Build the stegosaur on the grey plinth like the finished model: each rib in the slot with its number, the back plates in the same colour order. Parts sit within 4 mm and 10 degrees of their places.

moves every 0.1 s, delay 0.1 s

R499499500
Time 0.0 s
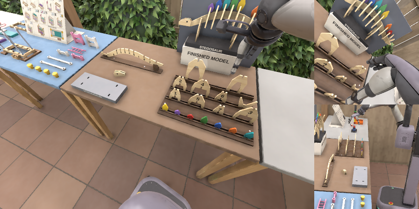C553 R567564338500600500555500584081t513490603i518589604m503590605r489590602e561513243 E533554

B501503501
B502511504
R498500501 B504523507
B506534511
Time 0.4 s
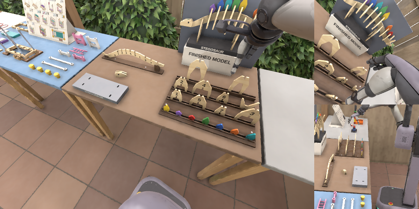C553 R567564339500600500555500584081t513490603i518589604m503590605r489590602e561513243 E533554

B508543514
B509551517
B510558519
B510562520
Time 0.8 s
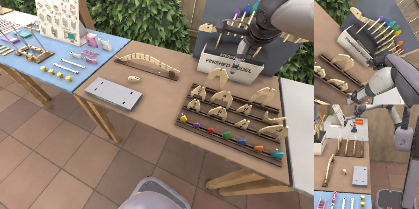C553 R567564339500600500555500584081t513490603i518589604m503590605r489590602e563513241 E533554

B510564521
B510564521
B510562521
B510558519
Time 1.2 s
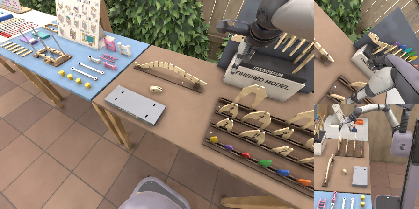C553 R567564338500600500555500584081t513490603i518589604m503590605r489590602e564513240 E533554

B509552517
B508544515
B506535512
B505525508
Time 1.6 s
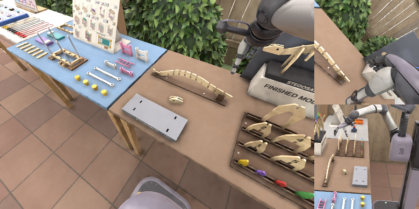C553 R567564338500600500555500584081t513490603i518589604m503590605r489590602e563513241 E533554

B503514504
hold
hold
hold
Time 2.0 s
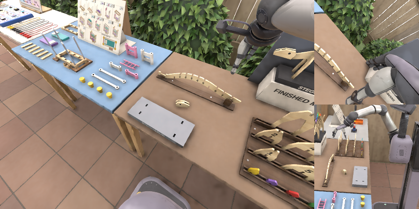C553 R567564338500600500555500584081t513490603i518589604m503590605r489590602e561513243 E533554

hold
hold
Re505502500
Re516507501
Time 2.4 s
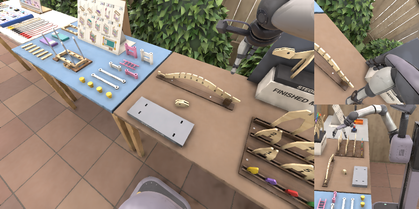C553 R567564338500600500555500584081t513490603i518589604m503590605r489590602e561513243 E533554

Re527513502
Re532518504
Re532521506
Re530524507
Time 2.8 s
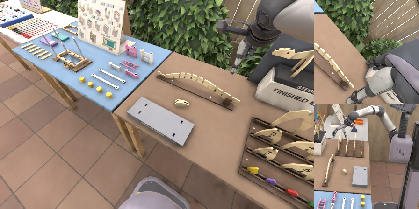C553 R567564338500600500555500584081t513490603i518589604m503590605r489590602e569517244 E533554

Re528526508
Re526527510
hold
Re509511504
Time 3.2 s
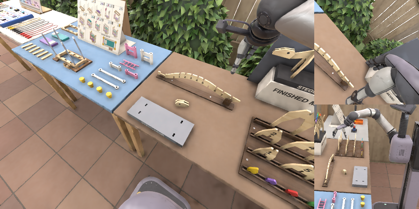C553 R567564338500600500555500584081t513490603i518589604m503590605r489590602e579526247 E533554

hold
hold
hold
hold
E490497
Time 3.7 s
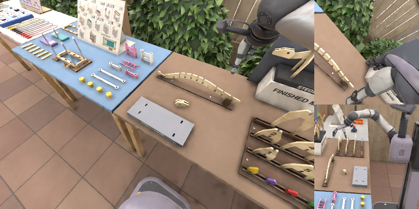C553 R567564338500600500555500584081t513490603i518589604m503590605r489590602e581528248 E533554

E465490
E432481
E404473
E389468
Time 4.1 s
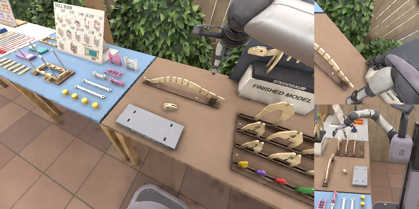C550 R547565347500600500539500592081t513490603i518589604m503590605r489590602e577529261 E523551

E394469
E417476
E450486
hold
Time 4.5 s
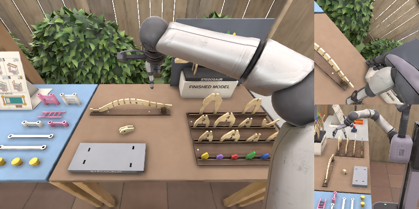C543 R495567353500600500498500600081t513490603i518589604m503590605r489590602e558532287 E499544

hold
hold
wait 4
Rr500497501
Ri501500500m501500500r500480500
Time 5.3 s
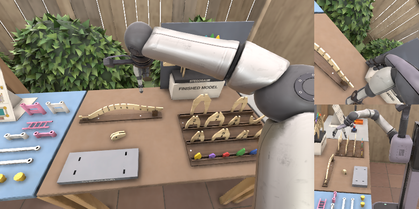C542 R488568353500600500493500600081t513490603i518589604m503590605r489590602e555532290 E496543

Ri502500500r501451484
Rm502500500r502449462
Rr502467457
Rr501491472
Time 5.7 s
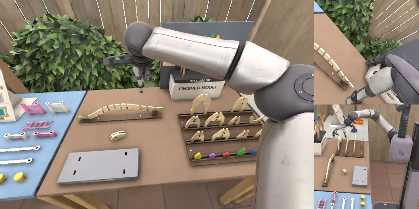C542 R488568353500600500493500600081t513490603i519589604m504590605r490543587e555532290 E496543

Rr501499489
Rr500500495
R504499500t500505501i500492501m500494500r500500496
R517497502t500512501i500485501m500488500
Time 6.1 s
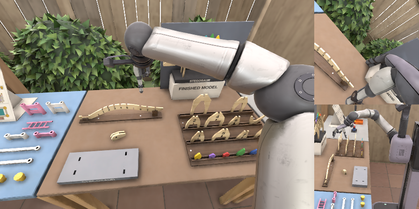C542 R488568353500600500493500600081t513489603i520589604m505590605r492533558e555532290 E496543

R532496504m500488500
R547500506t500512500i500489500m500488500e536507493
R556505507t500512500i500489500m500488500e543512492
R560510508t500513500i500488500m500488500e545516490
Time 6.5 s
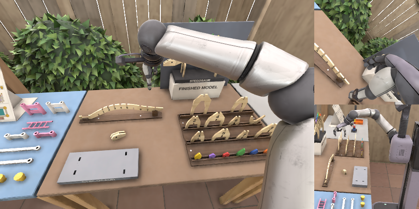C542 R498567354500600500492500600061t513502604i520574605m505576605r491534556e562533288 E496543

R561512508t500513500i500488500m500488500e543517488
R560513508t500511500i500493500m500488500e540518486
R560513507t500509500i500495500m500495500e537518485
R560513508t500503500i500496500m500495500e534519485
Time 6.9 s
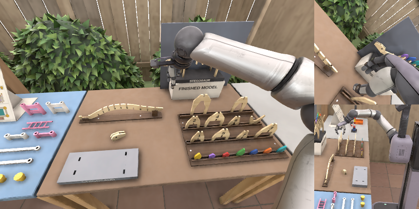C542 R520571357500600500492500600031t513517605i520560606m505561605r491534556e578539284 E496543

R560513508t500503500e531520485
R560513508t500505499i500496499m500495499r500500499e528520485
R560513508t500501500i501500500m500499500r500501500e525520485
R560513508i500501500r500501500e523520485
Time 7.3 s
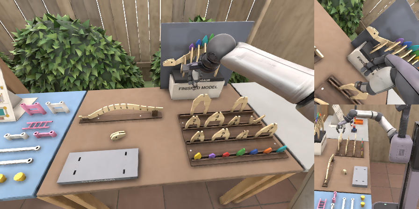C542 R541576360500600500492500600021t513522604i520555605m505556605r491534555e589546279 E496543

R560513508t500499500r500500501
R561514508
R561513508
R560513508
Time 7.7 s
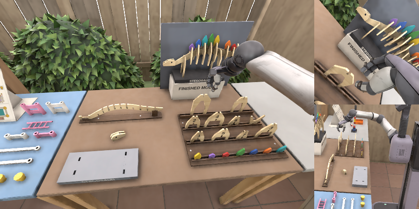C542 R563581364500600500492500600021t513522604i520556605m505556605r491534556e597552274 E496543

R559513508
R558514508
R557514508
R556515507e501511505
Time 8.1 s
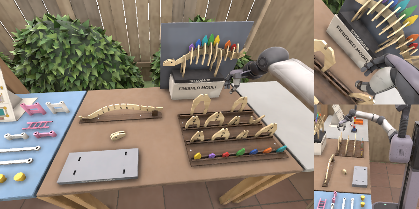C542 R585586367500600500492500600021t513522604i520556605m505556605r491534556e600556272 E496543

R552516507e499512507
R542517505
R529516503
R515510501
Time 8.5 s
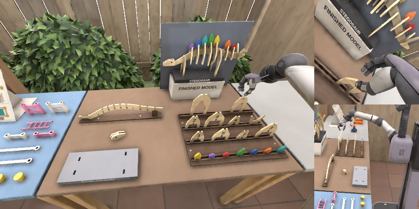C542 R604592369499600500492500600021t513522604i520556605m505556605r491534556e599560274 E496543

R506504500
hold
hold
hold
hold
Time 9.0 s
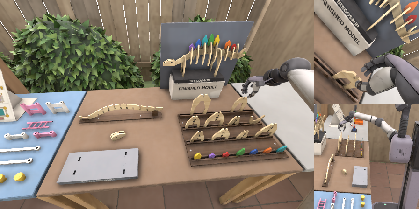C542 R608595370500600500493500600021t513522604i520556605m505556605r491534556e599561274 E496543

hold
R498498499
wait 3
R498508501500499500500t500504500i500495500m500495500
R498517503500498500500
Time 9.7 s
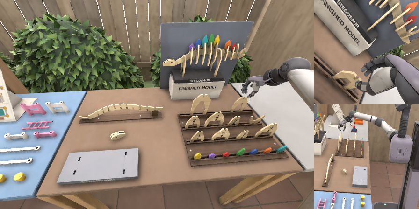C542 R608595370500600500493500600021t513522604i520556605m505556605r491534556e599561274 E496543

R498524503t500504500i500495500m500494500
R499524502t500504500i500495500m500494500
R499518500i500495500m500494500
R499511499t500503501i500494500m500494500
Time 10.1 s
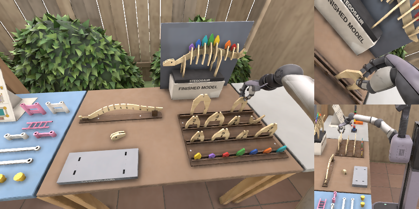C542 R607602371500600500491500600011t513527604i520551606m505550606r491534556e599563275 E496543

Rt500504501i500494500m500494500
R499502499t500505500i500494500m500498500
Rt501508497i499497498m500496497r500500499
Rt502516493i498494496m499493495r500500497
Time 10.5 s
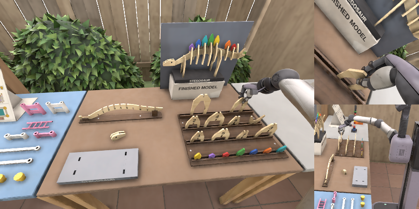C542 R607605371500600500491500600003t513529606i520545606m506545606r491534556e600564275 E496543

Rt502522490i497491495m499490494
Rt502520491i498491496
Rt502520491i498490496r500500498
Rm498490495r500500498
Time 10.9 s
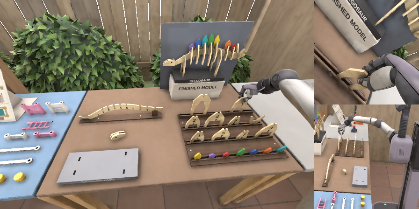C542 R607605371500600500491500600001t513531604i519544605m507544605r492534553e600564275 E496543

Rr500500498
Rr500498498
Rr500498498
hold
hold
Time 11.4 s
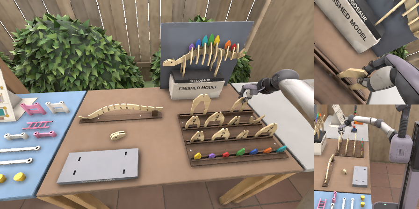C542 R607605371500600500491500600001t513531604i519544605m508544605r492532550e600564275 E496543

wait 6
R499483499
R498465499
R495448498500499500500
R490440496500498500500
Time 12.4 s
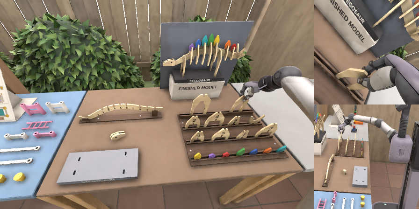C542 R607601371500600500491500600001t513531604i519544605m508544605r492532549e599563275 E496543

R482438492501495500500
R472442488501493501500e497484496
R460453483502490502500
R451465480502488502500
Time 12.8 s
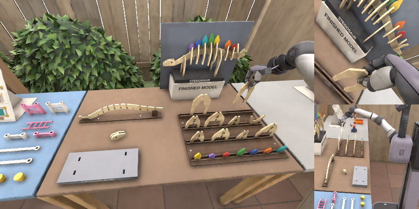C542 R602580369499600501486499599001t513531604i519544605m508544605r492532549e597556275 E496543

R444480477502486502500
R440492475502485503500
R438502475502484504500
R438507475502484504500
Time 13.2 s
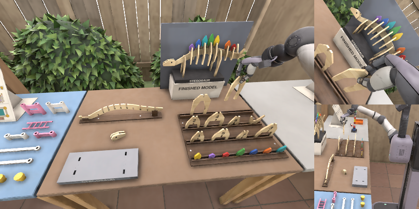C542 R583571361497600503470496595001t513531604i519544605m508544605r492532549e600555270 E496543

R438510475502484504500
R438511475502484503500e506511494
R438511475502484503500
R439511475502484504500
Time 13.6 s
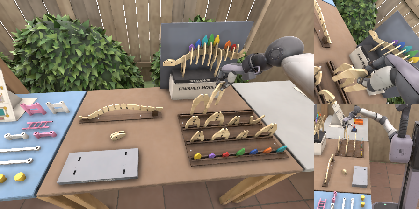C542 R561574353492600505453492588001t513531604i519544605m508544605r492532549e603557266 E496543

R439511475502485504500
R438511475502485504500
R438511475502484503500
R438511476502484503500
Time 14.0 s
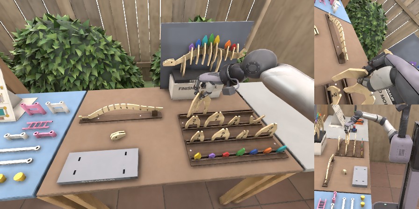C542 R540578344487599506438487577001t513531604i519544605m508544605r492532549e603558267 E496543

R439510476503484504500
R439510475503485504500
R439510475502485504500e486495520
R439511475502484503500
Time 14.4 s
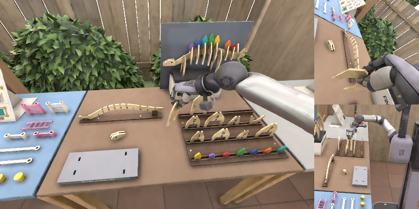C542 R518582336482598506424482563000t513531604i519544605m508544605r492532549e599555271 E496543

R439511476502484503500
R439510476503484503500
R438510475503485504500
R438510475503485504500e467494528
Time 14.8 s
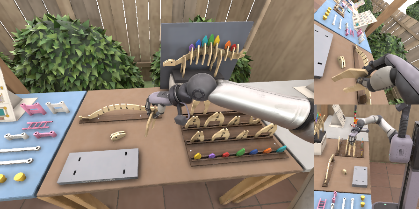C542 R496586327478597505414478547000t513531604i519544605m508544605r492532549e592552280 E496543

R439511475502484503500
R439511476502484503500
R439510476502484504500
R439510476503485504500e454501526
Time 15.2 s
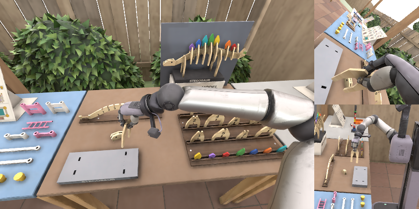C542 R475589318474596503408474529000t513531604i519544605m508544605r492532549e579549290 E496543

R440511476503485504500
R441512476503485503500
R442513477502486503500
R445514478502487503500
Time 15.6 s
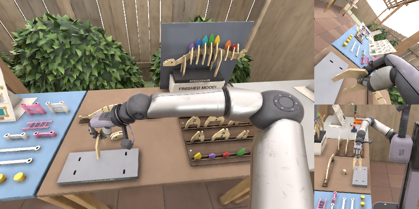C542 R453594310469595501405469510000t513531604i519544605m508544605r492532549e562550299 E496543

R454515481502489503500
R466516486502491502500e468519509
R481511492
R492505496
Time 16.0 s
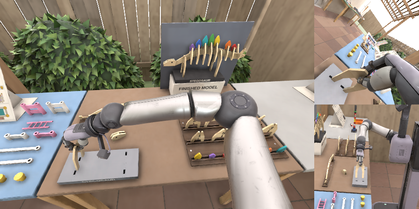C542 R436599303467594498406467496000t513531604i519544605m508544605r492532549e546555304 E496543

hold
hold
hold
hold
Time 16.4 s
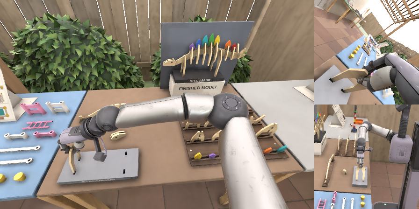C542 R434600302466594498406466494000t513531604i519544605m508544605r492532549e544556304 E496543

hold
R500500500
hold
hold
R500500500
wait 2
R500500499501500501500
R500502497501500504500
R501504495502500505500
R501505495501500505500
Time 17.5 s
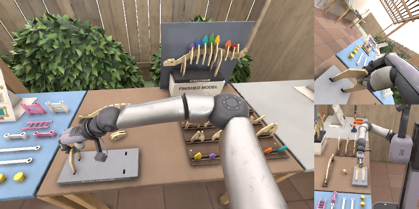C542 R434601302465594499407465494000t513531604i519544605m508544605r492532549e545556304 E496543

R500506497
R500506499
R500505499
hold
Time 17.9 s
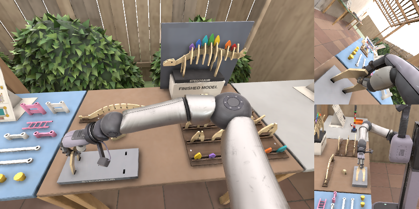C542 R434603301461592499408461493000t513531604i519544605m508544605r492532549e545556304 E496543

R501501499
R502501500
R503501500
R501501500501500497500
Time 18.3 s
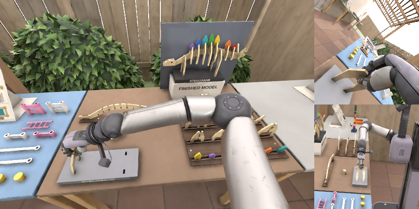C542 R435603301461592499408461493000t513531604i519544605m508544605r492532549e546556304 E496543

R497500499501500495500
R493499498501500493500
R491499498501500492500
R491500499501500492500
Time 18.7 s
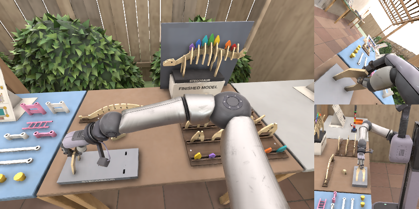C542 R435603301465594500407465493000t513531604i519544605m508544605r492532549e544555304 E496543

R491501499500500492500
R491502499500500492500
R491502499501500492500
R501501500500500501500
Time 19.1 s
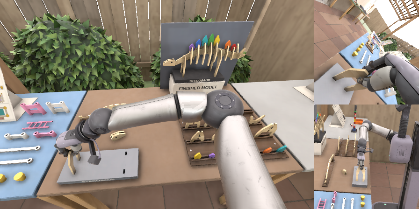C542 R432603301474597501404474493000t513531604i519544605m508544605r492532549e538553303 E496543

hold
R505502500
hold
hold
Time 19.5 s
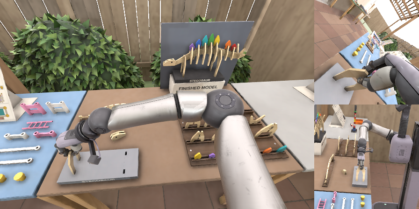C542 R433603301473596501404473493000t513531604i519544605m508544605r492532549e539553303 E496543

hold
R499499499500500499500
R499497499
R499496499
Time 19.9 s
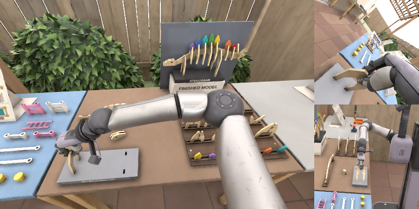C542 R433603301473596500404474493000t513531604i519544605m508544605r492532549e539553303 E496543

hold
hold
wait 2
R501499500500500501500
R503499500500500505500
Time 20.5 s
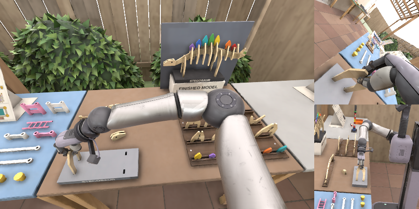C542 R433602301474596500404474493000t513531604i519544605m508544605r492532549e539552303 E496543

R504499501500500508500
R505498501499500509500
R505500501499500507500
R503503500
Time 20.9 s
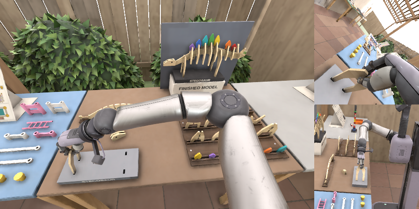C542 R434601301466594500406466493000t513531604i519544605m508544605r492532549e543554303 E496543

R501505499
R500504499
R500503499
hold
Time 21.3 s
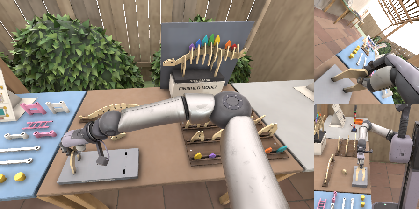C542 R434603301463593500407463493000t513531604i519544605m508544605r492532549e544555303 E496543

R502501500
R503500500
R502500500500500499500
R498499499501500496500
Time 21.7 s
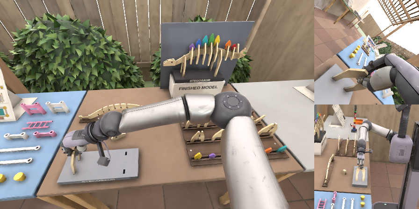C542 R435603302463593500407463493000t513531604i519544605m508544605r492532549e545555304 E496543

R494499499501500494500
R492498498501500492500
R492499498500500492500
R492499499501500492500
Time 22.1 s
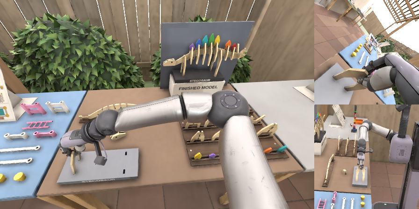C542 R434603301469595500405469493001t513531604i519544605m508544605r492532549e542553303 E496543

R492500499501500493500
R492500499501500493500
R492500499501500493500
R492500499501500493500
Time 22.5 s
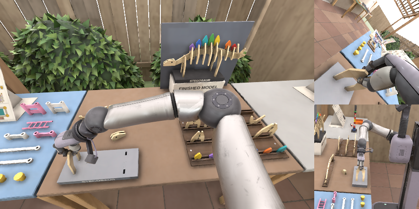C542 R432603301478598501403478493001t513531604i519544605m508544605r492532549e537552302 E496543

R492501499501500493500
R492501499500500494500
R492502498500500494500e485502498
R493502499501500494500e486502498
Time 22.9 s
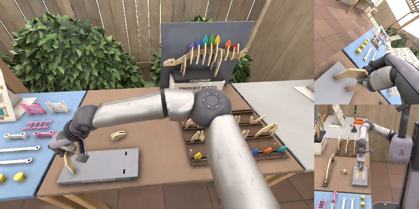C542 R429604301486599502401486493000t513531604i519544605m508544605r492532549e531551301 E496543

R494503498501500495500
R495503499501500496500
hold
R499500499
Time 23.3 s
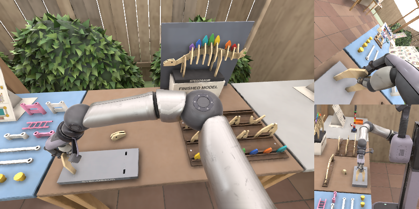C542 R427605301493600502401493492000t513531604i519544605m508544605r492532549e527552301 E496543

hold
hold
Rt498495500i500504500m500504500
Rt498492500i499504500
Rt498490500i499504500m499505500
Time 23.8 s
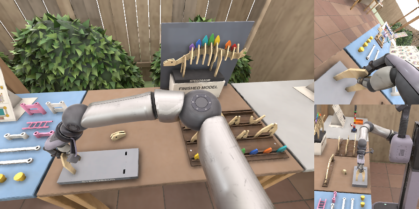C542 R427605301493600503400494492002t513531604i519545605m507545605r492532549e526551300 E496543

Ri499504500m499505500
Rt499500500i500504500m499504500
Rt500504500i500502500m498502500
hold
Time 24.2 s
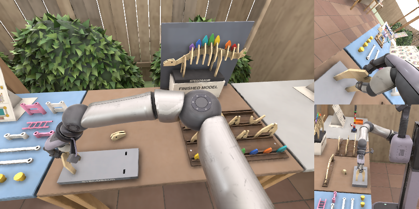C542 R427605301493600503400494492016t511522604i518550605m506551605r492532549e526551300 E496543

Rm498500500
hold
hold
hold
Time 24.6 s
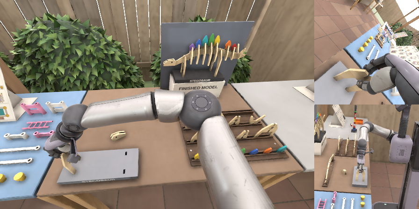C542 R427605301493600503400494492013t511526604i518551605m504552605r492532549e526551300 E496543

R501484500t502496501i502505500m501505500r500502506
R504468502500501500500
R517458509500506500500
R533460516500511500500
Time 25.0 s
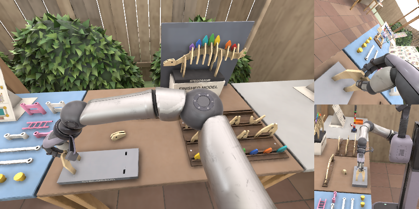C542 R427600301493600503400494493019t512524604i520554605m505555605r492533554e527550300 E496543

R547469523499516500500e546478495
R555479527499519499500e551482493
R558488529499520499500e552486491
R559493529499521499500e551488488
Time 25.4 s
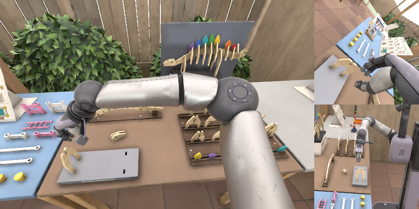C542 R441589308494600503401494510021t513522605i520556605m505557605r492534555e541542298 E496543

R559496529499521499500
R559498529499521499500
R559498529499520499500
R559498529499520499500e542500483
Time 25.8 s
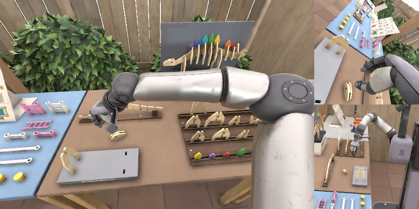C542 R463587319495600503407494535021t513522605i520556605m505557605r492534555e559538293 E496543

R559498529499520499500e540503483
R559499530499521499500e537505483
R559499530499521499500e534505482
R559499530499521499500e530506483
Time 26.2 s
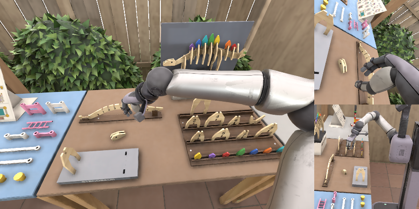C542 R484586330496600503418495557021t513522605i520556605m505557605r492534555e574538287 E496543

R559498530499521499500e527507483
R559498529499520499500e524508484
R559498529499520499500e521508486
R559498530499521499500e518508488
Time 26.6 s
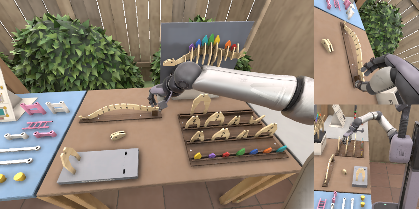C542 R505586341497600502436497576021t513522605i520556605m505557605r492534555e584541281 E496543

R558499530499521499500
R558499530499521499500
R558498529500520499500
R557499529500520498500
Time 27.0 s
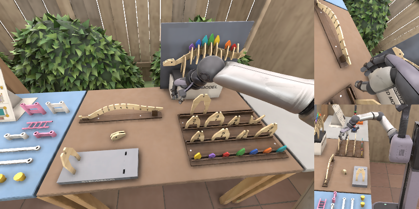C542 R527586352498600501457498590021t513522605i520556605m505557605r492534555e590544276 E496543

R556501528499520499500e505507499
R553503527499519499500e503507501
R545507522499516499500e503507502
R534509517500512499500
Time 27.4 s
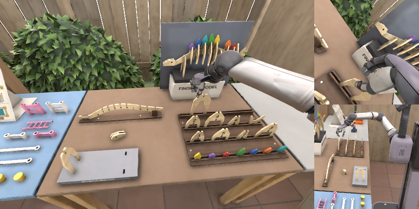C542 R547586362499600500480500598021t513522605i520556605m505557605r492534555e592546276 E496543

R520507510500507499500
hold
hold
hold
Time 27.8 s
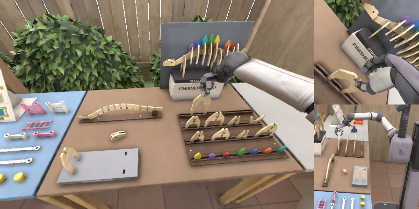C542 R556589367500600500491500600021t513522605i520556605m505557605r492534555e592547276 E496543

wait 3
R498498499
hold
R498499499
hold
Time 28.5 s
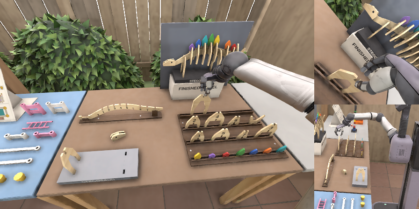C542 R556589367500600500491500600021t513522605i520556605m505557605r492534555e592547276 E496543

hold
R499507499t500506500i500497500m500496500
R499515499i500496500m500495500
R500520500t500506500i500496500m500495500
R500520500t500506500i500496500m500495500
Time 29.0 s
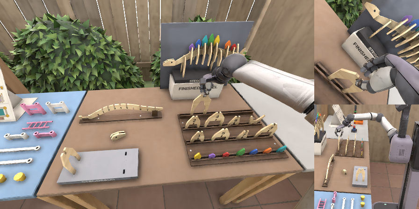C542 R556591367500600500491500600015t513526605i520554605m505554605r492534555e592548277 E496543

R499515500t500505500i500496500m500495500
R499510499t500506500i500496500m500495500
R499504499501500500500t500506500i500496500m500495500
Rt500501499i500495500m500500499
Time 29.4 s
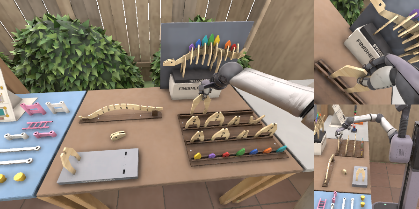C542 R556597367500600500491500600005t513532605i520549605m505548606r492534555e593549277 E496543

R499501499t500504499i499500500m500498499
Rt501512495i499497498m500495497r500500499
Rt502520492i498494497m500491496r500500497
Rt503524490i498490496m499489495
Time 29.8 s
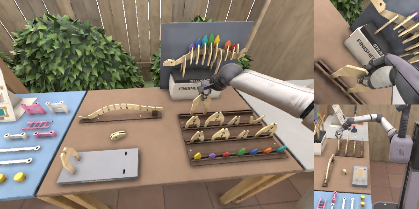C542 R556598367500600501491499600003t513533605i520548605m505548605r492534555e593549277 E496543

Rt502522490
Rm499488494r500500498
Rr500500498
Rt503521491r500500498
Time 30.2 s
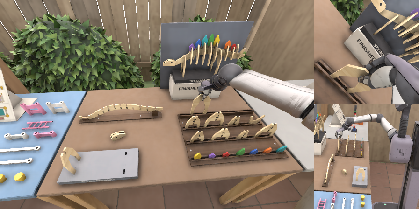C542 R556598367500600500491500600001t512535604i520548605m505548606r492534552e593549277 E496543

hold
Rm498490496r500498498
hold
Rr500498499
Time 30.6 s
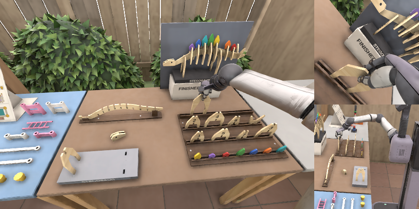C542 R556598367500600500491500600001t513534605i520548605m507548606r492533550e593549277 E496543

Rm498490495
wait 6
R499484500
R497469498500499500500
R487462490502493501500
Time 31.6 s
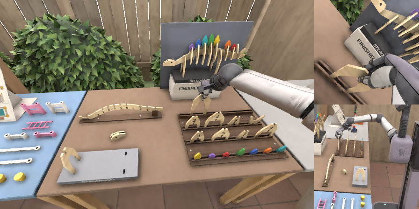C542 R556597367500600500491500600001t513534605i520548605m505548606r492532549e593549277 E496543

R476468480503487503500e508500489
R469481473504482504500
R466492470504479505500
R465499469504478505500
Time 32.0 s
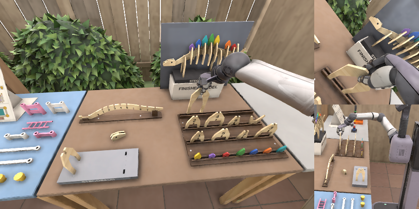C542 R550586362497600503479496598001t513534605i520548605m505547606r492532549e595548273 E496543

R464501469504478505500
R464501469504478505500
R464502469504478505500
R464502469504478505500
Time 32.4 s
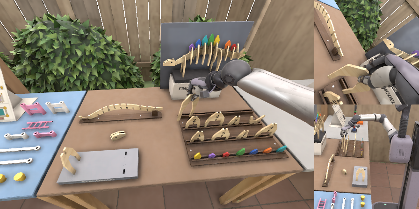C542 R537586351490599507454489588001t513534605i520548605m505547606r492532549e599551269 E496543

R464502469503478505500
R464502469503478505500
R464502469504478505500
R464502469504478506500
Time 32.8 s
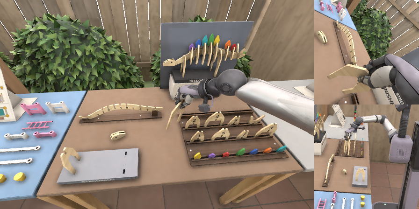C542 R524587340482598507433482572001t513535605i520548605m505547606r492532549e601554268 E496543

R464502469504479506500
R465502470504479505500e498508508
R464502470504478505500
R464502470504478505500
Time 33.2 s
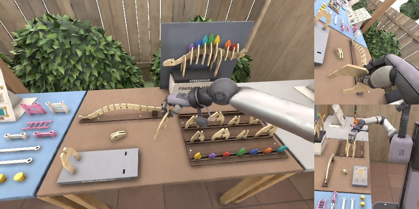C542 R511588329474596507418474551001t513535605i520548605m505548606r492532549e601555270 E496543

R464503470504478505500
R464502470504478505500
R464503469504478505500
R464503470503478506500
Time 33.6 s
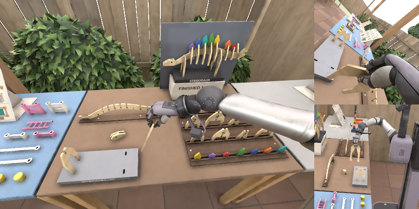C542 R499589318467594504409467525001t513535605i520548605m505548606r492532549e598557275 E496543

R465505471503479505500
R470509475503483504500
R477513481503487503500
R487511488501492502500
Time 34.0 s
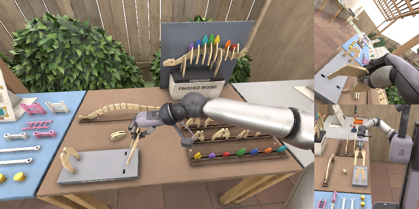C542 R487590308461592499408461500001t513535605i520548605m505548606r492532549e593558282 E496543

hold
R498502499500499501500
R499500500
hold
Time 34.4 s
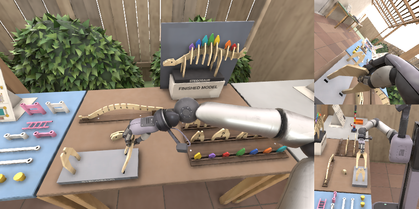C542 R483593305460591497409460493001t513535605i520548605m505548606r492532549e591560284 E496543

hold
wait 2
R499501500
hold
hold
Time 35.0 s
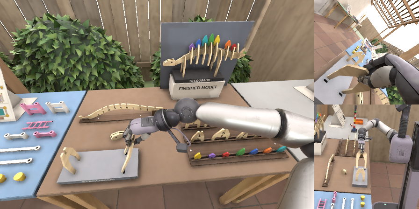C542 R484593305459591497409459493001t513535605i520548605m505548606r492532549e591560285 E496543

hold
R500500499
R500502499502499500500
R501504498503499501500
R501505498504499502500
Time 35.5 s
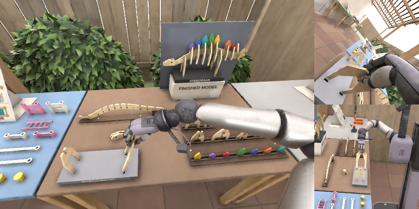C542 R484594305459591498409459492001t513535605i520548605m505548606r492532549e591561284 E496543

R501506498
R500506499
R499505500
R499504500
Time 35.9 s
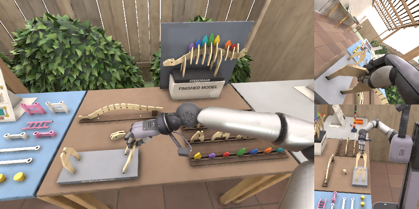C542 R484596305458591500410458491001t513535605i520548605m505548606r492532549e592562284 E496543

R500502500
R501501499
R502500499
R502500500500500499500
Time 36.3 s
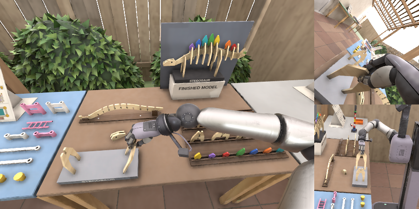C542 R485597305458591500410458491001t513535605i520548605m505548606r492532549e593563284 E496543

R499499500500500497500
R495498499500500494500
R492497499500500493500
R491497499501500493500
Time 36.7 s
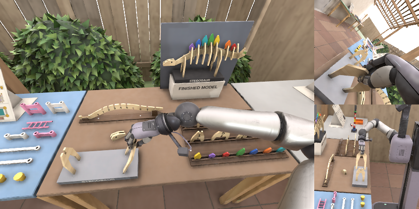C542 R484597305461592500408462491001t513534605i520548605m505548606r492532549e592561284 E496543

R491498499501500494500
R492498499501500494500e490490506
R492498499501500494500
R491498499500500494500
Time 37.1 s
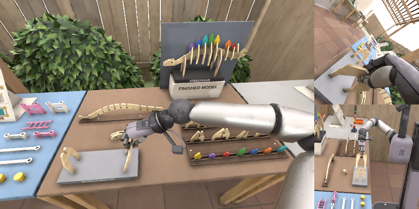C542 R482597305469595501405469490001t513534605i520548605m505547606r492532549e588556286 E496543

R491498499500500494500
R491499499501500494500
R492499499501500494500
R492499499501500494500
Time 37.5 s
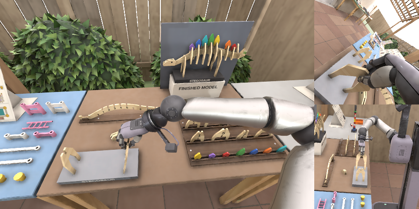C542 R479596305476597501403476490001t513535605i520548605m505547606r492532549e583552288 E496543

R491500499501500494500
R491500499501500494500
R491501499500500494500
R492501499500500495500
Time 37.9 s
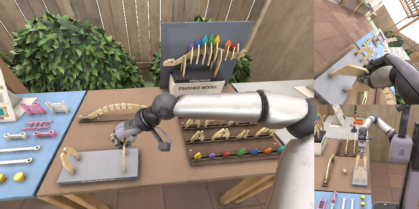C542 R477596305483598502402483490001t513535605i520548605m505547606r492532549e578548290 E496543

R492501498500500495500
R492501499501500495500
R491500499501500495500
R492501499501500495500
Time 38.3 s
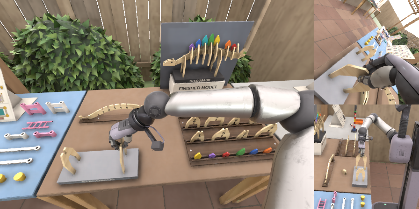C542 R474597304489599502401489490001t513535605i520548605m505547606r492532549e574545291 E496543

R492502499500500495500
R494503499
R496502499500500498500
hold
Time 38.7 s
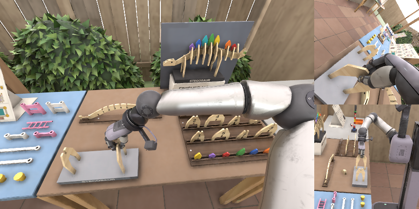C542 R472597304494600502401494490001t513535605i520548605m505547606r492532549e569542292 E496543

hold
Rt502518493i499493498m499493497
Rt498493500i500504500m500504500
Rt499495499m501504500
Rt500497498i500504500m502504499
Rt500495499i500502500m501502500
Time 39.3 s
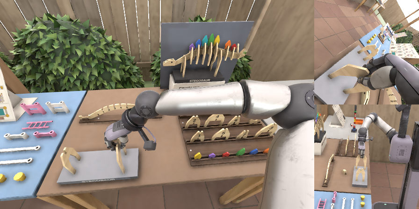C542 R472598304495600503401495490006t512531604i520550605m505550606r492532549e568542292 E496543

Rt499497500i499500500m499500500
Ri498499500m498499500
hold
Rt499500501m498500500
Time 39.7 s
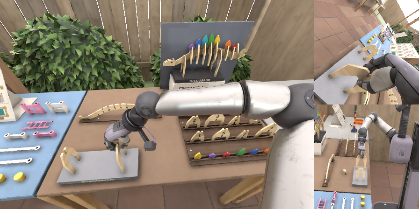C542 R472598304495600503401495490011t512528604i519552605m505551605r492532549e568542292 E496543

hold
Rm499500500
hold
hold
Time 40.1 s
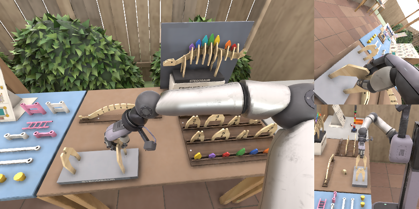C542 R472598304495600503401495490011t511528605i518551605m503551605r492532549e568542292 E496543

R499484500t502495500i502505500m502505500r500502506
R498471502500502500500
R496468510500508500500
R494475518499515500500r500501502
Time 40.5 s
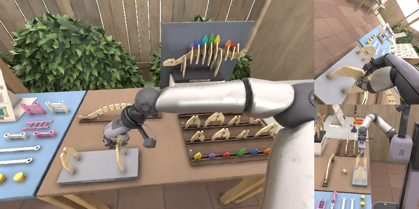C542 R472593305494600503401495490018t512525605i520555605m505555605r492533553e569540291 E496543

R492486526499519500500
R491494528499521500500e486486496
R491500529500522499500e483486496
R491503529500522499500
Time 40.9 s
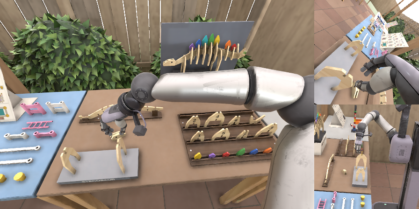C542 R470587313495600502401495511021t513523605i520556605m505556605r492534555e565535289 E496543

R491505529500522500500
R491506529500522500500
R491507528499522500500
R491507528499522499500
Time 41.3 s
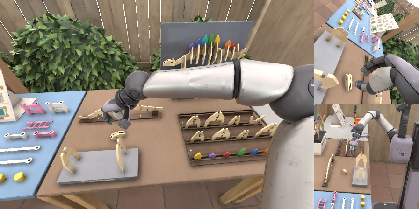C542 R467589323497600503407496537021t513523605i520556605m505556605r492534555e558530287 E496543

R491507528499522500500
R491506529500522500500
R491506529500522500500
R491506529500522499500
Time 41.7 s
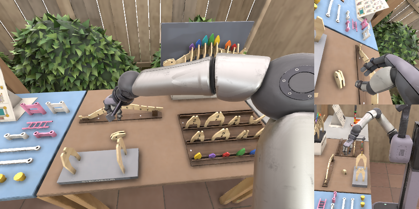C542 R464592333498600501421497561021t513523605i520556605m505556605r492534555e547526285 E496543

R491507528500522499500
R491507528500522499500
R491507529500522500500e465508501
R491507529500522500500e467512503
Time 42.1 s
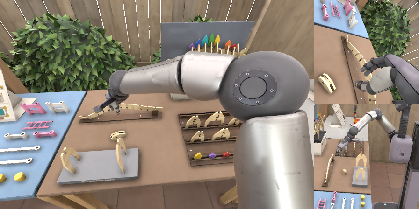C542 R461594344499600501440499580021t513523605i520556605m505556605r492534555e533525284 E496543

R492508529500522500500
R492507529500522500500
R491509528500522500500
R491510528500522499500e470530511
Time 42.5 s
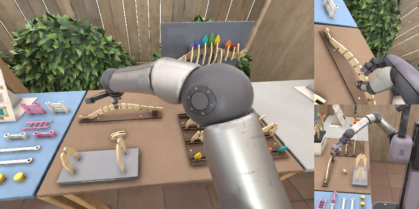C542 R458597354499600500464499593021t513523605i520556605m505556605r492534555e522530286 E496543

R492513525500520499500e476533513
R493515521500516500500e481533514
R496512513500510500500e488523509
Re494512504
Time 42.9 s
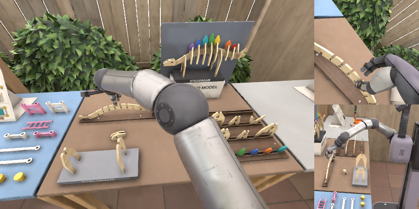C542 R455601364500600500488500599021t513523605i520556605m505556605r492534555e513541290 E496543

hold
hold
hold
hold
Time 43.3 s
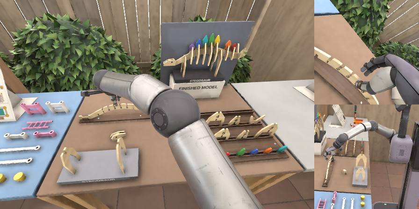C542 R455603365500600500492500600021t513523605i520556605m505556605r492534555e511544291 E496543

hold
hold
R501499499
hold
hold
R500499499
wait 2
R499505500t500506500i500495500m500495500e502504503
R499512500501499500500e503507506
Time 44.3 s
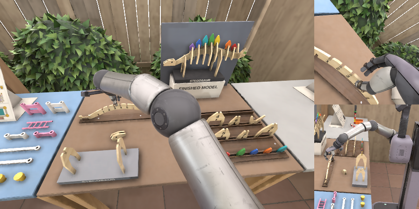C542 R455603365500600500492500600021t513523605i520556605m505556605r492534555e511544291 E496543

R499517500i500495500m500495500e502508506
R499517500t500505500i500494500m500494500
R499513499t500505500i500495500m500494500
R500508499t500505500i500494500m500494500
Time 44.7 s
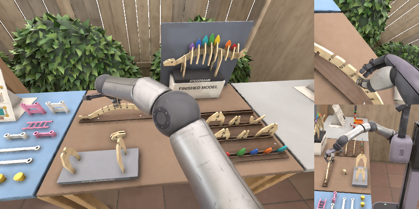C542 R455608365500600500491500600009t513529605i520550606m505550606r492534555e512547292 E496543

R500503499i500494500m500494500e503503504
R500502499t500505498i499498499m500497498e505504504
Rt501513495i498495497m499495496r500500498
Rt502521491i497492496m499492495
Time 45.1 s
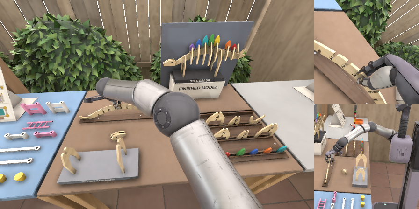C542 R455610366500600501491499600003t513530605i521546606m506545606r492534555e513548294 E496543

Rt503522490i498490496m499490495r500500497
Rt503521491i498490496
Rr500500498
Rr500500498
Rr500500498
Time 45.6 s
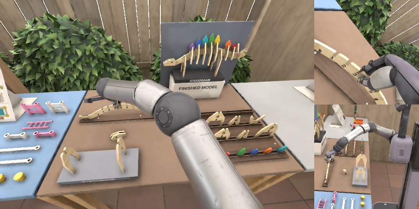C542 R455610365500600501491499600001t513533604i520546605m506546605r492534551e513548294 E496543

Rr500498498
hold
hold
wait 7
R500485498
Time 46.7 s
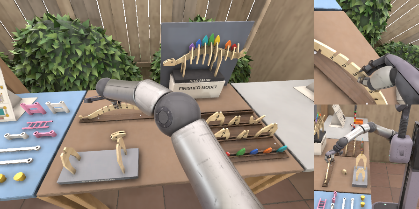C542 R455610365500600501491499600001t513533604i520546605m506546605r492532549e513548294 E496543

R500471495
R500458485
R500455472
R499460459501500500500
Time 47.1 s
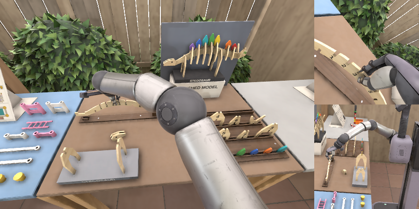C542 R455601362500600501491499600001t513533604i520546605m506546605r492532549e514544292 E496543

R499468450e512458472
R498475444501501500500e512461470
R498479441
R498482441
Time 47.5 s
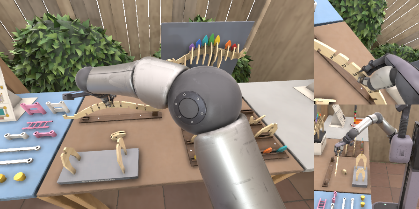C542 R454590345500600502492498600001t513533604i520546605m506546605r492532549e518529282 E496543

R498483441e509473467
R499483441500501500500e513478474
R499483441e516483481
R499485442e516488487
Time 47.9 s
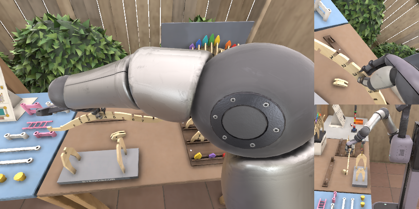C542 R454584325500600503492497600001t513533604i520546605m506546605r492532549e522519271 E496543

R498488445500500500500e514492492
R498494454e509495495
R499501466501500499500e505498499
R499503480e501500501
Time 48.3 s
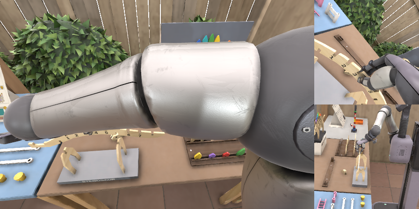C542 R453580306499600503493496600001t513533604i520546605m506546605r492532549e527515267 E496543

R499503491500500500500
hold
R500500500
hold
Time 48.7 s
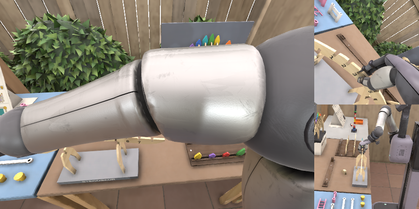C542 R453581303500600504493496600001t513533604i520546605m506546605r492532549e527515267 E496543

hold
hold
hold
R499500500
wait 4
R500502500500500499500
R500504500
R500506500500500498500
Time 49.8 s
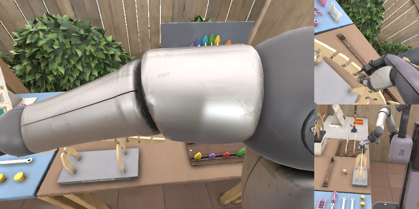C542 R453581303500600504493496600001t513533604i520546605m506546605r492532549e527515267 E496543

R500506500501500498500
R500506500501500498500
R500506500
R500506500
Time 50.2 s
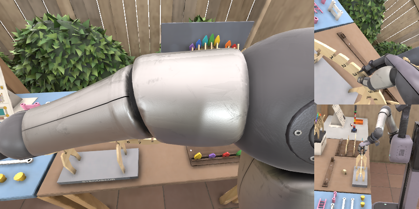C542 R453584303502600504493496600001t513533604i520546605m506546605r492532549e525515267 E496543

R500506500
R500506500
R500506500
R500506500
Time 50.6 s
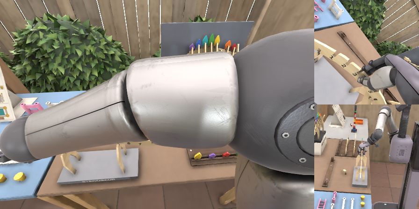C542 R453586303502600505493496600001t513533604i520546605m506546605r492532549e524515267 E496543

R500506500e499503505
R500507500e499504507
R500507500e500504507
R500506500e499504506
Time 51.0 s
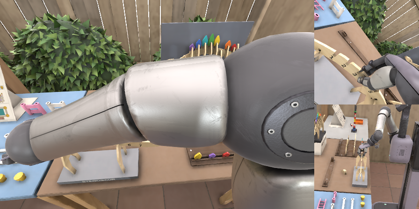C542 R453588303502600505493496600001t513533604i520546605m506546605r492532549e524516268 E496543

R500506499e499504506
R500506499e499504506
R500507500
R500507500
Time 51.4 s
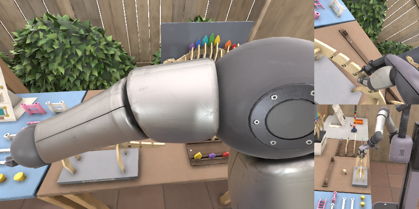C542 R453591303502600505493496600001t513533604i520546605m506546605r492532549e524518270 E496543

R500505500
R500503500
hold
hold
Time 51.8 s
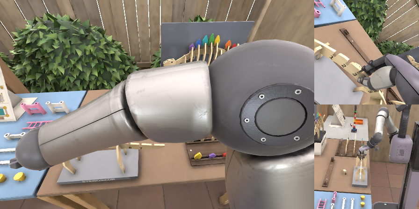C542 R453593303502600505493496600001t513533604i520546605m506546605r492532549e523518271 E496543

Rt500508497i500502500m500501499
Rt499493499i500504500m501504499
Rt499494499i500504500m501504500
Rt500494499i500504500m501504499
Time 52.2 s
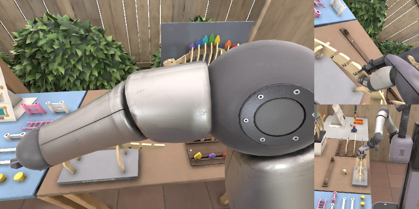C542 R453593303502600505493496600006t512531604i520549606m506549605r492532549e523518271 E496543

Rt499496500i500503500m500503500
Rt499499501i499501500m498501500
Rt499501501i498499500
Ri498499500
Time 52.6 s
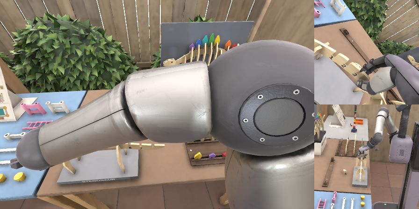C542 R453593303502600505493496600013t511526604i520552606m506552605r492532549e523518271 E496543

Rm498499501
hold
Rm499500500
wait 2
R502484500t502495501i502505500m502505500r500502506
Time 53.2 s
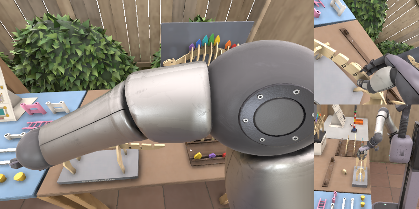C542 R453593303502600505493496600011t511528604i518551606m503551605r492532549e523518271 E496543

R507469502
R524465506e534490498
R544473509499500500500t500498500e549491501
R558486513e559494502
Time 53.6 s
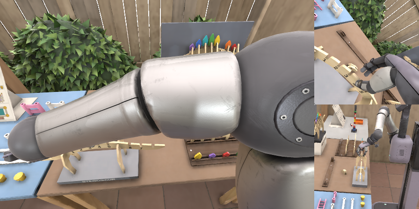C542 R456585304502600505493496600020t513524605i520556606m505556605r492534555e529516270 E496543

R564497514e562499500
R565506514499500500500e562504499
R564510514e562508497
R564511514499500500500e561513495
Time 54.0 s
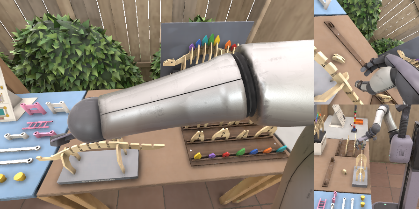C542 R478582309502600504493496600021t513523605i520556606m505556605r492534555e550515270 E496543

R564512514e564522498
R564513514499500500500e567532499
R564514514e565537494
R564513515e562539486
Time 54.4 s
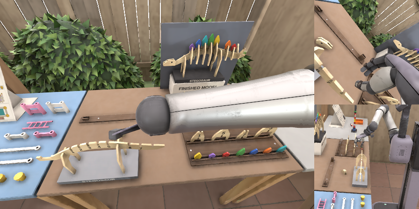C542 R501586314501600503492497600021t513523605i520556606m505556605r492534555e573522270 E496543

R563513514499500500500e560547484
R563513513e557556482
R564513514e551560477
R564513514e542562473
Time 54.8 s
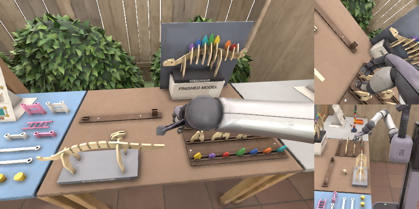C542 R524591320500600502492498600021t513523605i520556606m505556605r492534555e595539265 E496543

R563513514499499499500e534565473
R562514513
R562515514499500500500
R560515513
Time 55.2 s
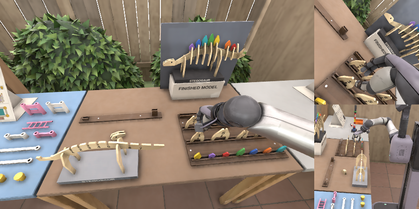C542 R547596325500600501491499600021t513523605i520556606m505556605r492534555e608562255 E496543

R557516512
R547517511
R535517508499500499500
R520512505
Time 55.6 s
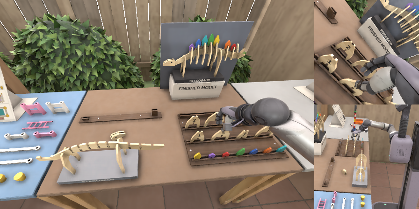C542 R567602329499600500491500600021t513523605i520556606m505556605r492534555e611578247 E496543

hold
hold
hold
hold
hold
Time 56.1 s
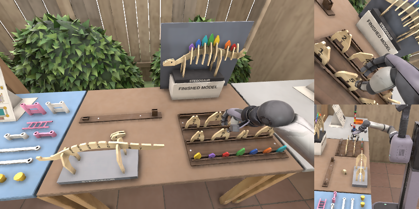C542 R572605330500600500491500600021t513523605i520556606m505556605r492534555e612581245 E496543

hold
hold
R498499500
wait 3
R499505500t500505500i500495500m500496500
R499510500501499500500t500506500i500494500m500495500
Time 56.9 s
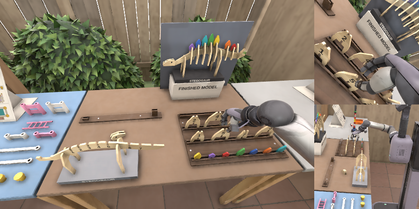C542 R572605330500600500491500600021t513523605i520556606m505556605r492534555e612581245 E496543

R499514500t500506500i500494500m500495500
R499514500t500506500i500494500m500495500
R499511500500500500500t500505500i500494500m500495500
R499507500t500505500i500494500m500495500
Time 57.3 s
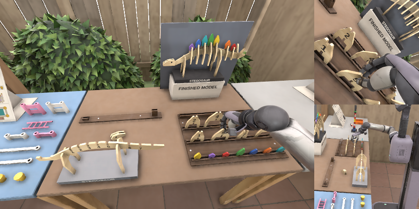C542 R572610331500600500491500600007t513530605i520548606m505550605r492534555e612583244 E496543

R500503500t500503500m500494500
Rt500501499i500499499m500494500
R499501500t501510497i499494498m499497498
R499501500t502519493i498491497m499495496r500500497
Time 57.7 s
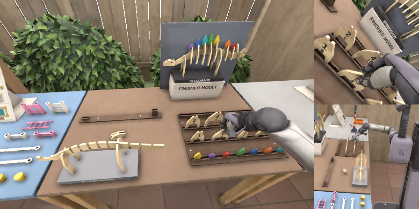C542 R572611331500600500491500600003t513530605i520546606m506545606r492534555e612584244 E496543

Rt503526489i497488495m499492494
Rt503524490
Ri496487495m499490495r500500498
Rr500500498
Rr500500498
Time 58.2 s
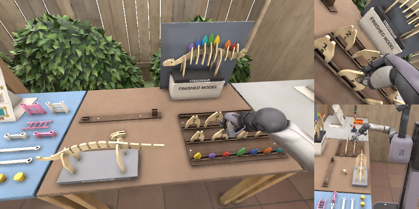C542 R572611331500600500491500600001t513532605i521545606m505546605r492534552e612584244 E496543

Ri497487494r500498498
Rt503523490i498489496
Rr500498499
hold
hold
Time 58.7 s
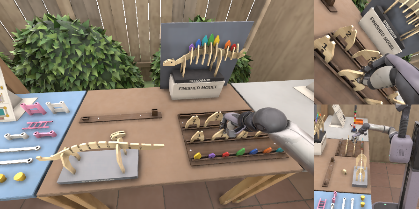C542 R572611331500600500491500600000t513532605i522545606m504545605r492532549e612584244 E496543

Ri495489495
hold
hold
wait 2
R499485500
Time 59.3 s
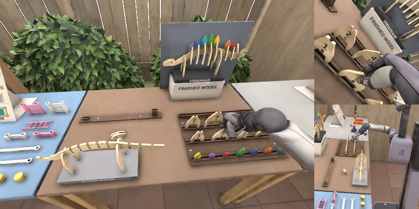C542 R572611331500600500491500600001t512532605i519545606m504546605r492532549e612584244 E496543

R497468499500499500500
R492451498500497500500
R484444496500494500500
R474445494500490500500
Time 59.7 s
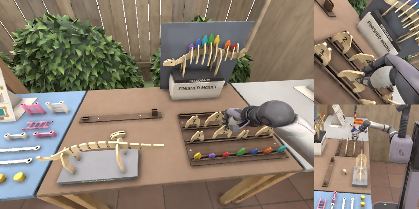C542 R571602330500600500489500599001t512532605i519546606m504545605r492532549e612580246 E496543

R464449492500486500500
R456457489500482500500
R450465488500480501500
R447475487500478501500e492472514
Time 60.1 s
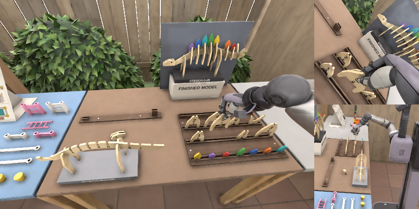C542 R560584328500600500474500597000t512533605i519546606m504545605r492532549e610568251 E496543

R446482487500478501500
R446488487500478501500
R446490487501478501500
R445491487501477501500
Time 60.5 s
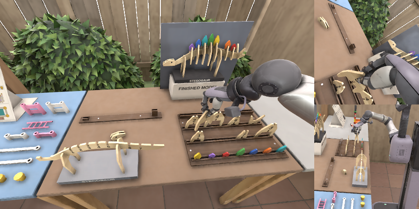C542 R542577323499600500450499586000t512533605i519546606m504545605r492532549e607557256 E496543

R446492487500477501500
R446492487500478501500
R446492487500478501500
R446492487501478501500e476479524
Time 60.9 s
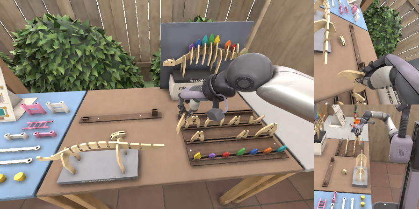C542 R523574318499600500428499569000t512533605i519546606m504545605r492532549e601547262 E496543

R446492487500478501500e473480525
R446492487500478501500e470480524
R446492487500478501500
R446493487501478501500
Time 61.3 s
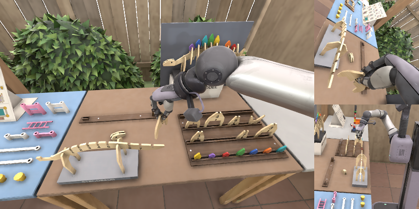C542 R504571314498600500412498547000t512533605i519546606m504545605r492532549e591539271 E496543

R446493486500478501500
R446495486500478501500
R446498487500478501500
R446504487501478501500e457501529
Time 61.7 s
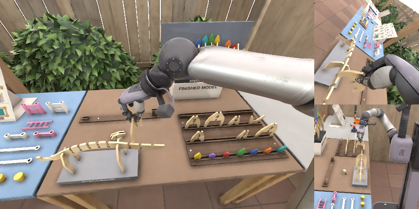C542 R485568309498600500402498522000t512533605i519546606m504545605r492532549e578533280 E496543

R449511488501479501500e458506528
R461519490500484501500e468509522
R475523493500490501500e480509515
R488517496
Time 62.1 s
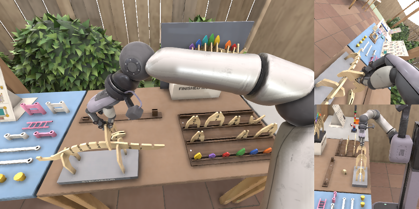C542 R467572305497600500400497496000t512533605i519546606m504545605r492532549e563534289 E496543

hold
hold
hold
hold
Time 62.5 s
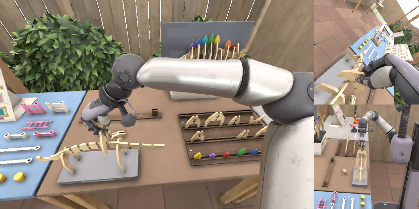C542 R464576304496600500400496493000t512533605i519546606m504545605r492532549e561536291 E496543

hold
hold
R500500499
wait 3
R499501499500499499500
R499503499498497498500
R499505499497496498500
R499506499
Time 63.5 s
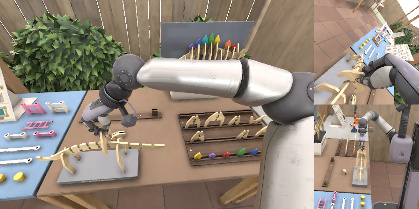C542 R465577304497600499400497491000t512533605i519546606m504545605r492532549e560536291 E496543

R499505499499499499500
R499505499
R499506499
R499507499
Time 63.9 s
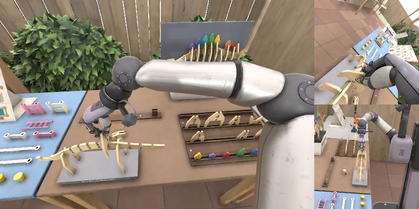C542 R464578304499600497401498489000t512533605i519546606m504545605r492532549e560537292 E496543

R499506499
R500506499
R500506500
R500507500
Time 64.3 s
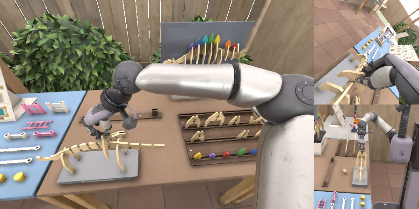C542 R464581303499600497401499489000t512533605i519546606m504545605r492532549e560538293 E496543

R499507500
R499507499
R499507499
R500506499
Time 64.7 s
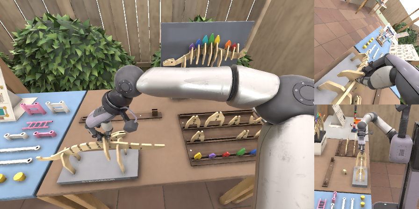C542 R464583304499600497401498489000t512533605i519546606m504545605r492532549e560538293 E496543

R500506499
hold
R499502500
hold
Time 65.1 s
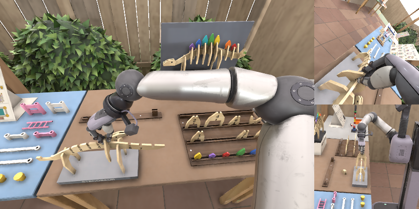C542 R465586303499600497401499489000t512533605i519546606m504545605r492532549e560539293 E496543

hold
hold
Rt499498499i500503500m500504500
Rt499495499i500504501
Rt500496499i500504501m501504500
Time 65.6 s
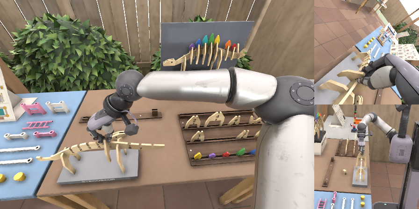C542 R464586304499600497401498489002t512532605i519547606m504546605r492532549e560539294 E496543

Rt500493499i500503500m501504499
Rt499496500i500503500m500503500
Rt499499500i499503500m499501500
Rt499502501i499501500
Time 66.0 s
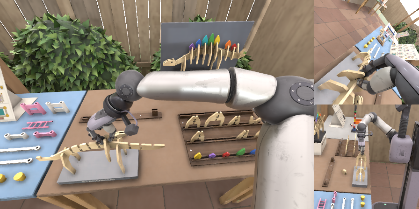C542 R464586304499600497401499489013t511526604i519551607m505551605r492532549e560539294 E496543

Ri499501499
hold
Ri500500499
Ri500499499
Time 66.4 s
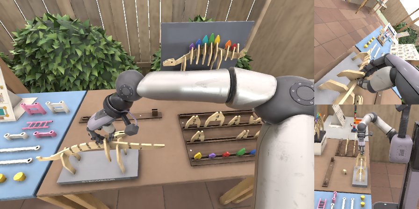C542 R464586304499600497401499489012t511528604i518552606m504551605r492532549e560539294 E496543

hold
hold
R502485500500501500500t502495500i502505500m502505500r500502506
R508472503500503500500
R522469509500509500500e520492487
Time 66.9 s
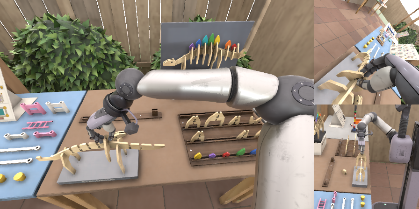C542 R465583304499600497401498490015t511526605i519554605m504554605r492533552e560539293 E496543

R537476515500516500500e533494482
R547488519500520499500e540497478
R550496521500522499500e541500476
R551504521500522499500e540504476
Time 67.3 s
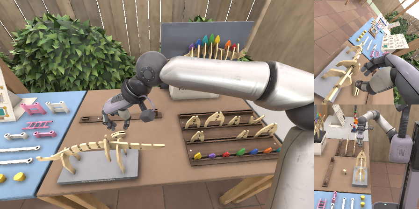C542 R478576309498600497400499509021t512523604i520556605m506556605r492534555e570536287 E496543

R551507521501522499500e538507476
R551510521501522499500
R550511521500522499500
R550511521500522499500
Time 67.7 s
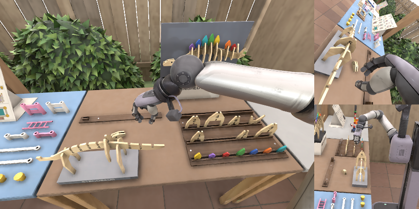C542 R496579317498600498407499536021t512523604i520556605m506556605r492534555e584538279 E496543

R550511521500522499500
R550511521500522499500
R550512521500522499500e523517481
R550512521500522498500e521518482
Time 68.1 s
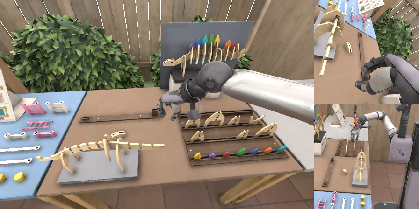C542 R515583325498600498420499560021t512523604i520556605m506556605r492534555e594543271 E496543

R551512522501522498500e519519483
R550511522501522499500e516518484
R550511521501522499500e514518486
R550511521500522499500
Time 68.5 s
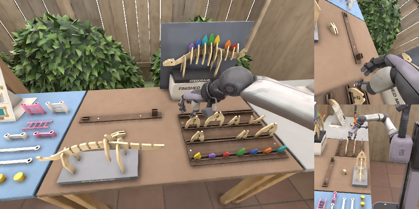C542 R533587333498600499439500579021t512523605i520556605m506556605r492534555e601550264 E496543

R551512521500522499500
R551512522500522499500
R550513522500522498500
R550514521500522498500
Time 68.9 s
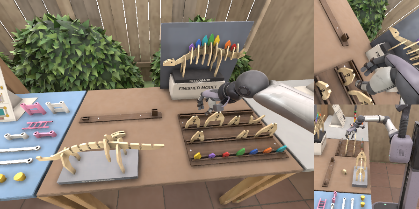C542 R551592341499600499462500593021t512523605i520556605m506556605r492534555e605555260 E496543

R548516520501522499500
R541517517501518499500
R530517513501514499500
R517511507
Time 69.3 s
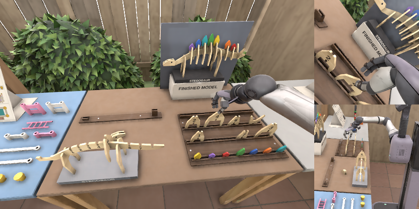C542 R568598348499600500486500599021t512523605i520556605m506556605r492534555e606559259 E496543

R507505503
hold
hold
hold
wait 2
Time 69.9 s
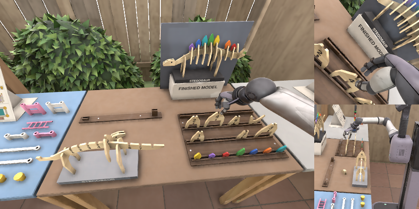C542 R571600349500600500491500600021t512523605i520556605m506556605r492534555e607560259 E496543

R498499500
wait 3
R499505499t500505500i500496500m500496500
R499510499
R499514499t500505500i500495500m500495500
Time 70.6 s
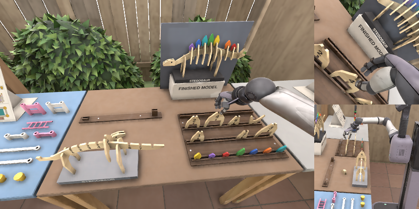C542 R571600349500600500491500600019t512524605i520556605m506556605r492534555e607560259 E496543

R499514500t500505500i500495500m500495500
R499511500t500504500i500495500m500495500
R499507500t500505500i500495500m500495500
Rt500505500i500495500m500495500
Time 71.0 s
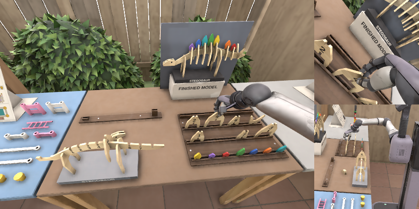C542 R571605349500600500491500600007t513530605i520549605m506549605r492534555e607561259 E496543

Rt500501500i500495500m500497500
R499501500499501500500t500505498i499498499m499498499
Rt501514495i498495498m499495497r500500498
Rt503522490i498492496m499492495
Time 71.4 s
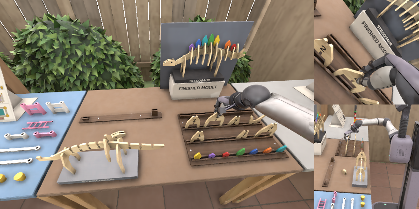C542 R571606349500600500491500600003t512530605i520546606m506546606r492534555e607561259 E496543

R499500499500500500500t503522490i498491496m499491495r500500497
Ri498490496m499490495
Rt503520491r500500498
Rr500500498
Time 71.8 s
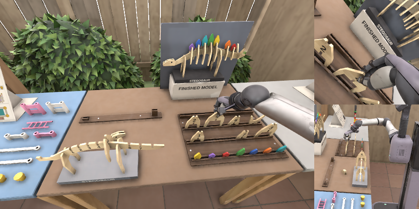C542 R570606349500600500491500600001t512533604i519547605m504547605r492534552e607561259 E496543

Ri498489495r500498498
Rr500498498
hold
Rm501490495
hold
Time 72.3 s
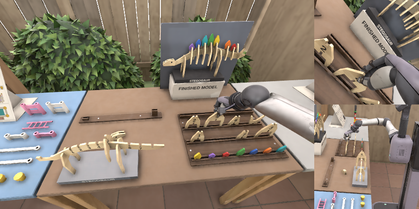C542 R570606349500600500491500600001t512533604i519546605m504546605r492532549e607561259 E496543

hold
hold
hold
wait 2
R499483500
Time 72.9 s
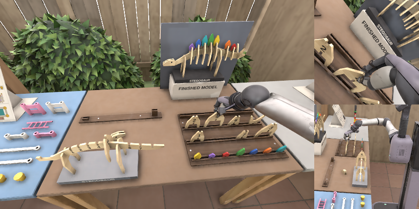C542 R570606349500600500491500600001t513533604i519546605m506546605r492532549e607561259 E496543

R498465499e498494501
R493447498500498500500
R487440495500495500500
R473444489500490500500
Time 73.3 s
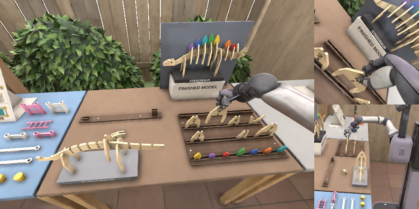C542 R569594349500600500490500600001t513533604i519546605m506546605r492532549e606559259 E496543

R461453484500485500500
R449465479500480500500
R443474477500478500500
R441479476500477501500
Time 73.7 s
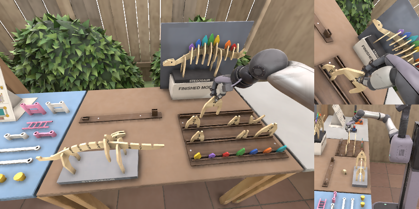C542 R556578343500600500471500596000t513533604i519546605m506546605r492532549e603551260 E496543

R440481476501477501500e490486509
R440482476501476501500
R440482476500476501500
R440482476500476501500
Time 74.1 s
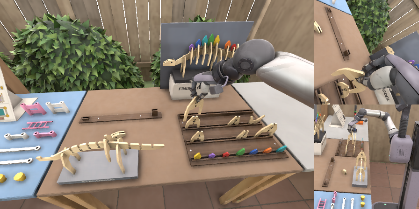C542 R534572335499600501445499584000t513533604i519546605m506546605r492532549e600545263 E496543

R440482476500477501500
R439482476500477501500
R439482476500477501500e474483519
R440482476500476501500e471485521
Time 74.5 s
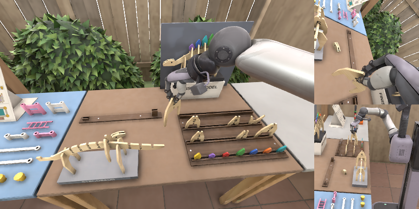C542 R513565326499600500424499565000t513533604i519546605m506546605r492532549e592538268 E496543

R440482476500476501500e469486521
R440482476500476501500e465486521
R440482476500477501500e462487521
R440482476501477501500e459489521
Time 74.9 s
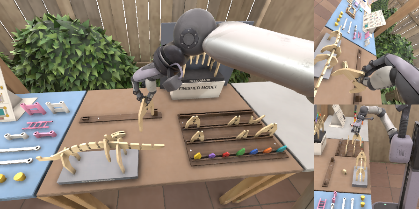C542 R492559318498600500408498540000t513533604i519546605m506546605r492532549e581532275 E496543

R440482475501477501500e456491521
R439484475500477501500
R441489476500477501500
R448507479500480501500
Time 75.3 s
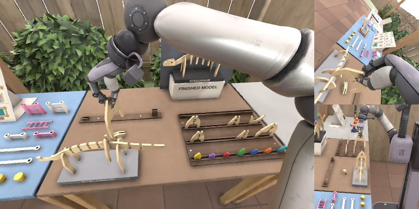C542 R471553309498600500401498512000t513533604i519546605m506546605r492532549e565528283 E496543

R459527483500484501500
R473544489500490501500
R486551494500494501500
R494548497
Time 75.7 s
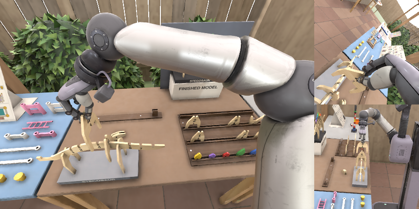C542 R458563304497600500400497494000t513533604i519546605m506546605r492532549e553530288 E496543

R499539499e504513509
R500524499
hold
hold
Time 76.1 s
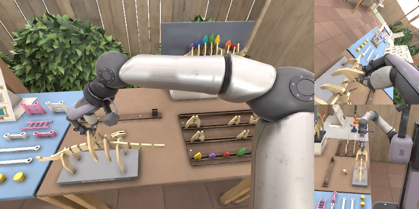C542 R457575303497600499400497492000t513533604i519546605m506546605r492532549e553534291 E496543

R499500499
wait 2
R500502499501500499500
R500504499
R500506499
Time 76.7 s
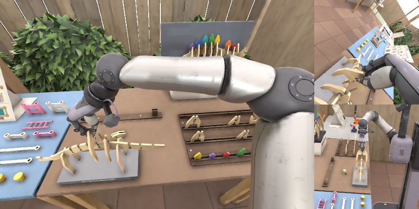C542 R457575303497600500400497492000t513533604i519546605m506546605r492532549e554534291 E496543

R499505499501500500500
R499505500
R499505500
R500506499
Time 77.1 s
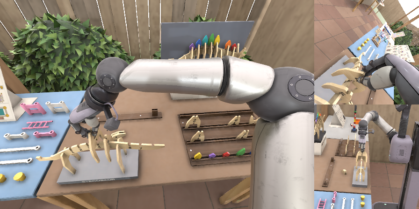C542 R457578303497600501400497492000t513533604i519546605m506546605r492532549e553534292 E496543

R500507499
R500507499
R500506500
R499506500
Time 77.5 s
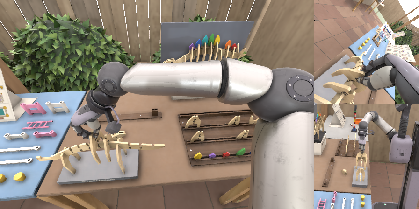C542 R457580303497600501400497492000t513533604i519546605m506546605r492532549e554534292 E496543

R499506499
R499507499
R500507499
R500507499
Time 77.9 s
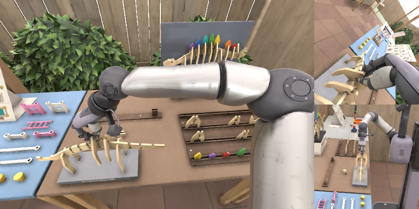C542 R457582303497600501400497492000t513533604i519546605m506546605r492532549e554535292 E496543

R500507499
R499506500
hold
hold
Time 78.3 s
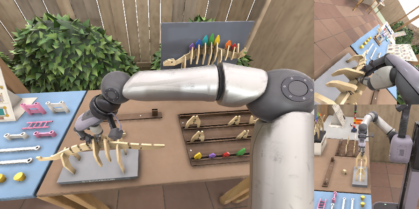C542 R457585303497600501400497492000t513533604i519546605m506546605r492532549e554535293 E496543

hold
R500500499
hold
Rt499497499i500504500m501504499
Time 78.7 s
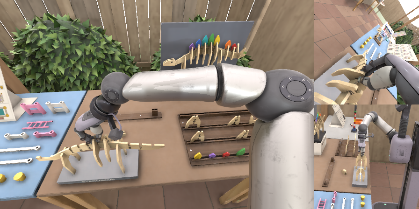C542 R457585303497600501400497492000t513533604i519546605m506546605r492532549e553535293 E496543

Rt499493499
Ri500504500m501504500
Rt499492500i500504500m501504501
Rt499498501i499502500m498502501
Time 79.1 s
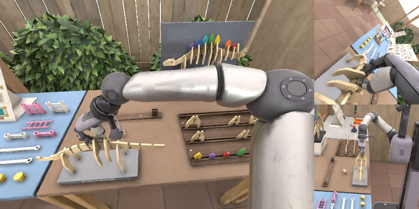C542 R457585303497600501400497492010t512527603i519550605m507550604r492532549e554535293 E496543

Rt500501501
Ri499499500m498499500
Rt500502500m498499500
hold
hold
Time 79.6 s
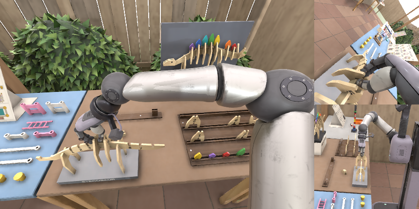C542 R457585303497600501400497492012t511527604i518551605m505551605r492532549e554535293 E496543

hold
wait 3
R502484500t501495500i502505500m502505500r500501505
R506468501500502500500
R521459504500506500500e520490487
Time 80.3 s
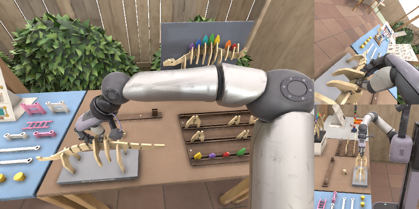C542 R457584303497600501400497492013t511527604i518552605m504552605r492532550e554535292 E496543

R538462506500511499500r500501503e535491482
R554474509500514499500
R562488511500516500500
R565500512499517500500
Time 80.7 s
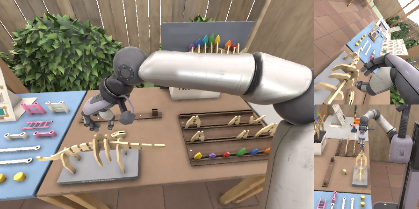C542 R469571305497600502400497503021t512523604i520556605m505556605r492533555e564532287 E496543

R565506512499518500500
R565510511499518499500
R565511511500518499500e548523470
R564512511500517499500e545528470
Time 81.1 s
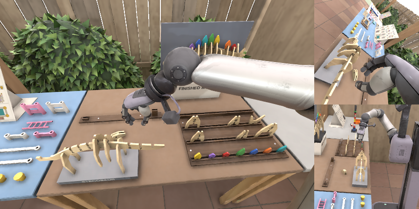C542 R492573310497600501403497525021t512522604i520556605m506556605r492533556e584536276 E496543

R564512512499517499500e541532470
R564513512499518499500e536534470
R564512512499518499500e532537470
R564512512500518499500
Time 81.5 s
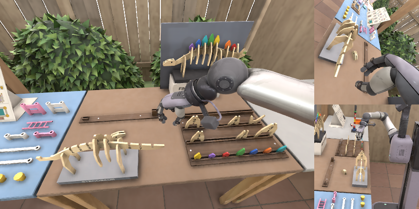C542 R515577314497600501411497545021t512522604i520556605m506556605r492533556e599547265 E496543

R565512512500518499500
R565512513500518498500
R565512513499517498500
R565512513499517499500
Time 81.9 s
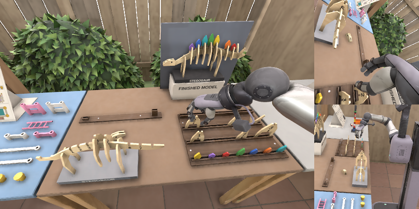C542 R539582319498600501423497564021t512522604i520556605m506556605r492533556e608561255 E496543

R565512513500518499500
R565512513500518499500
R565512512499518498500
R566512512499518498500
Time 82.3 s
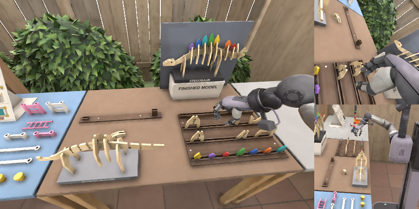C542 R562586323498600501438498579021t512522604i520556605m506556605r492533556e611574248 E496543

R566512513500518499500
R566512513500518499500
R566512513500518499500
R565512513499518498500
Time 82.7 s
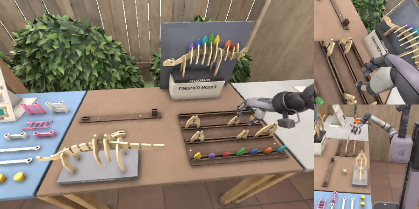C542 R585591328498600501457499590021t512522604i520556605m506556605r492533556e612582243 E496543

R564512512500517498500
R562513512500517499500
R559514511500516499500
R549516510500513499500
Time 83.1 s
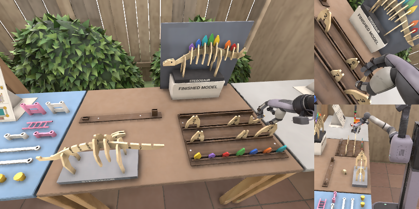C542 R608596332499600500477499597021t512522604i520556605m506556605r492533556e612583243 E496543

R538516508500510498500
R522511505500506498500
R510505502500503499500
hold
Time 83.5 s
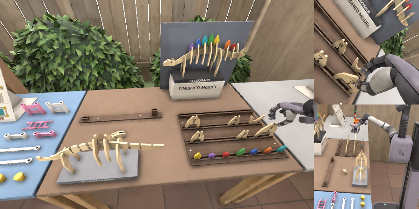C542 R623602335500600500490500600021t512522604i520556605m506556605r492533556e612582244 E496543

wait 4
R498498500
hold
hold
hold
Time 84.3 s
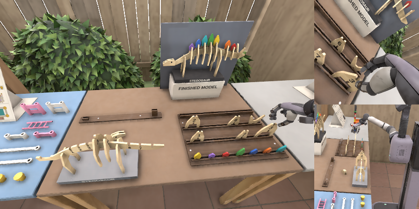C542 R623602335500600500491500600021t512522604i520556605m506556605r492533556e612582244 E496543

R499504500t501504500i500497500m500496500
R499510500i500496500m500495500
R499514500t500504500i500496500m500495500
R499514500t500503500i500496500m500495500
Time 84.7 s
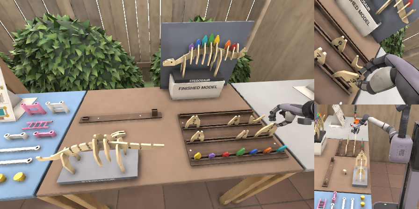C542 R623604335500600500491500600015t513526604i520553605m506552605r492533556e612582243 E496543

R499511500t500503500i500496500m500495500
R499507500t500503500i500496500m500495500
Rt500503500i500496500m500495500
R500501500t500503500i500495500m500495500
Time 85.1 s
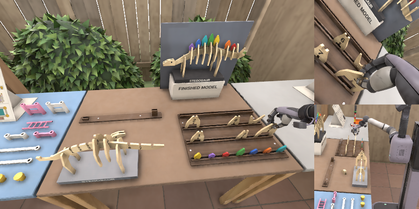C542 R623608335500600500491500600006t513529604i520548605m506547605r492533556e612583243 E496543

Rt500499500i500495500m500499500
Ri500495500
R499500500t501508498i499498499m499496498r500500499
Rt502518494i498495497m499492496r500500497
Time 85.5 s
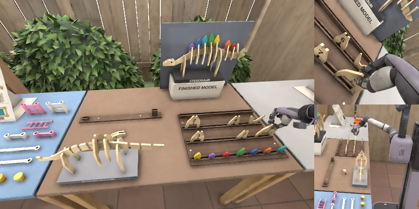C542 R623608335500600500491500600005t513527604i521544606m506545606r492533556e612583243 E496543

Rt502523491i497493496m499490495
Rt502520492i498492496
Rt502520492i498491496m499489494r500500498
Rr500499497
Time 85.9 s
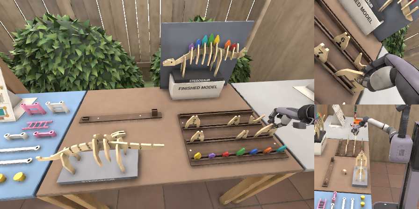C542 R623608335500600500491500600001t513531604i519545605m506544605r492533553e612583242 E496543

Rr500498497
hold
hold
hold
hold
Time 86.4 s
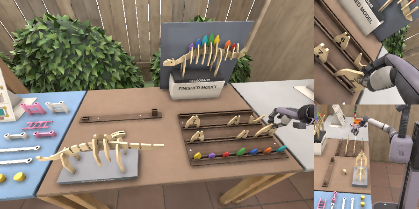C542 R623608335500600500491500600001t513531604i520545605m507544605r492532550e612583242 E496543

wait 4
R499483500
R497467500
R489452498500498500500
R478448496500495500500
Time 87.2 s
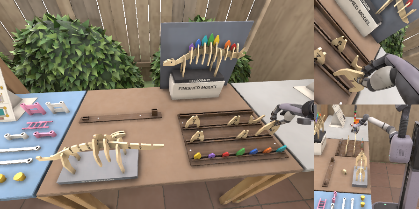C542 R623601335500600500491500600001t513531604i520545605m507544605r492532550e612582243 E496543

R462455493500490500500
R449467491500487500500
R440478489500485500500
R437484488500484500500
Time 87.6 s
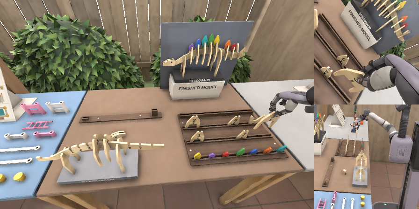C542 R609587333500600500479500598001t513531604i520545605m507544605r492532550e612578245 E496543

R436487488500484501500
R436488488500483501500
R436487488500483501500
R436487488500483501500
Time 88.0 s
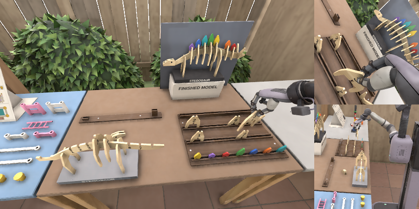C542 R587582329500600501460499592001t513531604i520545605m507544605r492532550e612577246 E496543

R435487488500484501500
R435488488500484501500
R435488488500484501500
R436487489500483501500
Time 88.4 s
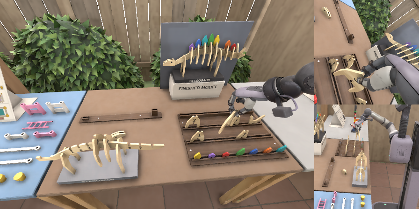C542 R564578324500600501443499582001t513531604i520545605m507544605r492532550e611571249 E496543

R436487489500483501500
R436487489500484501500
R435487488500484501500
R435487488500484501500
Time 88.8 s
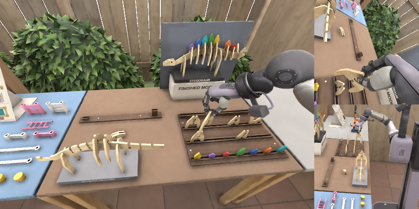C542 R542573320499600500427499569001t513531604i520545605m507544605r492532550e608560255 E496543

R435488488500483501500
R435488489500484501500
R435487489500484501500e471469527
R435487489501484501500
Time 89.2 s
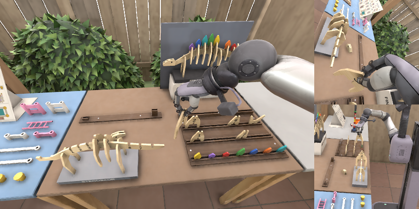C542 R520569316499600500415499553001t513531604i520545605m507544605r492532550e600546262 E496543

R436487489501483501500
R436487488500483502500
R435487488500484502500
R435488488500484501500
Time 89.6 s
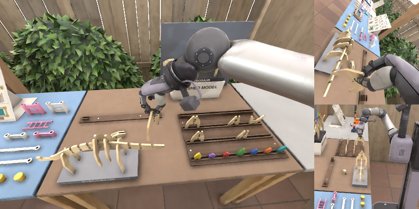C542 R497564312498600500406498534001t513531604i520545605m507544605r492532550e587536272 E496543

R436488488500484501500
R436488488500484501500e449489525
R436487488501484501500e446493524
R436489488501484501500
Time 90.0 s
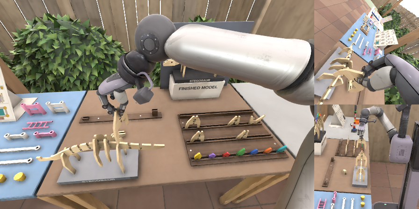C542 R475560308498600500401498515001t513531604i520545605m507544605r492532550e570529281 E496543

R439499488500484501500
R445511489500486501500
R459528492500490501500
R474540495500494501500
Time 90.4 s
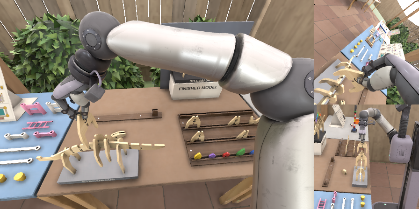C542 R454561304498600500400498497001t513531604i520545605m507544605r492532550e551529288 E496543

R488543497
R496537499
R500523499
R500511499
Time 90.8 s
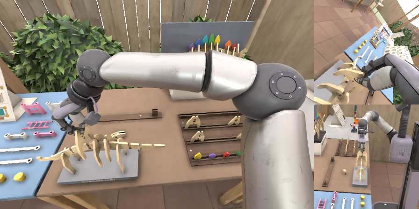C542 R449575303497600499400497493001t513531604i520545605m507544605r492532550e546532291 E496543

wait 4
R500499500
hold
R501499500
hold
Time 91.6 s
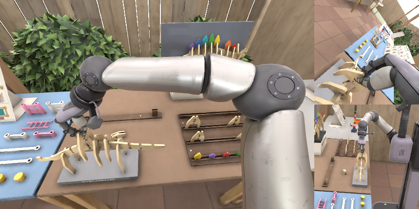C542 R449576303497600499400497493001t513531604i520545605m507544605r492532550e546533292 E496543

R500500500
hold
hold
R499501499501498499500e499503502
R499503499503497498500e497504503
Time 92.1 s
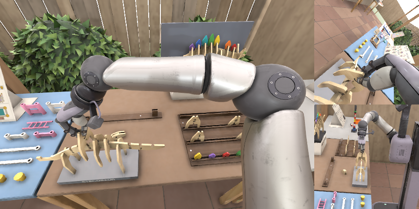C542 R449576303497600499400497493001t513531604i520545605m507544605r492532550e546533292 E496543

R498505499504495498500
R498505499
R499505499
R499505499
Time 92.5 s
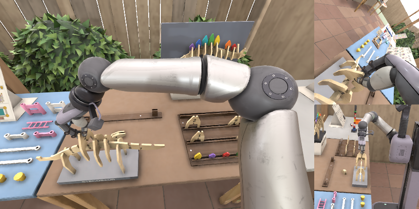C542 R449578303499600503401499488001t513531604i520545605m507544605r492532550e545534293 E496543

R500506499
R500506499
R500506499
R500506500
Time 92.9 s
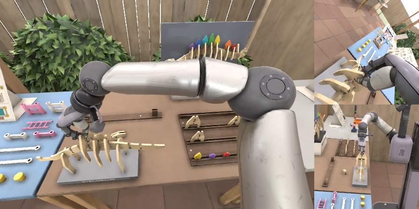C542 R449580303499600503401499488001t513531604i520545605m507544605r492532550e545534293 E496543

R499507500
R499507500
R499507499
R500506499
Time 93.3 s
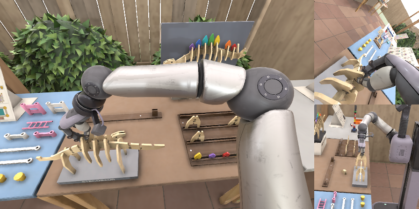C542 R449583303499600503401499488001t513531604i520545605m507544605r492532550e545535293 E496543

R500506499
R500506500
R500506500
R500505499
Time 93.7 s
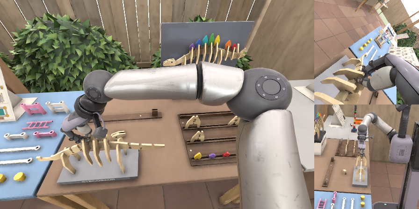C542 R449585303499600503401499488001t513531604i520545605m507544605r492532550e545535294 E496543

hold
hold
hold
R499501500t499506498i500502500m500501499
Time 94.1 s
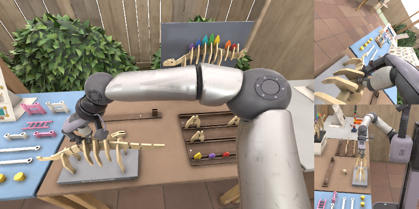C542 R449586303498600503401499488001t513531604i520545605m507544605r492532550e545536294 E496543

Rt498493500i500504501m501504500
Rt498492500i499504501m501504500
Rt498492499i499504500m501504499
Rt499497500i500504500m499504500
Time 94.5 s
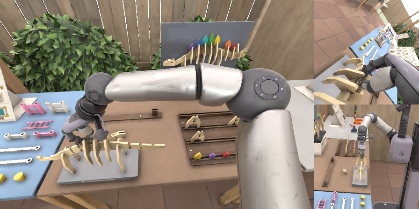C542 R449586303499600503401499488010t512526604i519549606m508548605r492532550e545536294 E496543

Rt499501500i500503500
Rt500503501i499501500
Rm498500501
Rm498500500
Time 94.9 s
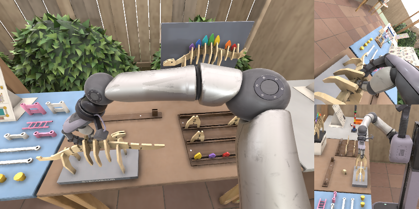C542 R449586303499600503401499488014t511525604i518552606m506551605r492532550e545536294 E496543

hold
Rm498500500
hold
hold
hold
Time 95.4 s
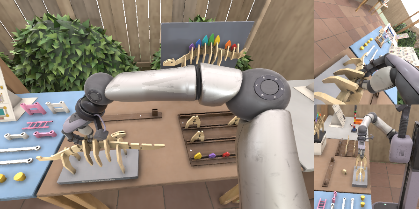C542 R449586303499600503401499488012t511527605i518552606m503551605r492532550e545536294 E496543

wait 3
R500484499t502496500i502505500m502505500r500502506
R503470500500501500500
R515465503500507500500
R530472507500514500500
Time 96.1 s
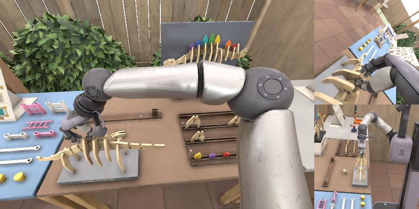C542 R449582303499600503401499488018t512524605i519555606m505555605r492533554e545534293 E496543

R541488509500519500500
R546502511500522500500
R548511511499523500500e542492478
R548514512499523500500e540495477
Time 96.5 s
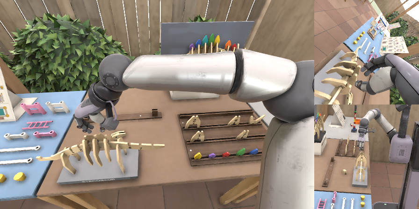C542 R462576306499600503400499509021t513523604i520557606m505556605r492534555e557529286 E496543

R548515512499523500500e537496476
R548515512500523500500
R548515511500522500500
R548514511500522500500
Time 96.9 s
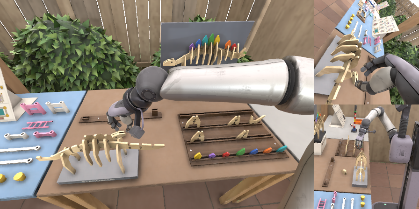C542 R479581311499600503407498537021t513523604i520557606m505556605r492534555e571527277 E496543

R548514511499523499500
R547515512499523499500e524502476
R547515512499523499500e528512483
R547515512500522500500e534523489
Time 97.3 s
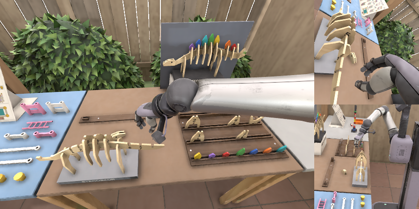C542 R497587315499600502421498561021t513523604i520557606m505556605r492534555e581526268 E496543

R548515512500523500500e537533493
R548515512500523499500e536538494
R548515513499523499500e532537492
R547515513499523499500e529538491
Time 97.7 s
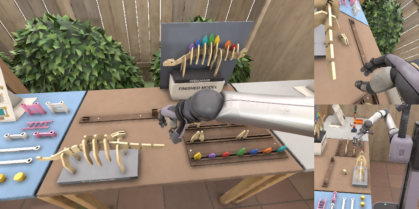C542 R514592319499600501441498581021t513523604i520557606m505556605r492534555e593537264 E496543

R547515512500523499500e525535488
R548515512500523499500e522534487
R548516512500523499500e520536487
R546517512499522500500e517536488
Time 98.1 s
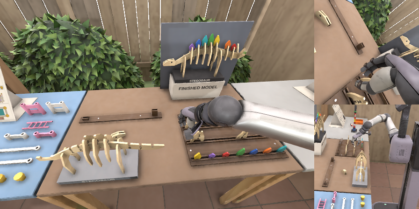C542 R531598324500600501466499594021t513523604i520557606m505556605r492534555e603550260 E496543

R538520510499518500500e512529490
R527520507500513499500
R514515503500507499500
R505507501500503499500
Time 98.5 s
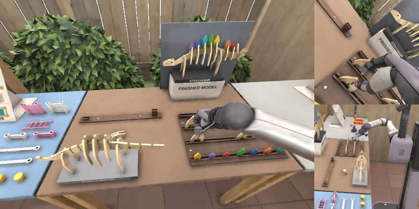C542 R545605328499600500488500599021t513523604i520557606m505556605r492534555e607561257 E496543

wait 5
R499499500
hold
hold
R498504501t500505500i500494500m500495500
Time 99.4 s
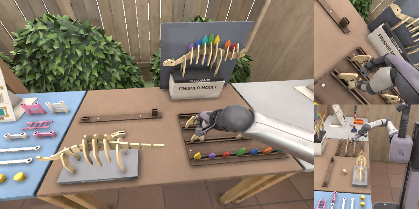C542 R547606328500600500491500600021t513523604i520557606m505556605r492534555e608562256 E496543

R498509501
R498513501t500505500i500494500m500494500
R499514500t500505500i500493500m500494500
R499511500i500494500m500494500
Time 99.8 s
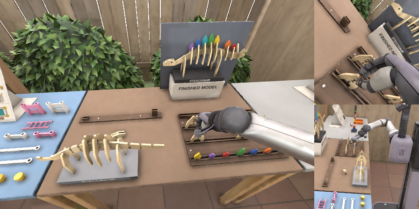C542 R547609328500600500491500600012t513527605i520551606m505551606r492534555e608562257 E496543

R499506500t499504500i500493500m500494500
R499503500t499505500i500494499m500494499
Rt500508498i499495498m500497498r500500499
Rt502516493i498493496m499495496r500500498
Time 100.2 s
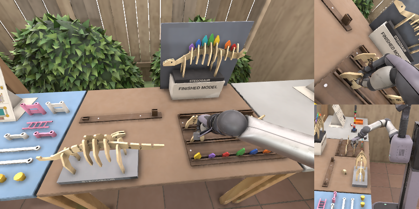C542 R547612329500600500491500600003t512529605i521545606m505545606r492534555e608562258 E496543

Rt503523489i497491495m499493495r500500497
Rt503521490m499492495
Rt503521491i497488495m500490495r500500498
Rr500500498
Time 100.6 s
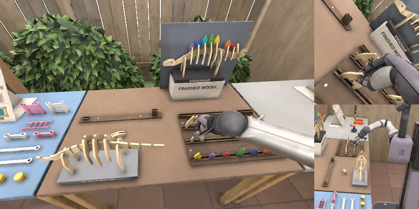C542 R547612328500600500491500600001t513532604i520545605m505545605r492534553e608562257 E496543

Rr500500498
hold
Rm497491496r500498498
hold
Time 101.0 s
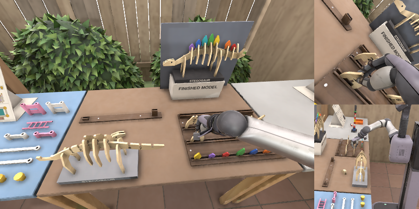C542 R547612329500600500491500600000t513531604i522544605m507545605r492534551e608562257 E496543

hold
Ri495491496
hold
Ri496490496
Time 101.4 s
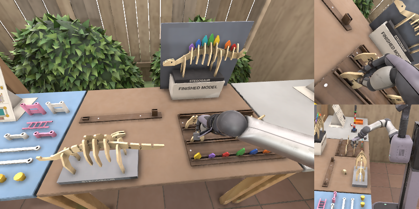C542 R547612329500600500491500600001t513532604i521545605m505545605r492532549e608562257 E496543

hold
hold
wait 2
R498484499
R496467499500499500500
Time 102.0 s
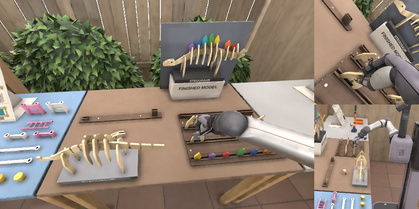C542 R547612329500600500491500600001t513532604i520545606m505545605r492532549e608562257 E496543

R488452498500496500500
R479446495500492500500
R468447492500487500500e489475509
R459451490500484500500e486474512
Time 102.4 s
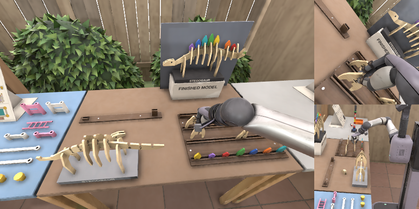C542 R543598328500600500487500599001t513532604i520545606m505545605r492532549e606556258 E496543

R451458488500481500500
R447464488501479501500
R444470487501478501500
R443474487500478501500
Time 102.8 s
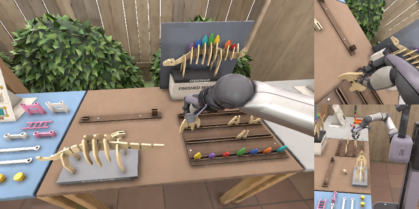C542 R528582324500600501465499594001t513532604i520545606m505545605r492532549e600546262 E496543

R442477486500477501500e472475520
R442479486500477501500e471479521
R442479486500477501500e469481521
R443479487500478501500
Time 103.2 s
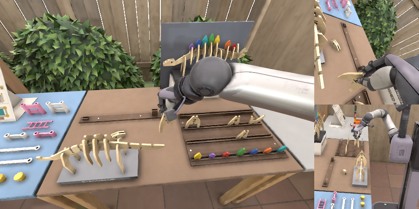C542 R508574319499600501441499581001t513532604i520545606m505545605r492532549e590536269 E496543

R443479486500478501500
R442479486501477501500
R442479486501477501500
R442479487500477501500
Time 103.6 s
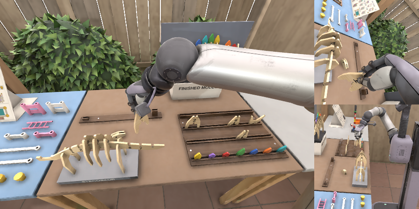C542 R488566314499600501421499561001t513532604i520545606m505545605r492532549e577530276 E496543

R442479487500478501500
R443480486500478501500
R443482486501478501500e451502520
R443486486501477501500
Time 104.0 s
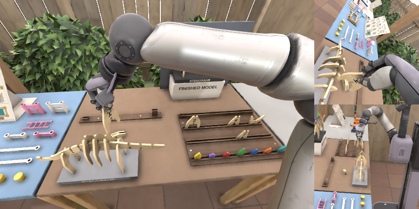C542 R467559310498600500407498537001t513532604i520545606m505545605r492532549e561527283 E496543

R443495486500477501500
R444505486500478501500
R451520488500481501500
R460534490500484501500
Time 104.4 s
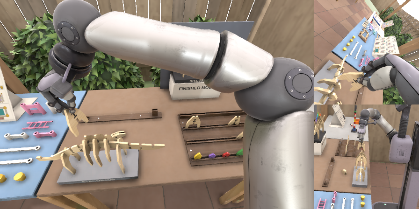C542 R447556305498600500401498510001t513532604i520545606m505545605r492532549e542529289 E496543

R472545493500489501500e479523515
R482549496501493501500e489522514
R491546497
R496538498
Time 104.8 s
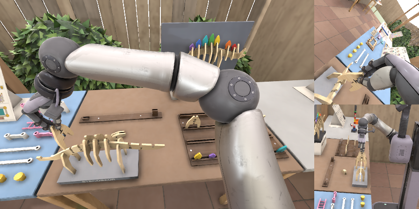C542 R436570302497600500400497494001t513532604i520545606m505545605r492532549e533537294 E496543

R499523499
hold
R500502499
R500500499
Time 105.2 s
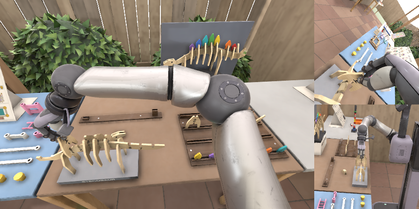C542 R434580302496600500400496493001t513532604i520545606m505545605r492532549e533540296 E496543

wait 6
R500501499500499501500
R501504499499498504500
R501505499499498505500
R500505500
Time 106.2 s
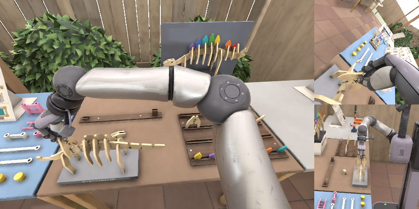C542 R435581302495600500400495492001t513532604i520545606m505545605r492532549e533540296 E496543

R500505499500499502500
R499505499
R500506499
R500506499
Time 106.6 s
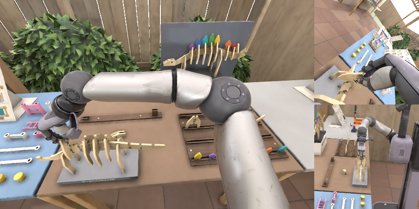C542 R435583302491600499401491491001t513532604i520545606m505545605r492532549e535542297 E496543

R500507499
R500506499
R500506500
R500506500
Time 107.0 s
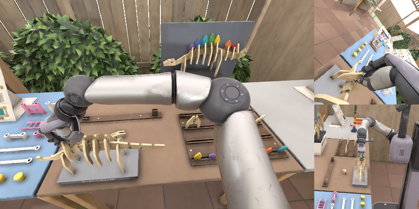C542 R435586302491600499401491490001t513532604i520545606m505545605r492532549e535542298 E496543

R500507500
R500507499
R500507499
R500507499
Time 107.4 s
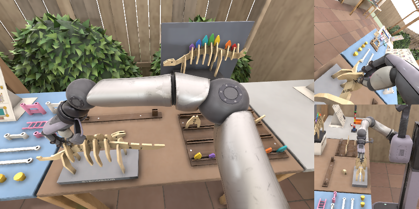C542 R435588302491600499401491490001t513532604i520545606m505545605r492532549e535543298 E496543

R500505499
hold
hold
hold
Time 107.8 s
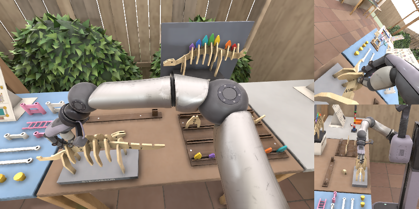C542 R435590302491600499401491490001t513532604i520545606m505545605r492532549e535544298 E496543

Rt499500499i501504501m500504500
Rt498493500m501504500
Rt499493499i500504500m501504499
Rt499492499i500504500m501504499
Rt500498500i499504500m499503500
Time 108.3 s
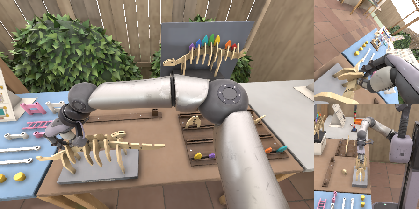C542 R435590302491600499401491490009t511528604i521549606m506549605r492532549e535544298 E496543

Rt500502501i498501500
Ri498499499m498500501
Rt501505501
Rt501505501
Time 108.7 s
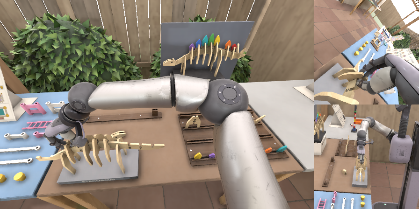C542 R435590302491600499401491490012t511527604i519551606m504552605r492532549e535544298 E496543

Rt502505501
Rt501501500
R499500499t499498500
Ri499501500
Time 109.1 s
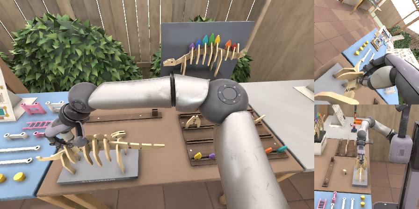C542 R435590302491600499401491490007t513532605i519550605m504551606r492532549e535544298 E496543

Rt499497500
hold
hold
Rt499497500i500502500m500502500
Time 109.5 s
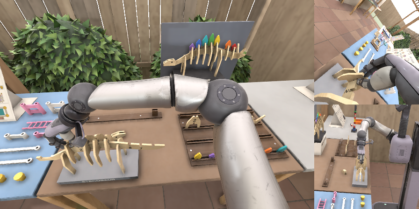C542 R435590301491600499401491490010t512528605i518551605m504551606r492532549e535544298 E496543

hold
hold
Rt500498499
Rt500499500
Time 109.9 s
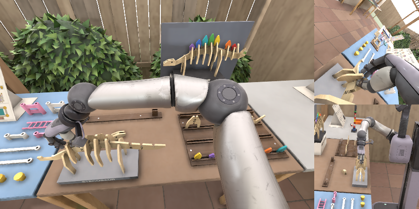C542 R435590301491600499401491490015t511526605i518553605m504553606r492532549e535544298 E496543

hold
hold
Rt501501500
Rt501501499
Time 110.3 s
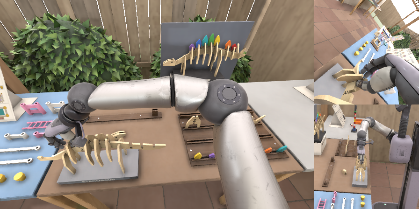C542 R435590301491600499401491490015t511525605i518553605m504553606r492532549e535544298 E496543

hold
hold
hold
Rt499499501
R500497500t501496501i502503500m502503500r500501505
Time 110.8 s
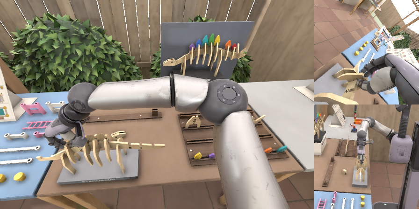C542 R435590301491600499401491490014t512526604i518553605m504553606r492532549e535544298 E496543

R502484501500501500500
R506470502500502500500e507491496
R520463507500508500500r500502503e520484493
R534466513500514499500r500501502e533480489
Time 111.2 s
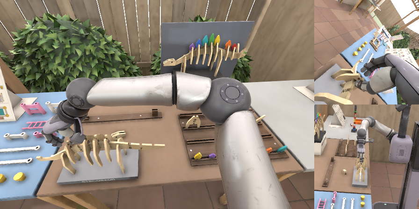C542 R435585302491600499401491491021t512523605i520556605m505556606r492533554e536542298 E496543

R547477518499519499500
R552490520499521499500
R554501521499522499500
R554507521499522498500e545490482
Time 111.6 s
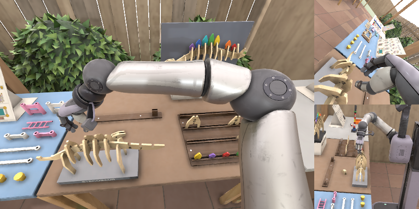C542 R450577308492600500401492512021t512523605i520556605m506556606r492534556e549535293 E496543

R554511521499522498500e543494481
R554513521499522498500e540496480
R554514521499522499500e538497479
R554513522499522499500e535499479
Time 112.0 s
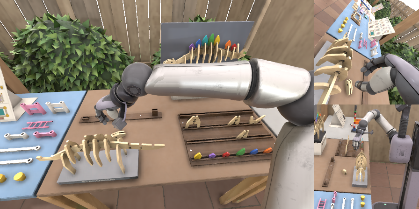C542 R469580316493600501408493538021t512522605i520556605m506556606r492534556e565532286 E496543

R554513522499523498500e532500479
R554514521499523498500e529502479
R554514521499522498500e528504480
R554514521499522498500e526506482
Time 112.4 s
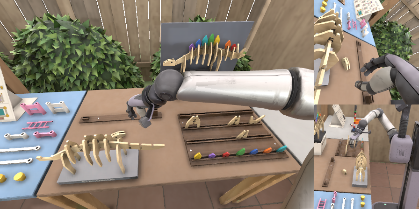C542 R489585324495600501422495562021t512522605i520556605m506556606r492534556e577533279 E496543

R554514522499522498500e523507483
R553514522499523498500e521508484
R553514522499523498500e520509485
R553514521499522498500e518510487
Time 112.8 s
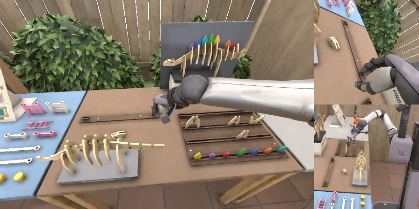C542 R508590332496600501442497581021t512522605i520556605m506556606r492534556e586535273 E496543

R554515521500522498500e517510488
R554515522500522498500e515511490
R552516522500522498500e512511493
R550518521499521498500
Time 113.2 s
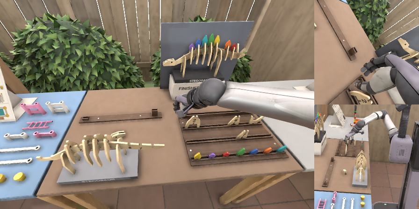C542 R528596340498600501466498594021t512522605i520556605m506556606r492534556e593539268 E496543

R541519517499518499500
R531518512499513499500
R518512506500508499500
hold
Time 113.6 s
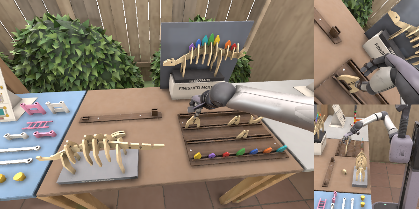C542 R544602346499600500488500599021t512522605i520556605m506556606r492534556e595542267 E496543

R501501500
hold
hold
hold
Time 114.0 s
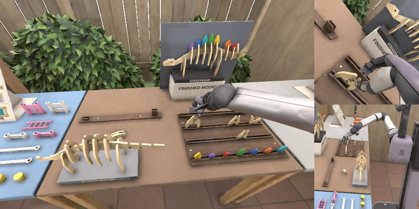C542 R546604347500600500491500600021t512522605i520556605m506556606r492534556e596543267 E496543

hold
R498499500
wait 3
R499505500t500505500i500496500m500495500
R499510500t500506500i500495500m500494500
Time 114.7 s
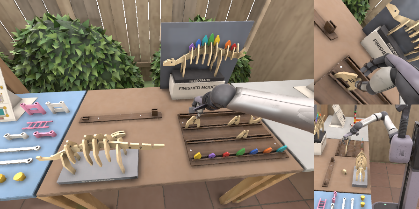C542 R546604347500600500491500600021t512522605i520556605m506556606r492534556e595543268 E496543

R499514500500499500500i500495500m500494500
R499513499t500505500i500494500m500494500
R499510499t500505500i500494500m500494500
R499506499t500505500i500494500m500494500
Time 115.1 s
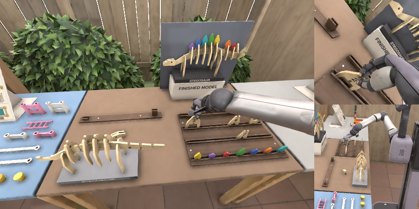C542 R545608347500600500491500600009t513528605i520550606m506549606r492534556e595543269 E496543

Rt500505500i500494500m500494500
R499501500t500506498i500497499m499497498
Rt502514494i499495497m499494496r500500498
Rt503522490i497491495m499491494
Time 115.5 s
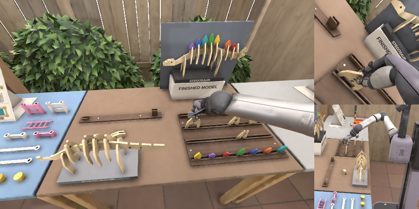C542 R545610347500600500490500600003t512530606i520546607m506545607r492534556e595544269 E496543

Rt503523490i497491495r500500497
Ri497489495m499489494
Rr500500498
Rr500500498
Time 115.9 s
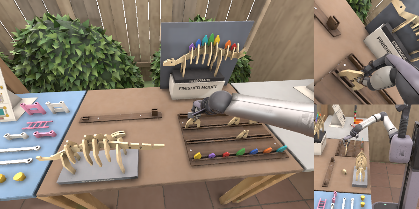C542 R545610347500600500490500600001t513532604i519546605m507545605r492534553e595544269 E496543

Rr500500498
Rr500498498
Rm497491496
hold
hold
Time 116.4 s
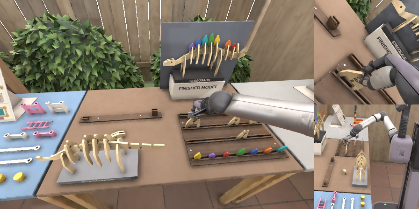C542 R545610347500600500490500600001t513532604i519545605m507545605r492532550e595544269 E496543

Rm499490495
Rm499490495
hold
hold
hold
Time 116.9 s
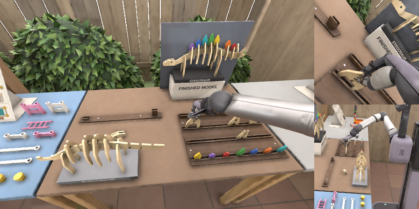C542 R545610347500600500490500600001t513532604i519545605m506545606r492532550e595544269 E496543

hold
R498484499
R496468498500499500500e502495493
R489452495500496500500
R481446492500492500500
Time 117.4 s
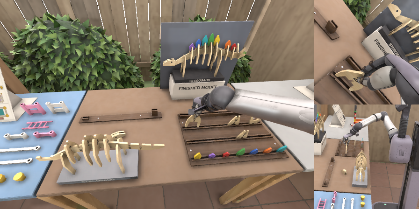C542 R545603347500600500490500599001t513532604i519546605m506545606r492532550e595543268 E496543

R471447487500487500500
R462451484500484500500
R455458481500481500500
R451463479500479501500e488488504
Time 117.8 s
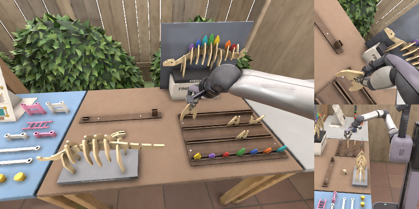C542 R534585342500600500474500597001t513532604i519546605m506545606r492532550e593538265 E496543

R448469477500478501500e487490507
R448474477500478501500e485491509
R447476477500478501500e483490511
R447478478500477501500
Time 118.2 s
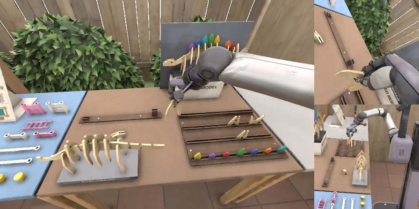C542 R516574334499600501450499586001t513532604i519546605m506545606r492532550e588533267 E496543

R447478478500477501500
R447479477500477501500
R447478477500478501500
R447479477500478501500
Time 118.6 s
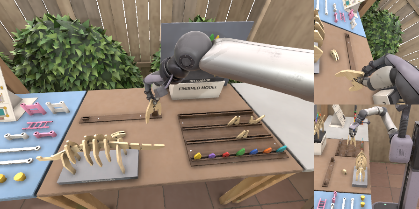C542 R498567326499600500427499569001t513532604i519546605m506545606r492532550e581529272 E496543

R447479477500478501500e470495518
R447479477501477501500e468497519
R448479477501477501500e465498519
R447479478501477501500e461498518
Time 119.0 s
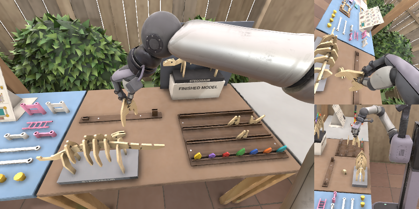C542 R479559318498600500411498546001t513532604i519546605m506545606r492532550e570526278 E496543

R447481477500478501500e459499517
R447486477500478501500
R448495477500478501500
R449505478500478501500
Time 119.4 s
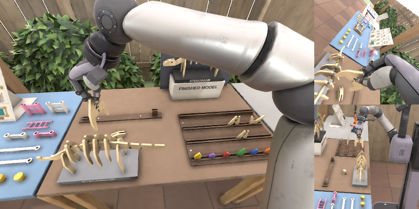C542 R461553310497600500402497520001t513532604i519546605m506545606r492532550e556526284 E496543

R455519480500481501500
R462533483500484501500
R473544488500489500500
R483549492500493500500e490518515
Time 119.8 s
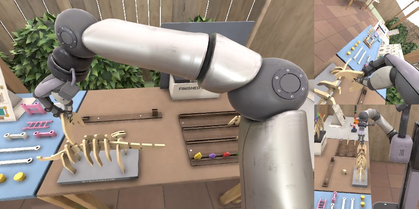C542 R445561304497600499400497497001t513532604i519546605m506545606r492532550e542529289 E496543

R492546496500496500500
R497538498
R499523499
hold
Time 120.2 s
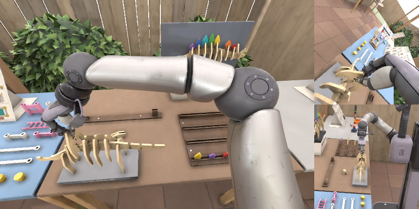C542 R442576302497600499400497492001t513532604i519546605m506545606r492532550e539535293 E496543

hold
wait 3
R500500499501500500500
R500502499502499501500
R499504499503498502500
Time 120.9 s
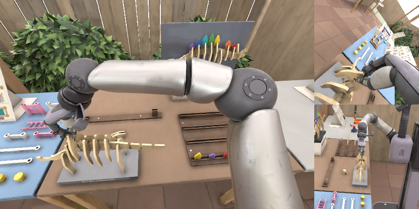C542 R442578302497600499400497492001t513532604i519546605m506545606r492532550e540535294 E496543

R499505499503497502500
R499505500
R500505500
R500506500
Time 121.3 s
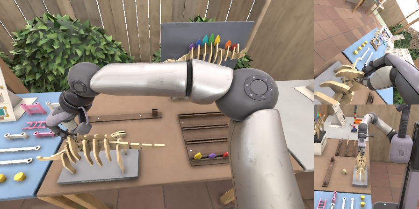C542 R442579302495600502401495490001t513532604i519546605m506545606r492532550e540536294 E496543

R500507499
R500507499
R500506499
R499506499
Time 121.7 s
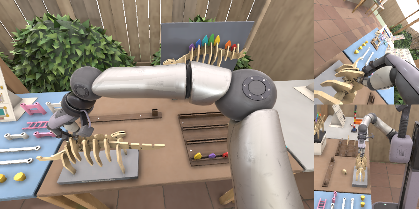C542 R442582302495600502401495489001t513532604i519546605m506545606r492532550e540536294 E496543

R499506499
R499507499
R500507500
R500507500
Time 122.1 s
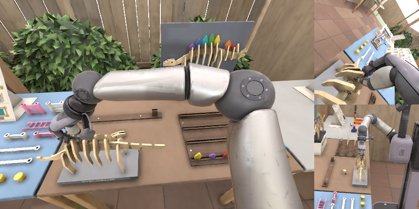C542 R442584302495600502401495489001t513532604i519546605m506545606r492532550e540537295 E496543

R500506500
R500506499
R500506499
hold
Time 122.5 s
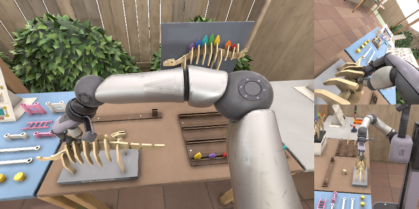C542 R442587302495600502401495489001t513532604i519546605m506545606r492532550e540537295 E496543

hold
hold
Rt501511496i500498499m500499499
Rt498493500i500504501m501504500
Rt499494499i500504500m501504500
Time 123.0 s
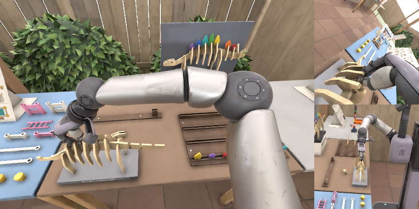C542 R442588302495600502401495489001t513532604i519546606m506546606r492532550e540538295 E496543

Ri499504501m501504500
Rt499496500i500503500m500502500
Rt499500501i500500499m499500500
Ri500499499m498499500
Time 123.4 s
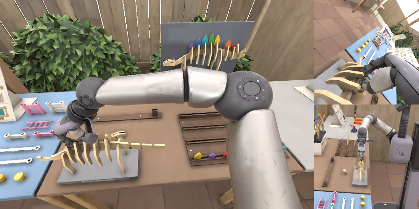C542 R442588302495600502401495489012t512527603i519551606m507551606r492532550e540538295 E496543

hold
Ri499500500m498500499
hold
hold
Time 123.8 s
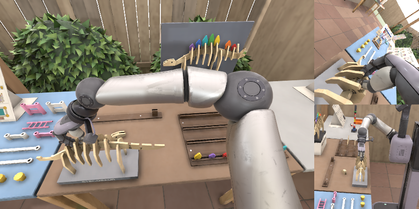C542 R442588302495600502401495489010t511527605i518550605m505550606r492532550e540538295 E496543

R499484500m499500500
R500470500
R500462499
R500465498
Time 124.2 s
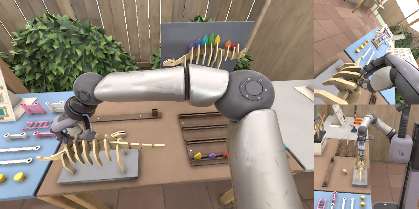C542 R442583303495600502401495490010t511527605i518550605m503550605r492532550e540536294 E496543

R500476499e500496497
hold
hold
hold
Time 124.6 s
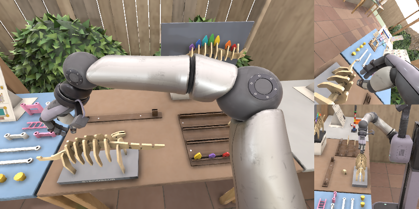C542 R442574302495600502401495489010t511527605i518550605m503550605r492532550e540534293 E496543

hold
R499500499 B499499500
B491496501
B478489502
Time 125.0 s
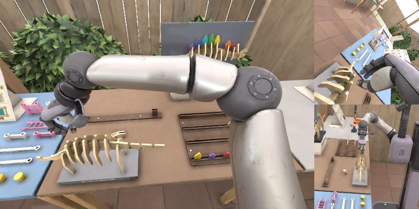C542 R442574302495600502401495489010t511527605i518550605m503550605r492532550e540534293 E496543

B466483502
B461481503
B466484503
B478489502
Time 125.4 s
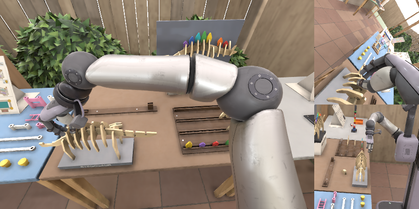C542 R442573302495600503401495489010t511527605i518550605m503550605r492532550e539534295 E496543

R497502504500500500500
hold
hold
hold
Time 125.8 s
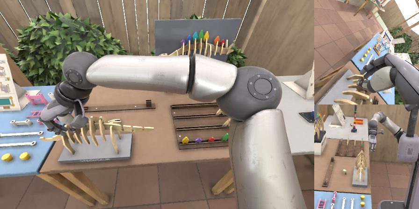C542 R442574302494600503401495489010t511527605i518550605m503550605r492532550e540534292 E496543

hold
hold
R500500500
hold
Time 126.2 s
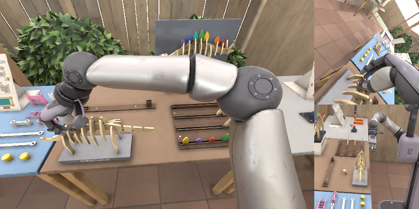C542 R442574302494600503401495489010t511527605i518550605m503550605r492532550e540534293 E496543

hold
R514497505501504499500t502498500i502503500m502502500r500501504
R530495511502508498500t502495500i502506500m502506500
R547498517503512497500r500501504
R556503520503514496500r500501503
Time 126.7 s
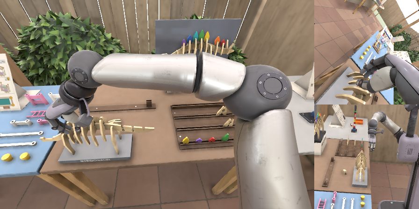C542 R447573304496600504400496493014t512526605i519553605m505552605r492532552e544533292 E496543

R559508522503515496500r500501502e548495485
R560510523504516496500e547499484
R560511523504516496500
R560512522504516495500
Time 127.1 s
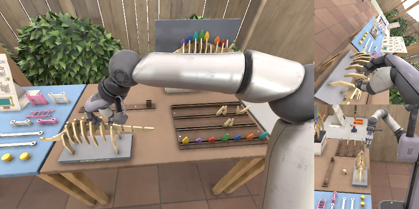C542 R467575312501600509401500512021t513523605i520556605m505556605r492533555e561531287 E496543

R560512522504516495500
R559513522504516495500
R559512523504516495500e535509481
R559512523503516495500
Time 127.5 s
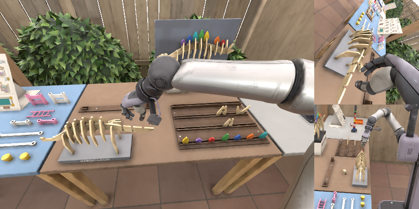C542 R489580321508599513405503531021t513523605i520556605m505556605r492534555e575531279 E496543

R560513523503516495500
R560513522504516495500
R559513522504515495500
R559512523504515496500e525517484
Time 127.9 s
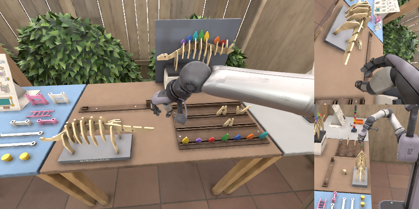C542 R511584329516598514413507549021t513523605i520556605m505556605r492534555e587536272 E496543

R559512523504516496500e523519486
R559512523504516495500e521519487
R559512523504516495500
R559512523504516495500
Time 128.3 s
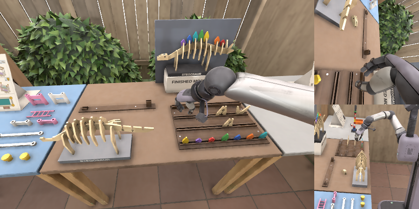C542 R532589338523596515425507565021t513523605i520556605m505556605r492534555e595542267 E496543

R559513524504516495500
R559513524504516495500
R560512524504516495500
R560512523504516495500e509516496
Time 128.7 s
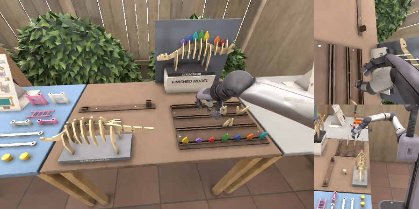C542 R554594346531594514439508579021t513523605i520556605m505556605r492534555e600548263 E496543

R560512523504516495500
R559513523504516496500
R559512524504516496500
R559513524504516495500
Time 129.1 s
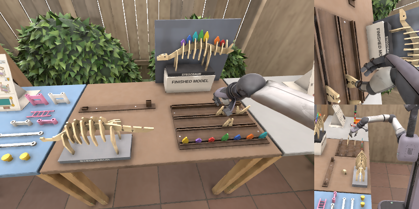C542 R576598355538592512456507590021t513523605i520556605m505556605r492534555e603552262 E496543

R559512523505516495500
R558513523505515495500
R556514522504515496500
R552515521504514496500e493507519
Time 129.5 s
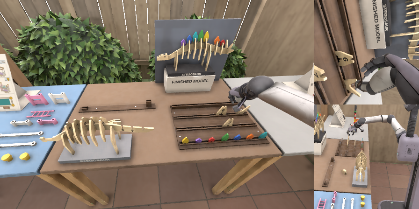C542 R598603363545589508475504597021t513523605i520556605m505556605r492534555e602553265 E496543

R543516518503512496500
R533516514503509497500
R518511508
R507505504
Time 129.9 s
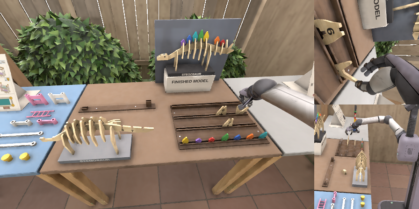C542 R614609369549587503491501600021t513523605i520556605m505556605r492534555e599555272 E496543

hold
hold
R499499499
R499501499t500505500i500495500m500496500
R499509499m500495500
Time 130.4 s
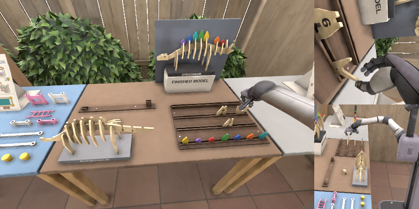C542 R617611371550587504492500600021t513523605i520556605m505556605r492534555e599556273 E496543

R499518499t500505500i500494500m500495500
R499524499t500505500i500494500m500495500
R499524499t500504500i500494500m500495500
R499518499t500505500i500494500m500495500
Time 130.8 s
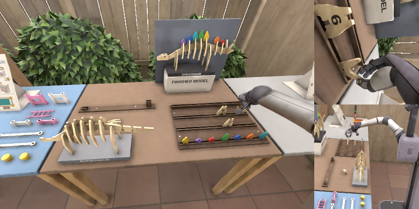C542 R617617370550587504492500600008t513529605i520549606m505549605r492534555e598557274 E496543

R499510499t500505500i500494500m500495500
R499505499t500500499i500499500m500495500
Rt501508497i499495498m500497498
R499501500t502517493i498491496m499494496r500500498
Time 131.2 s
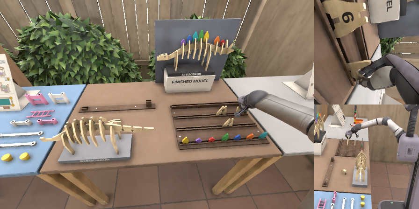C542 R616621370550587504492500600004t512529605i520546606m505545606r492534555e598558275 E496543

Rt503524490i497489495m499492495
Rt503522491i497489495m499492495r500500497
hold
Rm500491495r500500498
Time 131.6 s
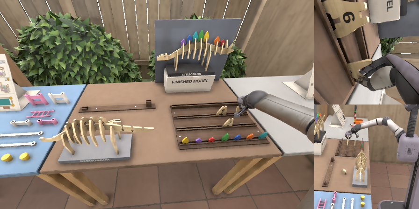C542 R616622371550587504492500600001t512532604i520545606m505545605r492534553e598559275 E496543

Rr500500498
hold
Rr500498498
hold
hold
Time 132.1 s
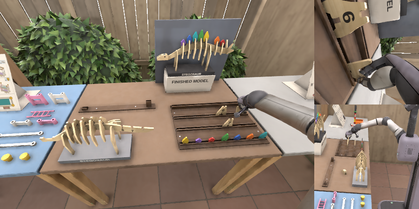C542 R616622371550587504492500600001t513532604i520545606m507545605r492533550e598558275 E496543

hold
hold
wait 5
R498483499
R495467498500498500500
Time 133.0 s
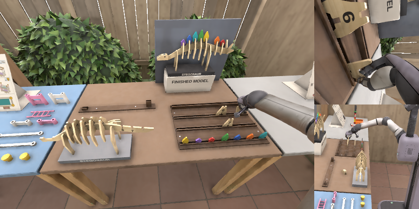C542 R616622370550587504492500600001t513532604i520545606m507545605r492532549e598558275 E496543

R480456493500493500500
R464458486500487500500e511491476
R449468481500482500500e514498473
R441478478500479500500e514504475
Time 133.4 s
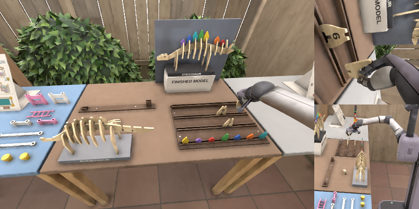C542 R608608368549587509482500598001t513532604i520545606m507545605r492532549e600555270 E496543

R437484478500478500500
R436486477500477500500
R435487477500477501500
R435488477500477501500
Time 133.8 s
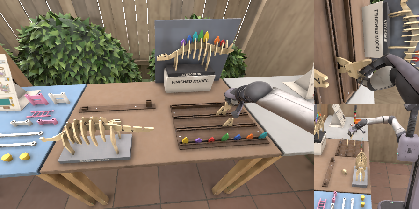C542 R587602361545587522456500590001t513532604i520545606m507545605r492532549e604556262 E496543

R435488477500477501500
R436488477500477501500
R436487477500477501500
R436487477500477501500e495491504
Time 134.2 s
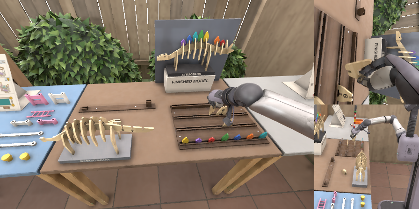C542 R564598353536587534433499574001t513532604i520545606m507545605r492532549e605555260 E496543

R436488477500477501500e493489507
R436488478500477501500e490486510
R437488478500477501500e488483511
R436487478500477501500e485482514
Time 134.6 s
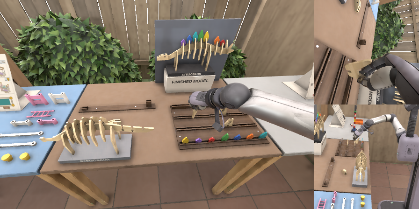C542 R541593345525587543415498553001t513532604i520545606m507545605r492532549e602550262 E496543

R436488478500477501500
R436487478501477500500
R437488478501477501500
R437488478500477501500
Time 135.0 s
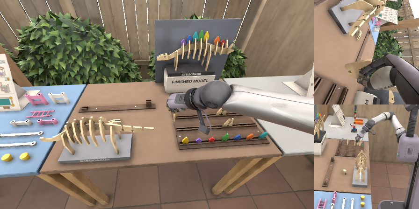C542 R518589338512587549404498527001t513532604i520545606m507545605r492532549e596543267 E496543

R438489479500477501500e474489524
R440491480500478501500e474492525
R451498483500482501500e477496522
R465505488500487501500e483499517
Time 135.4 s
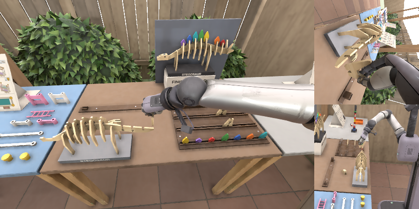C542 R497586330498587550400498500001t513532604i520545606m507545605r492532549e587538275 E496543

R480507493e490501511
hold
hold
hold
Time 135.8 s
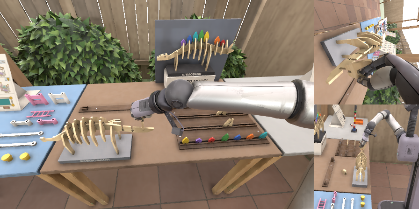C542 R490588328493587549400497492001t513532604i520545606m507545605r492532549e582537280 E496543

hold
R499501500
R499503500500502499500
R498505500500503498500
R498504500500503498500
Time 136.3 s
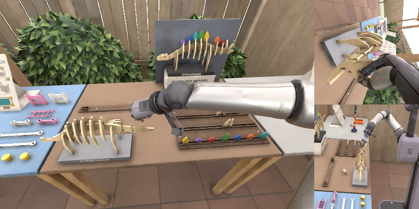C542 R490588328494587549400497493001t513532604i520545606m507545605r492532549e582537280 E496543

R498504499
R499505499
R500506500
R500506500
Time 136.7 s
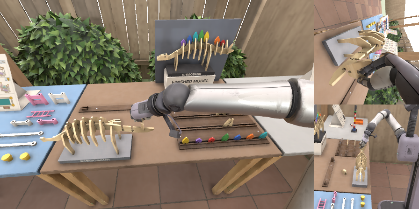C542 R489590328496587550400499495001t513532604i520545606m507545605r492532549e580536280 E496543

R499507500
R499507499
R499507499
R499506499
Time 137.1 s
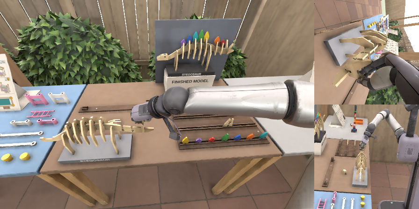C542 R490593328496587550400499495001t513532604i520545606m507545605r492532549e580536280 E496543

R499506500
R499506500
R499507499
R499506499
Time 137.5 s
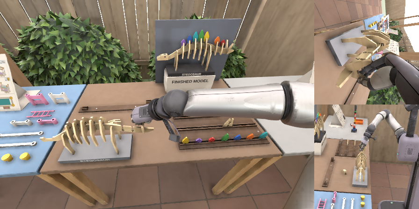C542 R490595328496587550400499495001t513532604i520545606m507545605r492532549e579536281 E496543

hold
hold
hold
Rt501511496i499498499m500499499
Rt498493500i500504501m501504500
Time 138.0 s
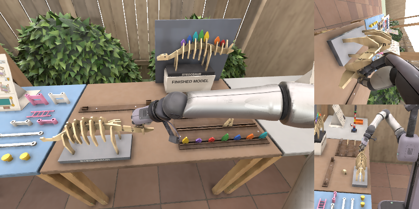C542 R489596328496587550400499495001t513532604i520545606m507545605r492532549e579536281 E496543

Rt499494499i499504501m501504500
Ri500504501m500504500
Rt500496500i500504500m499504500
Rt500500501i500504500m499502500
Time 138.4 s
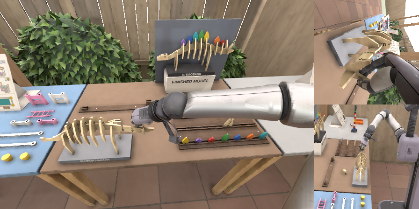C542 R489596328496587550400499495010t512527603i519549607m508550605r492532549e579536281 E496543

Ri499504500m498500500
Ri498501499
Rt500502500i499499499m498500500
Ri499498499m498500500
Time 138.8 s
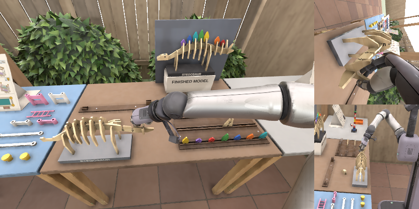C542 R489596328496587550400499495013t512527604i518553606m506551605r492532549e579536281 E496543

hold
Rm499500500
hold
R499497499t501495500i502504500m501504500r500501505
R499484499i502505500m502505500
R501468500500501500500t501495500i502504500
R510456502499505501500r500502502
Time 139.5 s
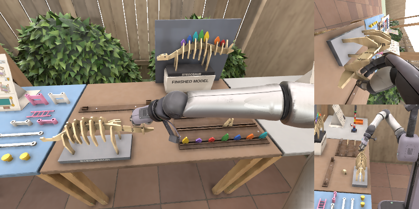C542 R489595328496587550400499495017t512525604i519554605m505554605r492532553e579535280 E496543

R522453504497510502500
R534466507495515504500r500501501e524505480
R543482509494519504500e527510479
R547497511494521505500
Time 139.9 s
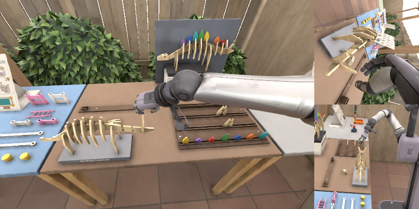C542 R496580329499588547400496505021t513523604i520556605m506556605r492534555e585535275 E496543

R548506511494522505500
R548511511494522505500
R548515511494522505500
R548516511494521505500
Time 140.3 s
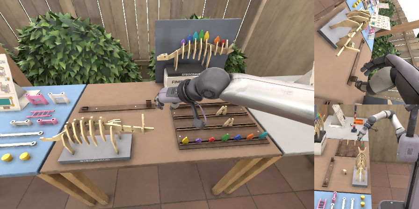C542 R514581333505592540405491531021t513522604i520556605m506556605r492534555e594540267 E496543

R549517511494521505500
R549517511494522504500e519525485
R548517511493522504500e518530488
R548517511493522505500e517533489
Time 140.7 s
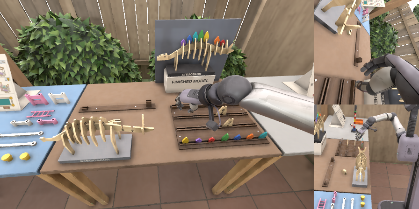C542 R532587337508595531418488556021t513522604i520556605m506556605r492534555e602548261 E496543

R549517511494522505500
R550517511494522505500
R549516511494522504500
R549516512494522504500
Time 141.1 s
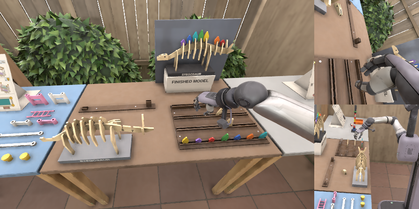C542 R549594341508597521437489577021t513522604i520556605m506556605r492534555e607559257 E496543

R549517511493521505500
R549518511493521505500
R549518511494522505500
R550520511494522504500
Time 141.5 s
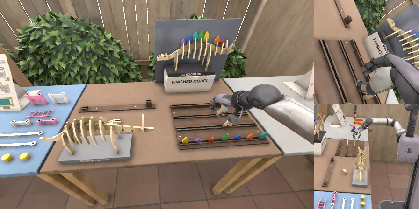C542 R567600345506599511460493591021t513522604i520556605m506556605r492534555e609565254 E496543

R548521511494521504500
R541522509495518504500
R532521507496514503500
R519514504498509501500
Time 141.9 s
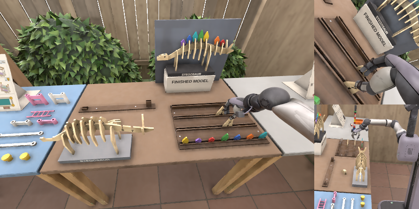C542 R584607348501600502484498599021t513522604i520556605m506556605r492534555e610568253 E496543

hold
hold
hold
hold
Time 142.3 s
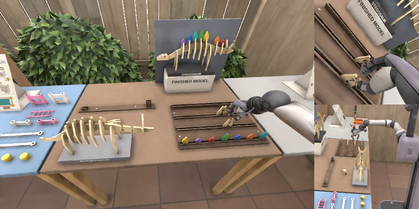C542 R589611349501600500492500600021t513522604i520556605m506556605r492534555e610568254 E496543

R499505500t500505500i500494500m500495500
R498510500500500501500
R498514500i500494500m500495500
R499514500t500504500i500494500m500495500
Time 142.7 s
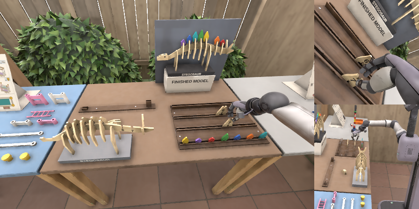C542 R589613349500600500492500600013t513526604i520551606m506552605r492534555e610568254 E496543

R499511500t500504500i500494500m500495500
R499507500t500504500i500494500m500495500
Rt500504500i500494499m500495500
Rt500499500i500498499m500495500
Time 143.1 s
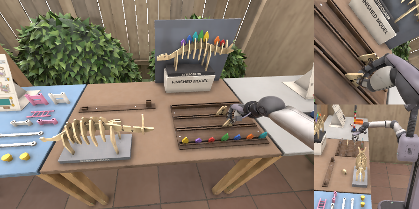C542 R589617350500600500492500600004t513529605i521546606m506547605r492534555e610568254 E496543

Rt500505498i499496498m499498499
Rt501515495i498493497m499496497r500500498
Rt503523491i497490496m499494495
Rt503522491m499493496r500500497
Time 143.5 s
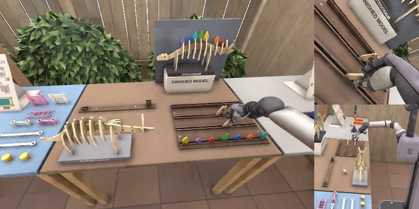C542 R589617350500600500492500600002t512530604i521544605m505545605r492534554e610568254 E496543

Ri496488495m499492495
Rr500500498
Rr500500498
Rr500498498
Rr500498498
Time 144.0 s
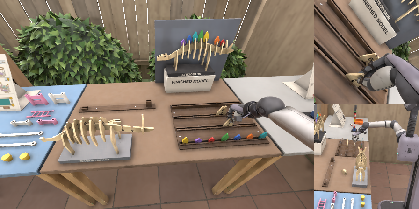C542 R589617350500600500492500600001t512531604i519545606m504545604r492534551e610569254 E496543

hold
Rm500492496
hold
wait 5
R499484499
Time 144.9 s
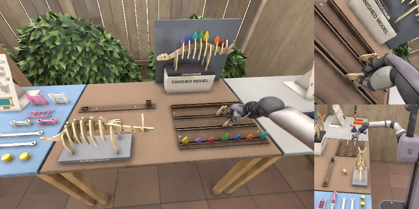C542 R589617350500600500492500600001t512532604i519545606m504545604r492532549e610569254 E496543

R496469499500498500500
R484457496500493500500
R470456493500488500500
R457462490500483500500
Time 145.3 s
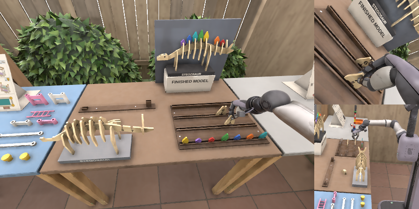C542 R587609349500600500490500599001t512532604i519545606m504545604r492532549e609567254 E496543

R449470488500480500500
R446477487500478500500
R446480487500478500500e495487508
R446481487500478501500
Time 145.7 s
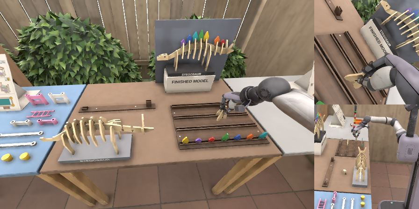C542 R571598345500600500467500595001t512532604i519545606m504545604r492532549e608561255 E496543

R446482487500478501500
R445482487501478501500
R445481487501478501500
R445481487500478501500
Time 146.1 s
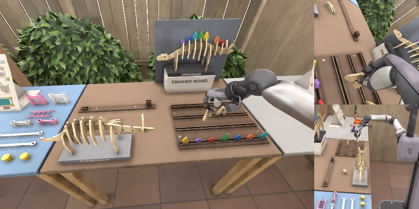C542 R552591341499600500443499582001t512532604i519545606m504545604r492532549e605555259 E496543

R446482487500478501500
R445482487500478501500
R445481487500478501500
R445481487500478501500
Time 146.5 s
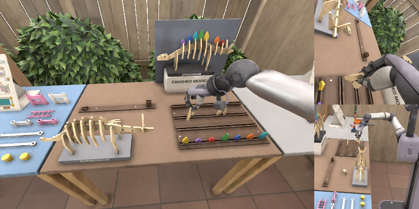C542 R533585336499600501423499564001t512532604i519545606m504545604r492532549e599547266 E496543

R446481487500478501500e476487524
R446482487500478501500
R446482487500477501500
R445482487501477501500
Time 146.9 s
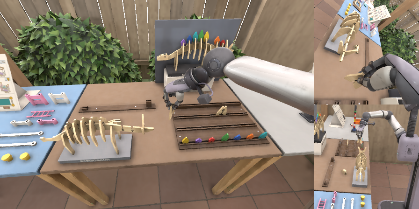C542 R513578332498600500409498541001t512532604i519545606m504545605r492532549e590541274 E496543

R445482486501478501500
R446484486501478501500
R447489487500479501500
R454506489500481501500
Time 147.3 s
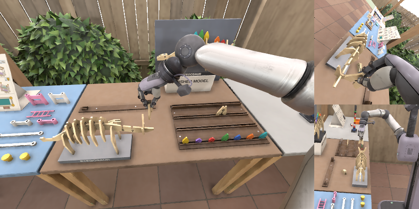C542 R494572327497600500401497514001t512532604i519545606m504545605r492532549e578537283 E496543

R463523491500485500500
R478533494500491500500e488513516
R489532496
R497522498
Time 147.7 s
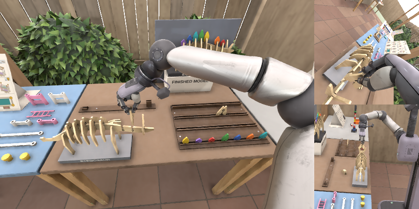C542 R481577324497600499400497494001t512532604i519545606m504545605r492532549e568538290 E496543

hold
hold
hold
hold
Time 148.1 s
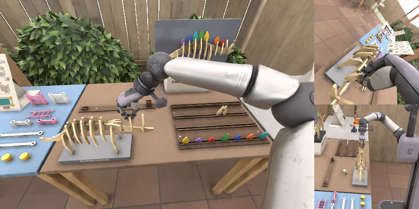C542 R480583323497600499400497493001t512532604i519545606m504545605r492532549e568540291 E496543

R499501500499500500500
R498503500496500501500
R498505500494500501500
R498505500
R499504500
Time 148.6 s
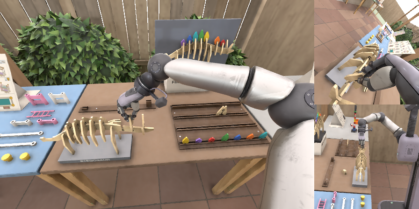C542 R480584323496600495400496494001t512532604i519545606m504545605r492532549e568542292 E496543

R499505499
R499506499
R499507499
R499507499
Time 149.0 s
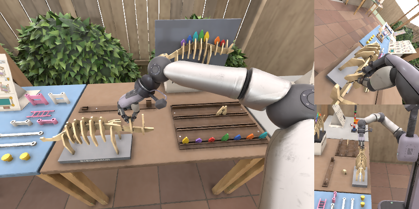C542 R480586324496600494400496494001t512532604i519545606m504545605r492532549e568542293 E496543

R500506499
R500506500
R499506500
R499507499
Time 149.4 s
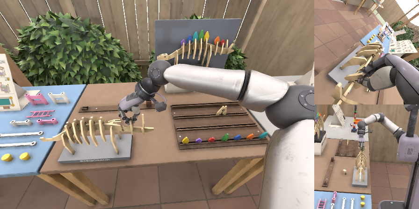C542 R480589324496600494400496494001t512532604i519545606m504545605r492532549e568543293 E496543

R499507499
R499506499
R499506499
R499505499
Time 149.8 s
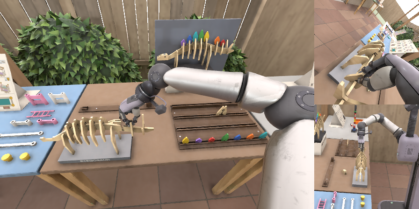C542 R480591324496600494400496494001t512532604i519545606m504545605r492532549e568544293 E496543

hold
hold
hold
Rt499495500i500504501m500504500
Rt499492500m501504500
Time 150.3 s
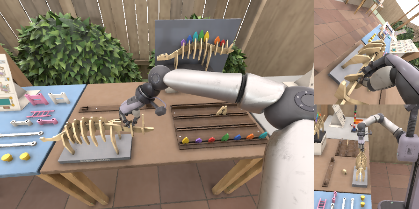C542 R480592323496600494400496494001t512532604i519545606m504545605r492532549e568544294 E496543

Rt499493499m501504499
Rt499495500i500504501m500505500
R499500499t500501500i499504500m499503500
Ri499504500m499502501
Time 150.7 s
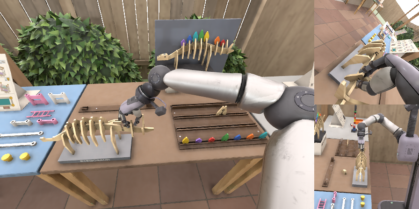C542 R480592323496600494400496494013t511524604i519550607m505551604r492532549e568544294 E496543

Rt500503501i499504500m499500501
Ri500502500
hold
Rt500501500
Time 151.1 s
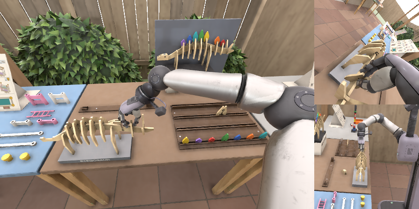C542 R480593323496600494400496494013t511527605i518553607m504551605r492532549e568544294 E496543

Ri500499499
hold
Ri499499499
R500497500t501496500i502503499m502504500r500501505
R502485501500501500500t501495500i502504500m502505500
R507473503500504500500i502504500
R522470508500510499500r500501503
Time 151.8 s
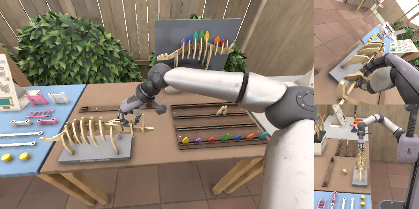C542 R480590324496600494400496494018t512524605i520555605m505555605r492533554e568544293 E496543

R538476514500516499500
R549487519501520499500e533498478
R552497521501521499500e534503478
R552503521500522498500e532505479
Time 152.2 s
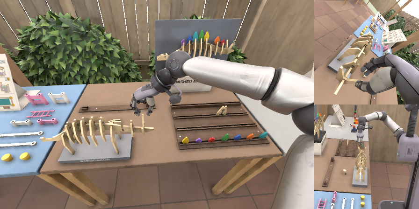C542 R493582329496600495401496514021t512523604i520556605m506556605r492534556e576541287 E496543

R552507521500522498500
R552509521500522498500
R553511521501522499500
R553511521500522498500
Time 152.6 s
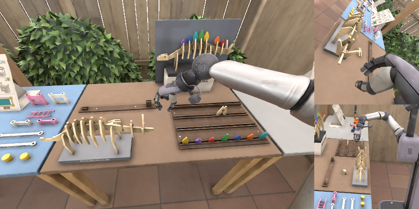C542 R512585337496600496408498540021t512523604i520556605m506556605r492534556e587543280 E496543

R552511521500522498500
R552510521501522498500
R552511521501522498500e516511485
R553511521501522498500
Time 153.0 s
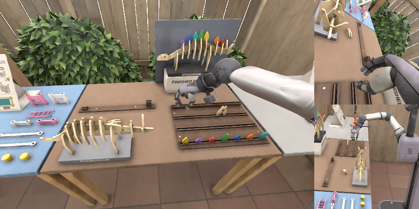C542 R532590345497600498423499563021t512523604i520556605m506556605r492534556e594546273 E496543

R552511521500522499500
R552511521500522499500
R552511521500522498500
R553511521501523498500
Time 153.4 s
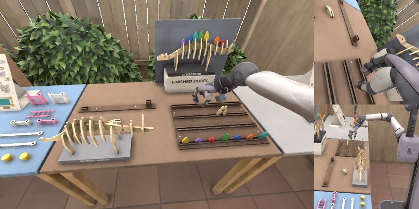C542 R550594353497600498442500582021t512523604i520556605m506556605r492534556e598549269 E496543

R553511522501523498500
R552513521501522498500e502506501
R552515521500522498500e501507504
R550518520500521498500
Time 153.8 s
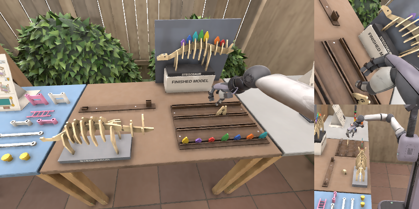C542 R570598361498600499467500594021t512523604i520556605m506556605r492534556e599550268 E496543

R547521519500520499500
R536523515501515499500
R524522510501511499500
R512516505
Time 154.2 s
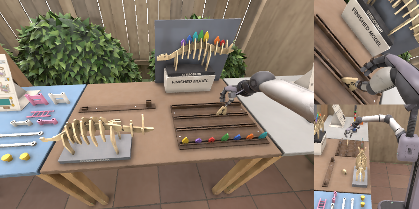C542 R585606367499600500489500599021t512523605i520556605m506556605r492534556e599553271 E496543

hold
hold
hold
R499505499t500505500i500495500m500496500
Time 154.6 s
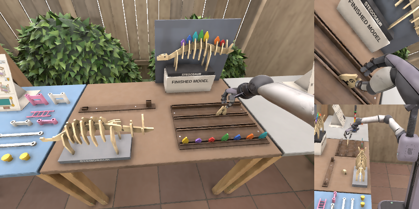C542 R587609368500600500492500600021t512523605i520556605m506556605r492534556e599554272 E496543

R499510500m500495500
R499514500t500505500i500494500m500495500
R499514500t500505500i500494500m500495500
R499510499t500505500i500494500m500495500
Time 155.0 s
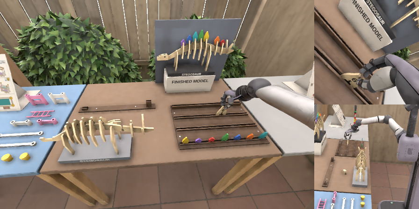C542 R587613368500600500492500600011t512528605i520551606m506551605r492534556e598554272 E496543

R499506499t500505500i500494500m500495500
Rt500505500i500494500m500495500
Rt501500500i499499500m500494500
R499500499t501509497i498495498m499497498r500500499
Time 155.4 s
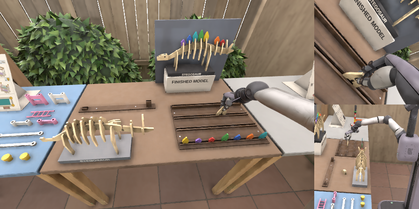C542 R587615368500600500492500600003t512531605i521546607m506546606r492534556e598555273 E496543

Rt502517493i497491496m499494496r500500497
Rt503525489i498490495m499493495
R500500500i498491495
Rr500500498
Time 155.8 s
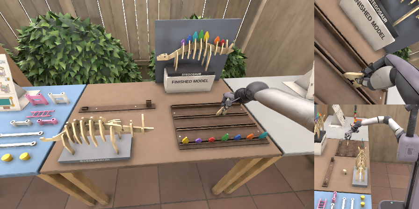C542 R587615368500600500492500600001t512531605i520544606m505545605r492534553e599555273 E496543

Rt503522490r500500498
Ri498489495r500500498
Rm499491495r500498497
Rt502520491
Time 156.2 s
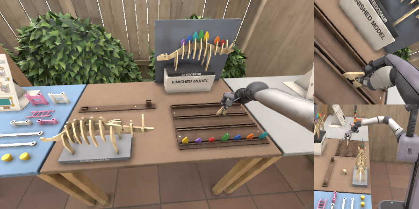C542 R588616368500600500492500600001t512533604i520546606m506546605r492534551e598555273 E496543

hold
Ri496488495
hold
Rt503520491
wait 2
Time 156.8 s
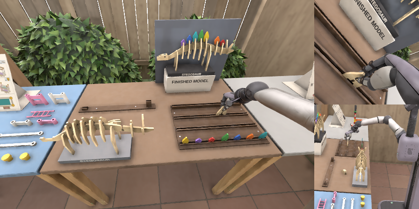C542 R588616368500600500492500600001t512533604i519546606m506546605r492532549e598555273 E496543

hold
hold
R497484498500499500500
R493470497500497500500
R478461491500492500500
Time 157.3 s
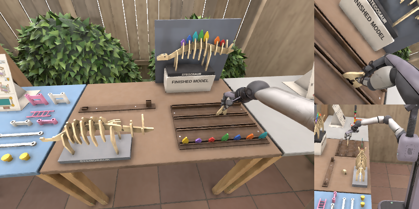C542 R587613368500600500491500600001t512533604i519546606m506546605r492532549e598555272 E496543

R463463485500486500500e503492489
R451469481500482500500e503494490
R445475479500480500500e502495492
R443478478500478500500
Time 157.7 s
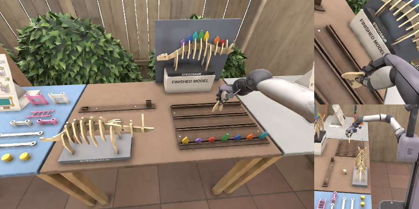C542 R574601363500600500475500597001t512533604i519546606m506546605r492532549e599552269 E496543

R442479477500478501500
R442479477500478501500
R442479477500478501500
R442479478500478501500
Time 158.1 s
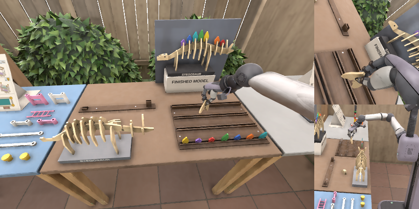C542 R554593355499600501450499587001t512533604i519546606m506546605r492532549e599549268 E496543

R443480478500478501500
R443480478500478501500e489492510
R443480477500478501500
R443479477500478501500
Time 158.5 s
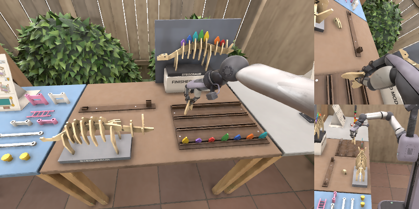C542 R534586347499600501429499570001t512533604i519546606m506546605r492532549e595545271 E496543

R442479477500478501500
R442479478501478501500
R442480478501479501500
R443480478500479501500
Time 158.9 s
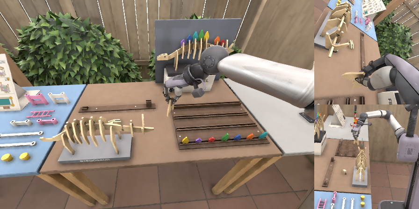C542 R514579340498600501412498548001t512533604i519546606m506546605r492532549e588540276 E496543

R443480477500478501500e471492520
R443480477500478501500e468494521
R443480478501478501500e465494521
R442482478501478501500e461494520
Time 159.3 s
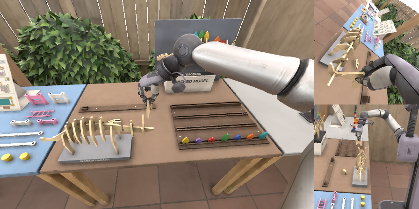C542 R494572332497600500403497523000t512533604i519546606m506546605r492532549e578536282 E496543

R443487478500479500500e459496519
R451505481500482500500
R463522485500486501500
R479533491500492501500
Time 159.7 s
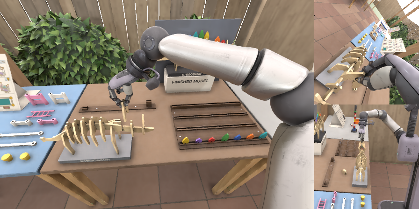C542 R475570325497600500400497499000t512533604i519546606m506546605r492532549e564535289 E496543

R491532495
R497522498
hold
hold
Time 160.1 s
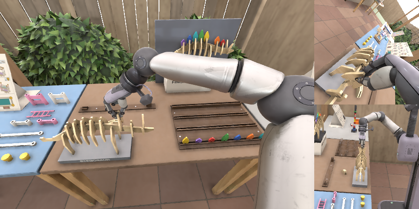C542 R471580323496600500400496494000t512533604i519546606m506546605r492532549e561538292 E496543

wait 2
R500501500
R500503500501500500500
R499505499502500500500
R499506499
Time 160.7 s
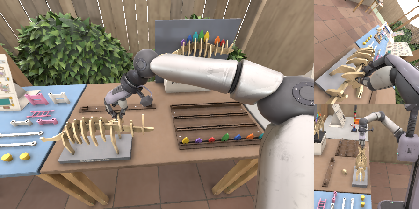C542 R471581323496600500400496494000t512533604i519546606m506546605r492532549e561538293 E496543

R499505499
R499505500
R499505500
R500506499
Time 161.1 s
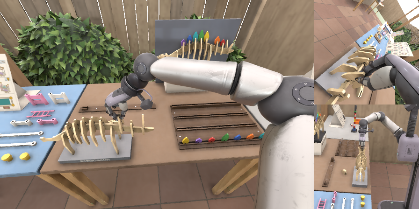C542 R471583323496600502400496494000t512533604i519546606m506546605r492532549e562539293 E496543

R500506499
R500507499
R499507499
R499507499
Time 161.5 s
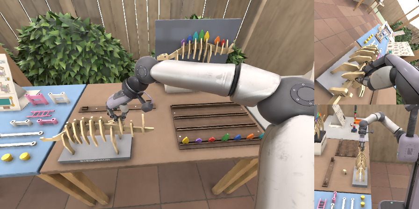C542 R471585323496600501400496494000t512533604i519546606m506546605r492532549e562539293 E496543

R499506499
R499506499
R499506499
R499507500
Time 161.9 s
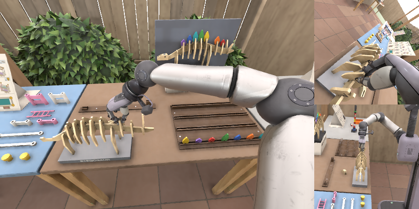C542 R471588323496600501400496494000t512533604i519546606m506546605r492532549e562540294 E496543

R500506500
R500505499
hold
R499500499
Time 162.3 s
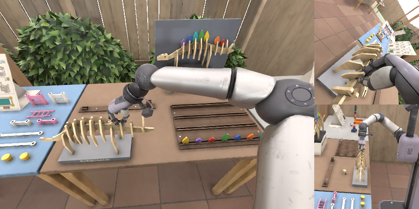C542 R471590323496600501400496494000t512533604i519546606m506546605r492532549e562541294 E496543

hold
hold
Rt499494500i500504501m501504500
Rt499494499
Rt500494499m501504500
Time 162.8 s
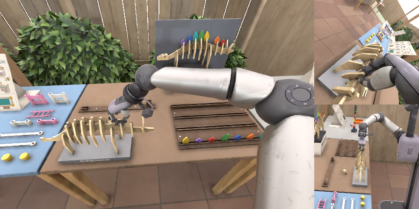C542 R471590323496600501400496494004t512531604i519547606m506548605r492532549e562541294 E496543

Rt499494499i500504500m500505499
Rt499499500i500504500m498503500
Rt499501501i499504500m498501501
Ri499501499m498499501
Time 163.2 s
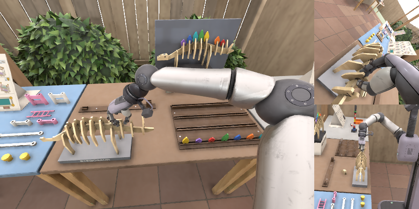C542 R471590323496600501400496494014t511526603i519552607m505552604r492532549e562541294 E496543

Ri499499499
Rm499499500
hold
Ri500499500
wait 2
R500485499
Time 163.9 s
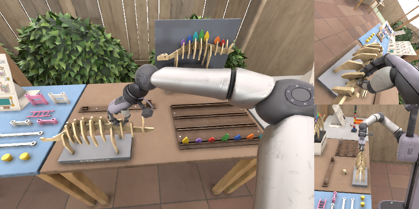C542 R471590323496600501400496494011t511527604i518551606m504551605r492532549e562541294 E496543

R500470499
R499461499
R499465499e498493496
R499477499
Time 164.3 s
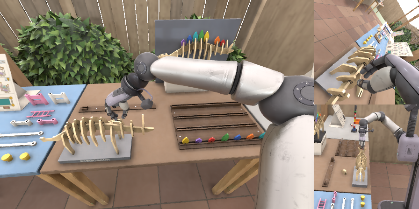C542 R471581323496600502400496494011t511527604i518551606m504551605r492532549e562538292 E496543

hold
hold
hold
hold
B501503501
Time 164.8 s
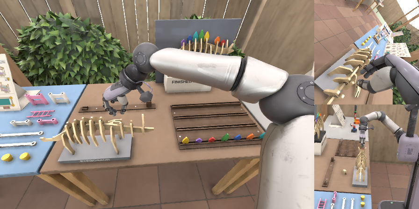C542 R471577323496600501400496494011t511527604i518551606m504551605r492532549e561537292 E496543

B502511506
B505523513
B507535519
B509545524
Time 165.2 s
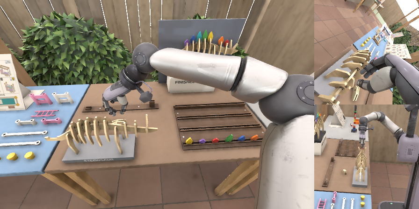C542 R471577323496600502400496494011t511527604i518551606m504551605r492532549e560537292 E496543

R498499500 B510553528
B511559531
B511562533
B511563533
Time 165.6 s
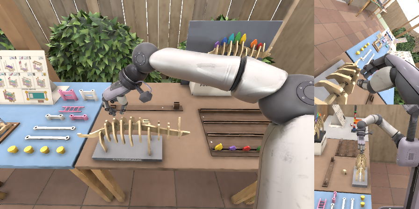C542 R471577323496600501400496494011t511527604i518551606m504551605r492532549e561537292 E496543

B511561532
B511556530
B510549527
B508541522
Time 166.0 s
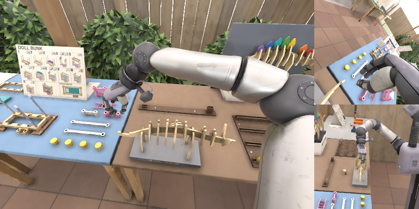C542 R472577323496600501400497494011t511527604i518551606m504551605r492532549e562537292 E496543

B506530517
B503518510
B501507504
R503499499
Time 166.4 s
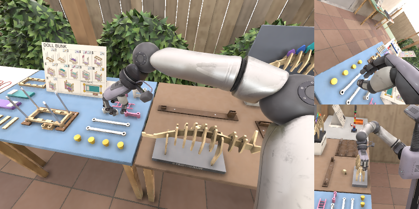C542 R472577323497600501400497494011t511527604i518551606m504551605r492532549e563537292 E496543

hold
hold
hold
hold
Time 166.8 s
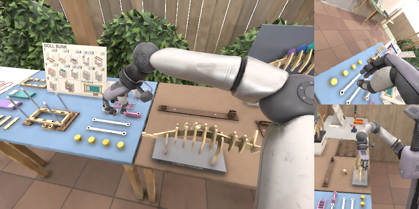C542 R471577323496600501400496494011t511527604i518551606m504551605r492532549e561537292 E496543

hold
E497500
E479500
E449500
E418500
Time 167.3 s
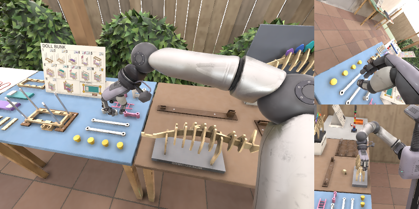C542 R469577322496600501400496492011t511527604i518551606m504551605r492532549e560537293 E495543

E401500
E404500
E428500
hold
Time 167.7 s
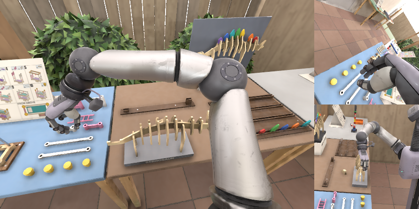C542 R437577303496600500411496456011t511527604i518551606m504551605r492532549e532537309 E473543

hold
hold
hold
hold
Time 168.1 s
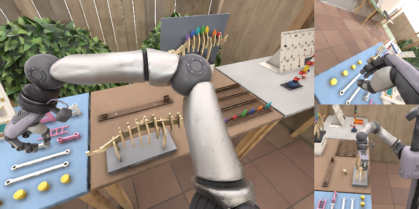C542 R428577293496600499418496443011t511527604i518551606m504551605r492532549e521537313 E465543

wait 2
Re500494496
Re501483487
Re500474479
Re499470475
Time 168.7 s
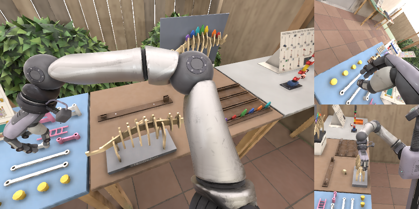C542 R428577293496600499418496443011t511527604i518551606m504551605r492532549e521535311 E465543

Re497471472
Re495473471
Re493475469
Re491477468
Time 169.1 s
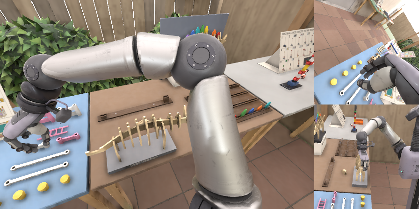C542 R427577293496600499418496443011t511527604i518551606m504551605r492532549e520525302 E465543

Re489480467
Re488483467
hold
hold
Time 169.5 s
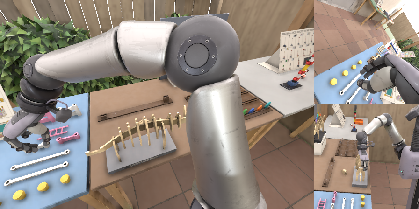C542 R427576293496600499418496443011t511527604i518551606m504551605r492532549e516517290 E465543

hold
hold
hold
R508499507500493500500t502497500i502503500m501503500r500501505e502502506
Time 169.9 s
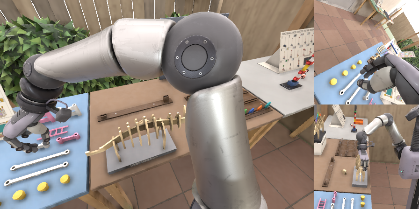C542 R427576293496600499418496443011t511527604i518551606m504551605r492532549e515516288 E465543

R516499515500486500500t502489500i502511500m502511500
R522502522500481500500
R524506525501478499500r500501503
R524509525501478499500r500501502
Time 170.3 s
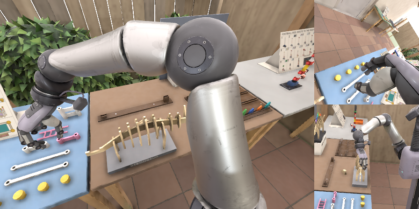C542 R433577299496600499428496430030t512518604i520560606m505561605r492533554e517518292 E465543

R524511525501477499500
R525512525500477500500
R525513526500477500500
R525514525501478499500
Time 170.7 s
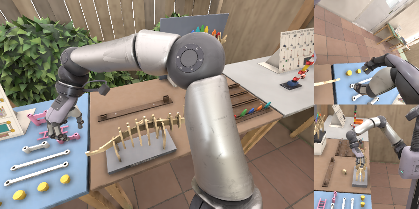C542 R442581308497600499451497413033t512516604i520562606m506562605r492534555e518524300 E465543

R524514525501478499500
R524513525501478499500
R524513525501477499500
R525513525501477499500
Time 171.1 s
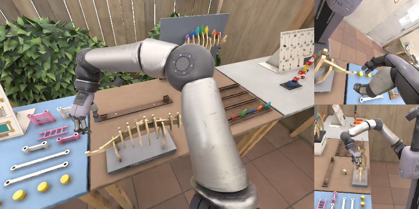C542 R451586317497600498476498403033t512516604i520562606m506562605r492534555e518530307 E465543

R525513525501478499500
R525513525501478499500
R525514524501478499500
R524514524501477499500
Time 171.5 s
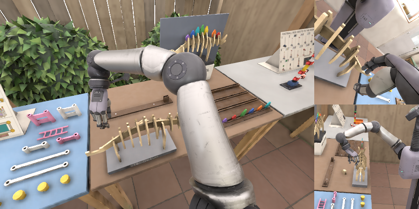C542 R460591327498600499504499400033t512516604i520562606m506562605r492534555e517536311 E465543

R524513524501477499500
R524513525501477500500
R524514525501478500500
R525516525501478499500
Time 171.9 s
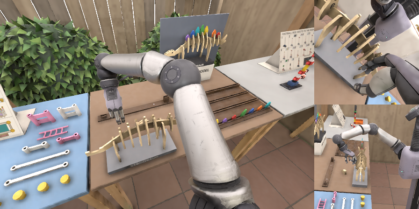C542 R469596336499600499532499405033t512516604i520562606m506562605r492534555e516540314 E465543

R525518524501478499500
R524521524501477499500
R524526524500477499500
R523534523501479499500
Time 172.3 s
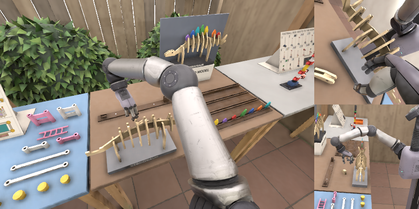C542 R477603345500600499557500418033t512516604i520562606m506562605r492534555e516545316 E465543

R520540520501482500500e507524513
R514540513501487500500e509526513
R508535507e507525511
R503522502501497500500e503515506
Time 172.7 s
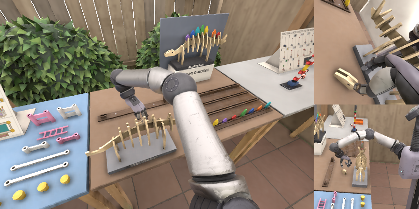C542 R484617352500600499572500431033t512516604i520562606m506562605r492534555e518552320 E465543

R500510500
hold
hold
hold
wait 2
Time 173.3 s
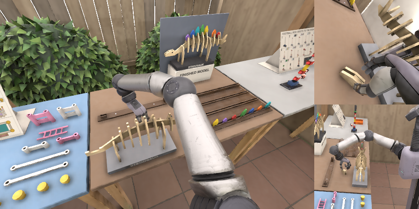C542 R484621353500600500573500432033t512516604i520562606m506562605r492534555e519556321 E465543

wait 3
R500505499500499500500t500504501i500494500m500495500
R500511499e501509503
R500516499t500505500i500494500m500495500e501512504
R500516499t500506500i500494500m500495500
R500511499t500506500i500494500m500495500
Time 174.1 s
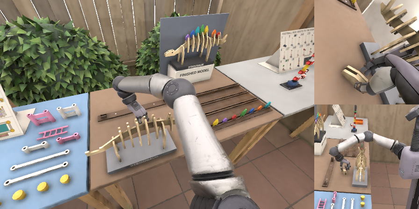C542 R485624353500600500574500433024t513520605i520556606m506557605r492534555e519558322 E465543

R499507499i500493500m500495500
Rt500501500i500497500m500495500
Rt500502499i500497499m500499500
R500500499t501511497i499494498m500497498r500500499
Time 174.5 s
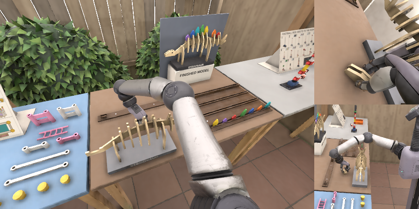C542 R484628353500600500574500433016t512523605i520551606m506552606r492534555e518560322 E465543

Rt502520494i498491497m499494497r500500498
Rt503525491i498488495m499491495r500500497
Rm499491496
Rt503523492r500500498
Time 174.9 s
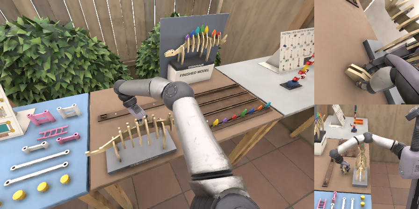C542 R485628353500600500574500433014t512525605i520551606m505552605r492534554e518560322 E465543

Rr500500498
Ri497488496r500500498
Rr500498498
Rr500498498
hold
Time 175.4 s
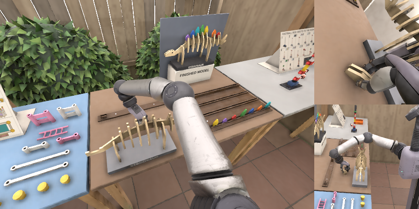C542 R485628353500600500574500433014t512525605i520551606m505552605r492533550e518560322 E465543

hold
hold
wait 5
R500483498
R500466498500501500500
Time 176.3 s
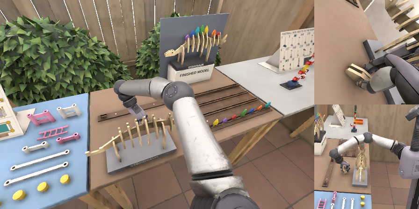C542 R485628353500600500574500433014t512525605i520551606m505552605r492532549e518560322 E465543

R499447497500503501500
R498438495499506501500
R496434494499511502500
R495436492498515503500e494465483
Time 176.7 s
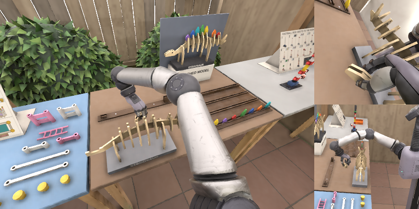C542 R484610352499600500571501429013t512525605i520551606m505552605r492532549e520553321 E465543

R494444490497518504500e489463479
R492453488497521504500e489466479
R492464488497522505500e498477486
R492474488497523505500
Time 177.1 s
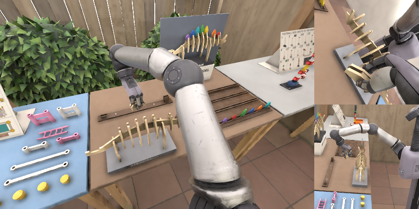C542 R482591348494600497553501415013t512525605i520551606m505552605r492532549e518541315 E465543

R493482488497523505500
R493487488497523505500
R492491488497523505500
R492494487497523505500
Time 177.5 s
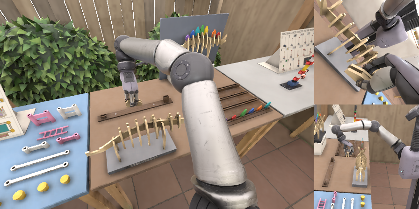C542 R479585345487599497527500404013t512525605i520551606m505552605r492532549e522536312 E465543

R492496487497523505500
R492496487497523505500
R492495487497522505500
R492495487497522505500
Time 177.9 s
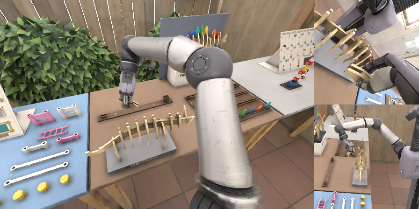C542 R476583340480598498498498400013t512525605i520551606m505552605r492532549e529533311 E465543

R492495487498523505500
R492496488497523505500
R492496487497523505500
R492496487497523505500
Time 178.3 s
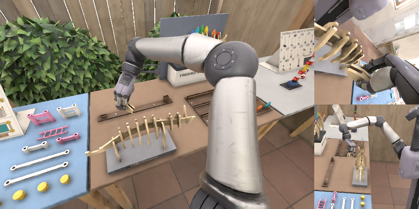C542 R473582336474597501471493405013t512525605i520551606m505552605r492532549e538530308 E465543

R492495487498523505500
R492495487498522505500
R492496487497522505500
R492496487497523505500e519491483
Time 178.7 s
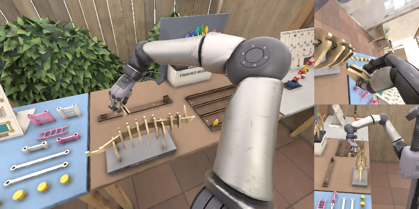C542 R470581332469595506446488417013t512525605i520551606m505552605r492532549e546527303 E465543

R492496488497523505500e518491481
R492495487498523505500e517491481
R492496487498522505500e516492482
R492496487497522505500e523501489
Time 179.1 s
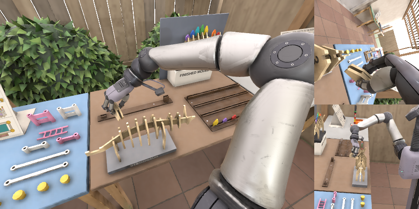C542 R467579328466593512426481436013t512525605i520551606m505552605r492532549e553523297 E465543

R492497487497523504500e533518502
R492497487497523505500e538530511
R491495488498523506500e533532512
R490494488498523506500e524526509
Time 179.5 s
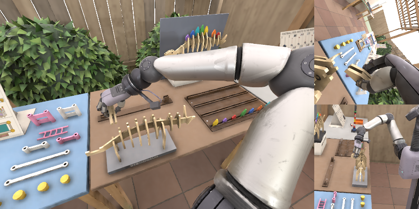C542 R464579324466592519412475460013t512525605i520551606m505552605r492532549e563528296 E465543

R490494487498523505500e516519506
R490495487497523505500e509511503
R491495487497523506500e504505501
R490496487497523506500e499497498
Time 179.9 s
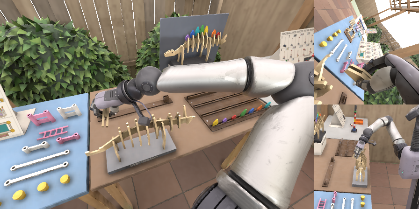C542 R461577320467591526406469486013t512525605i520551606m505552605r492532549e569535299 E465543

R490496487497523506500e494492497
R490496488497523505500e490492501
R490495488498523506500e487495506
R490495489498523506500e483497510
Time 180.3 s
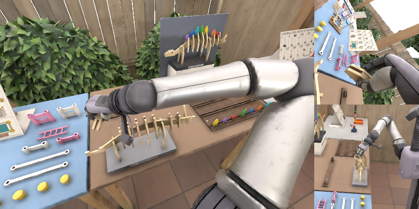C542 R458576316469590531408464513013t512525605i520551606m505552605r492532549e568533298 E465543

R490495489498523506500e479496511
R490495488497523506500e473494511
R490496488497523506500e469492510
R490497487497523506500e465487504
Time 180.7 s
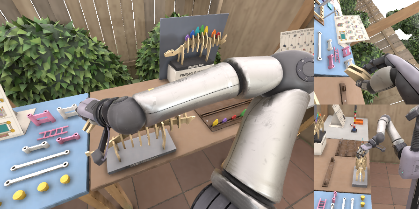C542 R455574312473589537418458539013t512525605i520551606m505552605r492532549e560531302 E465543

R490499487497523505500e461481496
R490501487497523505500e458477490
R491505487497523505500
R491510488498523505500
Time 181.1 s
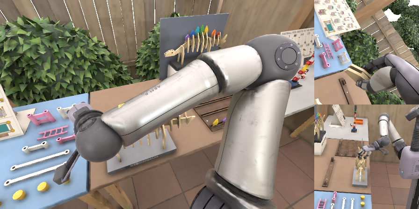C542 R452574308478589541436455562013t512525605i520551606m505552605r492532549e547525302 E465543

R490518488498523505500
R490527488498522504500
R491538490498519504500
R494547492498515503500e445507496
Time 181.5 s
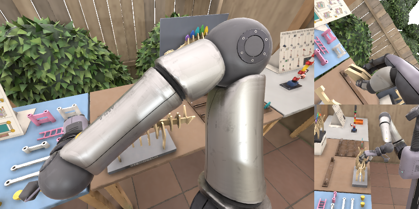C542 R449582304485589544458454578013t512525605i520551606m505552605r492532549e530519296 E465543

R497547495499510502500e454512501
R499540497
R499525498
hold
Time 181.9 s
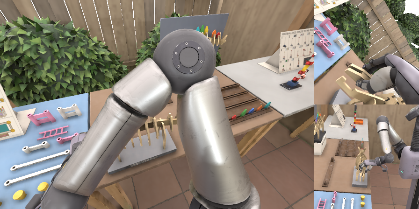C542 R448597303488589544468454583013t512525605i520551606m505552605r492532549e513522295 E465543

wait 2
R500500500
hold
R500502500499501501500
R500504500499502502500
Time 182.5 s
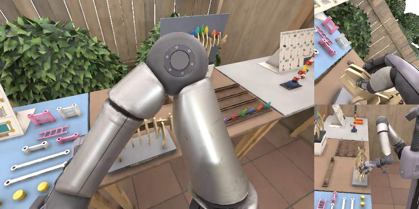C542 R448599303488589544468454583013t512525605i520551606m505552605r492532549e510523296 E465543

R500506500500502503500
R500506500500502503500
R500506500
R500505500500501501500
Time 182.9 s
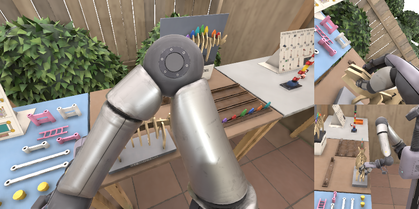C542 R448601303486589544472454584013t512525605i520551606m505552605r492532549e509524296 E465543

R499504500
R499502501
R499501502499500500500
R499500502498500499500
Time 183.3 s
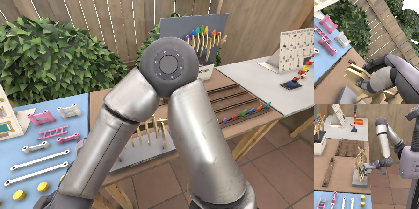C542 R448602303485589544473454584013t512525605i520551606m505552605r492532549e508525296 E465543

R499499502496500499500
R499499502494500498500
R499499502493500498500
R499499502492500497500
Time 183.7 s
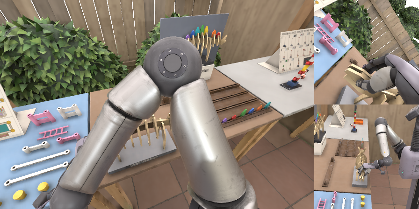C542 R448602304487591540472458586013t512525605i520551606m505552605r492532549e509525298 E465543

R498499503490501496500
R498498503488501495500
R498499504486501495500
R498499504485500495500
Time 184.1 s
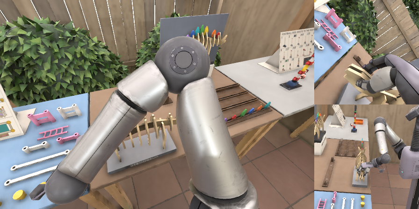C542 R448602305491595529471470591013t512525605i520551606m505552605r492532549e513526300 E465543

R498500504486500496500
R499500503488500497500e511509512
R499500502490500498500
R499500501491500499500
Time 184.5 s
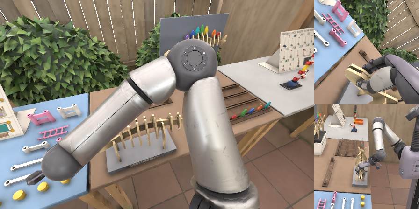C542 R447603306497599512470487595013t512525605i520551606m505552605r492532549e518528305 E465543

R500500501492500499500
R500501500493500499500
R500501500
R500501499498500500500
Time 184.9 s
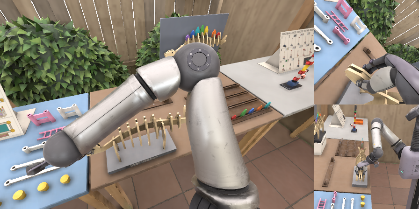C542 R447603306498600502470498595013t512525605i520551606m505552605r492532549e521530307 E465543

hold
hold
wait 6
R500500499501500500500
hold
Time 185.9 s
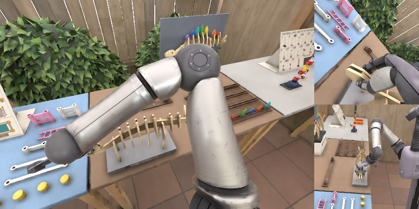C542 R447603306498600500470499595013t512525605i520551606m505552605r492532549e521530308 E465543

R500501499
R500503499
R500505499
R500506499
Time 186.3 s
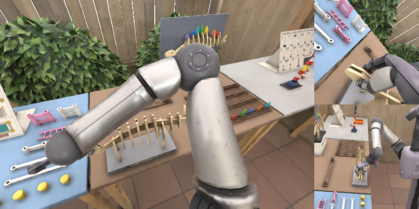C542 R447604306498600501470498595013t512525605i520551606m505552605r492532549e521530308 E465543

R500506499
R500506499
R500507499
hold
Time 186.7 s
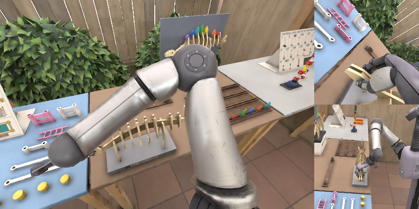C542 R447606306498600501470499595013t512525605i520551606m505552605r492532549e520531308 E465543

R500503500
hold
hold
Rt502519494i498491497m500494498
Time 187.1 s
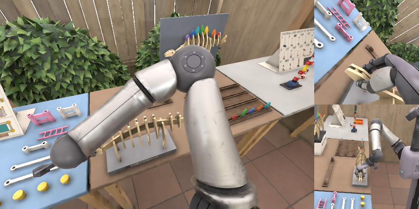C542 R448607306498600501470498595013t512525605i520551606m505552605r492532549e519531308 E465543

Rt498491499i500504500m501504499
Rt498490499
Rt498490499i500504500m500504499
Rt499494500i500504500m500506500
Rt500502501i499504500m499505501
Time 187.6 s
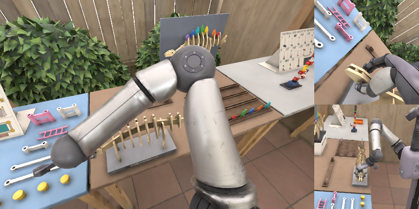C542 R448608306498600501470499595025t511517604i520554606m506555604r492532549e520531308 E465543

Rt500505500i499504499m498503501
Rt500505500i499503500
Rt500503500i499502500
hold
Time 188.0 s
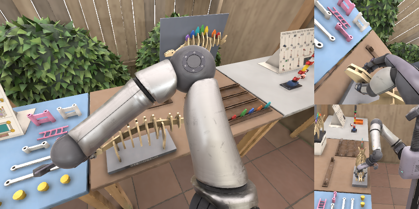C542 R448608306498600501470499595027t510520604i519559606m504560605r492532549e519531308 E465543

Rt500501500
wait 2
R500483499t502501500i502499500m502500500r500502506
R502466499t503506499i501496499m502498499e516492496
R508449501t502501500i501496499m501498500r500502505e527488494
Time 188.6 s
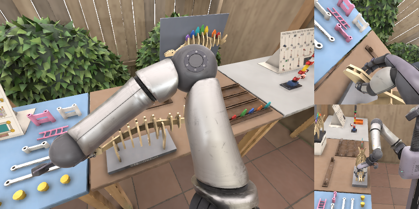C542 R448605306498600501470499595026t511521604i519559606m505560605r492532552e520531308 E465543

R516442504t501504499m500498500e536489494
R528444509t501510497i500495499m500495499r500501499e547492495
R540452513t500499500i500501500m500500501r500500501e555500497
R551466518500499499500t500505499i500498500m500497499r500500499e563509500
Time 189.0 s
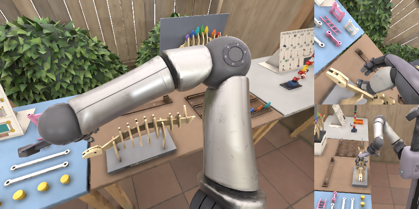C542 R454585308498600501470498595014t513529602i519554604m505556604r492534554e532527306 E465543

R558478520t499493502i501502501m500500501r500500501e567519501
R561489521e568529501
R562496522500499499500m500501501r500500501e566539499
R562501522i500501500e563552500
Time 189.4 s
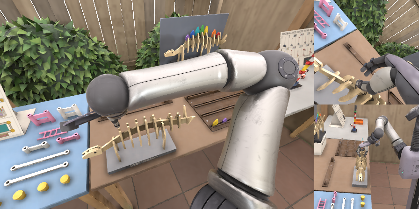C542 R475578315498600501469498595020t512524604i520556605m505556605r492534555e555533306 E465543

R563504522500499499500e558562498
R563505522e552567493
R563505522e545571488
R563504522500500499500
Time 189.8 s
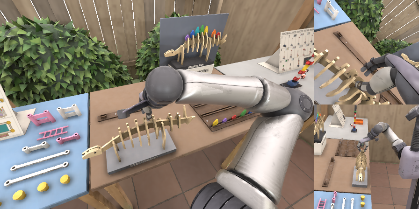C542 R497579323498600501468499595021t512522604i520556605m505556605r492534556e577553305 E465543

R563505522
R564504522500499498500
R563504523e519550472
R563504523e516541470
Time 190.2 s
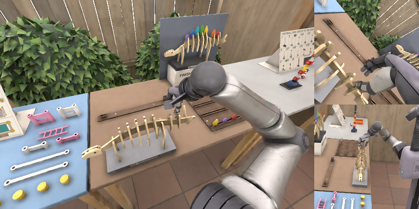C542 R520580331498600500467499594022t512522604i520556605m505556605r492534556e588577298 E465543

R564504523
R564504523500500499500
R564504523e508519476
R563504523500499499500
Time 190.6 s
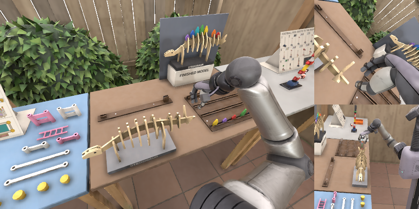C542 R543582340498600500466499594022t512522604i520556605m505556605r492534556e593591288 E465543

R563505522
R561508521
R559514521
R554522520500500498500
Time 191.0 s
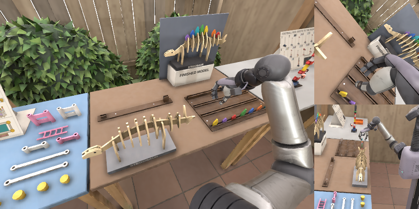C542 R565584348499600500465500594022t512522604i520556605m505556605r492534556e595595282 E465543

R549531518
R541540514500499499500
R533546511e498518485
R523551508e497520483
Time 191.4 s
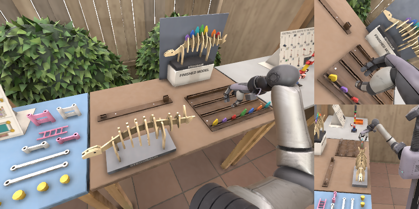C542 R582596354499600499464500593022t512522604i520556605m505556605r492534556e595599277 E465543

R515552506e496521483
R507548503e496519484
R503540501
R500525500
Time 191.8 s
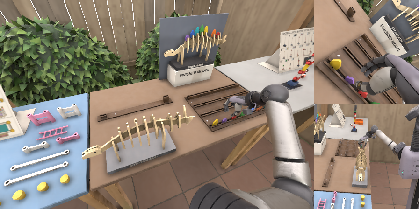C542 R588614356500600500464500593022t512522604i520556605m505556605r492534556e594606272 E465543

hold
hold
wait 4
R498499501
hold
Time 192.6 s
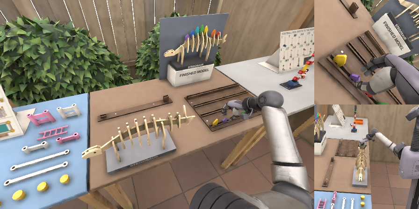C542 R588618356500600500464500593022t512522604i520556605m505556605r492534556e594608269 E465543

hold
hold
hold
R499504500501500499500t500505500i500495500m500495500
R499509500
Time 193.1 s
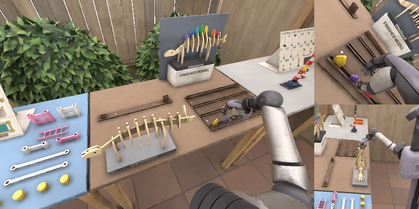C542 R588618356500600500464500593022t512522604i520556605m505556605r492534556e594608270 E465543

R499513500t500505500i500495500m500495500
R499514500t500504500i500495500m500495500
R499510500t500504500i500495500m500495500
R499506500t500504500i500495500m500495500
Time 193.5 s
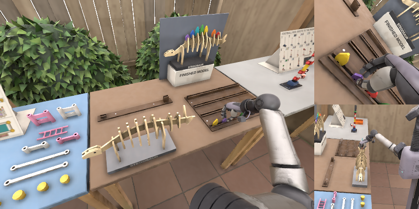C542 R588622356501600501464500593010t512528604i520551605m505550605r492534556e593609268 E465543

Rt500504500i500495500m500494500
R499501500t500501500i500495500m500494500
Rt501504499i499498499m500498499
Rt501511496i498496498m500496497r500500498
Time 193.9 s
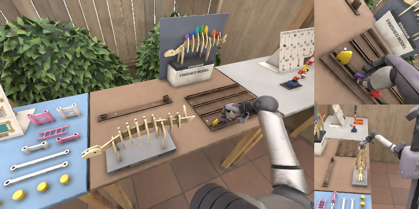C542 R588624357501600501464499593004t512530605i521546606m505545606r492534556e593609268 E465543

R499501499t502518493i498494497m499494495
Rt502518493i498493497r500500497
Ri498491497m499491496
Rr500500498
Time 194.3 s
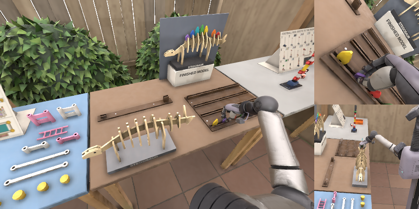C542 R588624356500600501464499593001t512532604i520546605m505546605r492534553e593610267 E465543

Rm500491496r500500498
Rr500498498
hold
Rr500498498
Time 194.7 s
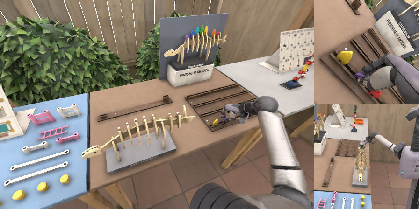C542 R588624356500600501464499593001t512532604i520546606m506546606r492533551e593610267 E465543

hold
hold
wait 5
R498484499e500497506
R496467498e502492510
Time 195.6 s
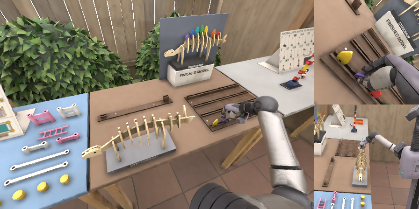C542 R588624356500600501464499593001t512532604i520546606m506546606r492532549e593610267 E465543

R487451495e503488513
R478446492
R466448489
R458454485500500500500
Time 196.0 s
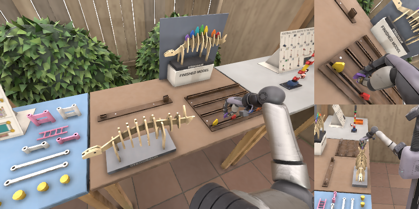C542 R584610355500600501464499593001t512532604i520545606m506546606r492532549e594606271 E465543

R451462482
R447468481e500491513
R444474480e499491515
R442478480500500501500
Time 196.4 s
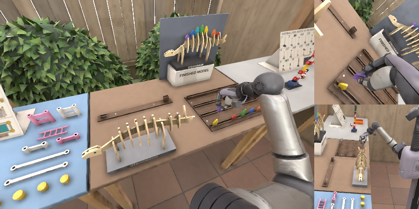C542 R568596349501600501465499593001t512532604i520545606m506545606r492532549e595602275 E465543

R441480479
R441480479
R441481479
R441481479501500500500
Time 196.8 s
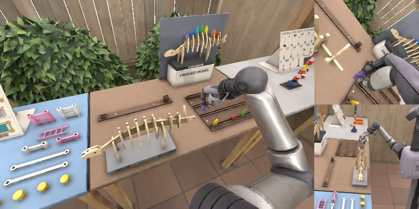C542 R548588342500600502465499594001t512532604i520545606m506546606r492532549e594596282 E465543

R440481478
R440481478
R441481478500500501500
R441481479
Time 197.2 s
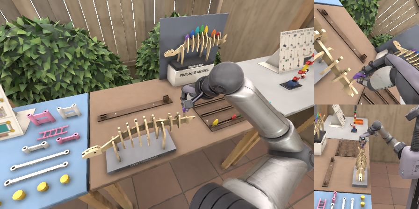C542 R527581334501600503465498594001t512532604i520545606m506546606r492532549e592583292 E465543

R441482479
R441482479500500501500
R441482478
R441484478
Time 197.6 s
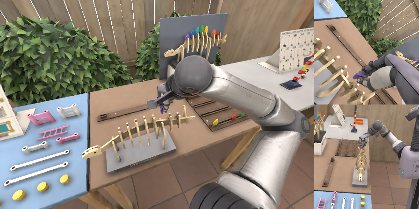C542 R506575327500600503465498594001t512532604i520545606m506546606r492532549e582565304 E465543

R441488478
R443494479501501501500
R446505480
R453515483
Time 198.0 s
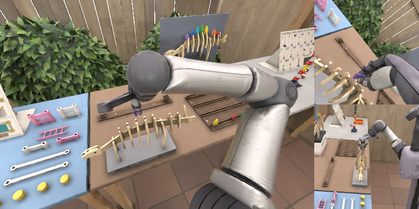C542 R486570319500600503465497594001t512532604i520545606m506546606r492532549e566546310 E465543

R467524488e469491509
R481527493
R493520496
R498510498
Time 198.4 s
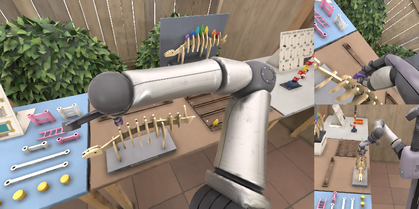C542 R473578315499600503466497594001t512532604i520545606m506546606r492532549e554541313 E465543

hold
hold
hold
R499501500500499501500
R499503500500499503500
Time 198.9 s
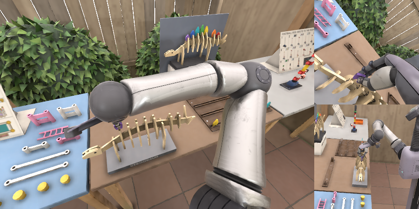C542 R472580315499600503466496594001t512532604i520545606m506546606r492532549e554542313 E465543

R499504501500500503500
R499504500
R499504500500500501500
R499505499
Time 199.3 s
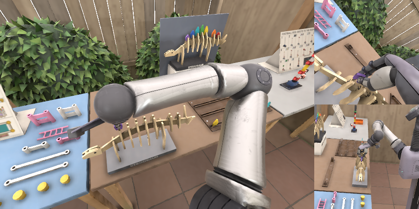C542 R472582315496600503466495594001t512532604i520545606m506546606r492532549e555543313 E465543

R500506499
R500507499
R499507499
R499507499
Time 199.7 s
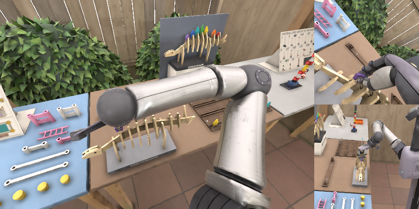C542 R472584315495600503466495594001t512532604i520545606m506546606r492532549e555544314 E465543

R499506499
hold
hold
hold
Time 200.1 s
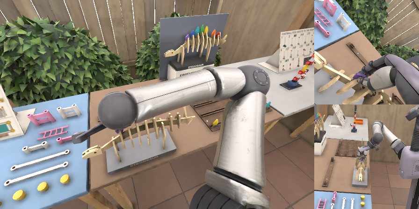C542 R472586315495600503466495594001t512532604i520545606m506546606r492532549e555544314 E465543

R499501500
Rt500503499i500503501m500503500
Rt499494500m501504500
Ri500503501
Rt499495499i500503500m501503499
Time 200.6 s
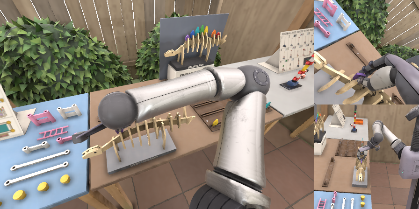C542 R472586315495600503466495594004t512532604i520548607m506549606r492532549e555544314 E465543

Rt499494500i501503500m500502500
Rt500495500m500501500
Rt500497501i500499499m500499500
Rt501502501m500499500
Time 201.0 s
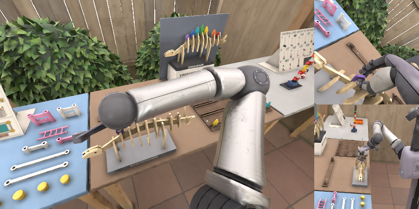C542 R472586315495600503466496594013t512526603i520551607m507551605r492532549e555544314 E465543

Rt501503501m499500500
Ri499500500
R500499499
Rt501501501m499500500
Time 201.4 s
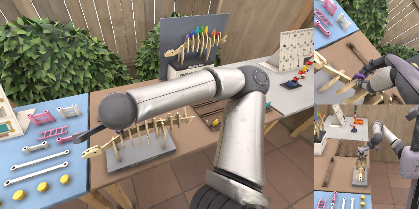C542 R472586315495600503466495594011t512526604i520549606m506551606r492532549e555544314 E465543

hold
hold
hold
hold
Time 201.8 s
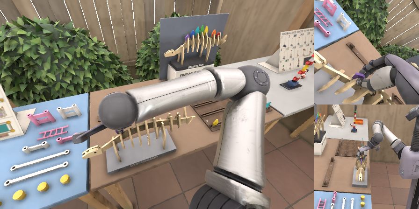C542 R472586315495600503466495594010t513527605i519550606m505551606r492532549e555544314 E465543

hold
R499501499
hold
hold
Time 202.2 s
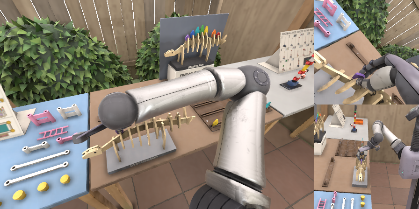C542 R472586315495600503466495594010t513527605i519550606m505551606r492532549e555544314 E465543

hold
R499485499
R499470499
R499461499i500501500
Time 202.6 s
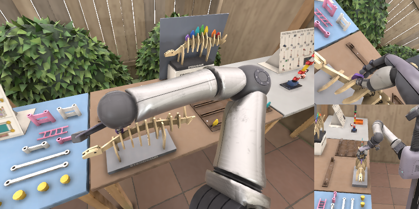C542 R472584315495600503466495594010t513527605i519550606m505551606r492532549e555544314 E465543

R499464499i499501500m499500500e499491495
R499476499i499502500
Rm499500500
hold
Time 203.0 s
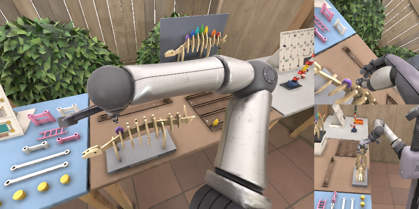C542 R472573315495600503466495594011t513527605i518551606m504551606r492532549e555540312 E465543

hold
Ri500500499
B499499500
B495495500
B488487500
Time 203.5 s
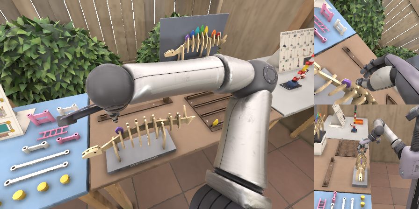C542 R472573315496600503466495594011t513527605i518551605m504551606r492532549e555540312 E465543

B479477501
B470468501
B464462501
B460457500
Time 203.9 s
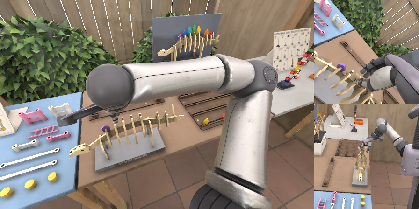C542 R472573315496600503466496594011t513527605i518551605m504551606r492532549e552540312 E465543

B458455500
B458455501
B460457501
B464461501
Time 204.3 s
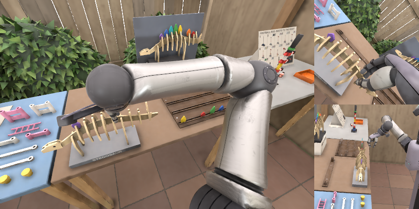C542 R472573315495600503466495594011t513527605i518551605m504551606r492532549e551540312 E465543

B470467501
B477475501
B485485500
B494494500
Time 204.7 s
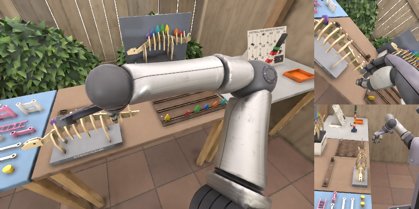C542 R471572315495600503466495594011t513527605i518551605m504551606r492532549e552540312 E465543

hold
hold
hold
hold
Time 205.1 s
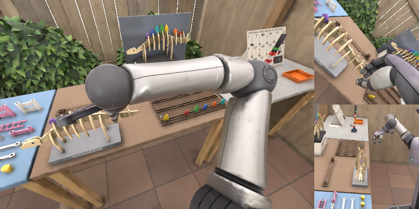C542 R472573315496600503466495594011t513527605i518551605m504551606r492532549e555540312 E465543

hold
hold
R511500508t500497499i502503500m501503500r500501505
R524501516t500495499i502505500m501505500
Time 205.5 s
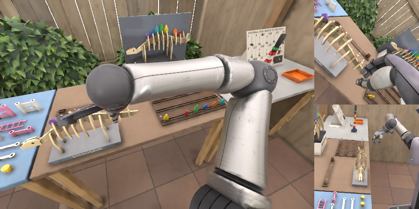C542 R472573315495600503466495594011t513527605i518552605m504551606r492532549e555540312 E465543

R538506525
R546512530499500499500m501503500r500502503
R549517532r500501502
R549520532
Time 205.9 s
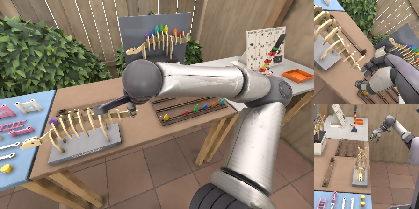C542 R485575324496600502465496594021t513523604i520556605m505556606r492533555e567549310 E465543

R549522532500500499500
R549522532
R549522532500500498500
R549522532
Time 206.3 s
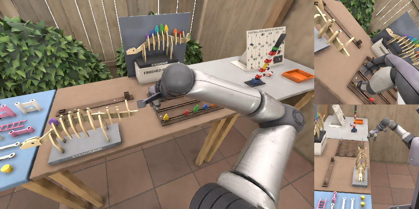C542 R503583336496600502465497594021t513523604i520556605m505556606r492534555e582566305 E465543

R549523532
R549523533500500499500
R549522533
R549522533500500499500e512523477
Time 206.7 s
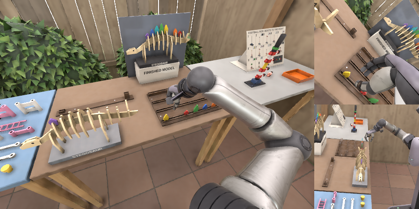C542 R521591348497600502465497594021t513523604i520556605m505556606r492534555e590581296 E465543

R549522532
R550522532500500498500
R549522532
R548522532
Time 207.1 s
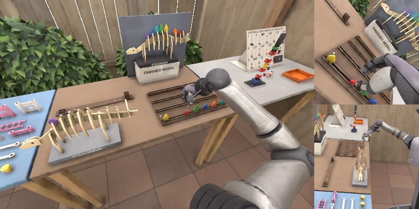C542 R539599360498600501465498594021t513523604i520556605m505556606r492534555e593588288 E465543

R548522532499501499500
R547522531
R545523530500500499500
R542524528
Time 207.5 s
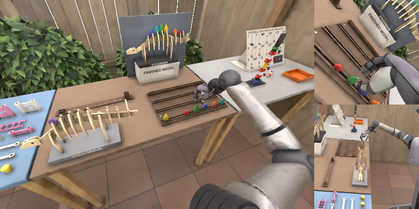C542 R556607371499600500465500594021t513523604i520556605m505556606r492534555e594589286 E465543

R535523523
R526521517
R514514510
hold
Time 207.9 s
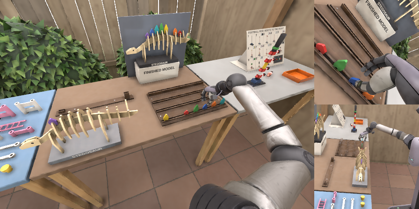C542 R568616379499600500465500594021t513523604i520556605m505556606r492534555e594589287 E465543

R501501501
hold
hold
R499506500500501499500t500504500i500497500m500495500
R499512500t500505500i500496500m500494500
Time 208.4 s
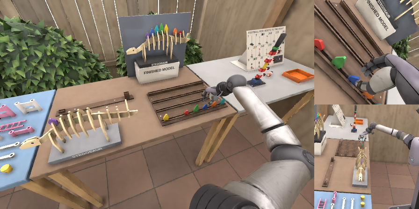C542 R569617380500600500465500594021t513523604i520556605m505556606r492534555e594589288 E465543

R499517499m500494500
R499516499t500504500i500496500m500494499
R499512499t499504500i500496500m500494499
R499507500t499504500i500496500m500495500
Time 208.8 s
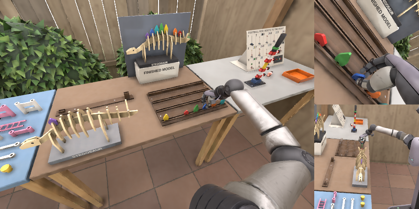C542 R569622380500600500465500594009t513528604i520552605m506548605r492534555e594589287 E465543

R499503500t500504500i500496500m500495500
Rt500500499i500496500m500501500
Ri500496500
R500500499i500495500
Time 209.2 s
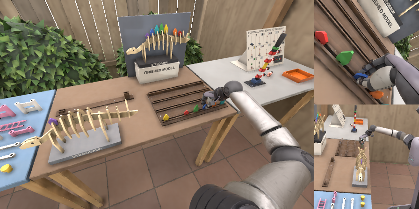C542 R569624380500600500465500594005t513530604i520547605m506546606r492534555e594589287 E465543

Rt500503499i500499499m500498499
Rt501510497i499497498m499494498r500500499
Rt502516495i498495497m499492497r500500497
Rt502517494i498493497m499492496
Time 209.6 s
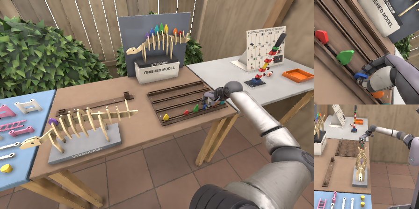C542 R569624380500600500465500594003t513531604i520546605m505546605r492534555e594589286 E465543

Rt502515495
Rr500500498
Rr500500498
Rr500500498
Rr500500498
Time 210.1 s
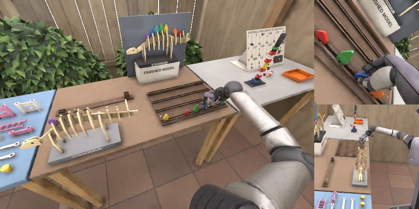C542 R569624380500600500465500594001t513532604i520546605m505545605r492534551e594589286 E465543

hold
Rr500500498
hold
hold
Rt501514494r500498501
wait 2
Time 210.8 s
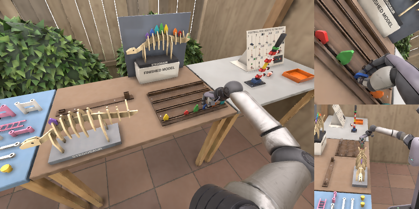C542 R569624380500600500465500594001t513532604i520546605m505545605r492533549e594589286 E465543

hold
hold
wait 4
R497482499
R494466498
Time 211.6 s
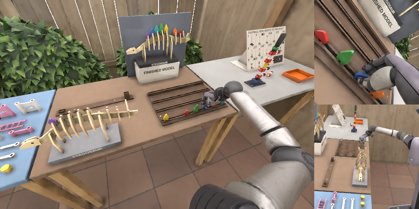C542 R569624380500600500465500594001t512532603i520546605m505545605r492532550e594589286 E465543

R485451495
R474447491
R462450486
R453457483
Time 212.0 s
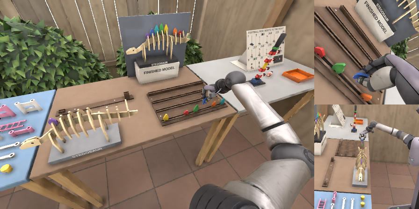C542 R565610378500600500465500594001t512532603i520546605m505545605r492532550e593587288 E465543

R446466480
R442474479
R439480478
R438484478
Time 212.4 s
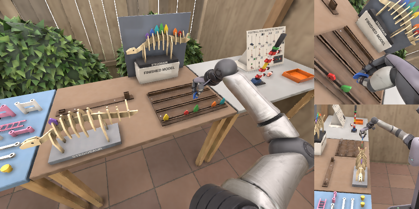C542 R547597372501600500466500594001t512532603i520546605m505545605r492532550e592583292 E465543

R438486477500500501500
R438486477
R438486477
R437486477501500500500
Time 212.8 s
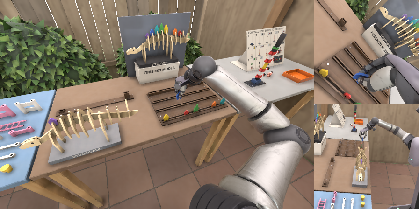C542 R525591364500600501466499594001t512532603i520546605m505545605r492532550e588576299 E465543

R437487477
R438487477
R438486477
R438486477
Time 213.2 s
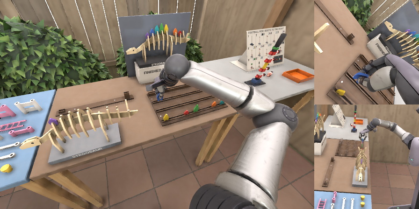C542 R503587356500600501466499594001t512532603i520546605m505545605r492532550e579565307 E465543

R438486477
R438487477500500501500
R438487477
R437486477501500501500
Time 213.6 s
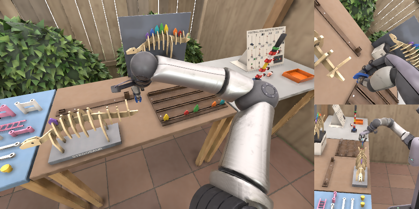C542 R481582348500600501466499594001t512532603i520546605m505545605r492532550e563552314 E465543

R437486477
R438486477
R438487477e441481498
R438487477e441485495
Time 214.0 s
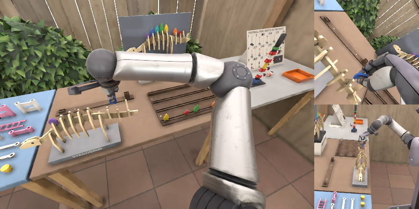C542 R459577340500600502466498594001t512532603i520546605m505545605r492532550e543542316 E465543

R439488477e440489491
R440490477501500501500e441491486
R441493477e442495483
R444498478e445500482
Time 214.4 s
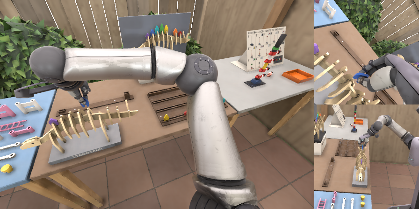C542 R437573333500600502466498594001t512532603i520546605m505545605r492532550e522537313 E465543

R455506482
R468512487
R483511493
hold
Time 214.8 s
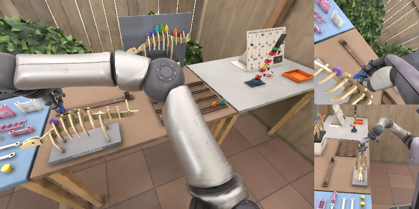C542 R421575326500600502466498594001t512532603i520546605m505545605r492532550e505538307 E465543

hold
hold
hold
hold
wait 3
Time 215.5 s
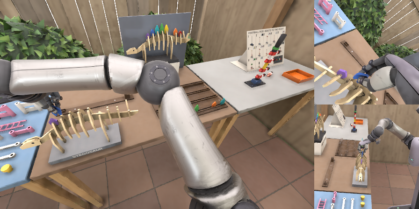C542 R419576326499600503466497594001t512532603i520546605m505545605r492532550e504538307 E465543

R500501499501500500500
R500503500501499499500
R500505500502498498500
R499506500502498497500
R499505499
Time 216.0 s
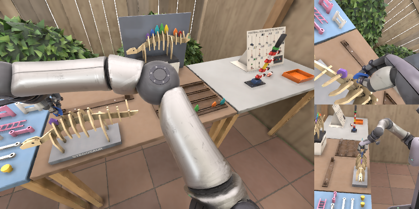C542 R419578326500600504465496594001t512532603i520546605m505545605r492532550e503538307 E465543

R499504499
R500505499
R500506499
R500506499
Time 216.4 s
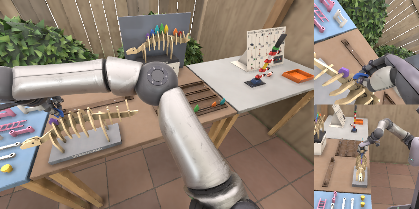C542 R419580326502600505464496593001t512532603i520546605m505545605r492532550e503539307 E465543

R500506499
R500506499
R501506499
R500506499
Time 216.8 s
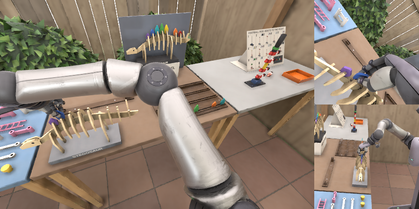C542 R419582326502600505464496593001t512532603i520546605m505545605r492532550e503539307 E465543

R500505499
R500503499
hold
hold
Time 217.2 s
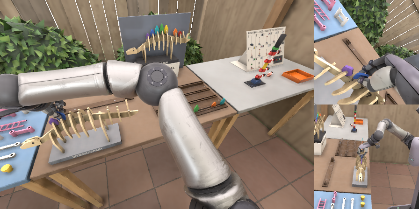C542 R419583326502600505464496593001t512532603i520546605m505545605r492532550e503540308 E465543

R498502499
R497502499
hold
Rt501510496
hold
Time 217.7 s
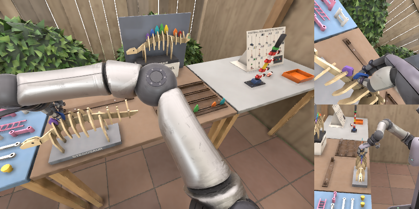C542 R418583326502600505464496593001t512532603i520546605m505545605r492532550e502540308 E465543

hold
Rt499499500i500503500m501504500
Rt499498500
Ri499504500
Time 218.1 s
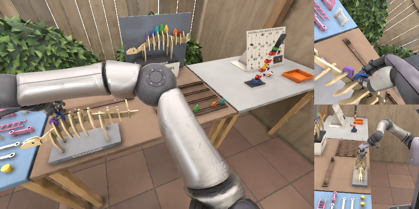C542 R418583326502600505464496593002t512531603i520546605m505546605r492532550e502540307 E465543

Rt499497501i499503500m500504500
Rt500497501i500503500
Ri501502500
Rt501498501
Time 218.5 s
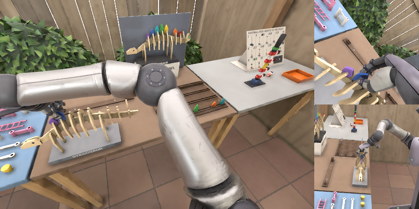C542 R418583326502600505464496593008t511530603i519551605m506551605r492532550e502540307 E465543

Rt501500501i501500500m500499500
Rt502502500
Rt502503500
Rt501502499
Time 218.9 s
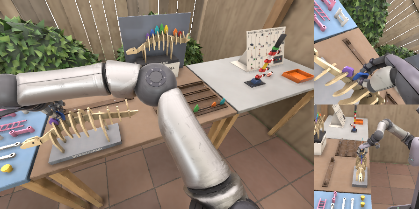C542 R418583326502600505464496593007t512532603i520551605m506551605r492532550e502540307 E465543

Rt501500499
Rt500497500
Rt499496500
Rt499494500i499502501m499503501
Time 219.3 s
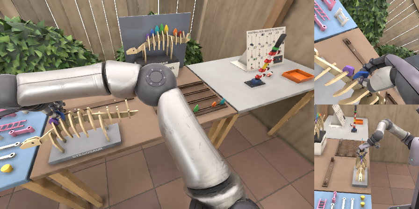C542 R418583326502600505464496593006t513533602i520551605m506551605r492532550e502540307 E465543

Rt499494500
Ri498501500m499502500
Rt500498501i498500500m498501500
Rt501502501
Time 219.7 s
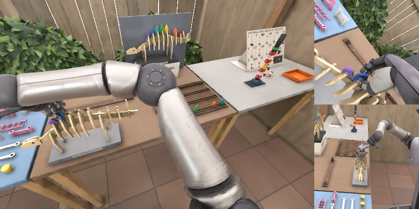C542 R418583326502600505464496593013t512528602i519553606m505553606r492532550e502540307 E465543

Rm499500500
Rt501502500
hold
hold
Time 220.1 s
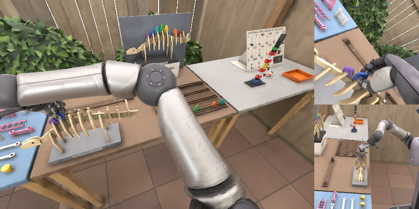C542 R418583326502600505464496593010t513530602i518553606m503554605r492532550e502540307 E465543

hold
R503487501t499490503i502503500m502503500r500502506e504499502
R510475503t499488503
R528474510t499492502
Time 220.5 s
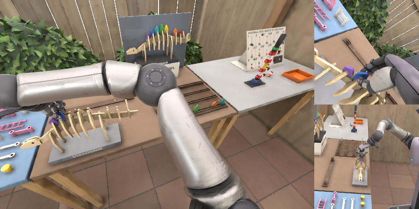C542 R418583326502600505464496593012t513529603i518554606m504554605r492532551e502540308 E465543

R545483515t500498500
R558495520499500500500e557499519
R561503521t500501500e561505519
R561509521499500500500e562510516
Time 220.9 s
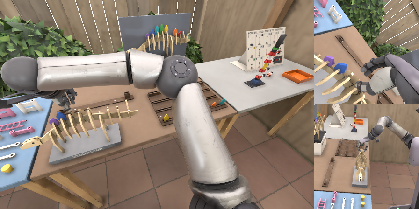C542 R432576331501600505464496593022t512522604i520556606m505556605r492534556e516537312 E465543

R561511520t500501500e561512511
R561512520e561517508
R561513520499500500500
R560513521
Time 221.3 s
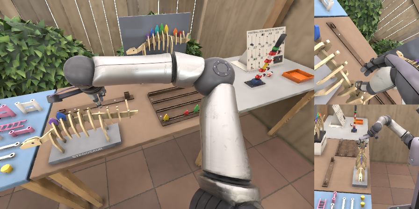C542 R454580339501600504464496593022t512522605i520556606m505556605r492534556e538541316 E465543

R560513521
R560513520
R560513520499501499500
R560514520
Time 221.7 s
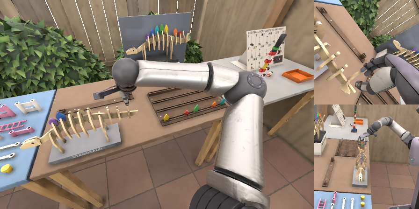C542 R475585347500600504464497593021t512522605i520556606m505556605r492534556e559550315 E465543

R560513521
R560513521
R560513521500500500500
R560513521
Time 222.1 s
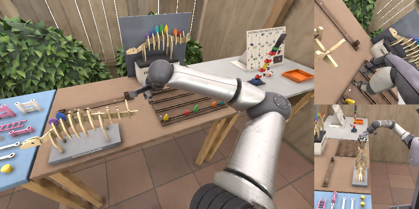C542 R497590354501600503464498593021t512522605i520556606m505556605r492534556e576562309 E465543

R560513521499500500500
R560513521
R559513521
R560513521
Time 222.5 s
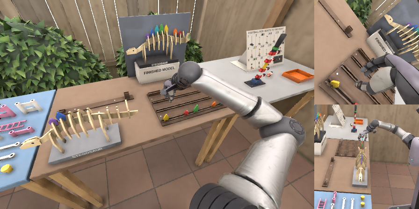C542 R518594362500600502464498593021t512522605i520556606m505556605r492534556e587575300 E465543

R560513521e513522479
R560513521e510516482
R560513521
R560513521
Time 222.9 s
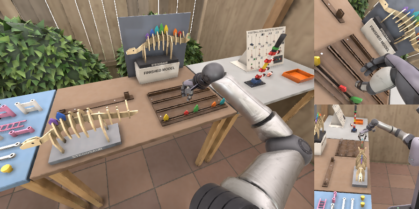C542 R540599370500600501464499593021t512522605i520556606m505556605r492534556e591584293 E465543

R560513521499501500500
R560513521
R560513521
R559513521
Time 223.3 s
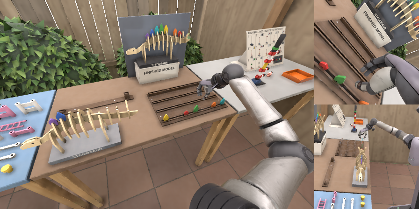C542 R562604378499600500465499594021t512522605i520556606m505556605r492534556e593587290 E465543

R557514520500500499500
R556515520
R552516519
R544517515
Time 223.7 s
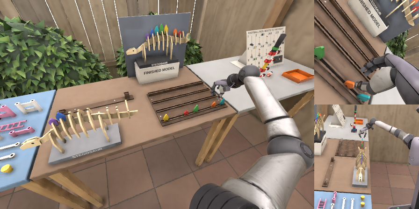C542 R583610385499600500465500594021t512522605i520556606m505556605r492534556e591584293 E465543

R533516511
R520511506
hold
hold
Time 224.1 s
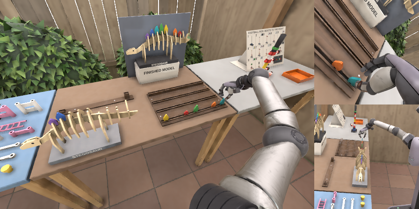C542 R596616390500600500465500594021t512522605i520556606m505556605r492534556e589580297 E465543

R499499500500500500500
hold
hold
hold
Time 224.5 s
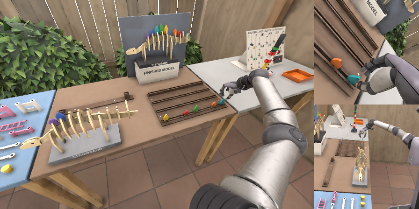C542 R597616390500600500465500594021t512522605i520556606m505556605r492534556e588579298 E465543

hold
hold
R498498499
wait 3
R499506498t500504500i500495500m500496500
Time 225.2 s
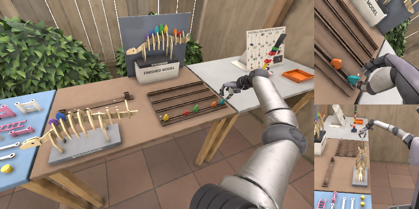C542 R596616390500600500465500594021t512522605i520556606m505556605r492534556e588579298 E465543

R499513498t500505500i500494500m500495500
R499518498t500505500i500494500m500495500
R499517498t500505500i500494500m500495500
R499513499t500505500i500494500m500495500
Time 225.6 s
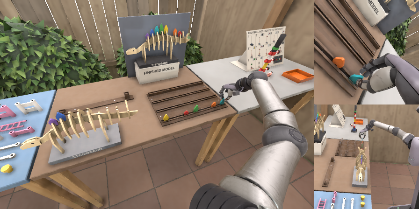C542 R596620390500600500465500594012t512527605i520551606m505552605r492534556e589580297 E465543

R499508499t500505500i500493500m500495500
Rt500505500i500494500m500494500
R499501499t500500499i500498499m500494500
Rt501505498i499495498m500498499
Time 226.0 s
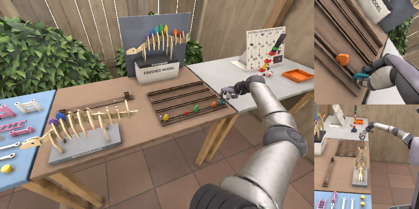C542 R596623390500600500465500594003t512530605i521546607m505547606r492534556e589581297 E465543

Rt502513495i498493497m500497497r500500498
Rt502520493i497491497m499495496
Ri497490496m499494496r500500497
Rm499493496
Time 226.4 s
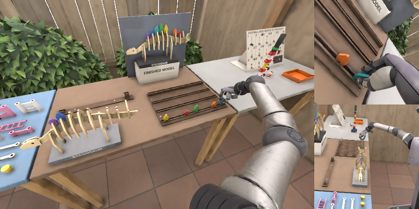C542 R596624390500600500465500594002t513531604i520545606m505546605r492534554e589581297 E465543

Ri497488496m500492496r500500498
Ri497489496r500500498
Rr500498498
Ri498491496
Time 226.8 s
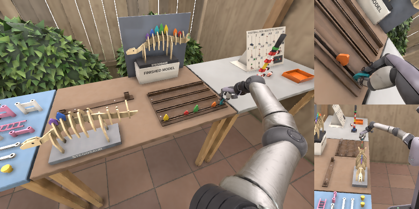C542 R596623390500600500465500594001t512532604i520545606m505546605r492534552e589581297 E465543

Ri499493497r500498498
hold
hold
Rm499494497
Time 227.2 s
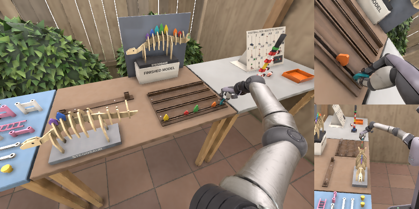C542 R596623390500600500465500594001t512531605i520544606m506545605r492531549e589581297 E465543

hold
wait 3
R498484498
R495468497
R485453494
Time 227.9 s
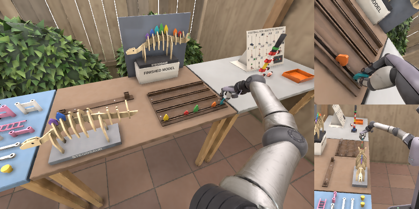C542 R596621390500600500465500594001t512531605i520544606m505545605r492531549e589581297 E465543

R474448490
R463451486
R454458483
R447467481
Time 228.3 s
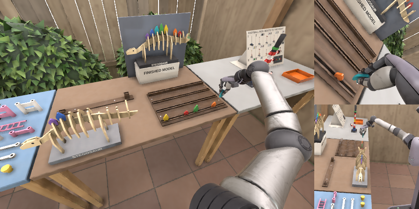C542 R587604386500600500465500594001t511531605i520543606m505546605r492531549e590581295 E465543

R443475479
R441482478500500500500
R439486478
R439488478
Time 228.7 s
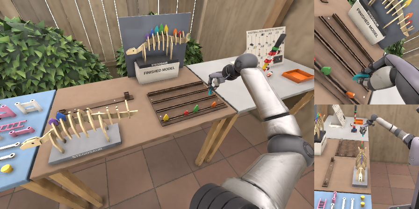C542 R567595379501600500465500594001t511531605i520543606m505546605r492531549e592583293 E465543

R438489478500500501500
R438489478
R438489478
R439489477
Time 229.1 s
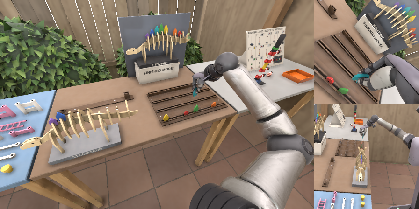C542 R545591371500600501465499594001t511531605i520543606m505546605r492531549e591582294 E465543

R439489477500500500500
R439489478
R438489478
R439489478501500501500
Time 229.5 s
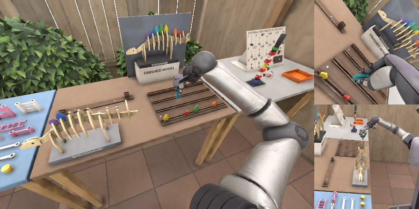C542 R523588364500600501466499594001t511531605i520543606m505546605r492531549e587576299 E465543

R439489477
R439489477
R439489477
R439489478
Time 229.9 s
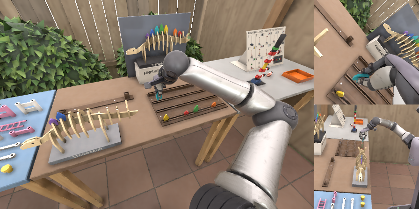C542 R502584356500600502466498594001t511531605i520543606m505546605r492531549e579565307 E465543

R439489478
R438489478
R438489477
R439488477e448472509
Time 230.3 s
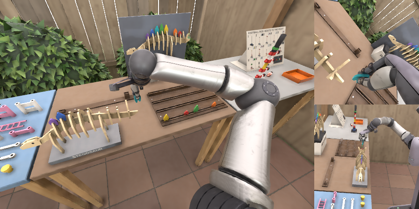C542 R480580348500600502466498594001t511531605i520543606m505546605r492531549e565552313 E465543

R439488477501500501500e446476506
R439489477e444478503
R439489477e443480499
R440490477e442483495
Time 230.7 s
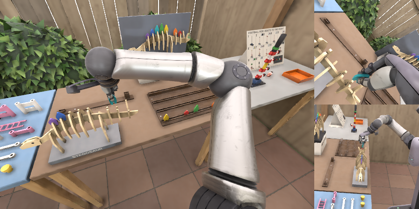C542 R459576340499600502466498594001t511531605i520543606m505546605r492531549e545542316 E465543

R441490477e442487492
R442492478e443490489
R444494479e445494487
R453499482501500500500e453498487
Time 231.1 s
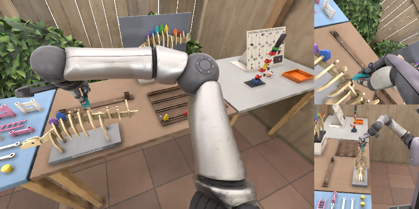C542 R438573333499600502466498594001t511531605i520543606m505546605r492531549e525537313 E465543

R464504486
R479505491
hold
R498500498
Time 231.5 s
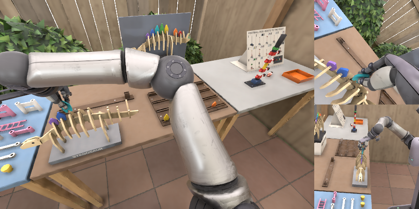C542 R426574328500600503466497594001t511531605i520543606m505546605r492531549e511537309 E465543

hold
hold
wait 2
R501499500
hold
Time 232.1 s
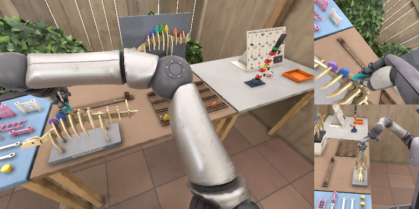C542 R426574328499600503466497594001t511531605i520543606m505546605r492531549e510537309 E465543

hold
hold
R500499499499506501500
R499499500498511502500
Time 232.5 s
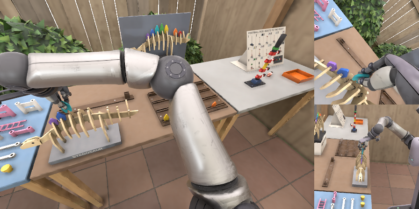C542 R426574328499600503466497594001t511531605i520543606m505546605r492531549e511537309 E465543

R498498500497514502500
R498498500497514502500
hold
hold
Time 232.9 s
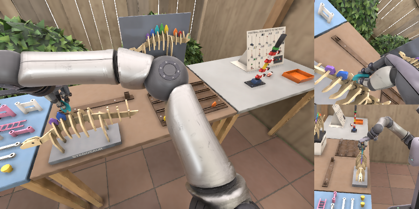C542 R425574329497600500482500598001t511531605i520543606m505546605r492531549e508536307 E465543

R500499499500501500500
R500499499
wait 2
R500502499
R500504499
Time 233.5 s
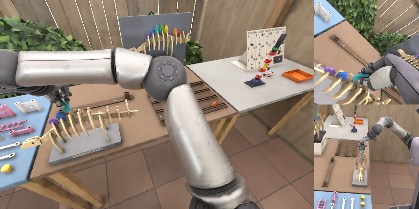C542 R425574329497600499484500599001t511531605i520543606m505546605r492531549e507536307 E465543

R500506500
R500505500500501499500
R500505500
R500505499
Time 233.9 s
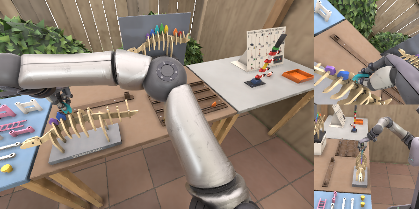C542 R425576329497600499484500599001t511531605i520543606m505546605r492531549e507536307 E465543

R500506499
R500506499e501505504
R500506499
R500506499
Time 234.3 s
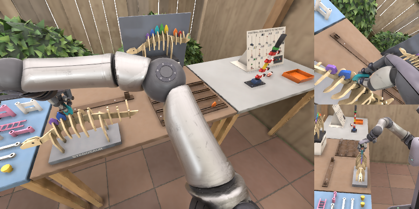C542 R425578329498600499485500599001t511531605i520543606m505546605r492531549e507537308 E465543

R500506499
R500506499
R500506499
R500504499
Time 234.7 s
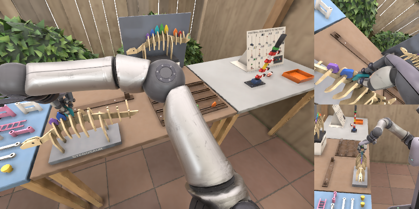C542 R425580329498600499485500599001t511531605i520543606m505546605r492531549e507538309 E465543

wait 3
R499501499
R498501498
hold
hold
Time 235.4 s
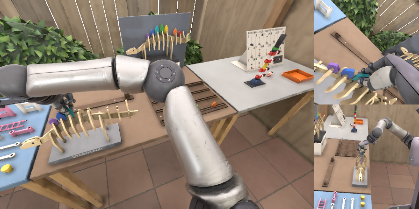C542 R425581329498600499485500599001t511531605i520543606m505546605r492531549e506539309 E465543

R499501499
hold
hold
Rt500494500i500504501m500504500
Rt501495499m499504500
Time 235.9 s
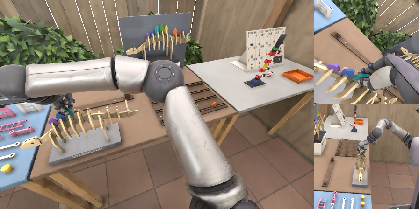C542 R425581329498600499485500599001t511531605i520543606m505546605r492531549e506539309 E465543

hold
Rt501495499i499504501m499504500
Rt499498500m499504500
Rt499500501m499504500
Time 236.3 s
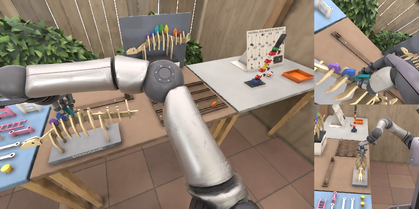C542 R425581329498600499485500599011t512525603i519546607m504551605r492531549e506539309 E465543

Ri501503501m500502501
Ri501503501m501499501
Ri501503501m501497501
Ri501503501m501496501
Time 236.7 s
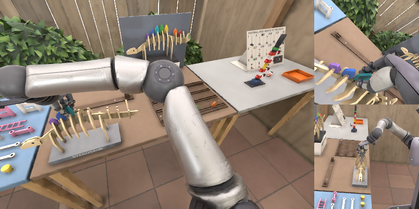C542 R425581329498600499485500599012t511526605i520549607m504552605r492531549e506539309 E465543

Ri500503501m501496500
Rm501498500
Ri500502501m501501500
Ri500499500m500504500
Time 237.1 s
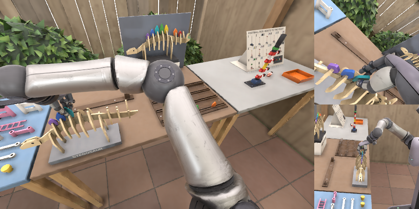C542 R425581329498600499485500599012t511526605i520552608m505547605r492531549e506539309 E465543

R500497499t502500500i500499498m500505500r500501505
R500483499t502496500i500504498m500509500
R503468500i500506498
R516462504i500505499m500504500r500502503e515489498
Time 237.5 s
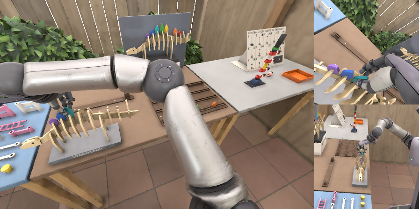C542 R425578329498600499485500599017t512524605i520553606m505555605r492532553e506538308 E465543

R532467510501499500500t500499500e531490506
R548485516500498500500m500499500e547496514
R557502519500497500500e558503518
R560515520500497499500e562510518
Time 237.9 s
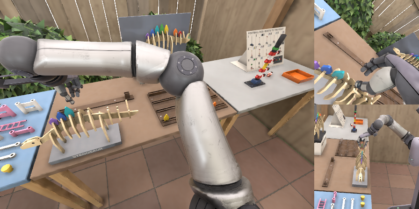C542 R437569333498600500483500599022t513522605i520556605m505557605r492534556e515535309 E465543

R561519520500497499500e563515515
R560521520e562519511
R561521520500498499500e562522506
R561521519500497499500e561526502
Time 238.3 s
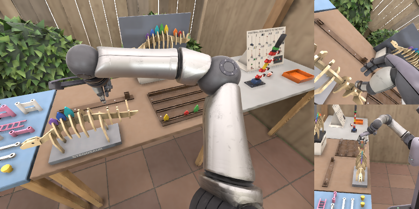C542 R459576340498600500480500598021t513522605i520556605m505556605r492534556e538539315 E465543

R560521519500497499500e559528497
R560520520500497499500e557532493
R560520520e554535489
R560520520500498499500
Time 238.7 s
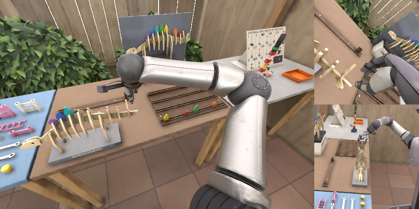C542 R480583348498600500476500597021t513522605i520556605m505556605r492534556e559549315 E465543

R560521520500497499500
R560521520
R560521520500497500500
R560521520
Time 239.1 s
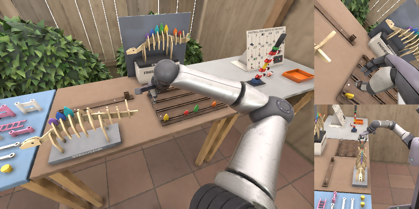C542 R502591356499600500473500596021t513522605i520556605m505556605r492534556e577563309 E465543

R560521520500497499500
R560520520
R561520520500497499500
R560521520
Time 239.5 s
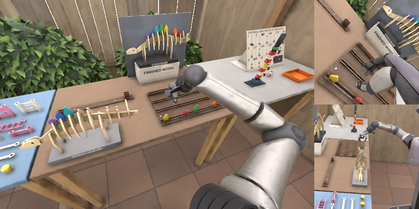C542 R524598363499600500470500595021t513522605i520556605m505556605r492534556e588577299 E465543

R560521520501497499500
R559522520
R556522519501498499500
R544523515500498499500
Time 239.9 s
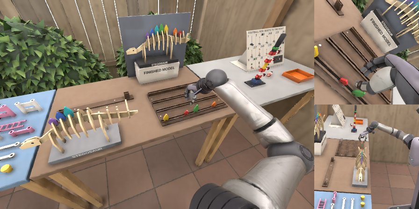C542 R545606371499600500467500594021t513522605i520556605m505556605r492534556e592587291 E465543

R530522510
R515515505
R506507502
hold
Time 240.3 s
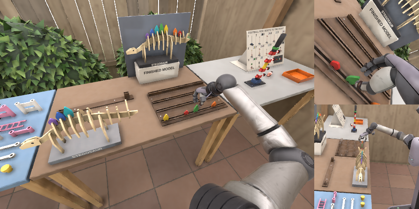C542 R555613374500600500465500594021t513522605i520556605m505556605r492534556e593590287 E465543

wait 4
R498499500
hold
hold
hold
R499508500t500505500i500495500m500496500
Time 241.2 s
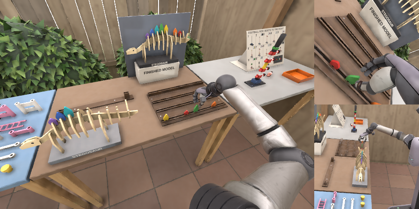C542 R556613374500600500465500594021t513522605i520556605m505556605r492534556e593590287 E465543

R498516500500499500500i500494500m500495500
R498522500t500505500i500494500m500495500
R499522500t500505500i500494500m500495500
R500517500t500505500i500494500m500495500
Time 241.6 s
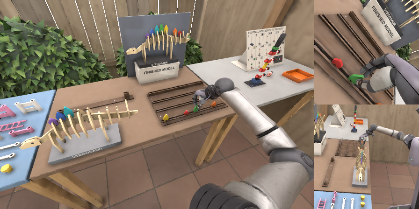C542 R555618374500600500465500594012t513527605i520551606m505552605r492534556e594591287 E465543

R500510500t500505500i500494500m500495500
R499504500t500505500i500494500m500495500
Rt500500499i500499499
R499501499t501508497i499495498m500497498r500500499
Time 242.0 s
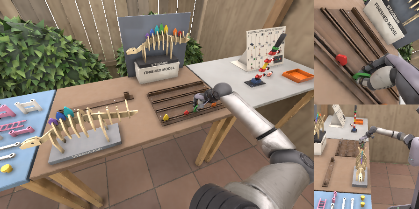C542 R555623375500600500465500594004t513530605i520546606m506547606r492534556e594591286 E465543

Rt501515495i498493497m499496497r500500497
Rt502520492i498491496m499494496
Rt502518493
Ri497490496m499493496r500500498
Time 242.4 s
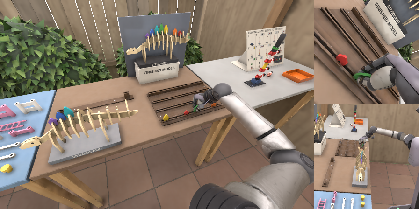C542 R555623375500600500465500594001t513532604i521545606m505546605r492534553e594591286 E465543

Rr500500498
Rr500500498
Rr499498498
Ri498491497
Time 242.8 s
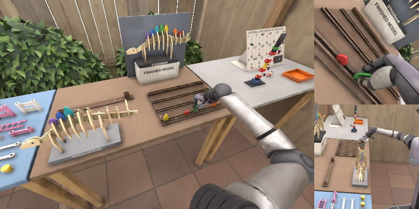C542 R555623375500600500465500593001t512532604i520546606m504546605r492534551e594591286 E465543

hold
Rr500499499
Ri498491496
hold
hold
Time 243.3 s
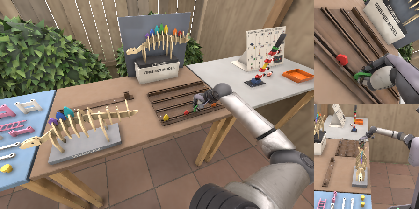C542 R555623375500600500465500594001t512532604i520546606m504546605r491532549e594591286 E465543

hold
hold
hold
R497484499
R492467497
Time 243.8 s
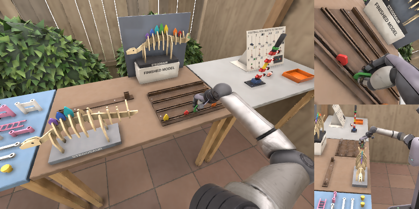C542 R555623374500600500465500594001t512532604i520546606m504546605r491532549e594591286 E465543

R479454493
R467451488
R455456483501500500500
R448462481
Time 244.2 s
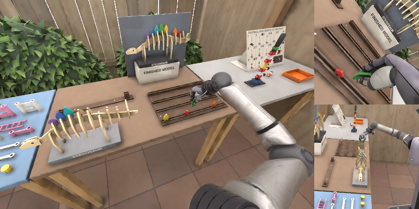C542 R547608372500600500465500594001t512532604i520546606m504546605r491532549e593588289 E465543

R442470479
R440474479
R438478478
R438481477
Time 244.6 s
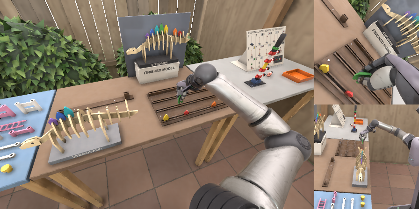C542 R527597365500600501465499594001t512532604i520546606m504546605r491532549e590581295 E465543

R438482477500501501500
R438482477
R438481478
R437481478501500500500
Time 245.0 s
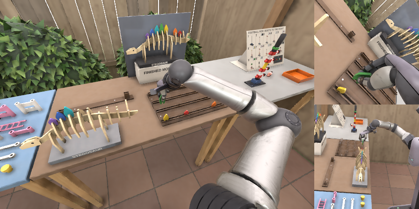C542 R506591357499600501466499594001t512532604i520546606m504546605r491532549e582569304 E465543

R437481477
R437482477
R438482477e452465515
R438482477501500501500e448469512
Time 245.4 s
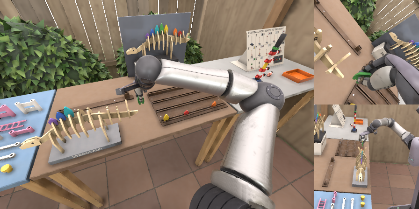C542 R483584349500600502466498594001t512532604i520546606m504546605r491532549e568554312 E465543

R438481477e445471508
R438481477e443473504
R438482477e442475500
R439483477e441479496
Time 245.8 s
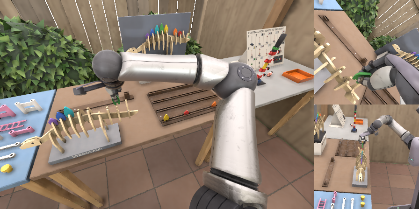C542 R462578341499600503466497594001t512532604i520546606m504546605r491532549e548543316 E465543

R440485478e442483493
R443487479501500501500e444487490
R451493481e452492490
R461499484e462497491
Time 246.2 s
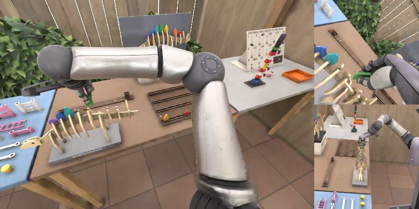C542 R441573334499600503466497594001t512532604i520546606m504546605r491532549e528537313 E465543

R477502490
hold
R498499499
hold
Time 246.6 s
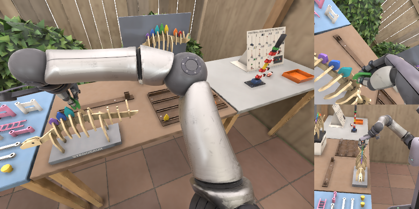C542 R433573331499600503466497594001t512532604i520546606m504546605r491532549e518536311 E465543

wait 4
R501500499
hold
hold
R500499499
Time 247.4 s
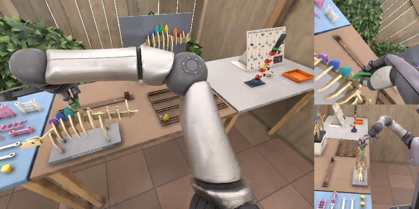C542 R433573331499600503466496594001t512532604i520546606m504546605r491532549e518536311 E465543

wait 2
R500500499
R499503499498501501500
R499505500497501502500
R499506500496500503500
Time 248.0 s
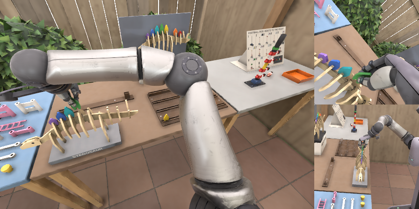C542 R433574331498600502467497594001t512532604i520546606m504546605r491532549e518536311 E465543

R500505500
R500504499
R500505499500500500500
R499506499
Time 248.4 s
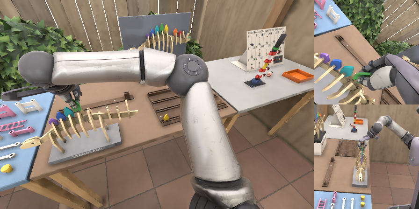C542 R433576331496600499466499594001t512532604i520546606m504546605r491532549e519537312 E465543

R500506499
R500506499
R500506499
R500507499
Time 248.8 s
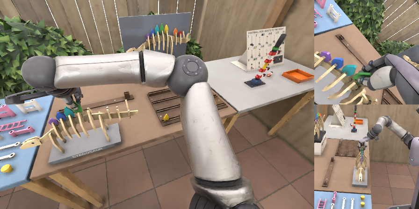C542 R433578331496600499466499594001t512532604i520546606m504546605r491532549e519538313 E465543

R500507499
R500505499
hold
hold
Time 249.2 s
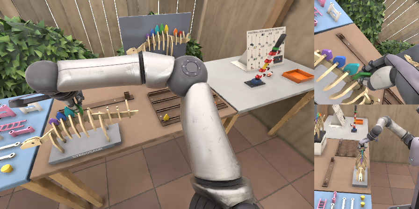C542 R433580331496600499466499594001t512532604i520546606m504546605r491532549e519538313 E465543

hold
hold
R499501499
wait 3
Rt499494500i500503501m500504500
Rt500496499i500503500
Rt500496499m501504500
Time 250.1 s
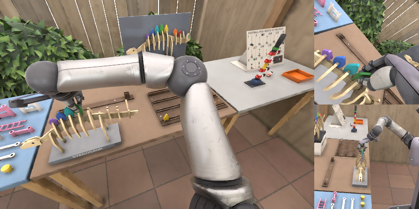C542 R433581331496600499466499594004t512531604i520547606m504548604r491532549e519538313 E465543

Rt500496499i500503500m501504499
Rt499498500i499503500m500502500
Rt499500501m499501501
hold
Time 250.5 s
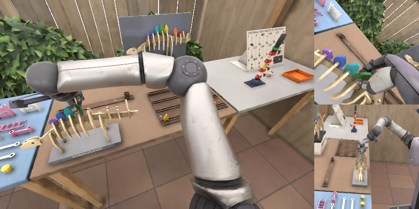C542 R433581331496600499466499594012t512527603i519550606m505552604r491532549e519539313 E465543

Ri499500500
hold
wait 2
R502484499t501496500i502505499m501504500r500501505
R507472501t501495500m501505500e506494497
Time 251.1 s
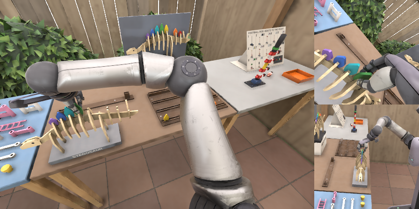C542 R433581331496600499466499594011t511528604i518551606m504552605r491532549e519538313 E465543

R525476507m501504500e524497502
R545493515r500502503e543504508
R558508519500500499500e556510511
R562515520e560516509
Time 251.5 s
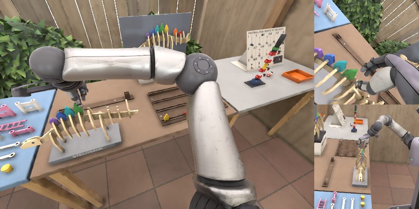C542 R440574334496600499466499594020t512523604i520555605m505556605r491533554e527537314 E465543

R561519519e559520506
R560520519500500498500e558524502
R560520520
R561520520
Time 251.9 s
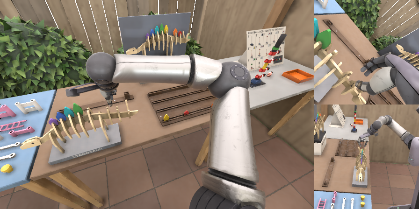C542 R462581341497600500466499594020t512523604i520556605m505556605r491534556e548544316 E465543

R561521519501499499500
R560521519
R559521519500500498500
R558523519500500498500
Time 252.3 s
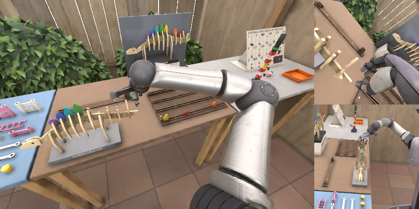C542 R484588349497600500465499594020t512523604i520556605m505556605r491534556e568555313 E465543

R555527518
R551531517
R544537514500500499500
R535542511
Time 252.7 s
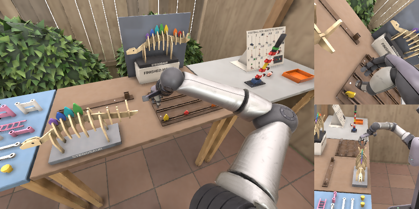C542 R504597355499600500465499594020t512523604i520556605m505556605r491534556e582569305 E465543

R523542507
R513537504500500499500
R505523501
R501511500
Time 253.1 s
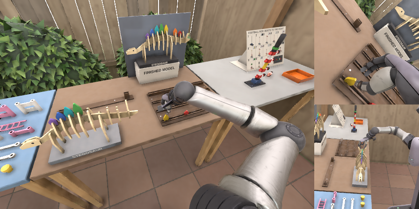C542 R514612359499600500465500594020t512523604i520556605m505556605r491534556e587578299 E465543

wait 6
R499499500
hold
hold
hold
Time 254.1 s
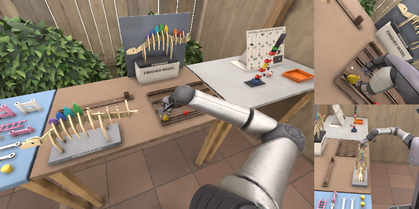C542 R515615359500600500465500594020t512523604i520556605m505556605r491534556e588579299 E465543

R499506500t500505500i500497500m500495500
R498514500
R499519500500500499500i500497500m500495500
R499519500t500504500i500496500m500495500
R499514500t500503500m500495500
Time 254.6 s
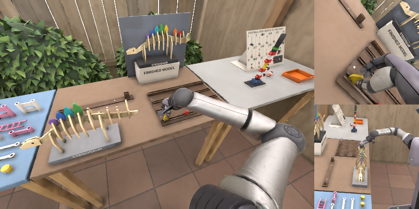C542 R514619359500600500465500594012t512527604i520553605m505552605r491534556e588579299 E465543

R499509499t500503500i500496500m500495500
R499504499t500504500i500496500m500495500
R499502499i500496500
Rt500499500i500496500m500500499
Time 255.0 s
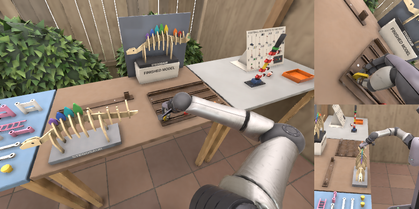C542 R514623359501600500465500594005t512530604i520548605m505547606r491534556e588579299 E465543

Ri500495500
Rt501506498i499499499m500496498
Rt502514496i498498499m500493498r500500498
Rt502520493i498495497m499491496
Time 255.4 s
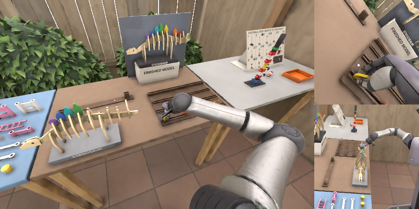C542 R514623359500600500465500594004t512529605i521545606m505546605r491534556e588579299 E465543

Ri498493497m499491496r500500497
Rt502516494m499490495
Rr500499498
Rr500498498
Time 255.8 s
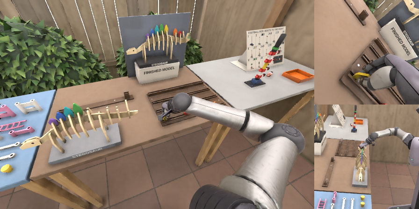C542 R514623359500600500465500594001t513532604i519546605m505546606r491534553e588579299 E465543

Rm499491496
Rr500499498
Rr500499498
hold
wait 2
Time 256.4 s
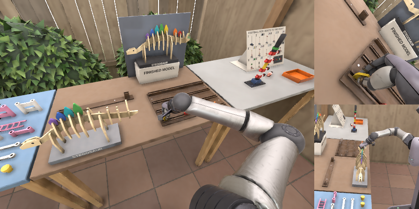C542 R514623359500600500465500594001t513532604i519546605m505546606r491532549e588579299 E465543

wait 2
R499484499
R498467499
R493450497
R488443495
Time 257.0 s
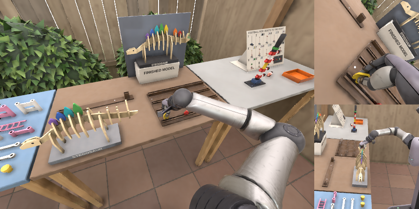C542 R514616359500600500465500594001t513532604i519547605m505545606r491532549e587579299 E465543

R480442492
R471444489
R461451486501500500500
R453459484e470464521
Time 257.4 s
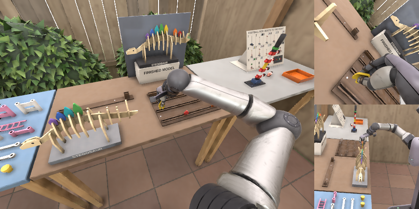C542 R506596356500600500465500594001t513532604i519547605m505545606r491532549e583571304 E465543

R447468481
R444476480500500501500
R442479479
R441481479501500501500
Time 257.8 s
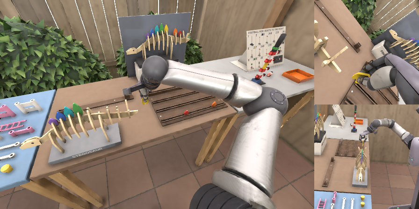C542 R488585350500600501465499594001t513532604i519547605m505545606r491532549e571557311 E465543

R441481479e449469511
R441481478e447472508
R441481479501501501500e446475504
R442482479e445476500
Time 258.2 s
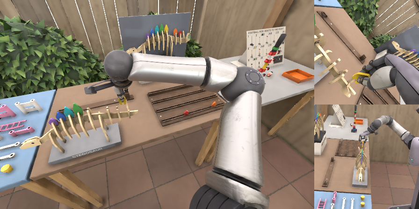C542 R467579343500600502466498594001t513532604i519547605m505545606r491532549e553546315 E465543

R443483479e446480496
R445486479e448484494
R453493482501500501500e456490494
R464499486
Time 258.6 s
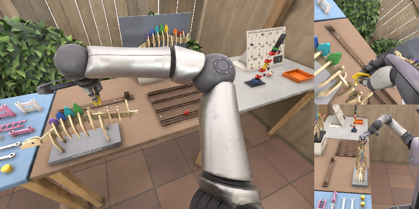C542 R447573336499600502466498594001t513532604i519547605m505545606r491532549e534538314 E465543

R479502492
hold
hold
hold
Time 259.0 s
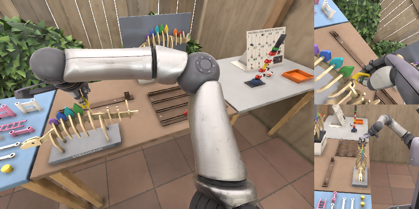C542 R440574333499600503467497594001t513532604i519547605m505545606r491532549e525537313 E465543

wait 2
R500500499501498499500
R499501499501495498500
R499502499501492497500
R499503499501491496500
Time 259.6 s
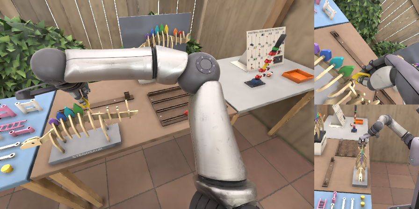C542 R440574333499600504464496593001t513532604i519547605m505545606r491532549e525537313 E465543

R499504499500493497500
R499504499500496498500
R500504499
R500505499
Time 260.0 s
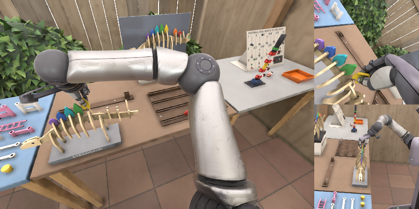C542 R440575333503600504456498590001t513532604i519547605m505545606r491532549e525537314 E465543

R500506499
R500506499
R500506499
R499506498
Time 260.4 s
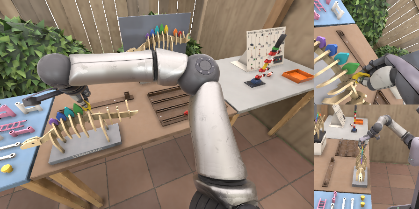C542 R440578333503600504456498590001t513532604i519547605m505545606r491532549e525538314 E465543

R499507498
R499507499
R500505499
hold
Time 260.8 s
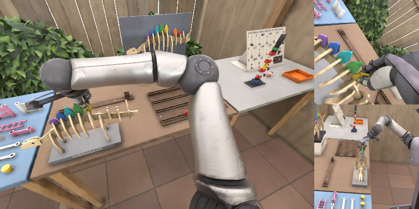C542 R440580333503600504456498590001t513532604i519547605m505545606r491532549e525538314 E465543

hold
hold
hold
Rt501509497i500499499m500497498
Rt499495499i500503500m501504500
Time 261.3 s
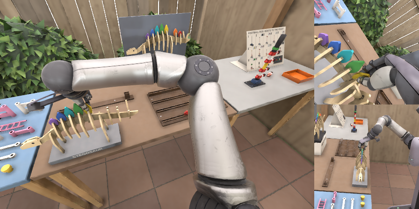C542 R440581333503600504456498590001t513532604i519547605m505545606r491532549e525539314 E465543

Rt499496499i499503500
Rt500496499i499503500m501504500
Rt499496500i500503500m500504500
Rt499498501m499503500
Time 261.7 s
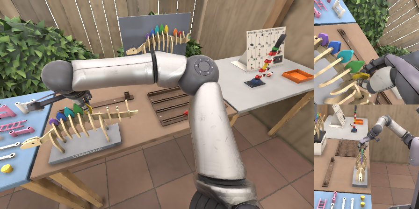C542 R440581333503600504456498590009t513528603i518551605m506550606r491532549e526539314 E465543

Rt499500501i499500500m499501500
Rm499500500
Rm499500499
hold
Rm499500500
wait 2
R503486500t501495500i503505500m502505500r500502506e503500500
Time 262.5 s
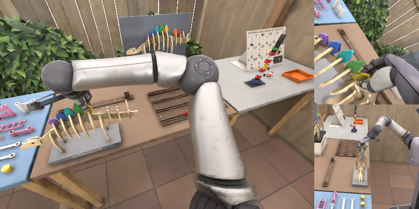C542 R440581333503600504456498590011t512528604i517551605m504551605r491532549e525539314 E465543

R510476503
R527479509i502504500
R545493515500501500500r500501502
R556505519e555514505
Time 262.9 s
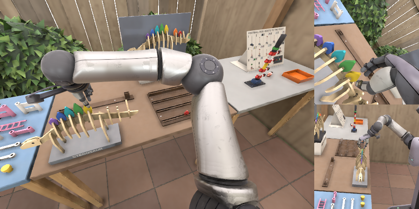C542 R444575335503600504456498590020t512523604i520556605m506556605r491533555e529538314 E465543

R560512521499501500500e558521504
R560515521499502500500e557524501
R559516520e557526497
R559516520500501500500e555529493
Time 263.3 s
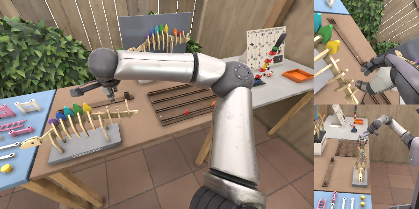C542 R464578342502600503457498590021t512523604i520556605m506556605r491534555e549544316 E465543

R559517520500501500500e552533490
R559517520
R559517520499502500500
R558517520
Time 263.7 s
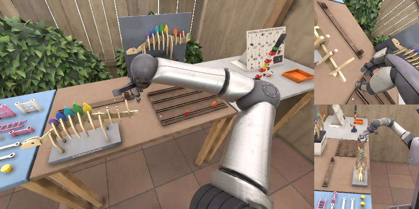C542 R485584350502600503458498591021t512523604i520556605m506556605r491534555e568555312 E465543

R558517520
R559517520500501500500
R559516521500502500500
R559516521
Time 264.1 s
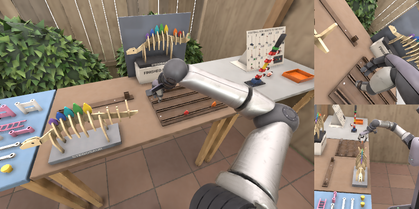C542 R507591357501600502460498591021t512523604i520556605m506556605r491534555e582568305 E465543

R558517521499501500500
R559517520499501500500
R559517520
R559517520500502499500
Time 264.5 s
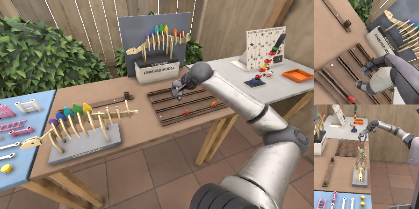C542 R528597365500600501461499592021t512523604i520556605m506556605r491534555e589580297 E465543

R559517521
R559517521500502500500
R558517521
R557517520
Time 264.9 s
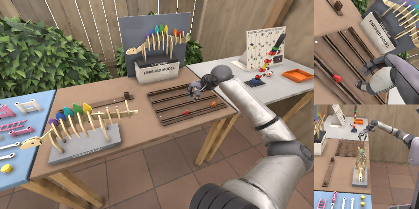C542 R549603373501600501463499593021t512523604i520556605m506556605r491534555e592587291 E465543

R556517520500501500500
R555518519
R552519518500502500500
R543520515
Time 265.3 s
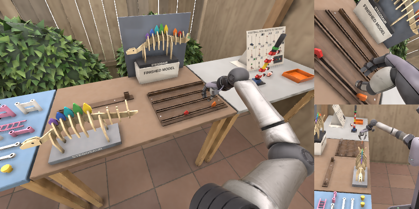C542 R569610380500600500464499593021t512523604i520556605m506556605r491534555e593588289 E465543

R531518511500501499500
R518512506
hold
R501501500
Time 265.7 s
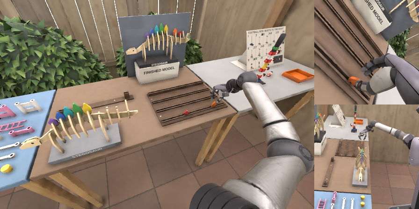C542 R582616385500600500465500594021t512523604i520556605m506556605r491534555e592587291 E465543

hold
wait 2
R499506500t500504500i500497500m500496500
R499512500t500505500i500496500m500495500
R499517500i500496500m500495500
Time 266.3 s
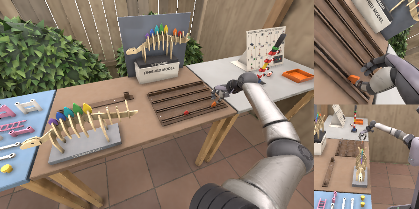C542 R583617385500600500465500594020t512524604i520555605m506556605r491534555e592587291 E465543

R500517499t500504500i500495500m500495500
R500512499t500503500i500496500m500495500
R499507499t500503500i500495500m500495500
R499503500t500504500i500495500m500494500
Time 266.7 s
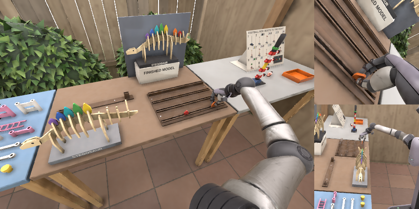C542 R583623385500600500465500594008t513529604i520550605m506549605r491534555e592588290 E465543

Rt500504500i500495500m500494500
R499500499499500500500t500500499i500497500m499499499
Rt501507498i499498499m499497498
R499501499t502514495i498495497m499494496r500500498
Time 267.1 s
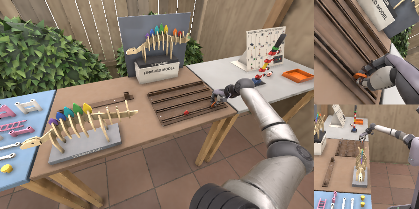C542 R583624385500600500465500594004t513530605i520546606m506545606r491534555e592588290 E465543

Rt502518493i498493497m499492496
Rr500500497
Rm499491496
Rt502515494i498492496r500500498
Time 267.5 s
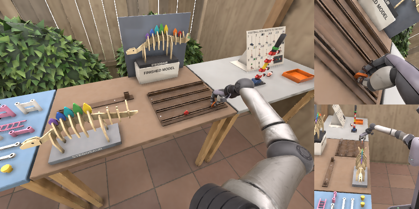C542 R583624385500600500465500594001t513532604i520546605m505546605r491534553e592588290 E465543

Ri498491496r500498498
hold
Ri499492497r500498498
hold
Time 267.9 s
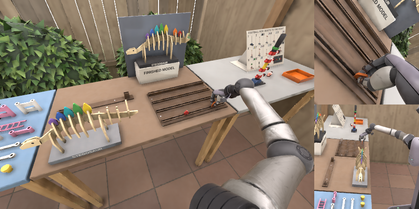C542 R583624385500600500465500594001t513532604i519546605m504545606r491532551e592588290 E465543

hold
hold
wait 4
R496484498
R489469496
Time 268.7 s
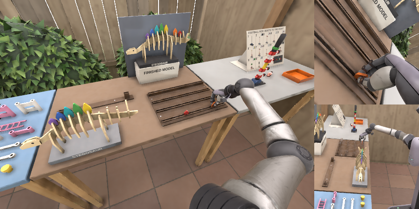C542 R583624385500600499465501594001t513532604i520546605m504545606r491531549e592588290 E465543

R472461490
R455465484
R444472480501500500500
R439476478
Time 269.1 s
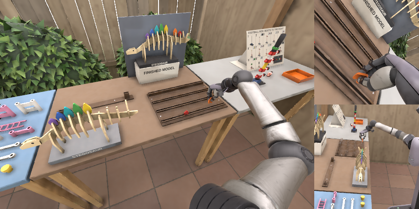C542 R572612381500600500465500594001t513532604i520546605m504545606r491531549e593587290 E465543

R437478477
R437479477
R437480477500500501500
R437480477
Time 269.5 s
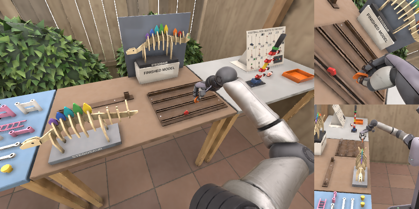C542 R550604373500600501465499594001t513532604i520546605m504545606r491531549e593587290 E465543

R437480477
R437480477
R437480477
R437480477501500501500
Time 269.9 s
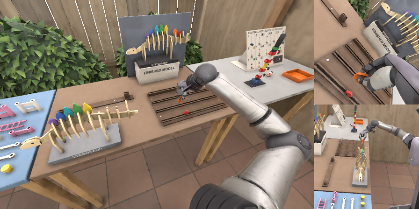C542 R528597365500600501465499594001t513532604i520546605m504545606r491531549e590581295 E465543

R437480477
R437480477
R437480477
R438480477500501500500
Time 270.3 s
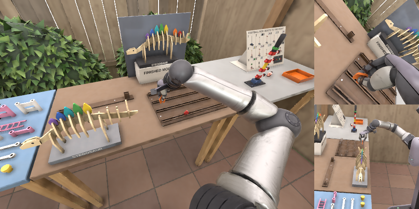C542 R506590357499600502465498594001t513532604i520546605m504545606r491531549e583570304 E465543

R438480477
R438480477
R437480477501500501500
R437480477
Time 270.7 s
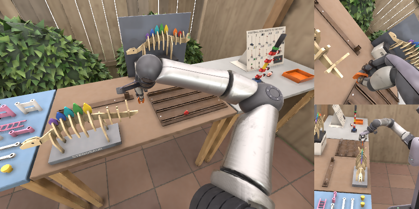C542 R484583349500600502466498594001t513532604i520546605m504545606r491531549e568555312 E465543

R438481477e446470508
R441484477e446475505
R451492481
R464501486
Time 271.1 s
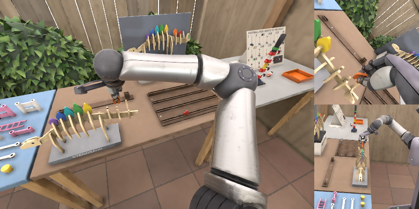C542 R462577342499600503466497594001t513532604i520546605m504545606r491531549e549544316 E465543

R480504492
hold
hold
hold
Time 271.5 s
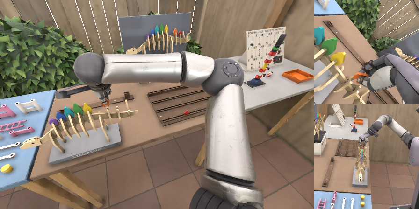C542 R455578339499600503466497594001t513532604i520546605m504545606r491531549e540541316 E465543

hold
R499502499502497500500
R498504499503495499500
R498506499503494499500
R499505499
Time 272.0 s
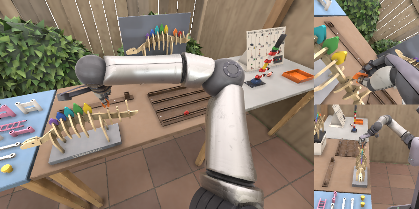C542 R455579339499600505463495593001t513532604i520546605m504545606r491531549e541541316 E465543

R500505499
R500505499
R499505499
R499506499
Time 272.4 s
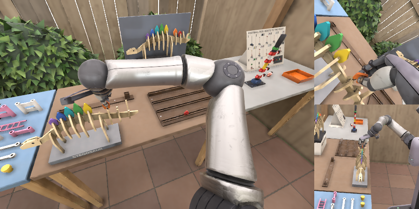C542 R455582339499600506461494592001t513532604i520546605m504545606r491531549e541542316 E465543

R499506499
R500507499
R500506499
R500506499
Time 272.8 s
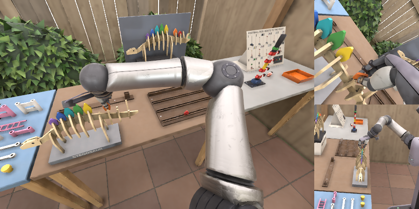C542 R455584339499600506461495592001t513532604i520546605m504545606r491531549e541542317 E465543

hold
hold
hold
hold
Rt501511496i499495498m500494497
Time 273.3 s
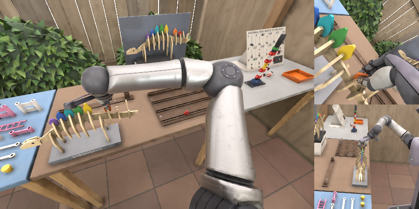C542 R455585339499600506461495592001t513532604i520546605m504545606r491531549e541543317 E465543

Rt499494500i500503500m500504500
hold
Rt499495499i499504500m501504500
Ri500503500m501504500
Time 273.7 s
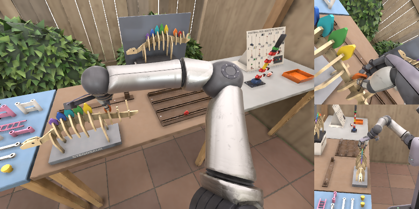C542 R455585339499600506461495592008t512528604i520548605m504548606r491531549e541543317 E465543

Rt500500501i499502500m500503500
Rt500501501i499501500
Rm499500500
Ri499500500
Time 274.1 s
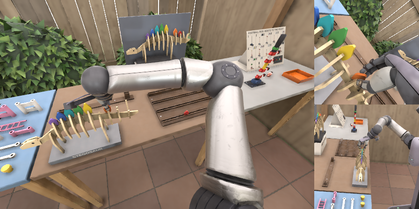C542 R455585339499600506461495592011t512527604i519551605m504551606r491531549e541543317 E465543

Ri499500500
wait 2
R503486501t501495500i502505500m502505500r500502506
R510474503e509498497
R527478509500501500500m501504500e526505497
R545495515
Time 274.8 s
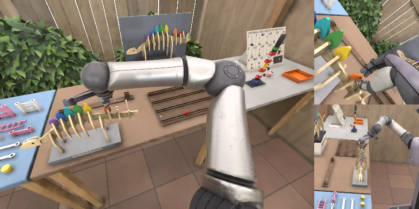C542 R457581340499600506461494592018t512524604i519554605m505554605r491533554e543542316 E465543

R556510519499501500500
R559519519
R557524519499501499500
R556526518499501499500
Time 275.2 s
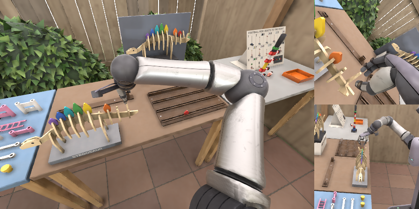C542 R474582346499600505462495592021t513523604i520556605m505556606r491533555e559549315 E465543

R556527519498501499500
R556527519
R556527519499501499500
R556527518
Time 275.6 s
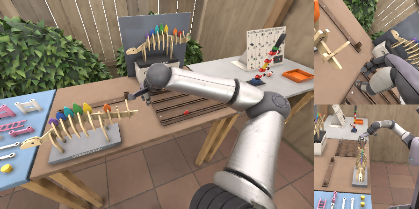C542 R494592353499600503462497593021t513523604i520556605m505556606r491533555e575562309 E465543

R556527518499501499500
R556527519
R556527519499501500500
R555527519499502500500e518529473
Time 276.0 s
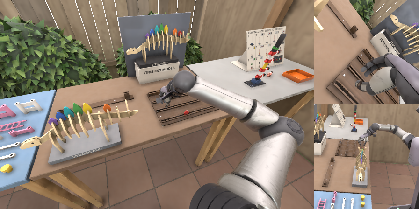C542 R514602360500600502463498593021t513523604i520556605m505556606r491533555e587576300 E465543

R553528517e515523474
R550528517499501499500
R541527514
R530524510
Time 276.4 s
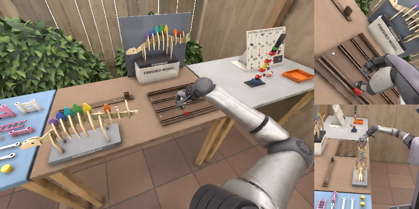C542 R534612367500600501465499594021t513523604i520556605m505556606r491533555e592585291 E465543

R516516505
R507508502
hold
hold
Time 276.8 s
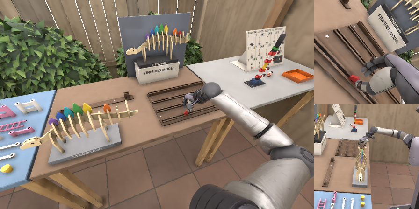C542 R542619369500600500465500594021t513523604i520556605m505556606r491533555e594588288 E465543

hold
R499504500500501500500t500505500i500496500m500494499
R498509500
R499513500i500495500m500495500
R499514500t500504500i500495500m500496500
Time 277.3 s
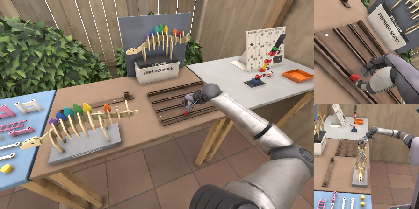C542 R542620370500600500465500594014t513526604i520553605m505552605r491533555e594588288 E465543

R499511499i500495500m500496500
R499506499t500503500i500495500m500495500
R499503499t500504500i500495500m500495500
Ri500495500m500495500
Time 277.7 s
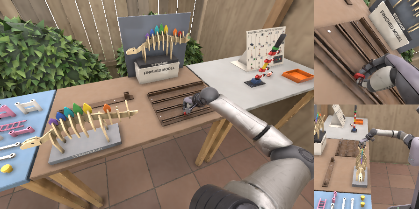C542 R542624370500600500465500594005t513529604i520548605m505547605r491533555e594588287 E465543

Rt500502499i499499499m500499499
Rt501509497i498496498m500496498r500501499
Rt502516494i498494497m499494496r500500497
Rt502517494i499493497m499493496
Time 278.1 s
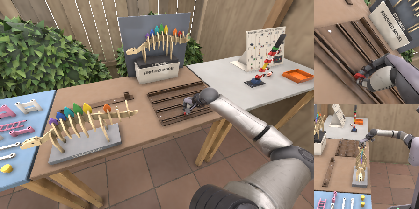C542 R542625370500600500465500594003t513530604i520546605m505545605r491534555e594589287 E465543

Ri499492497m499492496r500500498
Rr500500498
Ri498492497r500500498
Rr500498498
Rr500498498
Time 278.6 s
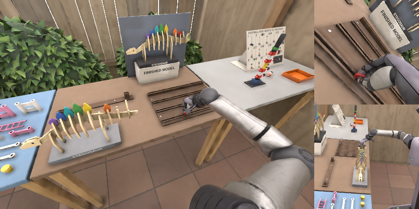C542 R542625370500600500465500594001t513532604i520545605m505545605r491534551e594589287 E465543

hold
hold
hold
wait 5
R496483499
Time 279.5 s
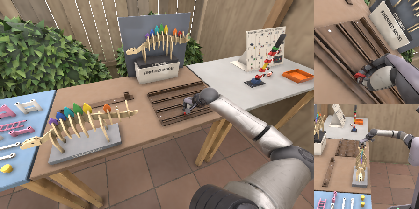C542 R542625370500600500465500594001t513532604i520545605m505545605r491532549e594589287 E465543

R490467497
R476455492
R463454487
R452459483501500500500
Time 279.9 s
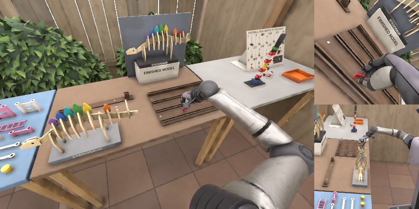C542 R537614368500600500465500594001t513532604i520545605m505545605r491532549e593587289 E465543

R446464480
R442469479
R441472479
R440474478
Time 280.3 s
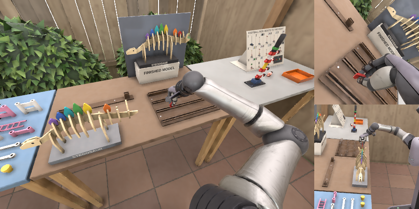C542 R518601361500600501466499594001t513532604i520545605m505545605r491532549e588579298 E465543

R440474478501501500500
R440474478
R440474478501500501500
R440474478
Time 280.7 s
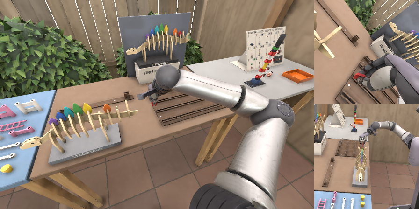C542 R497592354500600502466498594001t513532604i520545605m505545605r491532549e578565308 E465543

R440474479
R441476479e451467514
R443479479501500501500
R451488481
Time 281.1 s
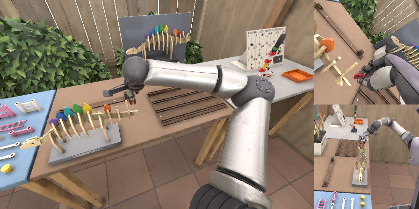C542 R476583346500600502466498594001t513532604i520545605m505545605r491532549e562551314 E465543

R462495485
R477499491
hold
hold
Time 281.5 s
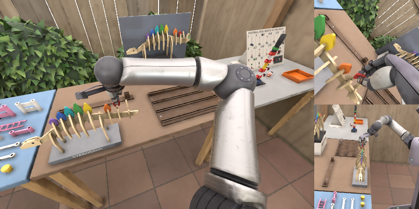C542 R464581342499600503466497594001t513532604i520545605m505545605r491532549e549544316 E465543

hold
R500500499
R499502499499499500500
R499504500497498500500
R499505501497498500500
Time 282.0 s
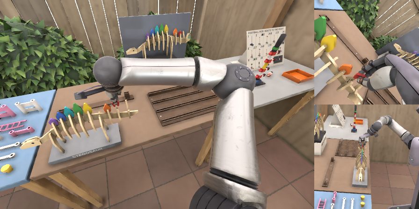C542 R463582342499600503466497594001t513532604i520545605m505545605r491532549e548544316 E465543

R500505500
R499505499
R499505499
R499505499
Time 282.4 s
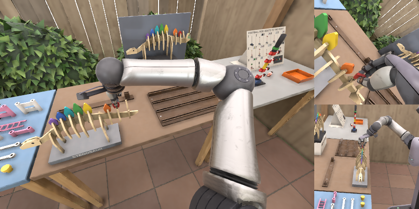C542 R463584342499600500464499593001t513532604i520545605m505545605r491532549e548545316 E465543

R500506499
R500506499
R500507499
R500507499
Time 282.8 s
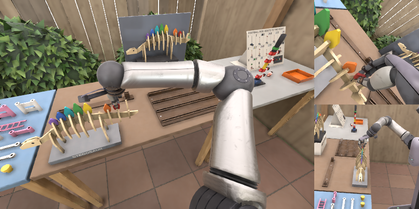C542 R463586342499600500464499593001t513532604i520545605m505545605r491532549e549546317 E465543

R500505499
hold
hold
hold
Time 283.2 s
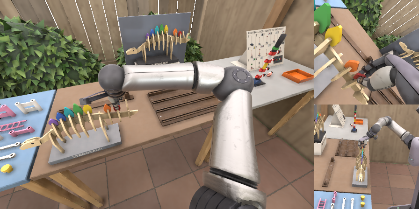C542 R463588342498600500464499593001t513532604i520545605m505545605r491532549e549546317 E465543

hold
hold
hold
Rt499496500i500503500m500504500
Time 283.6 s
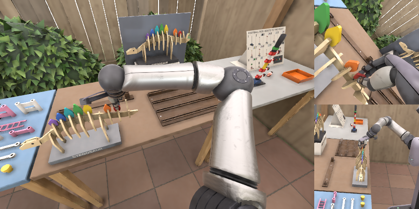C542 R463588342498600500464499593001t513532604i520545605m505545605r491532549e549546317 E465543

Rt499494500
Rt499495499i500503500m501504500
R499500499t499495499i500503500m501504499
Rt500499500i500503500m500503500
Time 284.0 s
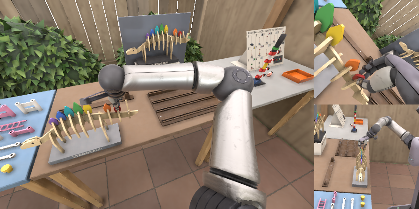C542 R463588342499600500464499593009t512527604i520548605m505549605r491532549e549546317 E465543

Rt500501501i499502500m499502500
Rt500502501
Ri498500500m499500500
hold
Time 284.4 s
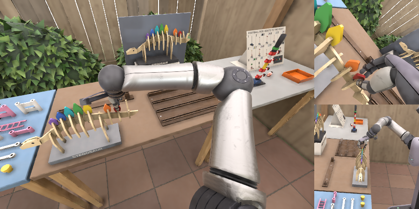C542 R463588342499600500464499593012t512527604i519551605m505552605r491532549e549546317 E465543

Rt500502500i499500500
hold
Rt501502500
hold
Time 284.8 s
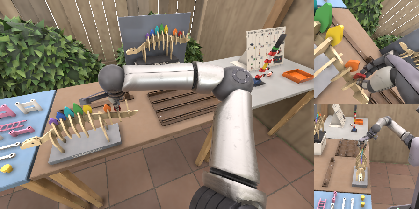C542 R463588342499600500464499593010t512528604i518551605m504552605r491532549e549546317 E465543

R500497499t501500500
R500485500t501498500
R503472499t500497500e502495497
R516465493t499499500
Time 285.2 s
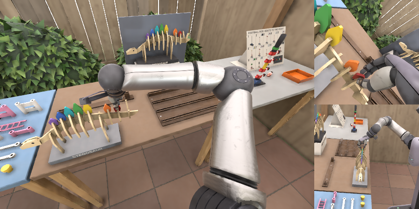C542 R463587342499600500464499593010t513529604i518551605m504552605r491532549e549546317 E465543

R533466487
R546472482
R552477480
R553481480
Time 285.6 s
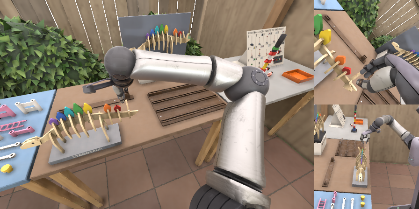C542 R473575339498600500464499593011t512528604i518551605m504552605r491532549e557545314 E465543

R551483480
R545485483
R536488486
R521493491
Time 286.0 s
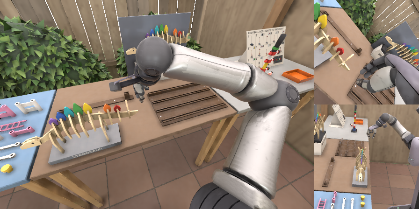C542 R491569333498600501464499593011t512528604i518551605m504552605r491532549e572551308 E465543

R509497495
hold
hold
R499499500
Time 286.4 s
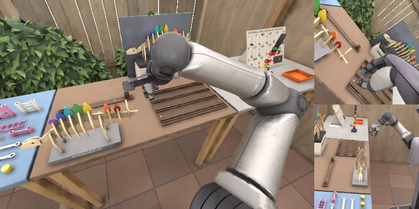C542 R497567330498600500464499593011t512528604i518551605m504552605r491532549e576554306 E465543

hold
hold
hold
hold
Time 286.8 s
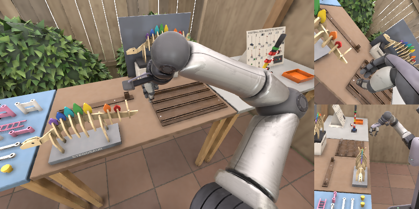C542 R497567330498600500464499593011t512528604i518551605m504552605r491532549e575554306 E465543

hold
hold
hold
hold
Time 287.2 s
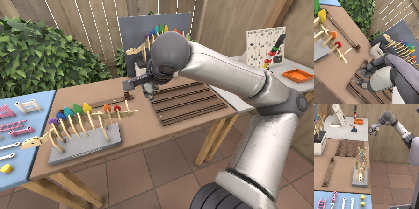C542 R497567330498600500464499593011t512528604i518551605m504552605r491532549e575554306 E465543

done
